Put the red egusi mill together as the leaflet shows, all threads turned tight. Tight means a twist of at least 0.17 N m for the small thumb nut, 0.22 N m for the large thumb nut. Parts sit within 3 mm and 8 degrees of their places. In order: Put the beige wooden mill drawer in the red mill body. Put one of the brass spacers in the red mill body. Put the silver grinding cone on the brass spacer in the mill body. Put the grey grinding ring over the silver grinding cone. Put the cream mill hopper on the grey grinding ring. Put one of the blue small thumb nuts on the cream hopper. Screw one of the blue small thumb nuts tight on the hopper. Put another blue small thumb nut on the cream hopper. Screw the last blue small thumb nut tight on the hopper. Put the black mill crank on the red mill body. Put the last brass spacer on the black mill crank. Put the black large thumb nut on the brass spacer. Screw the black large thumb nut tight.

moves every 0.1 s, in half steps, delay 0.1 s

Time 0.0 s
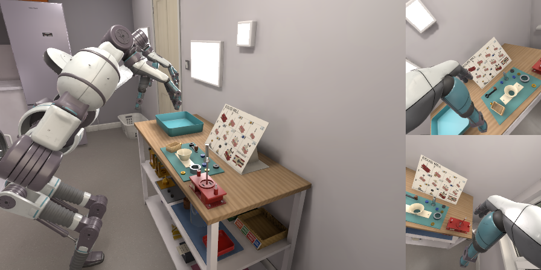C522 R456560467501600500598499519119t521486652i530630654m506630655e390577382 L445560581499600500402499482119t521514652i530370654m506370654e382547678

hold
R500496500 L500496500
R498488501e510500505 L499488498e517508496
R497476499e517494508 L497476499e525508494
R500468500e517484508 L500468500e523498492
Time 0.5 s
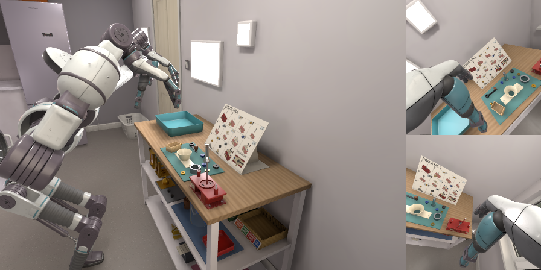C522 R456557467501600500598499519119t521486652i530630654m506630655e392576383 L445557581500600500402500482119t521514652i530370654m506370654e385548677

R500458500500500500500e515476509 L500458500e521488492
R498450501e519470512 L497448499e519482488
R497452499e517472513 L497452499502500499500e515480490
R500454500e515470509 L500456500e512478490
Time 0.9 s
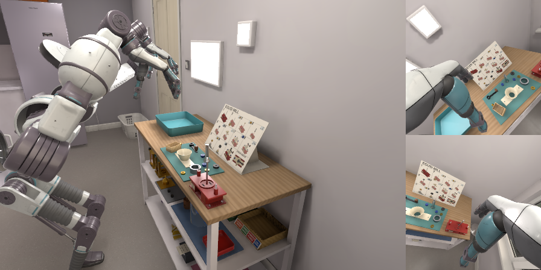C522 R456545467501600501598499519119t521486652i530630654m506630655e396570385 L444546581500600500402500482119t521514652i530370654m506370654e389544675

R502460499e509470506 L503460501e507476493
R500464500e506472506 L500464500e506476494
R498464501e506474506 L500466500e504476495
R500466500499500498500e506474506 L499466498e504476495
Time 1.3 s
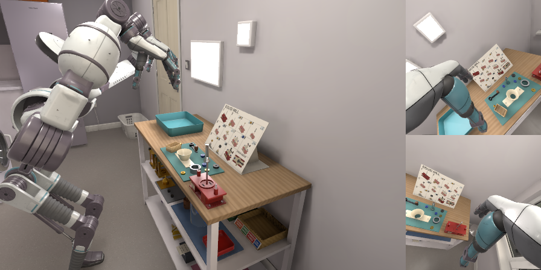C522 R456537467501600501598499519119t521486652i530630654m506630655e398564386 L444537581500600500402500482119t521514652i530370654m506370654e390539674

R500466500e505474504 L500466500e504476495
R500464500e505470504 L500464500e504474495
R500460500e506466506 L500460500e504472495
R500460500e502466503 L498458501e502470496
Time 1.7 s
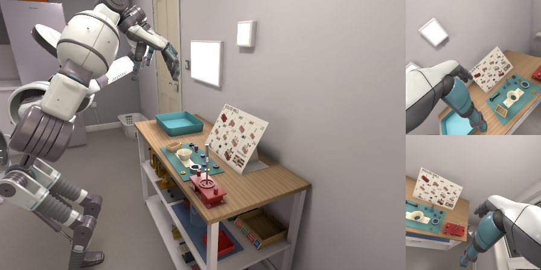C522 R456529467502600500598498519119t521486652i530630654m506630655e399558388 L444529581500600500402500482119t521514652i530370654m506370654e391533672

R498460501e502464503 L498458501e501468494
R498458501e503464505 L499458498e501468494
R500460500e502466503 L499462498e501472494
R500468500e499470503 L500468500e501476497
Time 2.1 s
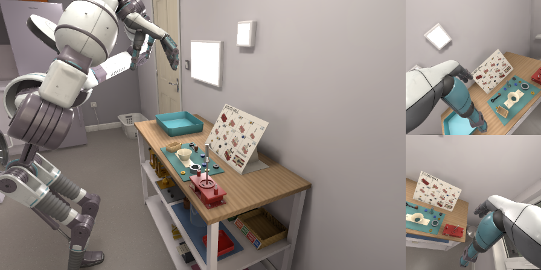C522 R455520467502600500598498519119t521486652i530630654m506630655e399550389 L444520581500600500402500482119t521514652i530370654m506370654e391526671

R500466500e499468503 L500466500e501472494
R500458500e498462504 L500458500e498466494
R500460500e498466504 L500462500e500472493
R500470500e499474503 L500470500e501480494
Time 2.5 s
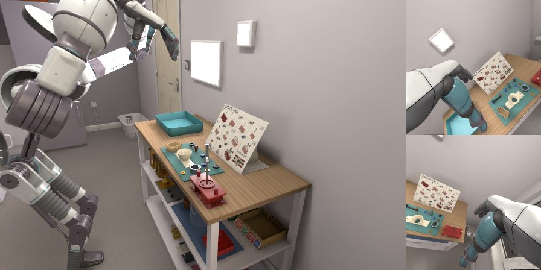C522 R455512467502600500598498519119t521486652i530630654m506630655e399542389 L444513581500600500402500482119t521514652i530370654m506370654e391520670

R500470500e498474504 L502470499e501480494
R503474501e490468499 L503474501e495476496
R504482502e489472498 L503482501e491478501
R504494502501500502500e496488500 L504496502e494490502
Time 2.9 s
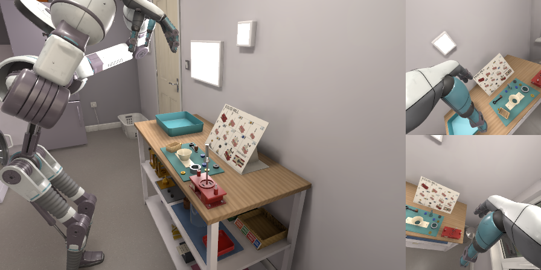C522 R456508467502600500598498519119t521486652i530630654m506630655e398536389 L445508581500600500402500482119t521514652i530370654m506370654e390515669

R503504501499500503500e505504504 L504506502499500503500
hold
hold
hold
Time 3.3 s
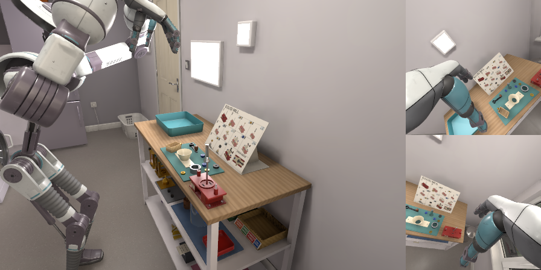C522 R457509467500600500598500519119t521486652i530630654m506630655e398537390 L445509581499600500402499482119t521514652i530370654m506370654e390516669

R497494499
L497496499
B499498500
B499495500
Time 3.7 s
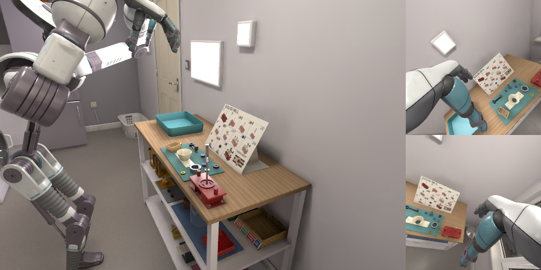C522 R456508467501600500598500519119t521486652i530630654m506630655e399536390 L445508581499600500402499482119t521514652i530370654m506370654e390516669

B498492500
B497489500
B496486500
B495484500
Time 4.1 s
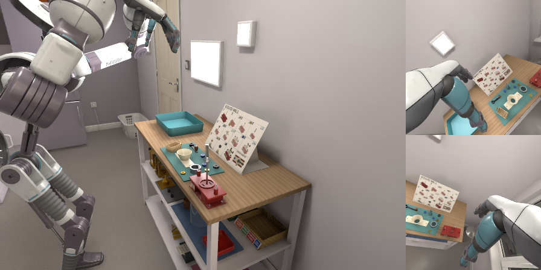C522 R456508463500600500598500519119t521486652i530630654m506630655e398536385 L445508577499600500402499482119t521514652i530370654m506370654e390516664

B495482500
B494479499
B493477499
B493475500
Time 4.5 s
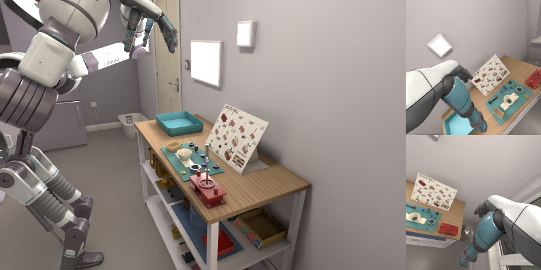C522 R455508452500600500598500519119t521486652i530630654m506630655e397536376 L444508566499600500402499482119t521514652i530370654m506370654e389516655

B492472500
B492470500
B491469500
B491467500
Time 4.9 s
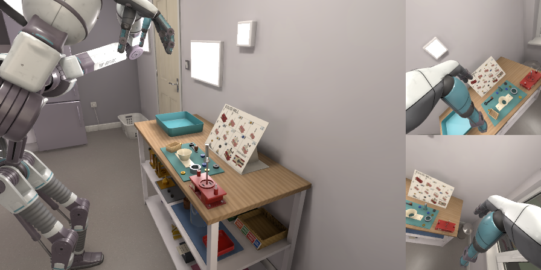C522 R454508440501600500598499519119t521486652i530630654m506630655e396536363 L443508554499600500402499482119t521514652i530370654m506370654e388516642

B490465499
B490464499
B489463500
B489462500
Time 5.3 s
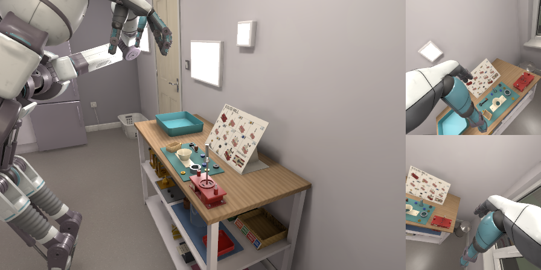C522 R452508422501600500598499519119t521486652i530630654m506630655e394536347 L441508536499600500402499482119t521514652i530370654m506370654e387516626

B489461500
B489461499
B489460499
B489460499
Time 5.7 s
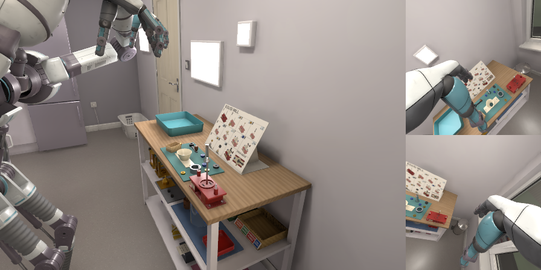C522 R451508406501600500598499518119t521486652i530630654m506630655e393536329 L440508520499600500402499482119t521514652i530370654m506370654e386516608

B488460500
B488460500
B489460500
B489461500
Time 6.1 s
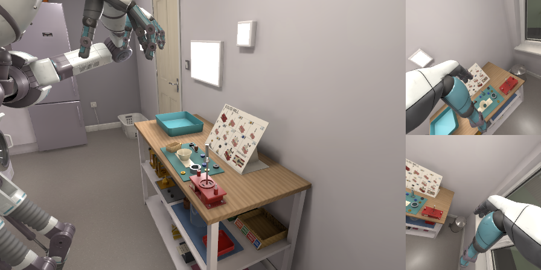C522 R449508388501600500598499518119t521486652i530630654m506630655e391536311 L438508502499600500402499482119t521514652i530370654m506370654e384516590

B489461499
B489462499
B490464500
B490465500
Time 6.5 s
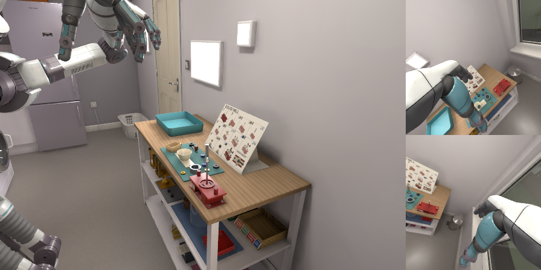C522 R447508368501600500598499518119t521486652i530630654m506630655e389536294 L437508483499600500402499482119t521514652i530370654m506370654e383516573

B490466500
B491468499
L500500500 B492470499
B492472500
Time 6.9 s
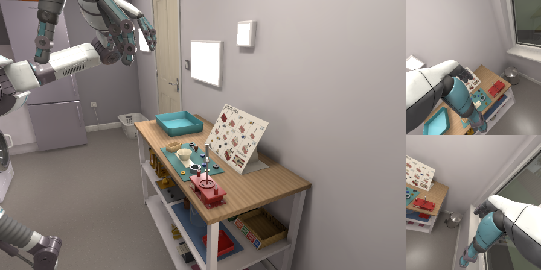C522 R446508354501600500598499518119t521486652i530630654m506630655e387536279 L435508468499600500402499483119t521514652i530370654m506370654e382516558

B492474500
B493476500
B494479500
B495481500
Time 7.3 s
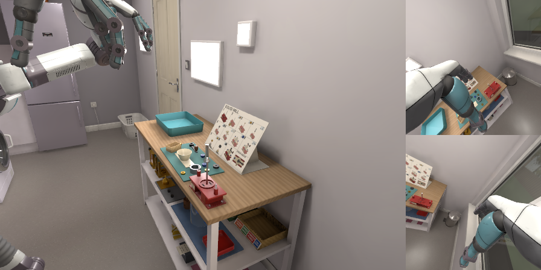C522 R445508344501600500598499518119t521486652i530630654m506630655e386536268 L434508458499600500402499482119t521514652i530370654m506370654e380515547

B495483499
B496486500
B497489500
B498491500
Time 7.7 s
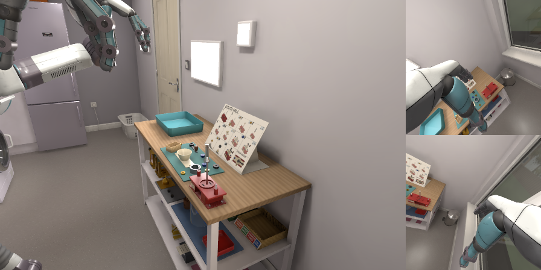C522 R444508338501600500598499518119t521486652i530630654m506630655e386536262 L434508452499600500402499483119t521514652i530370654m506370654e380516541

B498494500
hold
hold
hold
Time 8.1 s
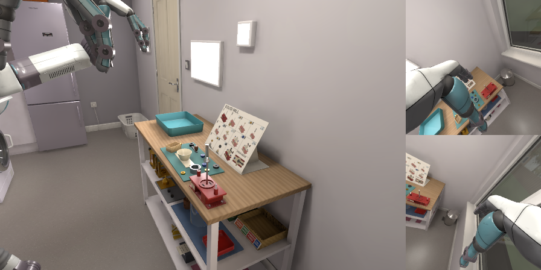C522 R444508337501600500598499518119t521486652i530630654m506630655e386536260 L434508451499600500402499483119t521514652i530370654m506370654e380516539

hold
hold
hold
hold
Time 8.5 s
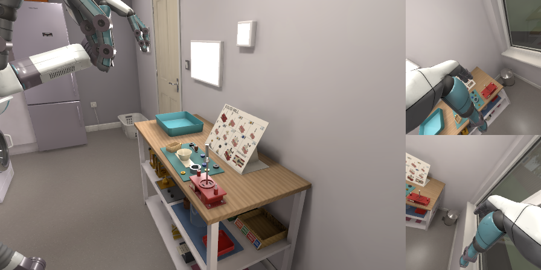C522 R444508337501600500598499518119t521486652i530630654m506630655e386536260 L434508451499600500402499483119t521514652i530370654m506370654e380516539

Le482476509
Le467460519
Le461452520
Le457452518
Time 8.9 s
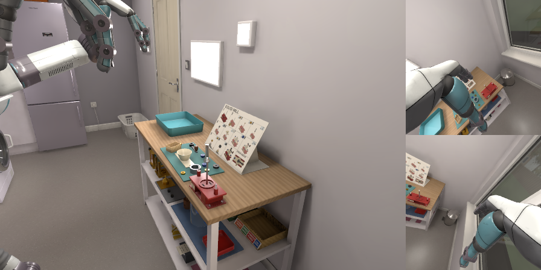C522 R444508337500600500598500518119t521486652i530630654m506630655e385536260 L434509451499600500402499483119t521514652i530370654m506370654e374509542

Le457450515
Le459456514
Le455450512
Le457448506
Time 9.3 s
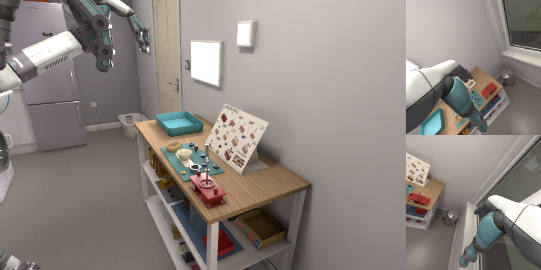C522 R444508337501600500598499518119t521486652i530630654m506630655e386536260 L434508451499600500402499482119t521514652i530370654m506370654e365498545

Le458452505
Le459454502
Le460454500
Le460454497
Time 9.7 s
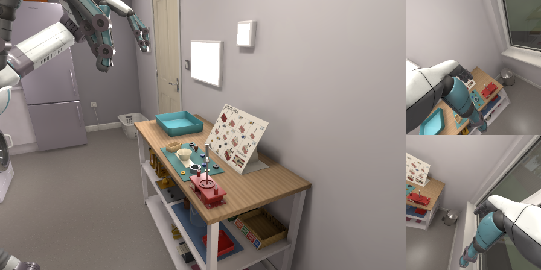C522 R444508337501600500598499518119t521486652i530630654m506630655e386536260 L434509451499600500402499482119t521514652i530370654m506370654e357488545

Le457452496
Le461456494
Le460454490
Le462456489
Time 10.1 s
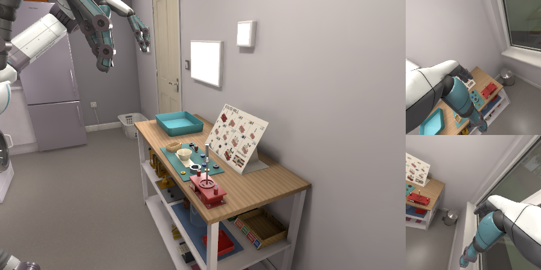C522 R444508337501600500598499518119t521486652i530630654m506630655e385536260 L434508451499600500402499482119t521514652i530370654m506370654e348477543

hold
Le489490498
hold
hold
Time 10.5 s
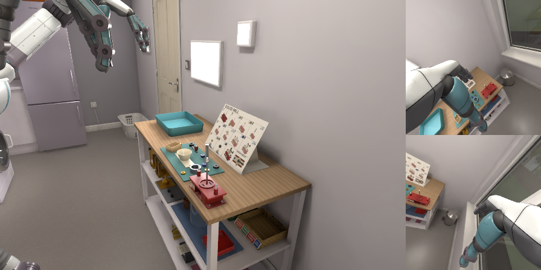C522 R444508337501600500598499518119t521486652i530630654m506630655e386536260 L434508451499600500402499482119t521514652i530370654m506370654e345474542

hold
hold
hold
Li501500500m501500500
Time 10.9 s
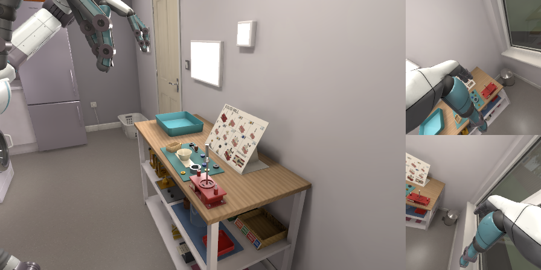C522 R444508337501600500598499518119t521486652i530630654m506630655e386536260 L434508451499600500402499482119t521514652i530370654m506370654e345474542

Li503500500m502500500
Li503500500m503500500
Li503499500
hold
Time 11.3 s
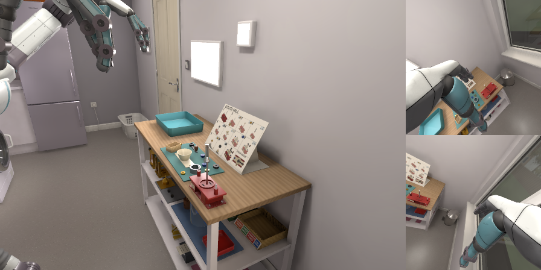C522 R444508337501600500598499518119t521486652i530630654m506630655e386536260 L434508451499600500402499482119t521514652i533370654m509370654e345474542

hold
hold
L500504504500502500500i500501500
L507522526500506500500t500497501i500504501m500504500e508540528
L512542552500510500500t500493501i500507501m500507500e517582553
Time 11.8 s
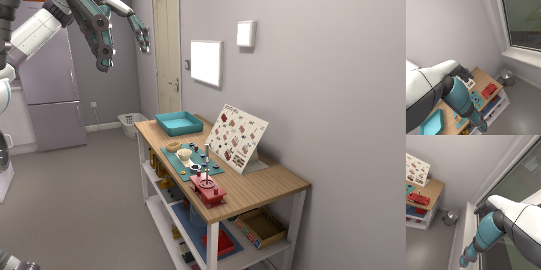C522 R444508337501600500598499518119t521486652i530630654m506630655e386536260 L434510453499600500401499484119t521513652i534372654m509371654e345477545

L518562576500514500500t500490501i500509501m500510500e507602567
L520568587500516500500t500489500i500510500m500511500
L518572588500516500500t500490500i500510500m500511500
L518568584500516500500t500490500i500510500m500511500
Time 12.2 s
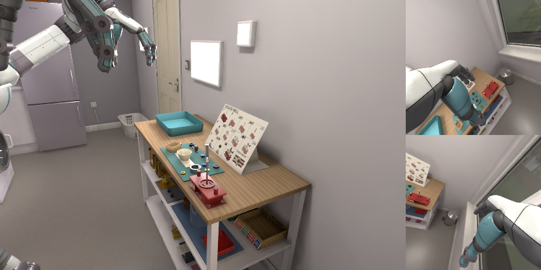C522 R444508338501600500598499518119t521486652i530630654m506630655e386536260 L439526473499600500400499497093t522499653i534386655m509386654e343497559

L516568582500516500500i500510500m500511500
L518570581500516500500t500494500i500504500m500505500e457562541
L520572584500516500500t500495500i500504500m500504500e456554535
L520570587500516500500i500501500
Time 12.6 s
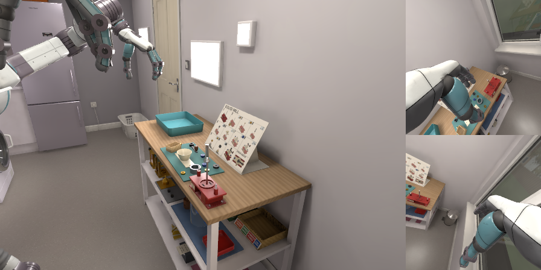C522 R444508337501600500598499518119t521486652i530630654m506630655e386537260 L442539488499600500400499508079t522492653i534393655m509393654e335511568

L519568585500516500500t500486500i499507500m500507499
L518570584500516500500t500499500i500501500m500501500
L518570584500516500500
L519570585500516500500e466538517
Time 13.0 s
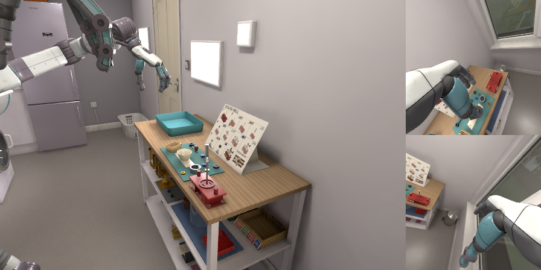C522 R444508337501600500598499518119t521486652i530630654m506630655e386536260 L447556509499600500402499522072t522488653i534395655m509396654e327522573

L519570585500516500500
L519570585500516500500
L519570585500516500500
L519568583501516497500
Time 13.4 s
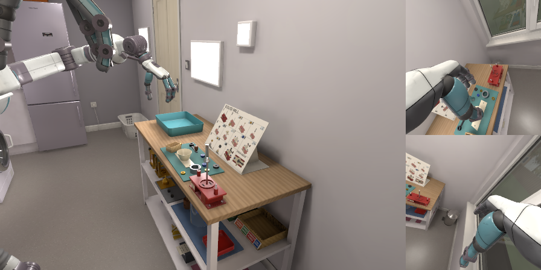C522 R444508337501600500598499518119t521486652i530630654m506630655e386536260 L451569525499600500405499532074t522489653i534395655m509395654e322530576

L519568583501516497500e493524504
L519570585500516500500e501518502
L519568585500516500500
L518572584500516500500
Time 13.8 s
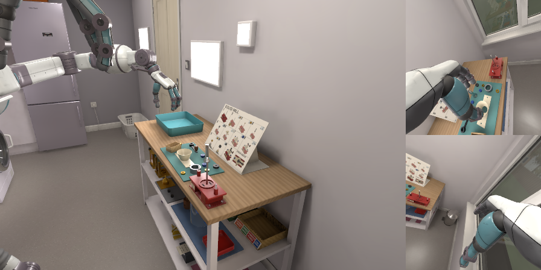C522 R444508337501600500598499518119t521486652i530630654m506630655e386536260 L456586545500600500411500545074t522489653i534395655m509395654e322535576

L520570584502516499500
L519570585502516499500
L518570584500516500500
L518570584501516502500e536520489
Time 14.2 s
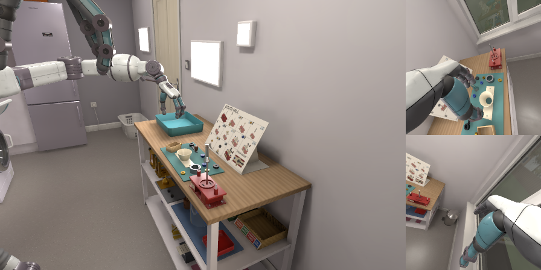C522 R444508337501600500598499518119t521486652i530630654m506630655e386536260 L459599561500600499416500554074t522489653i534395655m509395654e327541576

L519572583503516501500e548522486
L519570583502516499500e553528483
L517574579502516499500e558534480
L517580575503516501500e568540473
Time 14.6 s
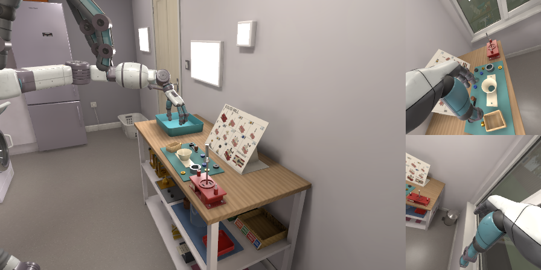C522 R444508337501600500598499518119t521486652i530630654m506630655e385536260 L464614579500600499423501564074t522489653i534395655m509395654e339547572

L515586569503516501500e576546466
L514590560502516499500e582550457
L510588541
L506584525503504501500
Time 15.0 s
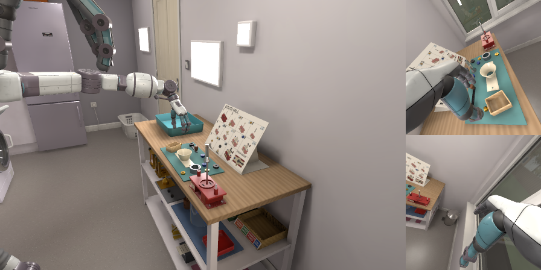C522 R444508337501600500598499518119t521486652i530630654m506630655e385536260 L467633591501600499430501572074t522489653i534395655m509395654e354558563

L503568512
L502550503
L500526500
hold
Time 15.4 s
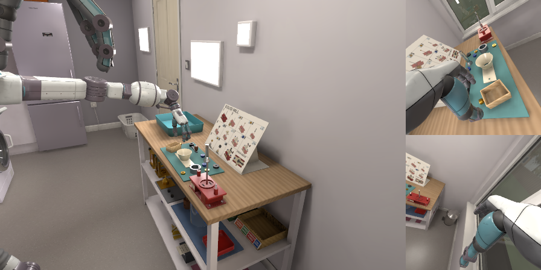C522 R444508337501600500598499518119t521486652i530630654m506630655e385536260 L467645593500600500431500572074t522489653i534395655m509395654e360565559

hold
hold
hold
L497494499500496500500
L495490496500492500500
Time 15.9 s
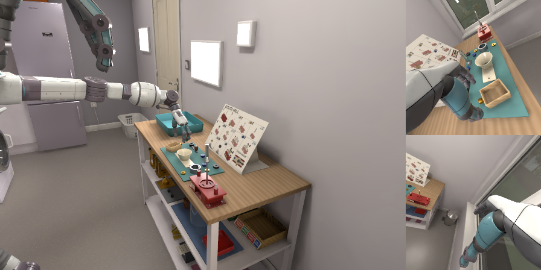C522 R444508337501600500598499518119t521486652i530630654m506630655e385536260 L467645593500600500431500572074t522489653i534395655m509395654e358564560

L492490495500482500500
L495494496500470500500
L495498496500464500500e443476534
L497498495499464498500
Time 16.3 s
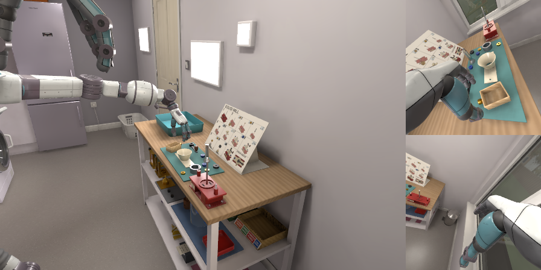C522 R444508337501600500598499518119t521486652i530630654m506630655e385536260 L466643592499600501418499557074t522489653i534395655m509395654e348561566

L497498495499464498500
L495500496499464498500
L496498498501464497500
L496498498502464499500
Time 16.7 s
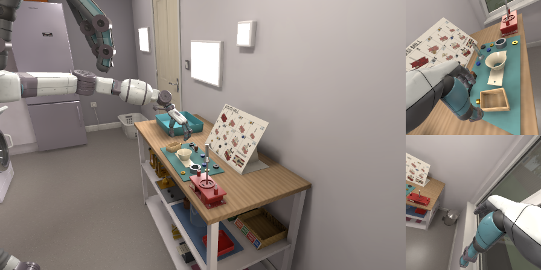C522 R444508337501600500598499518119t521486652i530630654m506630655e385536260 L465643592499600500405499532074t522489653i534395655m509395654e338556571

L497498495500464500500e474470512
L496500498499464498500
L496500498499464498500
L495500496500464500500
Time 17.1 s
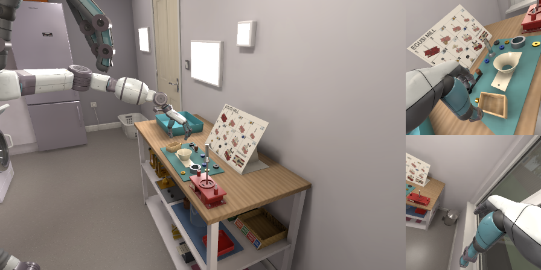C522 R444508337501600500598499518119t521486652i530630654m506630655e386536260 L464643591499600500400499506074t522489653i534395655m509395654e334551573

L497498495502464499500
L497500495502464499500e497470502
L498500497500464500500
L498498497500464500500
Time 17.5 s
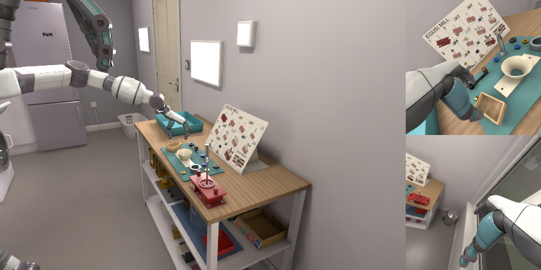C522 R444508337501600500598499518119t521486652i530630654m506630655e385536260 L463643590500600500402500479074t522489653i534395655m509395654e332545574

L498500497500464500500
L495500496500464500500e502486499
L497500495500464500500
L498500497500464500500
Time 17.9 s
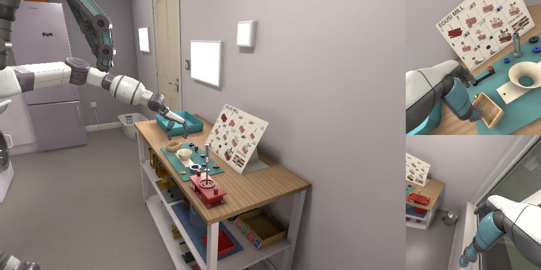C522 R444508337501600500598499518119t521486652i530630654m506630655e386536260 L462643589500600500412500453074t522489653i534395655m509395654e333543574

L498500497500462500500
L498498497502462499500
L496498498502464499500e516494495
L496500498500464500500
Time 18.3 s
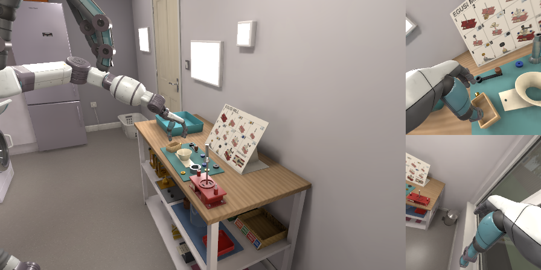C522 R444508337501600500598499518119t521486652i530630654m506630655e386536260 L461642589500600500428500431074t522489653i534395655m509395654e335542573

L498500497501464502500
L498500497501464502500
L498500497500464500500
L495502496500464500500e529496489
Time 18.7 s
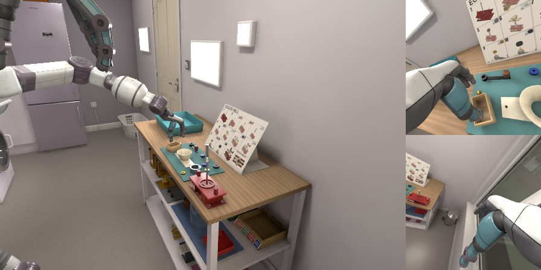C522 R444508337501600500598499518119t521486652i530630654m506630655e386536260 L461642588500600500446500416074t522489653i534395655m509395654e339543571

L495502496501464502500
L498500497501464502500
L498500497501464502500
L497500495501466502500
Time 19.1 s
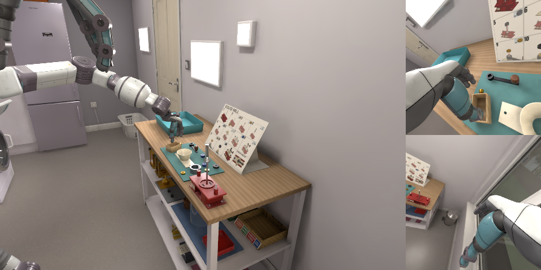C522 R444508337501600500598499518119t521486652i530630654m506630655e386536260 L460643588500600500474500403074t522489653i534395655m509395654e346543569

L496500498500464500500
L498500497500464500500e534500483
L496500498501464502500
L498500497501464502500
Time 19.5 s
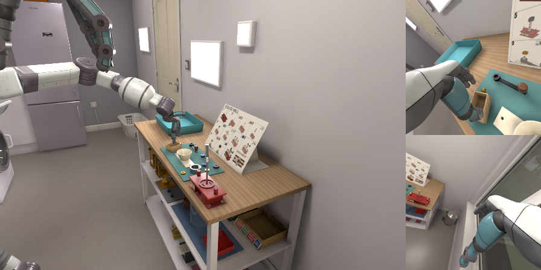C522 R444508337501600500598499518119t521486652i530630654m506630655e386536260 L459643587500600500498500400074t522489653i534395655m509395654e352543565

L498502497498464501500
L497502495498464501500
L494502499501464502500e532504480
L496500498501466502500
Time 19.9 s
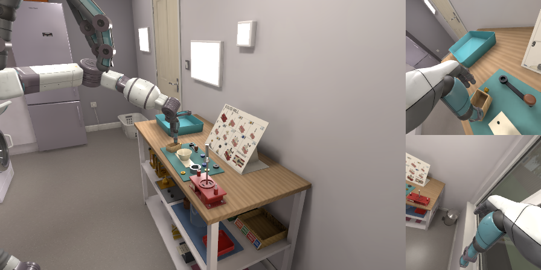C522 R444508337501600500598499518119t521486652i530630654m506630655e386536260 L458643586500600499525499403074t522489653i534395655m509395654e358545562

L498500497501466502500
L498504497501464502500
L499504498500464500500
L497504499500464500500e531510478
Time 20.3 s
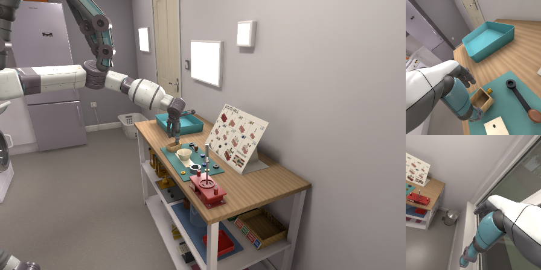C522 R444508337501600500598499518119t521486652i530630654m506630655e386536260 L458643586500600500550500413074t522489653i534395655m509395654e365548557

L497506499501464502500
L499504498501466502500
L499502498500480500500
L500500500500494500500
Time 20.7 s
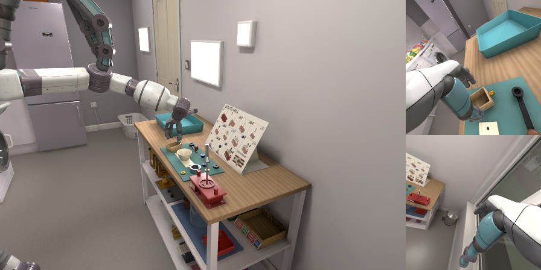C522 R444508337501600500598499518119t521486652i530630654m506630655e386536260 L457644585500600500570500429074t522489653i534395655m509395654e370550553

hold
hold
hold
hold
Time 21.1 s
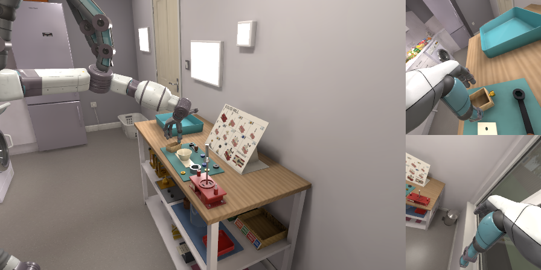C522 R444508337501600500598499518119t521486652i530630654m506630655e386536260 L457644586500600500571500429074t522489653i534395655m509395654e370550553

L506516506500498500500
L512530511
L512538511500498500500
L511536510
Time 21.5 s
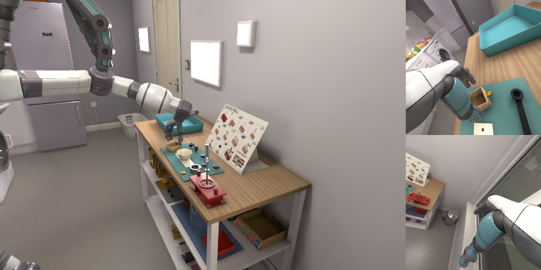C522 R444508337501600500598499518119t521486652i530630654m506630655e386536260 L459650587500600500572500430074t522489653i534395655m509395654e373554550

L506532506
L504524502
L501512502
hold
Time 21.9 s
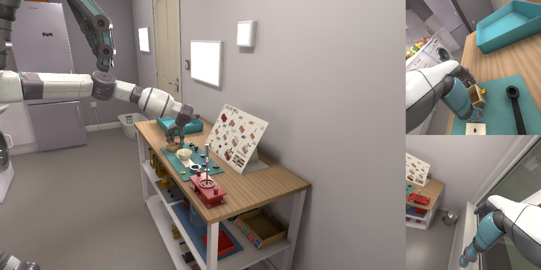C522 R444508337501600500598499518119t521486652i530630654m506630655e386536260 L460655588500600500572500430074t522489653i534395655m509395654e375558548

L500500500
hold
Lt500498500i500501500m500502500
Lt500495500i500504500m500505500
hold
Lt500495500i500504500m500505500
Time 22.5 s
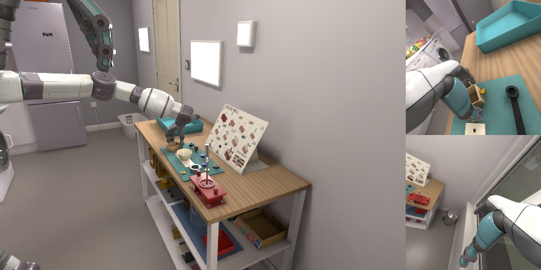C522 R444508337501600500598499518119t521486652i530630654m506630655e386536260 L460655588500600500572500430069t522487653i534397655m509398654e375558548

Lt500496500i500505500m500505500
Lt500496500i500505500m500505500
Lt500496500i500505500m500505500
Lt499496500i500505500m500505500
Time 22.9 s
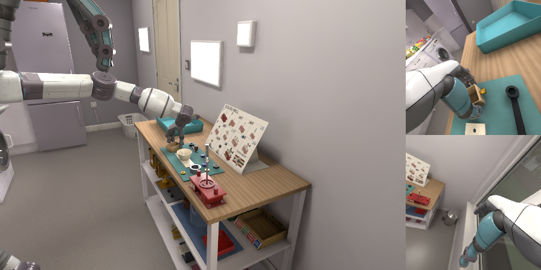C522 R444508337501600500598499518119t521486652i530630654m506630655e386536260 L460655588500600500572500430058t522482653i534403655m509404654e375558548

Lt499496500i500505500m500505500
Lt500501500i500506500m501500500
Li500506500m500499500
Lt500493499i500503499m500504499
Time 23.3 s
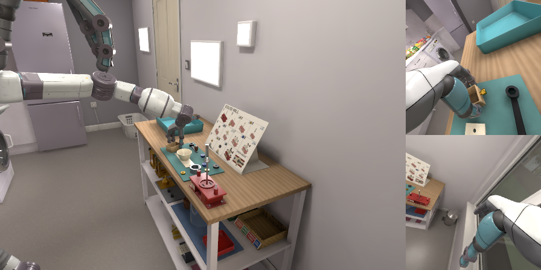C522 R444508337501600500598499518119t521486652i530630654m506630655e386536260 L460655588500600500572500430054t521482653i534408655m509406655e375558548

Lt501484498i499504499m500508498
Lt502477496i499507498m500510497
Lt502480497
Lt501480497i499510498m499510497
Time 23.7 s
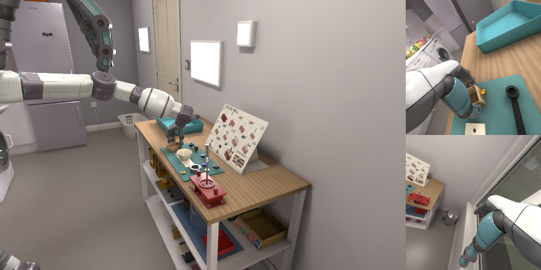C522 R444508337501600500598499518119t521486652i530630654m506630655e386536260 L460655588500600500572500430051t522479653i534408655m509408654e375558548

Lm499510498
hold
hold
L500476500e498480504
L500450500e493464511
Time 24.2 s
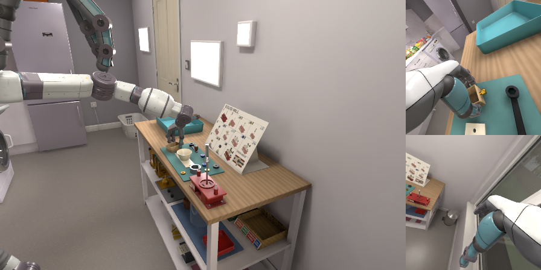C522 R444508337501600500598499518119t521486652i530630654m506630655e386536260 L460651588500600500572500430051t522479653i533408654m509408655e375557548

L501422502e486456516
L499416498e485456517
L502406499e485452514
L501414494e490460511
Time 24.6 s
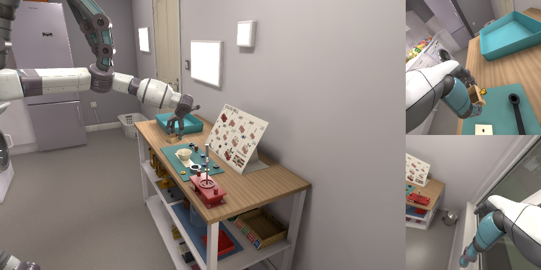C522 R444508337501600500598499518119t521486652i530630654m506630655e386536260 L460635588500600500572500430051t521479653i533408654m509408655e372547552

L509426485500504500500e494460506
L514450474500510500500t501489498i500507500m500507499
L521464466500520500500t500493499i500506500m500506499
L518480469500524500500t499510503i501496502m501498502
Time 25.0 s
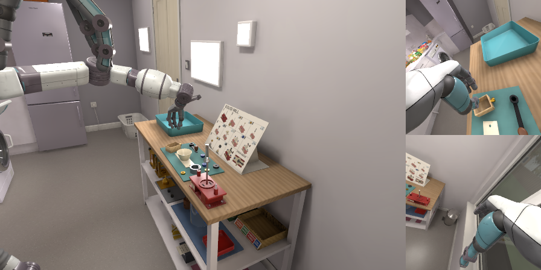C522 R444508337501600500598499518119t521486652i530630654m506630655e386536260 L463622582500600500564500423014t523456650i533422653m508422652e370540553

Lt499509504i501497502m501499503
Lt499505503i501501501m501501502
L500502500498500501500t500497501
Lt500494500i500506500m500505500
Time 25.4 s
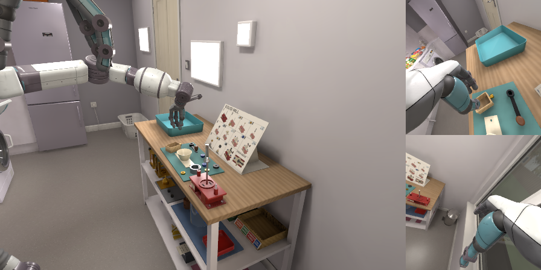C522 R444508337501600500598499518119t521486652i530630654m506630655e386536260 L464622581500600500561500421022t522464653i534421655m509421654e370539553

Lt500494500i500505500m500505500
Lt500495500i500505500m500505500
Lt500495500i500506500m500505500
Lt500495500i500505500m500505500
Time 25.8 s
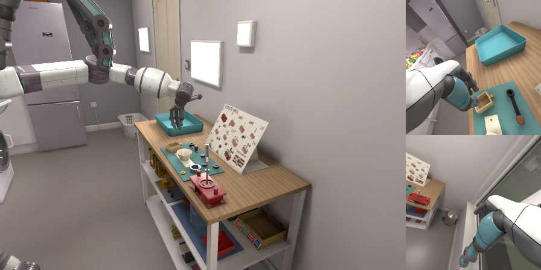C522 R444508337501600500598499518119t521486652i530630654m506630655e386536260 L464622581500600500561500421008t522456653i534428655m509428655e370539553

Lt499495500i500505500m500505500
Lt499495500i500506500m500505500
L488504507500498500500t500504500i500495500m500495500
L463510521500496500500t500509500i500490500m500490500
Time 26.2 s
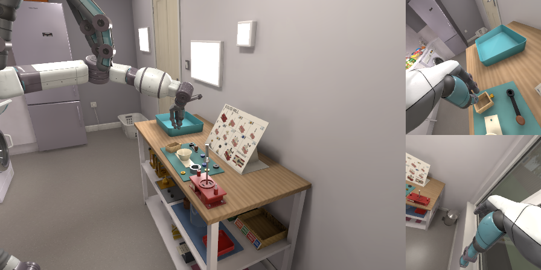C522 R444508337501600500598499518119t521486652i530630654m506630655e386536260 L463622581500600500561500421000t521453654i534432655m509432655e369539554

L457528522500494500500t500513500i500485500m500487500
L474554514500492500500t500513500i500488500m500488500
L493574504500492500500t500512500i500489500m500489500e514532491
L503578501500492500500t500512500i500489500m500489500
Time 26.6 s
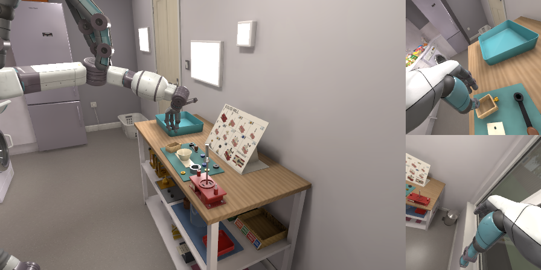C522 R443508337501600500598499518119t521486652i530630654m506630655e386536260 L457633585500600500565500424032t521468654i534416655m509416654e366544556

L503568498500494500500t500511500i500489500m500489500
L500556500500496500500t500512500i500489500m500489500
L498534501500496500500t500512500i500489500m500489500
L499514498t500511500i500490500m500490500
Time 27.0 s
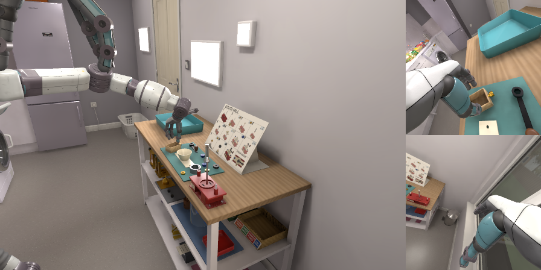C522 R444508337501600500598499518119t521486652i530630654m506630655e386536260 L458645585500600500569500427064t521484654i534400655m510400655e370551554

hold
L500500500
hold
hold
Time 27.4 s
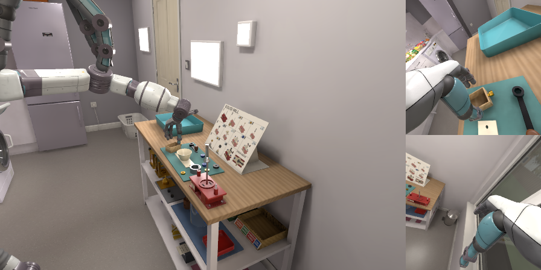C522 R444508337501600500598499518119t521486652i530630654m506630655e386536260 L458645585500600500569500427073t521489654i534395655m510395655e370551554

hold
hold
L505514504
L510528508500498500500
L511536507
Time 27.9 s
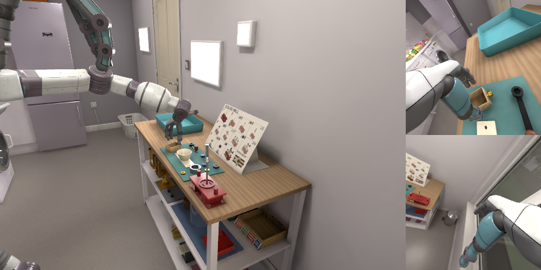C522 R444508337501600500598499518119t521486652i530630654m506630655e386536260 L459649586500600500569500428073t521489654i534395655m510395655e371553552

L509534506e518516484
L505530504
L502520503
L501510502
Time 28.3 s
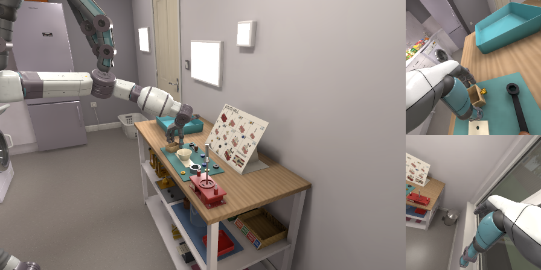C522 R444508337501600500598499518119t521486652i530630654m506630655e386536260 L460654587500600500569500428073t521489654i534395655m510395655e374556549

hold
L500500500
hold
Lt500497500i500501500m500502500
L500500500t500494500i500504500m500505500
hold
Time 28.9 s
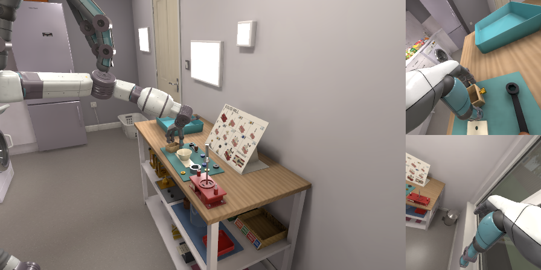C522 R444508337501600500598499518119t521486652i530630654m506630655e386536260 L460655587500600500569500428072t521488654i534396655m510396655e374557549

Lt500496500i500505500m500505500
Lt500497500i500505500m500505500
Lt500497500i500505500m500505500
Lt500497500i500505500m500505500
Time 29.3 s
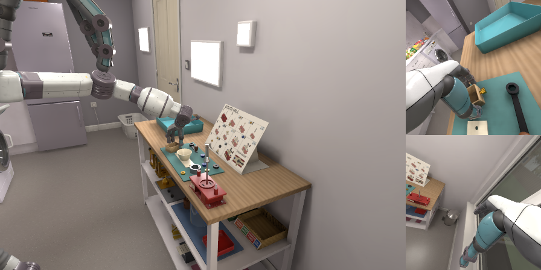C522 R444508337501600500598499518119t521486652i530630654m506630655e386536260 L460655587500600500569500428060t521483654i534402655m509403655e374557549

Lt500496500i500506500m500505500
Lt500496500i500506500m500505500
Lt500501500i500506500m499500500
Lt500496499i500502499m499502499
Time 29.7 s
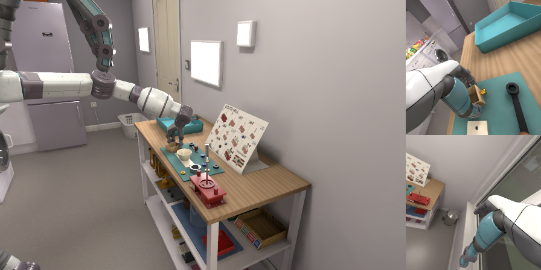C522 R444508337501600500598499518119t521486652i530630654m506630655e386536260 L460655587500600500569500428053t521481654i534408655m509407655e374557549

Lt501487498i499504499m500505498
Lt502479497i499507499m500508498
Li499509499m500509498
Lt501480497i499511498m500510498
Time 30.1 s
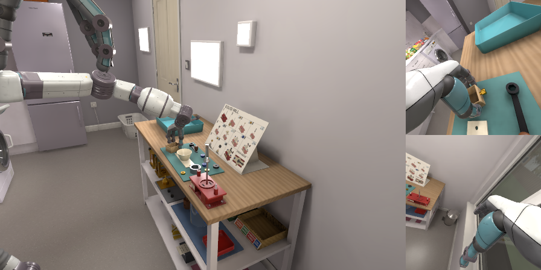C522 R444508337501600500598499518119t521486652i530630654m506630655e386536260 L460655587500600500569500428051t522479653i534408655m509407654e374557549

hold
hold
L500476500
L500450500
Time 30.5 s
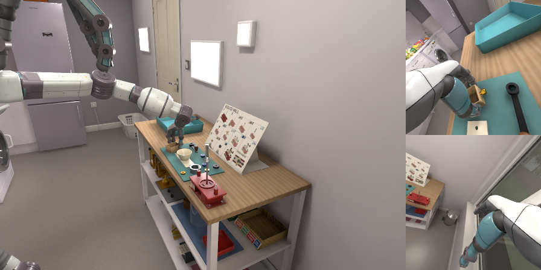C522 R444508337501600500598499518119t521486652i530630654m506630655e386536260 L460654587500600500569500428051t521479653i534409655m509408654e374556549

L500424500
L499414498e485452514
L501410497e489450512
L504412495e491454508
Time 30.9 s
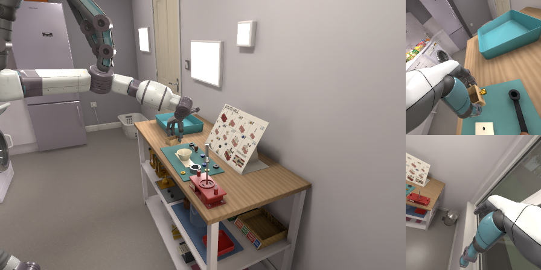C522 R444508337501600500598499518119t521486652i530630654m506630655e385536260 L460635586501600500569500428051t521479653i534409655m509408654e371546553

L508430486500502500500
L516442476500508500500
L519466467500520500500
L523478462500532500500
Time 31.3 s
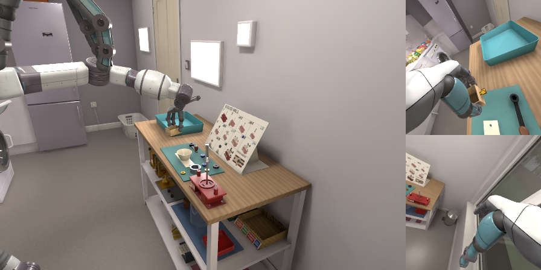C522 R444508337501600500598499518119t521486652i530630654m506630655e386536260 L462623583501600500566500425051t521479653i534409655m509408654e369540554

L524488459500536500500
L524494456500536500500e497482502
L523500457500536500500
L525500458501536497500
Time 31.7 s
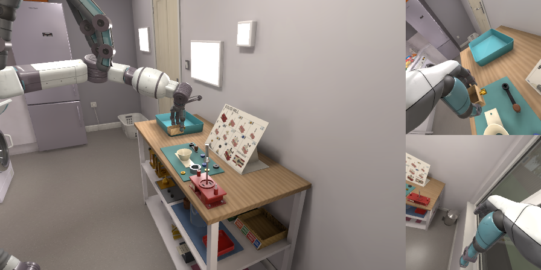C522 R444508337501600500598499518119t521486652i530630654m506630655e386536260 L467621574501600501544500410051t521479653i534409655m509408654e368537555

L523502457501536497500
L522500456499536498500
L520500457499536498500
L523500457499536498500e495490503
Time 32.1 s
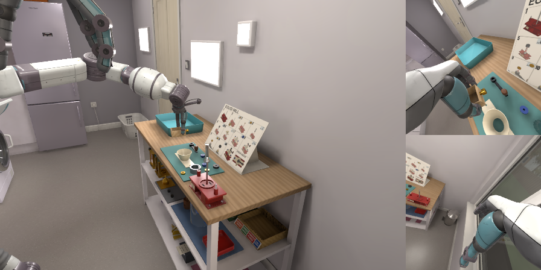C522 R444508337501600500598499518119t521486652i530630654m506630655e386536260 L472621564502600501518500402051t521479653i534409655m509408654e366536556

L522500456499536498500e497490502
L522498456499536498500e495492503
L519502455499536498500e492494505
L519502455499536498500e492496505
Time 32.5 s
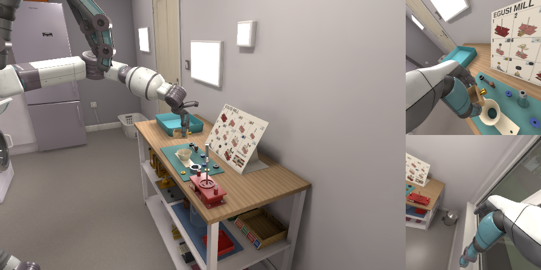C522 R444508337501600500598499518119t521486652i530630654m506630655e386536260 L477621555503600500491500400051t521479653i534409655m509408654e365534556

L519500455499536498500e492498505
L519498455499536498500e492498505
L516502454499536498500e492498505
L514502455498536497500e490496506
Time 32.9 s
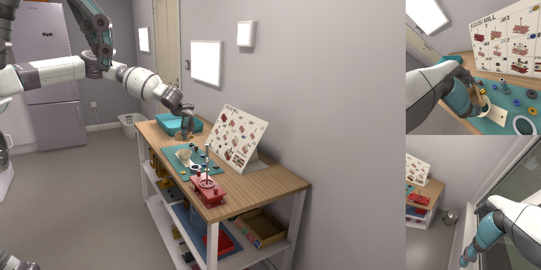C522 R444508337501600500598499518119t521486652i530630654m506630655e386536260 L480622545503600499464500407051t521479653i534409655m509408654e364533557

L514498455498536497500
L513500454499536498500
L512502452499536498500
L511502453499536498500t502480496i499510498m499510497
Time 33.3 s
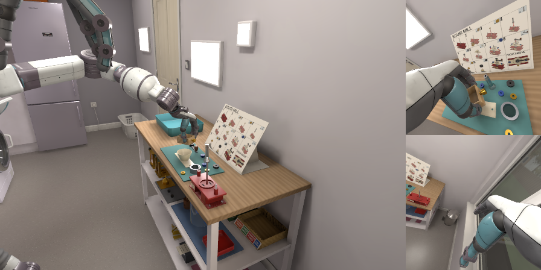C522 R444508337501600500598499518119t521486652i530630654m506630655e385536260 L484622533504600498438501422051t521479653i534409655m509408654e363533558

L509500454497536499500
L511500453497536499500e495496503
L508500452497536499500e498496501
L507500451499536498500e497500502
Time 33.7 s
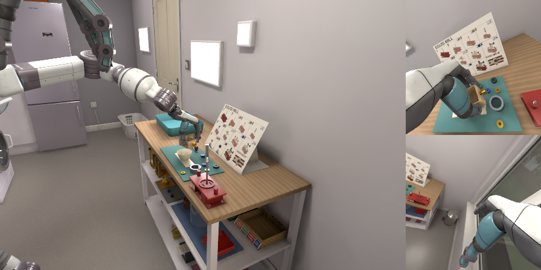C522 R444508337501600500598499518119t521486652i530630654m506630655e386536260 L486622523503600496419500442051t522479653i534409655m509408654e362533559

L505498452498536497500e497500502
L505500452497536499500
L503500453497536499500
L503500453497536499500
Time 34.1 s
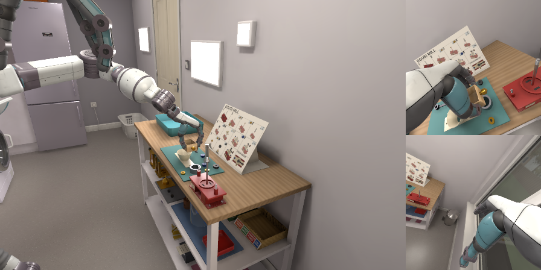C522 R444508337501600500598499518119t521486652i530630654m506630655e386536260 L487622514503600494407501463051t522479653i534409655m509408654e362533559

L501502452497534499500
L501500452497536499500
L499500451497536499500e508498495
L498500452498536501500e510496494
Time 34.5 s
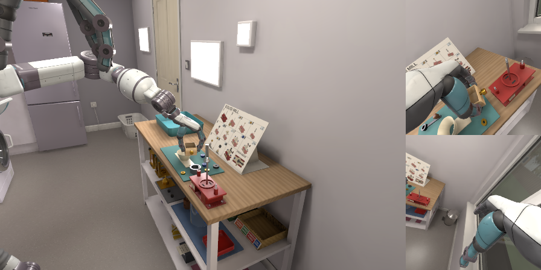C522 R444508337501600500598499518119t521486652i530630654m506630655e386536260 L487622503502600493401501489051t522479653i534409655m509408654e363534558

L496502453498536501500e512500493
L496500453497536499500e510504494
L496498453496536500500e511502491
L493502452497536502500
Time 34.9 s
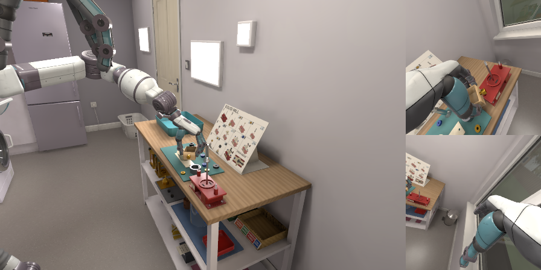C522 R444508337501600500598499518119t521486652i530630654m506630655e386536260 L486623492499600492401501516051t522479653i534409655m509408654e365534556

L495500451498536501500
L493506452498536501500
L494500454498536501500
L492500453498536501500
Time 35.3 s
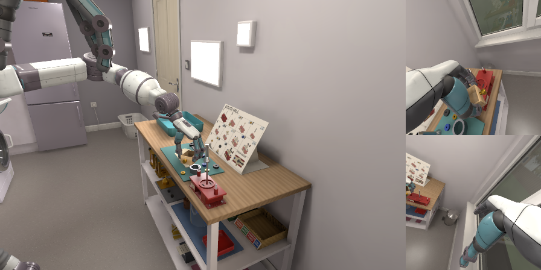C522 R444508337501600500598499518119t521486652i530630654m506630655e385536260 L484623481496600491411500545051t522479653i534409655m509408654e369538554

L491500452498536501500
L491500452498536501500
L491502452498536501500e524522482
L491504452498536501500
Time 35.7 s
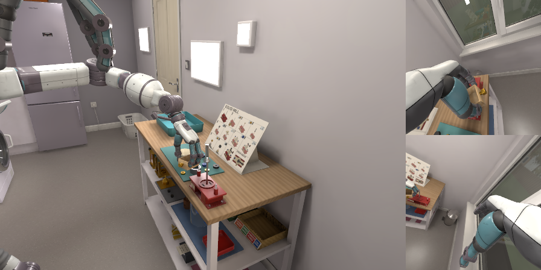C522 R444508337501600500598499518119t521486652i530630654m506630655e385536260 L482623471494599492424501565051t522479653i534409655m509408654e373543551

L492506453499536503500
L493510455499534503500
L492526458499528503500
L491540463498522501500
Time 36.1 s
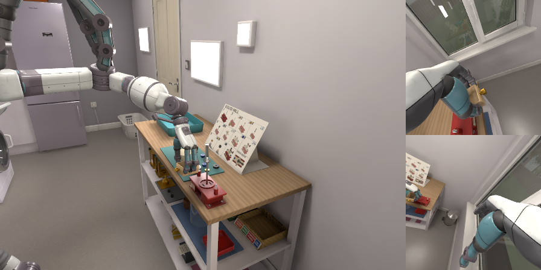C522 R444508337501600500598499518119t521486652i530630654m506630655e386536260 L480625461490599493443500582051t522479653i534409655m509408654e379550545

L493560474e516530480
L496578483e511532484
L498584494500500500500e508540486
L497584499e505544490
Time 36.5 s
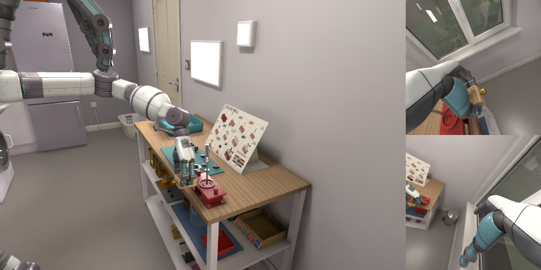C522 R444508337501600500598499518119t521486652i530630654m506630655e385536260 L479639456490599493449500586051t522479653i534409655m509408654e382558541

L501564502
L500546500
L500522500
hold
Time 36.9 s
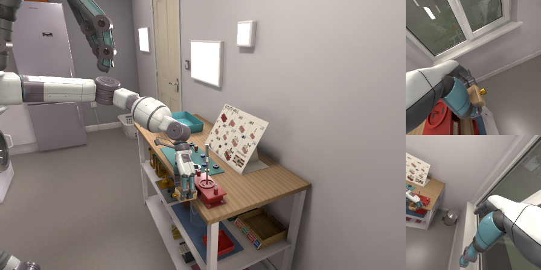C522 R444508337501600500598499518119t521486652i530630654m506630655e386536260 L479652456489599493450500586051t522479653i534409655m509408654e382564540

hold
hold
hold
hold
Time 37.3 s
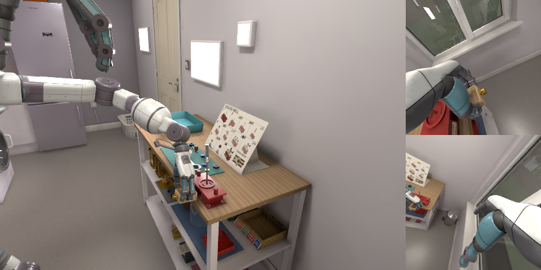C522 R444508337501600500598499518119t521486652i530630654m506630655e386536260 L479652456490599493449500586051t522479653i534409655m509408654e382564540

L502504503
L503506505
L504508507
L506506506499498498500
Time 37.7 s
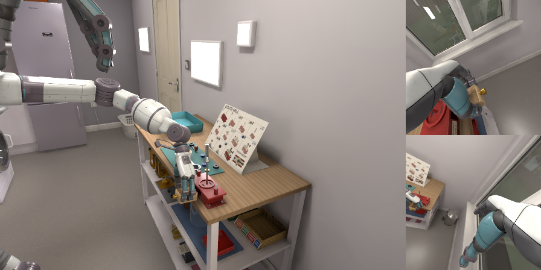C522 R444508337501600500598499518119t521486652i530630654m506630655e386536260 L479653457490599493449500586051t522479653i534409655m509408654e382565540

L509502506
L510498505
L510498505
L509500504
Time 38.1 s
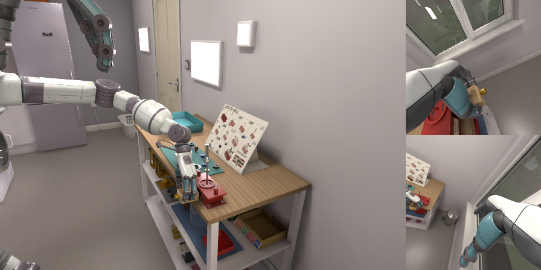C522 R444508337501600500598499518119t521486652i530630654m506630655e386536260 L481653459490599493449501586051t522479653i534409655m509408654e383566539

L507496500
L504492495
L503496498502504496500
L500502500505508492500
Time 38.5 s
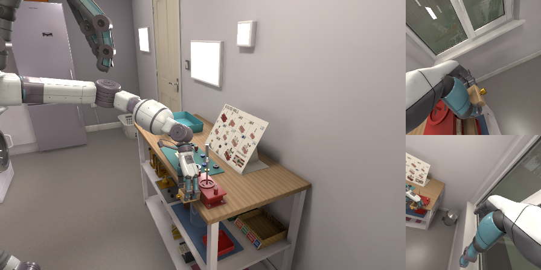C522 R444508337501600500598499518119t521486652i530630654m506630655e386536260 L482652458490599493449501586051t522480653i534409655m509408654e383566538

L499504503505508490500
L500504504507508489500e499490503
L503504505506508491500t499480497
L506502506505506492500
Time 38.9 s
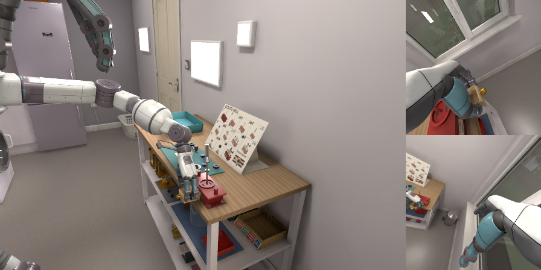C522 R444508337501600500598499518119t521486652i530630654m506630655e385536260 L483653459497600498454501589051t523480653i534409654m509409654e383564539

L506506506502504496500
L510502508501502497500
L510504508
L509502506
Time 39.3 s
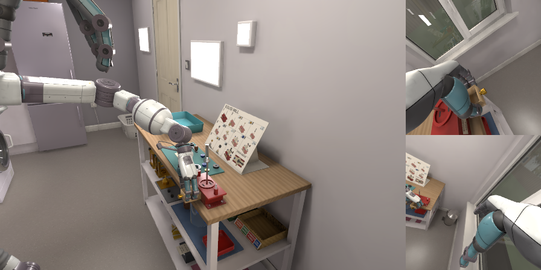C522 R444508337501600500598499518119t521486652i530630654m506630655e385536260 L485654461500600499456501590051t522480653i534409654m509409654e383565539

L509502506
L509500506
L510500505
L509500504
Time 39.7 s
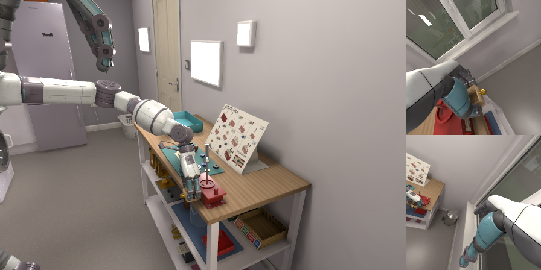C522 R444508337501600500598499518119t521486652i530630654m506630655e385536260 L487654462500600499456501590051t521480653i534409654m509409654e383566538

L509502504
L510502505
L508500505
hold
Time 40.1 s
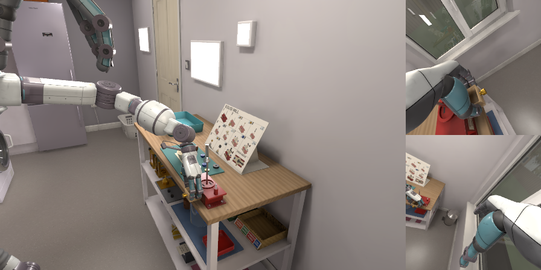C522 R444508337501600500598499518119t521486652i530630654m506630655e385536260 L489655463500600499456501590051t521480653i534409654m509409654e384567537

hold
Li499508499
Lt500491499i500504499m500504499
Lt500501500i500501500m500501500
Li500499500m500499500
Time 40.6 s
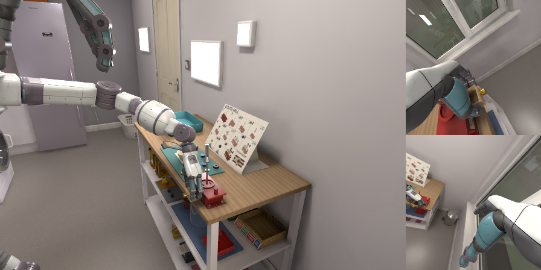C522 R444508337501600500598499518119t521486652i530630654m506630655e385536260 L489655463500600499456501590052t521481653i534409654m509408654e384567537

hold
Lt500499500i500499500m500499500
Lt500501500i500498500m500498500
Lt500505500i500494500m500494500
Lt500508500i500490500m500490500
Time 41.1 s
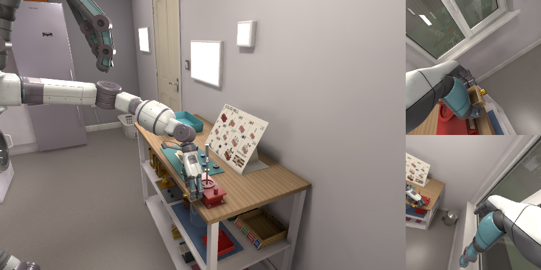C522 R444508337501600500598499518119t521486652i530630654m506630655e385536260 L489655463500600499456501590056t521483653i534406655m509406654e384567537

Lt500506500i500491500m500491500
Lt500502500
hold
hold
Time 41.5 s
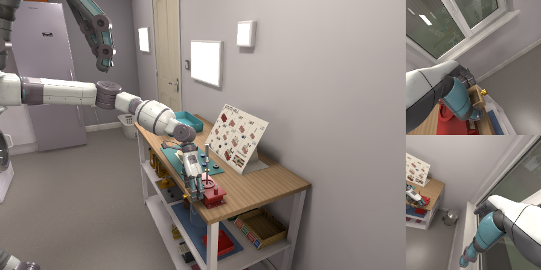C522 R444508337501600500598499518119t521486652i530630654m506630655e385536260 L489655463500600499456501590072t521488653i534397655m509396654e384567537

hold
L479502490
L460504478e487486520
L448504474e484482524
L446504475e482484523
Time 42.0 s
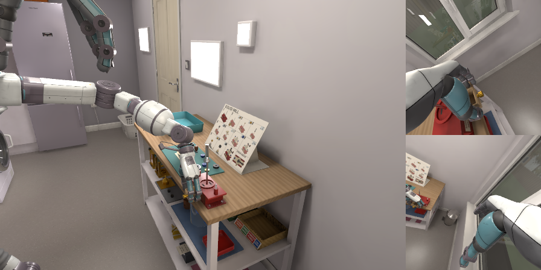C522 R444508337500600500598499518119t521486652i530630654m506630655e386536260 L483655460501600499456501590072t521488653i534397655m509396654e382565540

L446504482
L450504492
L461504513
L473502532
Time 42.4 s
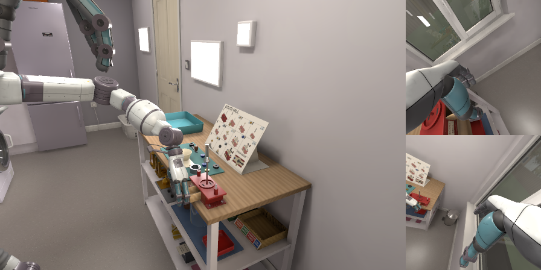C522 R444508337501600500598499518119t521486652i530630654m506630655e386536260 L472656458501600499456501590072t521488653i534397655m509396654e377563546

L480500543
L484500538e478496521
L499500529
L515500519
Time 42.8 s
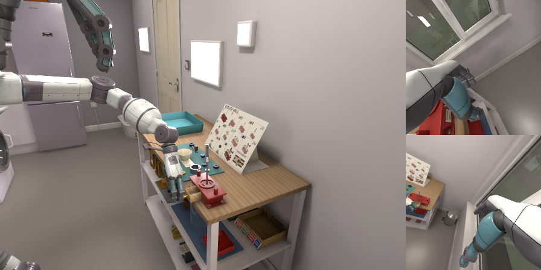C522 R444508337501600500598499518119t521486652i530630654m506630655e386536260 L468656466501600499456501590072t521488653i534397655m509396654e372563550

L523500514
L525502513
L527502513
L526500512
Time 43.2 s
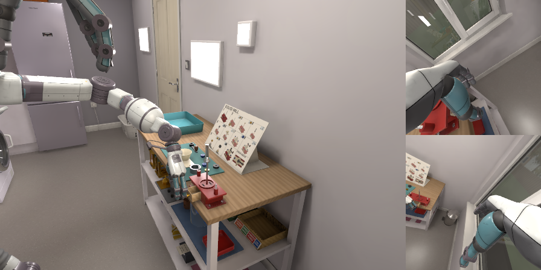C522 R444508337501600500598499518119t521486652i530630654m506630655e386536260 L474656469500600499456501590072t521488653i534397655m509396654e374565548

L525498513
L522500512
L514500508
hold
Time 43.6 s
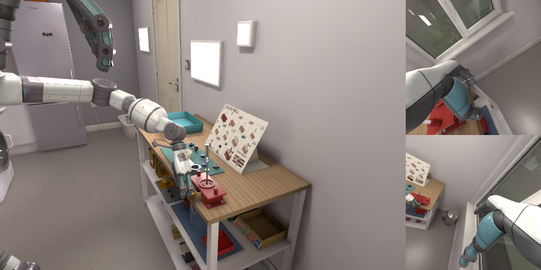C522 R444508337501600500598499518119t521486652i530630654m506630655e386536260 L478656471500600499456501590072t521488653i534397655m509396654e375566546

hold
hold
L501500502
L504500502
L507500503
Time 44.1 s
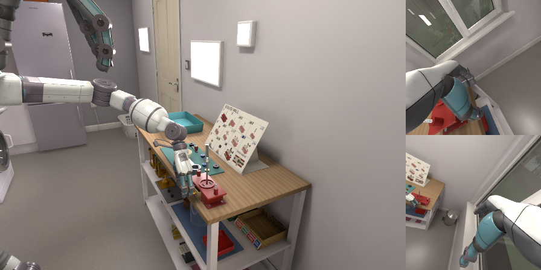C522 R444508337501600500598499518119t521486652i530630654m506630655e386536260 L479656472500600499456501590072t521488653i534397655m509396654e375566546

L509502504e507494493
L509502504e507494493
L508498505e505498497
L505500504
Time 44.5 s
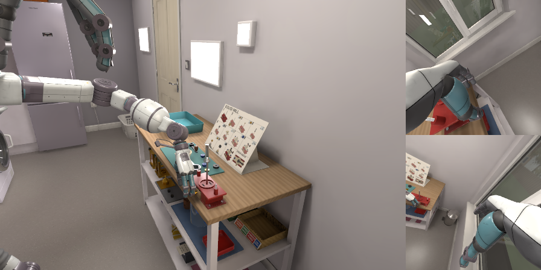C522 R444508337501600500598499518119t521486652i530630654m506630655e385536260 L481656472500600499456501590072t521488653i534397655m509396654e377566545

L508500505
L508498505
hold
L500500500
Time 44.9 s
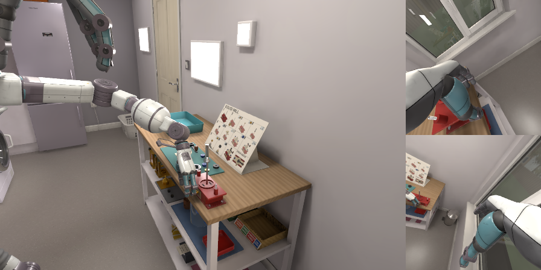C522 R444508337501600500598499518119t521486652i530630654m506630655e386536260 L482656473500600499456501590072t521488653i534397655m509396654e377566545

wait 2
L503500501
L507500503
L507500503
L500500500
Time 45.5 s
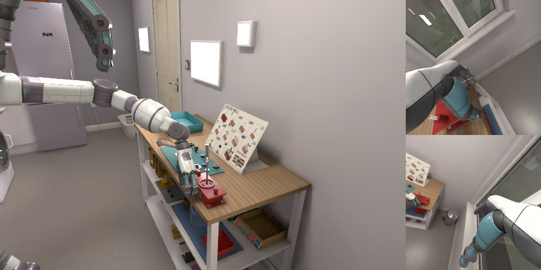C522 R444508337501600500598499518119t521486652i530630654m506630655e386536260 L482656473500600499457501590072t521488653i534397655m510396654e377566544

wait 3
Lm499499500
hold
Li500499500
L496486498t500503500i500496500m499495500
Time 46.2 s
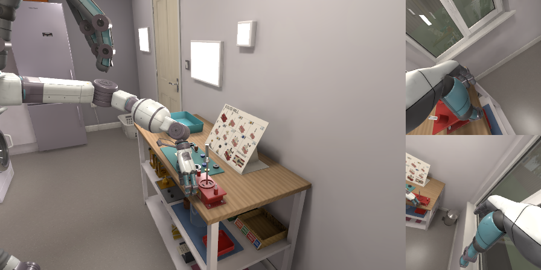C522 R444508337501600500598499518119t521486652i530630654m506630655e386536260 L482656473500600499457501590072t521488653i534397655m509396654e377566544

L491466496t500506500i500494500m499492500
L485440491m499492500
L478426488m500497500e487454520
L475420487m501501500e487450520
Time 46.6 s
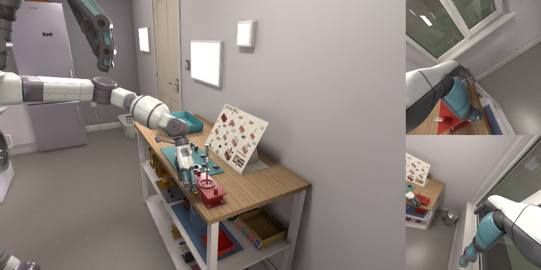C522 R444508337501600500598499518119t521486652i530630654m506630655e386536260 L479645472501600499456501590084t521494653i534391655m508388654e375560548

L478422488e486454519
L481434488
L486444492
L491468496
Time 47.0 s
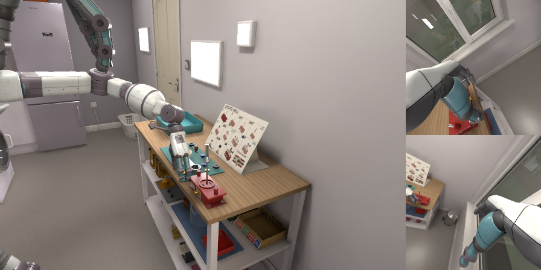C522 R444508337501600500598499518119t521486652i530630654m506630655e386536260 L475632470501600499456501590084t521494653i534391655m509390654e372552552

hold
L500500500
hold
hold
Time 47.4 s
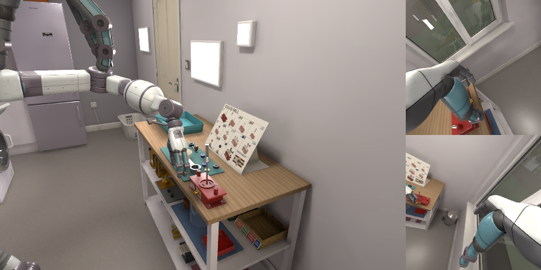C522 R444508337501600500598499518119t521486652i530630654m506630655e386536260 L474629469500600499456501590084t521494653i534391655m509390654e371551552

Lt500501500i498497500m499504499
Lt500507501i495491501m498525491
Lt500513500i493489501m498545471
Lt500516498i492484498m500547454
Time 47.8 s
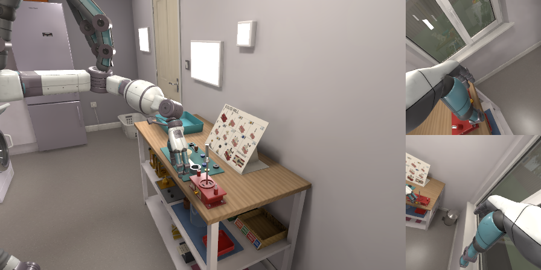C522 R444508337501600500598499518119t521486652i530630654m506630655e386536260 L474629469500600499456501590082t521501654i529382656m507416643e371551552

Lt500513498i492489497m501529451
Lm501511468
Lm501501487
Lm500501496
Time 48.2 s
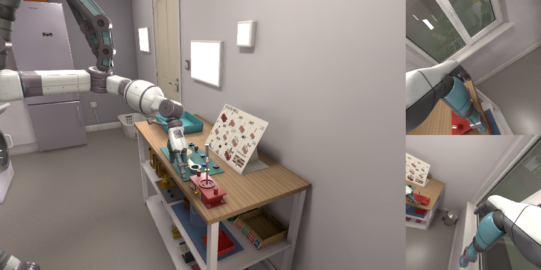C522 R444508337501600500598499518119t521486652i530630654m506630655e386536260 L474629469500600499456501590086t521514652i522371653m508445595e371551552

Lm500501498
hold
L500498507499492503500t501492502i500510502
L499498517498478504500t501488502i500514502
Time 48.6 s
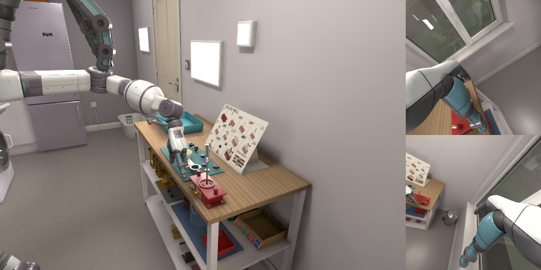C522 R444508337501600500598499518119t521486652i530630654m506630655e386536260 L474629470499600499452501588079t521510653i522376654m508446593e371551552

L498498527496468505500t500487501i500515501e480480517
L496498531495464508500t500489500i500512500e478478518
L499496532494464506500t500490499i500511500e477480517
L499498532494464506500t500490500i500510496e476482518
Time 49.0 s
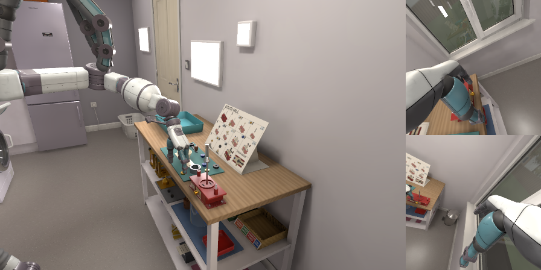C522 R444508337501600500598499518119t521486652i530630654m506630655e386536260 L474628477495600494431501572055t522495653i522393654m508446593e366547556

L499496529493464504500t500491499i501511490e477480517
L495502529494466506500t500491493i502510485e477484517
L499496532493466504500t502489485i503509485e475482516
L499498532493464504500t502490483i502509491e476482515
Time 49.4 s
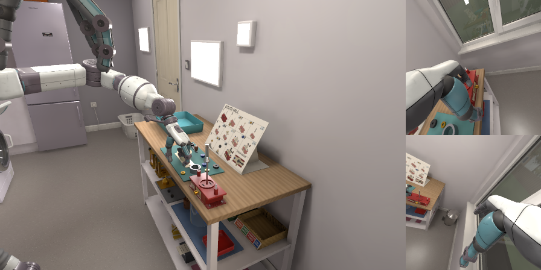C522 R444508337501600500598499518119t521486652i530630654m506630655e386536260 L473628483493599488414501551034t523481643i524408637m508446593e362543560

L496498531492464503500i501504496e476482515
L495500529492464503500t500494493i500503499e476484515
L499496532492464503500i500503500e475482513
L496498531492464503500
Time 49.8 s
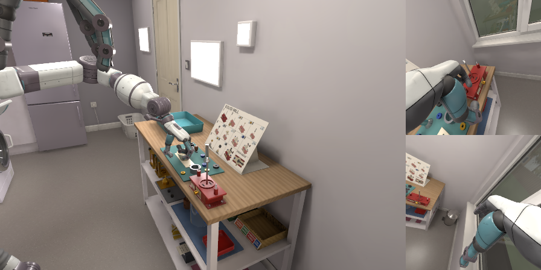C522 R444508337501600500598499518119t521486652i530630654m506630655e386536260 L473628489495598481405501530025t524474634i525412635m508446593e357539563

L496498531492464503500t500498500
L495500529492466503500t500497500
L496498531493464500500t500499500i500502499
L498498530492464498500t501496499i501505498m500500498
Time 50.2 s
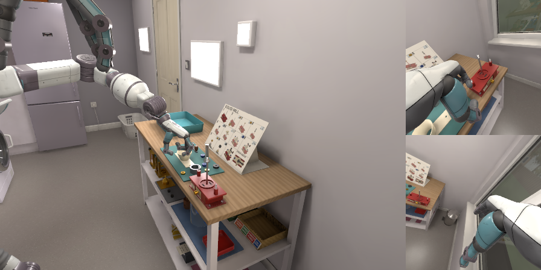C522 R444508337501600500598499518119t521486652i530630654m506630655e385536260 L472627496500596474400500500021t524472633i525415635m508446593e351539566

L496500531492464498500t500498500i500501500m500499500e477504512
L496498531493464500500t500497499i500502499m500500499
L495498529493464500500t500499500i499497501m500500501
L495498529492464498500
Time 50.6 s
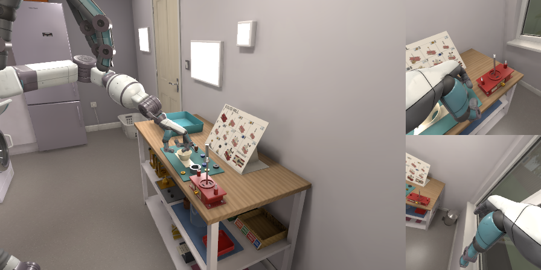C522 R444508337501600500598499518119t521486652i530630654m506630655e386536260 L472626502509595469404500473018t524469633i525415635m508446592e346541568

L495500529491464496500
L495502529492464495500
L494504528492466495500e487512506
L494506528492464495500
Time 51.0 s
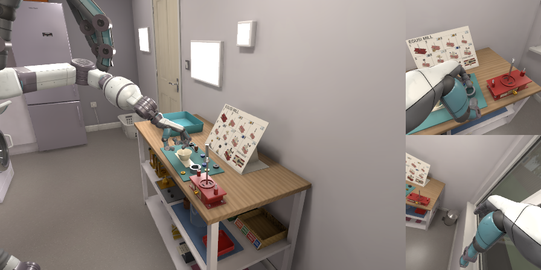C522 R444508337501600500598499518119t521486652i530630654m506630655e386537260 L471627508519592467412500452019t524469633i525414635m508446593e342545571

L495508529495464496500
L494510525494464494500
L495518522494464494500
L496520519494464494500
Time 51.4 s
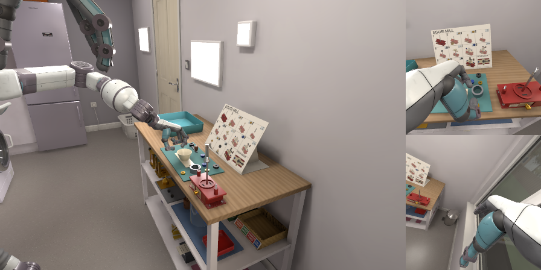C522 R444508337501600500598499518119t521486652i530630654m506630655e386537261 L470630514532589469431500427019t524469633i525414635m508446593e340549571

L496522517494466494500e510516494
L496526512496466493500e515514493
L496532509498470494500
L495546508498480497500
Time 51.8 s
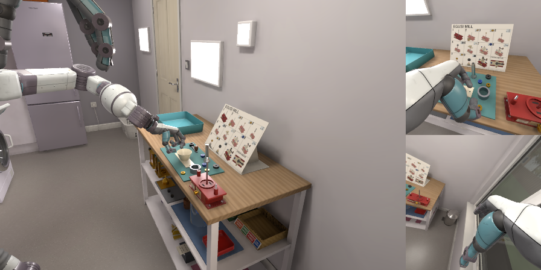C522 R444508337500600500598500518119t521486652i530630654m506630655e386537260 L470636517543587475450500414019t524469633i525414635m508446593e342553570

L501552509499490498500
L499572506e515528490
L500574500e517526489
L500560500
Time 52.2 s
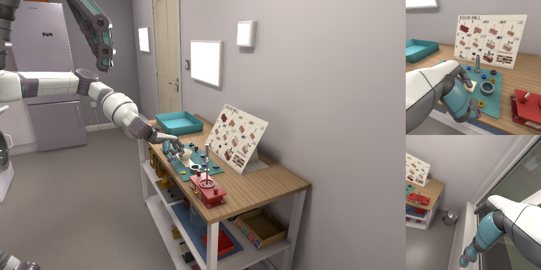C522 R444508337501600500598499518119t521486652i530630654m506630655e386536260 L470648518544587476452500412019t524469633i525414635m508446593e345559568

L499538498
hold
hold
L500498500
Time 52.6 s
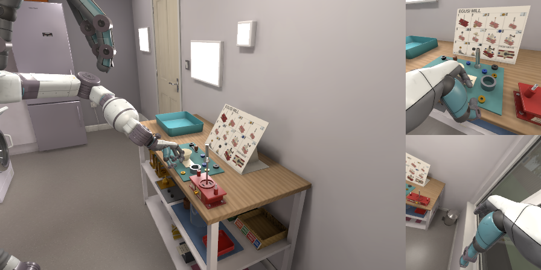C522 R444508337501600500598499518119t521486652i530630654m506630655e386536260 L470653518544587476452500412019t524469633i525414635m508446593e346561567

hold
hold
L512512493
L524524485
L527532483
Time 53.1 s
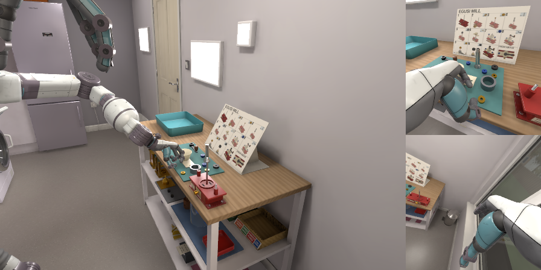C522 R444508337501600500598499518119t521486652i530630654m506630655e386536260 L471655517544587476452500412019t524469633i525414635m508446593e349563566

L524532485e530514481
L517528489
L512522493
L505516497
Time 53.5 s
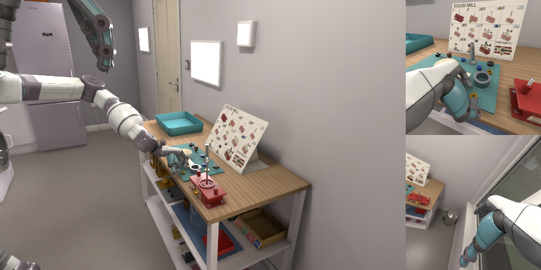C522 R444508337501600500598499518119t521486652i530630654m506630655e386536260 L476662514543587476452500412019t524469633i525414635m508446593e354566562

hold
hold
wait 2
L500502500
L500506500
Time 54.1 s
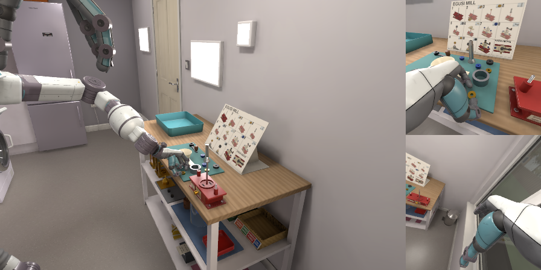C522 R444508337501600500598499518119t521486652i530630654m506630655e386536260 L476663514544587476452500412019t524469633i525414635m508446593e354567562

L500508500
L500508500
L501508502
L500500500
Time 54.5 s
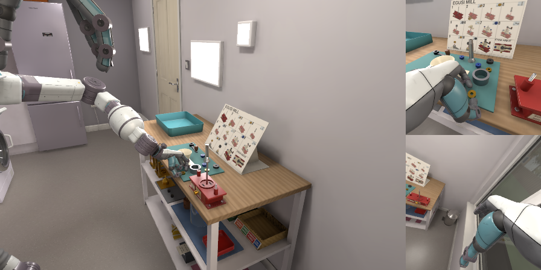C522 R444508337501600500598499518119t521486652i530630654m506630655e386536260 L476664514544587476452500412019t524469633i525414635m508446593e354567562

Lt500501501
hold
hold
hold
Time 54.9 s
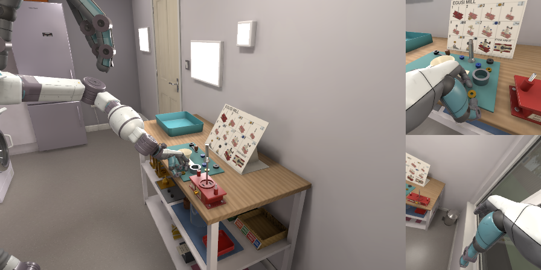C522 R444508337501600500598499518119t521486652i530630654m506630655e386536260 L476663514544587476452500412019t524469633i525414635m508446593e354567562

hold
Lt500499500i500501500
Lt500495500i501505500
hold
Li501505500
Li501505500
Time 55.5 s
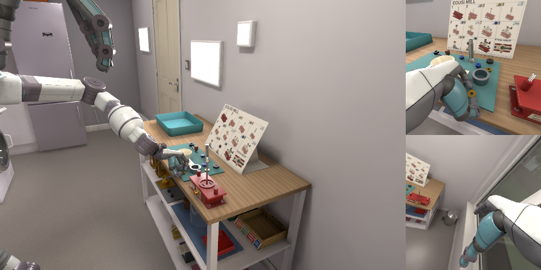C522 R444508337501600500598499518119t521486652i530630654m506630655e386536260 L476663514544587476452500412012t524465633i526419635m508446593e354567562

Li500505500
Lt500498500i500505500
Lt500497500i500505500
Lt500496500i501505500
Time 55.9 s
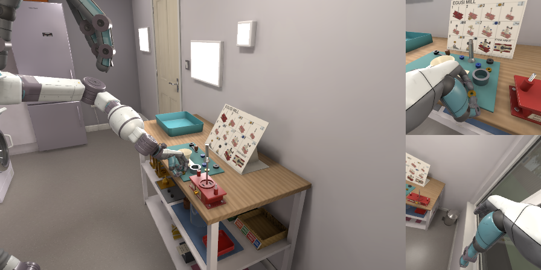C522 R444508337501600500598499518119t521486652i530630654m506630655e386536260 L476663514544587476452500412008t524464634i526425636m508446593e354567562

Lt500500499i500501499
L501502502t500498498i501502498m500500496
hold
Lt500497499m500500496
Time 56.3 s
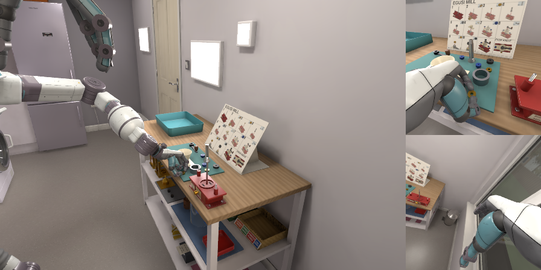C522 R444508337501600500598499518119t521486652i530630654m506630655e386536260 L476664514544587476452500412008t525463633i527425635m508446589e354568562

Lt500498500i500502500m500500496
hold
L500498500
L500482500
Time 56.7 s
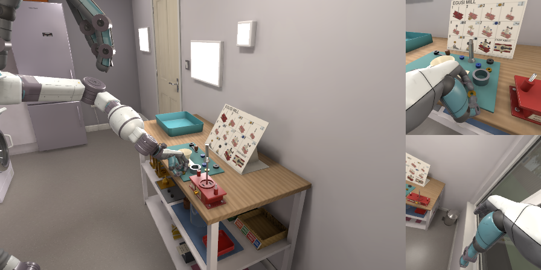C522 R444508337501600500598499518119t521486652i530630654m506630655e386536260 L476663514544587476452500412008t525463633i527425636m508446586e354567562

L500458500
L500432500t500497499i500503499e489466512
L499416498e488458515
L500408500e485456514
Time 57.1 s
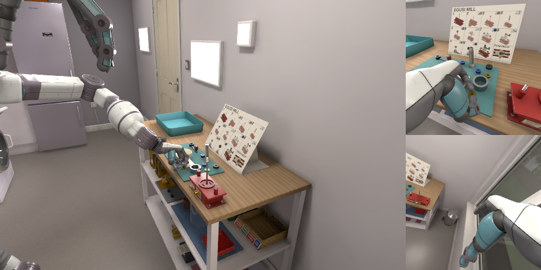C522 R444508337501600500598499518119t521486652i530630654m506630655e386536260 L476648514544587476452500412007t524463633i527426636m508446586e352561564

L501412497e487460513
L508408490e497460507
L513418475500498500500e512468497
L528420454500492500500m500500499e539472480
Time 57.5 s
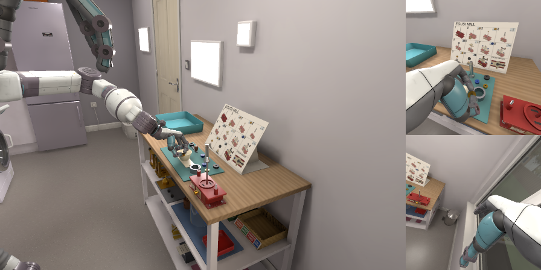C522 R444508337501600500598499518119t521486652i530630654m506630655e386536260 L478631512544586476453500412007t524463633i527426636m508446586e351553566

L539432430500486500500e568478462
L545444414500482500500e587482447
L551450409501480502500e594486436
L551454409501480502500t501496499i501504499m500500499e596488427
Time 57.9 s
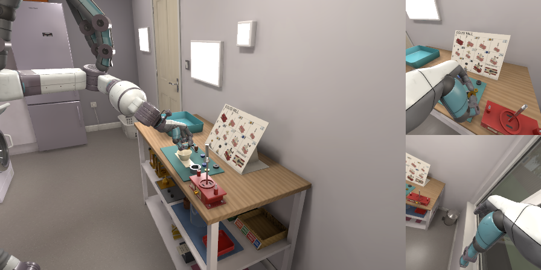C522 R444508337501600500598499518119t521486652i530630654m506630655e386536260 L486618495547587482463500407007t524463633i527426636m508446585e367549555

L549454410500482500500i501504498m500499498e591486423
L545468417502484499500m500499497e583492421
L541476427502486499500e570496427
L527504450500492500500t500495498e546506449
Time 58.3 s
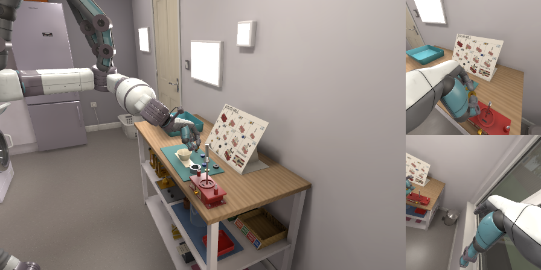C522 R444508337501600500598499518119t521486652i530630654m506630655e386536260 L496610477549586488475500403007t525463634i527426635m508445582e385547539

L513530475500496500500e523516473
L506526494m500500499
Lt500497499i500503499m501500500
Lm500501502
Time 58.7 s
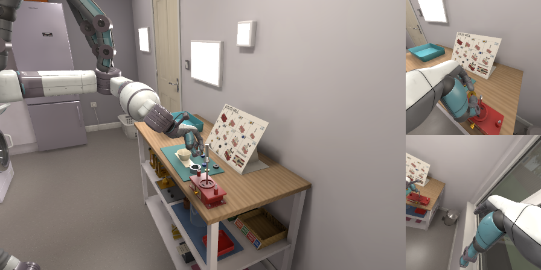C522 R444508337501600500598499518119t521486652i530630654m506630655e386536260 L498614474549587489477500403007t525463634i527426636m509445581e388550536

hold
L499500498m500500503
hold
hold
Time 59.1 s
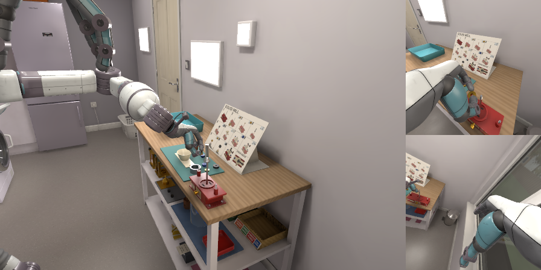C522 R444508337501600500598499518119t521486652i530630654m506630655e386536260 L498614474549586489477500403007t525463634i527426636m509445584e388550536

hold
L513502499
L526504496
L531506492
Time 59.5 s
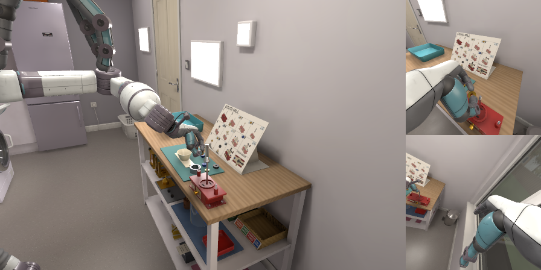C522 R444508337501600500598499518119t521486652i530630654m506630655e386536260 L501615473549587489477500403007t525463634i527426636m509445585e389550534

L530508495
L524512497
L515514498
hold
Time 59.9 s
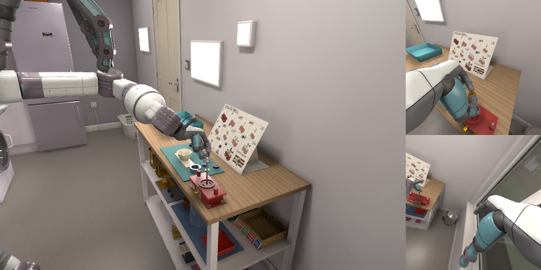C522 R444508337501600500598499518119t521486652i530630654m506630655e386536260 L506617473549587489477500403007t525463634i527426636m509445585e392552530

hold
L500500500
hold
hold
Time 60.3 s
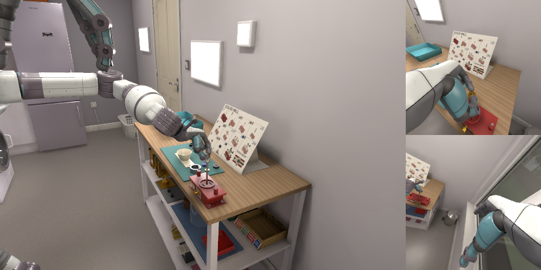C522 R444508337501600500598499518119t521486652i530630654m506630655e386536260 L506617473549586489477500403007t525463634i527426636m509445585e392552530

hold
L500502500
L500504500e500494500
L500508500
L500508500
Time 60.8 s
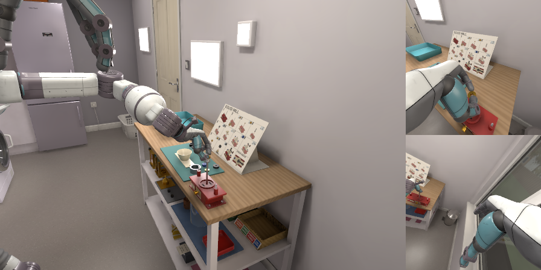C522 R444508337501600500598499518119t521486652i530630654m506630655e386536260 L506618473549586489477500403007t525463634i527426636m509445585e392552530

L500512500
L500510500
L500508500
L500508500
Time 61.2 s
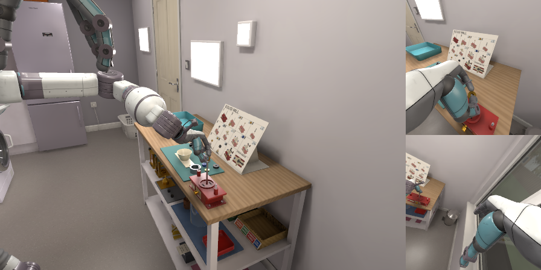C522 R444508337501600500598499518119t521486652i530630654m506630655e386536260 L506620473549586489477500403007t524463634i527426636m509445585e392553530

L502508499
hold
hold
hold
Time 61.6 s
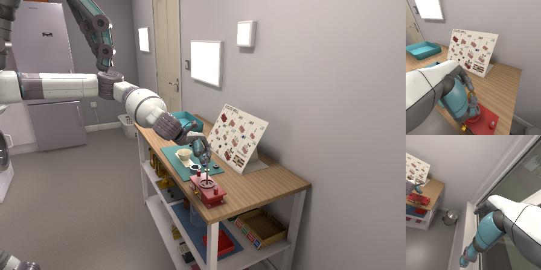C522 R444508337501600500598499518119t521486652i530630654m506630655e386536260 L506622473549586489477500403007t524463634i527426636m509445585e392554530

L500514500
L500532500
L500544500e501518494
L500546500e501516494
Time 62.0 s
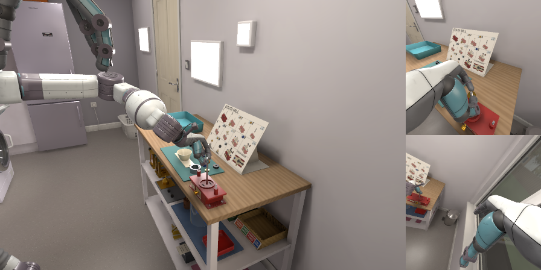C522 R444508337501600500598499518119t521486652i530630654m506630655e386536260 L506627473549587489477500403007t524463634i527426636m509445585e392557529

L500544500
L497548499
L498546501
L500546500e502520492
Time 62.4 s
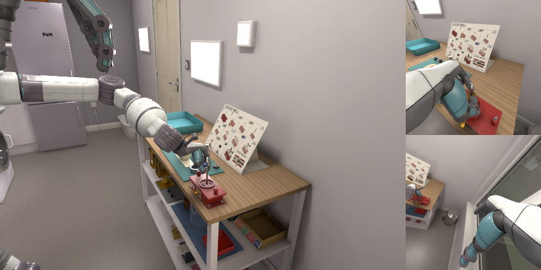C522 R444508337501600500598499518119t521486652i530630654m506630655e386536260 L506637473549587489477500403007t524463634i527426636m509445585e392562528

L500546500e502518492
L500544500e502520492
L498540501
L500530500
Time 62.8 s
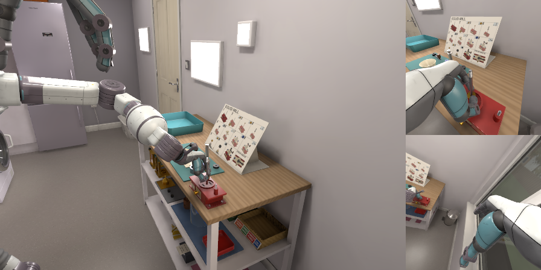C522 R444508337501600500598499518119t521486652i530630654m506630655e386536260 L506646473549586489477500403007t524463634i527426636m509445585e393566526

L500516500
hold
hold
hold
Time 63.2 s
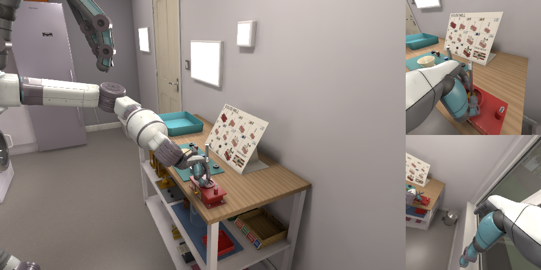C522 R444508337501600500598499518119t521486652i530630654m506630655e386536260 L506648473549586489477500403007t524463634i527426636m509445585e393567526

L500502500
L500504500
L500508500
L500508500
L500510500
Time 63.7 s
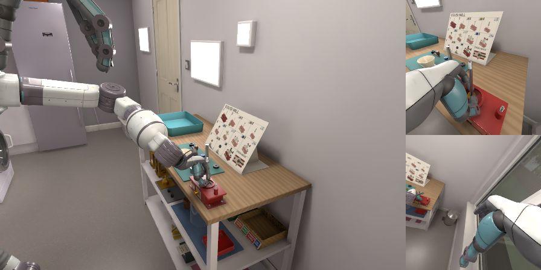C522 R444508337501600500598499518119t521486652i530630654m506630655e386536260 L506650473549586489477500403007t524463634i527426636m509445585e393568525

L500510500
L500510500
L500510500
L499512498
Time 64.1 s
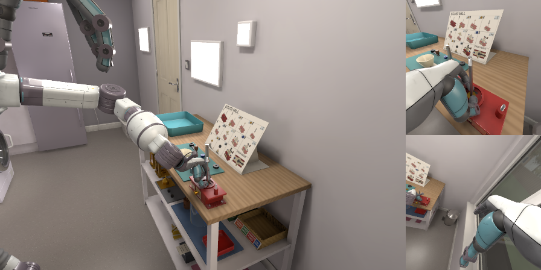C522 R444508337501600500598499518119t521486652i530630654m506630655e385536260 L506651473549586489477500403007t525463634i527426636m509445585e392569525

L500500500
Lt500497499
hold
hold
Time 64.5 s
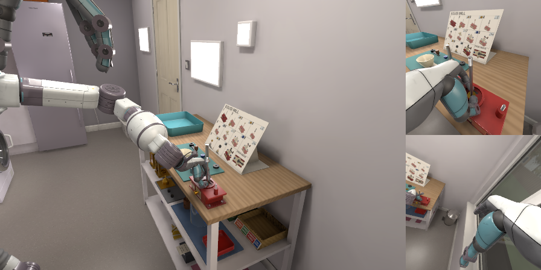C522 R444508337501600500598499518119t521486652i530630654m506630655e386536260 L506651473549586488477500403007t525463634i527426636m509445585e392569525

hold
hold
Lt500498499i500502499
Lt500499500i500501500
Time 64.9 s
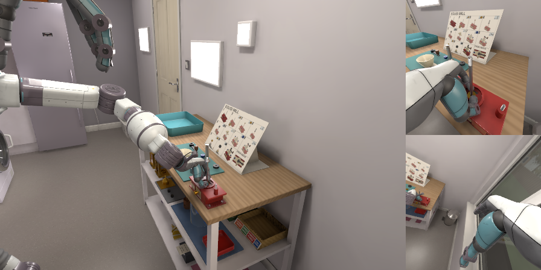C522 R444508337501600500598499518119t521486652i530630654m506630655e386536260 L506651473549586489477500403007t525463634i527426636m509445585e392569525

Lt500501500i500499500
hold
Lt500502500i500498500
Lt500502500i500498500
Lt500505500i499496500
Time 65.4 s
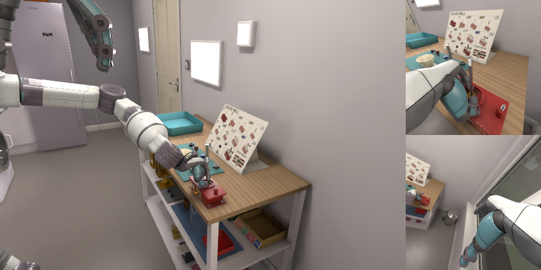C522 R444508337501600500598499518119t521486652i530630654m506630655e386536260 L506651473549586489477500403009t525464633i527424636m509445585e392569525

Lt500505500
Lt500505501
Li500499500
hold
L499502498t499498500i500498499m500501508
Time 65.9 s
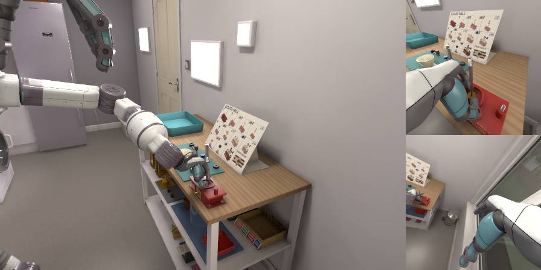C522 R444508337501600500598499518119t521486652i530630654m506630655e386536260 L506651473549586489477500403015t525469633i526421636m509445585e392569525

Lt499500500i500499499
Lt499498499i500502499m500500505
Lt499498499i500503499m500500497
L500492500i500502499
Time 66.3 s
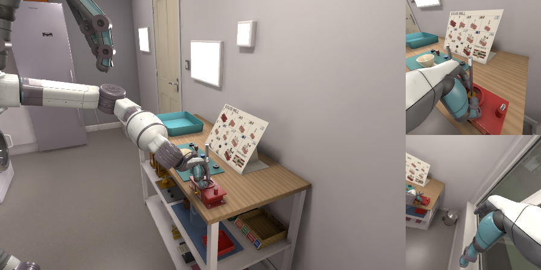C522 R444508337501600500598499518119t521486652i530630654m506630655e386536260 L506651473549586489477500403011t525466632i526423634m509446590e392569525

L501470502t499502500i499496500m500500499
L503442501t500506501i499491501m500500503e499468510
L502420499t500507501i499489501m500500504e500456514
L500406500e498450515
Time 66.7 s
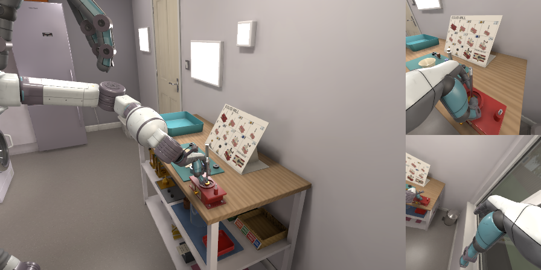C522 R444508337501600500598499518119t521486652i530630654m506630655e386536260 L506640473549586489477500403020t524471633i525415635m509446591e392564527

L498406501e498452515
L503402501e497450514
L502410499e498456508
L502414499e497458507
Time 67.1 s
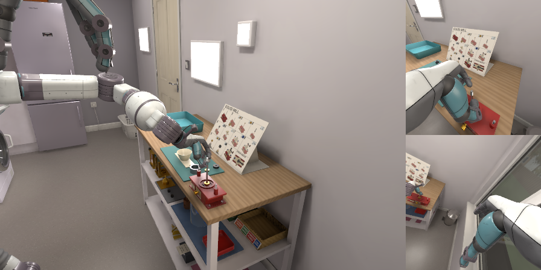C522 R444508337501600500598499518119t521486652i530630654m506630655e386536260 L506620473549586489477500403024t524472633i525411635m509446593e392553530

L500432500e497464507
L498454501
L500478500
hold
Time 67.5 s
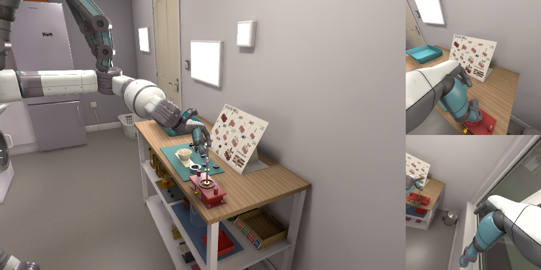C522 R444508337501600500598499518119t521486652i530630654m506630655e386536260 L506609473549586489477500403024t524472633i525411635m509446593e391548531

hold
hold
Lt500500501i500499502m499500501
L500498500t500506508i500492510m499499511
Lt500519518i502477518m498485539
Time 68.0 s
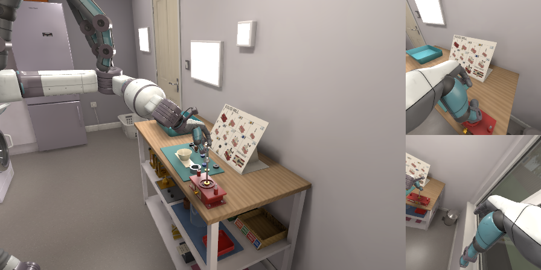C522 R444508337501600500598499518119t521486652i530630654m506630655e386536260 L506609473549586489477500403026t524474636i525408639m508446595e391548531

Lt499532518i503470516m499459555
Lt500532510i506474508m501435547
Lt498522501i507487501m502441523
Lt498510498i505493499m502463505
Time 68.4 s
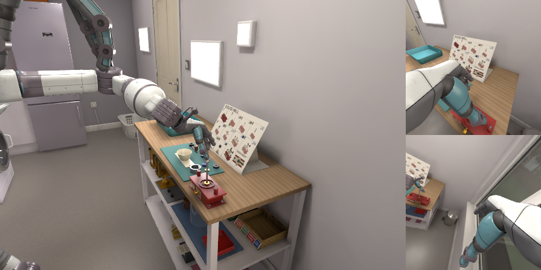C522 R444508337501600500598499518119t521486652i530630654m506630655e386536260 L506609473549586489477500403109t524509653i531374655m508386655e391548531

Lt498505499i503496499m501483500
Lm500493499
hold
Lt500499500i500501500m500500499
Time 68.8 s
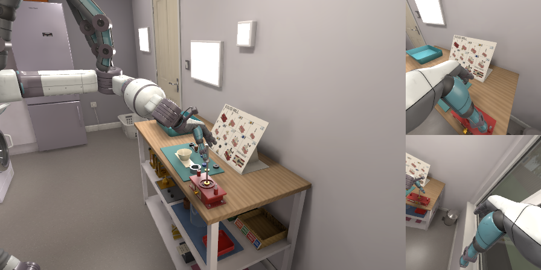C522 R444508337501600500598499518119t521486652i530630654m506630655e386536260 L506609473549586489477500403119t522514652i534371654m509370654e391548531

L499488517501500502500t500496501i500505500m500504500
L500470540500500504500t500493501i500507500m500508500
L500472571501502509500t499490501i500507499m500510500e475476532
L500490593504504517500t499489500m500511500e472480534
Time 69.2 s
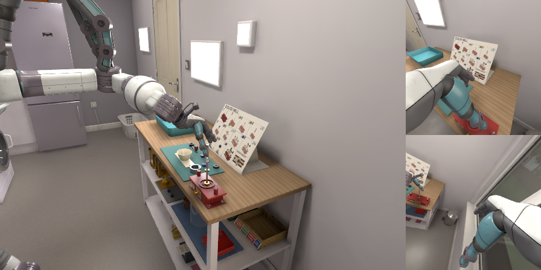C522 R444508337501600500598499518119t521486652i530630654m506630655e386536260 L506605484544589489476500403104t522505653i533383655m509379654e388545535

L500504604506504520500t499489500i500506499m500511500e473488532
L501510606506504520500t500490500i500508500m500511500e475492528
L503514605506504520500t500490500i500510500m500511500e479492523
L503514605506504520500t500489500i500511500m500511500e484494520
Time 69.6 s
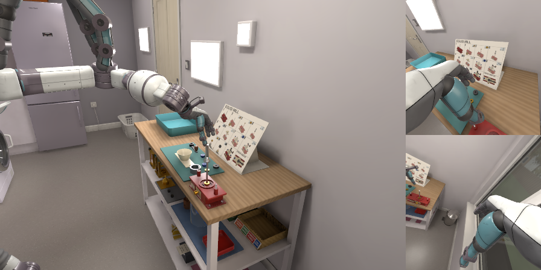C522 R444508337501600500598499518119t521486652i530630654m506630655e385536260 L506607504531595491473500404082t521494653i533391655m509391654e383543541

L502510603507504522500t500488500i500511500m500511500e487496513
L500512604507502522500t500489500i500511500m500511500e489498509
L502508603506502520500t500490500i500511500m500511500e496494505
L499518603506504520500t500491500i500511500m500510500e499500503
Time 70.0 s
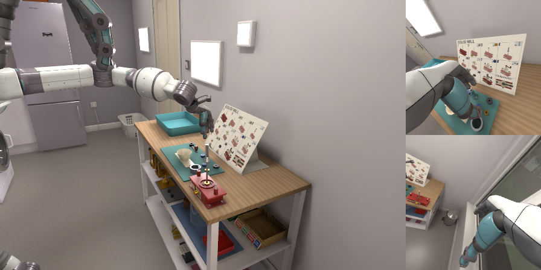C522 R444508337501600500598499518119t521486652i530630654m506630655e385536260 L505610529513599495470499405052t521479653i533406655m509407654e381542543

L502524600507504519500t500492500i500505500m500504500e503506498
L502536593507504519500t500498500i500504500m500503500e510512489
L499560569508502516500t500498500
L502566544505502508500t501500500
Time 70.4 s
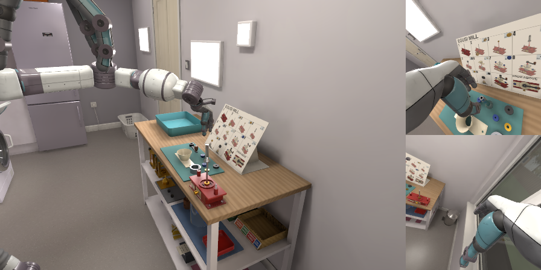C522 R444508337501600500598499518119t521486652i530630654m506630655e385536260 L505617546502600499468499405043t521474653i533411655m509411654e382545542

L498568520t500501500m501500500
L500554507t500501500
L501532502502500499500t500497500i500502500m500501500
Lt500498500i501500500
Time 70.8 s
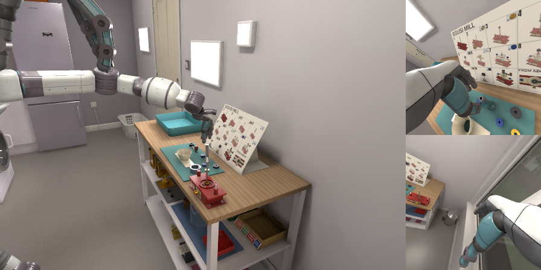C522 R444508337501600500598499518119t521486652i530630654m506630655e385536260 L505629549500600500467500406041t521473653i533413655m509411654e383551540

Lt500497500i500501500
L499500498t500499500i500499500
Li500499500
hold
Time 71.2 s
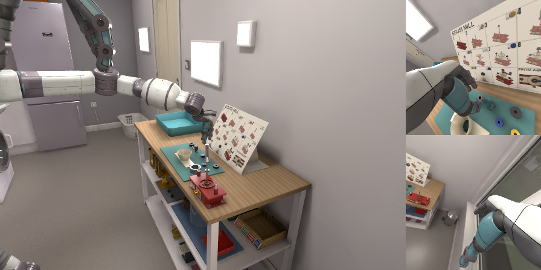C522 R444508337501600500598499518119t521486652i530630654m506630655e385536260 L505629549500600500467500406040t522472653i534412655m509412654e383551540

hold
L507520496e510504489
L512540490e518516479
L512552490e518526479
L511550495e516526480
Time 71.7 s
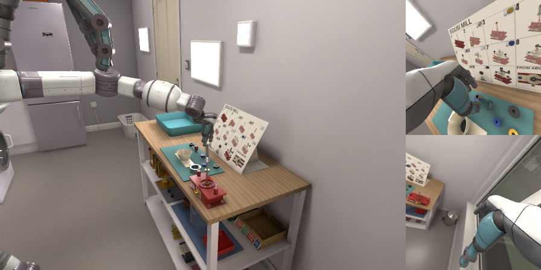C522 R444508337501600500598499518119t521486652i530630654m506630655e385536260 L507636547500600500467500406040t522472653i534412655m509412654e386554537

L508546497
L504534500
L500520500500500500500
hold
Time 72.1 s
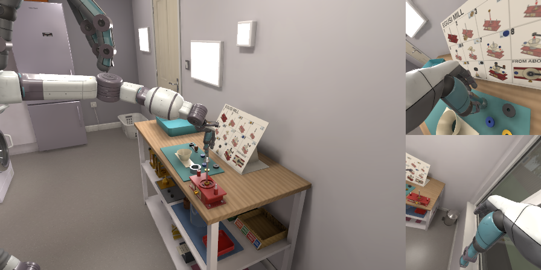C522 R444508337501600500598499518119t521486652i530630654m506630655e385536260 L508644547500600500467500406040t522472653i534412655m509412654e388559534

hold
L500500500
Lt500499500i500502500m500501500
Lt500495500i500506500m500504500
Lm500504500
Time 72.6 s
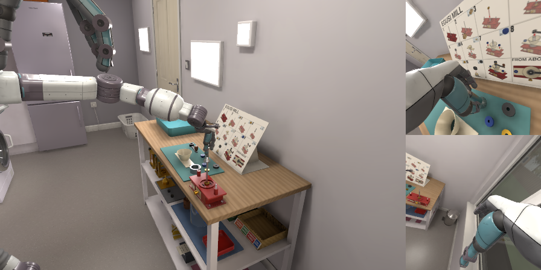C522 R444508337501600500598499518119t521486652i530630654m506630655e385536260 L508644547500600500467500406039t522472653i534413655m509413654e388559534

Lt500496500i500506500m500504500
Lt500496500i500506500m500504500
Li500506500m500504500
Lt500496500i500506500m500504500
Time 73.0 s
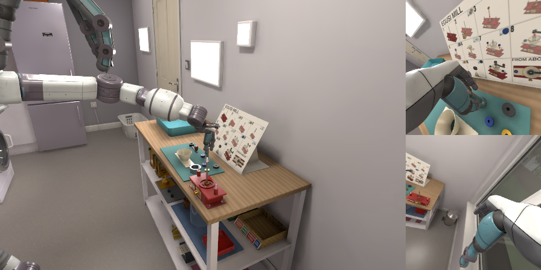C522 R444508337501600500598499518119t521486652i530630654m506630655e385536260 L508644547500600500467500406025t522465653i534422655m509419654e388559534

Lt500496500i500506500m500504500
Lt499496500i500506500m500504500
Lt499496500i500506500m500504500
Lt500496500i500506499m500504500
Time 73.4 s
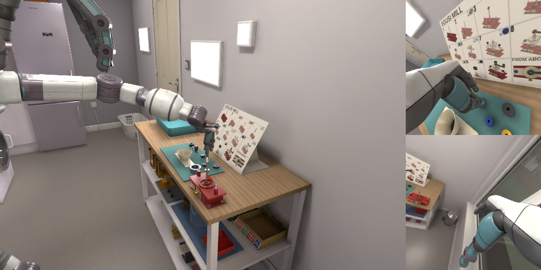C522 R444508337501600500598499518119t521486652i530630654m506630655e385536260 L508644547500600500467500406015t521461653i534429655m509423654e388559534

Lt500501500i500506499m500501500
Lt500496499i500502499m500501499
Lt501489497i499503499m500504498
Lt501482495i498506498m500508497
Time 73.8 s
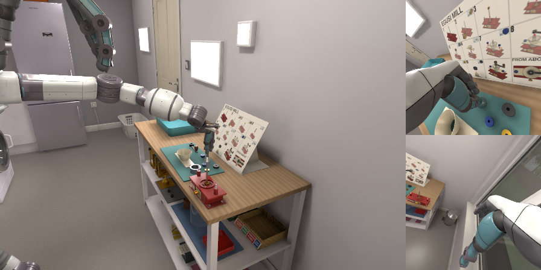C522 R444508337501600500598499518119t521486652i530630654m506630655e385536260 L508644547500600500467500406010t522459653i533434654m509424654e388559534

Lt501483494i498506497m500509496
L500500500t501486496i499505498m499509497
Lt500490497i500503499m499508497
hold
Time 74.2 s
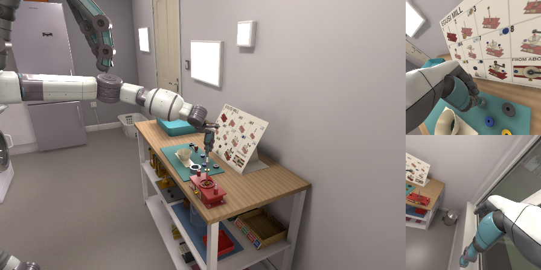C522 R444508337501600500598499518119t521486652i530630654m506630655e385536260 L508644547500600500467500406007t522457652i533436653m509424654e388559534

hold
L500476500
L500450500
L501424494t500488497m500509497
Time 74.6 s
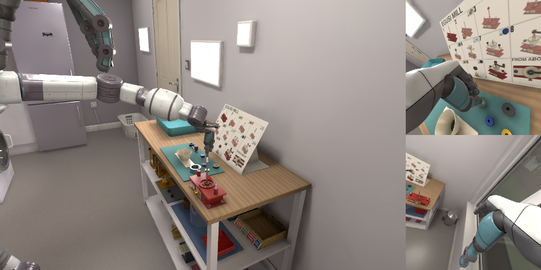C522 R444508337501600500598499518119t521486652i530630654m506630655e385536260 L508639547500600500467500406007t522457653i533436653m509424655e387556535

L498414485t500487496i499503499m500510496e496454512
L497412466500506500500t500485495i499504498m500511495e492450514
L496420446500514500500t500484495i499505498m499512495e492456514
L496434422500520500500e495464510
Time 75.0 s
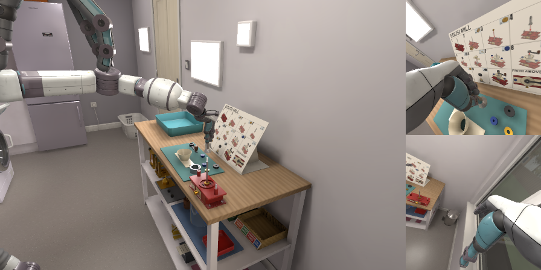C522 R444508337501600500598499518119t521486652i530630654m506630655e386536260 L508624542500600500464500407006t522457653i533437653m509423655e385547539

L494442409498524501500m499513495e497468507
L493450403499526503500e497472502
L493450400498526501500e502474499
L493450400498524501500e504476495
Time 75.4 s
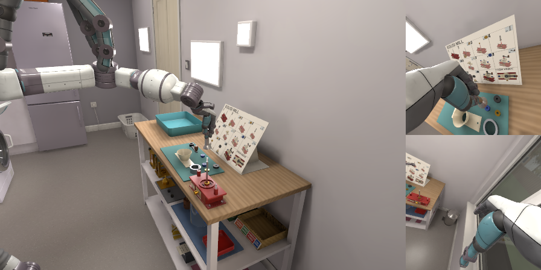C522 R444508337501600500598499518119t521486652i530630654m506630655e386536260 L506610519500600500446500416005t522456653i533438653m509423655e384540540

L492454401498524501500e506476491
L493450400500526500500e507472489
L493452400500526500500e511472484
L493454400498526501500e513478483
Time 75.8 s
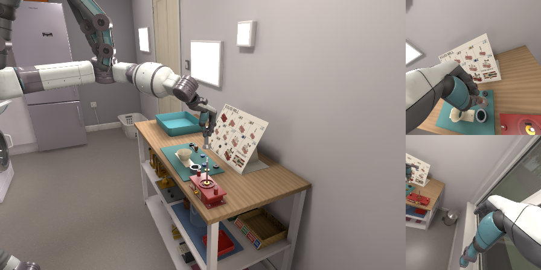C522 R444508337501600500598499518119t521486652i530630654m506630655e385536260 L505601501500600501433501426005t522456653i533438653m509423655e386535537

L494450402498524501500e513480483
L493462410498522501500e513484483
L494474423498520501500t499484495i499502500m499514494e513484483
L497492447
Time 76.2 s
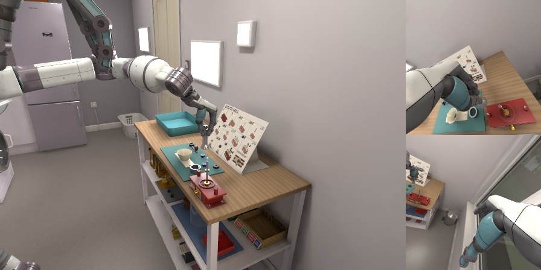C522 R444508337501600500598499518119t521486652i530630654m506630655e386536260 L503592479500600500420500440005t522456653i533438653m509423655e389531533

L498516471
L499518487
hold
hold
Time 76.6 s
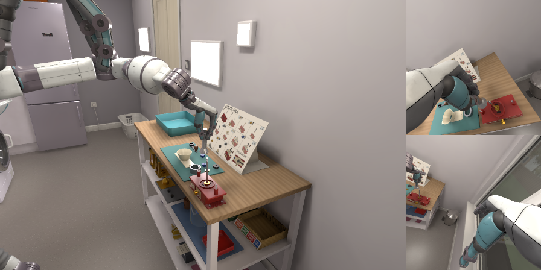C522 R444508337501600500598499518119t521486652i530630654m506630655e386536260 L503595475500600500419500441005t522456653i533438653m508423655e390532532

L498496501500502500500
hold
L500498500500500500500
hold
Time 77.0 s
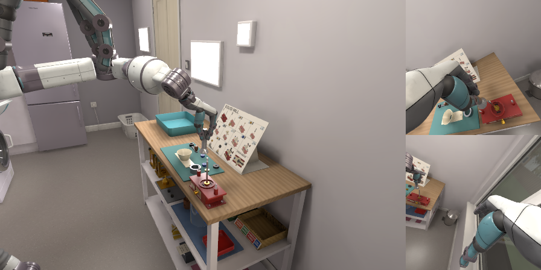C522 R444508337501600500598499518119t521486652i530630654m506630655e386536260 L503594475500600500419500441005t522456653i533438653m508423655e390532532

hold
L510502489
L519506481
L518512479
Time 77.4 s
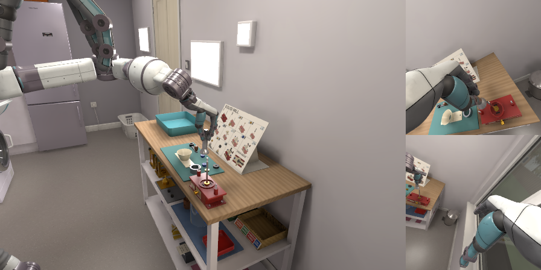C522 R444508337501600500598499518119t521486652i530630654m506630655e386536260 L505596472500600500419500441005t521456653i533438653m508423655e392533529

L513514487
L506510491
L502502499
Lt499485495m500515493
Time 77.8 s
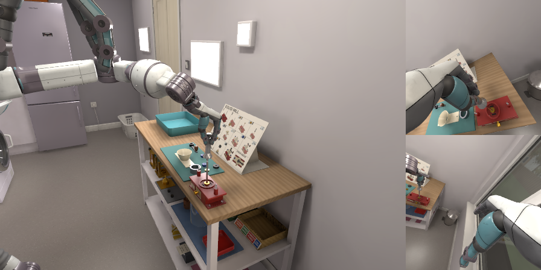C522 R444508337501600500598499518119t521486652i530630654m506630655e386536260 L507598471500600500419500441005t521456653i533438653m508423655e393534527

hold
hold
L500502500
L500506500
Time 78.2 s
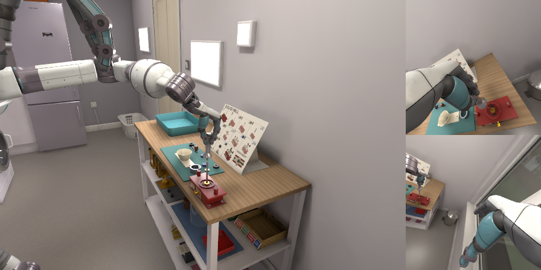C522 R444508337501600500598499518119t521486652i530630654m506630655e386536260 L506598471500600500419500441005t521456653i533438653m509423655e393534527

L500508500
L500508500
L500506500
L500498500
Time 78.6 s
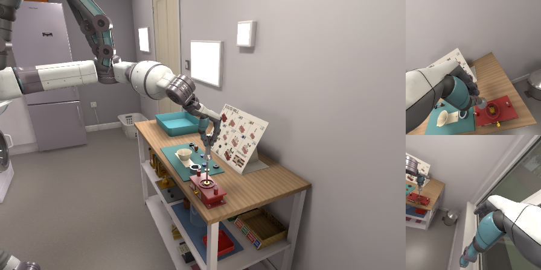C522 R444508337501600500598499518119t521486652i530630654m506630655e386536260 L506599471500600500419500441005t521456653i533438653m509424655e394535527

hold
L500498500
hold
hold
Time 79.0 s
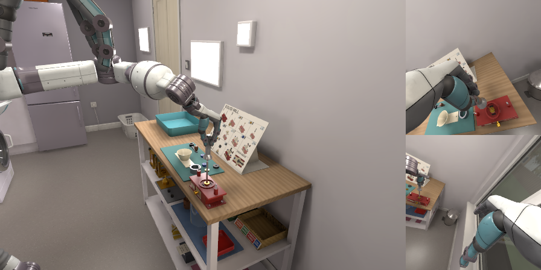C522 R444508337501600500598499518119t521486652i530630654m506630655e386536260 L506599471500600500419500441005t521456653i533438653m509424655e394535527

hold
hold
L498496501t498485495i500501499
L499494503
L499496503
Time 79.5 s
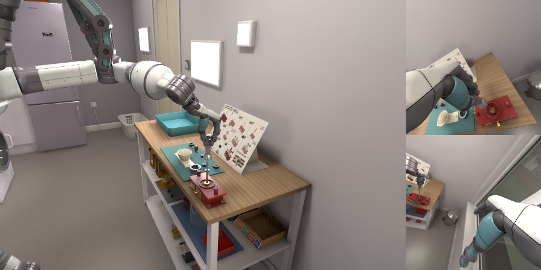C522 R444508337501600500598499518119t521486652i530630654m506630655e386536260 L506599471500600500419500441005t521456653i533438653m509423655e393535528

L498504501
L499508498
L500508500
L500506500
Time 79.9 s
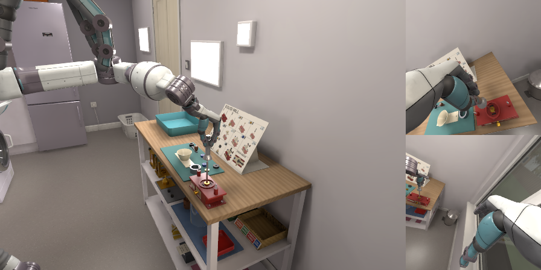C522 R444508337501600500598499518119t521486652i530630654m506630655e386536260 L506601471500600500419500441005t521456653i533438653m509423655e393536528

L500508500
hold
hold
Li499500500m499516492
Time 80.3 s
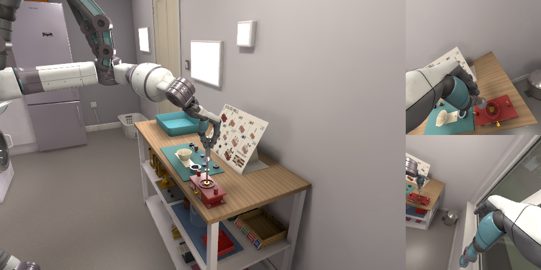C522 R444508337501600500598499518119t521486652i530630654m506630655e386536260 L506602471500600500419500441005t521456653i533438653m509423655e393537528

hold
L500500500
L498512501
L498524501
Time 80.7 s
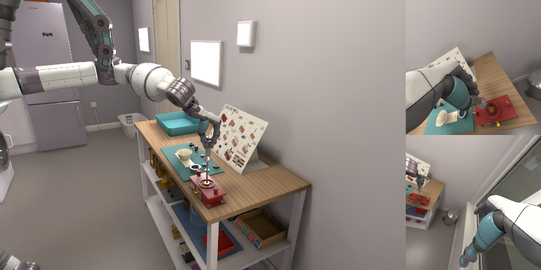C522 R444508337501600500598499518119t521486652i530630654m506630655e386536260 L506604471500600500419500441005t521456653i532438653m508424655e393537528

L500536500
L500540500e502516499
L500542500e504514495
L500542500
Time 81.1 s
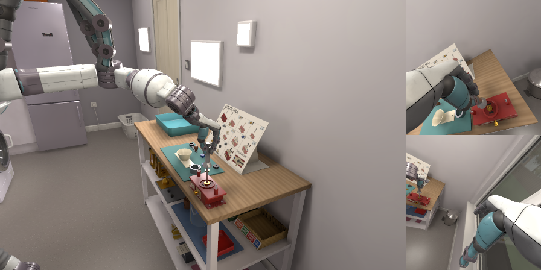C522 R444508337501600500598499518119t521486652i530630654m506630655e386536260 L506611471500600500419500441005t521457653i532438653m508424654e394541527

L501544502
L499546503
L499542503
L501540502e504516495
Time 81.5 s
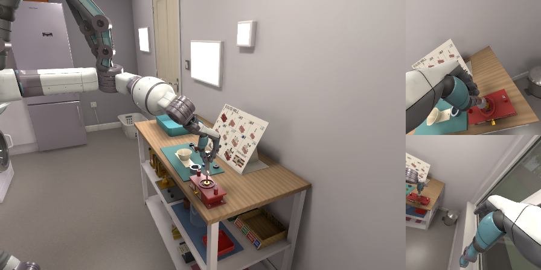C522 R444508337501600500598499518119t521486652i530630654m506630655e385536260 L506621471500600500419500441006t521457653i532438653m508425654e394546527

L501536502e502512496
L501528502
L499516503
hold
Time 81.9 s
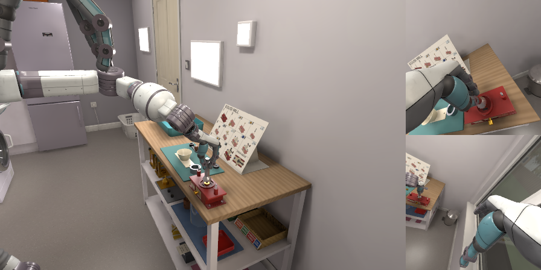C522 R444508337501600500598499518119t521486652i530630654m506630655e386536260 L506627471500600500419500441006t521457653i532438653m508425654e395549526

hold
hold
L501498502
L501502502
L501506502
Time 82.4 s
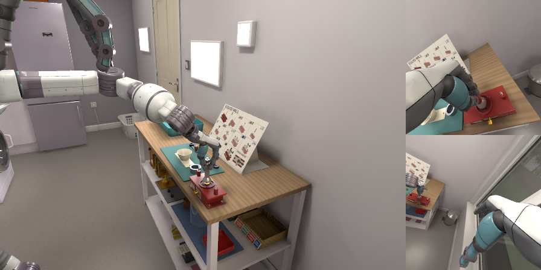C522 R444508337501600500598499518119t521486652i530630654m506630655e386536260 L506628471500600500419500441006t521457653i532438653m508425654e395549526

L501506502
L501506502
L501508502t497484494i501500500
L501508502
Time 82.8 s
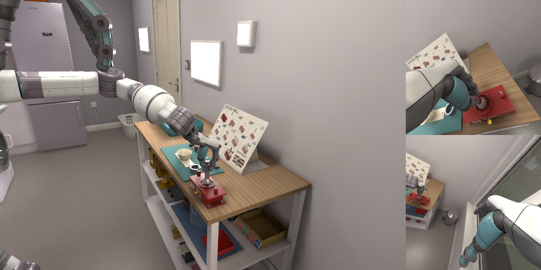C522 R444508337501600500598499518119t521486652i530630654m506630655e386536260 L506630471500600500419500441006t521457653i533438653m508425654e395551526

L501508502
L501506502
L500498500
hold
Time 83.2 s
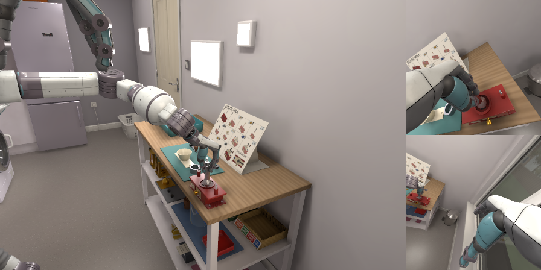C522 R444508337501600500598499518119t521486652i530630654m506630655e385536260 L506630471500600500419500441006t520458653i533438653m508425654e395551526

hold
hold
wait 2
L501500502t499489497m500509496
Lt500497499m500502499
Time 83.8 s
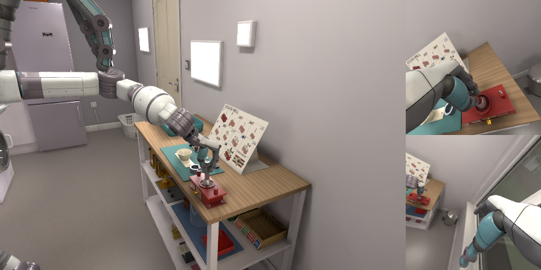C522 R444508337501600500598499518119t521486652i530630654m506630655e386536260 L506630471500600500419500441007t520458653i533438653m508425654e395551526

Lt500501500m500499500
Li500499500
Li500498500m500499500
Lt500500499
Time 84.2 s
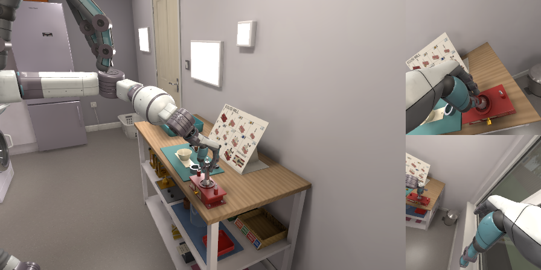C522 R444508337501600500598499518119t521486652i530630654m506630655e386536260 L506630471500600500419500441010t521460653i533436653m508423654e395551526

Lt500502500i500496500m500497500
Lt500503500
Lm500498500
Lt500501500m500501500
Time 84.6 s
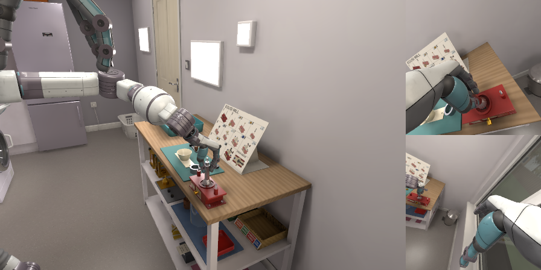C522 R444508337501600500598499518119t521486652i530630654m506630655e386536260 L506630471500600500419500441016t520463653i533433653m508420654e395551526

Lt500499500i500494501
Li500491501
Lt501499500i500491501m501501500
hold
hold
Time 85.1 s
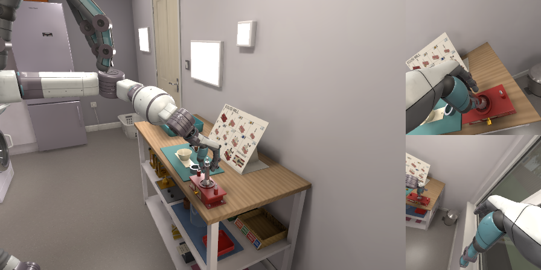C522 R444508337501600500598499518119t521486652i530630654m506630655e386536260 L506630471500600500419500441018t521462653i533424654m509422654e395551526

L500478500t500503500i500496500m500497500
L500452500t500506500i500493500m500494500
L500428500t500507500i500493500m500493500
L498422501e499458503
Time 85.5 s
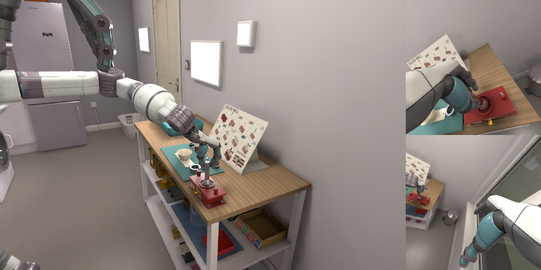C522 R444508337501600500598499518119t521486652i530630654m506630655e386536260 L506621471500600500419500441029t521467653i533417654m509417654e394548527

L500426500e498456504
L500440500
L500468500
hold
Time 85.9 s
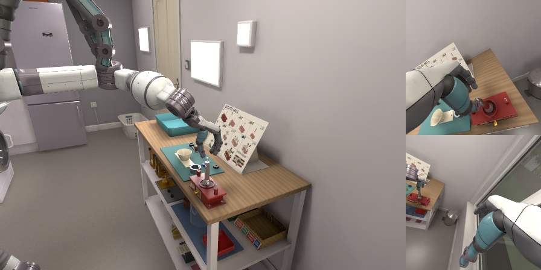C522 R444508337501600500598499518119t521486652i530630654m506630655e386536260 L506609471500600500419500441033t521469653i533415654m509415654e394541528

hold
hold
hold
Lt500505501i499493502m499504498
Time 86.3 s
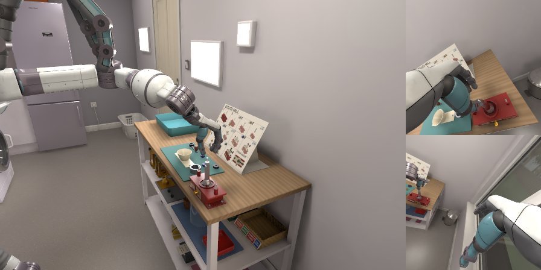C522 R444508337501600500598499518119t521486652i530630654m506630655e386536260 L506609471500600500419500441033t521469653i533415654m509415654e394541528

Lt500518503i497479504m498520484
Lt500533502i494469502m498527464
Lt501536499i491469498m500524451
Lt501527496i493476495m501511458
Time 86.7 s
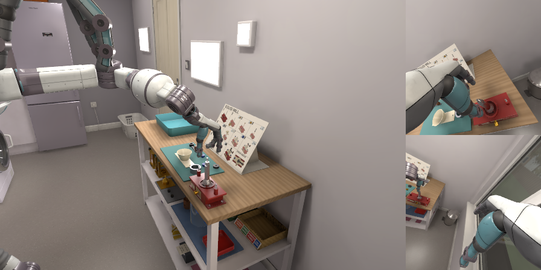C522 R444508337501600500598499518119t521486652i530630654m506630655e386536260 L506609471500600500419500441066t521499655i527384657m507443618e394541528

Li494486496m501504480
Lm501502492
Lm500500496
L497502507t500499500i500501500
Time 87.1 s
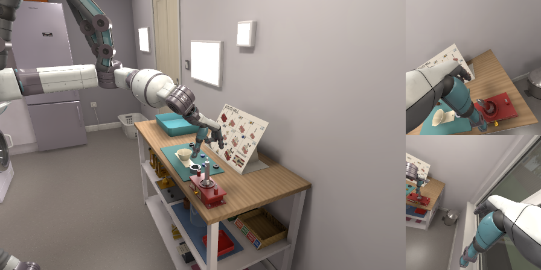C522 R444508337501600500598499518119t521486652i530630654m506630655e386536260 L506609471500600500419500441084t522513652i522371653m508446594e394541528

L487516532494502494500t500496501i500505501m500499498
L478532562486502490500t500492501i500508502
L467544587481504488500t499490501i499509501e425532590
L464546601479504485500t500489500i500510501e411532595
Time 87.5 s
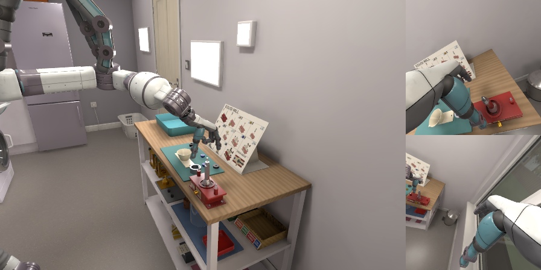C522 R444508337501600500598499518119t521486652i530630654m506630655e386536260 L502616485507599490418500443070t522504653i521381655m508446593e384545540

L461550603479504485500t500490500i500510500e403538590
L462550600479504485500t500490500i500510500e400540582
L463552599477506486500t500494500i500510500e402538574
L463554599477506486500t500495500i500505500e403536564
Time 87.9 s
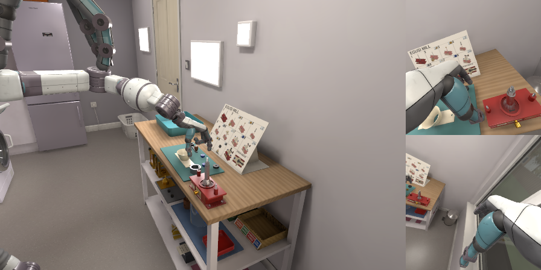C522 R444508337501600500598499518119t521486652i530630654m506630655e385536260 L494627506516595474416500446053t522493653i521393655m508446593e364553558

L464554601478504483500t500496500i500504500e408532553
L467554597478504483500t500496500e416528544
L469566581481504488500t500498500i500503500m500500499
L479566561485502491500t500492500i501510500m500500497
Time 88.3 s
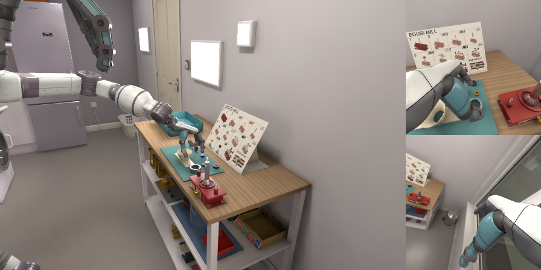C522 R444508337501600500598499518119t521486652i530630654m506630655e386536260 L488637522524589461415500448048t522489653i521396655m508446593e347560567

L489560535490500495500t499500500i500501500m500499500
L495550515496500498500t499500500i500497500m500500501
L499528503
Lt500501500
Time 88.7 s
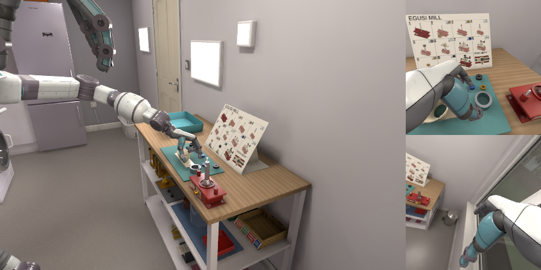C522 R444508337501600500598499518119t521486652i530630654m506630655e386536260 L487647527526587457414500448047t521488653i522396655m508446593e345565567

hold
hold
hold
hold
L509512487
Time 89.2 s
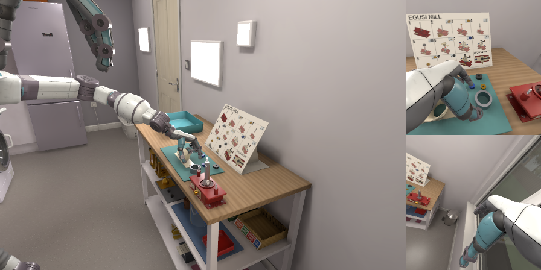C522 R444508337501600500598499518119t521486652i530630654m506630655e386536260 L487647527526587457414500448047t521488653i522396655m508446593e345565567

L514522474
L517530470e528514485
L517530475
L513530480
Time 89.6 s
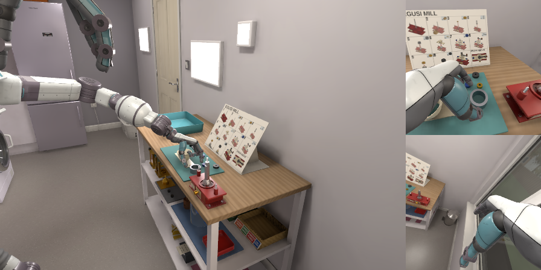C522 R444508337501600500598499518119t521486652i530630654m506630655e386536260 L490653521526587457414500448047t521488653i522396655m508446593e350568564

L507524489
L502514496
hold
L500500500
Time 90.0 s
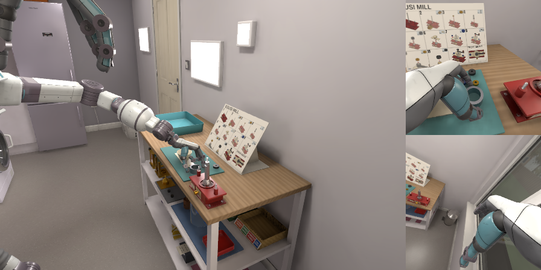C522 R444508337501600500598499518119t521486652i530630654m506630655e386536260 L491657520526587457414500448047t521488653i522396655m508446593e351570563

hold
Lt500498500i499501500
Lt500495500i499505500
Li500505500
Lt500496500i500505500
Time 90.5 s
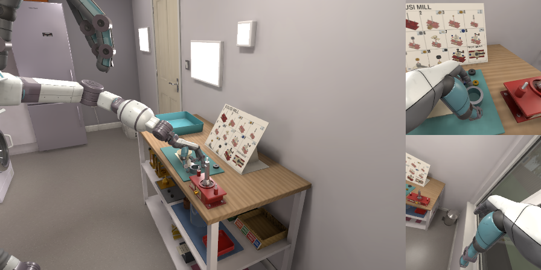C522 R444508337501600500598499518119t521486652i530630654m506630655e386536260 L491657520526587457414500448042t521484653i521399655m508446593e351570563

Lt500496500i500505500
Lt500496500i500505500
Lt500496500i500505500
Lt500496500i501505500
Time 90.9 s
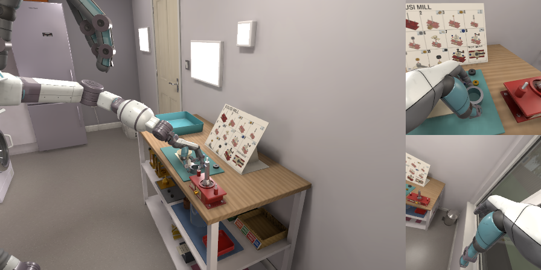C522 R444508337501600500598499518119t521486652i530630654m506630655e386536260 L491657520526587457414500448035t521480653i521405655m508446593e351570563

Lt500501500i500501500
Lt501496499i501505499m500500499
Lt501490499i501510499m500500496
Lt501486498i502514498
Lm500500496
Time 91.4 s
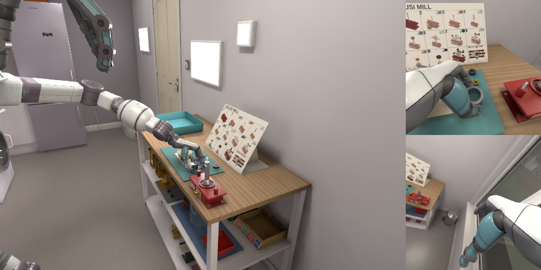C522 R444508337501600500598499518119t521486652i530630654m506630655e386536260 L491657520526587457414500448032t521479653i522407655m508446590e351570563

Lt501485498i502515498m500500496
Lm500500496
Lm500500496
Lm500500496
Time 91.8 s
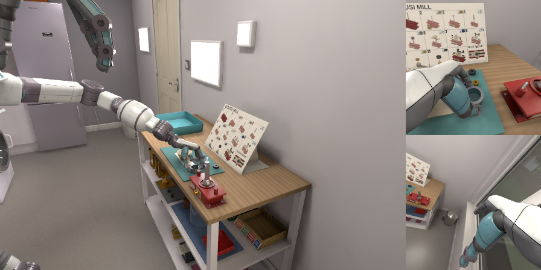C522 R444508337501600500598499518119t521486652i530630654m506630655e386536260 L491657520526587457414500448032t521479653i522407655m508446585e351570563

L500496500
L500476500m500500496
L500450500
L502426496e493462511
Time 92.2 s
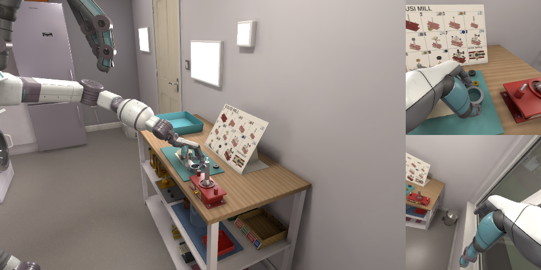C522 R444508337501600500598499518119t521486652i530630654m506630655e386536260 L491650520526587458414500448032t521479653i522407655m508446580e350568564

L502416489t502485498m500499498e496458509
L507412474e503462505
L513416456498502501500e513466499
L520426438498504501500
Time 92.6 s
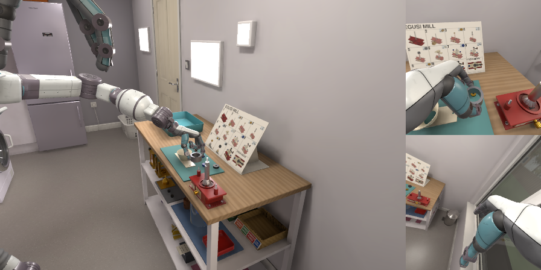C522 R444508337501600500598499518119t521486652i530630654m506630655e386536260 L493634514526587457414500449033t521479653i522407655m508445579e351560565

L526428425500504500500
L526434415500504500500
L527434412500506500500e548476474
L526436415e548472472
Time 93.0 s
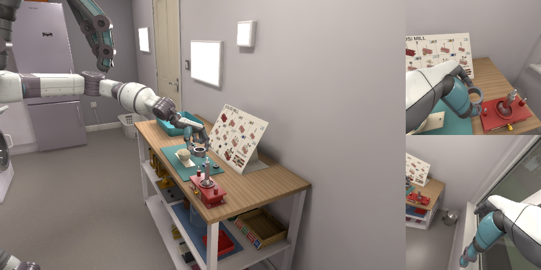C522 R444508337501600500598499518119t521486652i530630654m506630655e386536260 L498619497524587456413500452033t521479653i522407655m508445578e359556561

L526436415500504500500e549476469
L525442416500504500500e548480467
L523452421500504500500e545482467
L520482438500504500500e538494471
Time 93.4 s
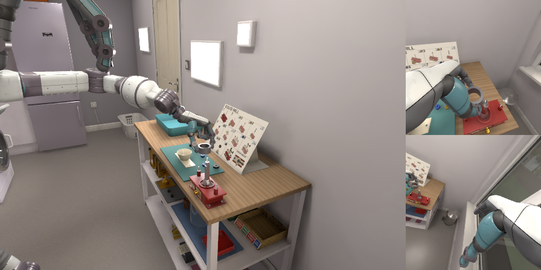C522 R444508337501600500598499518119t521486652i530630654m506630655e385536260 L504606477523587456411500454033t521479653i522407655m508445578e369552554

L513520454e528512477
L507552477e516526485
L503556493e506528491
L499564503e501532494
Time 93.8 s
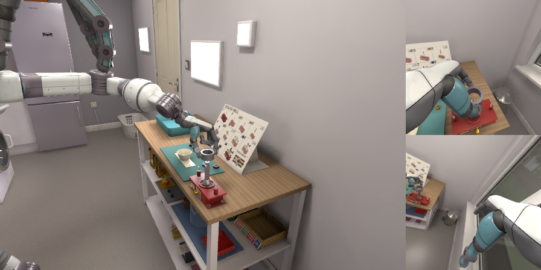C522 R444508337501600500598499518119t521486652i530630654m506630655e386536260 L505615473522587456411500455033t521479653i522407655m508445578e373555550

L498568501e501534494
L499566498e501532494
L499564498e500532493
L500556500e500528493
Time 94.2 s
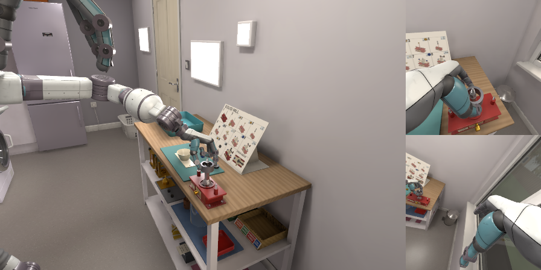C522 R444508337501600500598499518119t521486652i530630654m506630655e386536260 L505631473522587455411500455033t521479653i522407655m508445578e374563548

L500540500t503485498i501514498e501520494
L498524501
hold
hold
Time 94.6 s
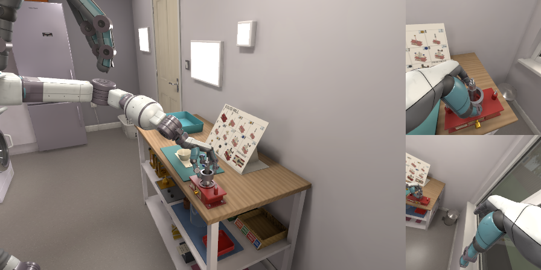C522 R444508337501600500598499518119t521486652i530630654m506630655e386536260 L505636473522587455411500455033t522479653i522407655m508445578e374566548

hold
hold
hold
L498502501
L498504501
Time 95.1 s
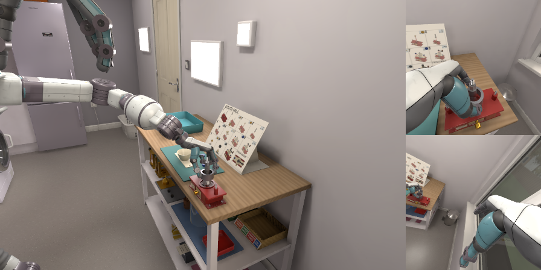C522 R444508337501600500598499518119t521486652i530630654m506630655e386536260 L505636473522587455411500455033t522479653i522407655m508445578e374566548

L498508501
L499508503
L499510503
L499508503
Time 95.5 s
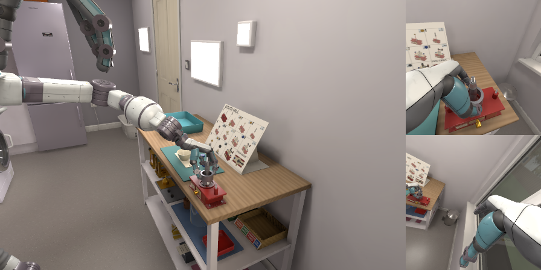C522 R444508337501600500598499518119t521486652i530630654m506630655e386536260 L505638473522587455411500455033t522479653i522407655m508445578e374567548

L498510501
L498510501
L499510498
L499508498
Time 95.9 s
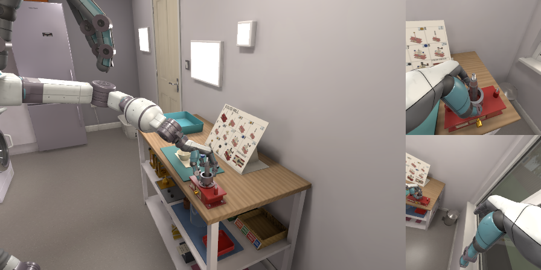C522 R444508337501600500598499518119t521486652i530630654m506630655e386536260 L505641473522587455411500455033t522479653i522407655m508445578e374568547

L500510500
L498510501
L500510500
L500508500499500498500
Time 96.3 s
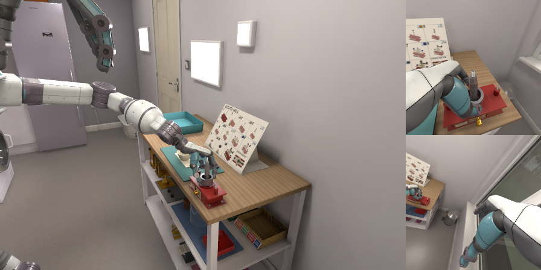C522 R444508337501600500598499518119t521486652i530630654m506630655e386536260 L505643473523587455411500455033t522479653i522407655m508445578e374570547

L500508500
L498510501
L498510501t500485498e503498498
L500510500
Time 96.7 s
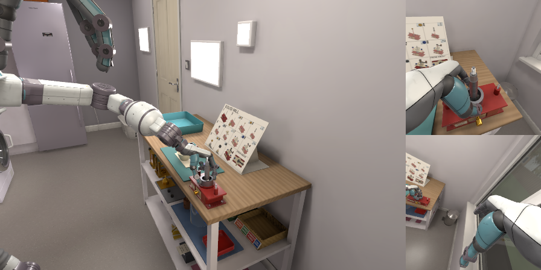C522 R444508337501600500598499518119t521486652i530630654m506630655e386536260 L505645473523586455411500455032t522478653i521407655m508445578e374571547

L500506500
hold
L500498500
hold
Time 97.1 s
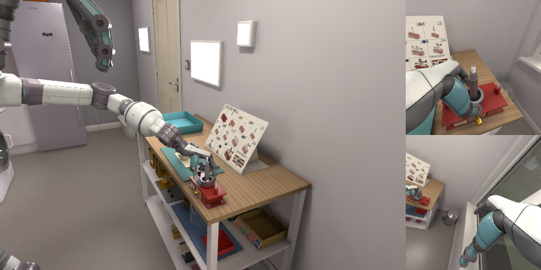C522 R444508337501600500598499518119t521486652i530630654m506630655e385536260 L505645473523586455411500455032t522478653i521407655m508445578e374571547

hold
hold
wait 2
L500500500t500492499i501508499
Lt500499500i500501500
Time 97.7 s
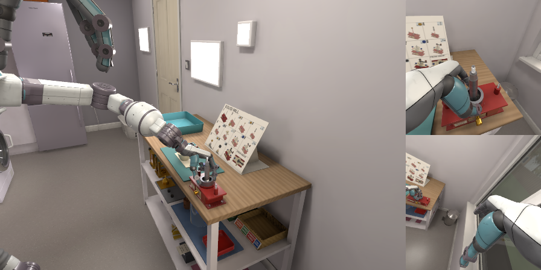C522 R444508337501600500598499518119t521486652i530630654m506630655e386536260 L505645473523586455411500455032t522478653i521407655m508445578e374571547

Lt500501500i500499500
hold
Lt500501500i500499500
Li500499500
Lt501504500i500496500
Lt500505500i500495500m500501506
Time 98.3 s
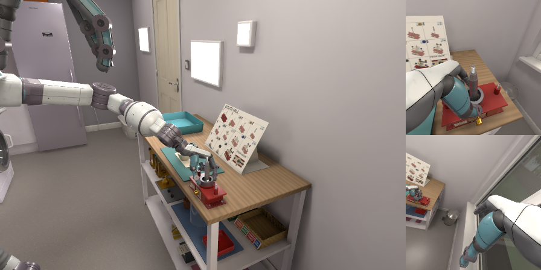C522 R444508337501600500598499518119t521486652i530630654m506630655e386536260 L505645473523586455411500455038t522482653i521403655m508445579e374571547

Lt500503500i500496500m500500507
Li500499500m500500507
Lt500499500m500500508
hold
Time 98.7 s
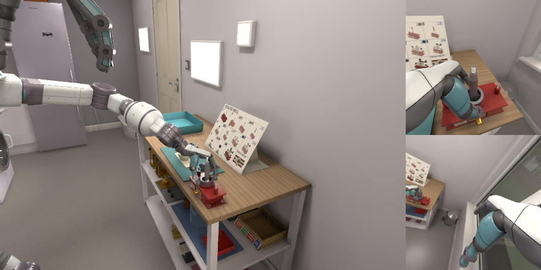C522 R444508337501600500598499518119t521486652i530630654m506630655e386536260 L505645473523586455411500455041t521484653i521400655m508445587e374571547

Lm500500505
Lm500500503
hold
L500490500t500503500i500497500
L500466500t500507500i500493500
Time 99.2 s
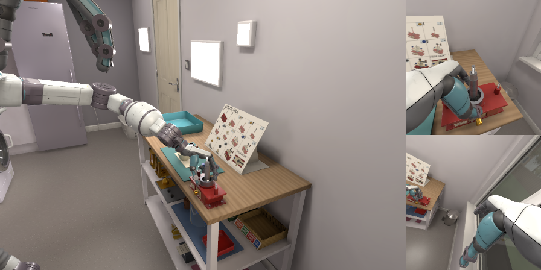C522 R444508337501600500598499518119t521486652i530630654m506630655e386536260 L505644473523586455411500455041t522484653i521400655m508446593e374570547

L500434500
L500408500e499450513
L500398500e499442513
L502396499e499444510
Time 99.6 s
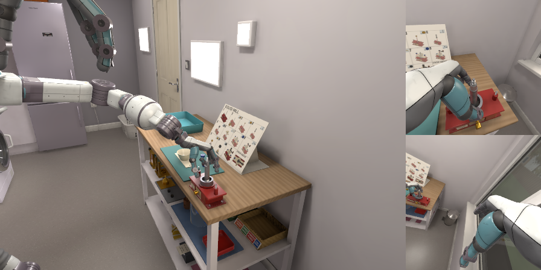C522 R444508337501600500598499518119t521486652i530630654m506630655e385536260 L505630473523586455411501455050t521490653i521394655m508446593e373561549

L500408500e498454508
L500420500e500462507
L500444500e500474504
L501474502
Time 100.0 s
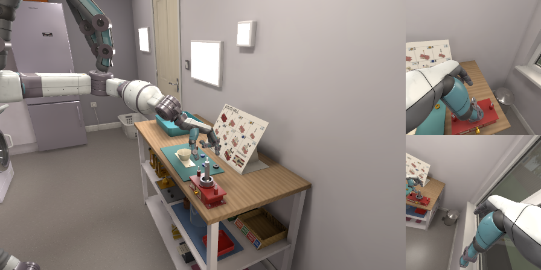C522 R444508337500600500598500518119t521486652i530630654m506630655e386537260 L505610473523586455411500455050t521490653i521394655m508446593e373553551

L503490501
hold
hold
Lt500501500i500499500
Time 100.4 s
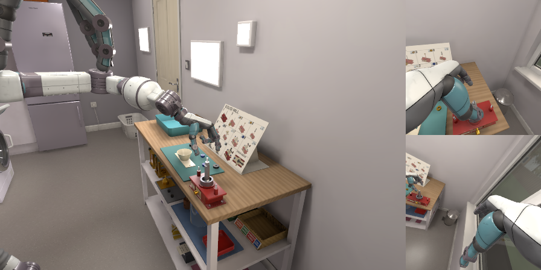C522 R444508337501600500598499518119t521486652i530630654m506630655e386536260 L505609473523586455411500455051t521490653i521394655m508446593e373553551

Lt500505501i503493501m499499511
Lt500513501i506485501m498485539
Lt500519499i508484500m499459555
Lt500517497i508487498m501435546
Lt500511498i507491498m502441523
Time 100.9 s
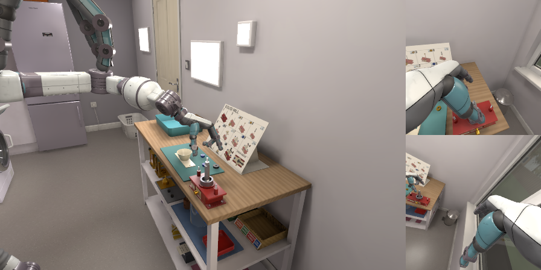C522 R444508337501600500598499518119t521486652i530630654m506630655e386536260 L505609473523586455411500455087t521506654i528377656m507421642e373553551

Lm502463505
Lm501484500
hold
hold
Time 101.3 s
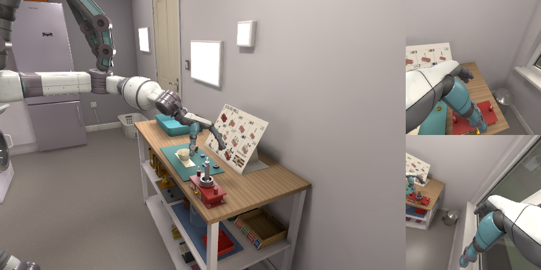C522 R444508337501600500598499518119t521486652i530630654m506630655e386536260 L505609473523586455411500455119t521514652i534370654m509371655e373553551

L488510529505500504500t500493502i500505501m500503500
L476520560510502505500t500490502i500508501m500506500
L468526584514504508500m500509500e460490530
L463530595515504509500t500495500i500505500m500505500e458486531
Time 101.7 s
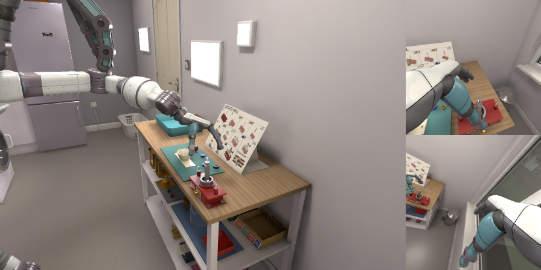C522 R444508337501600500598499518119t521486652i530630654m506630655e385536260 L501613484519590461410500456108t521505654i534378655m509376655e368552555

L462530597515504509500t500498500i500504500m500505500e458488531
L463536595517504508500t500501500i500501500m500501500e459496528
L466530595517504508500t500495501i500503501m500504500e458494527
L466528595517504508500t500499500i500501500m500502500e461494525
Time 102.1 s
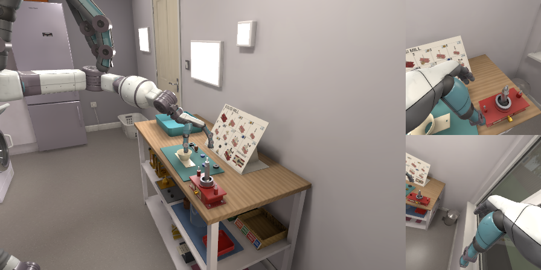C522 R444508337501600500598499518119t521486652i530630654m506630655e385536260 L493619506513595471409500459103t522503654i534381655m509380655e358550562

L463534595518504510500t500497500i500503500m500502500e465498522
L463532595517504508500t500493501i500504500m500504500e463498521
L464530596517504508500t500502499i500499500m501500500e462496519
L461534596517504508500t500503499m500499500e464498518
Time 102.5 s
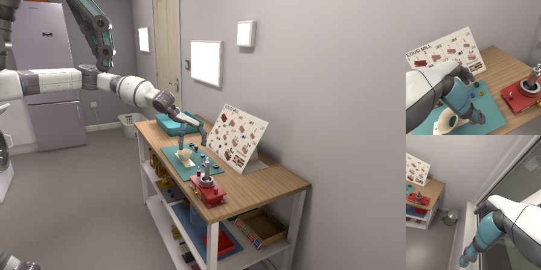C522 R444508337501600500598499518119t521486652i530630654m506630655e385536260 L485627527507598483408500462093t522498654i533384655m509384655e350550566

L462534593517504508500e466502517
L464532592519504507500e467502516
L467534582516504506500e474502512
L474536571513502506500
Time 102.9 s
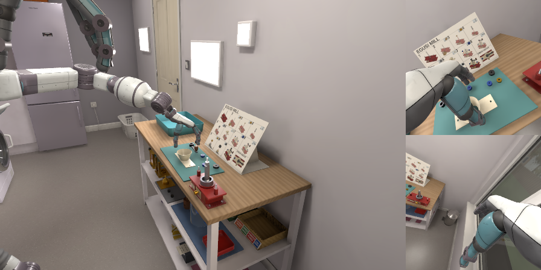C522 R444508337501600500598499518119t521486652i530630654m506630655e386536260 L478633545502600494407500465100t521503653i534382655m509382655e343550570

L482538547509502504500
L489538528
L496522512
hold
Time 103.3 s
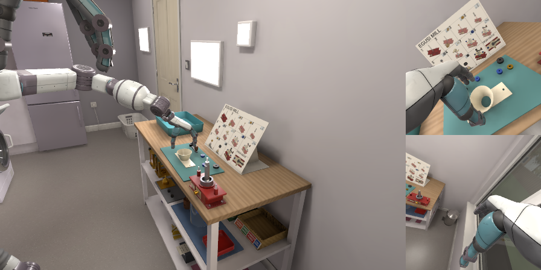C522 R444508337501600500598499518119t521486652i530630654m506630655e385536260 L474641554499600499406499466100t521503653i534382655m509382655e341552570

hold
hold
hold
L500500500
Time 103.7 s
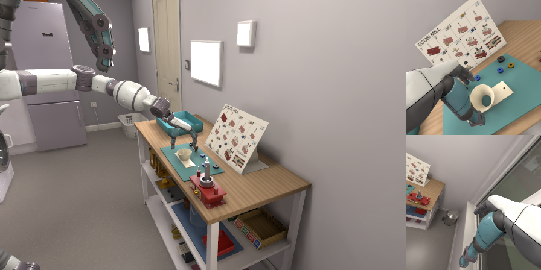C522 R444508337501600500598499518119t521486652i530630654m506630655e386536260 L474641554500600500406499466100t521503653i534382655m509382655e341552570

hold
hold
L504520491502498499500
L506538484
L506546484
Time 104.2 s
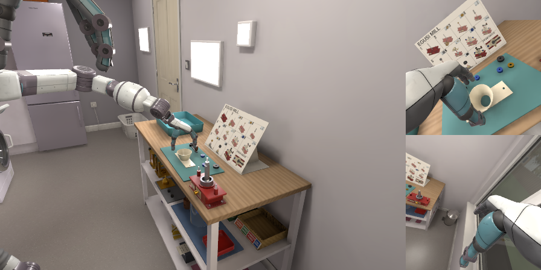C522 R444508337501600500598499518119t521486652i530630654m506630655e385536260 L475646552500600500406500465100t521503653i534382655m509382655e343554569

L506536491
L502522496e511502495
hold
hold
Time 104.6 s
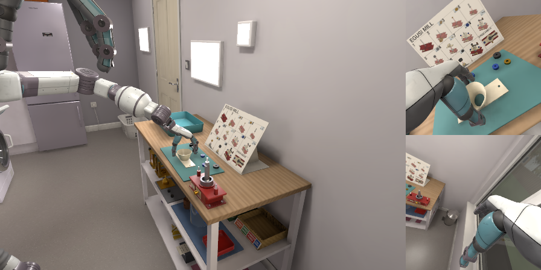C522 R444508337501600500598499518119t521486652i530630654m506630655e386536260 L476650552500600500406500465100t521503653i534382655m509382655e345556568

L499500498
hold
hold
Lt500496500i500502500m500503500
Lt500495500i500503500m500505500
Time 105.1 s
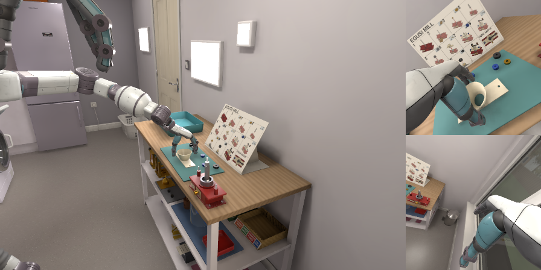C522 R444508337501600500598499518119t521486652i530630654m506630655e386536260 L475650551500600500406500465099t521502653i534382655m509382655e345556568

Lt500495500i500503500
Lt500495500i500503500m500505500
Lt500495500i500503500m500505500
Lt500495500i500503500m500505500
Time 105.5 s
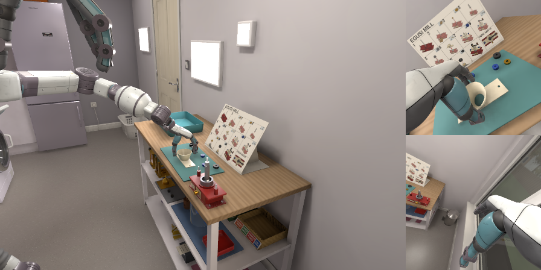C522 R444508337501600500598499518119t521486652i530630654m506630655e386536260 L475650551500600500406500465087t522495653i533386655m509389655e345556568

Lt500496500i500503500m500505500
Lt500496500i500503500m500505500
Lt500501500i500503500m500505500
Li500503500m500505500
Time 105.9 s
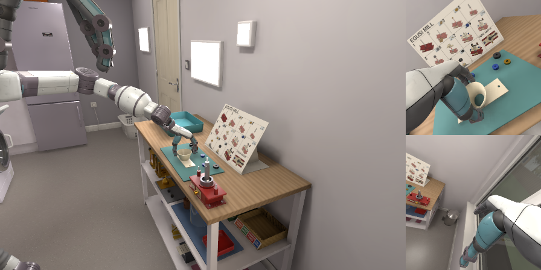C522 R444508337501600500598499518119t521486652i530630654m506630655e386536260 L475650551500600500406500465080t522492653i533390655m509394655e345556568

Li500504500m501500500
Lm500499500
Li500504500
Li500504500
Li500504500
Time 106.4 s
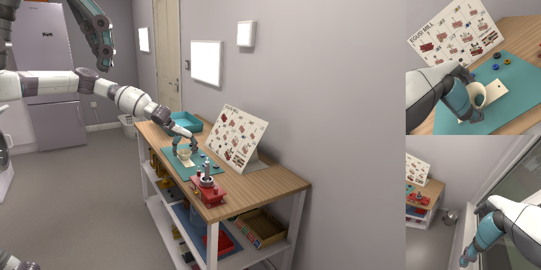C522 R444508337501600500598499518119t521486652i530630654m506630655e386536260 L475650551500600500406500465079t522494653i533396655m509394655e345556568

Li500499500
Lt500495500i500501499m500502499
Lt500490500i500503499m500505499
Lt500487500i500505500m500506499
hold
L500498500t500487500i500507500m500508499
hold
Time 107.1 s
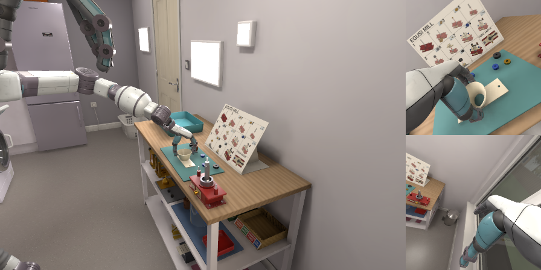C522 R444508337501600500598499518119t521486652i530630654m506630655e386536260 L475650551500600500406500465074t521491653i534397654m509396654e345556568

hold
Lt501488500
L500494500
L500474500
L500452500
L500428500
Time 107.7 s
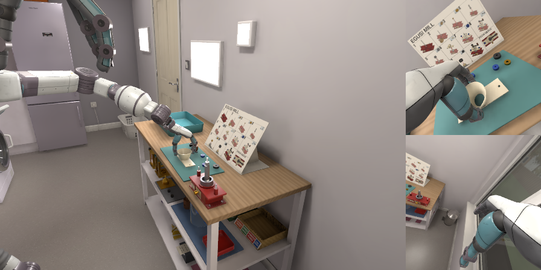C522 R444508337501600500598499518119t521486652i530630654m506630655e386536260 L476645552500600500406500465074t522491653i534397654m509396654e344554569

L501414497
L506408487e499464503
L511418472e506464498
L522428446e522472491
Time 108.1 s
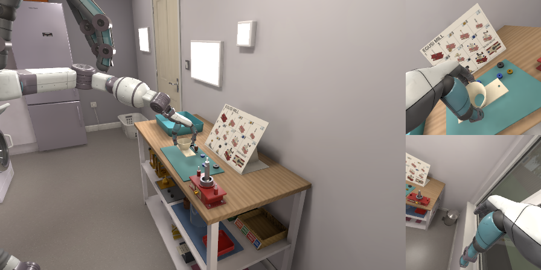C522 R444508337501600500598499518119t521486652i530630654m506630655e385536260 L477627549500600500406501465074t522491653i534397654m509396654e342547570

L530442424e539480483
L536452408501498502500e551482475
L539460402e559484470
L540464399e561486466
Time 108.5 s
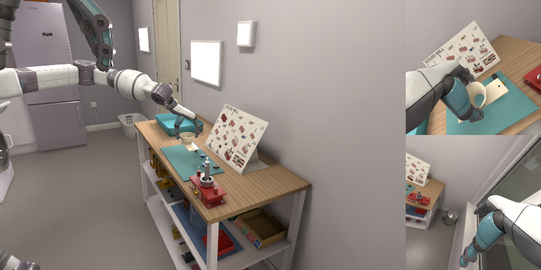C522 R444508337501600500598499518119t521486652i530630654m506630655e385536260 L482617533500600500407500464074t522491653i534397654m509396654e353543565

L538466400e562486463
L538462403e562482460
L538466403e562484456
L538464403e563486453
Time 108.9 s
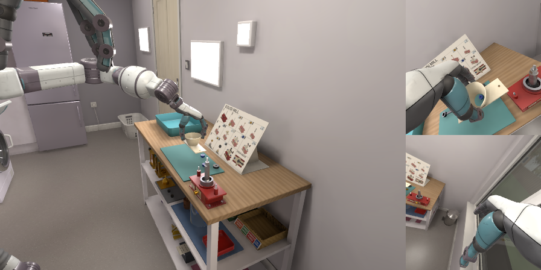C522 R444508337500600500598500518119t521486652i530630654m506630655e386536260 L490610512499600501407500464074t522491653i534397654m509396654e366540556

L539462402499500498500e562482449
L537468401e563484446
L539460402e561480443
L535472406e560484438
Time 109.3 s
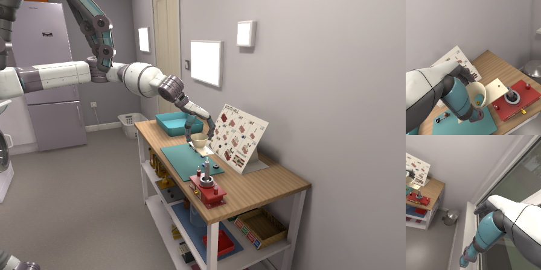C522 R444508337500600500598500518119t521486652i530630654m506630655e386536260 L500601488500600500407500464074t522491653i534397654m509396654e379537545

L534478412e554486440
L525504432
L516538454
L509556480
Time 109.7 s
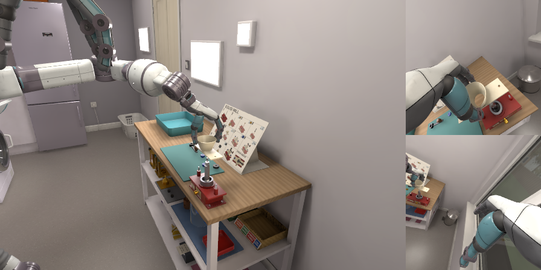C522 R444508337500600500598500518119t521486652i530630654m506630655e385536260 L505601473499600501407500464074t522491653i534397654m509396654e389537534

L503562493
L499568503e503530498
L498564501e503526498
L499554498e502524499
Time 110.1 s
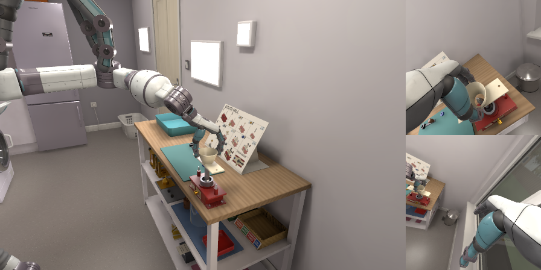C522 R444508337501600500598499518119t521486652i530630654m506630655e386536260 L506615472500600500407500464074t522491653i534397654m509396654e390543533

L499544498e504522495
L500524500
hold
hold
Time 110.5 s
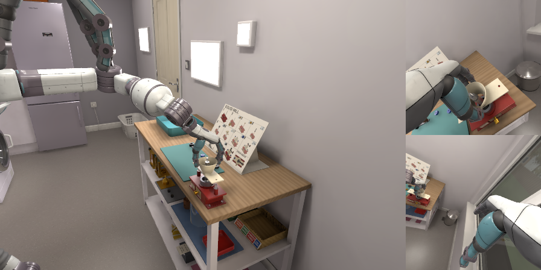C522 R444508337501600500598499518119t521486652i530630654m506630655e385536260 L506623472500600500407500464074t522491653i534397654m509396654e390546532

hold
hold
hold
L500500500500498500500
L498504501501498502500
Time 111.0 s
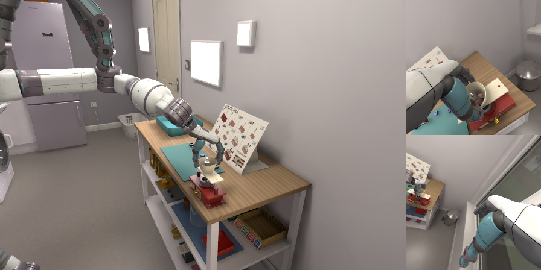C522 R444508337501600500598499518119t521486652i530630654m506630655e385536260 L506623472500600500407500463074t522491653i534397654m509396654e390546532

L497508499501498502500
L497510499501498502500
L497510499501498502500
L500510500
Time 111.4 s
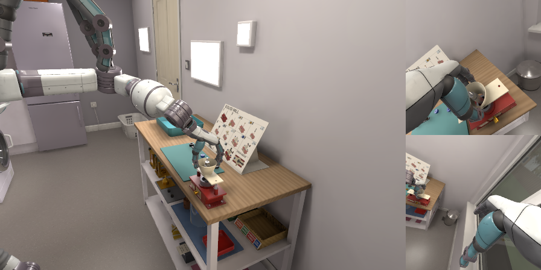C522 R444508337501600500598499518119t521486652i530630654m506630655e385536260 L505625472499600501407499462074t522491653i534397654m509396654e391547532

L500510500
L500510500
L498508501
L500508500
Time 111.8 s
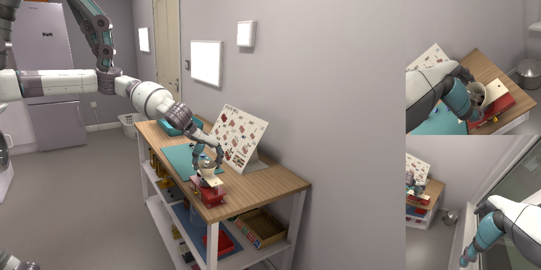C522 R444508337501600500598499518119t521486652i530630654m506630655e385536260 L505627472498600501408499462074t522491653i534397654m509396654e391549531

L500508500
L500510500
L500510500
L500510500
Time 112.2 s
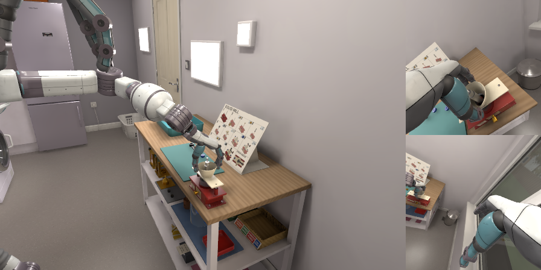C522 R444508337501600500598499518119t521486652i530630654m506630655e385536260 L505629472498600501408499462074t522491653i534397654m509396654e391550531

L498508501
L498508501
L500510500
L499510498
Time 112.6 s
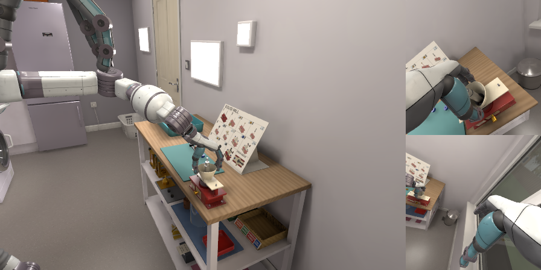C522 R444508337501600500598499518119t521486652i530630654m506630655e385536260 L505631472499600501408499462074t522491653i534397654m509396654e391551531

L499508498e503496498
hold
hold
Li498507500m501506500
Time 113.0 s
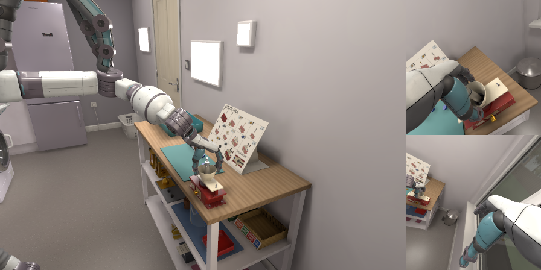C522 R444508337501600500598499518119t521486652i530630654m506630655e386536260 L505633472499600501408499462073t522490653i534397655m509396654e391551531

hold
Lt500494500i499503500m500503500
Lt500501500i501500500m499500500
Li501499500
Lt500501500m500499500
Lt500501500i500499500
L500500500t500501500i500499500m500498500
Lt500505500i500495500m500495499
Lt500504500i500496500
Lt500502500i500495500m500497500
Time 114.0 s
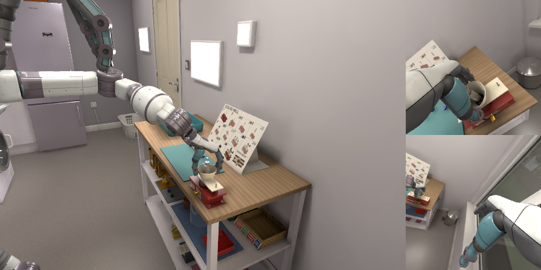C522 R444508337501600500598499518119t521486652i530630654m506630655e386536260 L505633472498600501408499462082t521494653i534393655m508392654e391551531

Lt500499500i499498500
hold
hold
L500474500t500503500i500496500m501496500
L500446500t500507500i500493500m501492500
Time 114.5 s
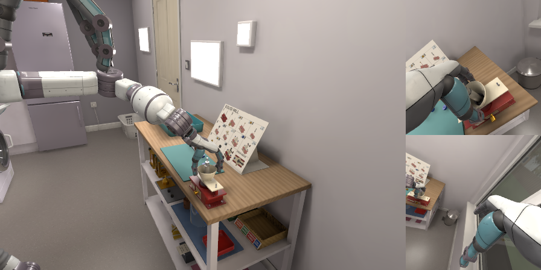C522 R444508337501600500598499518119t521486652i530630654m506630655e386536260 L505631472498600501408499462085t521495653i534389655m509389654e391550531

L501420502
L499412498m500496500e496454505
L499418498e498454501
L502434499i500499500e498464501
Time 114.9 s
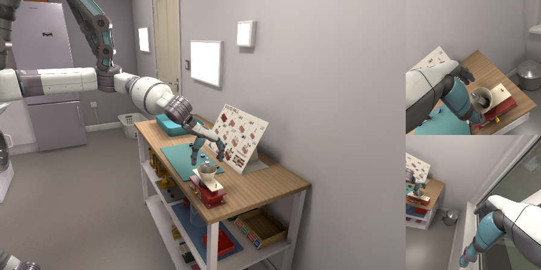C522 R444508337501600500598499518119t521486652i530630654m506630655e385536260 L505615472499600501408499462098t521501653i534383655m509383654e390541532

L500466500
hold
hold
hold
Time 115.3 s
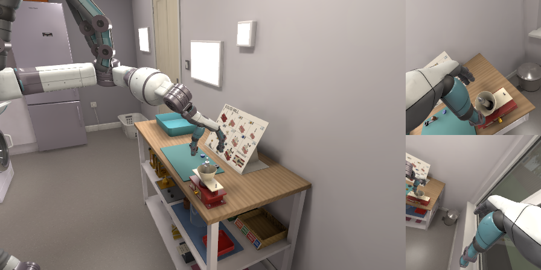C522 R444508337501600500598499518119t521486652i530630654m506630655e386536260 L505609472498600501408499462099t521502653i534382655m509382654e390539533

L499508532t500498500i500501500m500502500
L496520564t500495500i500505500m500505500
L494530591t500492500i500508500m500509500e462514545
L493532601t500490500i500510500m500510500e460512545
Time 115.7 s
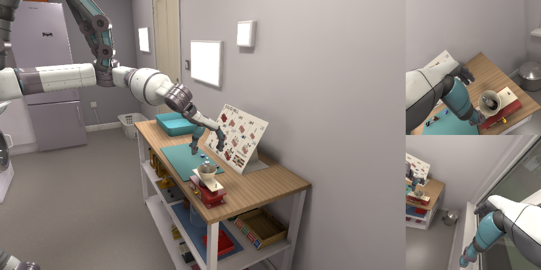C522 R444508337501600500598499518119t521486652i530630654m506630655e386536260 L504612483498600501408499462089t522497653i534387655m509387654e386541538

L493532604t500489500i500511500m500511500e458516546
L492532602t500489500i500511500m500511500e459516543
L490536601500502500500t500490500i500511500m500511500e461518539
L496528602t500490500i500511500m500511500e460514535
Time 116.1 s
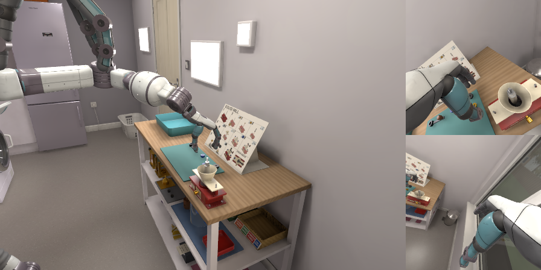C522 R444508337501600500598499518119t521486652i530630654m506630655e386536260 L503619505498600501407499463063t522484653i534401655m509401654e377545547

L494532603t500491500i500511500m500511500e463516531
L492536602499500498500t500491500i500511500m500510500e466518529
L492532602t500491500i500505500m500505500e469516526
L493532601t500501500i500501500m500501500e472516523
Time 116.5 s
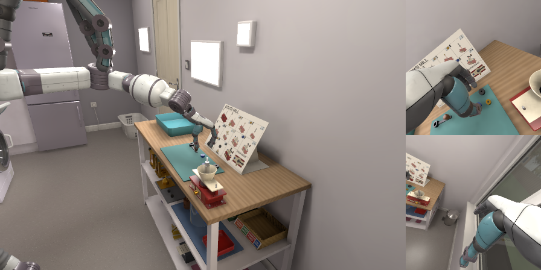C522 R444508337501600500598499518119t521486652i530630654m506630655e385536260 L502626528499600501407499463039t522473653i534413655m509413654e370548554

L493534601t500497499i500503499m500503499e474518519
L493532601t500499500i500502500m500501500e476518515
L492534600t500498500i500501500e481520512
L492546592500502500500t500495500i500502500m500502500e490524506
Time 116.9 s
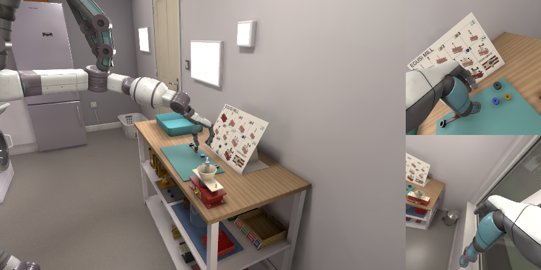C522 R444508337501600500598499518119t521486652i530630654m506630655e385536260 L501633549499600500407499463036t522471653i534415655m509414654e365552557

L495556574t500498500i500499500m500500501
L497560554t500496500i500502500m500502500
L498556527t499500500i500499500m500499500
L499546510
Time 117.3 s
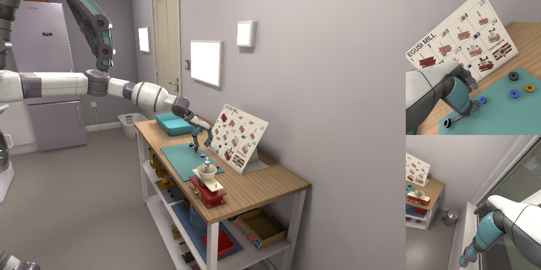C522 R444508337501600500598499518119t521486652i530630654m506630655e386536260 L500644561499600500407499464032t522468653i534416655m509416655e365559556

L501524502t500501500
Lt500501500
hold
hold
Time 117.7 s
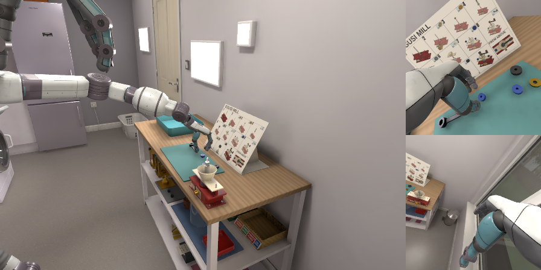C522 R444508337501600500598499518119t521486652i530630654m506630655e386536260 L500649562499600500407499464034t521469653i534415654m509415654e365560556

hold
L503514493499500498500
L504526488
L506536487e511512488
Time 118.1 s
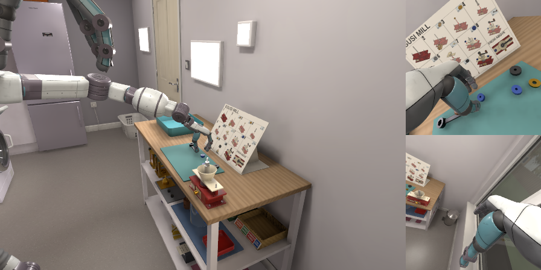C522 R444508337501600500598499518119t521486652i530630654m506630655e386536260 L500652561500600500407500464034t521469653i534415654m509415654e366562555

L506534491e513510487
L503530493
L500524496
L501512497
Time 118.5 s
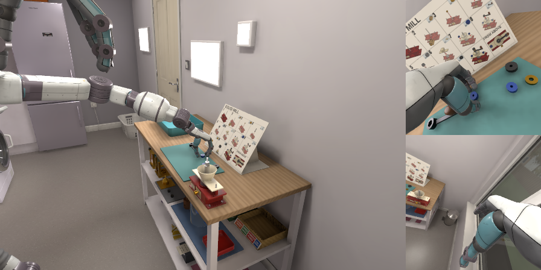C522 R444508337501600500598499518119t521486652i530630654m506630655e385536260 L501658559500600500407500464034t521469653i534415654m509415654e368564553

hold
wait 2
L501502502t501499500i500501500m500502500
L501500502t501495500i500504500m500505500
hold
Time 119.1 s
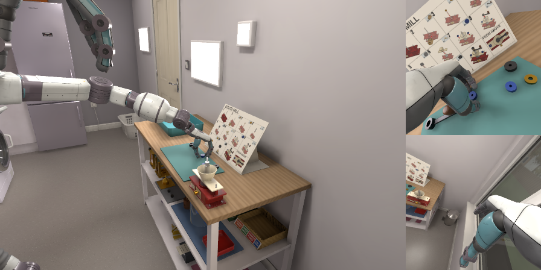C522 R444508337501600500598499518119t521486652i530630654m506630655e385536260 L501658559500600500407500464032t521469653i534416654m509417654e368565553

L500500500i500504500m500505500
Lt500496500i500504500m500505500
Lt500496500i500504500m500505500
Lt500496500i500505500m500505500
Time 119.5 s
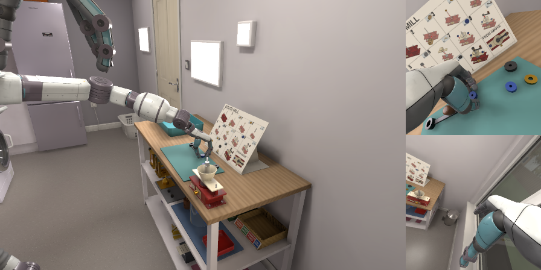C522 R444508337501600500598499518119t521486652i530630654m506630655e385536260 L501658559500600500407500464021t522464653i534421654m509423655e368565553

Lt500501500i500505500m500501500
Li500505500
Li500505500m500499499
L500500500i500505500
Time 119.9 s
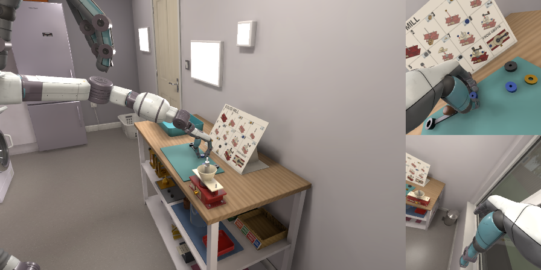C522 R444508337501600500598499518119t521486652i530630654m506630655e385536260 L501658559500600500407500464019t522465653i534427655m509423655e368564553

Li500505500
Li500505500
Lt500497499i500501499
Lt500493499i499501499m500502500
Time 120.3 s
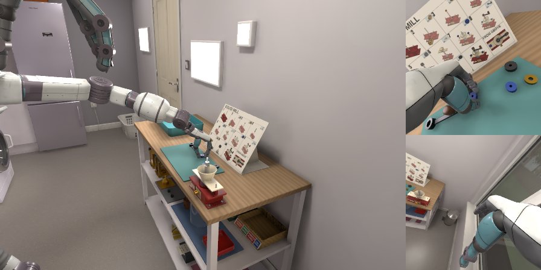C522 R444508337501600500598499518119t521486652i530630654m506630655e385536260 L501658559500600500407500464018t521465653i534431655m509423654e368564553

hold
Lt500495499
Li500503499m500502499
Lt501495499m500503499
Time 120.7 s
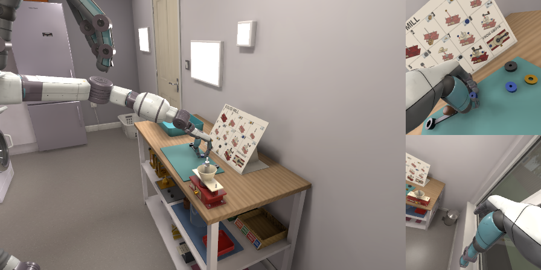C522 R444508337501600500598499518119t521486652i530630654m506630655e385536260 L501658559500600500407500464016t521463653i533430655m509423655e368564553

Lt501494499i499504499
Li499504499
Lm499503499
hold
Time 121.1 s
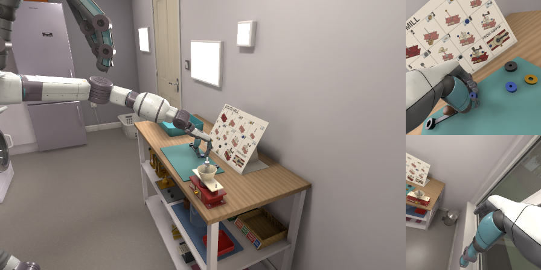C522 R444508337501600500598499518119t521486652i530630654m506630655e385536260 L501658559500600500407500464015t522463653i534431655m509423654e368564553

hold
L500476500
L500450500
L499426491t500493499m500503499
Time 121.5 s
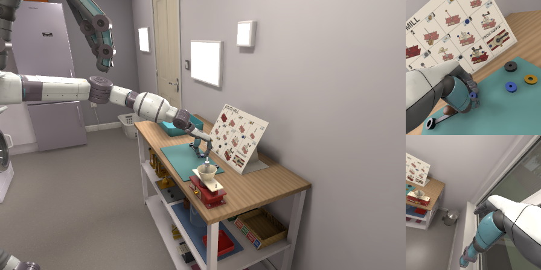C522 R444508337501600500598499518119t521486652i530630654m506630655e385536260 L501655559500600500407500464015t522463653i534431655m508424654e367562554

L498418478e489456516
L497416457500502500500e492454514
L496424434500504500500t501493498e492460510
L496436415500506500500e496468505
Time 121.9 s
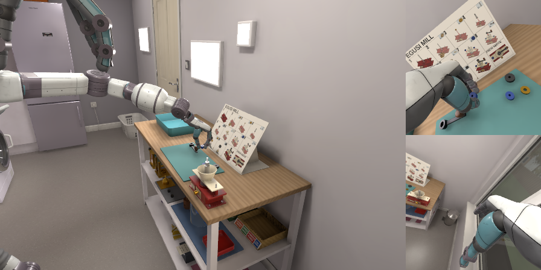C522 R444508337501600500598499518119t521486652i530630654m506630655e385536260 L501638552501600500406501465015t521462654i534431655m508424654e364553557

L494444404498506501500t501492498i499504499m500504499e503472501
L494450402499506503500i499505498m500504498e505474497
L494446402499508503500t501491498m500505498e510474494
L494448402498508501500e514476491
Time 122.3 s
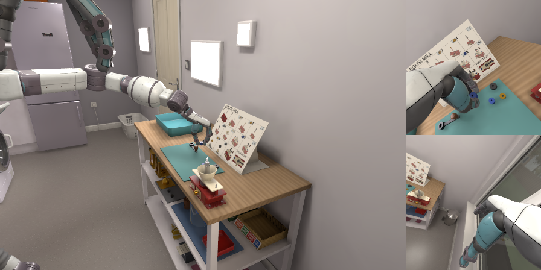C522 R444508337501600500598499518119t521486652i530630654m506630655e385536260 L499626532500600500405501469014t521462653i534431655m509424654e365548557

L494448402500506500500e517476489
L493448403500506500500e518476487
L493448400498506501500t500492498i499504499m500504499e523476483
L496448403498506501500t500491498e525474479
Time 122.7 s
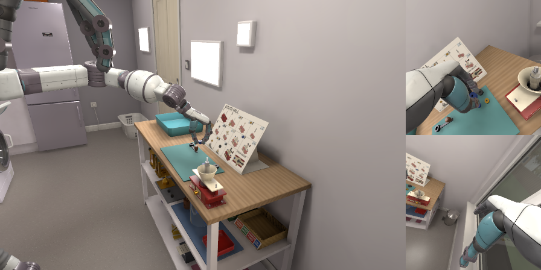C522 R444508337501600500598499518119t521486652i530630654m506630655e386536260 L497612508501600500403501474014t521462653i534431654m509424654e369542554

L493462407499506503500t500492498e527482478
L497482424500504500500m500504498e525490479
L495522444e520506483
L497550469498502501500
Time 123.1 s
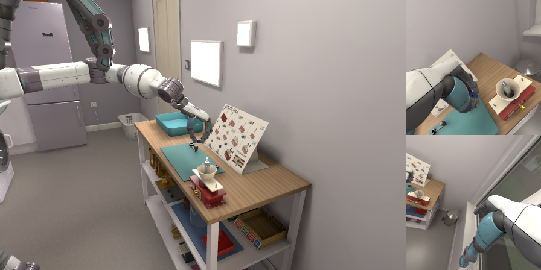C522 R444508337501600500598499518119t521486652i530630654m506630655e386536260 L496609493500600500403500477014t521462653i534431655m509424654e374541550

L501560490t501494499i499503499m500503499
L500572500
L500566500e505528497
L500556500t501493498e504520495
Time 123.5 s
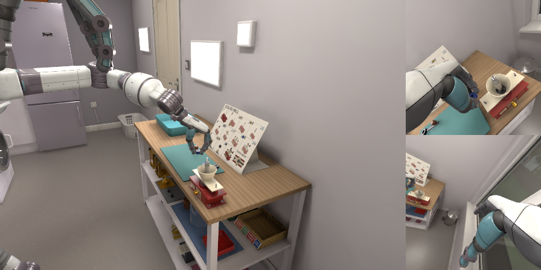C522 R444508337501600500598499518119t521486652i530630654m506630655e386536260 L496623490500600499403500477015t521463654i533431655m509424654e375547549

L500544500
L500522500
L498512501
hold
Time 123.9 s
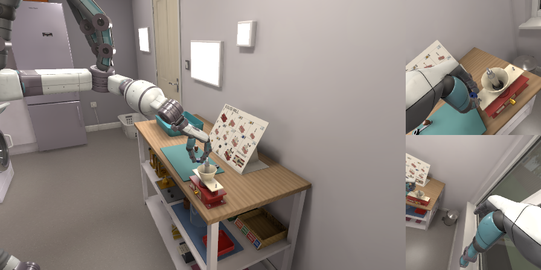C522 R444508337501600500598499518119t521486652i530630654m506630655e385536260 L496630490500600500403500477015t521462653i533431655m509424654e376550548

hold
hold
L499502498
L501506497
L501510497
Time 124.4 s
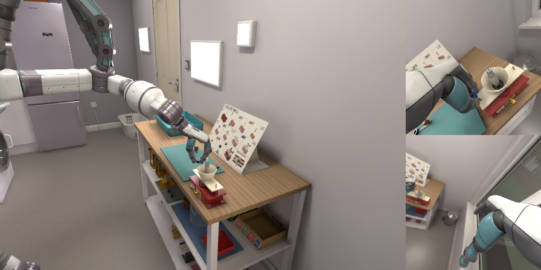C522 R444508337501600500598499518119t521486652i530630654m506630655e385536260 L496630490500600500403500477015t521462653i533431655m509424654e376550548

L502510496502500499500
L502510496
L501510497
L501510497
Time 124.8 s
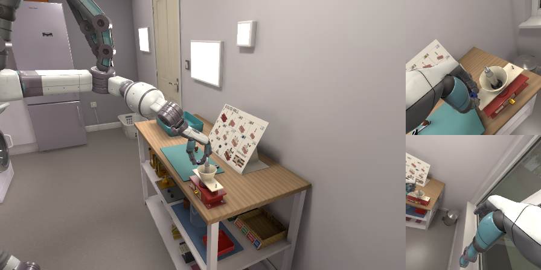C522 R444508337501600500598499518119t521486652i530630654m506630655e385536260 L496632489500600500403501477015t521462653i533431655m509424654e376551547

L502508499
L500508500
L500510500
L500510500
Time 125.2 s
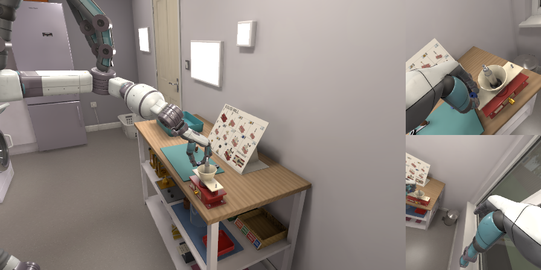C522 R444508337501600500598499518119t521486652i530630654m506630655e385536260 L496634489500600500403501477015t521462653i533431655m509424654e377552547

L500510500
L500510500
L500512500
L500512500
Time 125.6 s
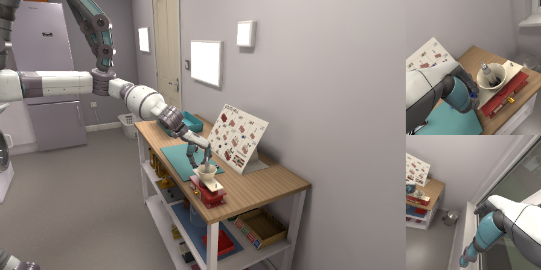C522 R444508337501600500598499518119t521486652i530630654m506630655e385536260 L496636489501600500403501477015t521462653i533431655m509424654e377554547

L499512498
L499508498
L500498500t500493498m500505498
hold
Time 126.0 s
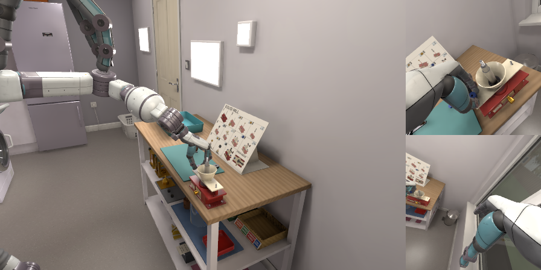C522 R444508337501600500598499518119t521486652i530630654m506630655e385536260 L496638489501600500403501477015t521462653i533431655m509423654e377554547

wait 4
L499500498t500496499i500502499m500503499
Lt500499500i500501500m500501500
Lt500501500i500499500m500499500
hold
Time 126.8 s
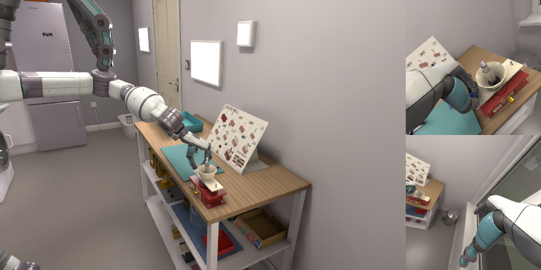C522 R444508337501600500598499518119t521486652i530630654m506630655e385536260 L496637489501600500403501477017t521464653i534430655m509422654e377554547

Lt500501500i500499500m500499500
Lt500501500i500499500m500499500
Lt500504500i500495500m500496500
Lt500507500i500489500m500491500
Lt500510500i500484500m500488500
Lt501507500m500493500
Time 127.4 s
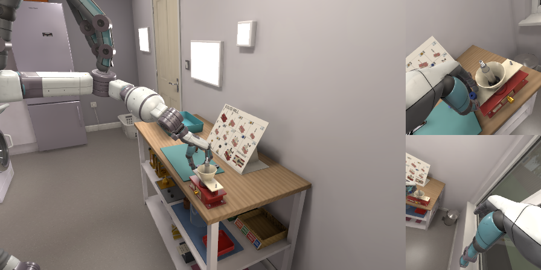C522 R444508337501600500598499518119t521486652i530630654m506630655e385536260 L496637489501600500403501477038t521472653i534416655m509411655e377554547

Lt501503500m500498500
Lt500499500
L504500502497500499500t500499500m500501500
L508500509492500498500
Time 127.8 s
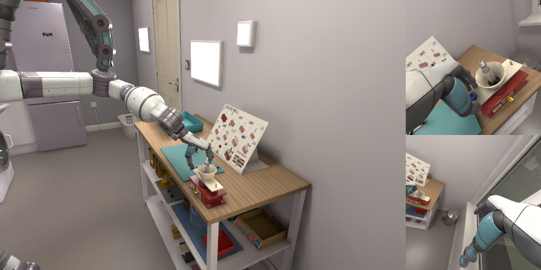C522 R444508337501600500598499518119t521486652i530630654m506630655e385536260 L497637489501600499403501477040t521473653i534412655m509411655e377554547

L511500514490500499500
L506502510493500500500
L502500503
hold
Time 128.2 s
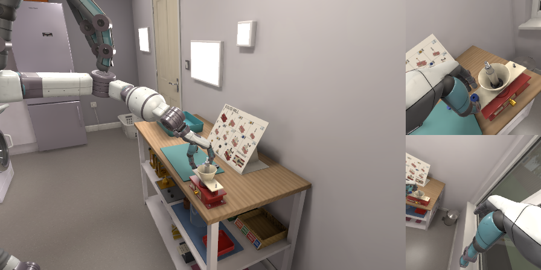C522 R444508337501600500598499518119t521486652i530630654m506630655e385536260 L498638491501600495403500477040t521473653i534412655m509412655e376555548

hold
hold
L507502519
L518502536
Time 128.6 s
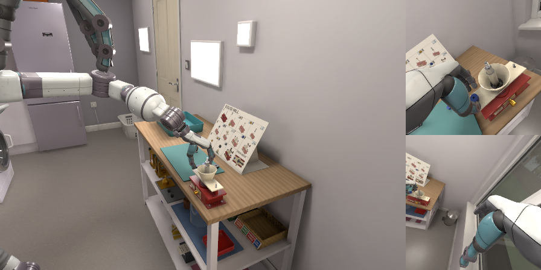C522 R444508337501600500598499518119t521486652i530630654m506630655e385536260 L499638493501600495403500477043t522475653i534412655m509412655e376555548

L530502533
L541502516t499496500
L542502492t501494500e529498472
L536500470t503493500
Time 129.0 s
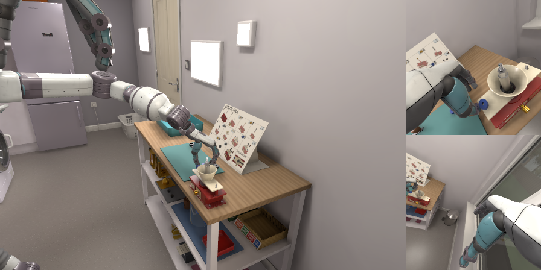C522 R444508338501600500598499518119t521486652i530630654m506630655e385536260 L507638496501600494403500477041t516473653i534412655m509412655e379556545

L515498457
L494500449t507498500
L471502462
L459502481t504507501
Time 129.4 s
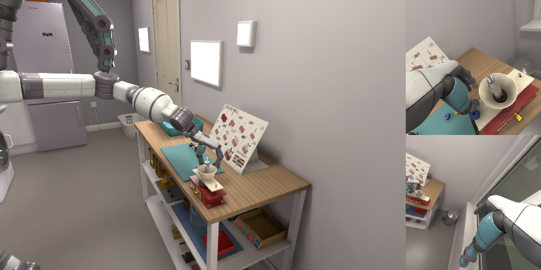C522 R444508337500600500598500518119t521486652i530630654m506630655e385536260 L506638487501600494403500478034t523466653i534412655m509412655e381556542

L458500508t501506501e474494526
L467502526t499506501e472492527
L487502539t498504500e478494521
L506504543t495503500
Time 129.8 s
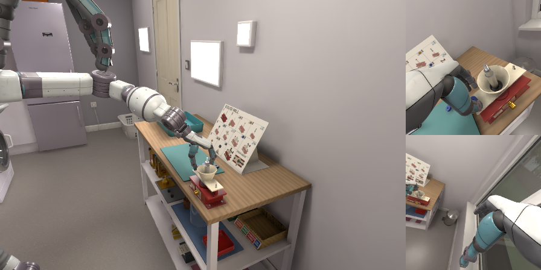C522 R444508337501600500598499518119t521486652i530630654m506630655e385536260 L499638493501600494403500477044t526477654i534412655m509412655e376555547

L526500533t495499499
L540500518t495495499
L542500492t497493499
L537500472t501492499
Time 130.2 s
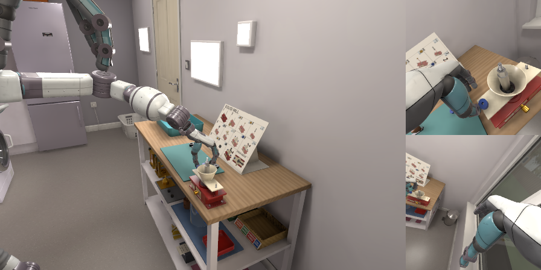C522 R444508338501600500598499518119t521486652i530630654m506630655e385536260 L506638496501600494403500477043t515476653i534412655m509412655e379556545

L517498456t504493500
L497500450t508495500e513496487
L474502459t508502501e498494504
L458502479t506507502e483496518
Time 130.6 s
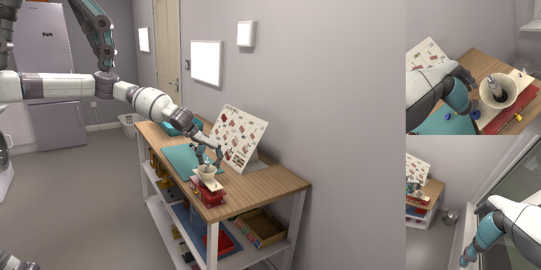C522 R444508337500600500598500518119t521486652i530630654m506630655e385536260 L506638488501600494403500478032t522464652i534412655m509412655e382556542

L457502506t503509502e472498527
L466500529t500509502e471496528
L485502540t498506501e478498521
L505502542t495503500e489498512
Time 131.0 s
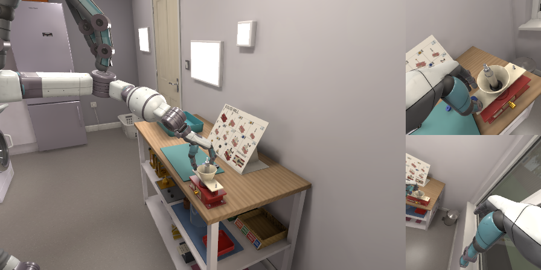C522 R444508337501600500598499518119t521486652i530630654m506630655e385536260 L499638493501600494403500477045t526477654i534412655m509412655e376555547

L526502531t495499499
L541502516t495496499
L543498494t497493499
L537498472t501491499
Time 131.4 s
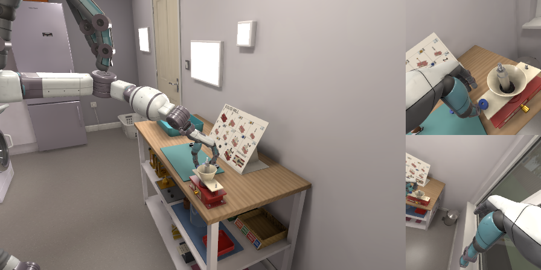C522 R444508337501600500598499518119t521486652i530630654m506630655e385536260 L506638496501600494403500477044t515476653i534412655m509412655e379556545

L517498456t504492499
L497500450t508495500e513496487
L474502459t508502501
L460502478t507507502
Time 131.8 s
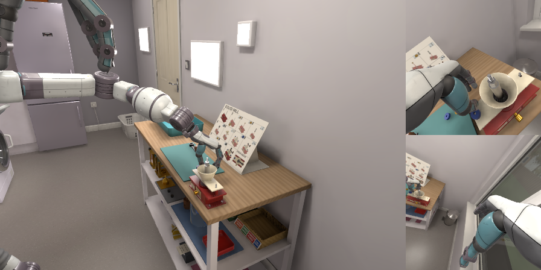C522 R444508337500600500598500518119t521486652i530630654m506630655e385536260 L506638488501600494403500478032t522464652i534412655m509412655e382555542

L457502506t503508502
L465500527t500507501
L487500539t498505501
L508502542t495503500
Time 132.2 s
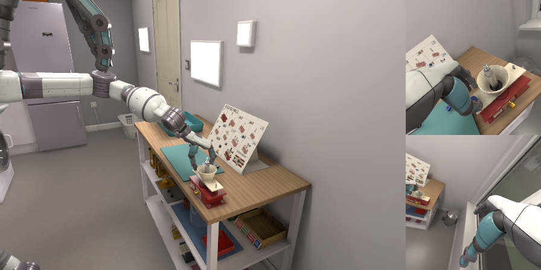C522 R444508337501600500598499518119t521486652i530630654m506630655e385536260 L499638493501600495403500477044t526477654i534412655m509412655e376556547

L528502532t495500500e506494494
L540500518t495496499
L543498494t497493499
L537502472t501492499
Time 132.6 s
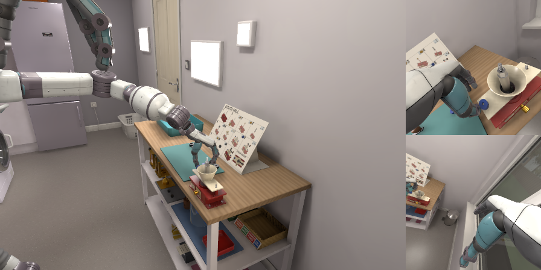C522 R444508337501600500598499518119t521486652i530630654m506630655e385536260 L506638496501600494403500477044t515476653i534412655m509412655e379555545

L517500456t504492500
L497500450t507495500
L474500459t508501501e498496504
L460502478t507507502e485494517
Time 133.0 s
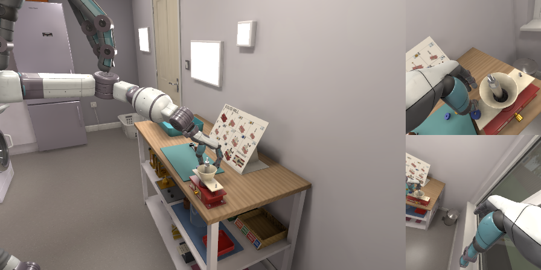C522 R444508337500600500598500518119t521486652i530630654m506630655e385536260 L505638487501600495403500478032t523464652i534412655m509412655e381556542

L458502505t503509502e474496526
L465500527t500509501e471496528
L485502540t498506500e476496522
L506502543t495504500
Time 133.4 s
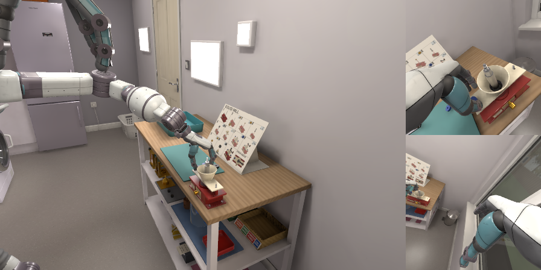C522 R444508337501600500598499518119t521486652i530630654m506630655e385536260 L499638492502600495403500477043t527475654i534412655m509412655e376555547

L528502532t495500500
L541500516t495496500
L542500492t497494499
L537500472t501492499
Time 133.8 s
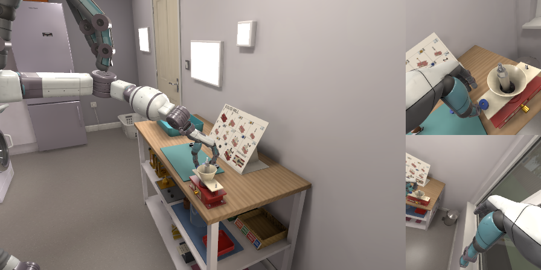C522 R444508337501600500598499518119t521486652i530630654m506630655e385536260 L505638496501600495403500477046t517478654i534412655m509412655e379556545

L518498458t504492499
L497498450t508494500e513496487
L473500458t509501501e498494504
L459502476t507506502e485496517
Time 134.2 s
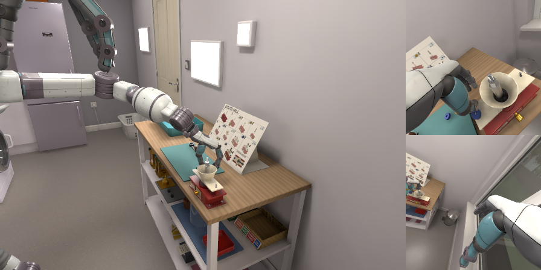C522 R444508337500600500598500518119t521486652i530630654m506630655e385536260 L505638487501600495403500478032t523464652i534412655m509412655e381555542

L458502505t503509502
L468500528t500508501
L485502540t497505501
L506502543t495502500
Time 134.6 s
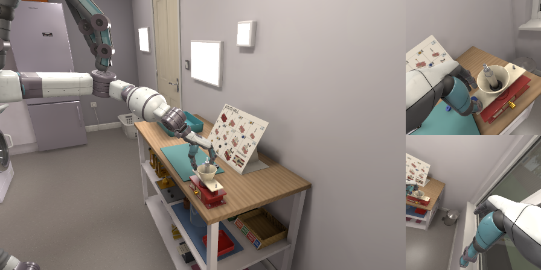C522 R444508337501600500598499518119t521486652i530630654m506630655e385536260 L499638493501600495403500477044t525476654i534412655m509412655e376555547

L528500532t495499500
L542500514t497497499e522498479
L543500489t499495499e531498471
L536498470t501493499e530500469
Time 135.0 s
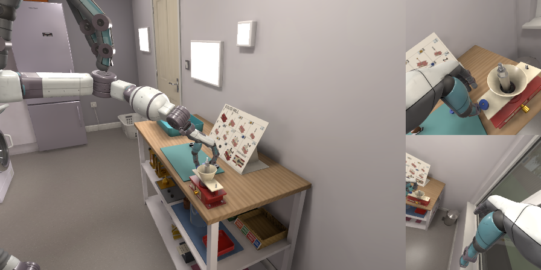C522 R444508337501600500598499518119t521486652i530630654m506630655e385536260 L506638495501600494403500477045t515477653i534412655m509412655e379555545

L515500457t505493500e523502476
L498498452t510493500e513498487
L475502457t514498501
L461500465t516502502
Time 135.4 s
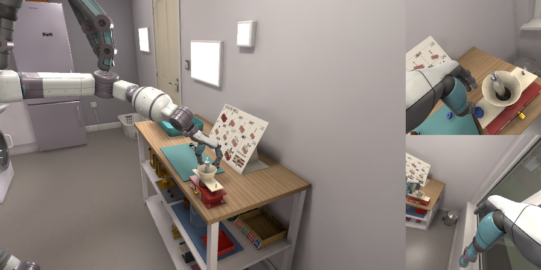C522 R444508338500600500598500518119t521486652i530630654m506630655e386536260 L505638491501600496402500478026t507458649i534412655m509412655e381555543

L457498480t521510504
L457496492t521518506
L467494493t522527507
Lt519535508
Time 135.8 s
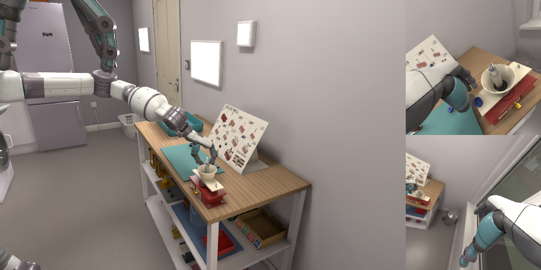C522 R445508338500600500598500518119t521486652i530630654m506630655e385536260 L500637493502600495403501478018t515450648i534412655m509412655e376555548

Lt522536507
Lt520525502
Lt498502500
Lt487490499
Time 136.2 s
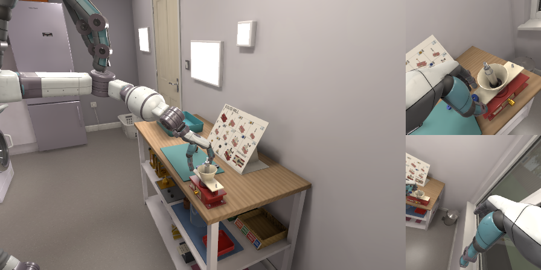C522 R444508336501600500598499518119t521486652i530630654m506630655e385536260 L498637490501600495403500478054t536486654i534412655m509412655e376555547

Lt486487499
Lt492491499
L496496500
hold
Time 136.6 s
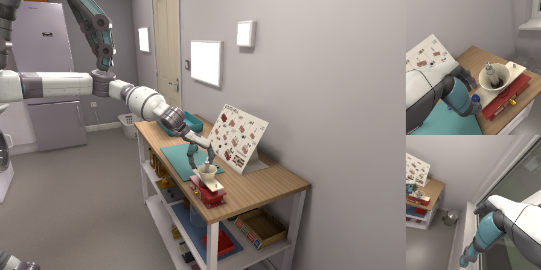C522 R444508337501600500598499518119t521486652i530630654m506630655e385536260 L498637491501600495403500477041t522473653i534412655m509412655e376555548

L499500503
hold
hold
hold
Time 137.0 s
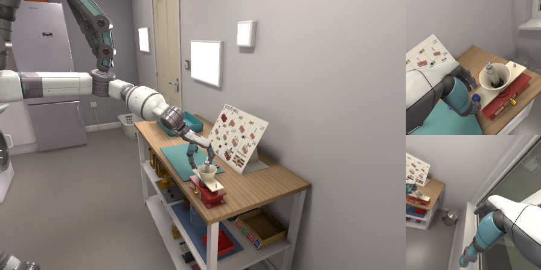C522 R444508337501600500598499518119t521486652i530630654m506630655e385536260 L498637491501600495403500477041t522473653i534412655m509412655e375555548

L499500498500486500500t499498500i500504500m500503500
L498500497502472499500t499496500i500506500m500505500e513496487
L498500497503466501500t500496500i500506500m500505500
L499498498503464501500t500495500m500505500
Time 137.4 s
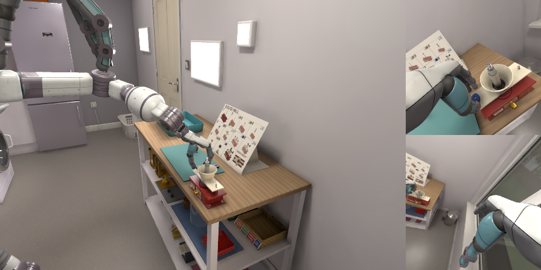C522 R444508337501600500598499518119t521486652i530630654m506630655e385536260 L498636491502600495409500458032t521469653i534418655m509416655e377554546

L498504497501464502500t500495500m500503500
L498502497503466501500t500497499i500502499
L499500498503466501500t501495499i500505499m500502499e524498475
L499502498501464502500t501498500i500500499m500501500
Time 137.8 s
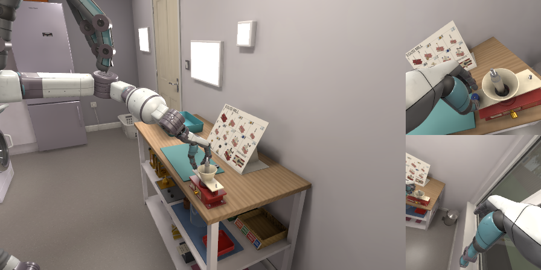C522 R444508337501600500598499518119t521486652i530630654m506630655e385536260 L497637491503600497423500436025t521466653i534422654m509419654e382555542

L499500498502464503500i500498500m500499500
L501502497504466502500t501498500m500499500
L501502497504466502500t501498500
L499502498501464502500e527502468
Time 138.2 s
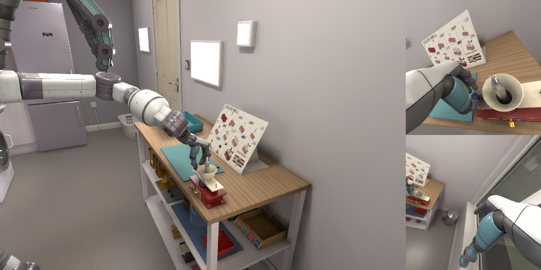C522 R444508337501600500598499518119t521486652i530630654m506630655e385536260 L497637490502600498442500418026t521465653i534419654m509419654e387557536

L497502499501464502500
L499500498502466503500
L499500498502466503500
L498502497501468502500t500501500
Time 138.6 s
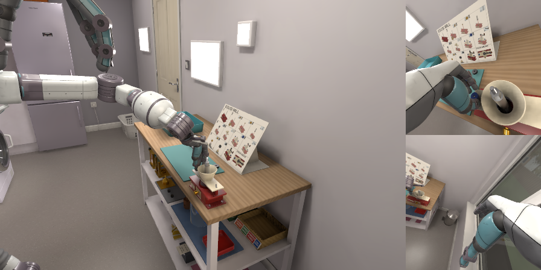C522 R444508337501600500598499518119t521486652i530630654m506630655e385536260 L496637490501600499462500407025t522464653i534419654m509419654e392558529

L499502498501480502500t500501500
hold
hold
hold
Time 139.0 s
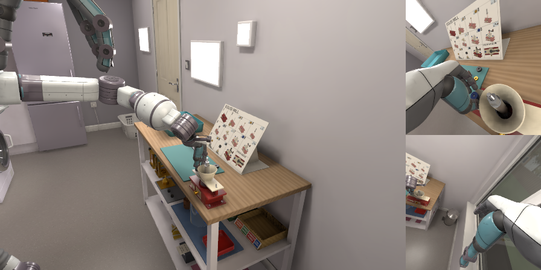C522 R444508337501600500598499518119t521486652i530630654m506630655e385536260 L496637490500600500471500404026t521465653i534419654m509419654e393559526

hold
hold
L502502499
L505504497
hold
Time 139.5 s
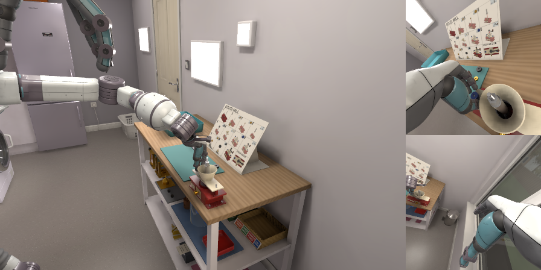C522 R444508337501600500598499518119t521486652i530630654m506630655e385536260 L496637490500600500471500404026t521465653i534419654m509419654e394559526

L501500497
hold
hold
Lt500498500m500501500
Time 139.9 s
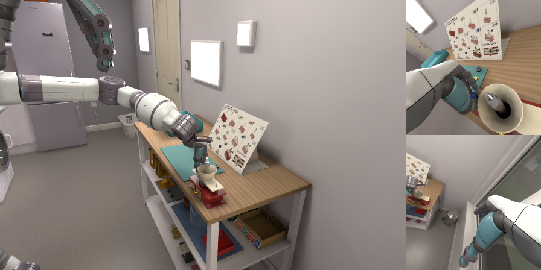C522 R444508337501600500598499518119t521486652i530630654m506630655e385536260 L497637489500600500471500404026t521465653i534419654m509419654e394559526

Lt500495500i500503500m500504500
Lt500495500
Lt500495500i500504500m500504500
Lt499500500i500504500m500499500
Lt500501500
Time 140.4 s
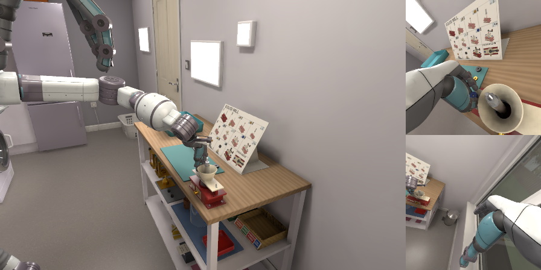C522 R444508337501600500598499518119t521486652i530630654m506630655e385536260 L497637489500600500471500404019t522461654i534422654m509422655e394559526

Li500504501
Li500504500
Li500505500
Lt500499500i500502500
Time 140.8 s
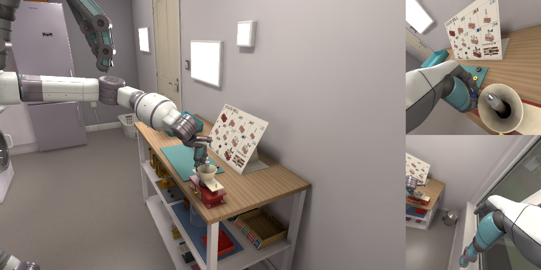C522 R444508337501600500598499518119t521486652i530630654m506630655e385536260 L497638490500600500471500404018t521462654i534427655m509420654e394559526

Lt501489497i499505498m500504498
Lt501482495i498508497m499507497
Lt501484495
Lt502482495i498509497m500508498
Lt502479493i498511496m500509497
Lt503478492i498512495m500510496
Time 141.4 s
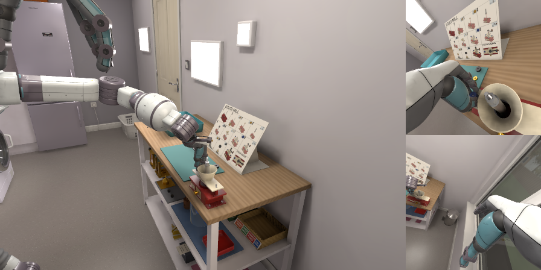C522 R444508337501600500598499518119t521486652i530630654m506630655e385536260 L497638489500600500471500404013t521459653i534428654m509423654e394559526

Lt503477492i498513495m499510496
L501500502500502500500
L500500500500516500500e492488514
L498500501500530500500t503475491m500511496
L498500501500538500500t502476492m500510496
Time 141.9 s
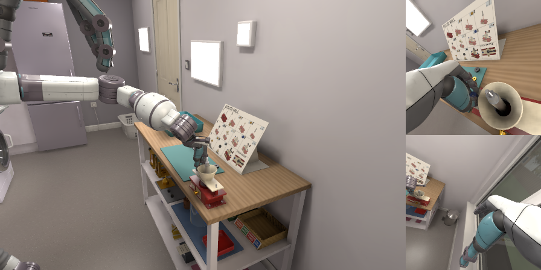C522 R444508337501600500598499518119t521486652i530630654m506630655e385536260 L496638489500600500457500410012t521458653i534429654m508423654e392558528

L499500503500540500500t503476491
L498500501499540498500t503472490i497514495m500512495
L498500501499538498500t504469487i497516494m500514494e474490533
L501500502500538500500t504468487i496517494
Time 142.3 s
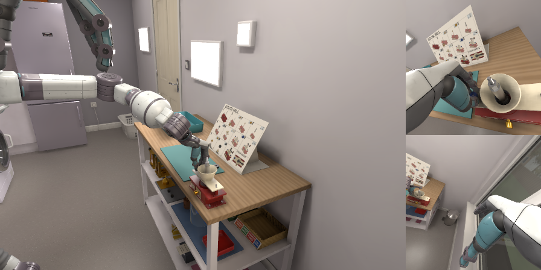C522 R444508337501600500598499518119t521486652i530630654m506630655e385536260 L496638489500600500435500424012t521458653i534429654m509423653e387556536

L501500502500538500500
L501500502499540498500
L499500503499540498500
L499500503498538501500e477492527
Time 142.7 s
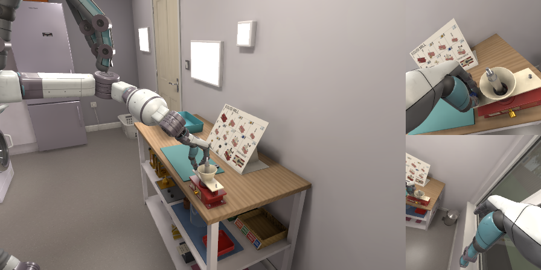C522 R444508337501600500598499518119t521486652i530630654m506630655e385536260 L496637489500600500416500446012t521458653i533429655m509423654e382555542

L501500502498538501500
L501500502500540500500
L501500502499540498500
L499502503499538498500e481492519
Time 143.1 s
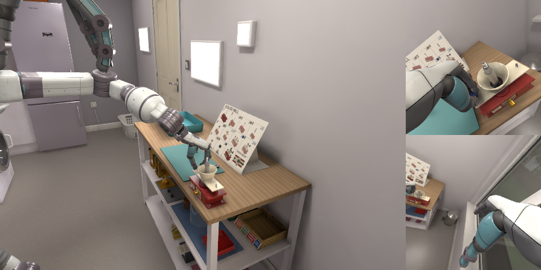C522 R444508337501600500598499518119t521486652i530630654m506630655e385536260 L496637489500600500403500475012t521458653i533429655m509423654e377554546

L501502502500538500500
L501502502500538500500
L502500503498536501500
L502500503498524501500
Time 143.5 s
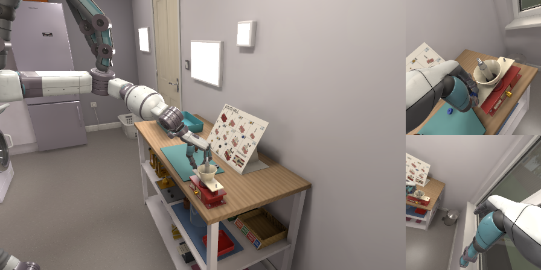C522 R444508337501600500598499518119t521486652i530630654m506630655e385536260 L496637489500600500400500499012t521459653i533429655m509423653e375553549

hold
hold
hold
L500500500500500500500
hold
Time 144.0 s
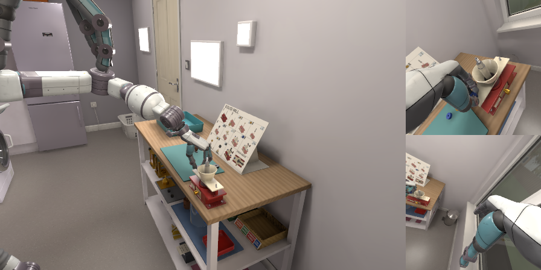C522 R444508337501600500598499518119t521486652i530630654m506630655e385536260 L496637489500600500400500504012t521458653i533429655m509423654e374553549

hold
hold
L500500500
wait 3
Lt502477492i498512495m499510496
Lt501493498i500504499m500503499
Lt500501500i500499500m500499500
hold
Li499499500m500499500
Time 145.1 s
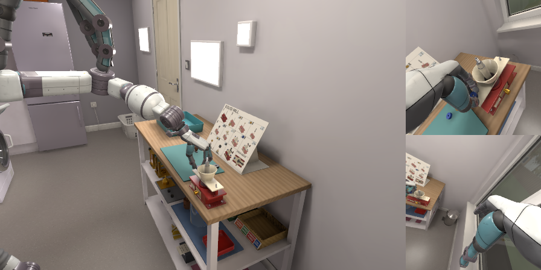C522 R444508337501600500598499518119t521486652i530630654m506630655e385536260 L496637489500600500400500504017t521461653i533427655m509421654e374553549

Lt500500499i499499500
Lt500503500i499497500m500497500
Lt500504500i500496500m500496500
Li500496499m501496499
Lm500499500
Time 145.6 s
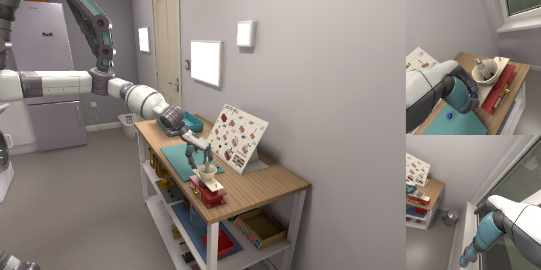C522 R444508337501600500598499518119t521486652i530630654m506630655e385536260 L496637489500600500400500504024t521464653i533423655m509417654e374553549

L500500500500496500500i500496500
L501500502500484500500m500501501
L503502501500472500500i501498500m500502500
L502500499499466498500t501500500m500502500
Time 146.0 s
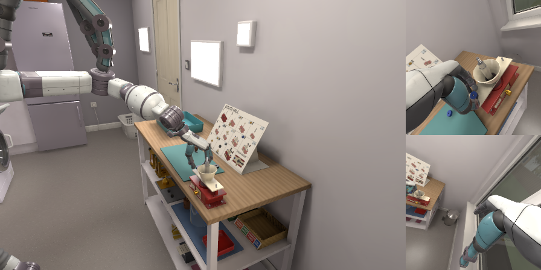C522 R444508337501600500598499518119t521486652i530630654m506630655e385536260 L496638490500600499401500489025t521465653i533420655m509418654e375554549

L502500499500464500500
L502500499502464499500e518498484
L502500499502466499500
L500500500500466500500
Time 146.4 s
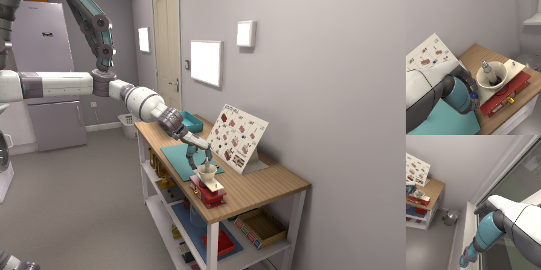C522 R444508337501600500598499518119t521486652i530630654m506630655e386536260 L496637489501600499407500464025t522465653i534419654m509419654e378554546

L500500500501466502500
L501500502501466502500
L502500499500464500500e523500476
L502500499502464499500
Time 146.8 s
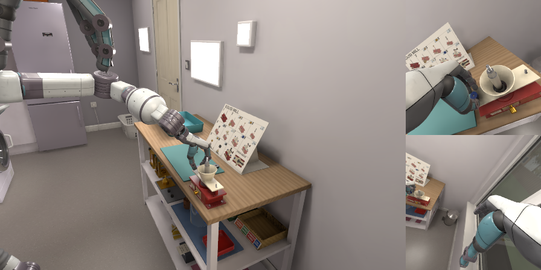C522 R444508337501600500598499518119t521486652i530630654m506630655e386536260 L496638490501600499420500440025t522465653i534419654m509419654e382555542

L502498499503466501500
L501502497501466502500
L500500500501466502500
L500500500500466500500e524500471
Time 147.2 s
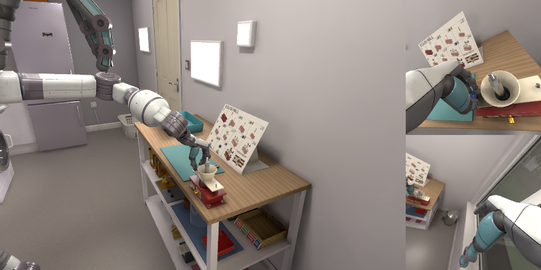C522 R444508337501600500598499518119t521486652i530630654m506630655e385536260 L496637489500600499435500424025t522465653i534419654m509419654e387557536

L501500502500466500500
L502500499501466502500
L500502500501466502500
L501502497503466501500
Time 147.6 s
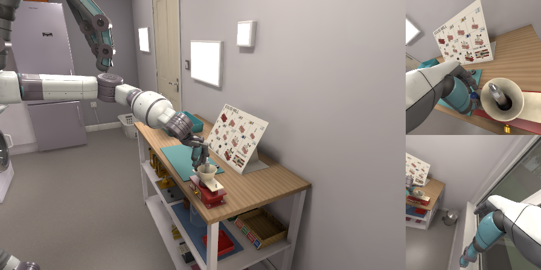C522 R444508337501600500598499518119t521486652i530630654m506630655e385536260 L496638490500600499460499408025t522465653i534419654m509419654e391558530

L502500499502468499500
L502500499500482500500
L500500500501494502500
L498500501
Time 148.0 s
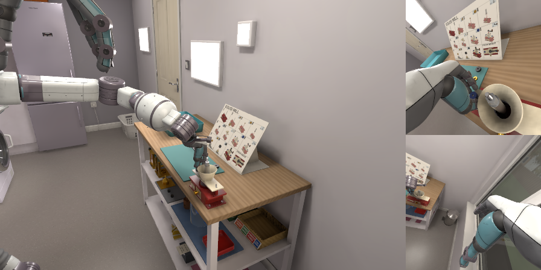C522 R444508337501600500598499518119t521486652i530630654m506630655e385536260 L497638490500600500471500404025t522465653i534419654m509419654e394560526

hold
L500500500
Lt500501500
Lt500497500i500503500m500503500
Lt500496500i500504500m500504500
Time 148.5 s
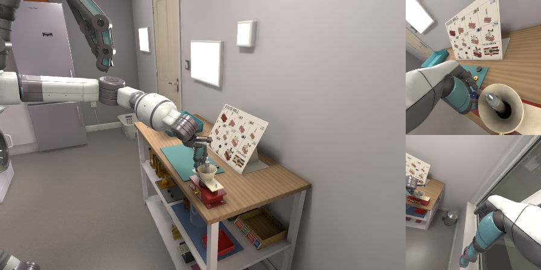C522 R444508337501600500598499518119t521486652i530630654m506630655e385536260 L496638490500600500471500404024t522465653i534420654m509420654e394560526

Li500504500m500504500
Lt500496500i500505500m500499500
Lt500501500i500505500m500499500
Li500505500
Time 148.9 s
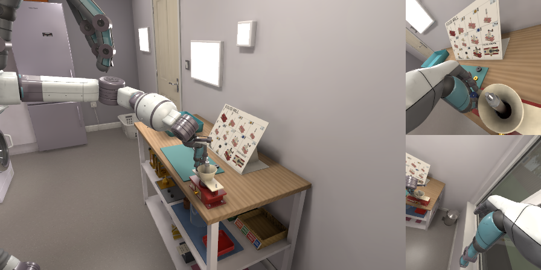C522 R444508337501600500598499518119t521486652i530630654m506630655e385536260 L496638490500600500471500404018t522461653i534425655m509421654e394560526

Lt500493498i499503499m500503499
Lt501481495i498508497m499509497
Lt501480494
Lt501484495
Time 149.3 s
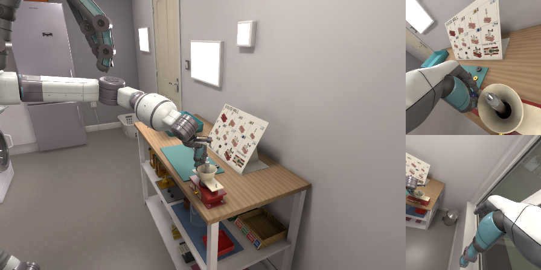C522 R444508337501600500598499518119t521486652i530630654m506630655e385536260 L496638489500600500471500404014t522459653i533427654m509423654e394560526

Lt502481494i498509496m500509496
Lt502478493i498511496m500511496
hold
Lt502476492i498512496
Lm499512495
L500500500500510500500e495490510
L500500500500526500500t502475490i498513495e488486522
L498500501500536500500t502473490i498514495m500514494
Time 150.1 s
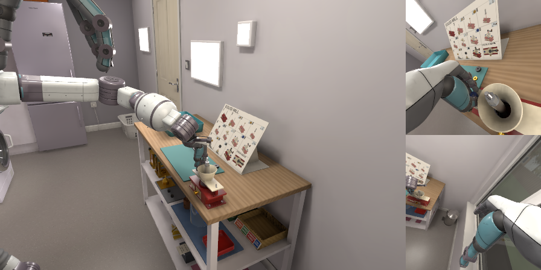C522 R444508337501600500598499518119t521486652i530630654m506630655e385536260 L497638489500600500463500407013t522458653i534427654m508423654e393558528

L499500503500538500500t502472489
L499500503499538498500t502469488i497514495m499516493
L499500503499540498500t502469487
L499500503500540500500i497513495e474490533
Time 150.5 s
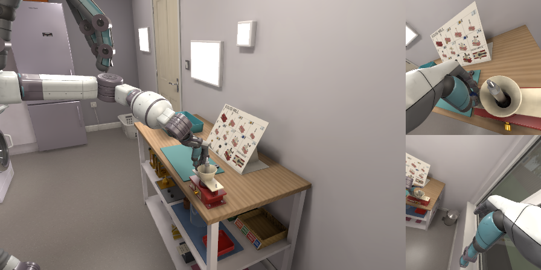C522 R444508337501600500598499518119t521486652i530630654m506630655e385536260 L496638489500600500438500422010t523457653i534430654m508423654e387557535

L499500503500538500500
L499500503500538500500
L500500504499540498500
L500500504499540498500t500471488e474492530
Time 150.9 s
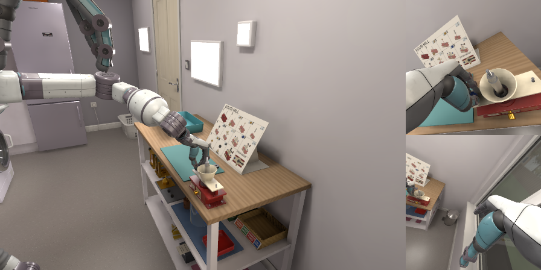C522 R444508337501600500598499518119t521486652i530630654m506630655e385536260 L496638489500600500420500440009t524456652i534430654m507423654e382556541

L500500504500538500500
L500500504500538500500
L502500503497540499500
L502500503497540499500
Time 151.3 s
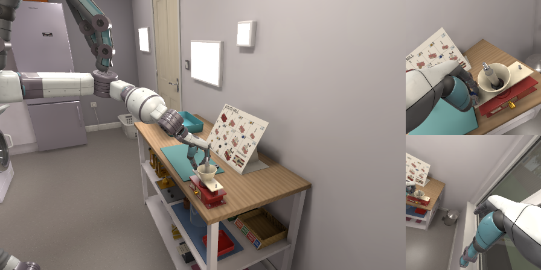C522 R444508337501600500598499518119t521486652i530630654m506630655e386536260 L496638489500600500406500465009t524457652i534430654m507424654e378555546

L502500503500538500500e482492516
L502502503500538500500t498471487i497512495m501516492
L502502503500540500500
L502500503499530498500
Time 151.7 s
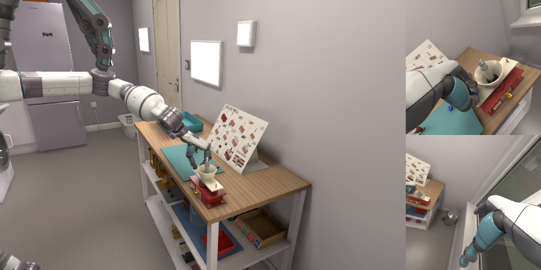C522 R444508337501600500598499518119t521486652i530630654m506630655e385536260 L496637489500600500400500493010t524457652i534430654m508424654e375554549

L502500503499514498500
hold
hold
hold
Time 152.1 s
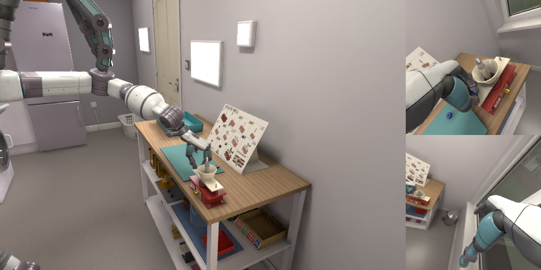C522 R444508337501600500598499518119t521486652i530630654m506630655e386536260 L496637489500600500400500503010t524457652i534430653m509424654e374554550

Lt497470488i497511496
Lt497477492i498508497m499512495
Lt499492498i499503499m500504499
Lt500500499i500500499m501500500
Lt500500499i500499500m501499500
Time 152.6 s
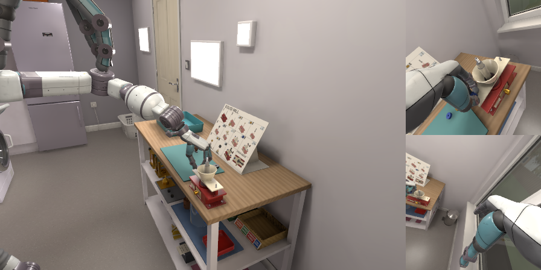C522 R444508337501600500598499518119t521486652i530630654m506630655e386536260 L496637489500600500400500503012t524459653i534429654m509423654e374554550

Lt500500499i500499500
Li500499500m500499500
Lt500501500i500497500m500497500
Lt500502500i500496500m499496499
Lt499502500i500496500
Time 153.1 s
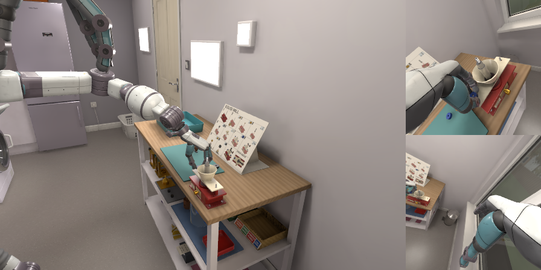C522 R444508337501600500598499518119t521486652i530630654m506630655e386536260 L496637489500600500400500503017t525461652i534427654m509420654e374554550

Lt499502500i500497500m500499500
L500502500500498500500i500499500m500502500
L500502500500486500500t497501501i499496501m501498501
L502500499500472500500t498497500i499499501m501500500e511496491
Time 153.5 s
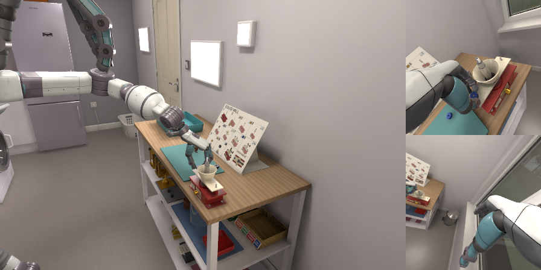C522 R444508337501600500598499518119t521486652i530630654m506630655e386536260 L496638490500600500400500501021t524463652i534424654m509419654e374554549

L501498497500466500500t499492498i499502499m500502499
L501498497500466500500t499501500i500498500m500502500
L502500499500466500500
L503500501500464500500t499505501
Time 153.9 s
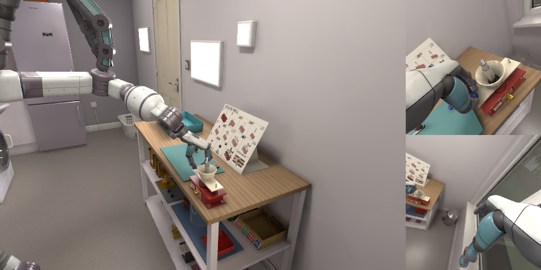C522 R444508337501600500598499518119t521486652i530630654m506630655e386536260 L496637489500600499404500474022t521463653i534421654m509420654e377554547

L503502501500464500500t500502501e520500480
L500502500503466501500
L502498499503466501500
L499500498500466500500
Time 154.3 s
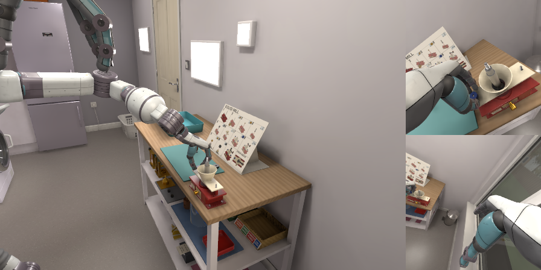C522 R444508337501600500598499518119t521486652i530630654m506630655e385536260 L496637490500600500412500452025t521465653i534420654m509420654e381555543

L502500499500466500500
L501500502501464502500e525500472
L502500499501466502500
L502500499502466499500
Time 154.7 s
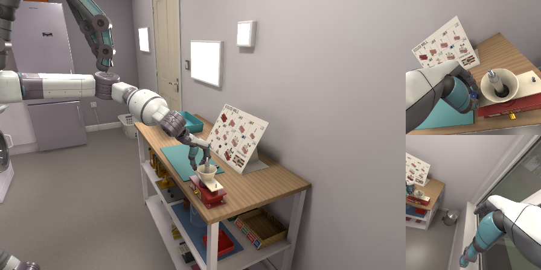C522 R444508337501600500598499518119t521486652i530630654m506630655e385536260 L496638490500600499428499431024t521465654i534420654m509420654e385556538

L501502497500466500500
L500500500501466502500
L500500500501466502500e526500467
L500502500501464502500
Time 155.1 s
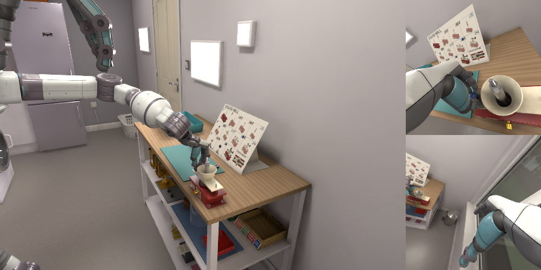C522 R444508337501600500598499518119t521486652i530630654m506630655e385536260 L496638490500600499451499413024t521465654i534420654m509420654e390558532

L502500499501464502500
L499502498501468502500
L502498499502482499500
L500498500502494499500
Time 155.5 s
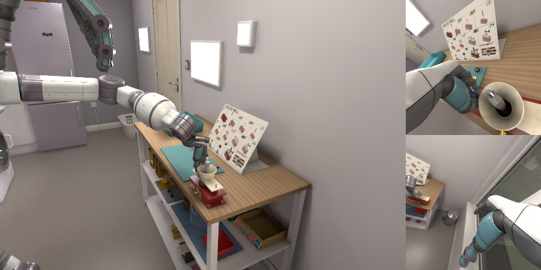C522 R444508337501600500598499518119t521486652i530630654m506630655e385536260 L497638489500600499470500404024t521465654i534420654m509420654e394559526

L500500500
hold
Lt500497499i500501500m500501500
Lt500494499i500504500m500504500
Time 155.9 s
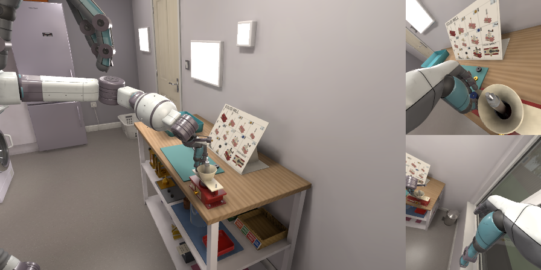C522 R444508337501600500598499518119t521486652i530630654m506630655e385536260 L496638490500600500471500404023t521463653i534420654m509420654e394559526

Lt500494500
Li500504500m500504500
Lt500502500i500504500m500499500
Li500504501
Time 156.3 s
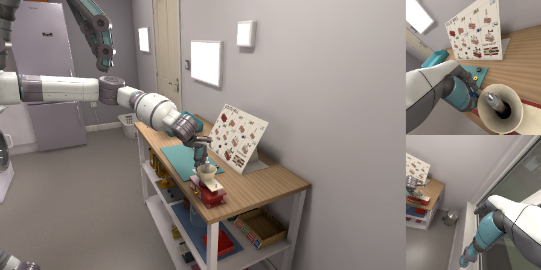C522 R444508337501600500598499518119t521486652i530630654m506630655e385536260 L496637489500600500471500404018t521461654i534425654m509422655e394559526

Li500504500
Li500506500
Lt501487497i499506498m500506498
Lt503475492i498510495m499512495
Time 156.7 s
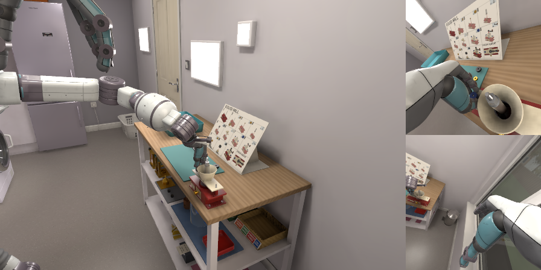C522 R444508337501600500598499518119t521486652i530630654m506630655e385536260 L497638490500600500471500404016t521462653i534429655m509422654e394559526

Lt502478493i498509496m499510496
Lt503479493i498510496m499509496
Lt503478493m499510496
hold
Lm500510496
Li497511496
L499500503500502500500
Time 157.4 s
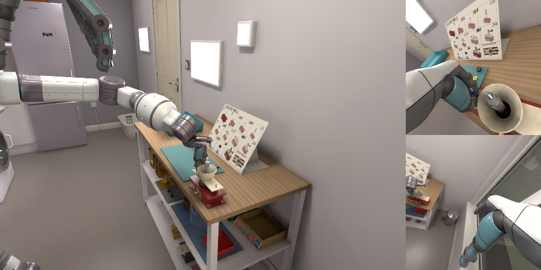C522 R444508337501600500598499518119t521486652i530630654m506630655e385536260 L496638489500600500471500404012t521459653i534429654m509423654e394559526

L499500503500516500500
L498500501500530500500t503477492m499511496e484488527
L498498501500538500500t502478492m500510496
L500500500500540500500t501475491i498513495m500511496
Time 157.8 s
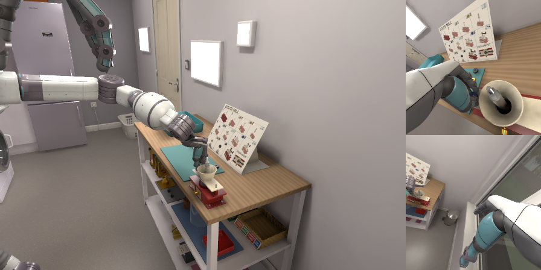C522 R444508337501600500598499518119t521486652i530630654m506630655e385536260 L496638489500600500450500413012t524459653i533428655m508424654e391557530

L500500500500540500500t500472489i498515494m500511495
L500500500500538500500t500469487i497517493m499513494
L500500500499538498500t499469487e475490532
L500500500499538498500
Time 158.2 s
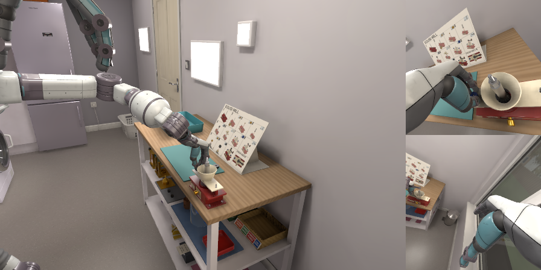C522 R444508337501600500598499518119t521486652i530630654m506630655e385536260 L496638489500600500428500430011t525458652i534427655m507425653e386556537

L500500500500530500500t498470488
L500500500500520500500
L500500500497514499500
L500500500497514499500
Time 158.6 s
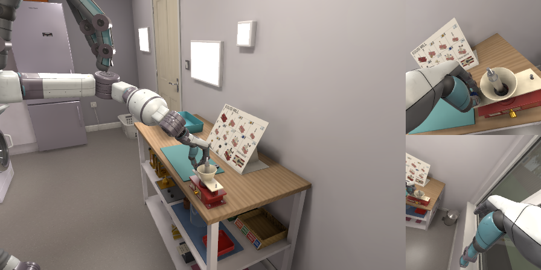C522 R444508337501600500598499518119t521486652i530630654m506630655e386536260 L496638490500600500420500440011t526458652i534427655m507426653e383556541

L502500499500514500500t495470488m501511495
L502500499500514500500
L500500500500514500500
L500500500500514500500
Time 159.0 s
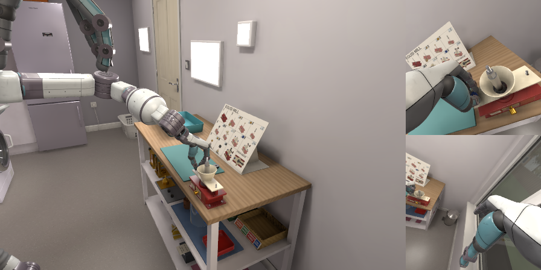C522 R444508337501600500598499518119t521486652i530630654m506630655e385536260 L496637489500600500414500450008t525456652i533432653m509424654e381556542

L499502503500514500500t494472488i498514494m500513494e492492510
L499508506500514500500t501476490i499507497
L499510506500514500500t502477490m499514493
L500510504500514500500
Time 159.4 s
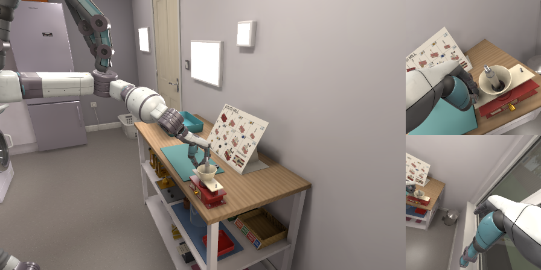C522 R444508337501600500598499518119t521486652i530630654m506630655e386536260 L496636489500600499409500459000t524450651i533436652m509424654e380554544

L500510504500524500500
L499510506501534502500
L499510506501538502500
L500510504500540500500e484496515
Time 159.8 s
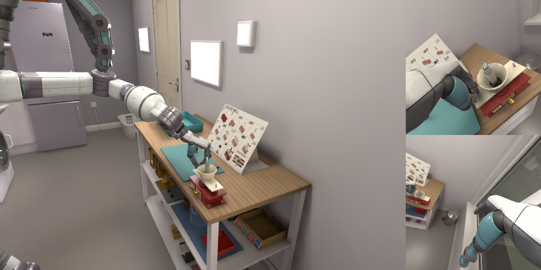C522 R444508337501600500598499518119t521486652i530630654m506630655e386536260 L496636489500600500402500482000t526450651i533435652m508425654e377554547

L500512504500540500500e485494514
L500512504500538500500e488496510
L499512503502524499500
hold
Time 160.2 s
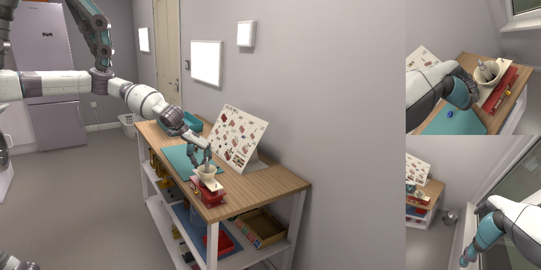C522 R444508337501600500598499518119t521486652i530630654m506630655e385536260 L496636489501600500400501502000t528450651i533434652m507425654e374552549

L501512502
L503502501500500500500
hold
hold
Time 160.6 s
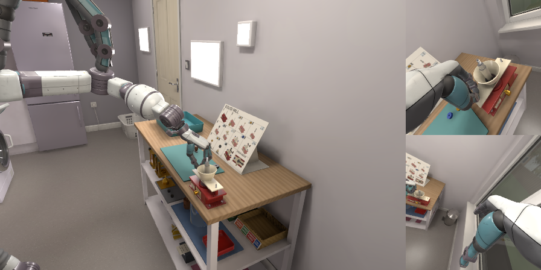C522 R444508337501600500598499518119t521486652i530630654m506630655e385536260 L496636489500600499400500502000t528450651i533434652m508425654e374553550

hold
hold
L500500500500500500500
hold
hold
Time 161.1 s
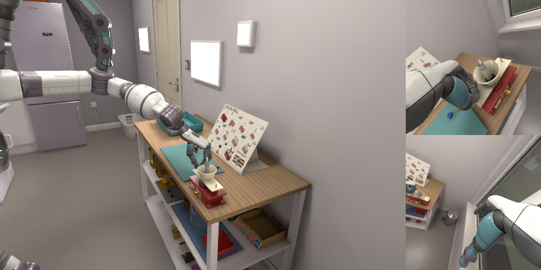C522 R444508337501600500598499518119t521486652i530630654m506630655e385536260 L496636489500600499400500501000t528450651i533434652m508425654e374553550

hold
Lt498479491
Lt497486494i498505498m500510495
Lt495498500i500497501m501504499
Lt494508502i501491502m501500500
Lt494510503i501490503m501499501
L500504500t495511503i500493502m501499501
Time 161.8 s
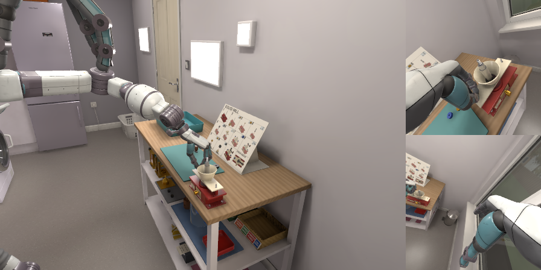C522 R444508337501600500598499518119t521486652i530630654m506630655e385536260 L496636489501600499400501502005t524452651i534429654m508425654e374552550

Lt496510502
L500498500t498506501m501499500
L500470500t500505500i500496500m500495500
L501436502t501505500i500493500m500491500
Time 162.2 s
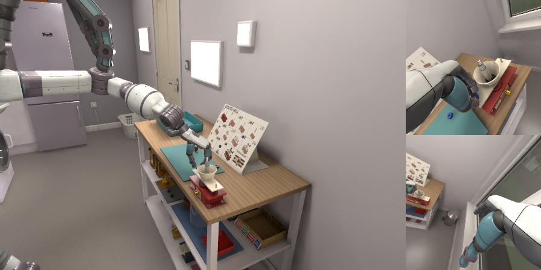C522 R444508337501600500598499518119t521486652i530630654m506630655e385536260 L496634489500600499400500502020t520464654i533424655m509423654e374552550

L502406506t501506499i500491500m500491500e492456510
L502406518t501504499e489452509
L507440548500490500500m500498500e486470511
L512484578500476500500e486492511
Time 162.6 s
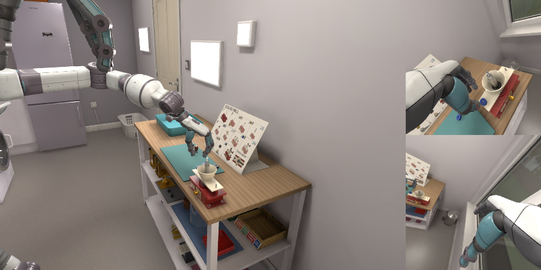C522 R444507337501600500598499518119t521486652i530630654m506630655e385536260 L497615494501600500400501499034t521469653i533415655m509415655e371543552

L512534594501468502500e489514509
L516548596501466502500e492520505
L514558593500466500500e498524501
L512560590502466499500e502526499
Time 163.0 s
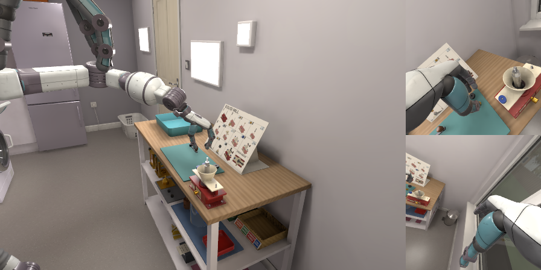C522 R444508337501600500598499518119t521486652i530630654m506630655e385536260 L499623512500600499402500478034t521469653i533415655m509415655e369547554

L511564585502466499500e506528494
L510568579502466499500
L509570563502472499500
L505576544503480501500
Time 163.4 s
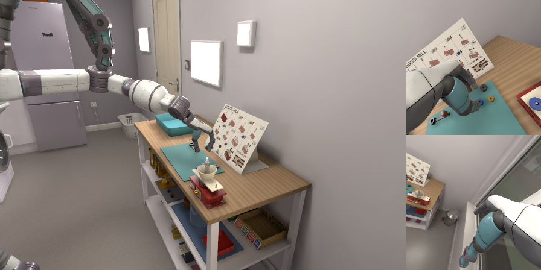C522 R444508337501600500598499518119t521486652i530630654m506630655e385536260 L502636530500600499411500455034t521469653i533415655m509415655e371554552

L503566524
L503548508502496499500e511518491
L500526500
L500508500
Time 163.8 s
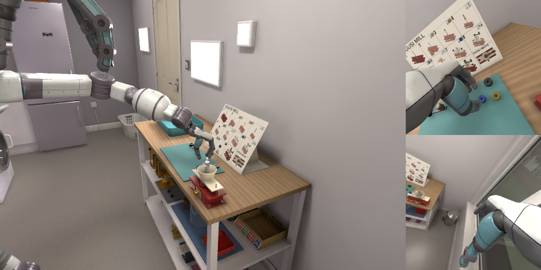C522 R444508337500600500598500518119t521486652i530630654m506630655e386536260 L503649534500600500414500449034t521469653i533415655m509415655e373558550

hold
hold
hold
hold
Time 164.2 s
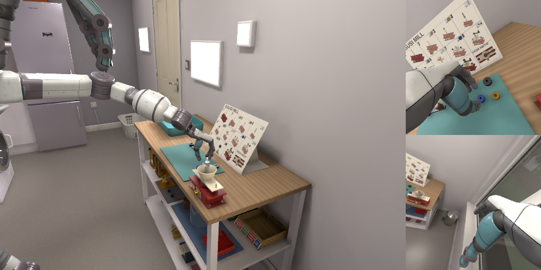C522 R444508337501600500598499518119t521486652i530630654m506630655e386536260 L503649534500600500414500449034t521469653i533415655m509415655e373558550

L501514494
L502528489
L502536489
L504534491
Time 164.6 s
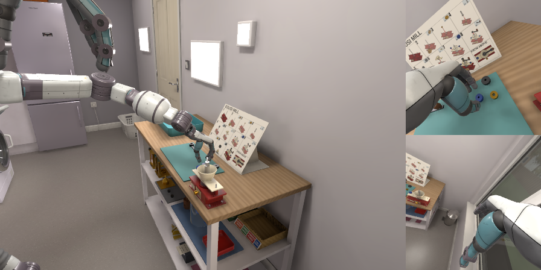C522 R444508337501600500598499518119t521486652i530630654m506630655e386536260 L503654533500600500414500449034t521469653i533415655m509415655e374561548

L501530494
L501520497
L500510500
hold
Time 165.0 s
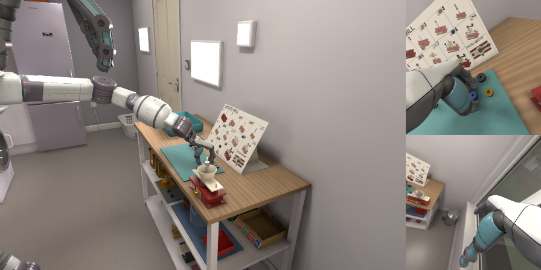C522 R444508337501600500598499518119t521486652i530630654m506630655e386536260 L503658532500600500414500449034t521469653i533415655m509415655e375564547

hold
hold
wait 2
Lt500497501i500505500m500504500
L500500500t500495500i500506500m500505500
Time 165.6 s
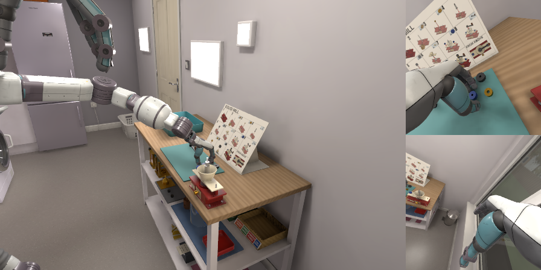C522 R444508337501600500598499518119t521486652i530630654m506630655e386536260 L503658532500600500414500449031t521469653i533417655m509417655e375564547

Lt500495500i500506500m500505500
Lt500494500i500506500m500505500
Lt500495500i500506500m500505500
Lt500495500i500507500m500505500
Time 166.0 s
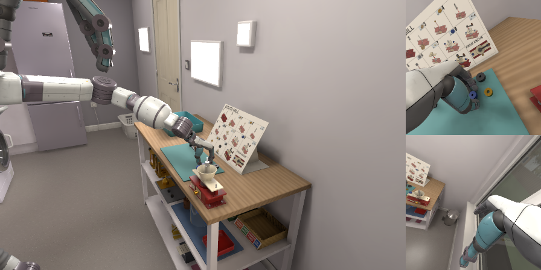C522 R444508337501600500598499518119t521486652i530630654m506630655e386536260 L503658532500600500414500449021t521464654i533424655m509422655e375564547

Lt500494500i500507500m500505500
Lt500499500i500507500m500500499
Lt500496499i500502499m500502499
Lt501492497i499502498m500503498
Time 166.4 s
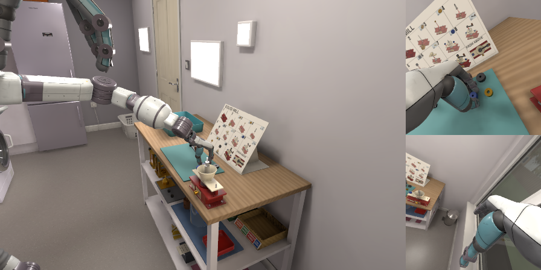C522 R444508337501600500598499518119t521486652i530630654m506630655e386536260 L503658532500600500414500449017t521463654i534429656m509424654e375564547

Lt501490497i499502498
Li499503499m499504499
Li499504499
hold
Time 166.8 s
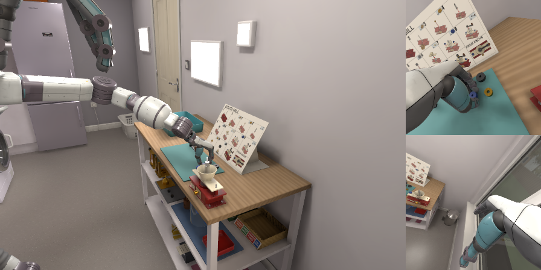C522 R444508337501600500598499518119t521486652i530630654m506630655e386536260 L503658532500600500414500449015t521461653i533428655m509424655e375564547

hold
L500478500t501493499e499484503
L500454500e495472508
L503428501t501492498e491462513
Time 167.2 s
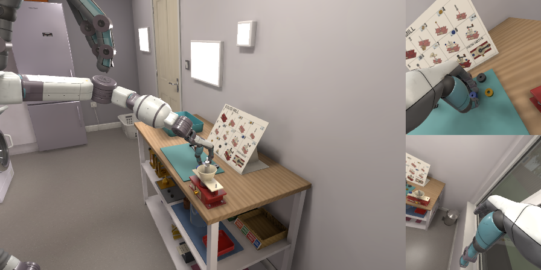C522 R444508337501600500598499518119t521486652i530630654m506630655e385536260 L503652532500600501414501449015t521462654i533428655m509424655e374560548

L499422498498500501500e492462514
L501416490e493460511
L505416478e499462506
L508424457500498500500e508466495
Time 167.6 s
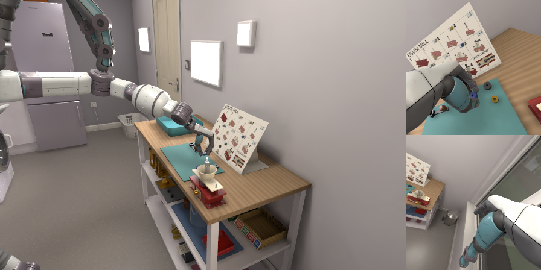C522 R444508337501600500598499518119t521486652i530630654m506630655e385536260 L504634529500600500414500448015t521462653i533428655m509424655e373552550

L509438433501496502500e518472484
L515446415500496500500t500492498e532476472
L514460403498494501500t500491498i500505498e540482465
L516464402500494500500t500492498i500504498e543482459
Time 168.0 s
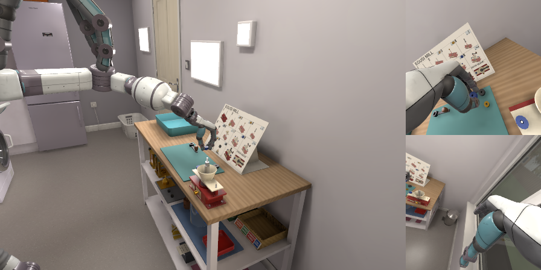C522 R444508337501600500598499518119t521486652i530630654m506630655e385536260 L506624513500600500416500446015t521461653i533428655m509424655e379547546

L515466400501496502500t500493499e543482456
L516460402500494500500t501492498i499503499e544482453
L513466402498494501500e543486449
L516462402500494500500e545482443
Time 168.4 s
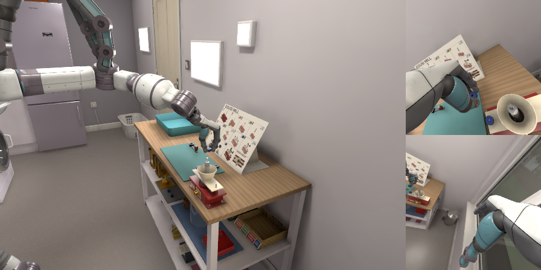C522 R444508337501600500598499518119t521486652i530630654m506630655e386536260 L509615489500600499419500442015t521461653i534428654m508424655e388544536

L516464402500494500500e545482441
L513470402501496502500e544486439
L516464402500496500500m500505498e540484439
L515468405500494500500t500492498e539484435
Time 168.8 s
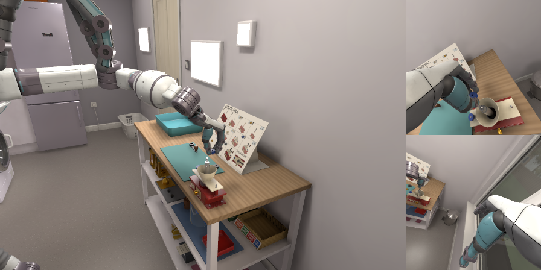C522 R444508337501600500598499518119t521486652i530630654m506630655e385536260 L512608470500600500421500439015t521461653i534428654m508424655e397540523

L512482414e536492437
L510506434500498500500e526504451
L508534457e518518465
L502560480t500491498i499504499e512530481
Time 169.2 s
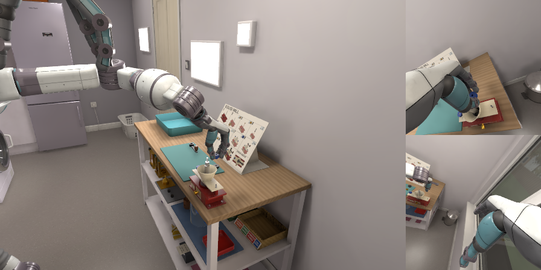C522 R444508337501600500598499518119t521486652i530630654m506630655e385536260 L514611455500600500422500437015t521461653i534428654m509424655e403540511

L500566493500500500500e505534492
L501562502e502532496
L501560502e503532493
L498554501e502528496
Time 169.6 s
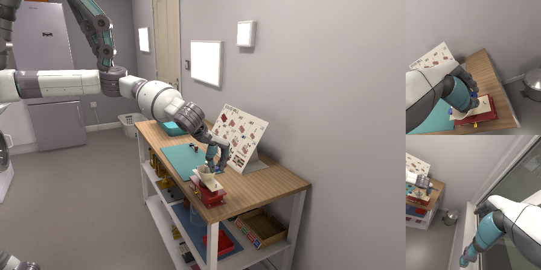C522 R444508337501600500598499518119t521486652i530630654m506630655e385536260 L514623455499600500422499437015t521461653i533428655m509424655e404548510

L499542498e501522497
L499524498
hold
hold
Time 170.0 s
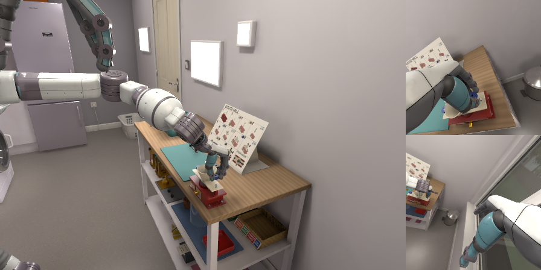C522 R444508337501600500598499518119t521486652i530630654m506630655e386536260 L514629455500600500422500437015t521461653i533428655m509424655e404550509

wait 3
L500502500
L501506497
L501510497
L501512494
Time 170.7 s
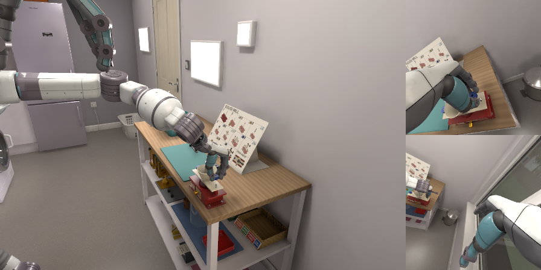C522 R444508337501600500598499518119t521486652i530630654m506630655e385536260 L514630454500600500422500437015t521461653i533428655m509424655e404551509

L502512496
L501510497502500499500
L501510497
L501510497
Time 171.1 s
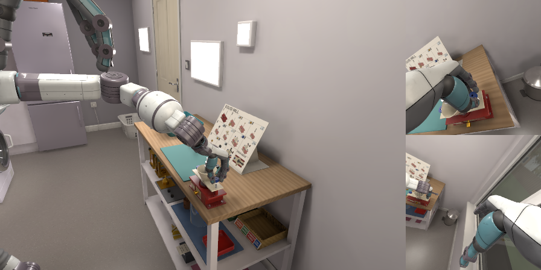C522 R444508337501600500598499518119t521486652i530630654m506630655e386536260 L514632453500600500422500437015t521461653i533428655m509424655e404553508

L500512500
L500510500
L500510500
L500510500
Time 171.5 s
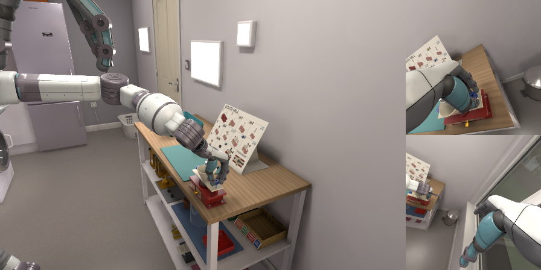C522 R444508337501600500598499518119t521486652i530630654m506630655e385536260 L514635453500600500422500437015t521461653i533428655m509424655e405554507

L500512500
L500500500m500505498
Lt501490497
L500500500
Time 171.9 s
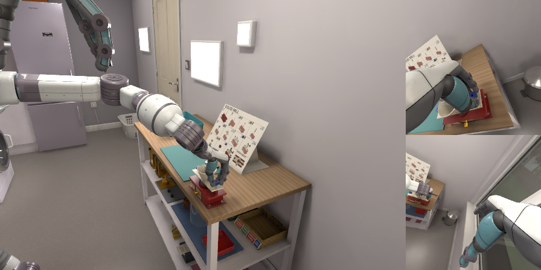C522 R444508337501600500598499518119t521486652i530630654m506630655e385536260 L514635453500600500422501437015t521461653i533429655m509424654e404554507

hold
hold
hold
L501498502
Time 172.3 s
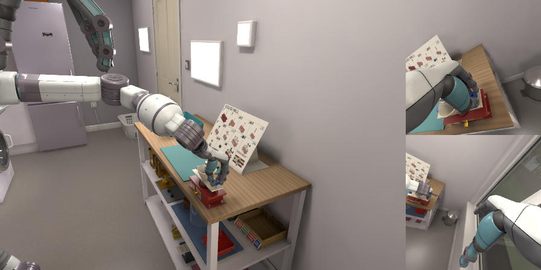C522 R444508337501600500598499518119t521486652i530630654m506630655e385536260 L514635453500600500422500437014t521461653i533429655m509424654e404554507

L501496502
L499498503
L498504501
L500510500
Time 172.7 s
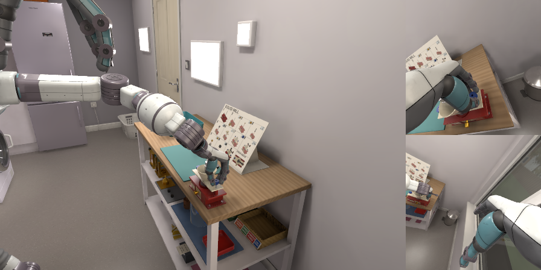C522 R444508337501600500598499518119t521486652i530630654m506630655e386536260 L514634454500600500422500437014t521461653i533429655m509424654e404554508

L500512500
L500500500
hold
hold
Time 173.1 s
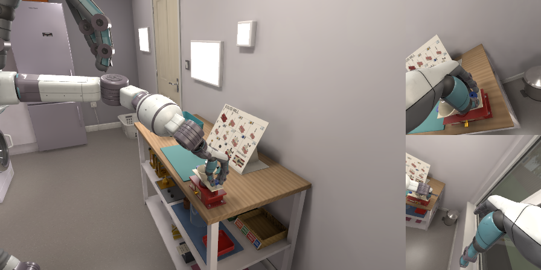C522 R444508337501600500598499518119t521486652i530630654m506630655e385536260 L514635453500600500422501437014t521461653i533429655m509424654e404555507

hold
hold
hold
hold
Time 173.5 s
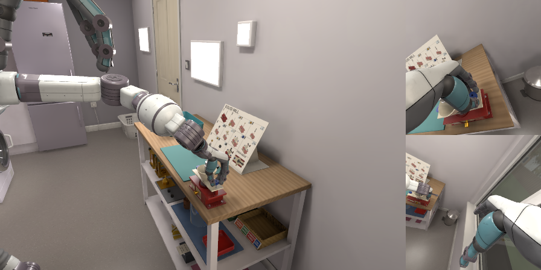C522 R444508337501600500598499518119t521486652i530630654m506630655e386536260 L514635453500600500422500437014t521461653i533429655m509424654e404555507

hold
L501502502
hold
L501502502
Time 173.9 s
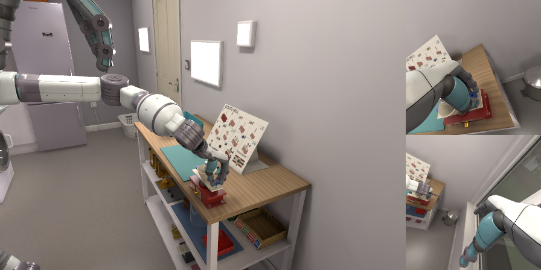C522 R444508337501600500598499518119t521486652i530630654m506630655e386536260 L514635454500600500422500437014t521461653i533429655m509424654e404555508

hold
L500502500
L497500499
hold
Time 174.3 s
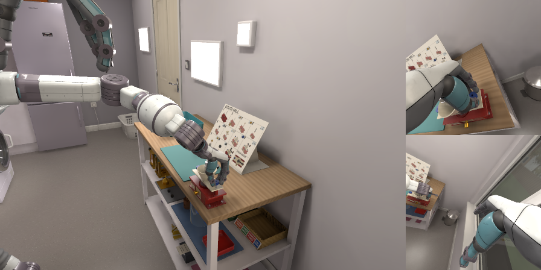C522 R444508337501600500598499518119t521486652i530630654m506630655e386536260 L514635454500600500422500437015t521461653i534428655m509424655e404555508

L499500498
L501500497
hold
L502500499
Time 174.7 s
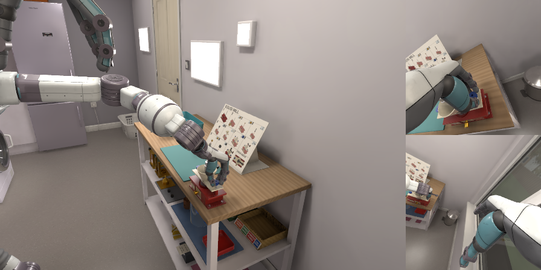C522 R444508337501600500598499518119t521486652i530630654m506630655e386536260 L514635454500600500422501437014t521461653i534428655m509424655e404555507

hold
L503500501
L501500502
L499500503
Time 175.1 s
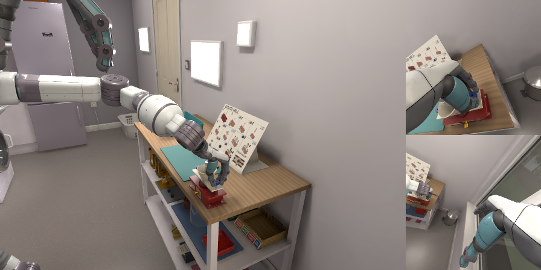C522 R444508337501600500598499518119t521486652i530630654m506630655e385536260 L515635454500600500422500437014t521461653i533428655m509424655e404555507

L497500502
hold
L497500499
L498500497
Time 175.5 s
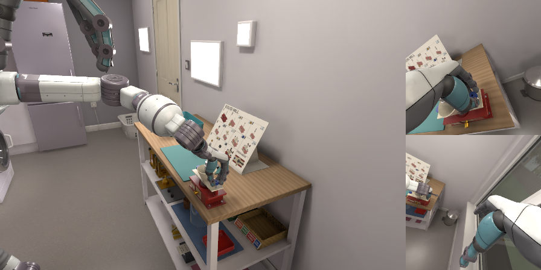C522 R444508337501600500598499518119t521486652i530630654m506630655e385536260 L514635454500600500422500437014t521461653i534428655m509424655e404555508

hold
L500500496
L501500497
L503500498
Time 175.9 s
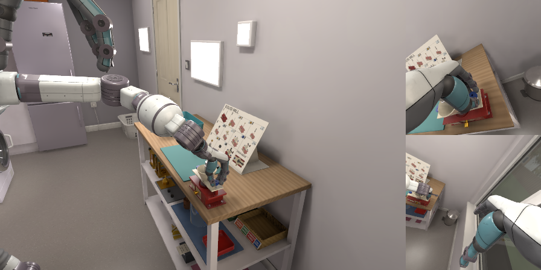C522 R444508337501600500598499518119t521486652i530630654m506630655e386536260 L514635454500600501422501437014t521461653i534428655m509424655e404555507

hold
L503500501
hold
L501500502
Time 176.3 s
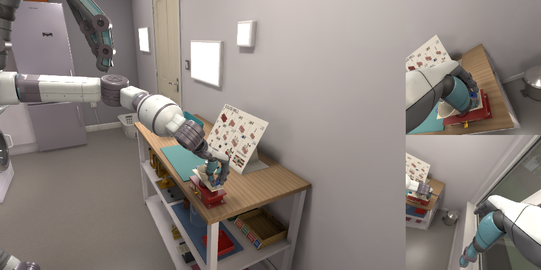C522 R444508337501600500598499518119t521486652i530630654m506630655e385536260 L515635453500600500422500437014t521461653i533428655m509424655e404555507

hold
hold
hold
L500502500
L497506499
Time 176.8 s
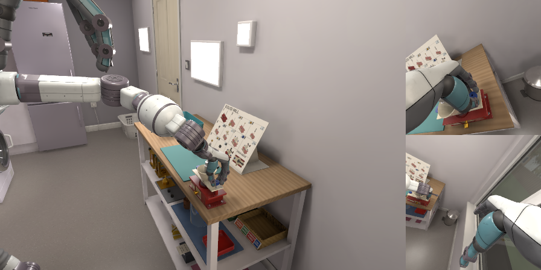C522 R444508337501600500598499518119t521486652i530630654m506630655e385536260 L515635454500600500422500437014t521461653i533428655m509424655e404555507

L497508499
L498510501
L500510500
L500510500
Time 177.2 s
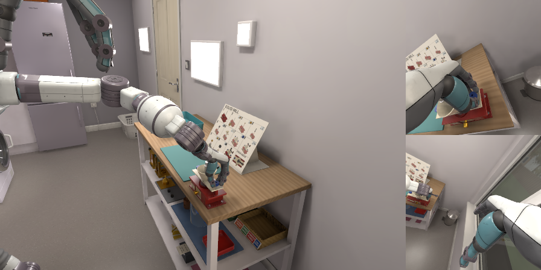C522 R444508337501600500598499518119t521486652i530630654m506630655e386536260 L514637454500600500422500437014t521461653i534428655m509424655e404557507

L500510500
L499510498
L500500500
hold
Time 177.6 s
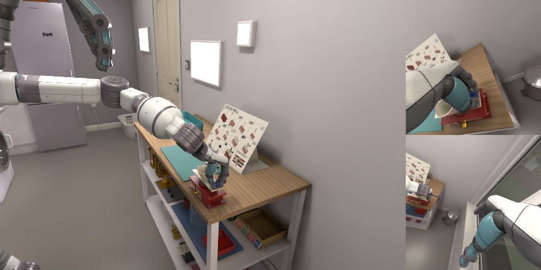C522 R444508337501600500598499518119t521486652i530630654m506630655e385536260 L514638454500600501422501437014t521461653i534428655m509424654e404557507

Lt500492498i499505498m500506497
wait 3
Lt500493499i499503500m500504499
Lt500498500i500501500m500502500
Lt500501500i500500499m500499500
Li500499499
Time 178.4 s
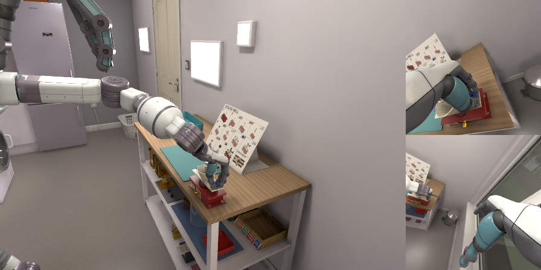C522 R444508337501600500598499518119t521486652i530630654m506630655e386536260 L515638454500600500422500437016t521462653i534428655m509424654e404557507

hold
Lt500501500i500499500m500499500
Lt500503500i500497500m500497500
Lt500508500i500490500m500492500
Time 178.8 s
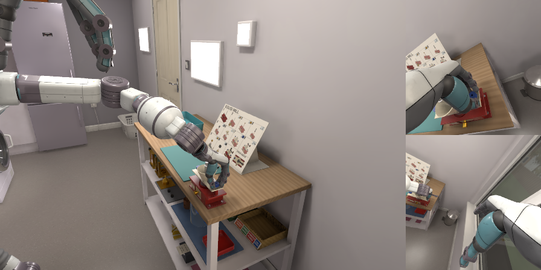C522 R444508337501600500598499518119t521486652i530630654m506630655e386536260 L515638454500600500422500437019t521464653i534426654m509422654e404557507

Lt500510500i500484500m500489500
Lt500507500i500488500m500492500
Lt500503500
hold
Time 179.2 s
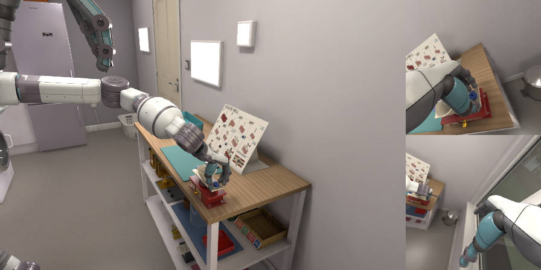C522 R444508337501600500598499518119t521486652i530630654m506630655e385536260 L515638454500600500422500437041t521473653i534412654m509411654e404557507

hold
L504498507502500503500
L509498511503500505500
L510498508
hold
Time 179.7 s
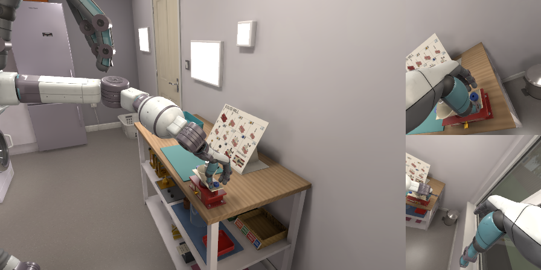C522 R444508337501600500598499518119t521486652i530630654m506630655e385536260 L516637455498600502422500437041t521473653i534412654m509411654e405557506

hold
hold
L498500520
L500500540
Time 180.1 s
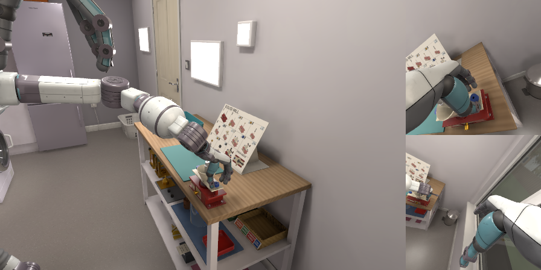C522 R444508337501600500598499518119t521486652i530630654m506630655e385536260 L516637456498600502422500437041t521473653i534412654m509411654e405557507

L512500545i500500501
L530500536t501497500
L542500514t502494499e514500470
L544500491t504492499
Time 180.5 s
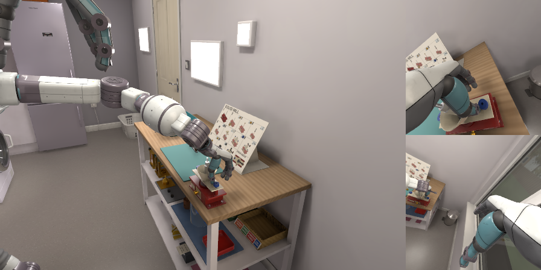C522 R444508338501600500598499518119t521486652i530630654m506630655e386536260 L520637464498600502422499437044t517476653i534411655m509411654e404557506

L532500468502500499500
L515502453t507497500
L492502453t506502501
L470502464t504506502
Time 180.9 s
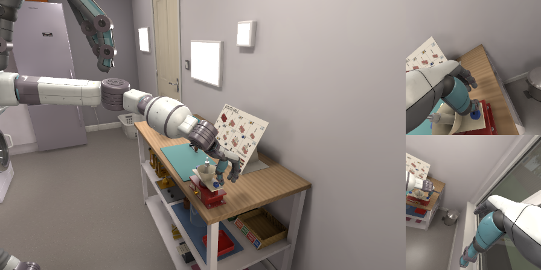C522 R444508337500600500598500518119t521486652i530630654m506630655e386536260 L523638455498600503422500437036t524467652i534412655m509411654e407558499

L459500488t501505501e491490527
L460498511t499505501
L473498532t497502500
L488502541
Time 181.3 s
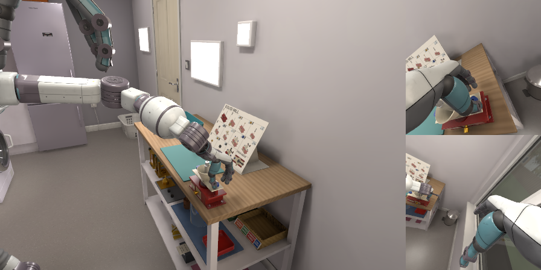C522 R444508337501600500598499518119t521486652i530630654m506630655e385536260 L516637458499600503422500437044t525475654i534412655m509411654e405557506

L511502540t495498499
L530502536t496496499
L541500516t499493499
L545500493t502492499
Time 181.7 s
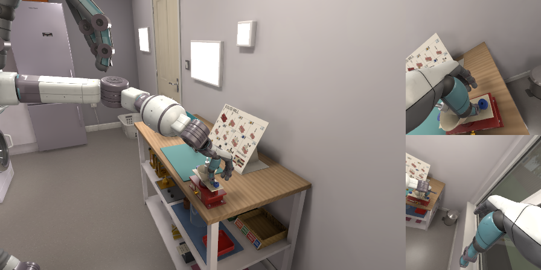C522 R444508337501600500598499518119t521486652i530630654m506630655e385536260 L521637464498600502422500437043t515474653i534412655m509411654e404558506

L533500470t505493500e521500451
L515502453t507497500e516498459
L492502453t507501501e509498480
L472502463t505506502
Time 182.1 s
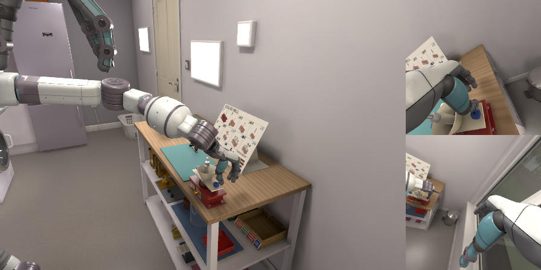C522 R444508337500600500598500518119t521486652i530630654m506630655e386536260 L523638455498600502422500437032t524464652i534412655m509411654e407558499

L459500488t502508502
L457500511t499508501
L473498532t498504500
L489500542t495503500
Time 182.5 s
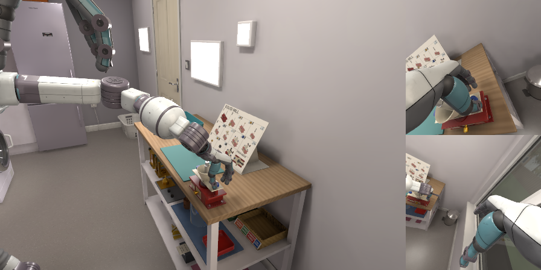C522 R444508337501600500598499518119t521486652i530630654m506630655e385536260 L516637458499600503422501437044t524476654i534412655m509411654e405557506

L512500542
L530502533t496496499e505498492
L542500514t499494499e514498470
L545500493t502492499
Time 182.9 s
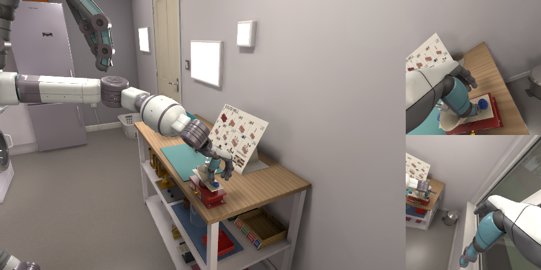C522 R444508337501600500598499518119t521486652i530630654m506630655e386536260 L521637464498600503422500437044t515476653i534412655m509411654e405557506

L533500470t506493500
L516502454t508496500
L492502453t508501501
L472502463t506506502
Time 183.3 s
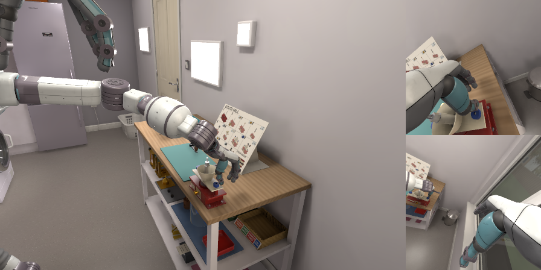C522 R444508337500600500598500518119t521486652i530630654m506630655e386536260 L523638455498600503422500437032t524464652i534412655m509411654e407558499

L460500485t502509502e492492524
L459498510t499508501e485488540
L473498532t498504500e485490540
L488504541t496501500
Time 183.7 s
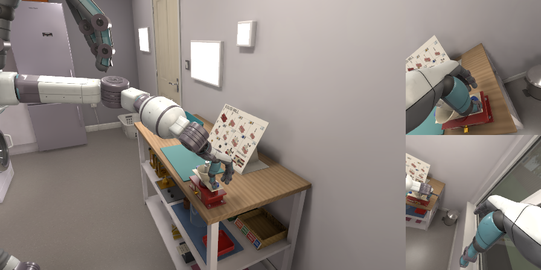C522 R444508337501600500598499518119t521486652i530630654m506630655e385536260 L516638457499600503422501437043t525475654i534412655m509411654e405556506

L511500540t496499500
L530500533t497496500
L542500514t499494499
L545500493t502492499
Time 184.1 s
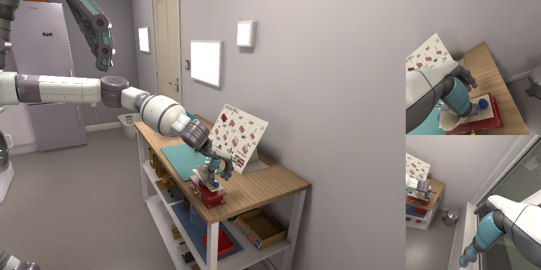C522 R444508337501600500598499518119t521486652i530630654m506630655e385536260 L521638464498600502422500437043t515475653i534412655m509411654e404557506

L535500469500498500500t505493499
L518500453t507496500
L493500452t507502501e509496480
L473502465t506506502e499492506
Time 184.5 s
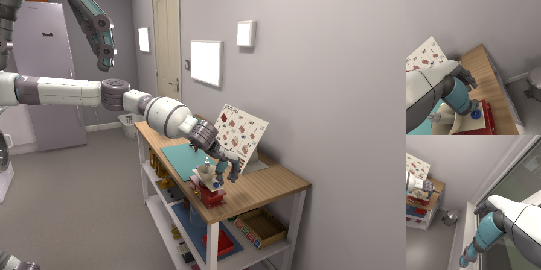C522 R444508337500600500598500518119t521486652i530630654m506630655e386536260 L523638455498600502422500437033t524464652i534412655m509411654e407558499

L458500486t502509502e489492528
L459498510t500508501e484492541
L472498530t498504500e484494541
L488502541t496501500e486498535
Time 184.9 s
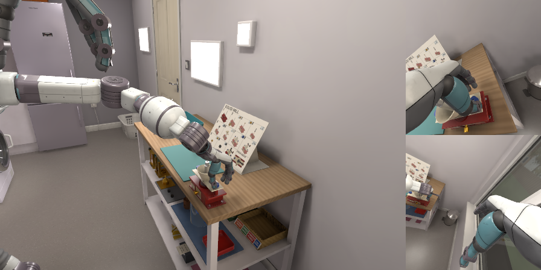C522 R444508337501600500598499518119t521486652i530630654m506630655e385536260 L516637457498600503422500437043t525475654i534412655m509411654e405557506

L514500541e494500513
L530502533t497496499e503504493
L541500512t499494499e511504472
L544502491t502492499
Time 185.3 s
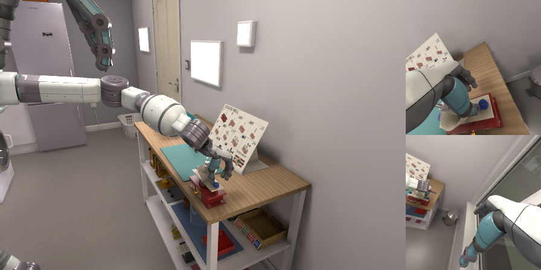C522 R444508337501600500598499518119t521486652i530630654m506630655e386536260 L521638463497600502422499437043t515475653i534412655m509411654e405557506

L535498469t505494500
L516502454t508497500
L493500452t508502501
L473500465t506506502
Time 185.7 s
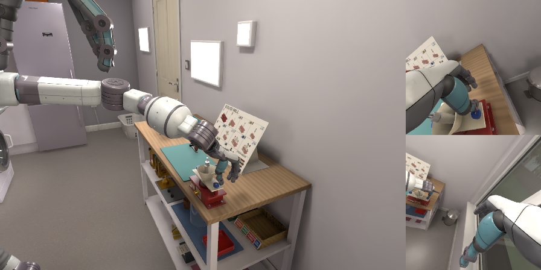C522 R444508337500600500598500518119t521486652i530630654m506630655e386536260 L524638457497600502422500437031t523463651i534412655m509411654e407558499

L460500485t502509502e491490527
L459500510t499508501
L472498530t497504500
L490500540t496502500
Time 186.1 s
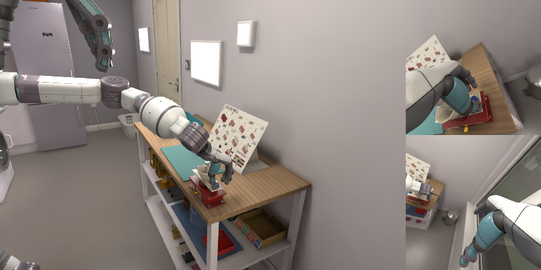C522 R444508337501600500598499518119t521486652i530630654m506630655e385536260 L515637458498600503422500437043t524475654i534412655m509411654e405556506

L512502542t496499500
L530502533t497497500
L542500514t499494499
L544500491t502492499
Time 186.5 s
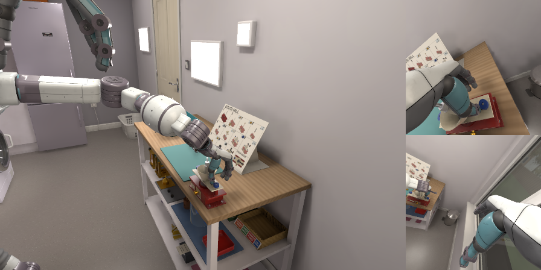C522 R444508337501600500598499518119t521486652i530630654m506630655e386536260 L521637464497600502422500437044t515475653i534412655m509411654e405558506

L533500470t505493500e519500452
L518500453t508496500e515498457
L495500451t510501501e508498479
L473500461t508506501e498496504
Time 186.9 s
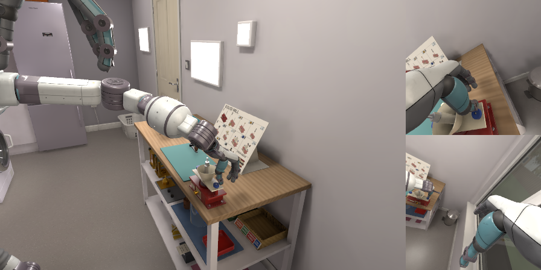C522 R444508337501600500598499518119t521486652i530630654m506630655e386536260 L524637457498600502422500437031t522462651i534412655m509411654e407557499

L458500482t504510502
L457496503t499510502
L471498511t497504501
Lt496501500
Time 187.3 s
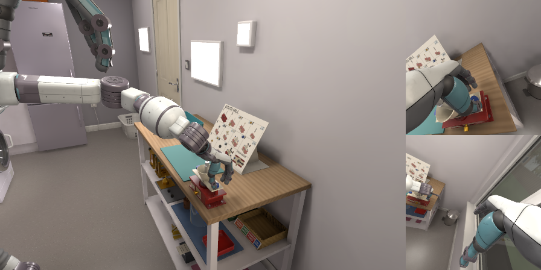C522 R444508337501600500598499518119t521486652i530630654m506630655e385536260 L516637455498600503423500437041t524473654i534412655m509411654e405557505

hold
hold
hold
hold
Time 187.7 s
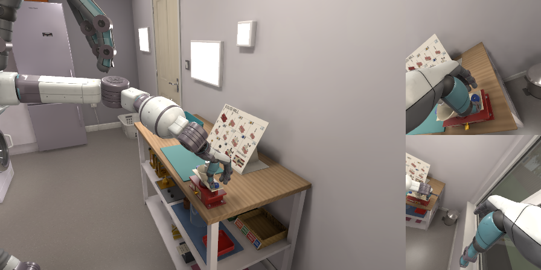C522 R444508337501600500598499518119t521486652i530630654m506630655e385536260 L516637455498600503422500437041t522473653i534412655m509411654e405557505

hold
hold
hold
L500500500
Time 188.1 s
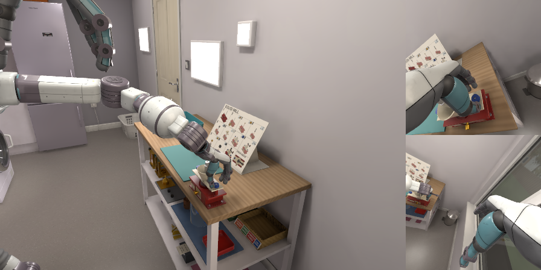C522 R444508337501600500598499518119t521486652i530630654m506630655e385536260 L516637455498600503422500437041t522473653i534412655m509411654e405557505

hold
hold
hold
L496502498499490498500t500498500i500503500m500501501
L494502494496482498500t500495500i500506500m500504501
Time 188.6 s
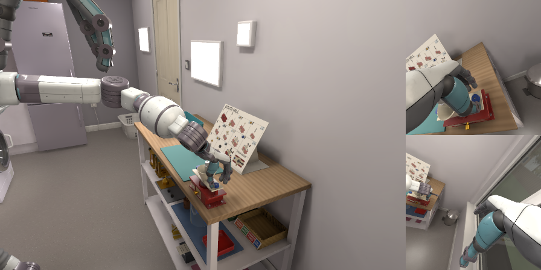C522 R444508337501600500598499518119t521486652i530630654m506630655e385536260 L515637455498600502424500435040t522472653i534412655m509411654e405557505

L492504491496478498500t500495500i500507500m500505500
L493502493498478497500t500495500m500506500
L495502496499486498500t500499499i500502499m500502499
L499500498t500495499i500503499m500503499
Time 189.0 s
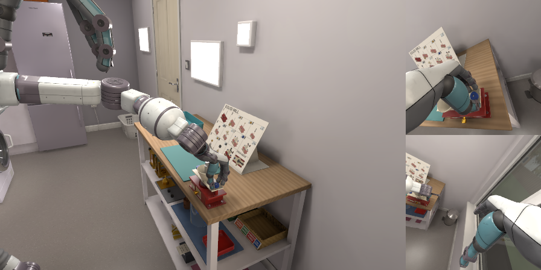C522 R444508337501600500598499518119t521486652i530630654m506630655e385536260 L514638454500600500434500425028t522467653i534419655m509417655e406558503

Lt499498500i500500499m500501500
Lt500499500i500501500m500501500
L500500500t500497500i500502500m500503500
Lt500501500i500499500m500501500
Li500498500
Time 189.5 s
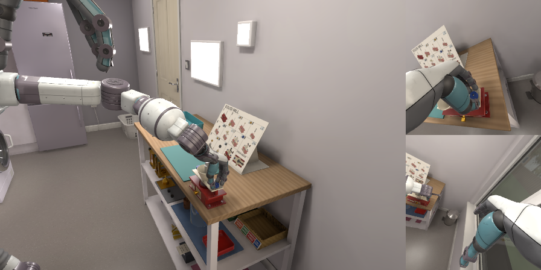C522 R444508337501600500598499518119t521486652i530630654m506630655e385536260 L514638454500600500434500425023t522464653i534421654m509420654e406558503

L499500498m500499500e502492499
hold
hold
hold
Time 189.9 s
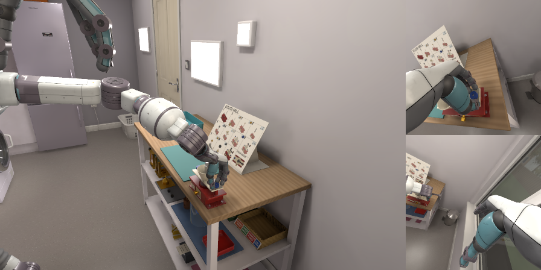C522 R444508337501600500598499518119t521486652i530630654m506630655e386536260 L514638453500600500434500425026t521466653i534419654m509419654e406557502

Lt500499500m500501500
Lt500496500i500503500m500504500
hold
Lt500496500i500504500m500499500
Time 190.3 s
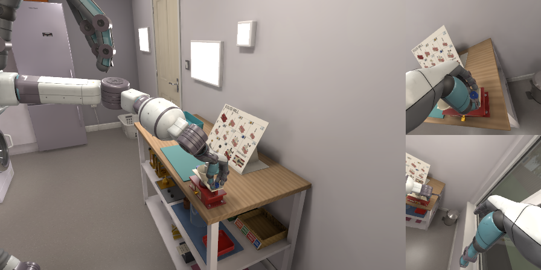C522 R444508337501600500598499518119t521486652i530630654m506630655e386536260 L514638454500600500434500425021t522462653i534421654m509421655e406557502

Lt500497500i500504500m500499500
Lt500497500
Lt500497500i500504500
Lt500497499i500501499m500502499
Lt501489497i499505499m500506498
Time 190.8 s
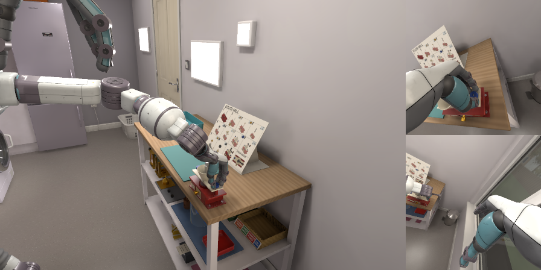C522 R444508337501600500598499518119t521486652i530630654m506630655e386536260 L514638453500600500434500425014t522458652i533425654m509422654e406557502

Lt501486495i499506497m500508497
Lt501485495i498508498
Lt502482494i498509497m499509497
Lt502479493i498510497m499510496
hold
Li499511497m499511496
L500498500500502500500
L500498500500516500500
L500500500500530500500
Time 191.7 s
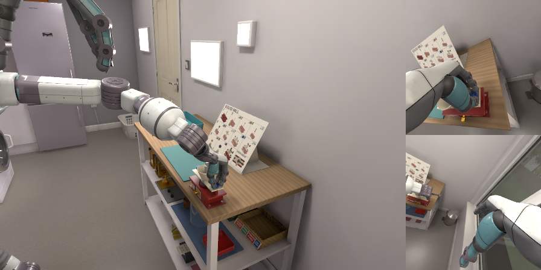C522 R444508337501600500598499518119t521486652i530630654m506630655e386536260 L514638453500600500431500428013t522457652i534426654m508422654e406557504

L498500501500538500500
L499500503499540498500t501477492
L501500502499538498500t501475490i497511496m500512495e483492537
L501500502500538500500t501471488i497512495m500514494
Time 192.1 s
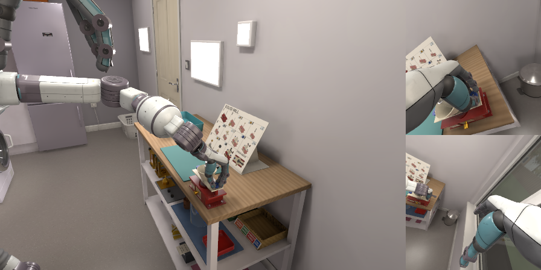C522 R444508337501600500598499518119t521486652i530630654m506630655e385536260 L514638453500600500412500453011t523457652i534427654m508423654e402556511

L501500502500540500500t501470487i497513494
L501500502498540501500t501469487i497514494m500516493
L501500502497538499500
L501500502499538498500e485494529
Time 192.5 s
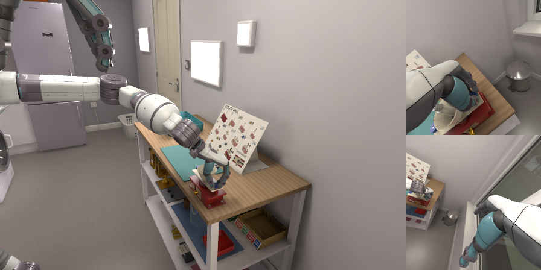C522 R444508337501600500598499518119t521486652i530630654m506630655e385536260 L514638453500600500402500480011t523456652i533428653m508423654e399556518

L501500502499540498500
L501500502500540500500
L501500502498538501500
L502500503498538501500
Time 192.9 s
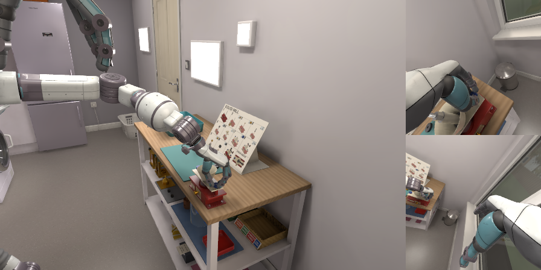C522 R444508337501600500598499518119t521486652i530630654m506630655e386536260 L513638454499600500400499509011t523457652i533428653m508423654e397556522

L501500502499540498500t500469487
L503500501499540498500e494504509
L503500501498540501500
L503500501498536501500
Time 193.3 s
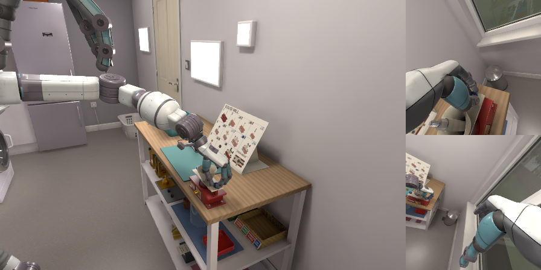C522 R444508337501600500598499518119t521486652i530630654m506630655e386536260 L513637454499600500407499538011t524457652i533428653m508423654e395557524

L503500501499522498500t498469487i498513495
L503500501499508498500
hold
hold
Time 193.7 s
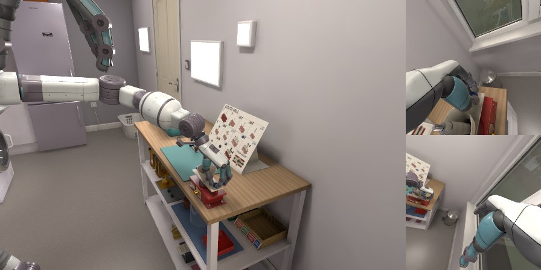C522 R444508337501600500598499518119t521486652i530630654m506630655e386536260 L513637454500600500410500543011t524457652i533428653m508423654e395558524

L500500500500500500500
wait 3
L500500500
Lt497470487
hold
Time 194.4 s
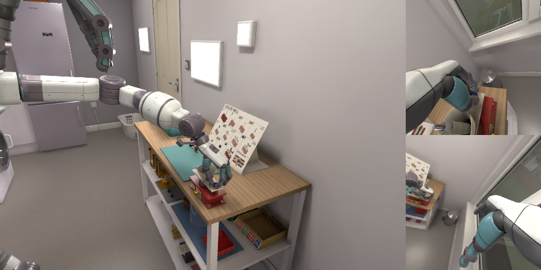C522 R444508337501600500598499518119t521486652i530630654m506630655e386536260 L513637454500600500410500543011t523456652i533428653m508423654e395558525

hold
Lt498472488m500515493
Lt498486495i499506498m500508497
Lt501500500i500499500m500501500
Lt500501500m500499500
hold
Lt499500500i499500500m500499500
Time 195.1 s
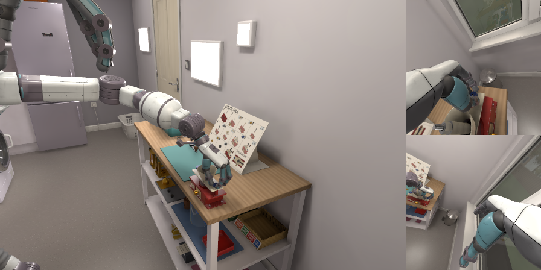C522 R444508337501600500598499518119t521486652i530630654m506630655e386536260 L513637454500600500410500543015t524459653i534426654m508421655e395558525

Lt499501500i500499500m500499500
Lt499502500i500497500m500497500
Lt500502499
Li500497499
Li500499500m500501500
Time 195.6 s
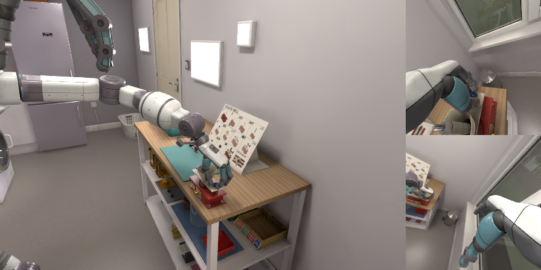C522 R444508337501600500598499518119t521486652i530630654m506630655e386536260 L513637454500600500410500543020t523461652i534423653m508418655e395558525

L502500499500492500500m500502499
L503500498500478500500t500502501m500503500
L503500498500468500500t499502501
L502500499500464500500i500499500m501501500
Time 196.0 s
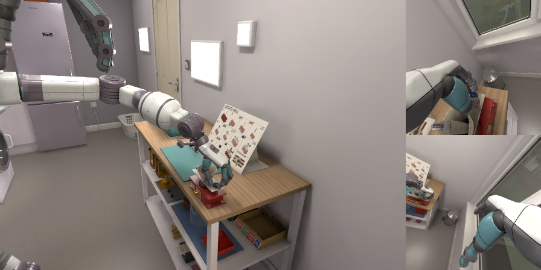C522 R444508337501600500598499518119t521486652i530630654m506630655e386536260 L514638454500600500405500530021t523463653i534422654m508420654e395557524

L500500500500464500500t499501501i500498501m501500500e506486494
L502498499499466498500
L502498499502466499500
L499500498502466499500
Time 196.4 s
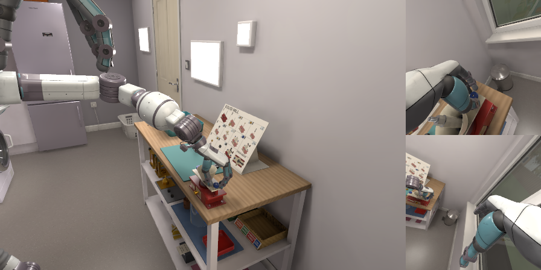C522 R444508337501600500598499518119t521486652i530630654m506630655e386536260 L514637454500600500400500501023t522464654i534420655m509420654e397556522

L501500497500466500500
L500502500500466500500e513496480
L500500500500464500500
L502498499500464500500t499501500
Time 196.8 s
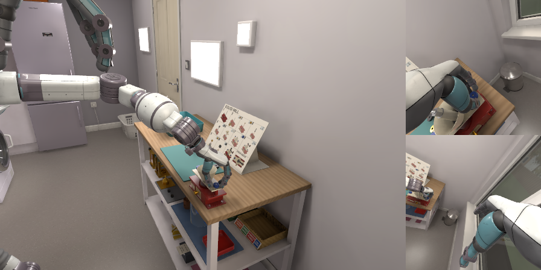C522 R444508337501600500598499518119t521486652i530630654m506630655e386536260 L514637454500600499402500478023t522464654i534420655m509420654e399555519

L501500497501466502500
L502500499503466501500
L500502500503466501500e516496469
L499502498500466500500
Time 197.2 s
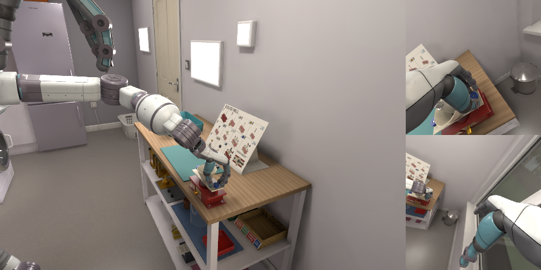C522 R444508337501600500598499518119t521486652i530630654m506630655e386536260 L514638454500600499411500454024t521464654i534420655m509420654e402556513

L502498499500466500500
L499502498503466501500
L500500500503466501500
L502500499500466500500e516502462
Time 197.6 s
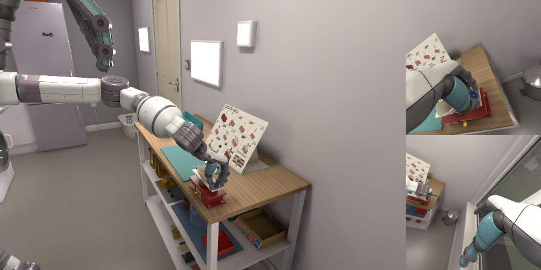C522 R444508337501600500598499518119t521486652i530630654m506630655e386536260 L514638454500600499428500430024t521464654i534420655m509420654e405557506

L502500499500474500500
hold
hold
hold
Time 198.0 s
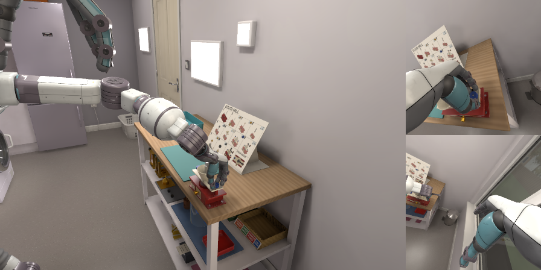C522 R444508337501600500598499518119t521486652i530630654m506630655e385536260 L514638454500600499434500424024t521464654i534420655m509420655e406557503

Lt500498500i500501500
Lt500495500i500504500m500504500
Lt500494500i500505500m500505500
Lt500494500i500505500m500502500
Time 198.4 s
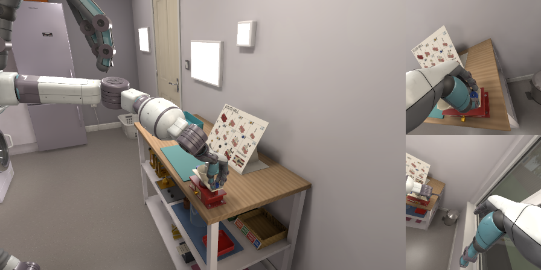C522 R444508337501600500598499518119t521486652i530630654m506630655e385536260 L514638454500600500434500425018t521461654i534424655m509422655e406557503

Lt500499500i500506500m500499500
Li500506500m500499499
Lt501490497i499504498m500506498
Lt502478493i498508496m499512496
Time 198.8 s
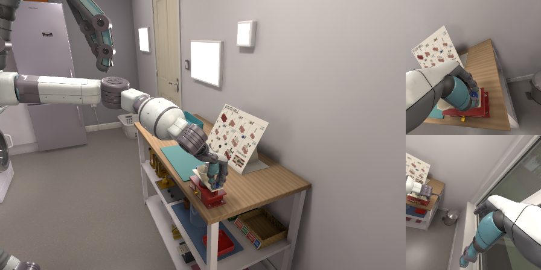C522 R444508337501600500598499518119t521486652i530630654m506630655e385536260 L514638454500600500434500425015t521460654i534427655m509422654e406557503

Lt503473490i498510495m499514495
Lt503474491
hold
hold
L500498500500514500500
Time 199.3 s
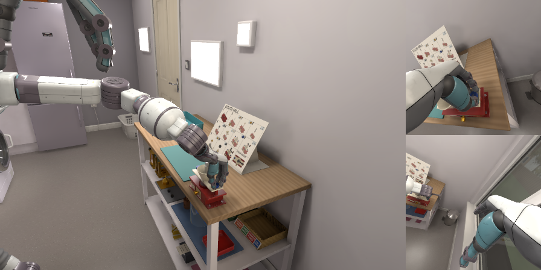C522 R444508337501600500598499518119t521486652i530630654m506630655e385536260 L514638453500600500434500425012t521458653i534428654m508423654e406557503

L500500500500532500500
L501500502500538500500
L500500500500538500500t502474491i497512496m500513495e484490538
L500500500500540500500t501471488i497514495m500514494
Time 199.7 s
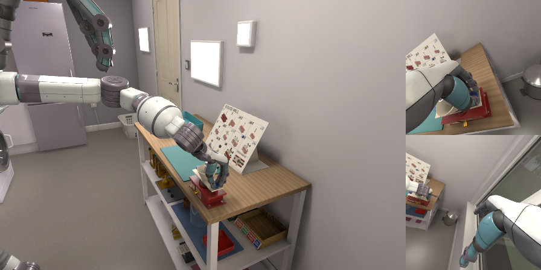C522 R444508337501600500598499518119t521486652i530630654m506630655e385536260 L514638454500600500415500447012t524457653i534427654m508424654e403556509

L500500500500540500500t501468486i497516494m500515493
L500500500497540499500t500466486m500516493
L502500499497538499500t500467486
L502500499497538499500e486496526
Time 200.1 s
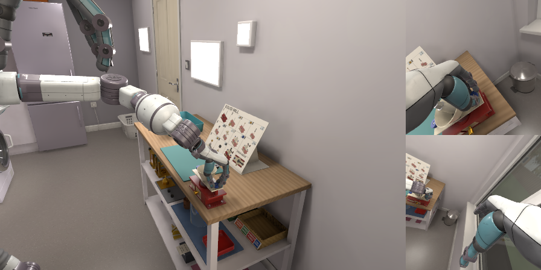C522 R444508337501600500598499518119t521486652i530630654m506630655e386536260 L514638454500600500404500473011t524457653i535427654m509424654e400556517

L502500499500540500500
L501500497500540500500
L501500497498538501500
L501500497497530499500
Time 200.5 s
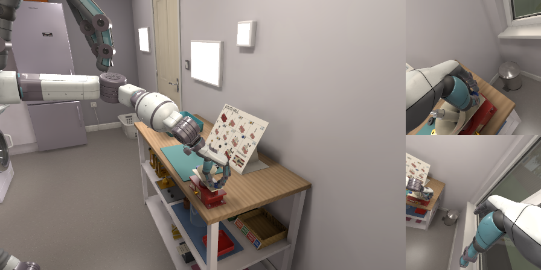C522 R444508337501600500598499518119t521486652i530630654m506630655e386536260 L514637454500600501400500500011t525457653i535427654m509425655e397555521

L501500497497520499500t498467486
L501500497498514501500
L501500497500514500500
L500500496500514500500e499496503
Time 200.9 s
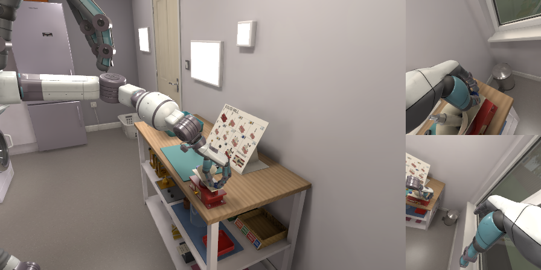C522 R444508337501600500598499518119t521486652i530630654m506630655e385536260 L514637454500600500400500510011t526457653i535427654m509425654e396556523

L500500496500514500500t496466486m499514493
L500500496498514501500
L501500497498514501500
L501500497500514500500t495467486
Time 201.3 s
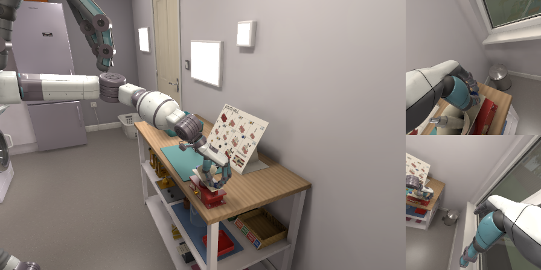C522 R444508337501600500598499518119t521486652i530630654m506630655e386536260 L514637454500600500402500519010t526457653i535427654m507425654e396556524

L501500497500514500500
L501500497500514500500
L502502499500516500500t494468486i496515494m501515493
L502502499498526501500
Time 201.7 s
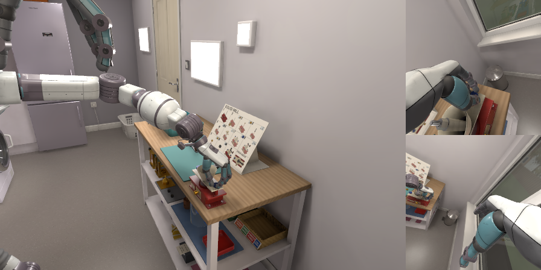C522 R444508337501600500598499518119t521486652i530630654m506630655e386536260 L513637454500600500404500529009t526456653i535429654m507425654e395556524

L502500499498532501500
L501502502500522500500t493468486i497510496m500517492
L501502502e500498500
hold
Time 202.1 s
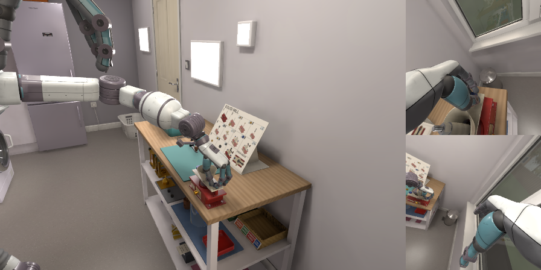C522 R444508337501600500598499518119t521486652i530630654m506630655e386536260 L513637453500600500410500543008t526456653i533431653m508424654e395558524

hold
L500500500t491468485
hold
hold
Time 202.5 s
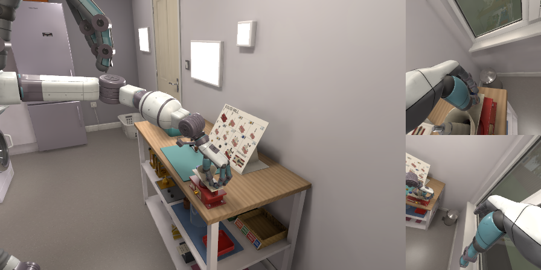C522 R444508337501600500598499518119t521486652i530630654m506630655e386536260 L513637453500600500410500543008t525456653i533431653m508423655e395558524

hold
L500500500500500500500t490469486i499510496
hold
hold
hold
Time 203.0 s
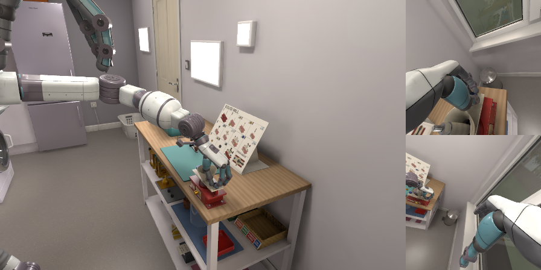C522 R444508337501600500598499518119t521486652i530630654m506630655e386536260 L513637453500600500410500543009t525457653i534431653m508423655e395557524

Lt492470487i498508497m500517492
Lt494486495i499504499m500508497
Lt500501500i500499500m500501500
Lm500499500
hold
Lt499500500i500499500m500499500
Lt499500500i500498500m500499500
Lt498505499i500493500m500495499
Lt496507499i500490501m501494499
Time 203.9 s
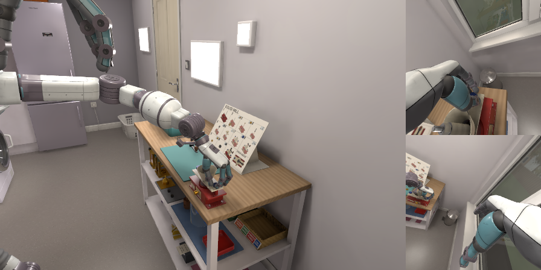C522 R444508337501600500598499518119t521486652i530630654m506630655e386536260 L513637453500600500410500543013t526459653i534429653m508421655e395558524

Li500493501
Lt497503500i500496501m501500500
L501500502500492500500t499500501i500499501m500503501
L502502503500478500500m500504501
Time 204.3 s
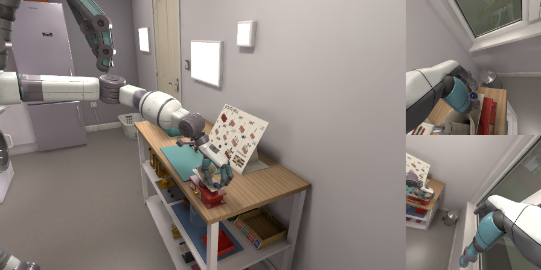C522 R444508337501600500598499518119t521486652i530630654m506630655e386536260 L513637453500600500409500542026t522465653i534421654m509416654e395557524

L503502501500468500500m500503500
L502500499500466500500
L502498499500466500500e506486491
L500500500500466500500
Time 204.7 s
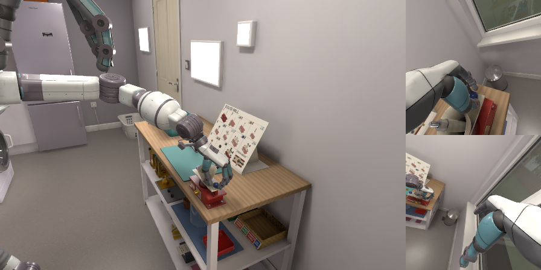C522 R444508337501600500598499518119t521486652i530630654m506630655e386536260 L514638454500600500402500518024t522464653i534420655m509420655e396555523

L502498499502464499500
L499502498502464499500
L501500497500466500500e511494484
L502500499500466500500
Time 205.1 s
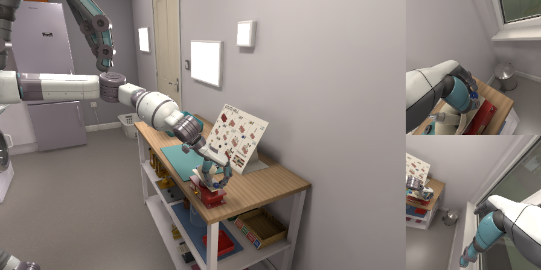C522 R444508337501600500598499518119t521486652i530630654m506630655e386536260 L514638454500600500400500494024t522464653i534420655m509420655e398554520

L502500499502466499500
L501500497502466499500
L500500500500466500500
L500500500500466500500e514496474
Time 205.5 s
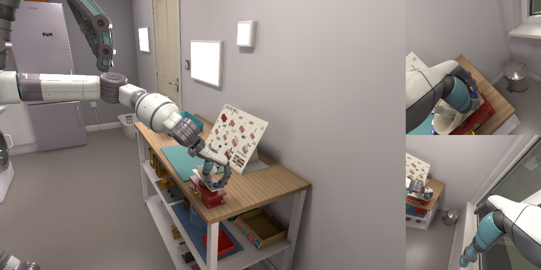C522 R444508337501600500598499518119t521486652i530630654m506630655e386536260 L514637454500600499406500466024t522464653i534420655m509420655e400555516

L499500498501474502500
hold
hold
hold
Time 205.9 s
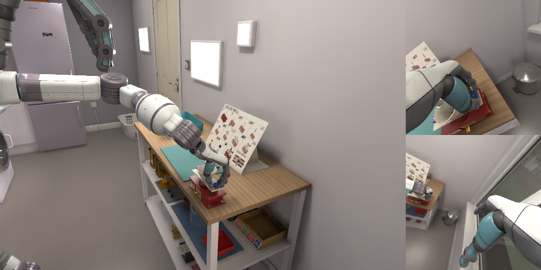C522 R444508337501600500598499518119t521486652i530630654m506630655e386536260 L514638454500600500411500455024t522464653i534420655m509420655e402554513

Lt500497500i500502500m500502500
Lt500495500i500505500m500505500
Lt500495500i500505500
Lt500495500i500505500m500501500
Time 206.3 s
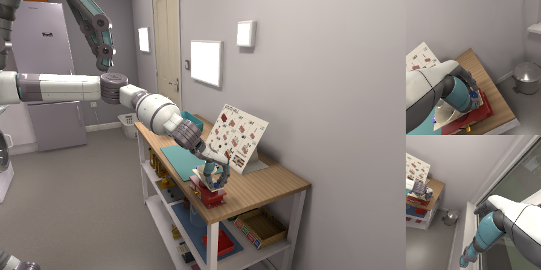C522 R444508337501600500598499518119t521486652i530630654m506630655e386536260 L514637454500600500411500455019t522461654i534423655m509422655e402554513

Lt500493498i499503499m500504498
Lt502480493i498509497m500510496
Lt503470488i498514494m499515493
Lt502477492i498511496m499512495
Lt502477492i498511496m499514494
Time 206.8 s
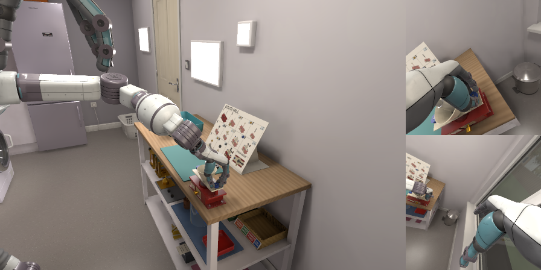C522 R444508337501600500598499518119t521486652i530630654m506630655e386536260 L514638453500600500410500456013t522458653i534427654m509423654e402554513

Li498509497
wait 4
L501500502
hold
Lt502475491i498510497
Lt502472489i498511496m499516493
Lt502469487i498513495m499517492
Lt503467486i497513495m499518492
L499500503500508500500
L499500503500522500500
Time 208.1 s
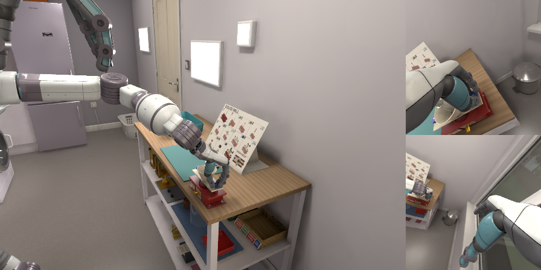C522 R444508337501600500598499518119t521486652i530630654m506630655e386536260 L514638453500600500410500456011t522457653i534428654m508423654e402554514

L500500504500532500500
L500500504499536498500
L499500503499536498500t500468487
L501500502500536500500e488494522
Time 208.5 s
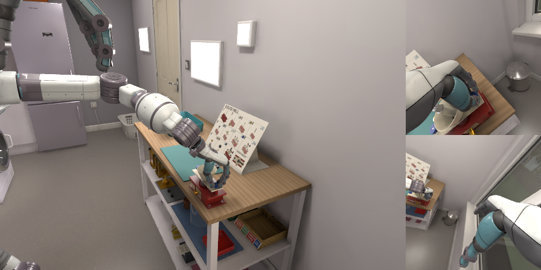C522 R444508337501600500598499518119t521486652i530630654m506630655e386536260 L514637454500600500403500478011t525457653i533427654m508425654e399555519

L501500502500536500500
L500500500500536500500t496468486i498515494
L500500500499536498500
L502502499499536498500
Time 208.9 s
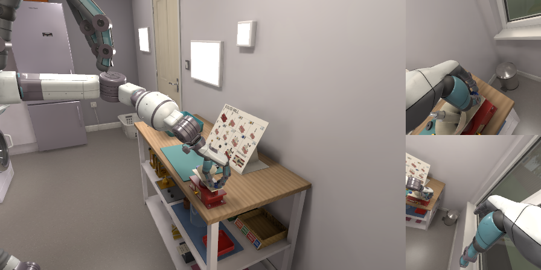C522 R444508337501600500598499518119t521486652i530630654m506630655e386536260 L513637454500600500400500503010t527457653i534425654m507426654e396555523

L501502497500530500500t493470487i497517494m501513493
L501500497500522500500e498498501
L500502496500516500500
L500502496500514500500t490470487
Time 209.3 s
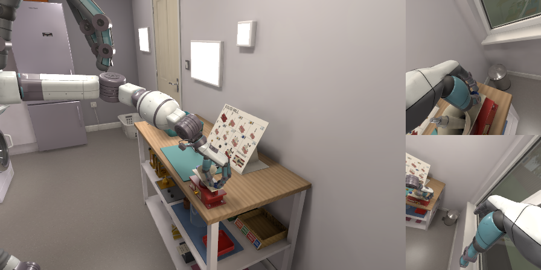C522 R444508337501600500598499518119t521486652i530630654m506630655e385536260 L514637455500600500403500523010t529456652i534425655m508427654e396554524

L500502496498514501500
R500498500 L500500500500496500500
Lt489471487
L501500497
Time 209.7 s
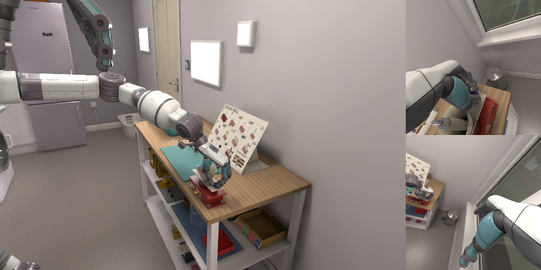C522 R444508337501600500598499518119t521486652i530630654m506630655e385536260 L514637455500600501403500523010t528456652i534424655m508426654e396555524

hold
Lt489471487
L500500500500500500500
hold
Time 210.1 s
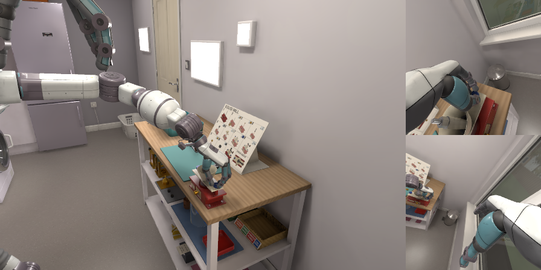C522 R444508337501600500598499518119t521486652i530630654m506630655e386536260 L513637455500600501402500522010t526456652i534424655m508426654e396554524

Lt490472488
hold
Lt506476490i497515494m499514493
hold
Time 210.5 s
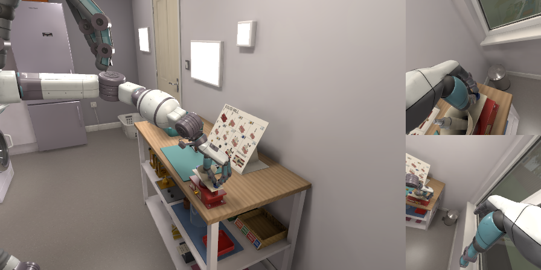C522 R444508337501600500598499518119t521486652i530630654m506630655e385536260 L514636455500600501402500522000t513447649i533430653m509428653e396554524

hold
Lt511479491
Lt510484493i498510496m500509495
R502500499 Lt508500500i499500499m500500499
Lt507514503i500492501m501492501
Lt507518505i500490502m500490502
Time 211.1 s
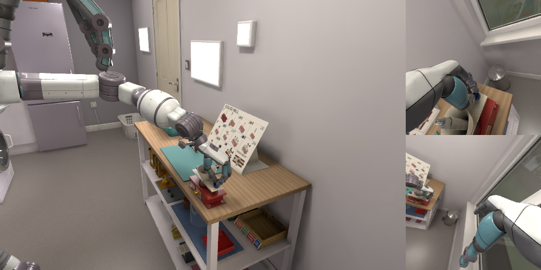C522 R444508337501600500598499518119t521486652i530630654m506630655e385536260 L514636455501600501403500522000t516447649i533429653m508429653e396554524

Lt506520504i500489502m501490502
Lt504517503i500492501m500496501
Lt501506501
L500500500t499499500i501500500m500501500
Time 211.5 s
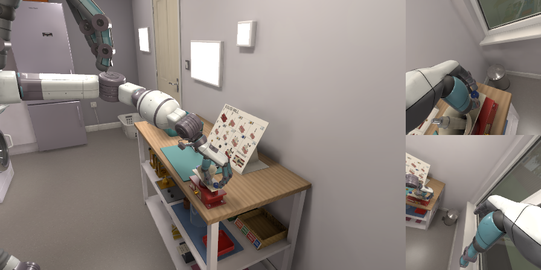C522 R444508337501600500598499518119t521486652i530630654m506630655e385536260 L514637455500600501403500522031t523469654i533417655m509419655e396555524

Lt498496500i500502500
Lt499496499i500503500
hold
hold
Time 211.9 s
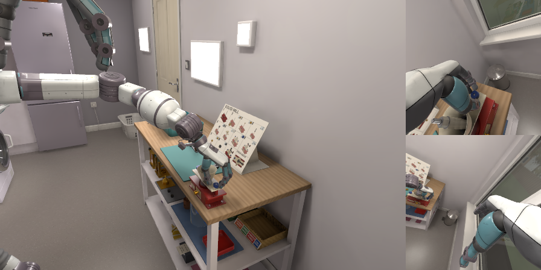C522 R444508337501600500598499518119t521486652i530630654m506630655e385536260 L513637455500600501403500522024t522464653i533420655m509420655e396555524

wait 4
L499502498500502500500
hold
hold
hold
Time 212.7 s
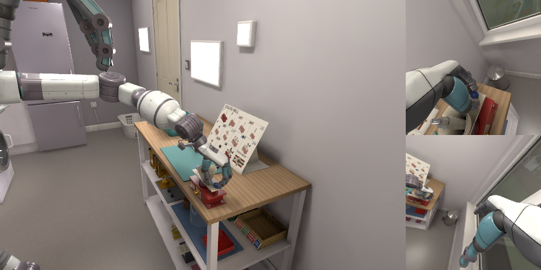C522 R444508337501600500598499518119t521486652i530630654m506630655e385536260 L513637455500600501403500523024t522464653i533420655m509420655e396555524

L500466500t500503500i500497500m500497500
L500430500t500507500i500493500m500494500
L500402504t500509500i500491500m500491500e492450514
L495402515i500493500e490448518
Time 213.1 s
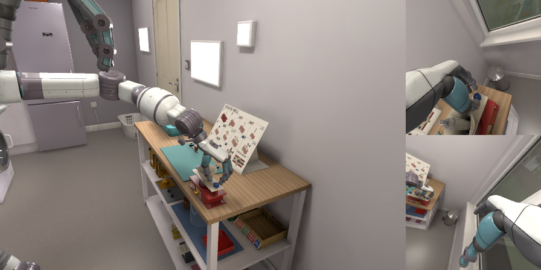C522 R444508337501600500598499518119t521486652i530630654m506630655e385536260 L514628455500600501403500523033t522468653i533415655m509415655e395549526

L491414541500498500500t500504500e478454533
L484436572498496501500e466468547
L480462596498492501500e457482556
L478480604498490501500e453490556
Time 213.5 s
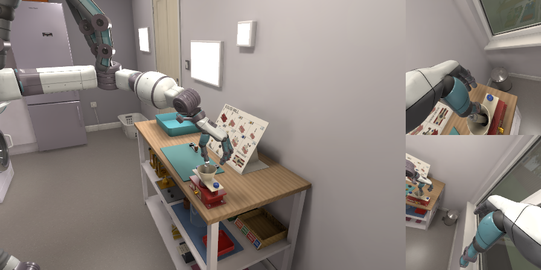C522 R444508337501600500598499518119t521486652i530630654m506630655e386536260 L511610468500600500402500520043t521474653i533410655m509410655e388541535

L477496605500488500500e453496553
L477504605500488500500e454502551
L477508602501488502500e453504546
L478506604501488502500e456502542
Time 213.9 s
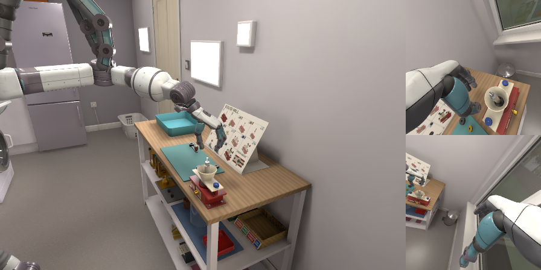C522 R444508337501600500598499518119t521486652i530630654m506630655e386536260 L506610488500600500401500513043t521474653i533410655m509410655e378541547

L477506605500488500500e455502541
L478510607500488500500e454504539
L478506607500488500500e456504535
L477510605501488502500e457506532
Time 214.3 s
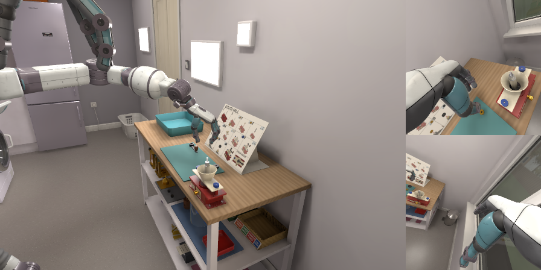C522 R444508337501600500598499518119t521486652i530630654m506630655e386536260 L501612514500600500400500502043t521474653i533410655m509410655e368542555

L478506604500488500500e457504530
L477508602500488500500e461504527
L477508605500488500500e459504526
L475510606500488500500e463504524
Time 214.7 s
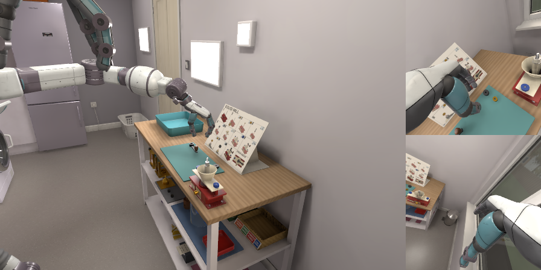C522 R444508337501600500598499518119t521486652i530630654m506630655e385536260 L497613534500600500400500495043t521474653i533410655m509410655e359543561

L478506604500488500500
L477508605501488502500
L477508605500488500500
L478506604500488500500e475506513
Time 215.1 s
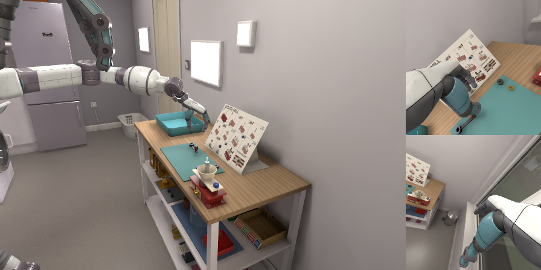C522 R444508337501600500598499518119t521486652i530630654m506630655e385536260 L491615559500600499401500485043t521474653i533410655m509410655e352545565

L477510605500486500500e479502511
L478508604502486499500e482504509
L475516603502488499500e486510509
L477522602500488500500e490512504
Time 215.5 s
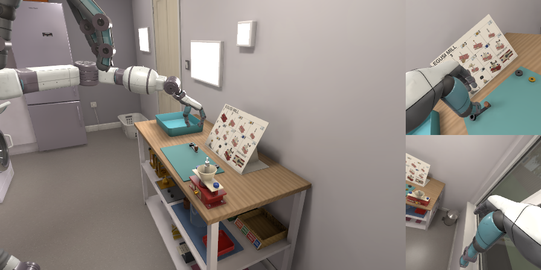C522 R444508337501600500598499518119t521486652i530630654m506630655e385536260 L487617579500600499403500476043t521474653i533410655m509410655e348546567

L478538597500488500500e498520501
L483550584502488499500e503524498
L486578561503492501500e510534494
L494590535502496499500e515540490
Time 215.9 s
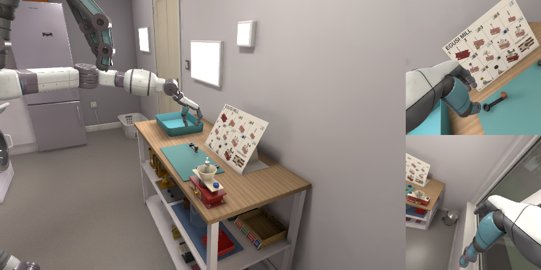C522 R444508337501600500598499518119t521486652i530630654m506630655e385536260 L483626599500600499405500468043t521474653i533410655m509410655e349552567

L497596514e514542489
L500582504
L499568498
L499548498
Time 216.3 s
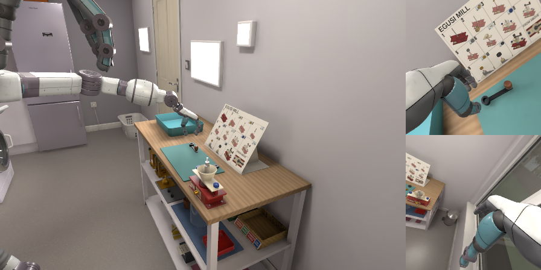C522 R444508337501600500598499518119t521486652i530630654m506630655e385536260 L483645602500600499406500467043t521474653i533410655m509410655e352560564

L500524500
hold
hold
hold
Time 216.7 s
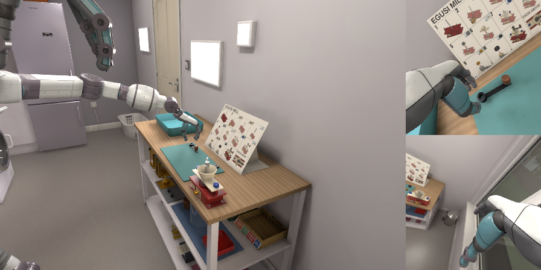C522 R444508337501600500598499518119t521486652i530630654m506630655e385536260 L483650602501600500406501467043t521474653i533410655m509410655e353562564

hold
L505512492501498502500
L508526486501496502500
L506534484
L505532490
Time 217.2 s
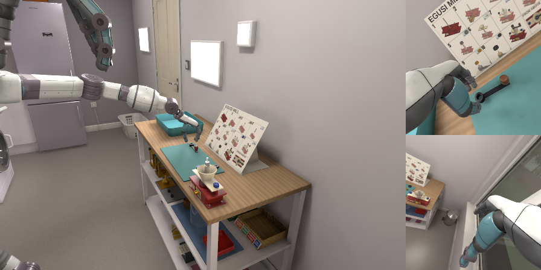C522 R444508337501600500598499518119t521486652i530630654m506630655e385536260 L483653600500600500406500466043t521474653i533410655m509410655e354564562

L503526493
L502522496
hold
L499504498
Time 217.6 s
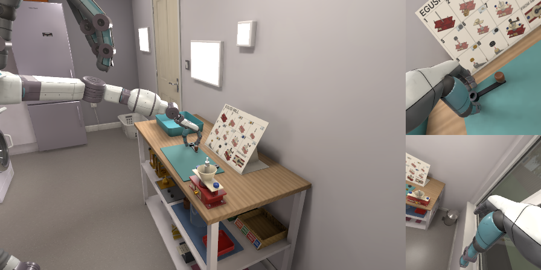C522 R444508337501600500598499518119t521486652i530630654m506630655e385536260 L484658599500600500406500465043t521474653i533411654m509410655e356566561

hold
hold
L500502500t500498500i500501500m500502500
L500500500t500495500i500505500m500505500
Lm500505500
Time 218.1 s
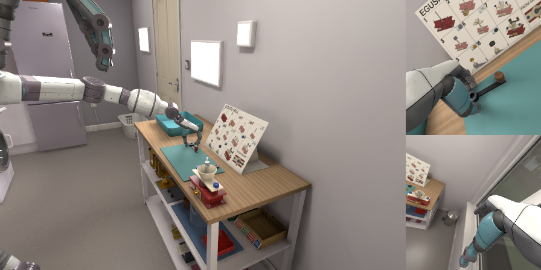C522 R444508337501600500598499518119t521486652i530630654m506630655e385536260 L484658598500600500406500465041t521472653i533411655m509412655e355566561

Lt500496500i500505500m500505500
L500500500t500496500i500505500m500505500
Li500505500m500505500
Lt500497500i500506500m500506500
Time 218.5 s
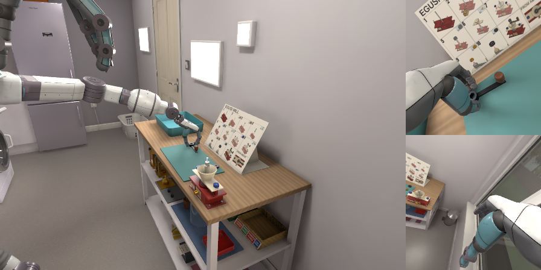C522 R444508337501600500598499518119t521486652i530630654m506630655e385536260 L484658598500600500406500465029t522467653i533417655m509419655e355566561

Lt500496500i500506500m500506500
Li500506500m500506500
Lt500501500i500506500m500500499
Li500506500
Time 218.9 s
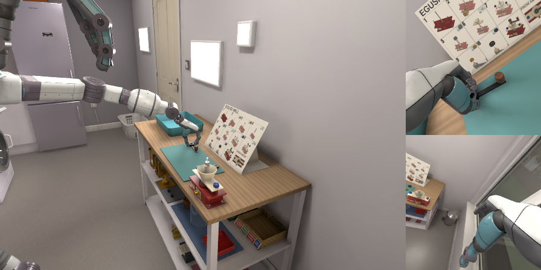C522 R444508337501600500598499518119t521486652i530630654m506630655e385536260 L484658598500600500406500465023t522467653i534424655m509422655e355566561

Li500506500
Li500507500
Lt500493499i499504499m500502500
Lt501480495i498507496m499508497
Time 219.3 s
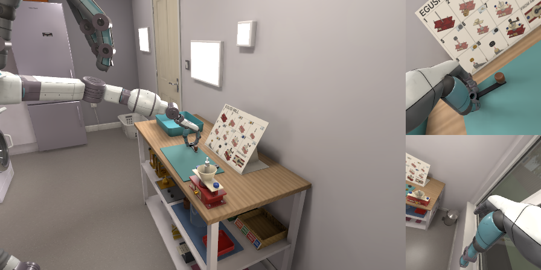C522 R444508337501600500598499518119t521486652i530630654m506630655e385536260 L484658599500600500406500465023t522468653i534429656m509422654e355566561

Lt502471491i498511494m499512495
Lt501480494i499508496m499509496
Lt501481494i499508497m500511496
Lt502480495
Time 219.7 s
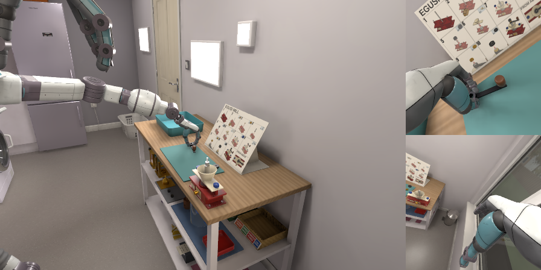C522 R444508337501600500598499518119t521486652i530630654m506630655e385536260 L484658598500600500406500465015t522462652i534431653m509422654e355566561

Lt502480494m500512496
Lt502479493m499512495
Li498508497m499513495
Lt502478493
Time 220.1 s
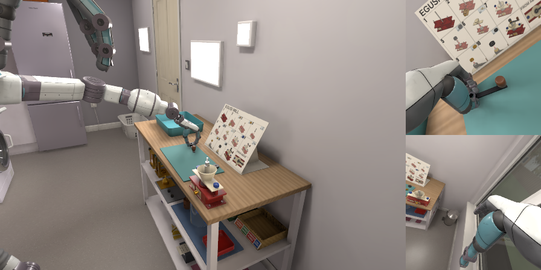C522 R444508337501600500598499518119t521486652i530630654m506630655e385536260 L484658598500600500406500465015t522462652i534431653m509422654e355566561

L500496500t502478493i498509497m499514494e503492501
L501478494t502477493e499480506
L503456486i498510497
L506444468t502475491i498510496m499515493
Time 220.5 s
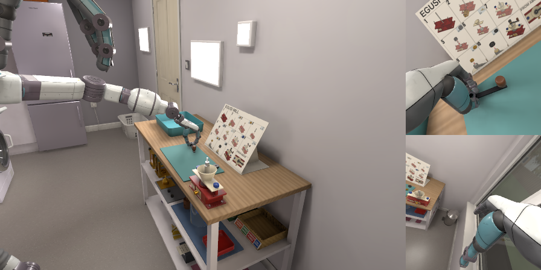C522 R444508337501600500598499518119t521486652i530630654m506630655e385536260 L484655598500600500406500465015t522462652i534431654m509422654e354562562

L509438447t502474491i498511496m499516493
L512442426498498501500
L515448412498496501500e497462507
L517456404e504466502
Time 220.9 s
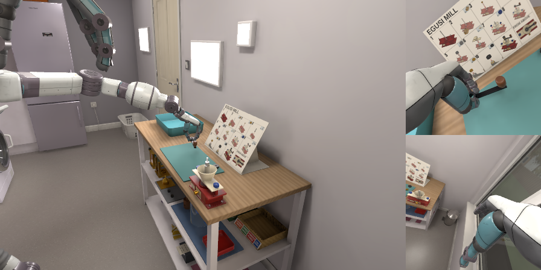C522 R444508337501600500598499518119t521486652i530630654m506630655e385536260 L487642582500600500407500464014t522462652i534433654m508422654e352554565

L516460402500498500500e509472499
L518464401e513478494
L518464401498496501500e520482490
L518466401498496501500e523484488
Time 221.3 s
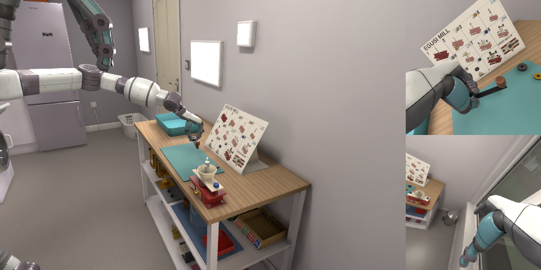C522 R444508337501600500598499518119t521486652i530630654m506630655e386536260 L490633561500600500408500462014t522462652i534433654m508422654e354549564

L519466400e526484486
L518466401498498501500e527482483
L517466399498496501500e530484481
L518464401e534484479
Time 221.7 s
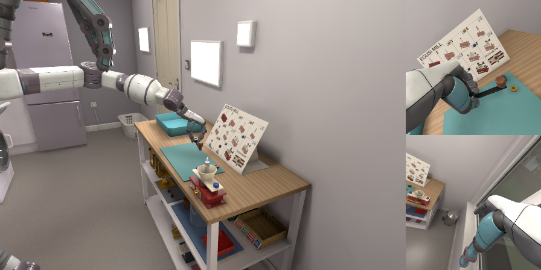C522 R444508337501600500598499518119t521486652i530630654m506630655e385536260 L493627543500600500408500460014t522462652i534433654m508422654e360546560

L517468399500498500500e534484476
L518464401500496500500e537482472
L518462401e542482469
L518466401498498501500e544482465
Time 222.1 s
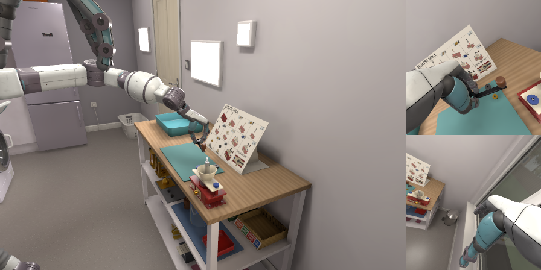C522 R444508337501600500598499518119t521486652i530630654m506630655e385536260 L497619518500600500409500458014t522462652i534433654m508422654e369542554

L518466401500498500500e545482462
L519462400500496500500e545482459
L515468400e548484456
L516466402500498500500e547484454
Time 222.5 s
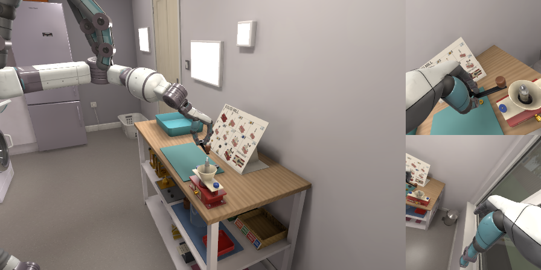C522 R444508337500600500598500518119t521486652i530630654m506630655e385536260 L500612500500600500410500456014t522462652i534433654m508422654e378539546

L517466404500498500500e544484453
L514482413498498501500e542492454
L515488427e535492459
L511500450
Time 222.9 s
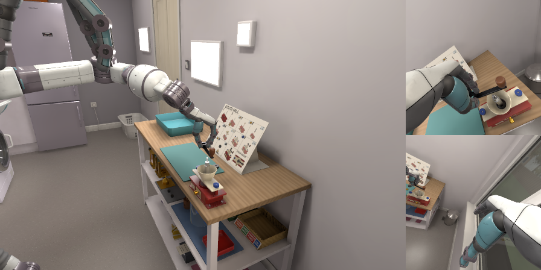C522 R444508337501600500598499518119t521486652i530630654m506630655e386536260 L503607480499600500411499454014t522462652i534433654m508422654e387536536

L504516469
L500516486
L501504497
hold
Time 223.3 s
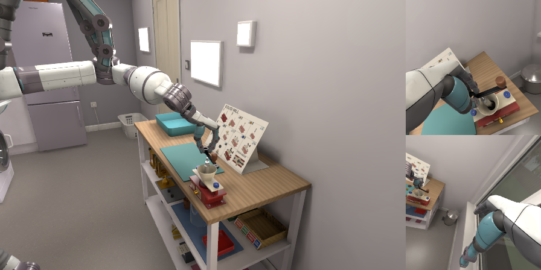C522 R444508337501600500598499518119t521486652i530630654m506630655e386536260 L504609474499600500411499454014t522462652i534433654m508422654e389537533

Li497508496m500517492
hold
hold
L505506490498498497500
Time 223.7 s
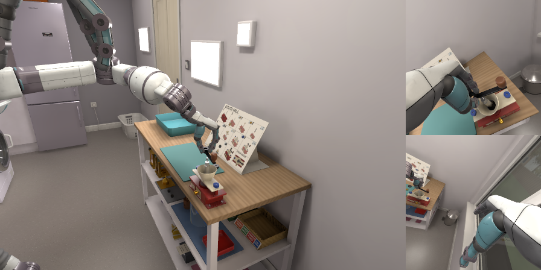C522 R444508337501600500598499518119t521486652i530630654m506630655e386536260 L504609474499600499411499454014t521462652i533432653m509422654e389537533

L509514480497496495500
L507526481495498496500
L504530488
L502528496499500498500
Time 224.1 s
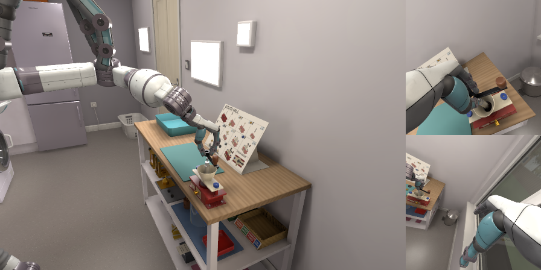C522 R444508337501600500598499518119t521486652i530630654m506630655e386536260 L506614470502600497412500453014t521462652i533432653m509422654e391541532

L502524499e502506496
hold
L500504500
hold
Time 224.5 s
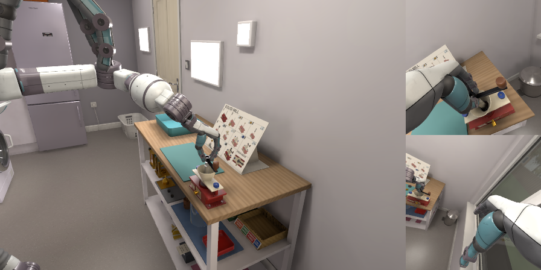C522 R444508337501600500598499518119t521486652i530630654m506630655e385536260 L506617470503600497412501453014t521462652i533432653m509422654e391542531

hold
hold
L500502500
L500506500
L500508500
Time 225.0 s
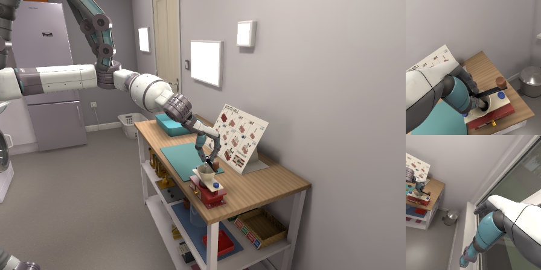C522 R444508337501600500598499518119t521486652i530630654m506630655e385536260 L506617470503600497412501453014t521462652i533432653m509422654e391542531

L500508500t503473491i499508498
L500508500
L498508501
L498508501
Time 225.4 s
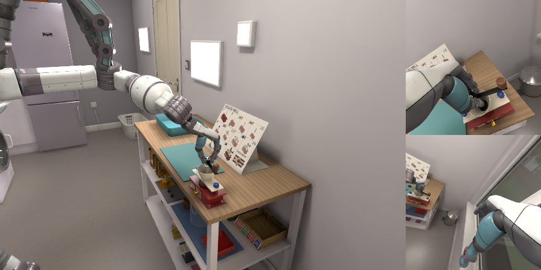C522 R444508337501600500598499518119t521486652i530630654m506630655e385536260 L506619470503600497412501453014t521462653i534433654m509422654e391543531

L500500500
hold
hold
hold
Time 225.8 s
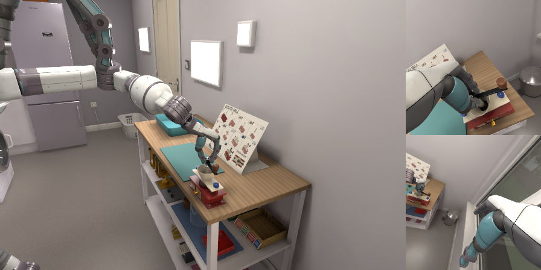C522 R444508337501600500598499518119t521486652i530630654m506630655e385536260 L506619470503600497412501453014t521462653i534433654m509422654e391543531

hold
hold
hold
L499502503496496498500
L499502506495492496500
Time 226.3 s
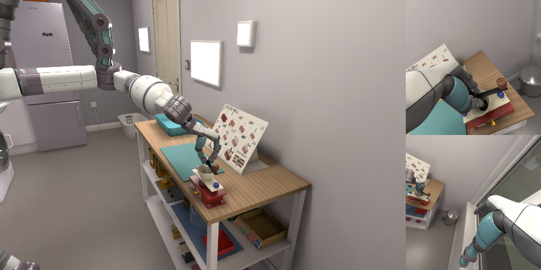C522 R444508337501600500598499518119t521486652i530630654m506630655e385536260 L506619470503600496412501452014t521462653i534433654m509422654e391543531

L499502506496490498500
L499504503499492498500
L500504500500494500500
L499502498501496502500
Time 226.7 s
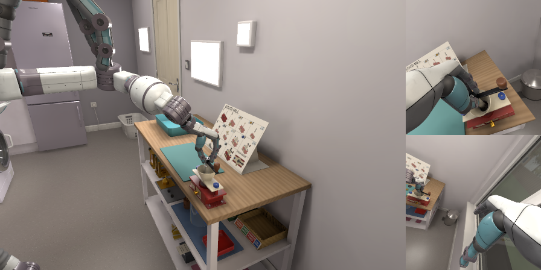C522 R444508337501600500598499518119t521486652i530630654m506630655e385536260 L506619471505600495415502447014t521462653i534433654m510422654e391544532

hold
Lt504473490m498518491
L499504498500502500500
L501504497500504500500
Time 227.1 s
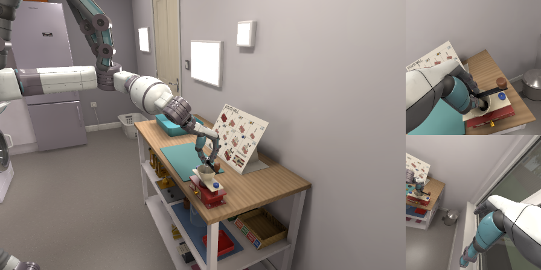C522 R444508337501600500598499518119t521486652i530630654m506630655e385536260 L506619471504600496415501447014t522462652i534433654m508423653e391544531

L502502499498508501500
L503502501498508501500
L502502503499508498500
L501502502499508498500t501474491i498508496
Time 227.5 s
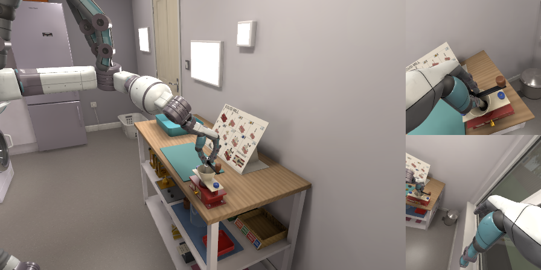C522 R444508337501600500598499518119t521486652i530630654m506630655e385536260 L506619471504600495413501451013t523461652i534432654m508423653e390544532

L499502503500506500500
L498502501500504500500
L498502501
L497502499
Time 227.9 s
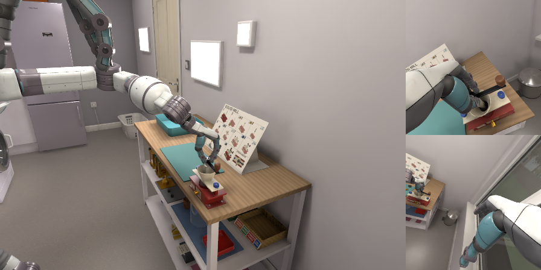C522 R444508337501600500598499518119t521486652i530630654m506630655e385536260 L506619471504600495411502454013t524461652i534432654m508423653e390544533

L497502499500496500500
L499502498500494500500t499474490i498507497
L501502497498492501500
L502502496498492501500
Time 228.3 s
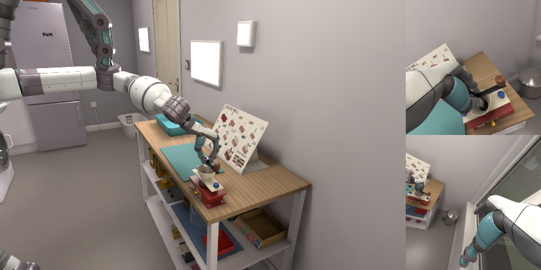C522 R444508337501600500598499518119t521486652i530630654m506630655e385536260 L505619471505600495413502452013t523461652i534432653m508423653e390544533

L503502498500492500500
L504502500500492500500e508494490
L504502502500494500500
hold
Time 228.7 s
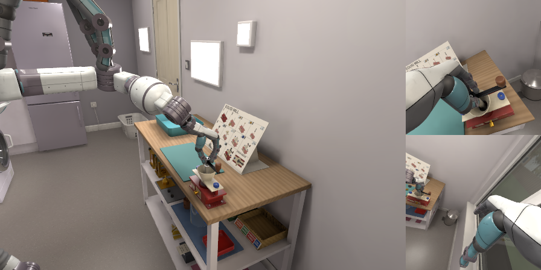C522 R444508337501600500598499518119t521486652i530630654m506630655e385536260 L506619471505600495416501446013t523461652i534432653m508423653e391544531

L502502503500498500500
hold
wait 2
L499502503
L499502503500502500500
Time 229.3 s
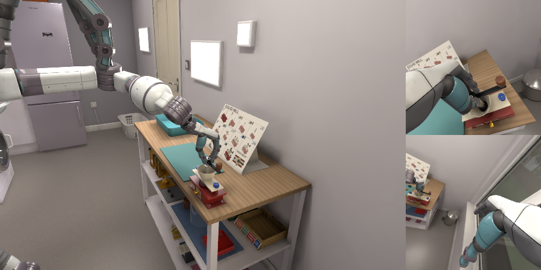C522 R444508337501600500598499518119t521486652i530630654m506630655e385536260 L506619471505600495416501445013t523461652i534432653m508423653e391544531

L498502504500504500500t499474491
L497502502500506500500
L496502500500508500500
L498502497500508500500
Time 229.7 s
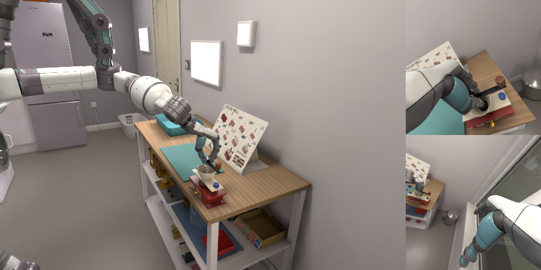C522 R444508337501600500598499518119t521486652i530630654m506630655e385536260 L505619471505600495414501449013t522461652i534432653m508423653e390544532

L500502496500508500500
L501502494500508500500
L502502496500506500500
L505502497498504501500
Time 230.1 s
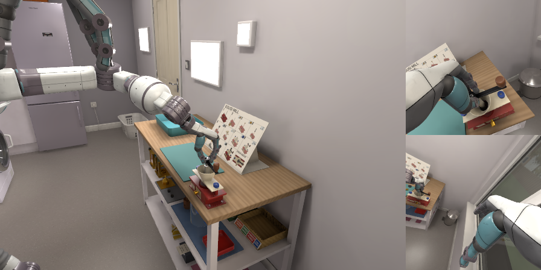C522 R444508337501600500598499518119t521486652i530630654m506630655e385536260 L506619471504600495412502453013t522461652i534432653m508423653e390544533

L506502501
L504502502500500500500
L502502506500496500500
L499502506499492498500
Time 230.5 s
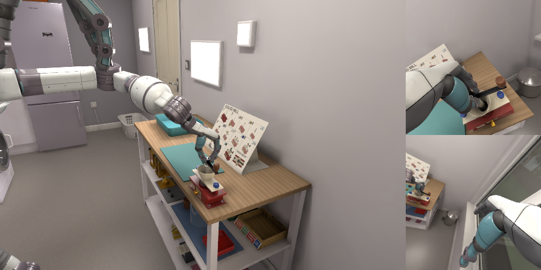C522 R444508337501600500598499518119t521486652i530630654m506630655e385536260 L506619471504600495411501454013t522461652i534433653m508423653e390544532

L498502504499492498500
L496502500500492500500t498474491i498506498m500518492
L494502499500492500500
L497502495500492500500
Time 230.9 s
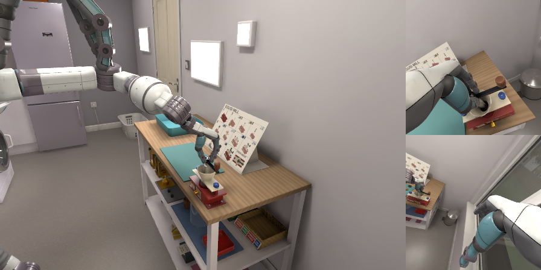C522 R444508337501600500598499518119t521486652i530630654m506630655e385536260 L505619471505600495415501448014t521461652i533432653m509422653e390544532

L500502493
L503502493500498500500
L505502497
L506502498500502500500
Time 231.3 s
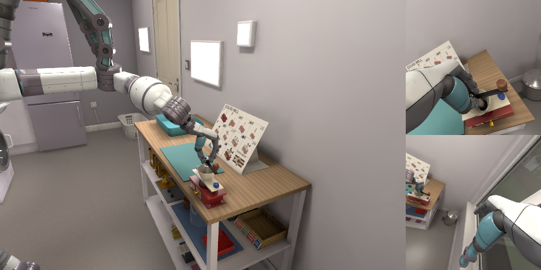C522 R444508337501600500598499518119t521486652i530630654m506630655e385536260 L506619470505600495416501446014t520462652i533433653m509422653e391544531

L507502503500506500500e500494500
L504502507500508500500
hold
Lt502473490i499505498
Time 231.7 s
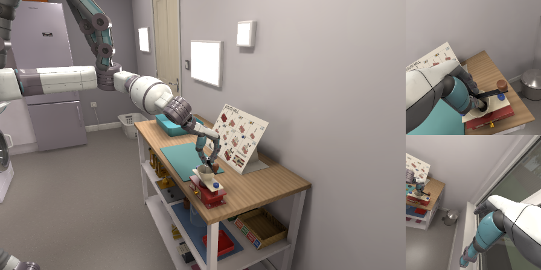C522 R444508337501600500598499518119t521486652i530630654m506630655e385536260 L506619471504600495414501449014t520462652i533433653m509422653e391544531

hold
hold
L501500502
L499504503
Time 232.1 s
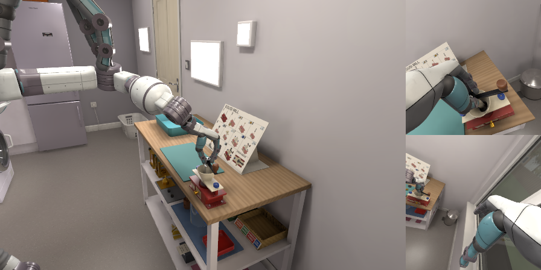C522 R444508337501600500598499518119t521486652i530630654m506630655e385536260 L506619471505600495414501449014t520462652i533433653m509422653e391544531

L498506501
L497508502500502500500
L497508502
L498504501
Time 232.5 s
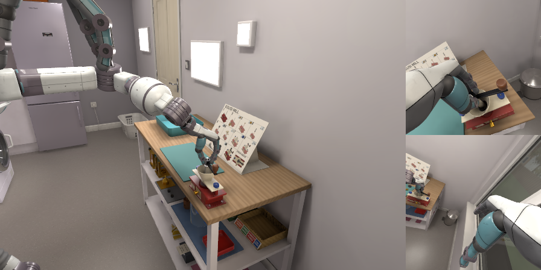C522 R444508337501600500598499518119t521486652i530630654m506630655e385536260 L506621471505600495413501450014t520461652i533433653m509422654e391545532

L498502501
hold
hold
L498500501500496500500
L499502503500484500500
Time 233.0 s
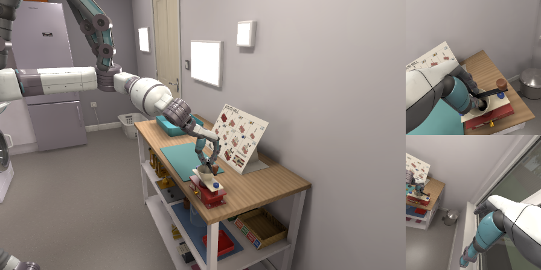C522 R444508337501600500598499518119t521486652i530630654m506630655e385536260 L506621471505600495415501448014t520461652i533433653m509422654e391545532

L499506503500478500500
L499510503500484500500
L498510501
L498508501
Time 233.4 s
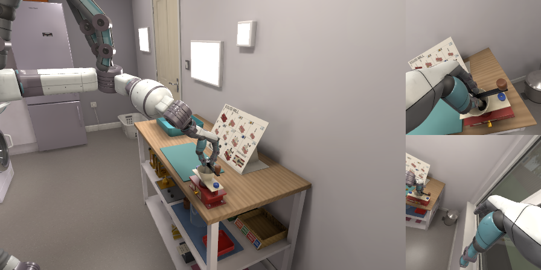C522 R444508337501600500598499518119t521486652i530630654m506630655e385536260 L506623471505600495420501440014t521461652i533433653m509422654e392546529

L498506501t502474490m499520490
L498506501
hold
hold
L501500502
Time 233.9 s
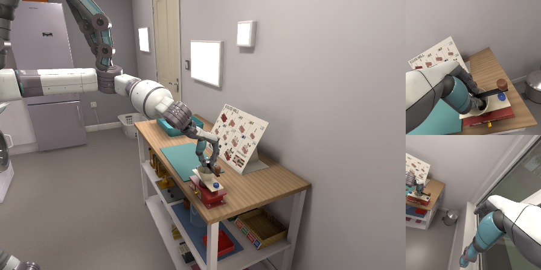C522 R444508337501600500598499518119t521486652i530630654m506630655e385536260 L506623471505600495420502440014t521462652i533433653m510422653e392547529

hold
hold
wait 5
Lt502477493i499504499m498517493
Lt501490497i500502499m499507497
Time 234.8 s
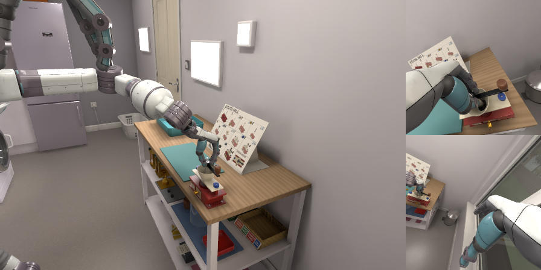C522 R444508337501600500598499518119t521486652i530630654m506630655e385536260 L506623471505600495420501440014t521462652i533432654m510422653e392547529

Lt500501500i500500499m501500500
Li500499500m501499500
hold
Lt499500500i500499500m500499500
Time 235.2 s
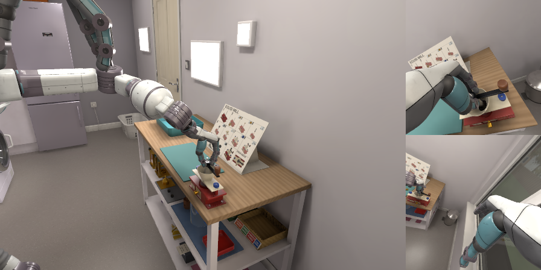C522 R444508337501600500598499518119t521486652i530630654m506630655e385536260 L506623471505600495420501440018t522464652i534431654m510421654e392546529

Lt499501500i500498500m500498500
Lt499503500i500496500m500496500
Lt499503499i499496500
Li500498500m500499500
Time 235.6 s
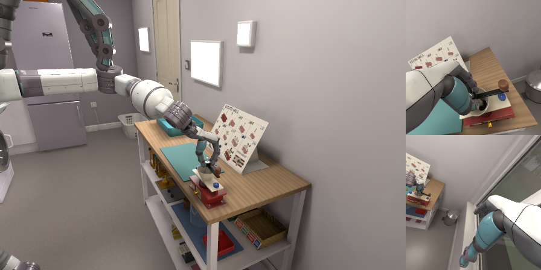C522 R444508337501600500598499518119t521486652i530630654m506630655e385536260 L506623471505600495420501440025t521467652i533427654m510417654e392547529

Li500498500
Lt500499501i500494501m499501501
Li500492501
Lt501499501
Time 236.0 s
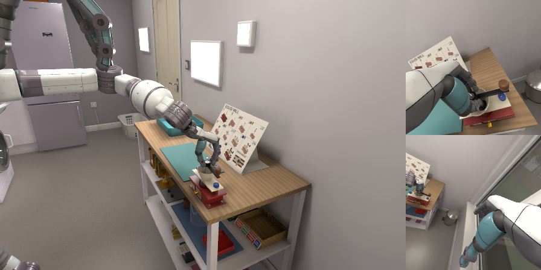C522 R444508337501600500598499518119t521486652i530630654m506630655e385536260 L506623471505600495420501440028t521467653i533420655m510418654e392547529

hold
Li500497500m500499500
L500490500t500504500i500495500m500495500
L499476498t500507500i500493500m500493500
L497458499i500494500
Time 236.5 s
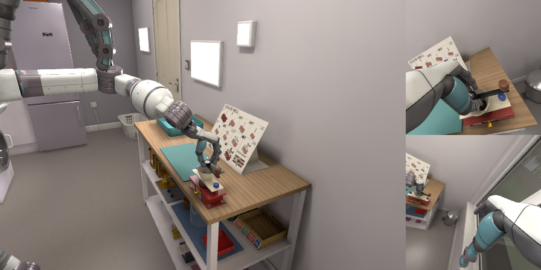C522 R444508337501600500598499518119t521486652i530630654m506630655e385536260 L506622471505600495420501440033t521468653i533415655m509415655e392546530

L497448499
L498448501e498470501
L501456502
L503472501
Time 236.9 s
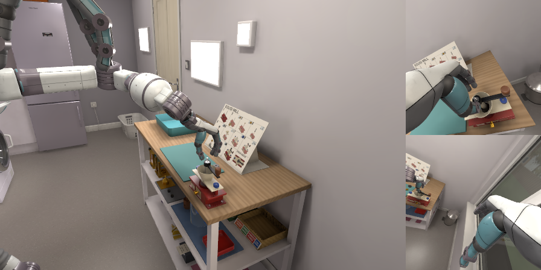C522 R444508337501600500598499518119t521486652i530630654m506630655e385536260 L506611471505600495420502440042t521473653i533411655m509411655e391540530

hold
L500500500
hold
hold
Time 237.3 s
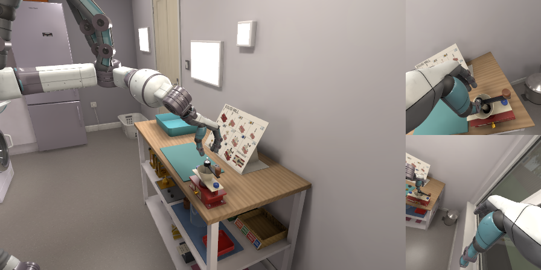C522 R444508337501600500598499518119t521486652i530630654m506630655e385536260 L506609471505600495420501440042t521473653i533411655m509411655e391540530

hold
Li500499500
Lt500507502i499491502m499509495
Lt500521502i495477502m498523479
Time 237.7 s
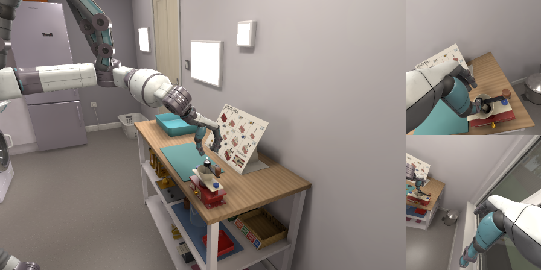C522 R444508337501600500598499518119t521486652i530630654m506630655e385536260 L506609471505600495420501440047t521478654i533405656m509416651e391540530

Lt500532500i494468500m498533456
Lt501528499i491474498m500524447
Lt500521497i492483496
Lm501503486
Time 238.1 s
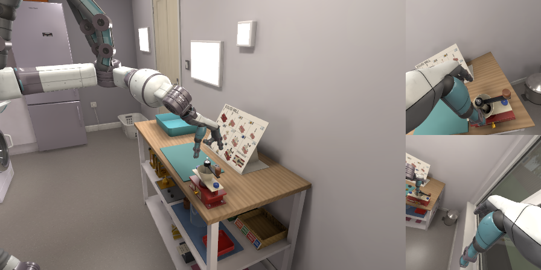C522 R444508337501600500598499518119t521486652i530630654m506630655e385536260 L506609471505600495420501440078t522509653i524375654m508446598e391540530

Lm500500495
hold
hold
L501516528501512502500t501498501i500503501
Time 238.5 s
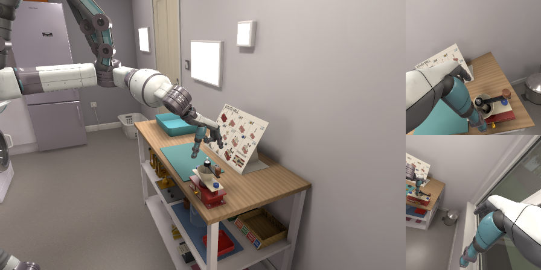C522 R444508337501600500598499518119t521486652i530630654m506630655e385536260 L506609471505600495420501440084t521513652i522372653m508446593e391540530

L503530557501522502500t501495501i500506501
L504538573501528502500t500491501i500509501e465518546
L504538573501530502500t500489501i500510500e466514543
L504538573501530502500t500489501i500510500e464516540
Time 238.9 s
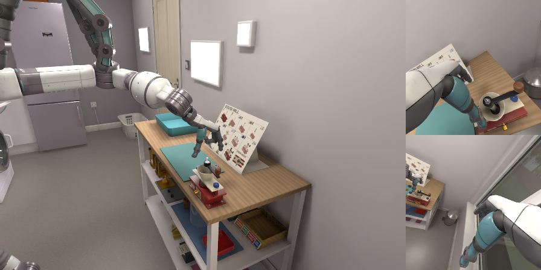C522 R444508337501600500598499518119t521486652i530630654m506630655e386536260 L507617486502600496409500459069t522504653i522384655m508446593e385543539

L503538572503530501500i500510500e464520537
L503536572502528499500i500510500e467518533
L500544571501528502500t500499498i500511494
L504536573500530500500t500496499i501511489
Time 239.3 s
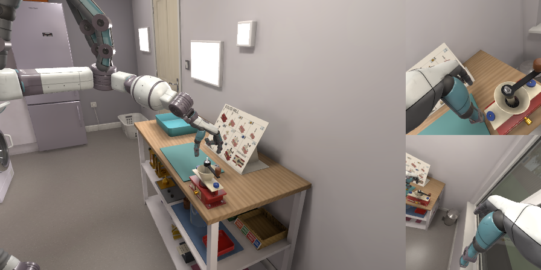C522 R444508337501600500598499518119t521486652i530630654m506630655e385536260 L508625501501600498402500480054t522497654i522399651m508446593e379547545

L504540573501530502500t499492499i502510484
L503544572503528501500t500491498i503509486
L502546567502528499500t500490493i502509492
L503554560502530499500t502489485i501503497e492530505
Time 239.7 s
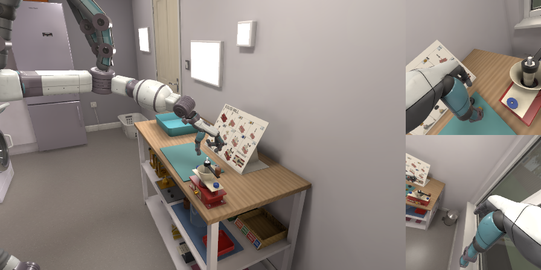C522 R444508337501600500598499518119t521486652i530630654m506630655e385536260 L508635517500600499400500502036t522485649i525411636m508446593e375553549

L503560550503528501500t502489482i500503499
L502568537503520501500t501491487i500503500
L502572525500512500500t500491494
L501564513t500500502i500502500
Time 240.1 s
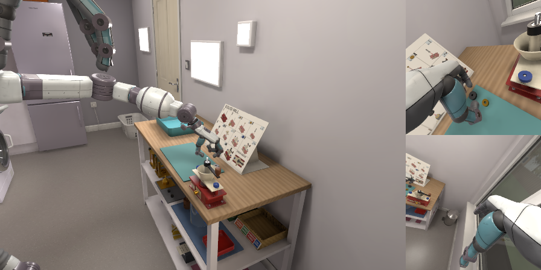C522 R444508337501600500598499518119t521486652i530630654m506630655e385536260 L509647523499600500401499515024t524474634i525414635m508446593e375562547

L500548504t501495500i501507497m501500497
L499526498502500499500t501503499i500500499m501500500
Lt500499497i500499500m500500501
L500498500t500499498
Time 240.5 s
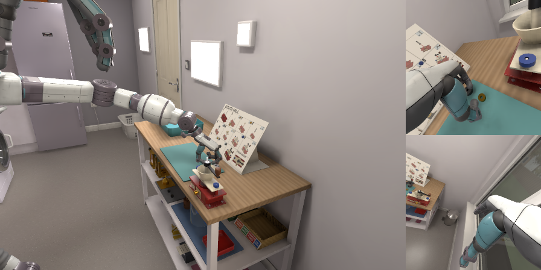C522 R444508337501600500598499518119t521486652i530630654m506630655e385536260 L509654524500600500401500515022t524473633i525415634m509446593e376566546

Lt500493498i500505499m500500498
Lt500499500i500499500m500500499
Lt500499500i500500501m500500501
Lt500501501i500497501m500500501
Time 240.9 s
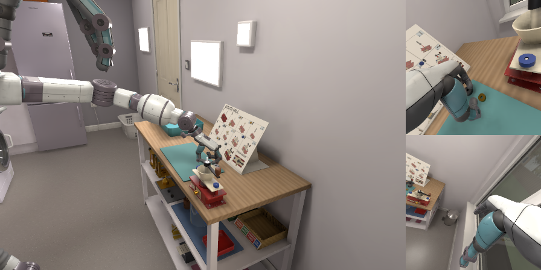C522 R444508337501600500598499518119t521486652i530630654m506630655e385536260 L509654524500600500401500515018t524470633i526416635m508446592e376566546

Lm500500501
L499502498i500499500
L496514493e502498499
L494526490
L493532488
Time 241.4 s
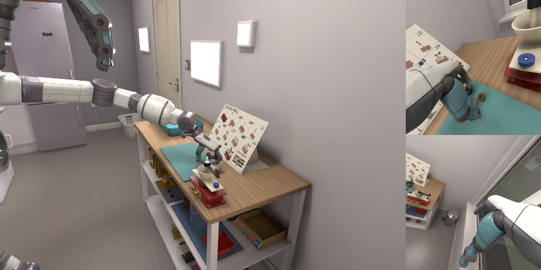C522 R444508337501600500598499518119t521486652i530630654m506630655e385536260 L508656523500600500401500515019t524469633i526415635m508446593e376566545

L494534490
L497528495
L498522497
L499512498
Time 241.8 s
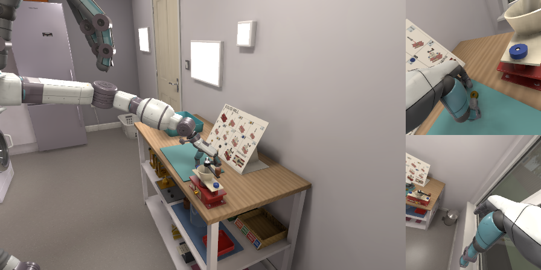C522 R444508337501600500598499518119t521486652i530630654m506630655e385536260 L507663521500600500401500515019t524469633i526415635m508446593e376569544

hold
hold
Lt500498500i500501500
Lt500495500i500505500
hold
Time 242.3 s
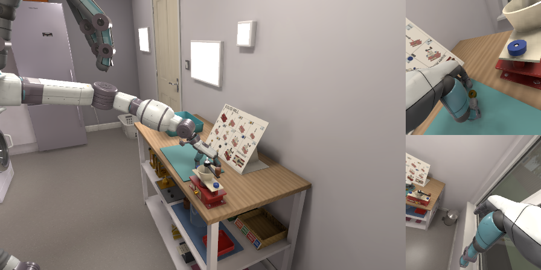C522 R444508337501600500598499518119t521486652i530630654m506630655e385536260 L507663521500600500401500515015t524467633i526417635m508446593e376570544

Li501504501
Lt500498500i501504500
Li501505500
Lt500498500i500505500
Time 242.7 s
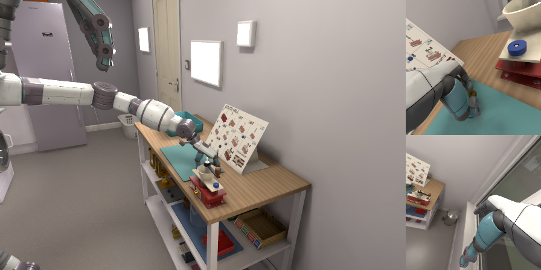C522 R444508337501600500598499518119t521486652i530630654m506630655e385536260 L507663521500600500401500515010t524464633i527422635m508446593e376570544

Lt500497500i500505500
Lt500501500i499500500
Lt500499499i500502499m500500498
Lt500498498m500501496
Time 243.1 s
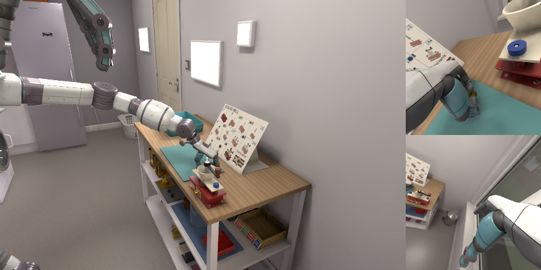C522 R444508337501600500598499518119t521486652i530630654m506630655e385536260 L507663521500600500401500515009t524464634i526424635m509446593e376570544

Lt500496499i500504499
Lt500496499m500500496
Lm500500496
Li501504499m500500496
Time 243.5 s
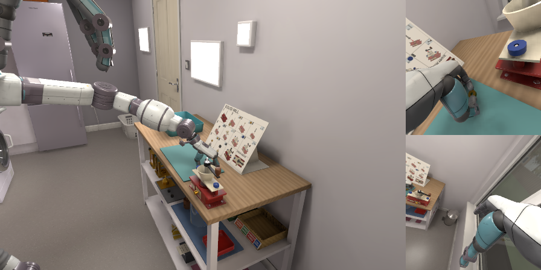C522 R444508337501600500598499518119t521486652i530630654m506630655e385536260 L507663521500600500401500515007t524463633i526425635m509446587e376570544

L500498500m500500496
L502478499m500500496
L500454496e496472512
L500430486500498500500m500499498e494456516
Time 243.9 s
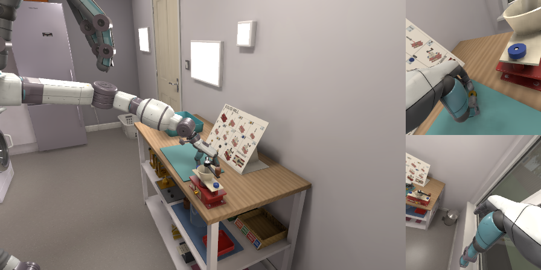C522 R444508337501600500598499518119t521486652i530630654m506630655e385536260 L507657521500600500401500515006t524463633i527426635m509446582e375567546

L498420471500496500500t501495499m500499498e495452515
L498416452500492500500e498450511
L498416437500488500500e503448505
L498422426498486501500e509452499
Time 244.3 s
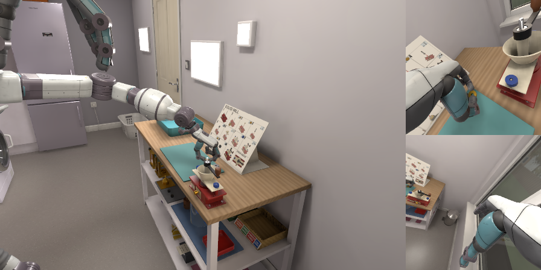C522 R444508337501600500598499518119t521486652i530630654m506630655e385536260 L507641512501600500400501509007t524462634i527425636m509445581e375556548

L498424423498484501500e510456494
L497424421500484500500e516460488
L497420421500486500500e520458483
L496428422501486502500e522462479
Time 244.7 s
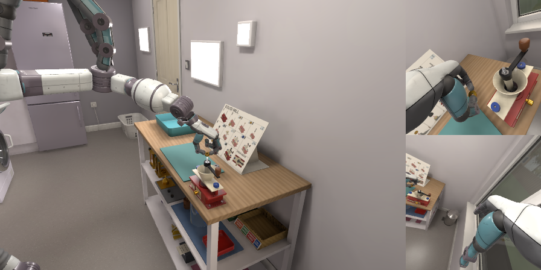C522 R444508337501600500598499518119t521486652i530630654m506630655e385536260 L506624495501600500400501498006t524462634i527425636m509445581e378547546

L498428423501486502500e525462477
L499438427500488500500e526466474
L497458436498490501500e523476476
L499486458500494500500
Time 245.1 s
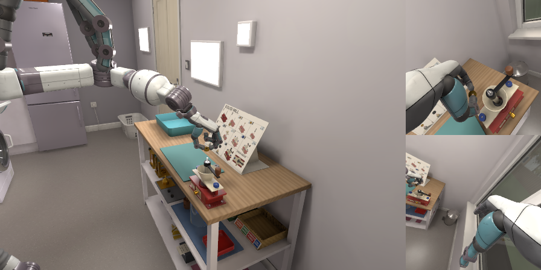C522 R444508337501600500598499518119t521486652i530630654m506630655e385536260 L505610478501600500401501488006t524462634i527425636m509445581e383540541

L498522478
L500522493
hold
hold
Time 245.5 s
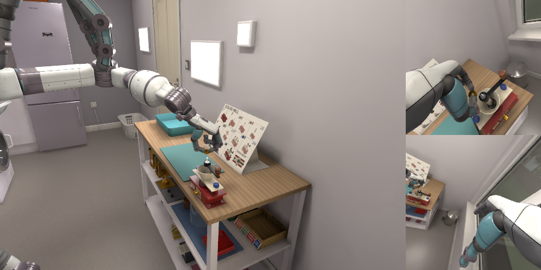C522 R444508337501600500598499518119t521486652i530630654m506630655e386536260 L505614477500600500401500488006t524462634i527425636m509445581e384541540

hold
hold
hold
hold
hold
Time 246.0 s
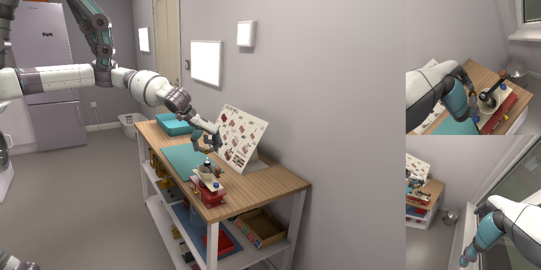C522 R444508337501600500598499518119t521486652i530630654m506630655e386536260 L505614477500600500401500488006t524462634i527425636m509445581e384541540

L500500500
L501500497
L502506489
L506512480
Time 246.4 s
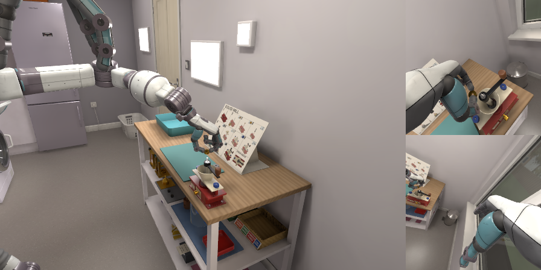C522 R444508337501600500598499518119t521486652i530630654m506630655e386536260 L505615475500600500401500488006t524462634i527425636m509445581e385542539

L506516480
L505516485
L503512493
L500504500
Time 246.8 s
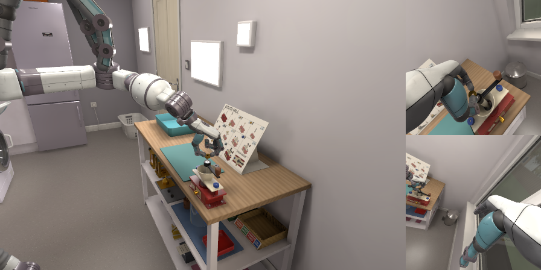C522 R444508337501600500598499518119t521486652i530630654m506630655e386536260 L506618472500600500401500488006t524462634i527425636m509445581e387544537

hold
hold
hold
L502504499
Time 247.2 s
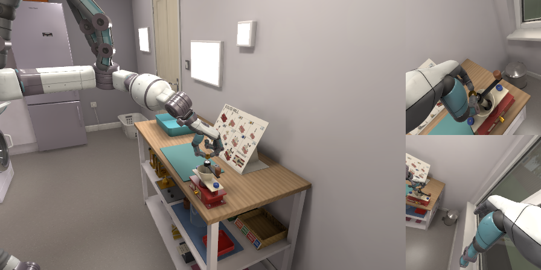C522 R444508337501600500598499518119t521486652i530630654m506630655e386536260 L506618473500600500401500488006t524462634i527425636m509445581e387544537

L500510500
L500512500
L500500500
hold
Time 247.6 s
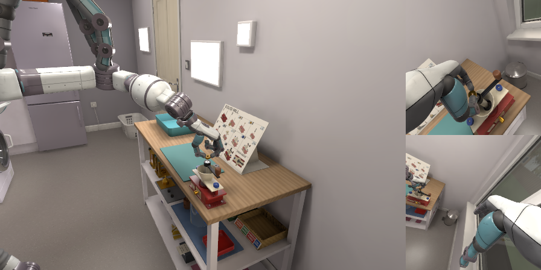C522 R444508337501600500598499518119t521486652i530630654m506630655e386536260 L506618472500600500401500488006t524462634i527425636m509445581e387544537

hold
hold
hold
hold
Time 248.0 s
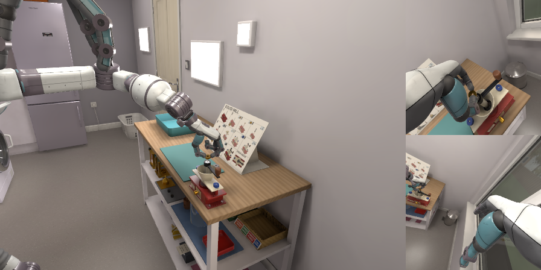C522 R444508337501600500598499518119t521486652i530630654m506630655e386536260 L506618472500600500401500488006t524462634i527425636m509445581e387544537

hold
L498502501
L497502499
L497506499
L499510498
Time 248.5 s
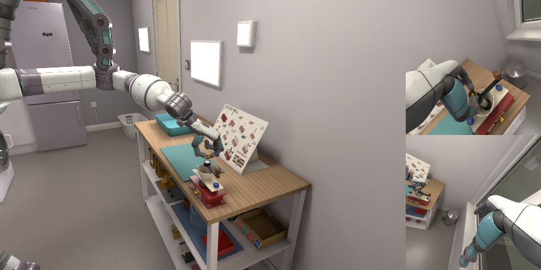C522 R444508337501600500598499518119t521486652i530630654m506630655e386536260 L506618472500600500401500488006t524462634i527425636m509445581e387544537

L500512500
L500512500
L501512502
L500510500
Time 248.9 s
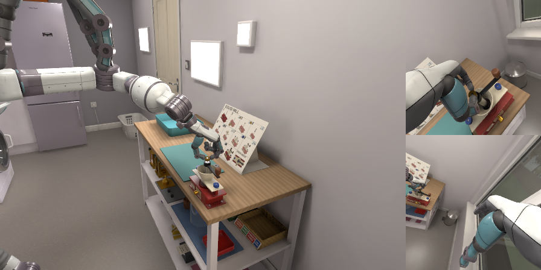C522 R444508337501600500598499518119t521486652i530630654m506630655e386536260 L506621472500600500401500488006t524462634i527425636m509445581e387546537

L500510500
L500510500
L500510500
L500512500
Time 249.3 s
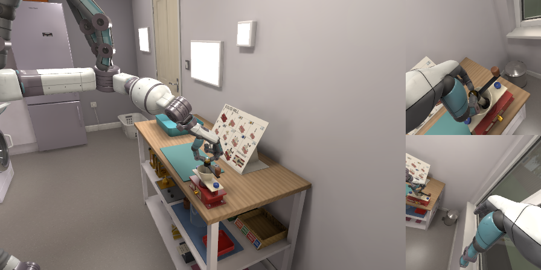C522 R444508337501600500598499518119t521486652i530630654m506630655e386536260 L506623472500600500401500488006t524462633i527425636m509445581e387547537

L500500500t501497499i500505498
hold
hold
hold
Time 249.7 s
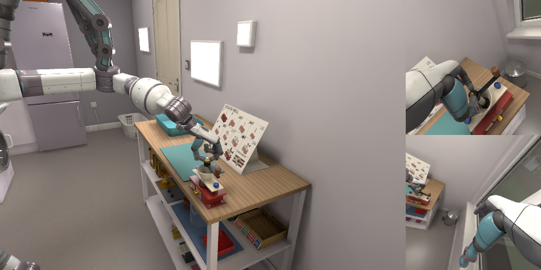C522 R444508337501600500598499518119t521486652i530630654m506630655e386536260 L506623472500600500401500488007t524462633i527425636m509445581e387547537

hold
hold
Lt501497499i501503498
Lt500499500i500501500
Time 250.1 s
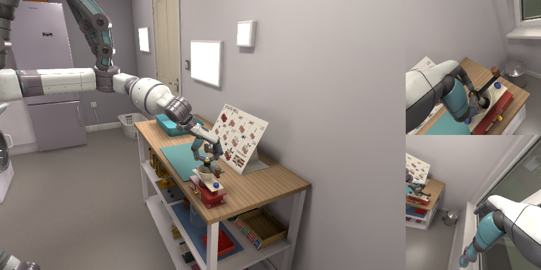C522 R444508337501600500598499518119t521486652i530630654m506630655e386536260 L506623472500600500401500488007t525462633i527425636m509445581e387547537

Lt500501500i500499500
hold
Lt500502500i500499500
Li500498500
Lt500503500i499497500
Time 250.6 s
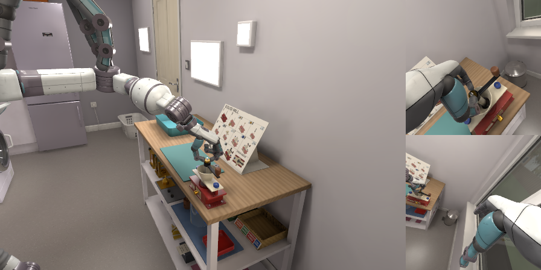C522 R444508337501600500598499518119t521486652i530630654m506630655e386536260 L506623472500600500401500488009t525464633i527424636m509445581e387547537

Li499495500m500501504
Lt500501500m500500507
Lt500499500m500500508
Lm500500507
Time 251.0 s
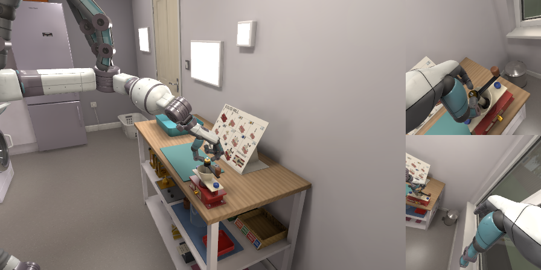C522 R444508337501600500598499518119t521486652i530630654m506630655e386536260 L506623472500600500401500488012t524465633i526419636m509446587e387547537

Lm500500505
Li500500499
Lm500500502
hold
L500498500t500502500i500498500
L502476499t500505500i500495500
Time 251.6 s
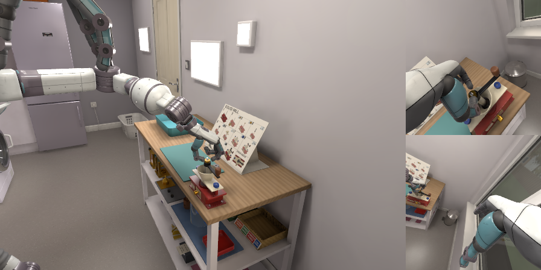C522 R444508337501600500598499518119t521486652i530630654m506630655e386536260 L506623472500600500401500488012t524465633i526419635m509446593e387547537

L502452499t500507501i499493500
L500436500t500505500
L498438501t500503500e497466502
L500460500
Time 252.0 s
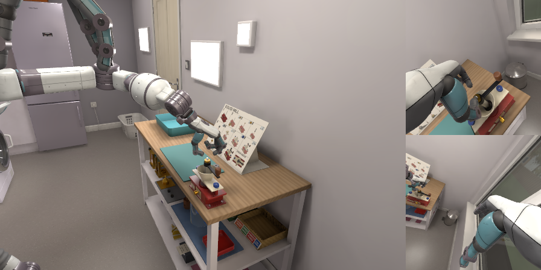C522 R444508337501600500598499518119t521486652i530630654m506630655e386536260 L506611473501600500401501488022t524471634i525412635m509446593e386542538

L502484499
hold
hold
hold
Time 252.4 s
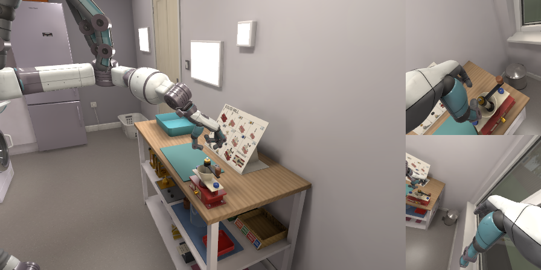C522 R444508337501600500598499518119t521486652i530630654m506630655e385536260 L506609472500600500401500488022t524471633i525412635m509446593e386540537

hold
Lt500501501i500499502m500500501
Lt500506508i500491511m499499511
Lt500520518i501476519m498485539
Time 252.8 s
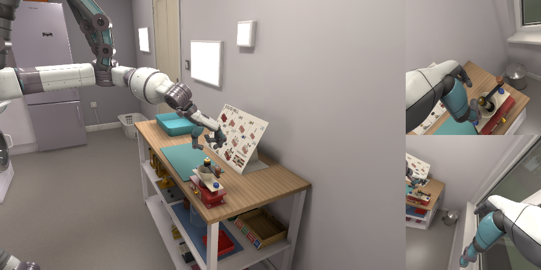C522 R444508337501600500598499518119t521486652i530630654m506630655e385536260 L506609472500600500401500488025t524473636i525409639m508446596e386540537

Lt500530518i505466515m499459555
Lt501532510i507473507m501435546
Lt498523501i507487501m502441523
Lt497512499i505495500m502463505
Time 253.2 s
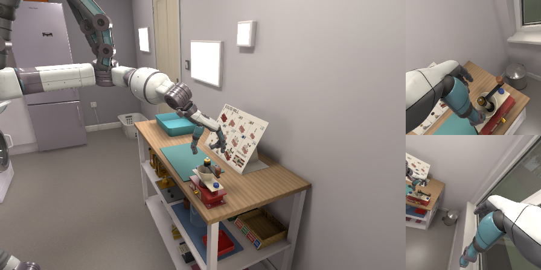C522 R444508337501600500598499518119t521486652i530630654m506630655e385536260 L506609472500600500401500488100t525506654i530374655m508396653e386540537

Lt497505499i502497499m501483500
Li501497499
hold
L501506513t500497501i500502500m500504500
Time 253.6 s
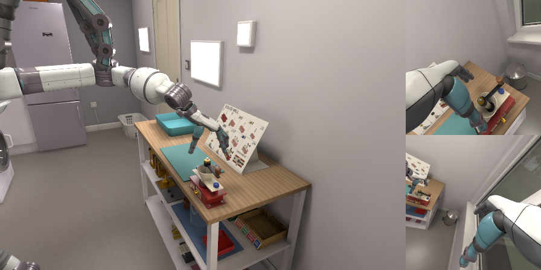C522 R444508337501600500598499518119t521486652i530630654m506630655e385536260 L506609472500600500401500488119t521513652i533372654m509370655e386540537

L507518538500498500500t500494502i500507501m500508500
L513532565t500491501i500510500m500511500
L516540582498498501500t500490501i501506499m500511500e486520519
L517544591498496501500t500489500m500511500e485518517
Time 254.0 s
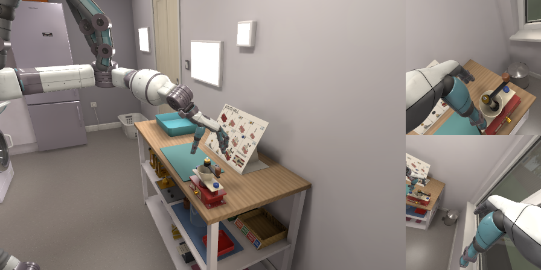C522 R444508337501600500598499518119t521486652i530630654m506630655e385536260 L508615484500600500401500486101t522504654i533384656m509381655e384544540

L517544591500496500500t500490500i500504499m500511500e486522516
L518542588t500490500i500507500m500511500e487524513
L517546586500498500500t500490500i500510500m500511500e488528510
L519540590502496499500t500491500i500510500m500511500e493524507
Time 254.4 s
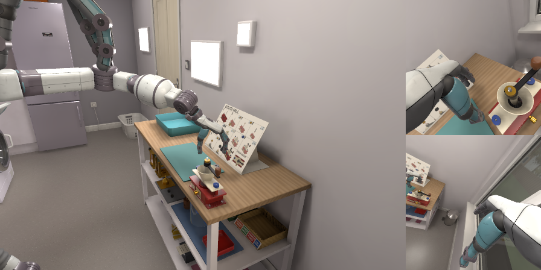C522 R444508337501600500598499518119t521486652i530630654m506630655e385536260 L513624504499600499401499484079t522492654i534391655m509395655e381549543

L517546591502496499500t500491500i500510500m500511500e495526503
L518550588500496500500t500492500i500510500m500511500e497528499
L519548583t500491500i500511500m500505500e501528494
L513560570502498499500t500491500i500505500m500504500e505536490
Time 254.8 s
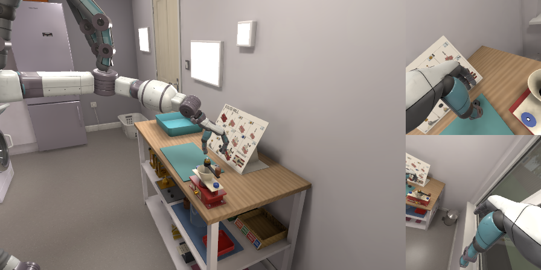C522 R444508337501600500598499518119t521486652i530630654m506630655e386536260 L517635523499600499402499482055t522481654i534404655m509407655e381555543

L511562550502498499500t500498500i500505500e504536488
L506558532t500497500e506532487
L502554515t500498499i500504499m500502499e505528490
L502534503t500499500i500501500m501500500e503516493
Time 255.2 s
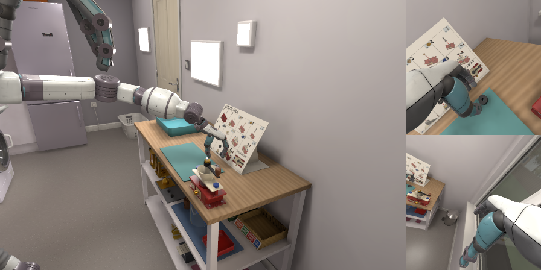C522 R444508337501600500598499518119t521486652i530630654m506630655e386536260 L518646530499600500402499481048t522477654i534408655m509409655e383562540

L500518500t500499500m500499500
Lm500499500
hold
hold
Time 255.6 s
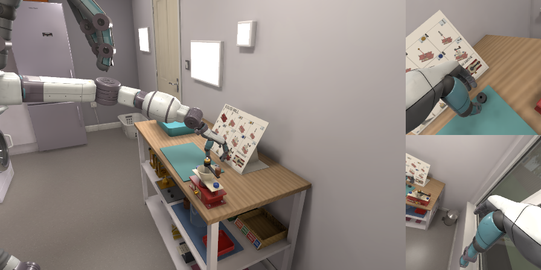C522 R444508337501600500598499518119t521486652i530630654m506630655e386536260 L518649531499600500402499481046t522475654i534409655m509409654e383563539

hold
hold
L500512493
L501526487
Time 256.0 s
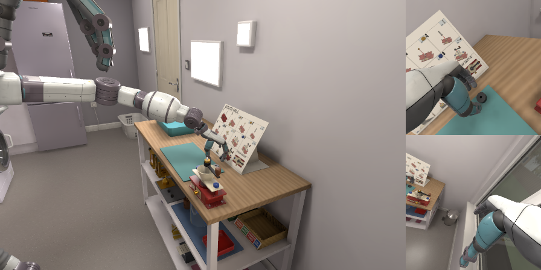C522 R444508337501600500598499518119t521486652i530630654m506630655e386536260 L518650530500600500402500481046t522475654i534409655m509409654e383563539

L503536486
L502534489
L502528492
L501520497
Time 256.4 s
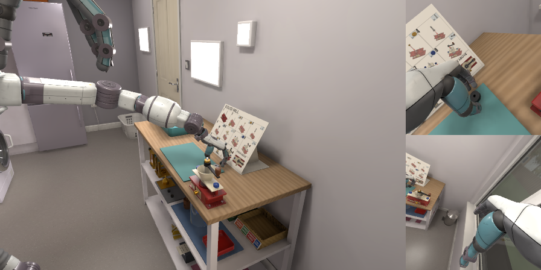C522 R444508337501600500598499518119t521486652i530630654m506630655e386536260 L519658528499600500402499481046t522475654i534409655m509409654e384567537

L499512498
hold
hold
hold
L500500500t500497499i500503499m500501500
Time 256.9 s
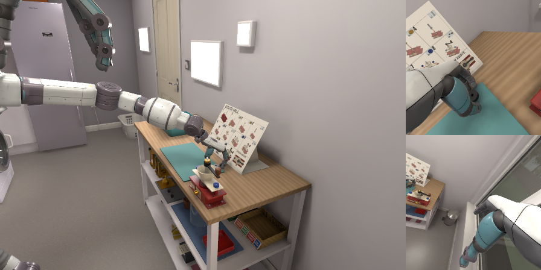C522 R444508337501600500598499518119t521486652i530630654m506630655e386536260 L519658527499600500402499481046t522475654i534409655m509409654e385568536

Lt500494500i500507500m500504501
L501498502i500502500m500504500
Lm500505500
Lt500496500i500499500m500506500
Lt500495500i500499500m500505500
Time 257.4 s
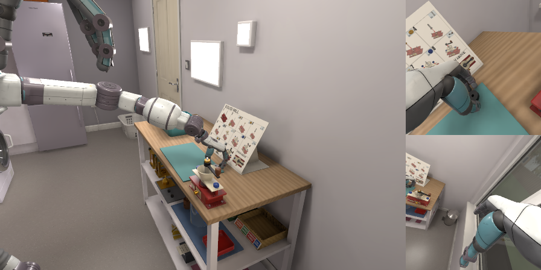C522 R444508337501600500598499518119t521486652i530630654m506630655e386536260 L519658528499600500402499481036t522469654i534411655m509414654e384568536

L500500500m500505500
Lt500496500m500505500
Lt500499499i500503499m500501499
Lt500495498i500505499m500502498
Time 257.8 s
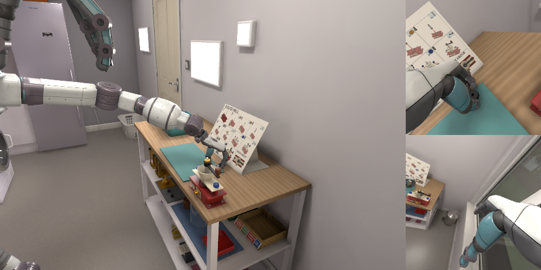C522 R444508337501600500598499518119t521486652i530630654m506630655e386536260 L519658528500600500402500481031t522466654i534410655m509418655e384568536

Lt500492498i499506499m500503498
hold
Lm500505499
Li500502500
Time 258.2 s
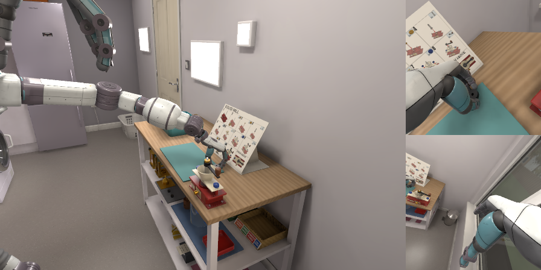C522 R444508337501600500598499518119t521486652i530630654m506630655e386536260 L519658528499600500402500481027t522464653i533416654m509417654e384568536

Lt499494499m500506499
Lt499493498m500506498
L500496500t499492498i500502499m500507498
L499476498
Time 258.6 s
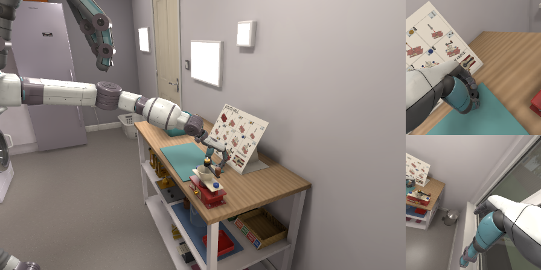C522 R444508337501600500598499518119t521486652i530630654m506630655e386536260 L519658527499600500402499481026t522464653i533417654m509418655e384568536

L497450492t500492498e494468516
L492428477499498498500e491452523
L489418457499496498500
L483416440500496500500
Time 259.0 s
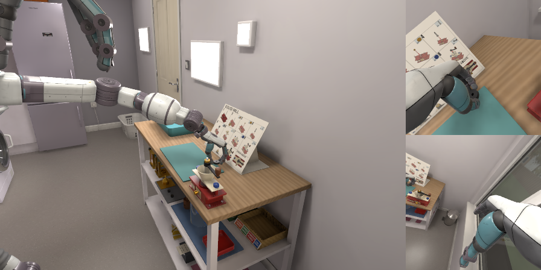C522 R444508337501600500598499518119t521486652i530630654m506630655e386536260 L517644523501600500402501480026t522464653i533417654m509418655e382559541

L477424422501496502500
L477428415500494500500e496456509
L477428415498494501500e501456502
L476428413498496501500e505458497
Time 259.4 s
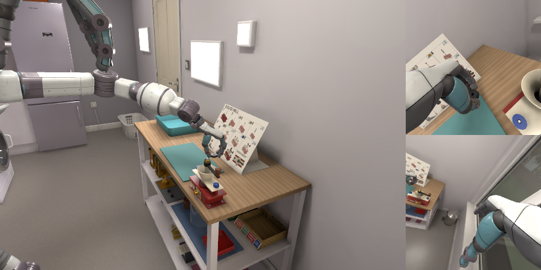C522 R444508337500600500598500518119t521486652i530630654m506630655e386536260 L512628506501600500403501476026t522464653i533417654m509418655e381550543

L476428413498496501500e509460492
L473432413499494503500e512464490
L477432415501494502500e515464486
L478440421501496502500e515468483
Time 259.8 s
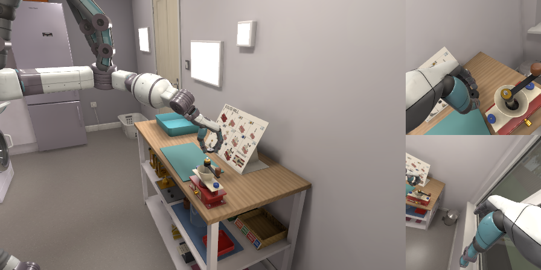C522 R444508337500600500598500518119t521486652i530630654m506630655e386537260 L506613487501600500404501472026t522464653i533417654m509418655e383542542

L482450431498496501500e514472481
L487482449
L491510470
L497518488
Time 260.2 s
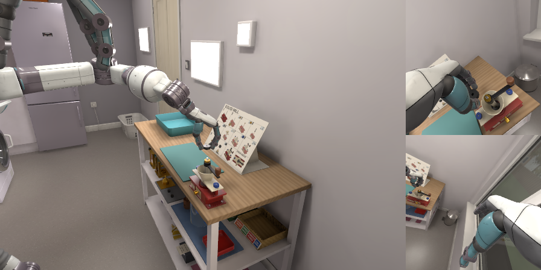C522 R444508337501600500598499518119t521486652i530630654m506630655e385536260 L503608476501600500405500470026t522464653i533417654m509418655e385540539

hold
hold
hold
L497498499
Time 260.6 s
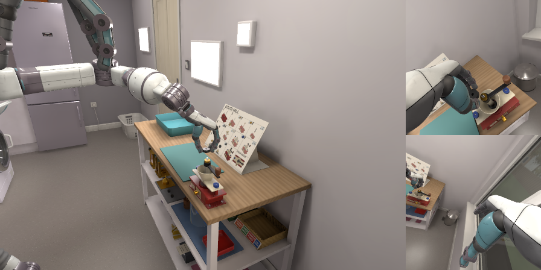C522 R444508337501600500598499518119t521486652i530630654m506630655e386536260 L503609476500600499405500470026t522464653i533417654m509418655e385540538

hold
hold
hold
hold
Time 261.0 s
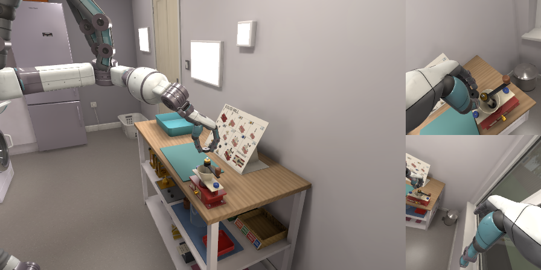C522 R444508337501600500598499518119t521486652i530630654m506630655e386536260 L503609476500600499405500470026t522464653i533417654m509418655e385540538

L504504488
L508508476
L508514476
L505516485
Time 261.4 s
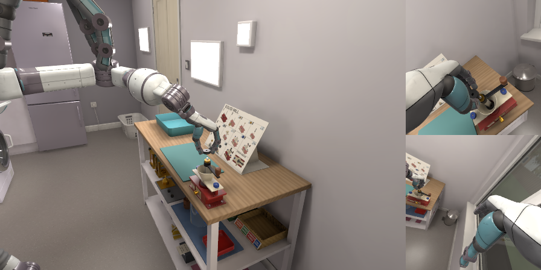C522 R444508337501600500598499518119t521486652i530630654m506630655e386536260 L504610472500600500404500470026t522464653i533417654m509418655e387541536

L501512494
hold
hold
hold
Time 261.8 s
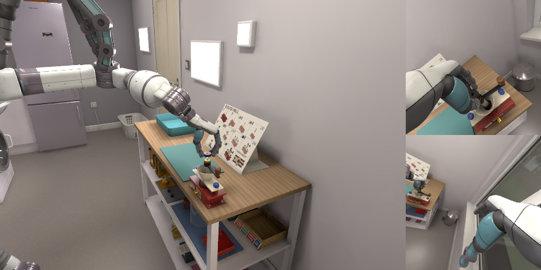C522 R444508337501600500598499518119t521486652i530630654m506630655e386536260 L504612471500600499405500470026t522464653i533417654m509418655e388542535

hold
L502504499
L502508499
L500510500
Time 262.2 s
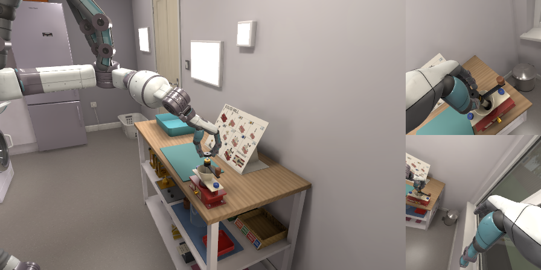C522 R444508337501600500598499518119t521486652i530630654m506630655e386536260 L504613471500600499405500470026t522464653i533417654m509418655e388542535

L500510500
L500510500
L500510500
L500500500
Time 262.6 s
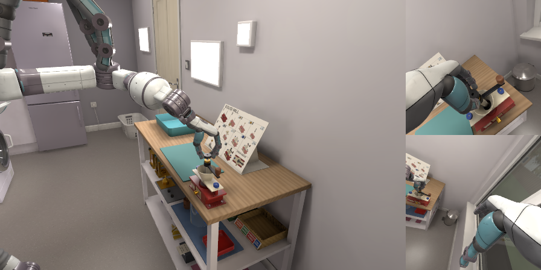C522 R444508337501600500598499518119t521486652i530630654m506630655e385536260 L504614471501600499405500470026t522464653i533417654m509418654e388543535

L500498500
hold
Lt499492498i500502500m499508497
hold
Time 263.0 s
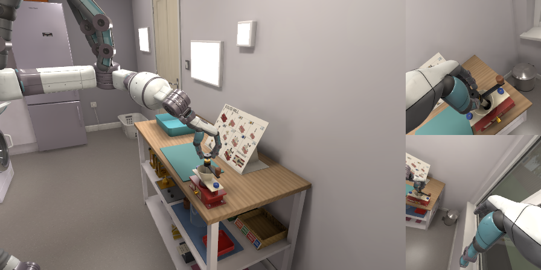C522 R444508337501600500598499518119t521486652i530630654m506630655e386536260 L504614471500600499405500470026t522464653i533417654m509418655e388543535

hold
hold
L501496502
L499498503
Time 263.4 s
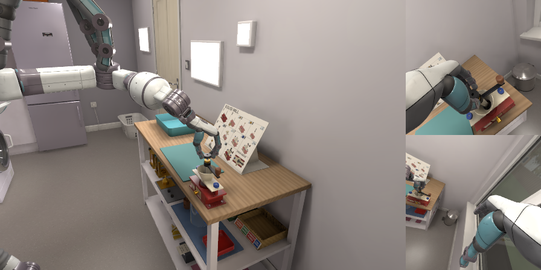C522 R444508337501600500598499518119t521486652i530630654m506630655e386536260 L505614471500600499405500470026t522464653i534417654m509419654e388543535

L499504503
L500510500
L500510500
L500510500
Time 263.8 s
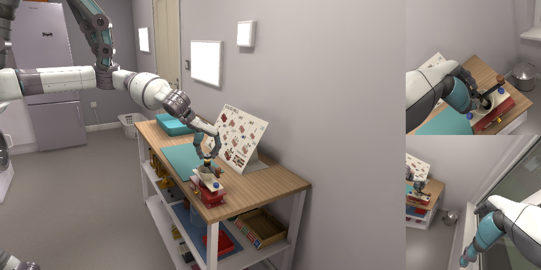C522 R444508337501600500598499518119t521486652i530630654m506630655e386536260 L505615472500600500405500470025t522464653i534417654m509419654e388544535

L499512498
L499510498
L500500500
hold
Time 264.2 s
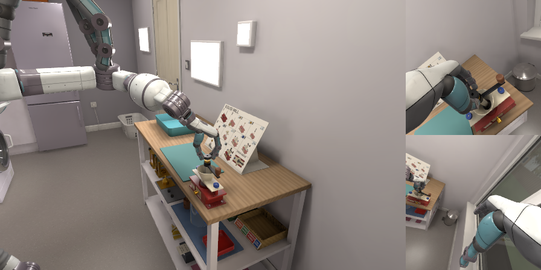C522 R444508337501600500598499518119t521486652i530630654m506630655e385536260 L505615472501600500405500470025t522464653i534417654m509419654e388544535

hold
L499500498
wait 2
Lt499494499i500501500m500505499
Lt500498500m500502500
Lt500501500i500499500m500499500
hold
Lt500501500i500499500
Lt500501500i500499500m500499500
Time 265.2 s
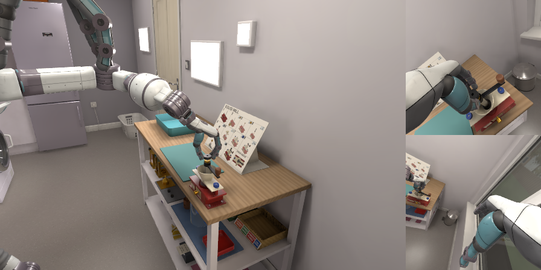C522 R444508337501600500598499518119t521486652i530630654m506630655e386536260 L504615472500600500405500470029t522466653i534416654m508417654e388544535

Lt500503500i500497500m500497500
Lt500508500i500493500m500492500
Lt500511500i500489500m500487499
Lt500509500m500491500
Lt499506500i500496500m500496500
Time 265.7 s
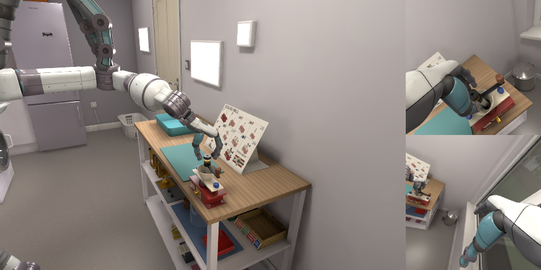C522 R444508337501600500598499518119t521486652i530630654m506630655e386536260 L504615471500600499405500470051t522476653i534405654m509405654e388544535

hold
hold
L506500501501500502500
L512500504
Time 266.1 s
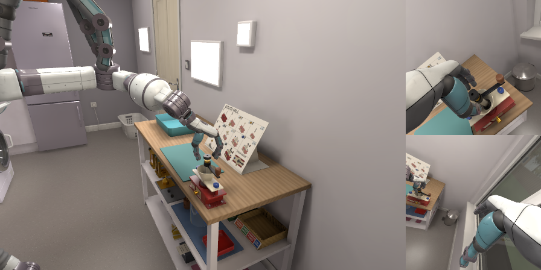C522 R444508337501600500598499518119t521486652i530630654m506630655e386536260 L505615472500600500405500470053t521478653i534405654m509405654e388544535

L517502504
L514502503
L508500502
hold
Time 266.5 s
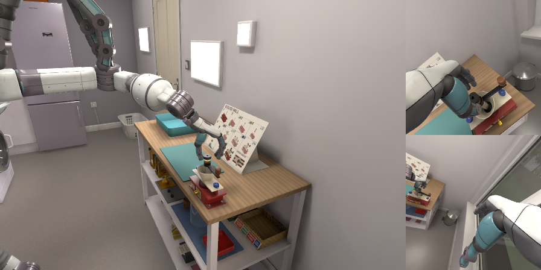C522 R444508337501600500598499518119t521486652i530630654m506630655e386536260 L508616472499600500405499470053t521478653i534405654m509405654e390545533

hold
hold
hold
L508502523
L517500546
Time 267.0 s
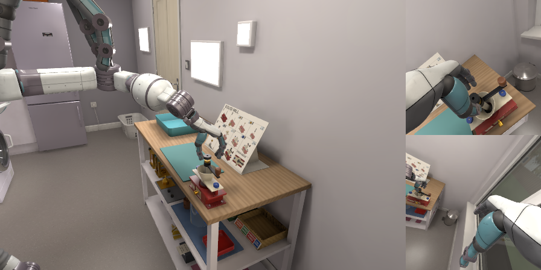C522 R444508337501600500598499518119t521486652i530630654m506630655e385536260 L508616474500600500404500470054t521480653i534405654m509405654e389545534

L533500545
L548500527t500494499e518498477
L553500495502500499500t502492499
L548498467t504492500
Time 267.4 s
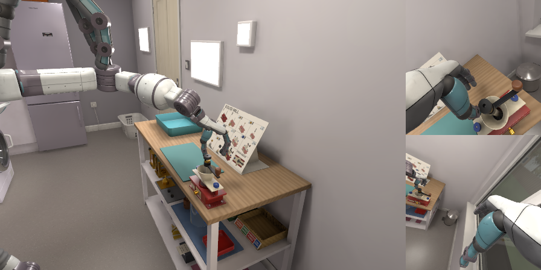C522 R444507338501600500598499518119t521486652i530630654m506630655e386536260 L516616480499600500405499470055t517481653i534405654m509405654e392545530

L523500447t506494500
L497500440t507499501
L470500453t507503501
L451498474t504505501e487490520
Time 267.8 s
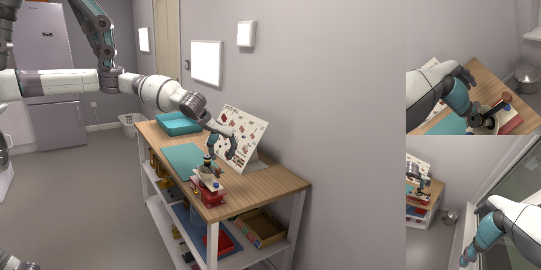C522 R444508336500600500598500518119t521486652i530630654m506630655e385536260 L517616469499600501404500471048t523474653i534405654m509405654e395546525

L450498508t499504500e474488538
L457498530e470492543
L480504546t497503500e473500536
L505502553t495502500e482500521
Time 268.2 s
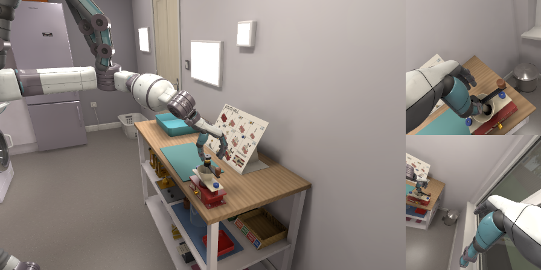C522 R444508337501600500598499518119t521486652i530630654m506630655e386536260 L509615475500600501405501470057t525483653i534405654m509405654e390544533

L531502545t495498500
L548502527t495493500
L553502497t499491500
L547500470t503491500
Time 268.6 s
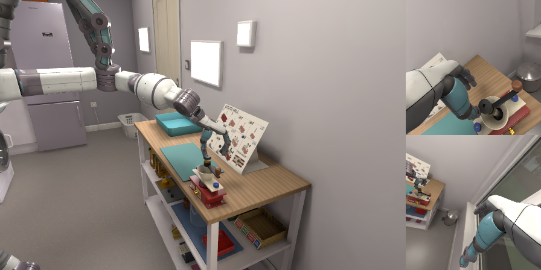C522 R444508338501600500598499518119t521486652i530630654m506630655e385536260 L517616479499600500405500470053t515479653i534405654m509405654e392546530

L524500449t505493500
L500500441t507498500e517496475
L470502453t507503501e502490499
L452500473t505506501
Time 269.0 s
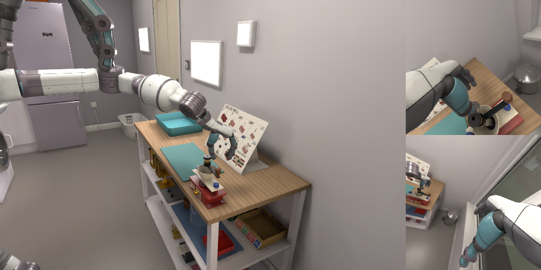C522 R444508337500600500598500518119t521486652i530630654m506630655e385536260 L517616469499600501404500471047t521473653i534405654m509405654e395545525

L449498506t502505500
L458500531t499505500
L481502548t498503500
L505502553t495502500
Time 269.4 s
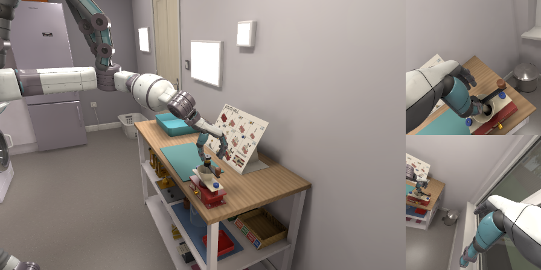C522 R444508337501600500598499518119t521486652i530630654m506630655e385536260 L509615475500600501405500470057t525482653i534405654m509405654e389545533

L531502545t495498500e502498499
L548502527e517498478
L554500496t499492499e529502460
L547500470t503491499e534504453
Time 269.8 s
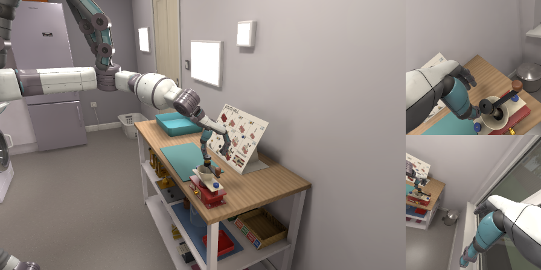C522 R444508338501600500598499518119t521486652i530630654m506630655e385536260 L517615479499600500405500470054t515480653i534405654m509405654e392545530

L524502449t505493500e529504460
L500500441t507498501e517500475
L472500452t507503501e500498500
L452500473t505506501e485494521
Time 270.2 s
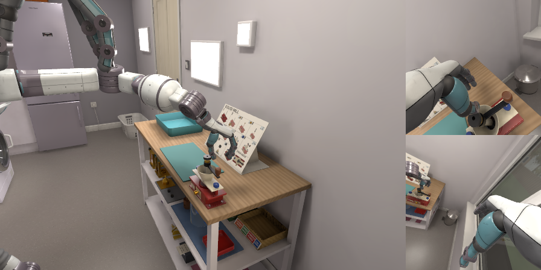C522 R444508337500600500598500518119t521486652i530630654m506630655e385536260 L517616469499600501404500471047t522473653i534405654m509405654e395545525

L449500506t501505501e474494538
L458500531t499504500e470496543
L481502548t498503500e475500535
L505502553t496502500e484500520
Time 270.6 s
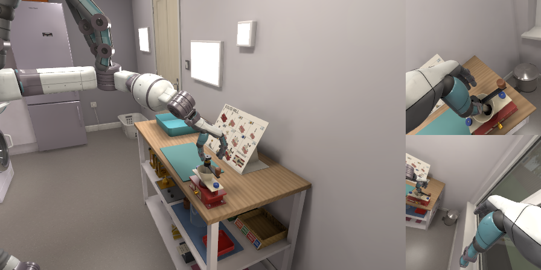C522 R444508337501600500598499518119t521486652i530630654m506630655e386536260 L509615475500600501405500470057t524482653i534405654m509405654e389544533

L532500543t495498500
L549500526
L553502495t499492499
L547500470t503492499
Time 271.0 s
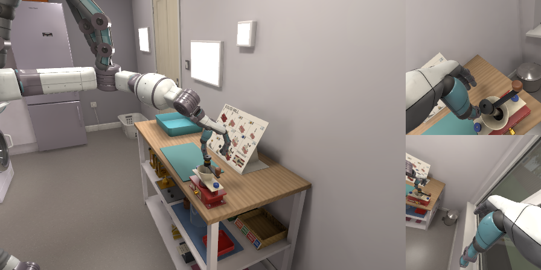C522 R444508338501600500598499518119t521486652i530630654m506630655e385536260 L517616479499600501405500470054t514479653i534405654m509405654e392545530

L527500450t505493500
L500500441t508497501e517496475
L472500452t507502501e502490499
L452500473t505506501e485492521
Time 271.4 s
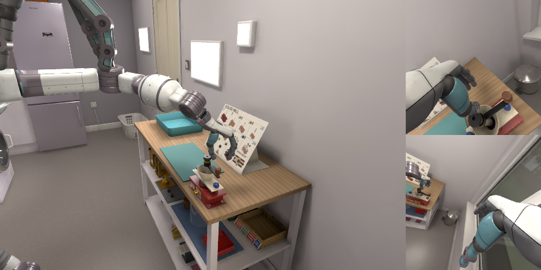C522 R444508336500600500598500518119t521486652i530630654m506630655e385536260 L516616469500600501404500470048t523473653i534405654m509405654e395545525

L449498506t501505500e474494538
L458500531t499505500e470496543
L481504548t498503500e475500535
L507502555t496502500e484502520
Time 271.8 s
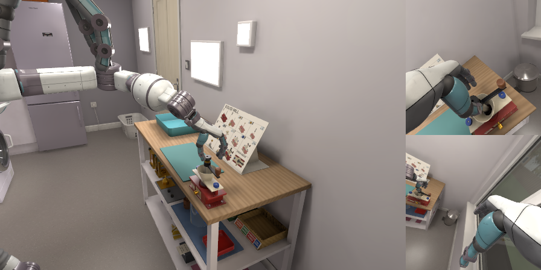C522 R444508337501600500598499518119t521486652i530630654m506630655e386536260 L508616475500600501405500470056t524482653i534405654m509405654e390544533

L532500543t495498500e501502497
L549500526
L553502495t499492500
L549500469t502492500
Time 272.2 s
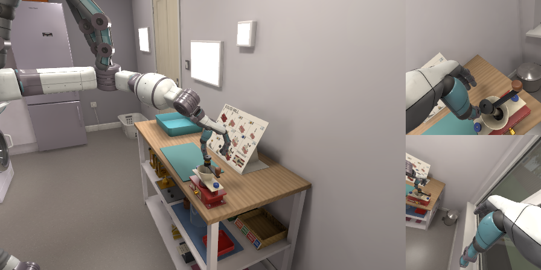C522 R444508338501600500598499518119t521486652i530630654m506630655e385536260 L517616479499600501405500470054t514480653i534405654m509405654e392545530

L527500450t505493500
L500500441t508497500e517496475
L472500452t508502501e500492500
L452500473t506506501e485492521
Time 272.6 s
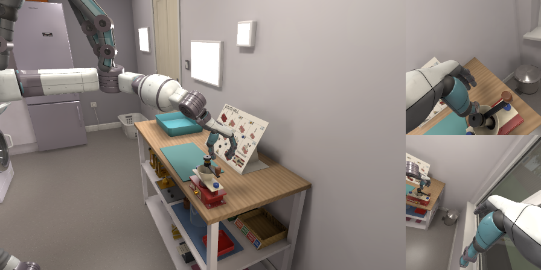C522 R444508336500600500598500518119t521486652i530630654m506630655e386536260 L516616469500600501404500470048t523473653i534405654m509405654e395545525

L449500506t501505501
L458498531t498504500
L481502548
L507502555t495502500
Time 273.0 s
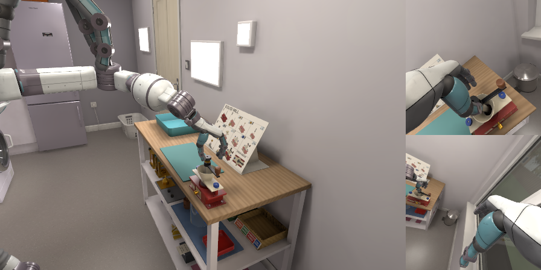C522 R444508337501600500598499518119t521486652i530630654m506630655e385536260 L508615475500600501405501470056t524482653i534405654m509405654e389544533

L532502543e503500498
L549502526t496495499e518500477
L554502496t499492499e531504459
L550500471t503491499e534504453
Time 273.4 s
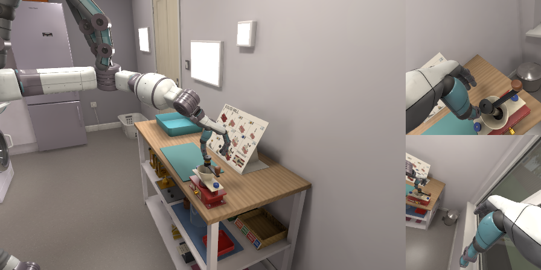C522 R444507338501600500598499518119t521486652i530630654m506630655e386536260 L517615479499600500405500470053t515479652i534405654m509405654e392544530

L526502448t506493500e529504460
L500502441t508497501e517500475
L471500450t509502502e500496500
L452498473t505506502e485494521
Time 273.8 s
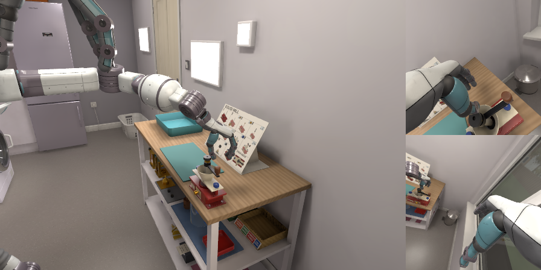C522 R444508336500600500598499518119t521486652i530630654m506630655e386536260 L515616469500600501404500470048t523473653i534405654m509405654e395544525

L447500505t501505500e474496538
L455496526t499504500e469494541
L475500523t497503500
L494500509
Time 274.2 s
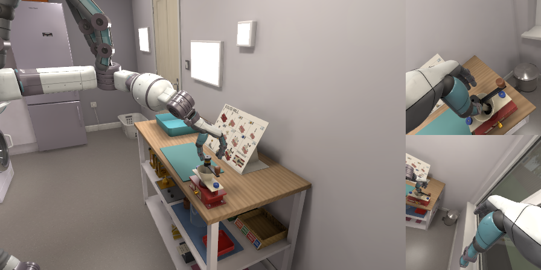C522 R444507338501600500598499518119t521486652i530630654m506630655e385536260 L507615473500600501405501470053t522478653i534405654m509405654e390543533

hold
hold
hold
hold
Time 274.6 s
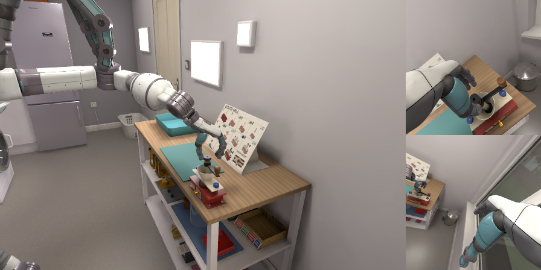C522 R444508337501600500598499518119t521486652i530630654m506630655e385536260 L508615472500600501405500470053t521479653i534405654m509405654e390543533

hold
hold
hold
L500500500
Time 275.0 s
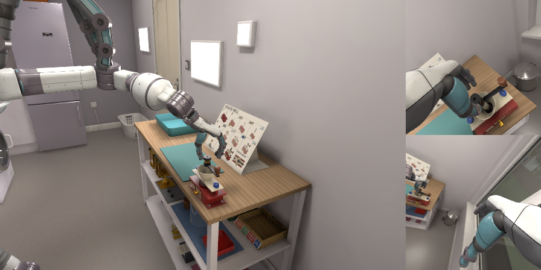C522 R444508337501600500598499518119t521486652i530630654m506630655e385536260 L508615472500600501405500470053t521479653i534405654m509405654e390543533

hold
hold
hold
L500500500500484500500t500496500i500502501m501503501
L499502498500470500500t500494500i500506501m501504501
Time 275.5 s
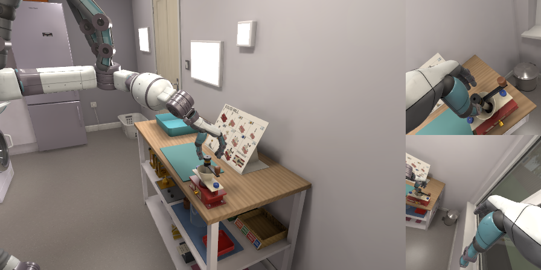C522 R444508337501600500598499518119t521486652i530630654m506630655e385536260 L507615473500600501406500466052t521478653i534406654m509406654e390543532

L498502497500464500500i500504500m500505500
L498502497500462500500t501500500i500506500m500506500e519496474
L499502498500462500500t501498499i500502499m500502499
L499502498502464499500t501494499i500504499m500503499
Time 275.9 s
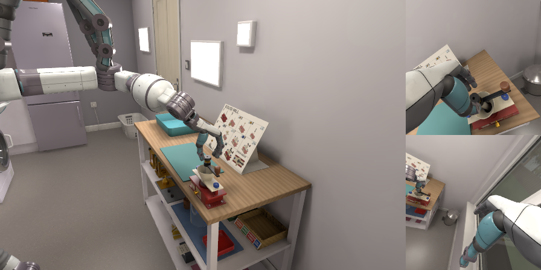C522 R444508337501600500598499518119t521486652i530630654m506630655e385536260 L507615472500600500417500445043t521475653i534411655m509412655e394543527

L497502499502464499500t500490498i499504499m500503498
L496502498501464502500t500501500i500500501m500501500e522498467
L496502498501464502500t500502501i500498501m500499501
L499502498502464499500t500499500i500499500m500500501
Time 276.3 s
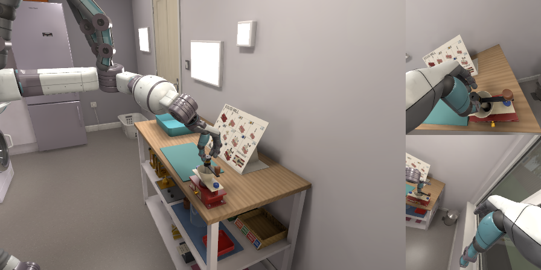C522 R444508337501600500598499518119t521486652i530630654m506630655e386536260 L506616472500600500435500424037t521471652i533414655m509414654e398544521

L499502498502462499500t500492499i500503499m500504499
L498502497501462502500t501490499i500505499m500505499
L498502497501464502500t500502500i500499500m500499500e521502458
L499502498500468500500t500503501i500499501m500498501
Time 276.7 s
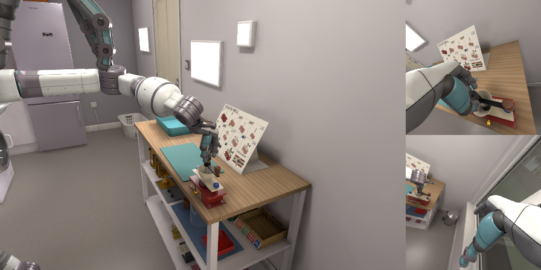C522 R444508337501600500598499518119t521486652i530630654m506630655e386536260 L506616471500600500461500408030t521467652i533416654m509416654e402546513

L498500501500480500500t500504501m500498501
L498502501501492502500
hold
Lt500499500
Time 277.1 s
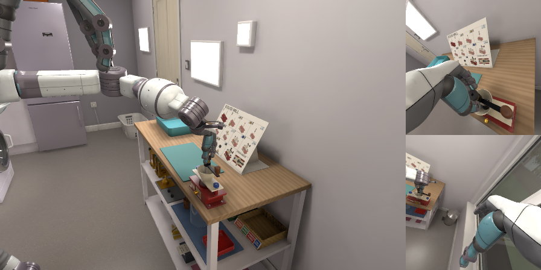C522 R444508337501600500598499518119t521486652i530630654m506630655e385536260 L506616472499600500470500405036t521471653i533415655m509414655e403546511

Lt500497500i500503500m500502500
Lt500494500i500506500m500505500
Li500506500m500505500
Lt500495500i500506500m500505500
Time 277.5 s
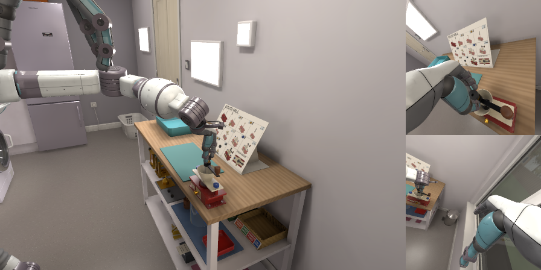C522 R444508337501600500598499518119t521486652i530630654m506630655e385536260 L506616472499600500470500405027t521466654i534420655m509418655e403546511

Lt500499500i500501500m500501500
Lt501487497i499507498m499506498
Lt502474492i498512496m499512495
Lt503470490i498515495m499514494
Lt502477492i499512496m500511495
L500500500t502475491i498513496m500513495
Lt502471490i498515495m499514494
Lt503468488i497516494m499516493
hold
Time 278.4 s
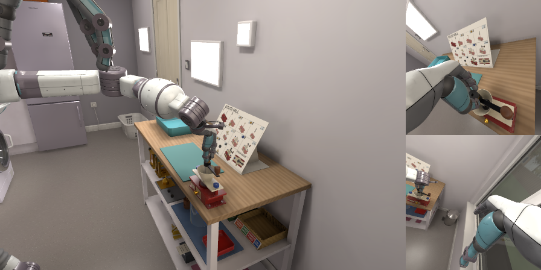C522 R444508337501600500598499518119t521486652i530630654m506630655e385536260 L506617472499600500470500405022t522463653i533422654m509419654e403546510

L500500500500504500500
L500500500500516500500
L500500500500530500500
L500500500500536500500
L500500500500538500500e482488535
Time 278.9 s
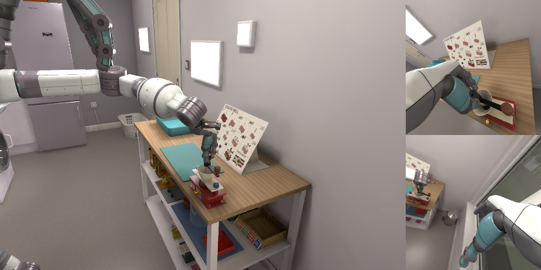C522 R444508337501600500598499518119t521486652i530630654m506630655e385536260 L506617471499600501453500411022t522463653i533422654m509419654e401545515

L500500500500538500500
L500500500500538500500
L500500500497538499500
L500500500497538499500t500468488m499515494
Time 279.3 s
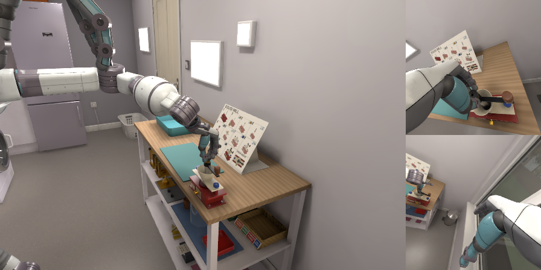C522 R444508337501600500598499518119t521486652i530630654m506630655e385536260 L505617471499600501433500425022t524463653i533421654m509420654e397544523

L500500500500538500500e478494533
L502500499500536500500
L502500499500528500500
L500500500499518498500t497468488m501514494
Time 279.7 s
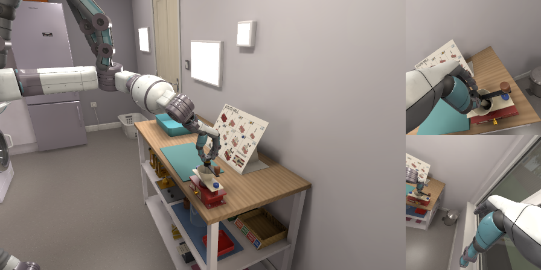C522 R444508337501600500598499518119t521486652i530630654m506630655e385536260 L505617471499600501417500445022t525463653i533421654m507421654e393544529

L503500501499514498500
L502500499498514501500
L502500499498514501500t495468488i498516495
L502500499500514500500
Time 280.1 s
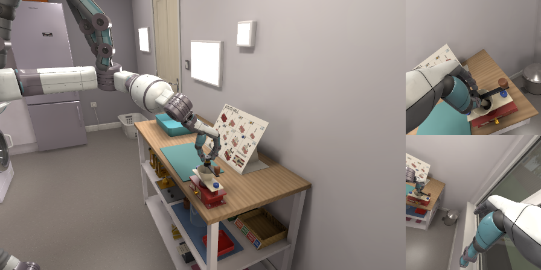C522 R444508337501600500598499518119t521486652i530630654m506630655e385536260 L505617472499600500411500455022t526463653i533422654m508421654e391544531

L502500499500514500500
L502500499500514500500t493468488
L500500500500498500500
hold
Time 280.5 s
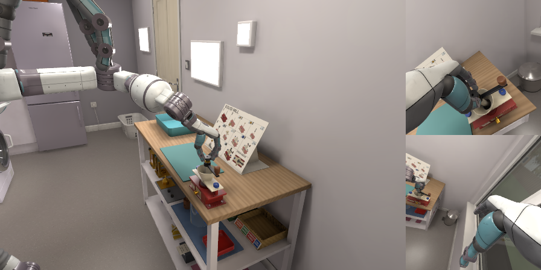C522 R444508337501600500598499518119t521486652i530630654m506630655e385536260 L505616472499600501409500459022t526463653i534422654m508420654e390544532

hold
hold
Lt493469488i498515495
Lt496478492i498511496m500510496
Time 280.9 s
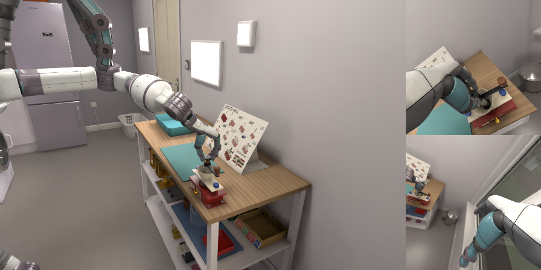C522 R444508337501600500598499518119t521486652i530630654m506630655e385536260 L505616471499600501410500457022t525463653i534422654m508420654e391544532

Lt498493498i499503499m500503499
Lt500501500i499500500m500499500
Li500499500
Lt499500500m500499500
Lt499500500i500499500m500499500
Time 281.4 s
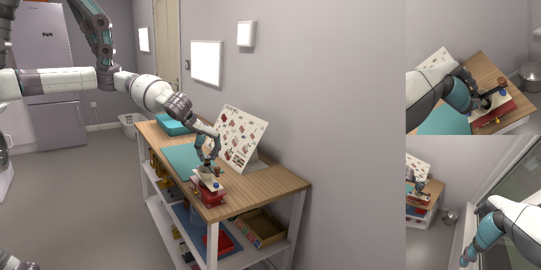C522 R444508337501600500598499518119t521486652i530630654m506630655e385536260 L505616471499600501409500458026t526466653i534420654m508418654e391544532

Lt499503500i500497500m500497500
Lt497505500i499494500m501494500
Lt496506500i499493500m501494500
Lt497503500i500496500m501497500
Lt498500500i500499500m501501500
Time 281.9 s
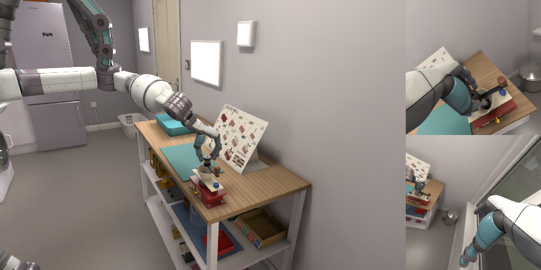C522 R444508337501600500598499518119t521486652i530630654m506630655e385536260 L505617472499600501409500458038t523471653i533413654m509412654e391544532

Lt499499500
Li500501500m500501500
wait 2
L500478500t500503500i500498500m500497500
L498454501t500506500i500494500m500494500
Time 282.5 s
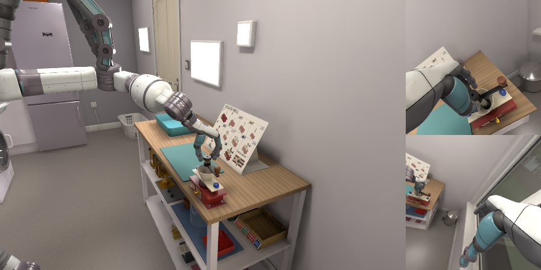C522 R444508337501600500598499518119t521486652i530630654m506630655e385536260 L505615472499600501409500458037t522471653i534414654m509413654e390544532

L486430504t500509500i500491500m500491500e489462512
L469424510t500511500i500489500m500490500e479454523
L449428520t500511500i500489500m500489500
L434444527t500508500i500492500
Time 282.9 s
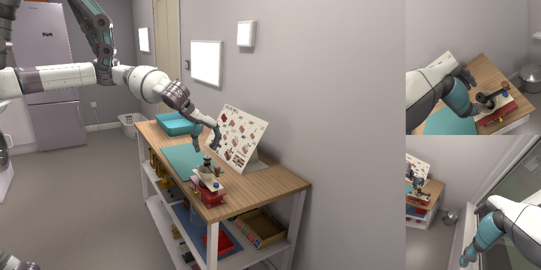C522 R444508337501600500598499518119t521486652i530630654m506630655e385536260 L501601473500600501409500458057t521481653i534403655m509403654e386536537

L433452528t500505500
L440456524
L451468519e464480532
L462474515
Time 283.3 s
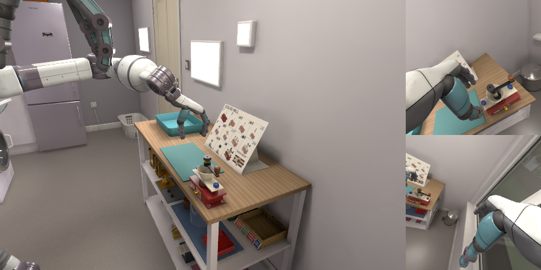C522 R444508337501600500598499518119t521486652i530630654m506630655e385536260 L486591479500600501409500458070t521487653i534397655m509397654e376532547

L478486507
hold
hold
L503500501
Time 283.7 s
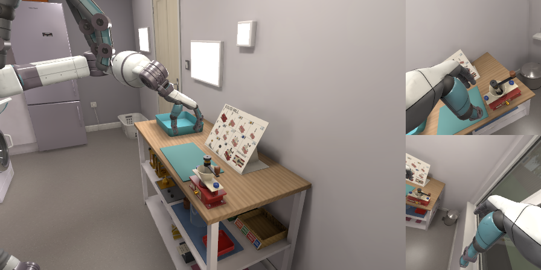C522 R444508337501600500598499518119t521486652i530630654m506630655e385536260 L483589480500600501409500458070t521487653i534397655m509397654e374531549

hold
hold
hold
hold
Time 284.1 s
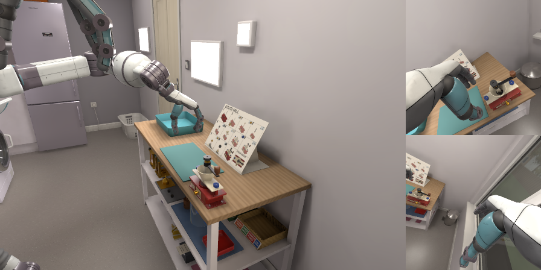C522 R444508337501600500598499518119t521486652i530630654m506630655e385536260 L483589480499600501409500458070t521487653i534397655m509397654e374531549

hold
hold
hold
hold
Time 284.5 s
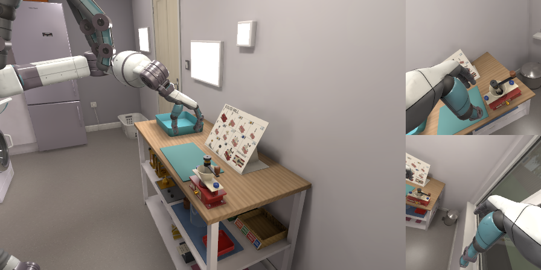C522 R444508337501600500598499518119t521486652i530630654m506630655e385536260 L483589480499600501409500458070t521487653i534397655m509397654e374531549

hold
hold
hold
hold
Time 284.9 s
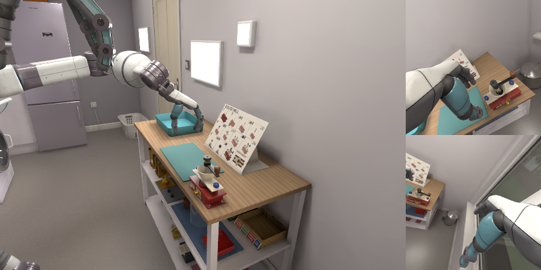C522 R444508337501600500598499518119t521486652i530630654m506630655e385536260 L483589480499600501409500458070t521487653i534397655m509397654e374531549

done
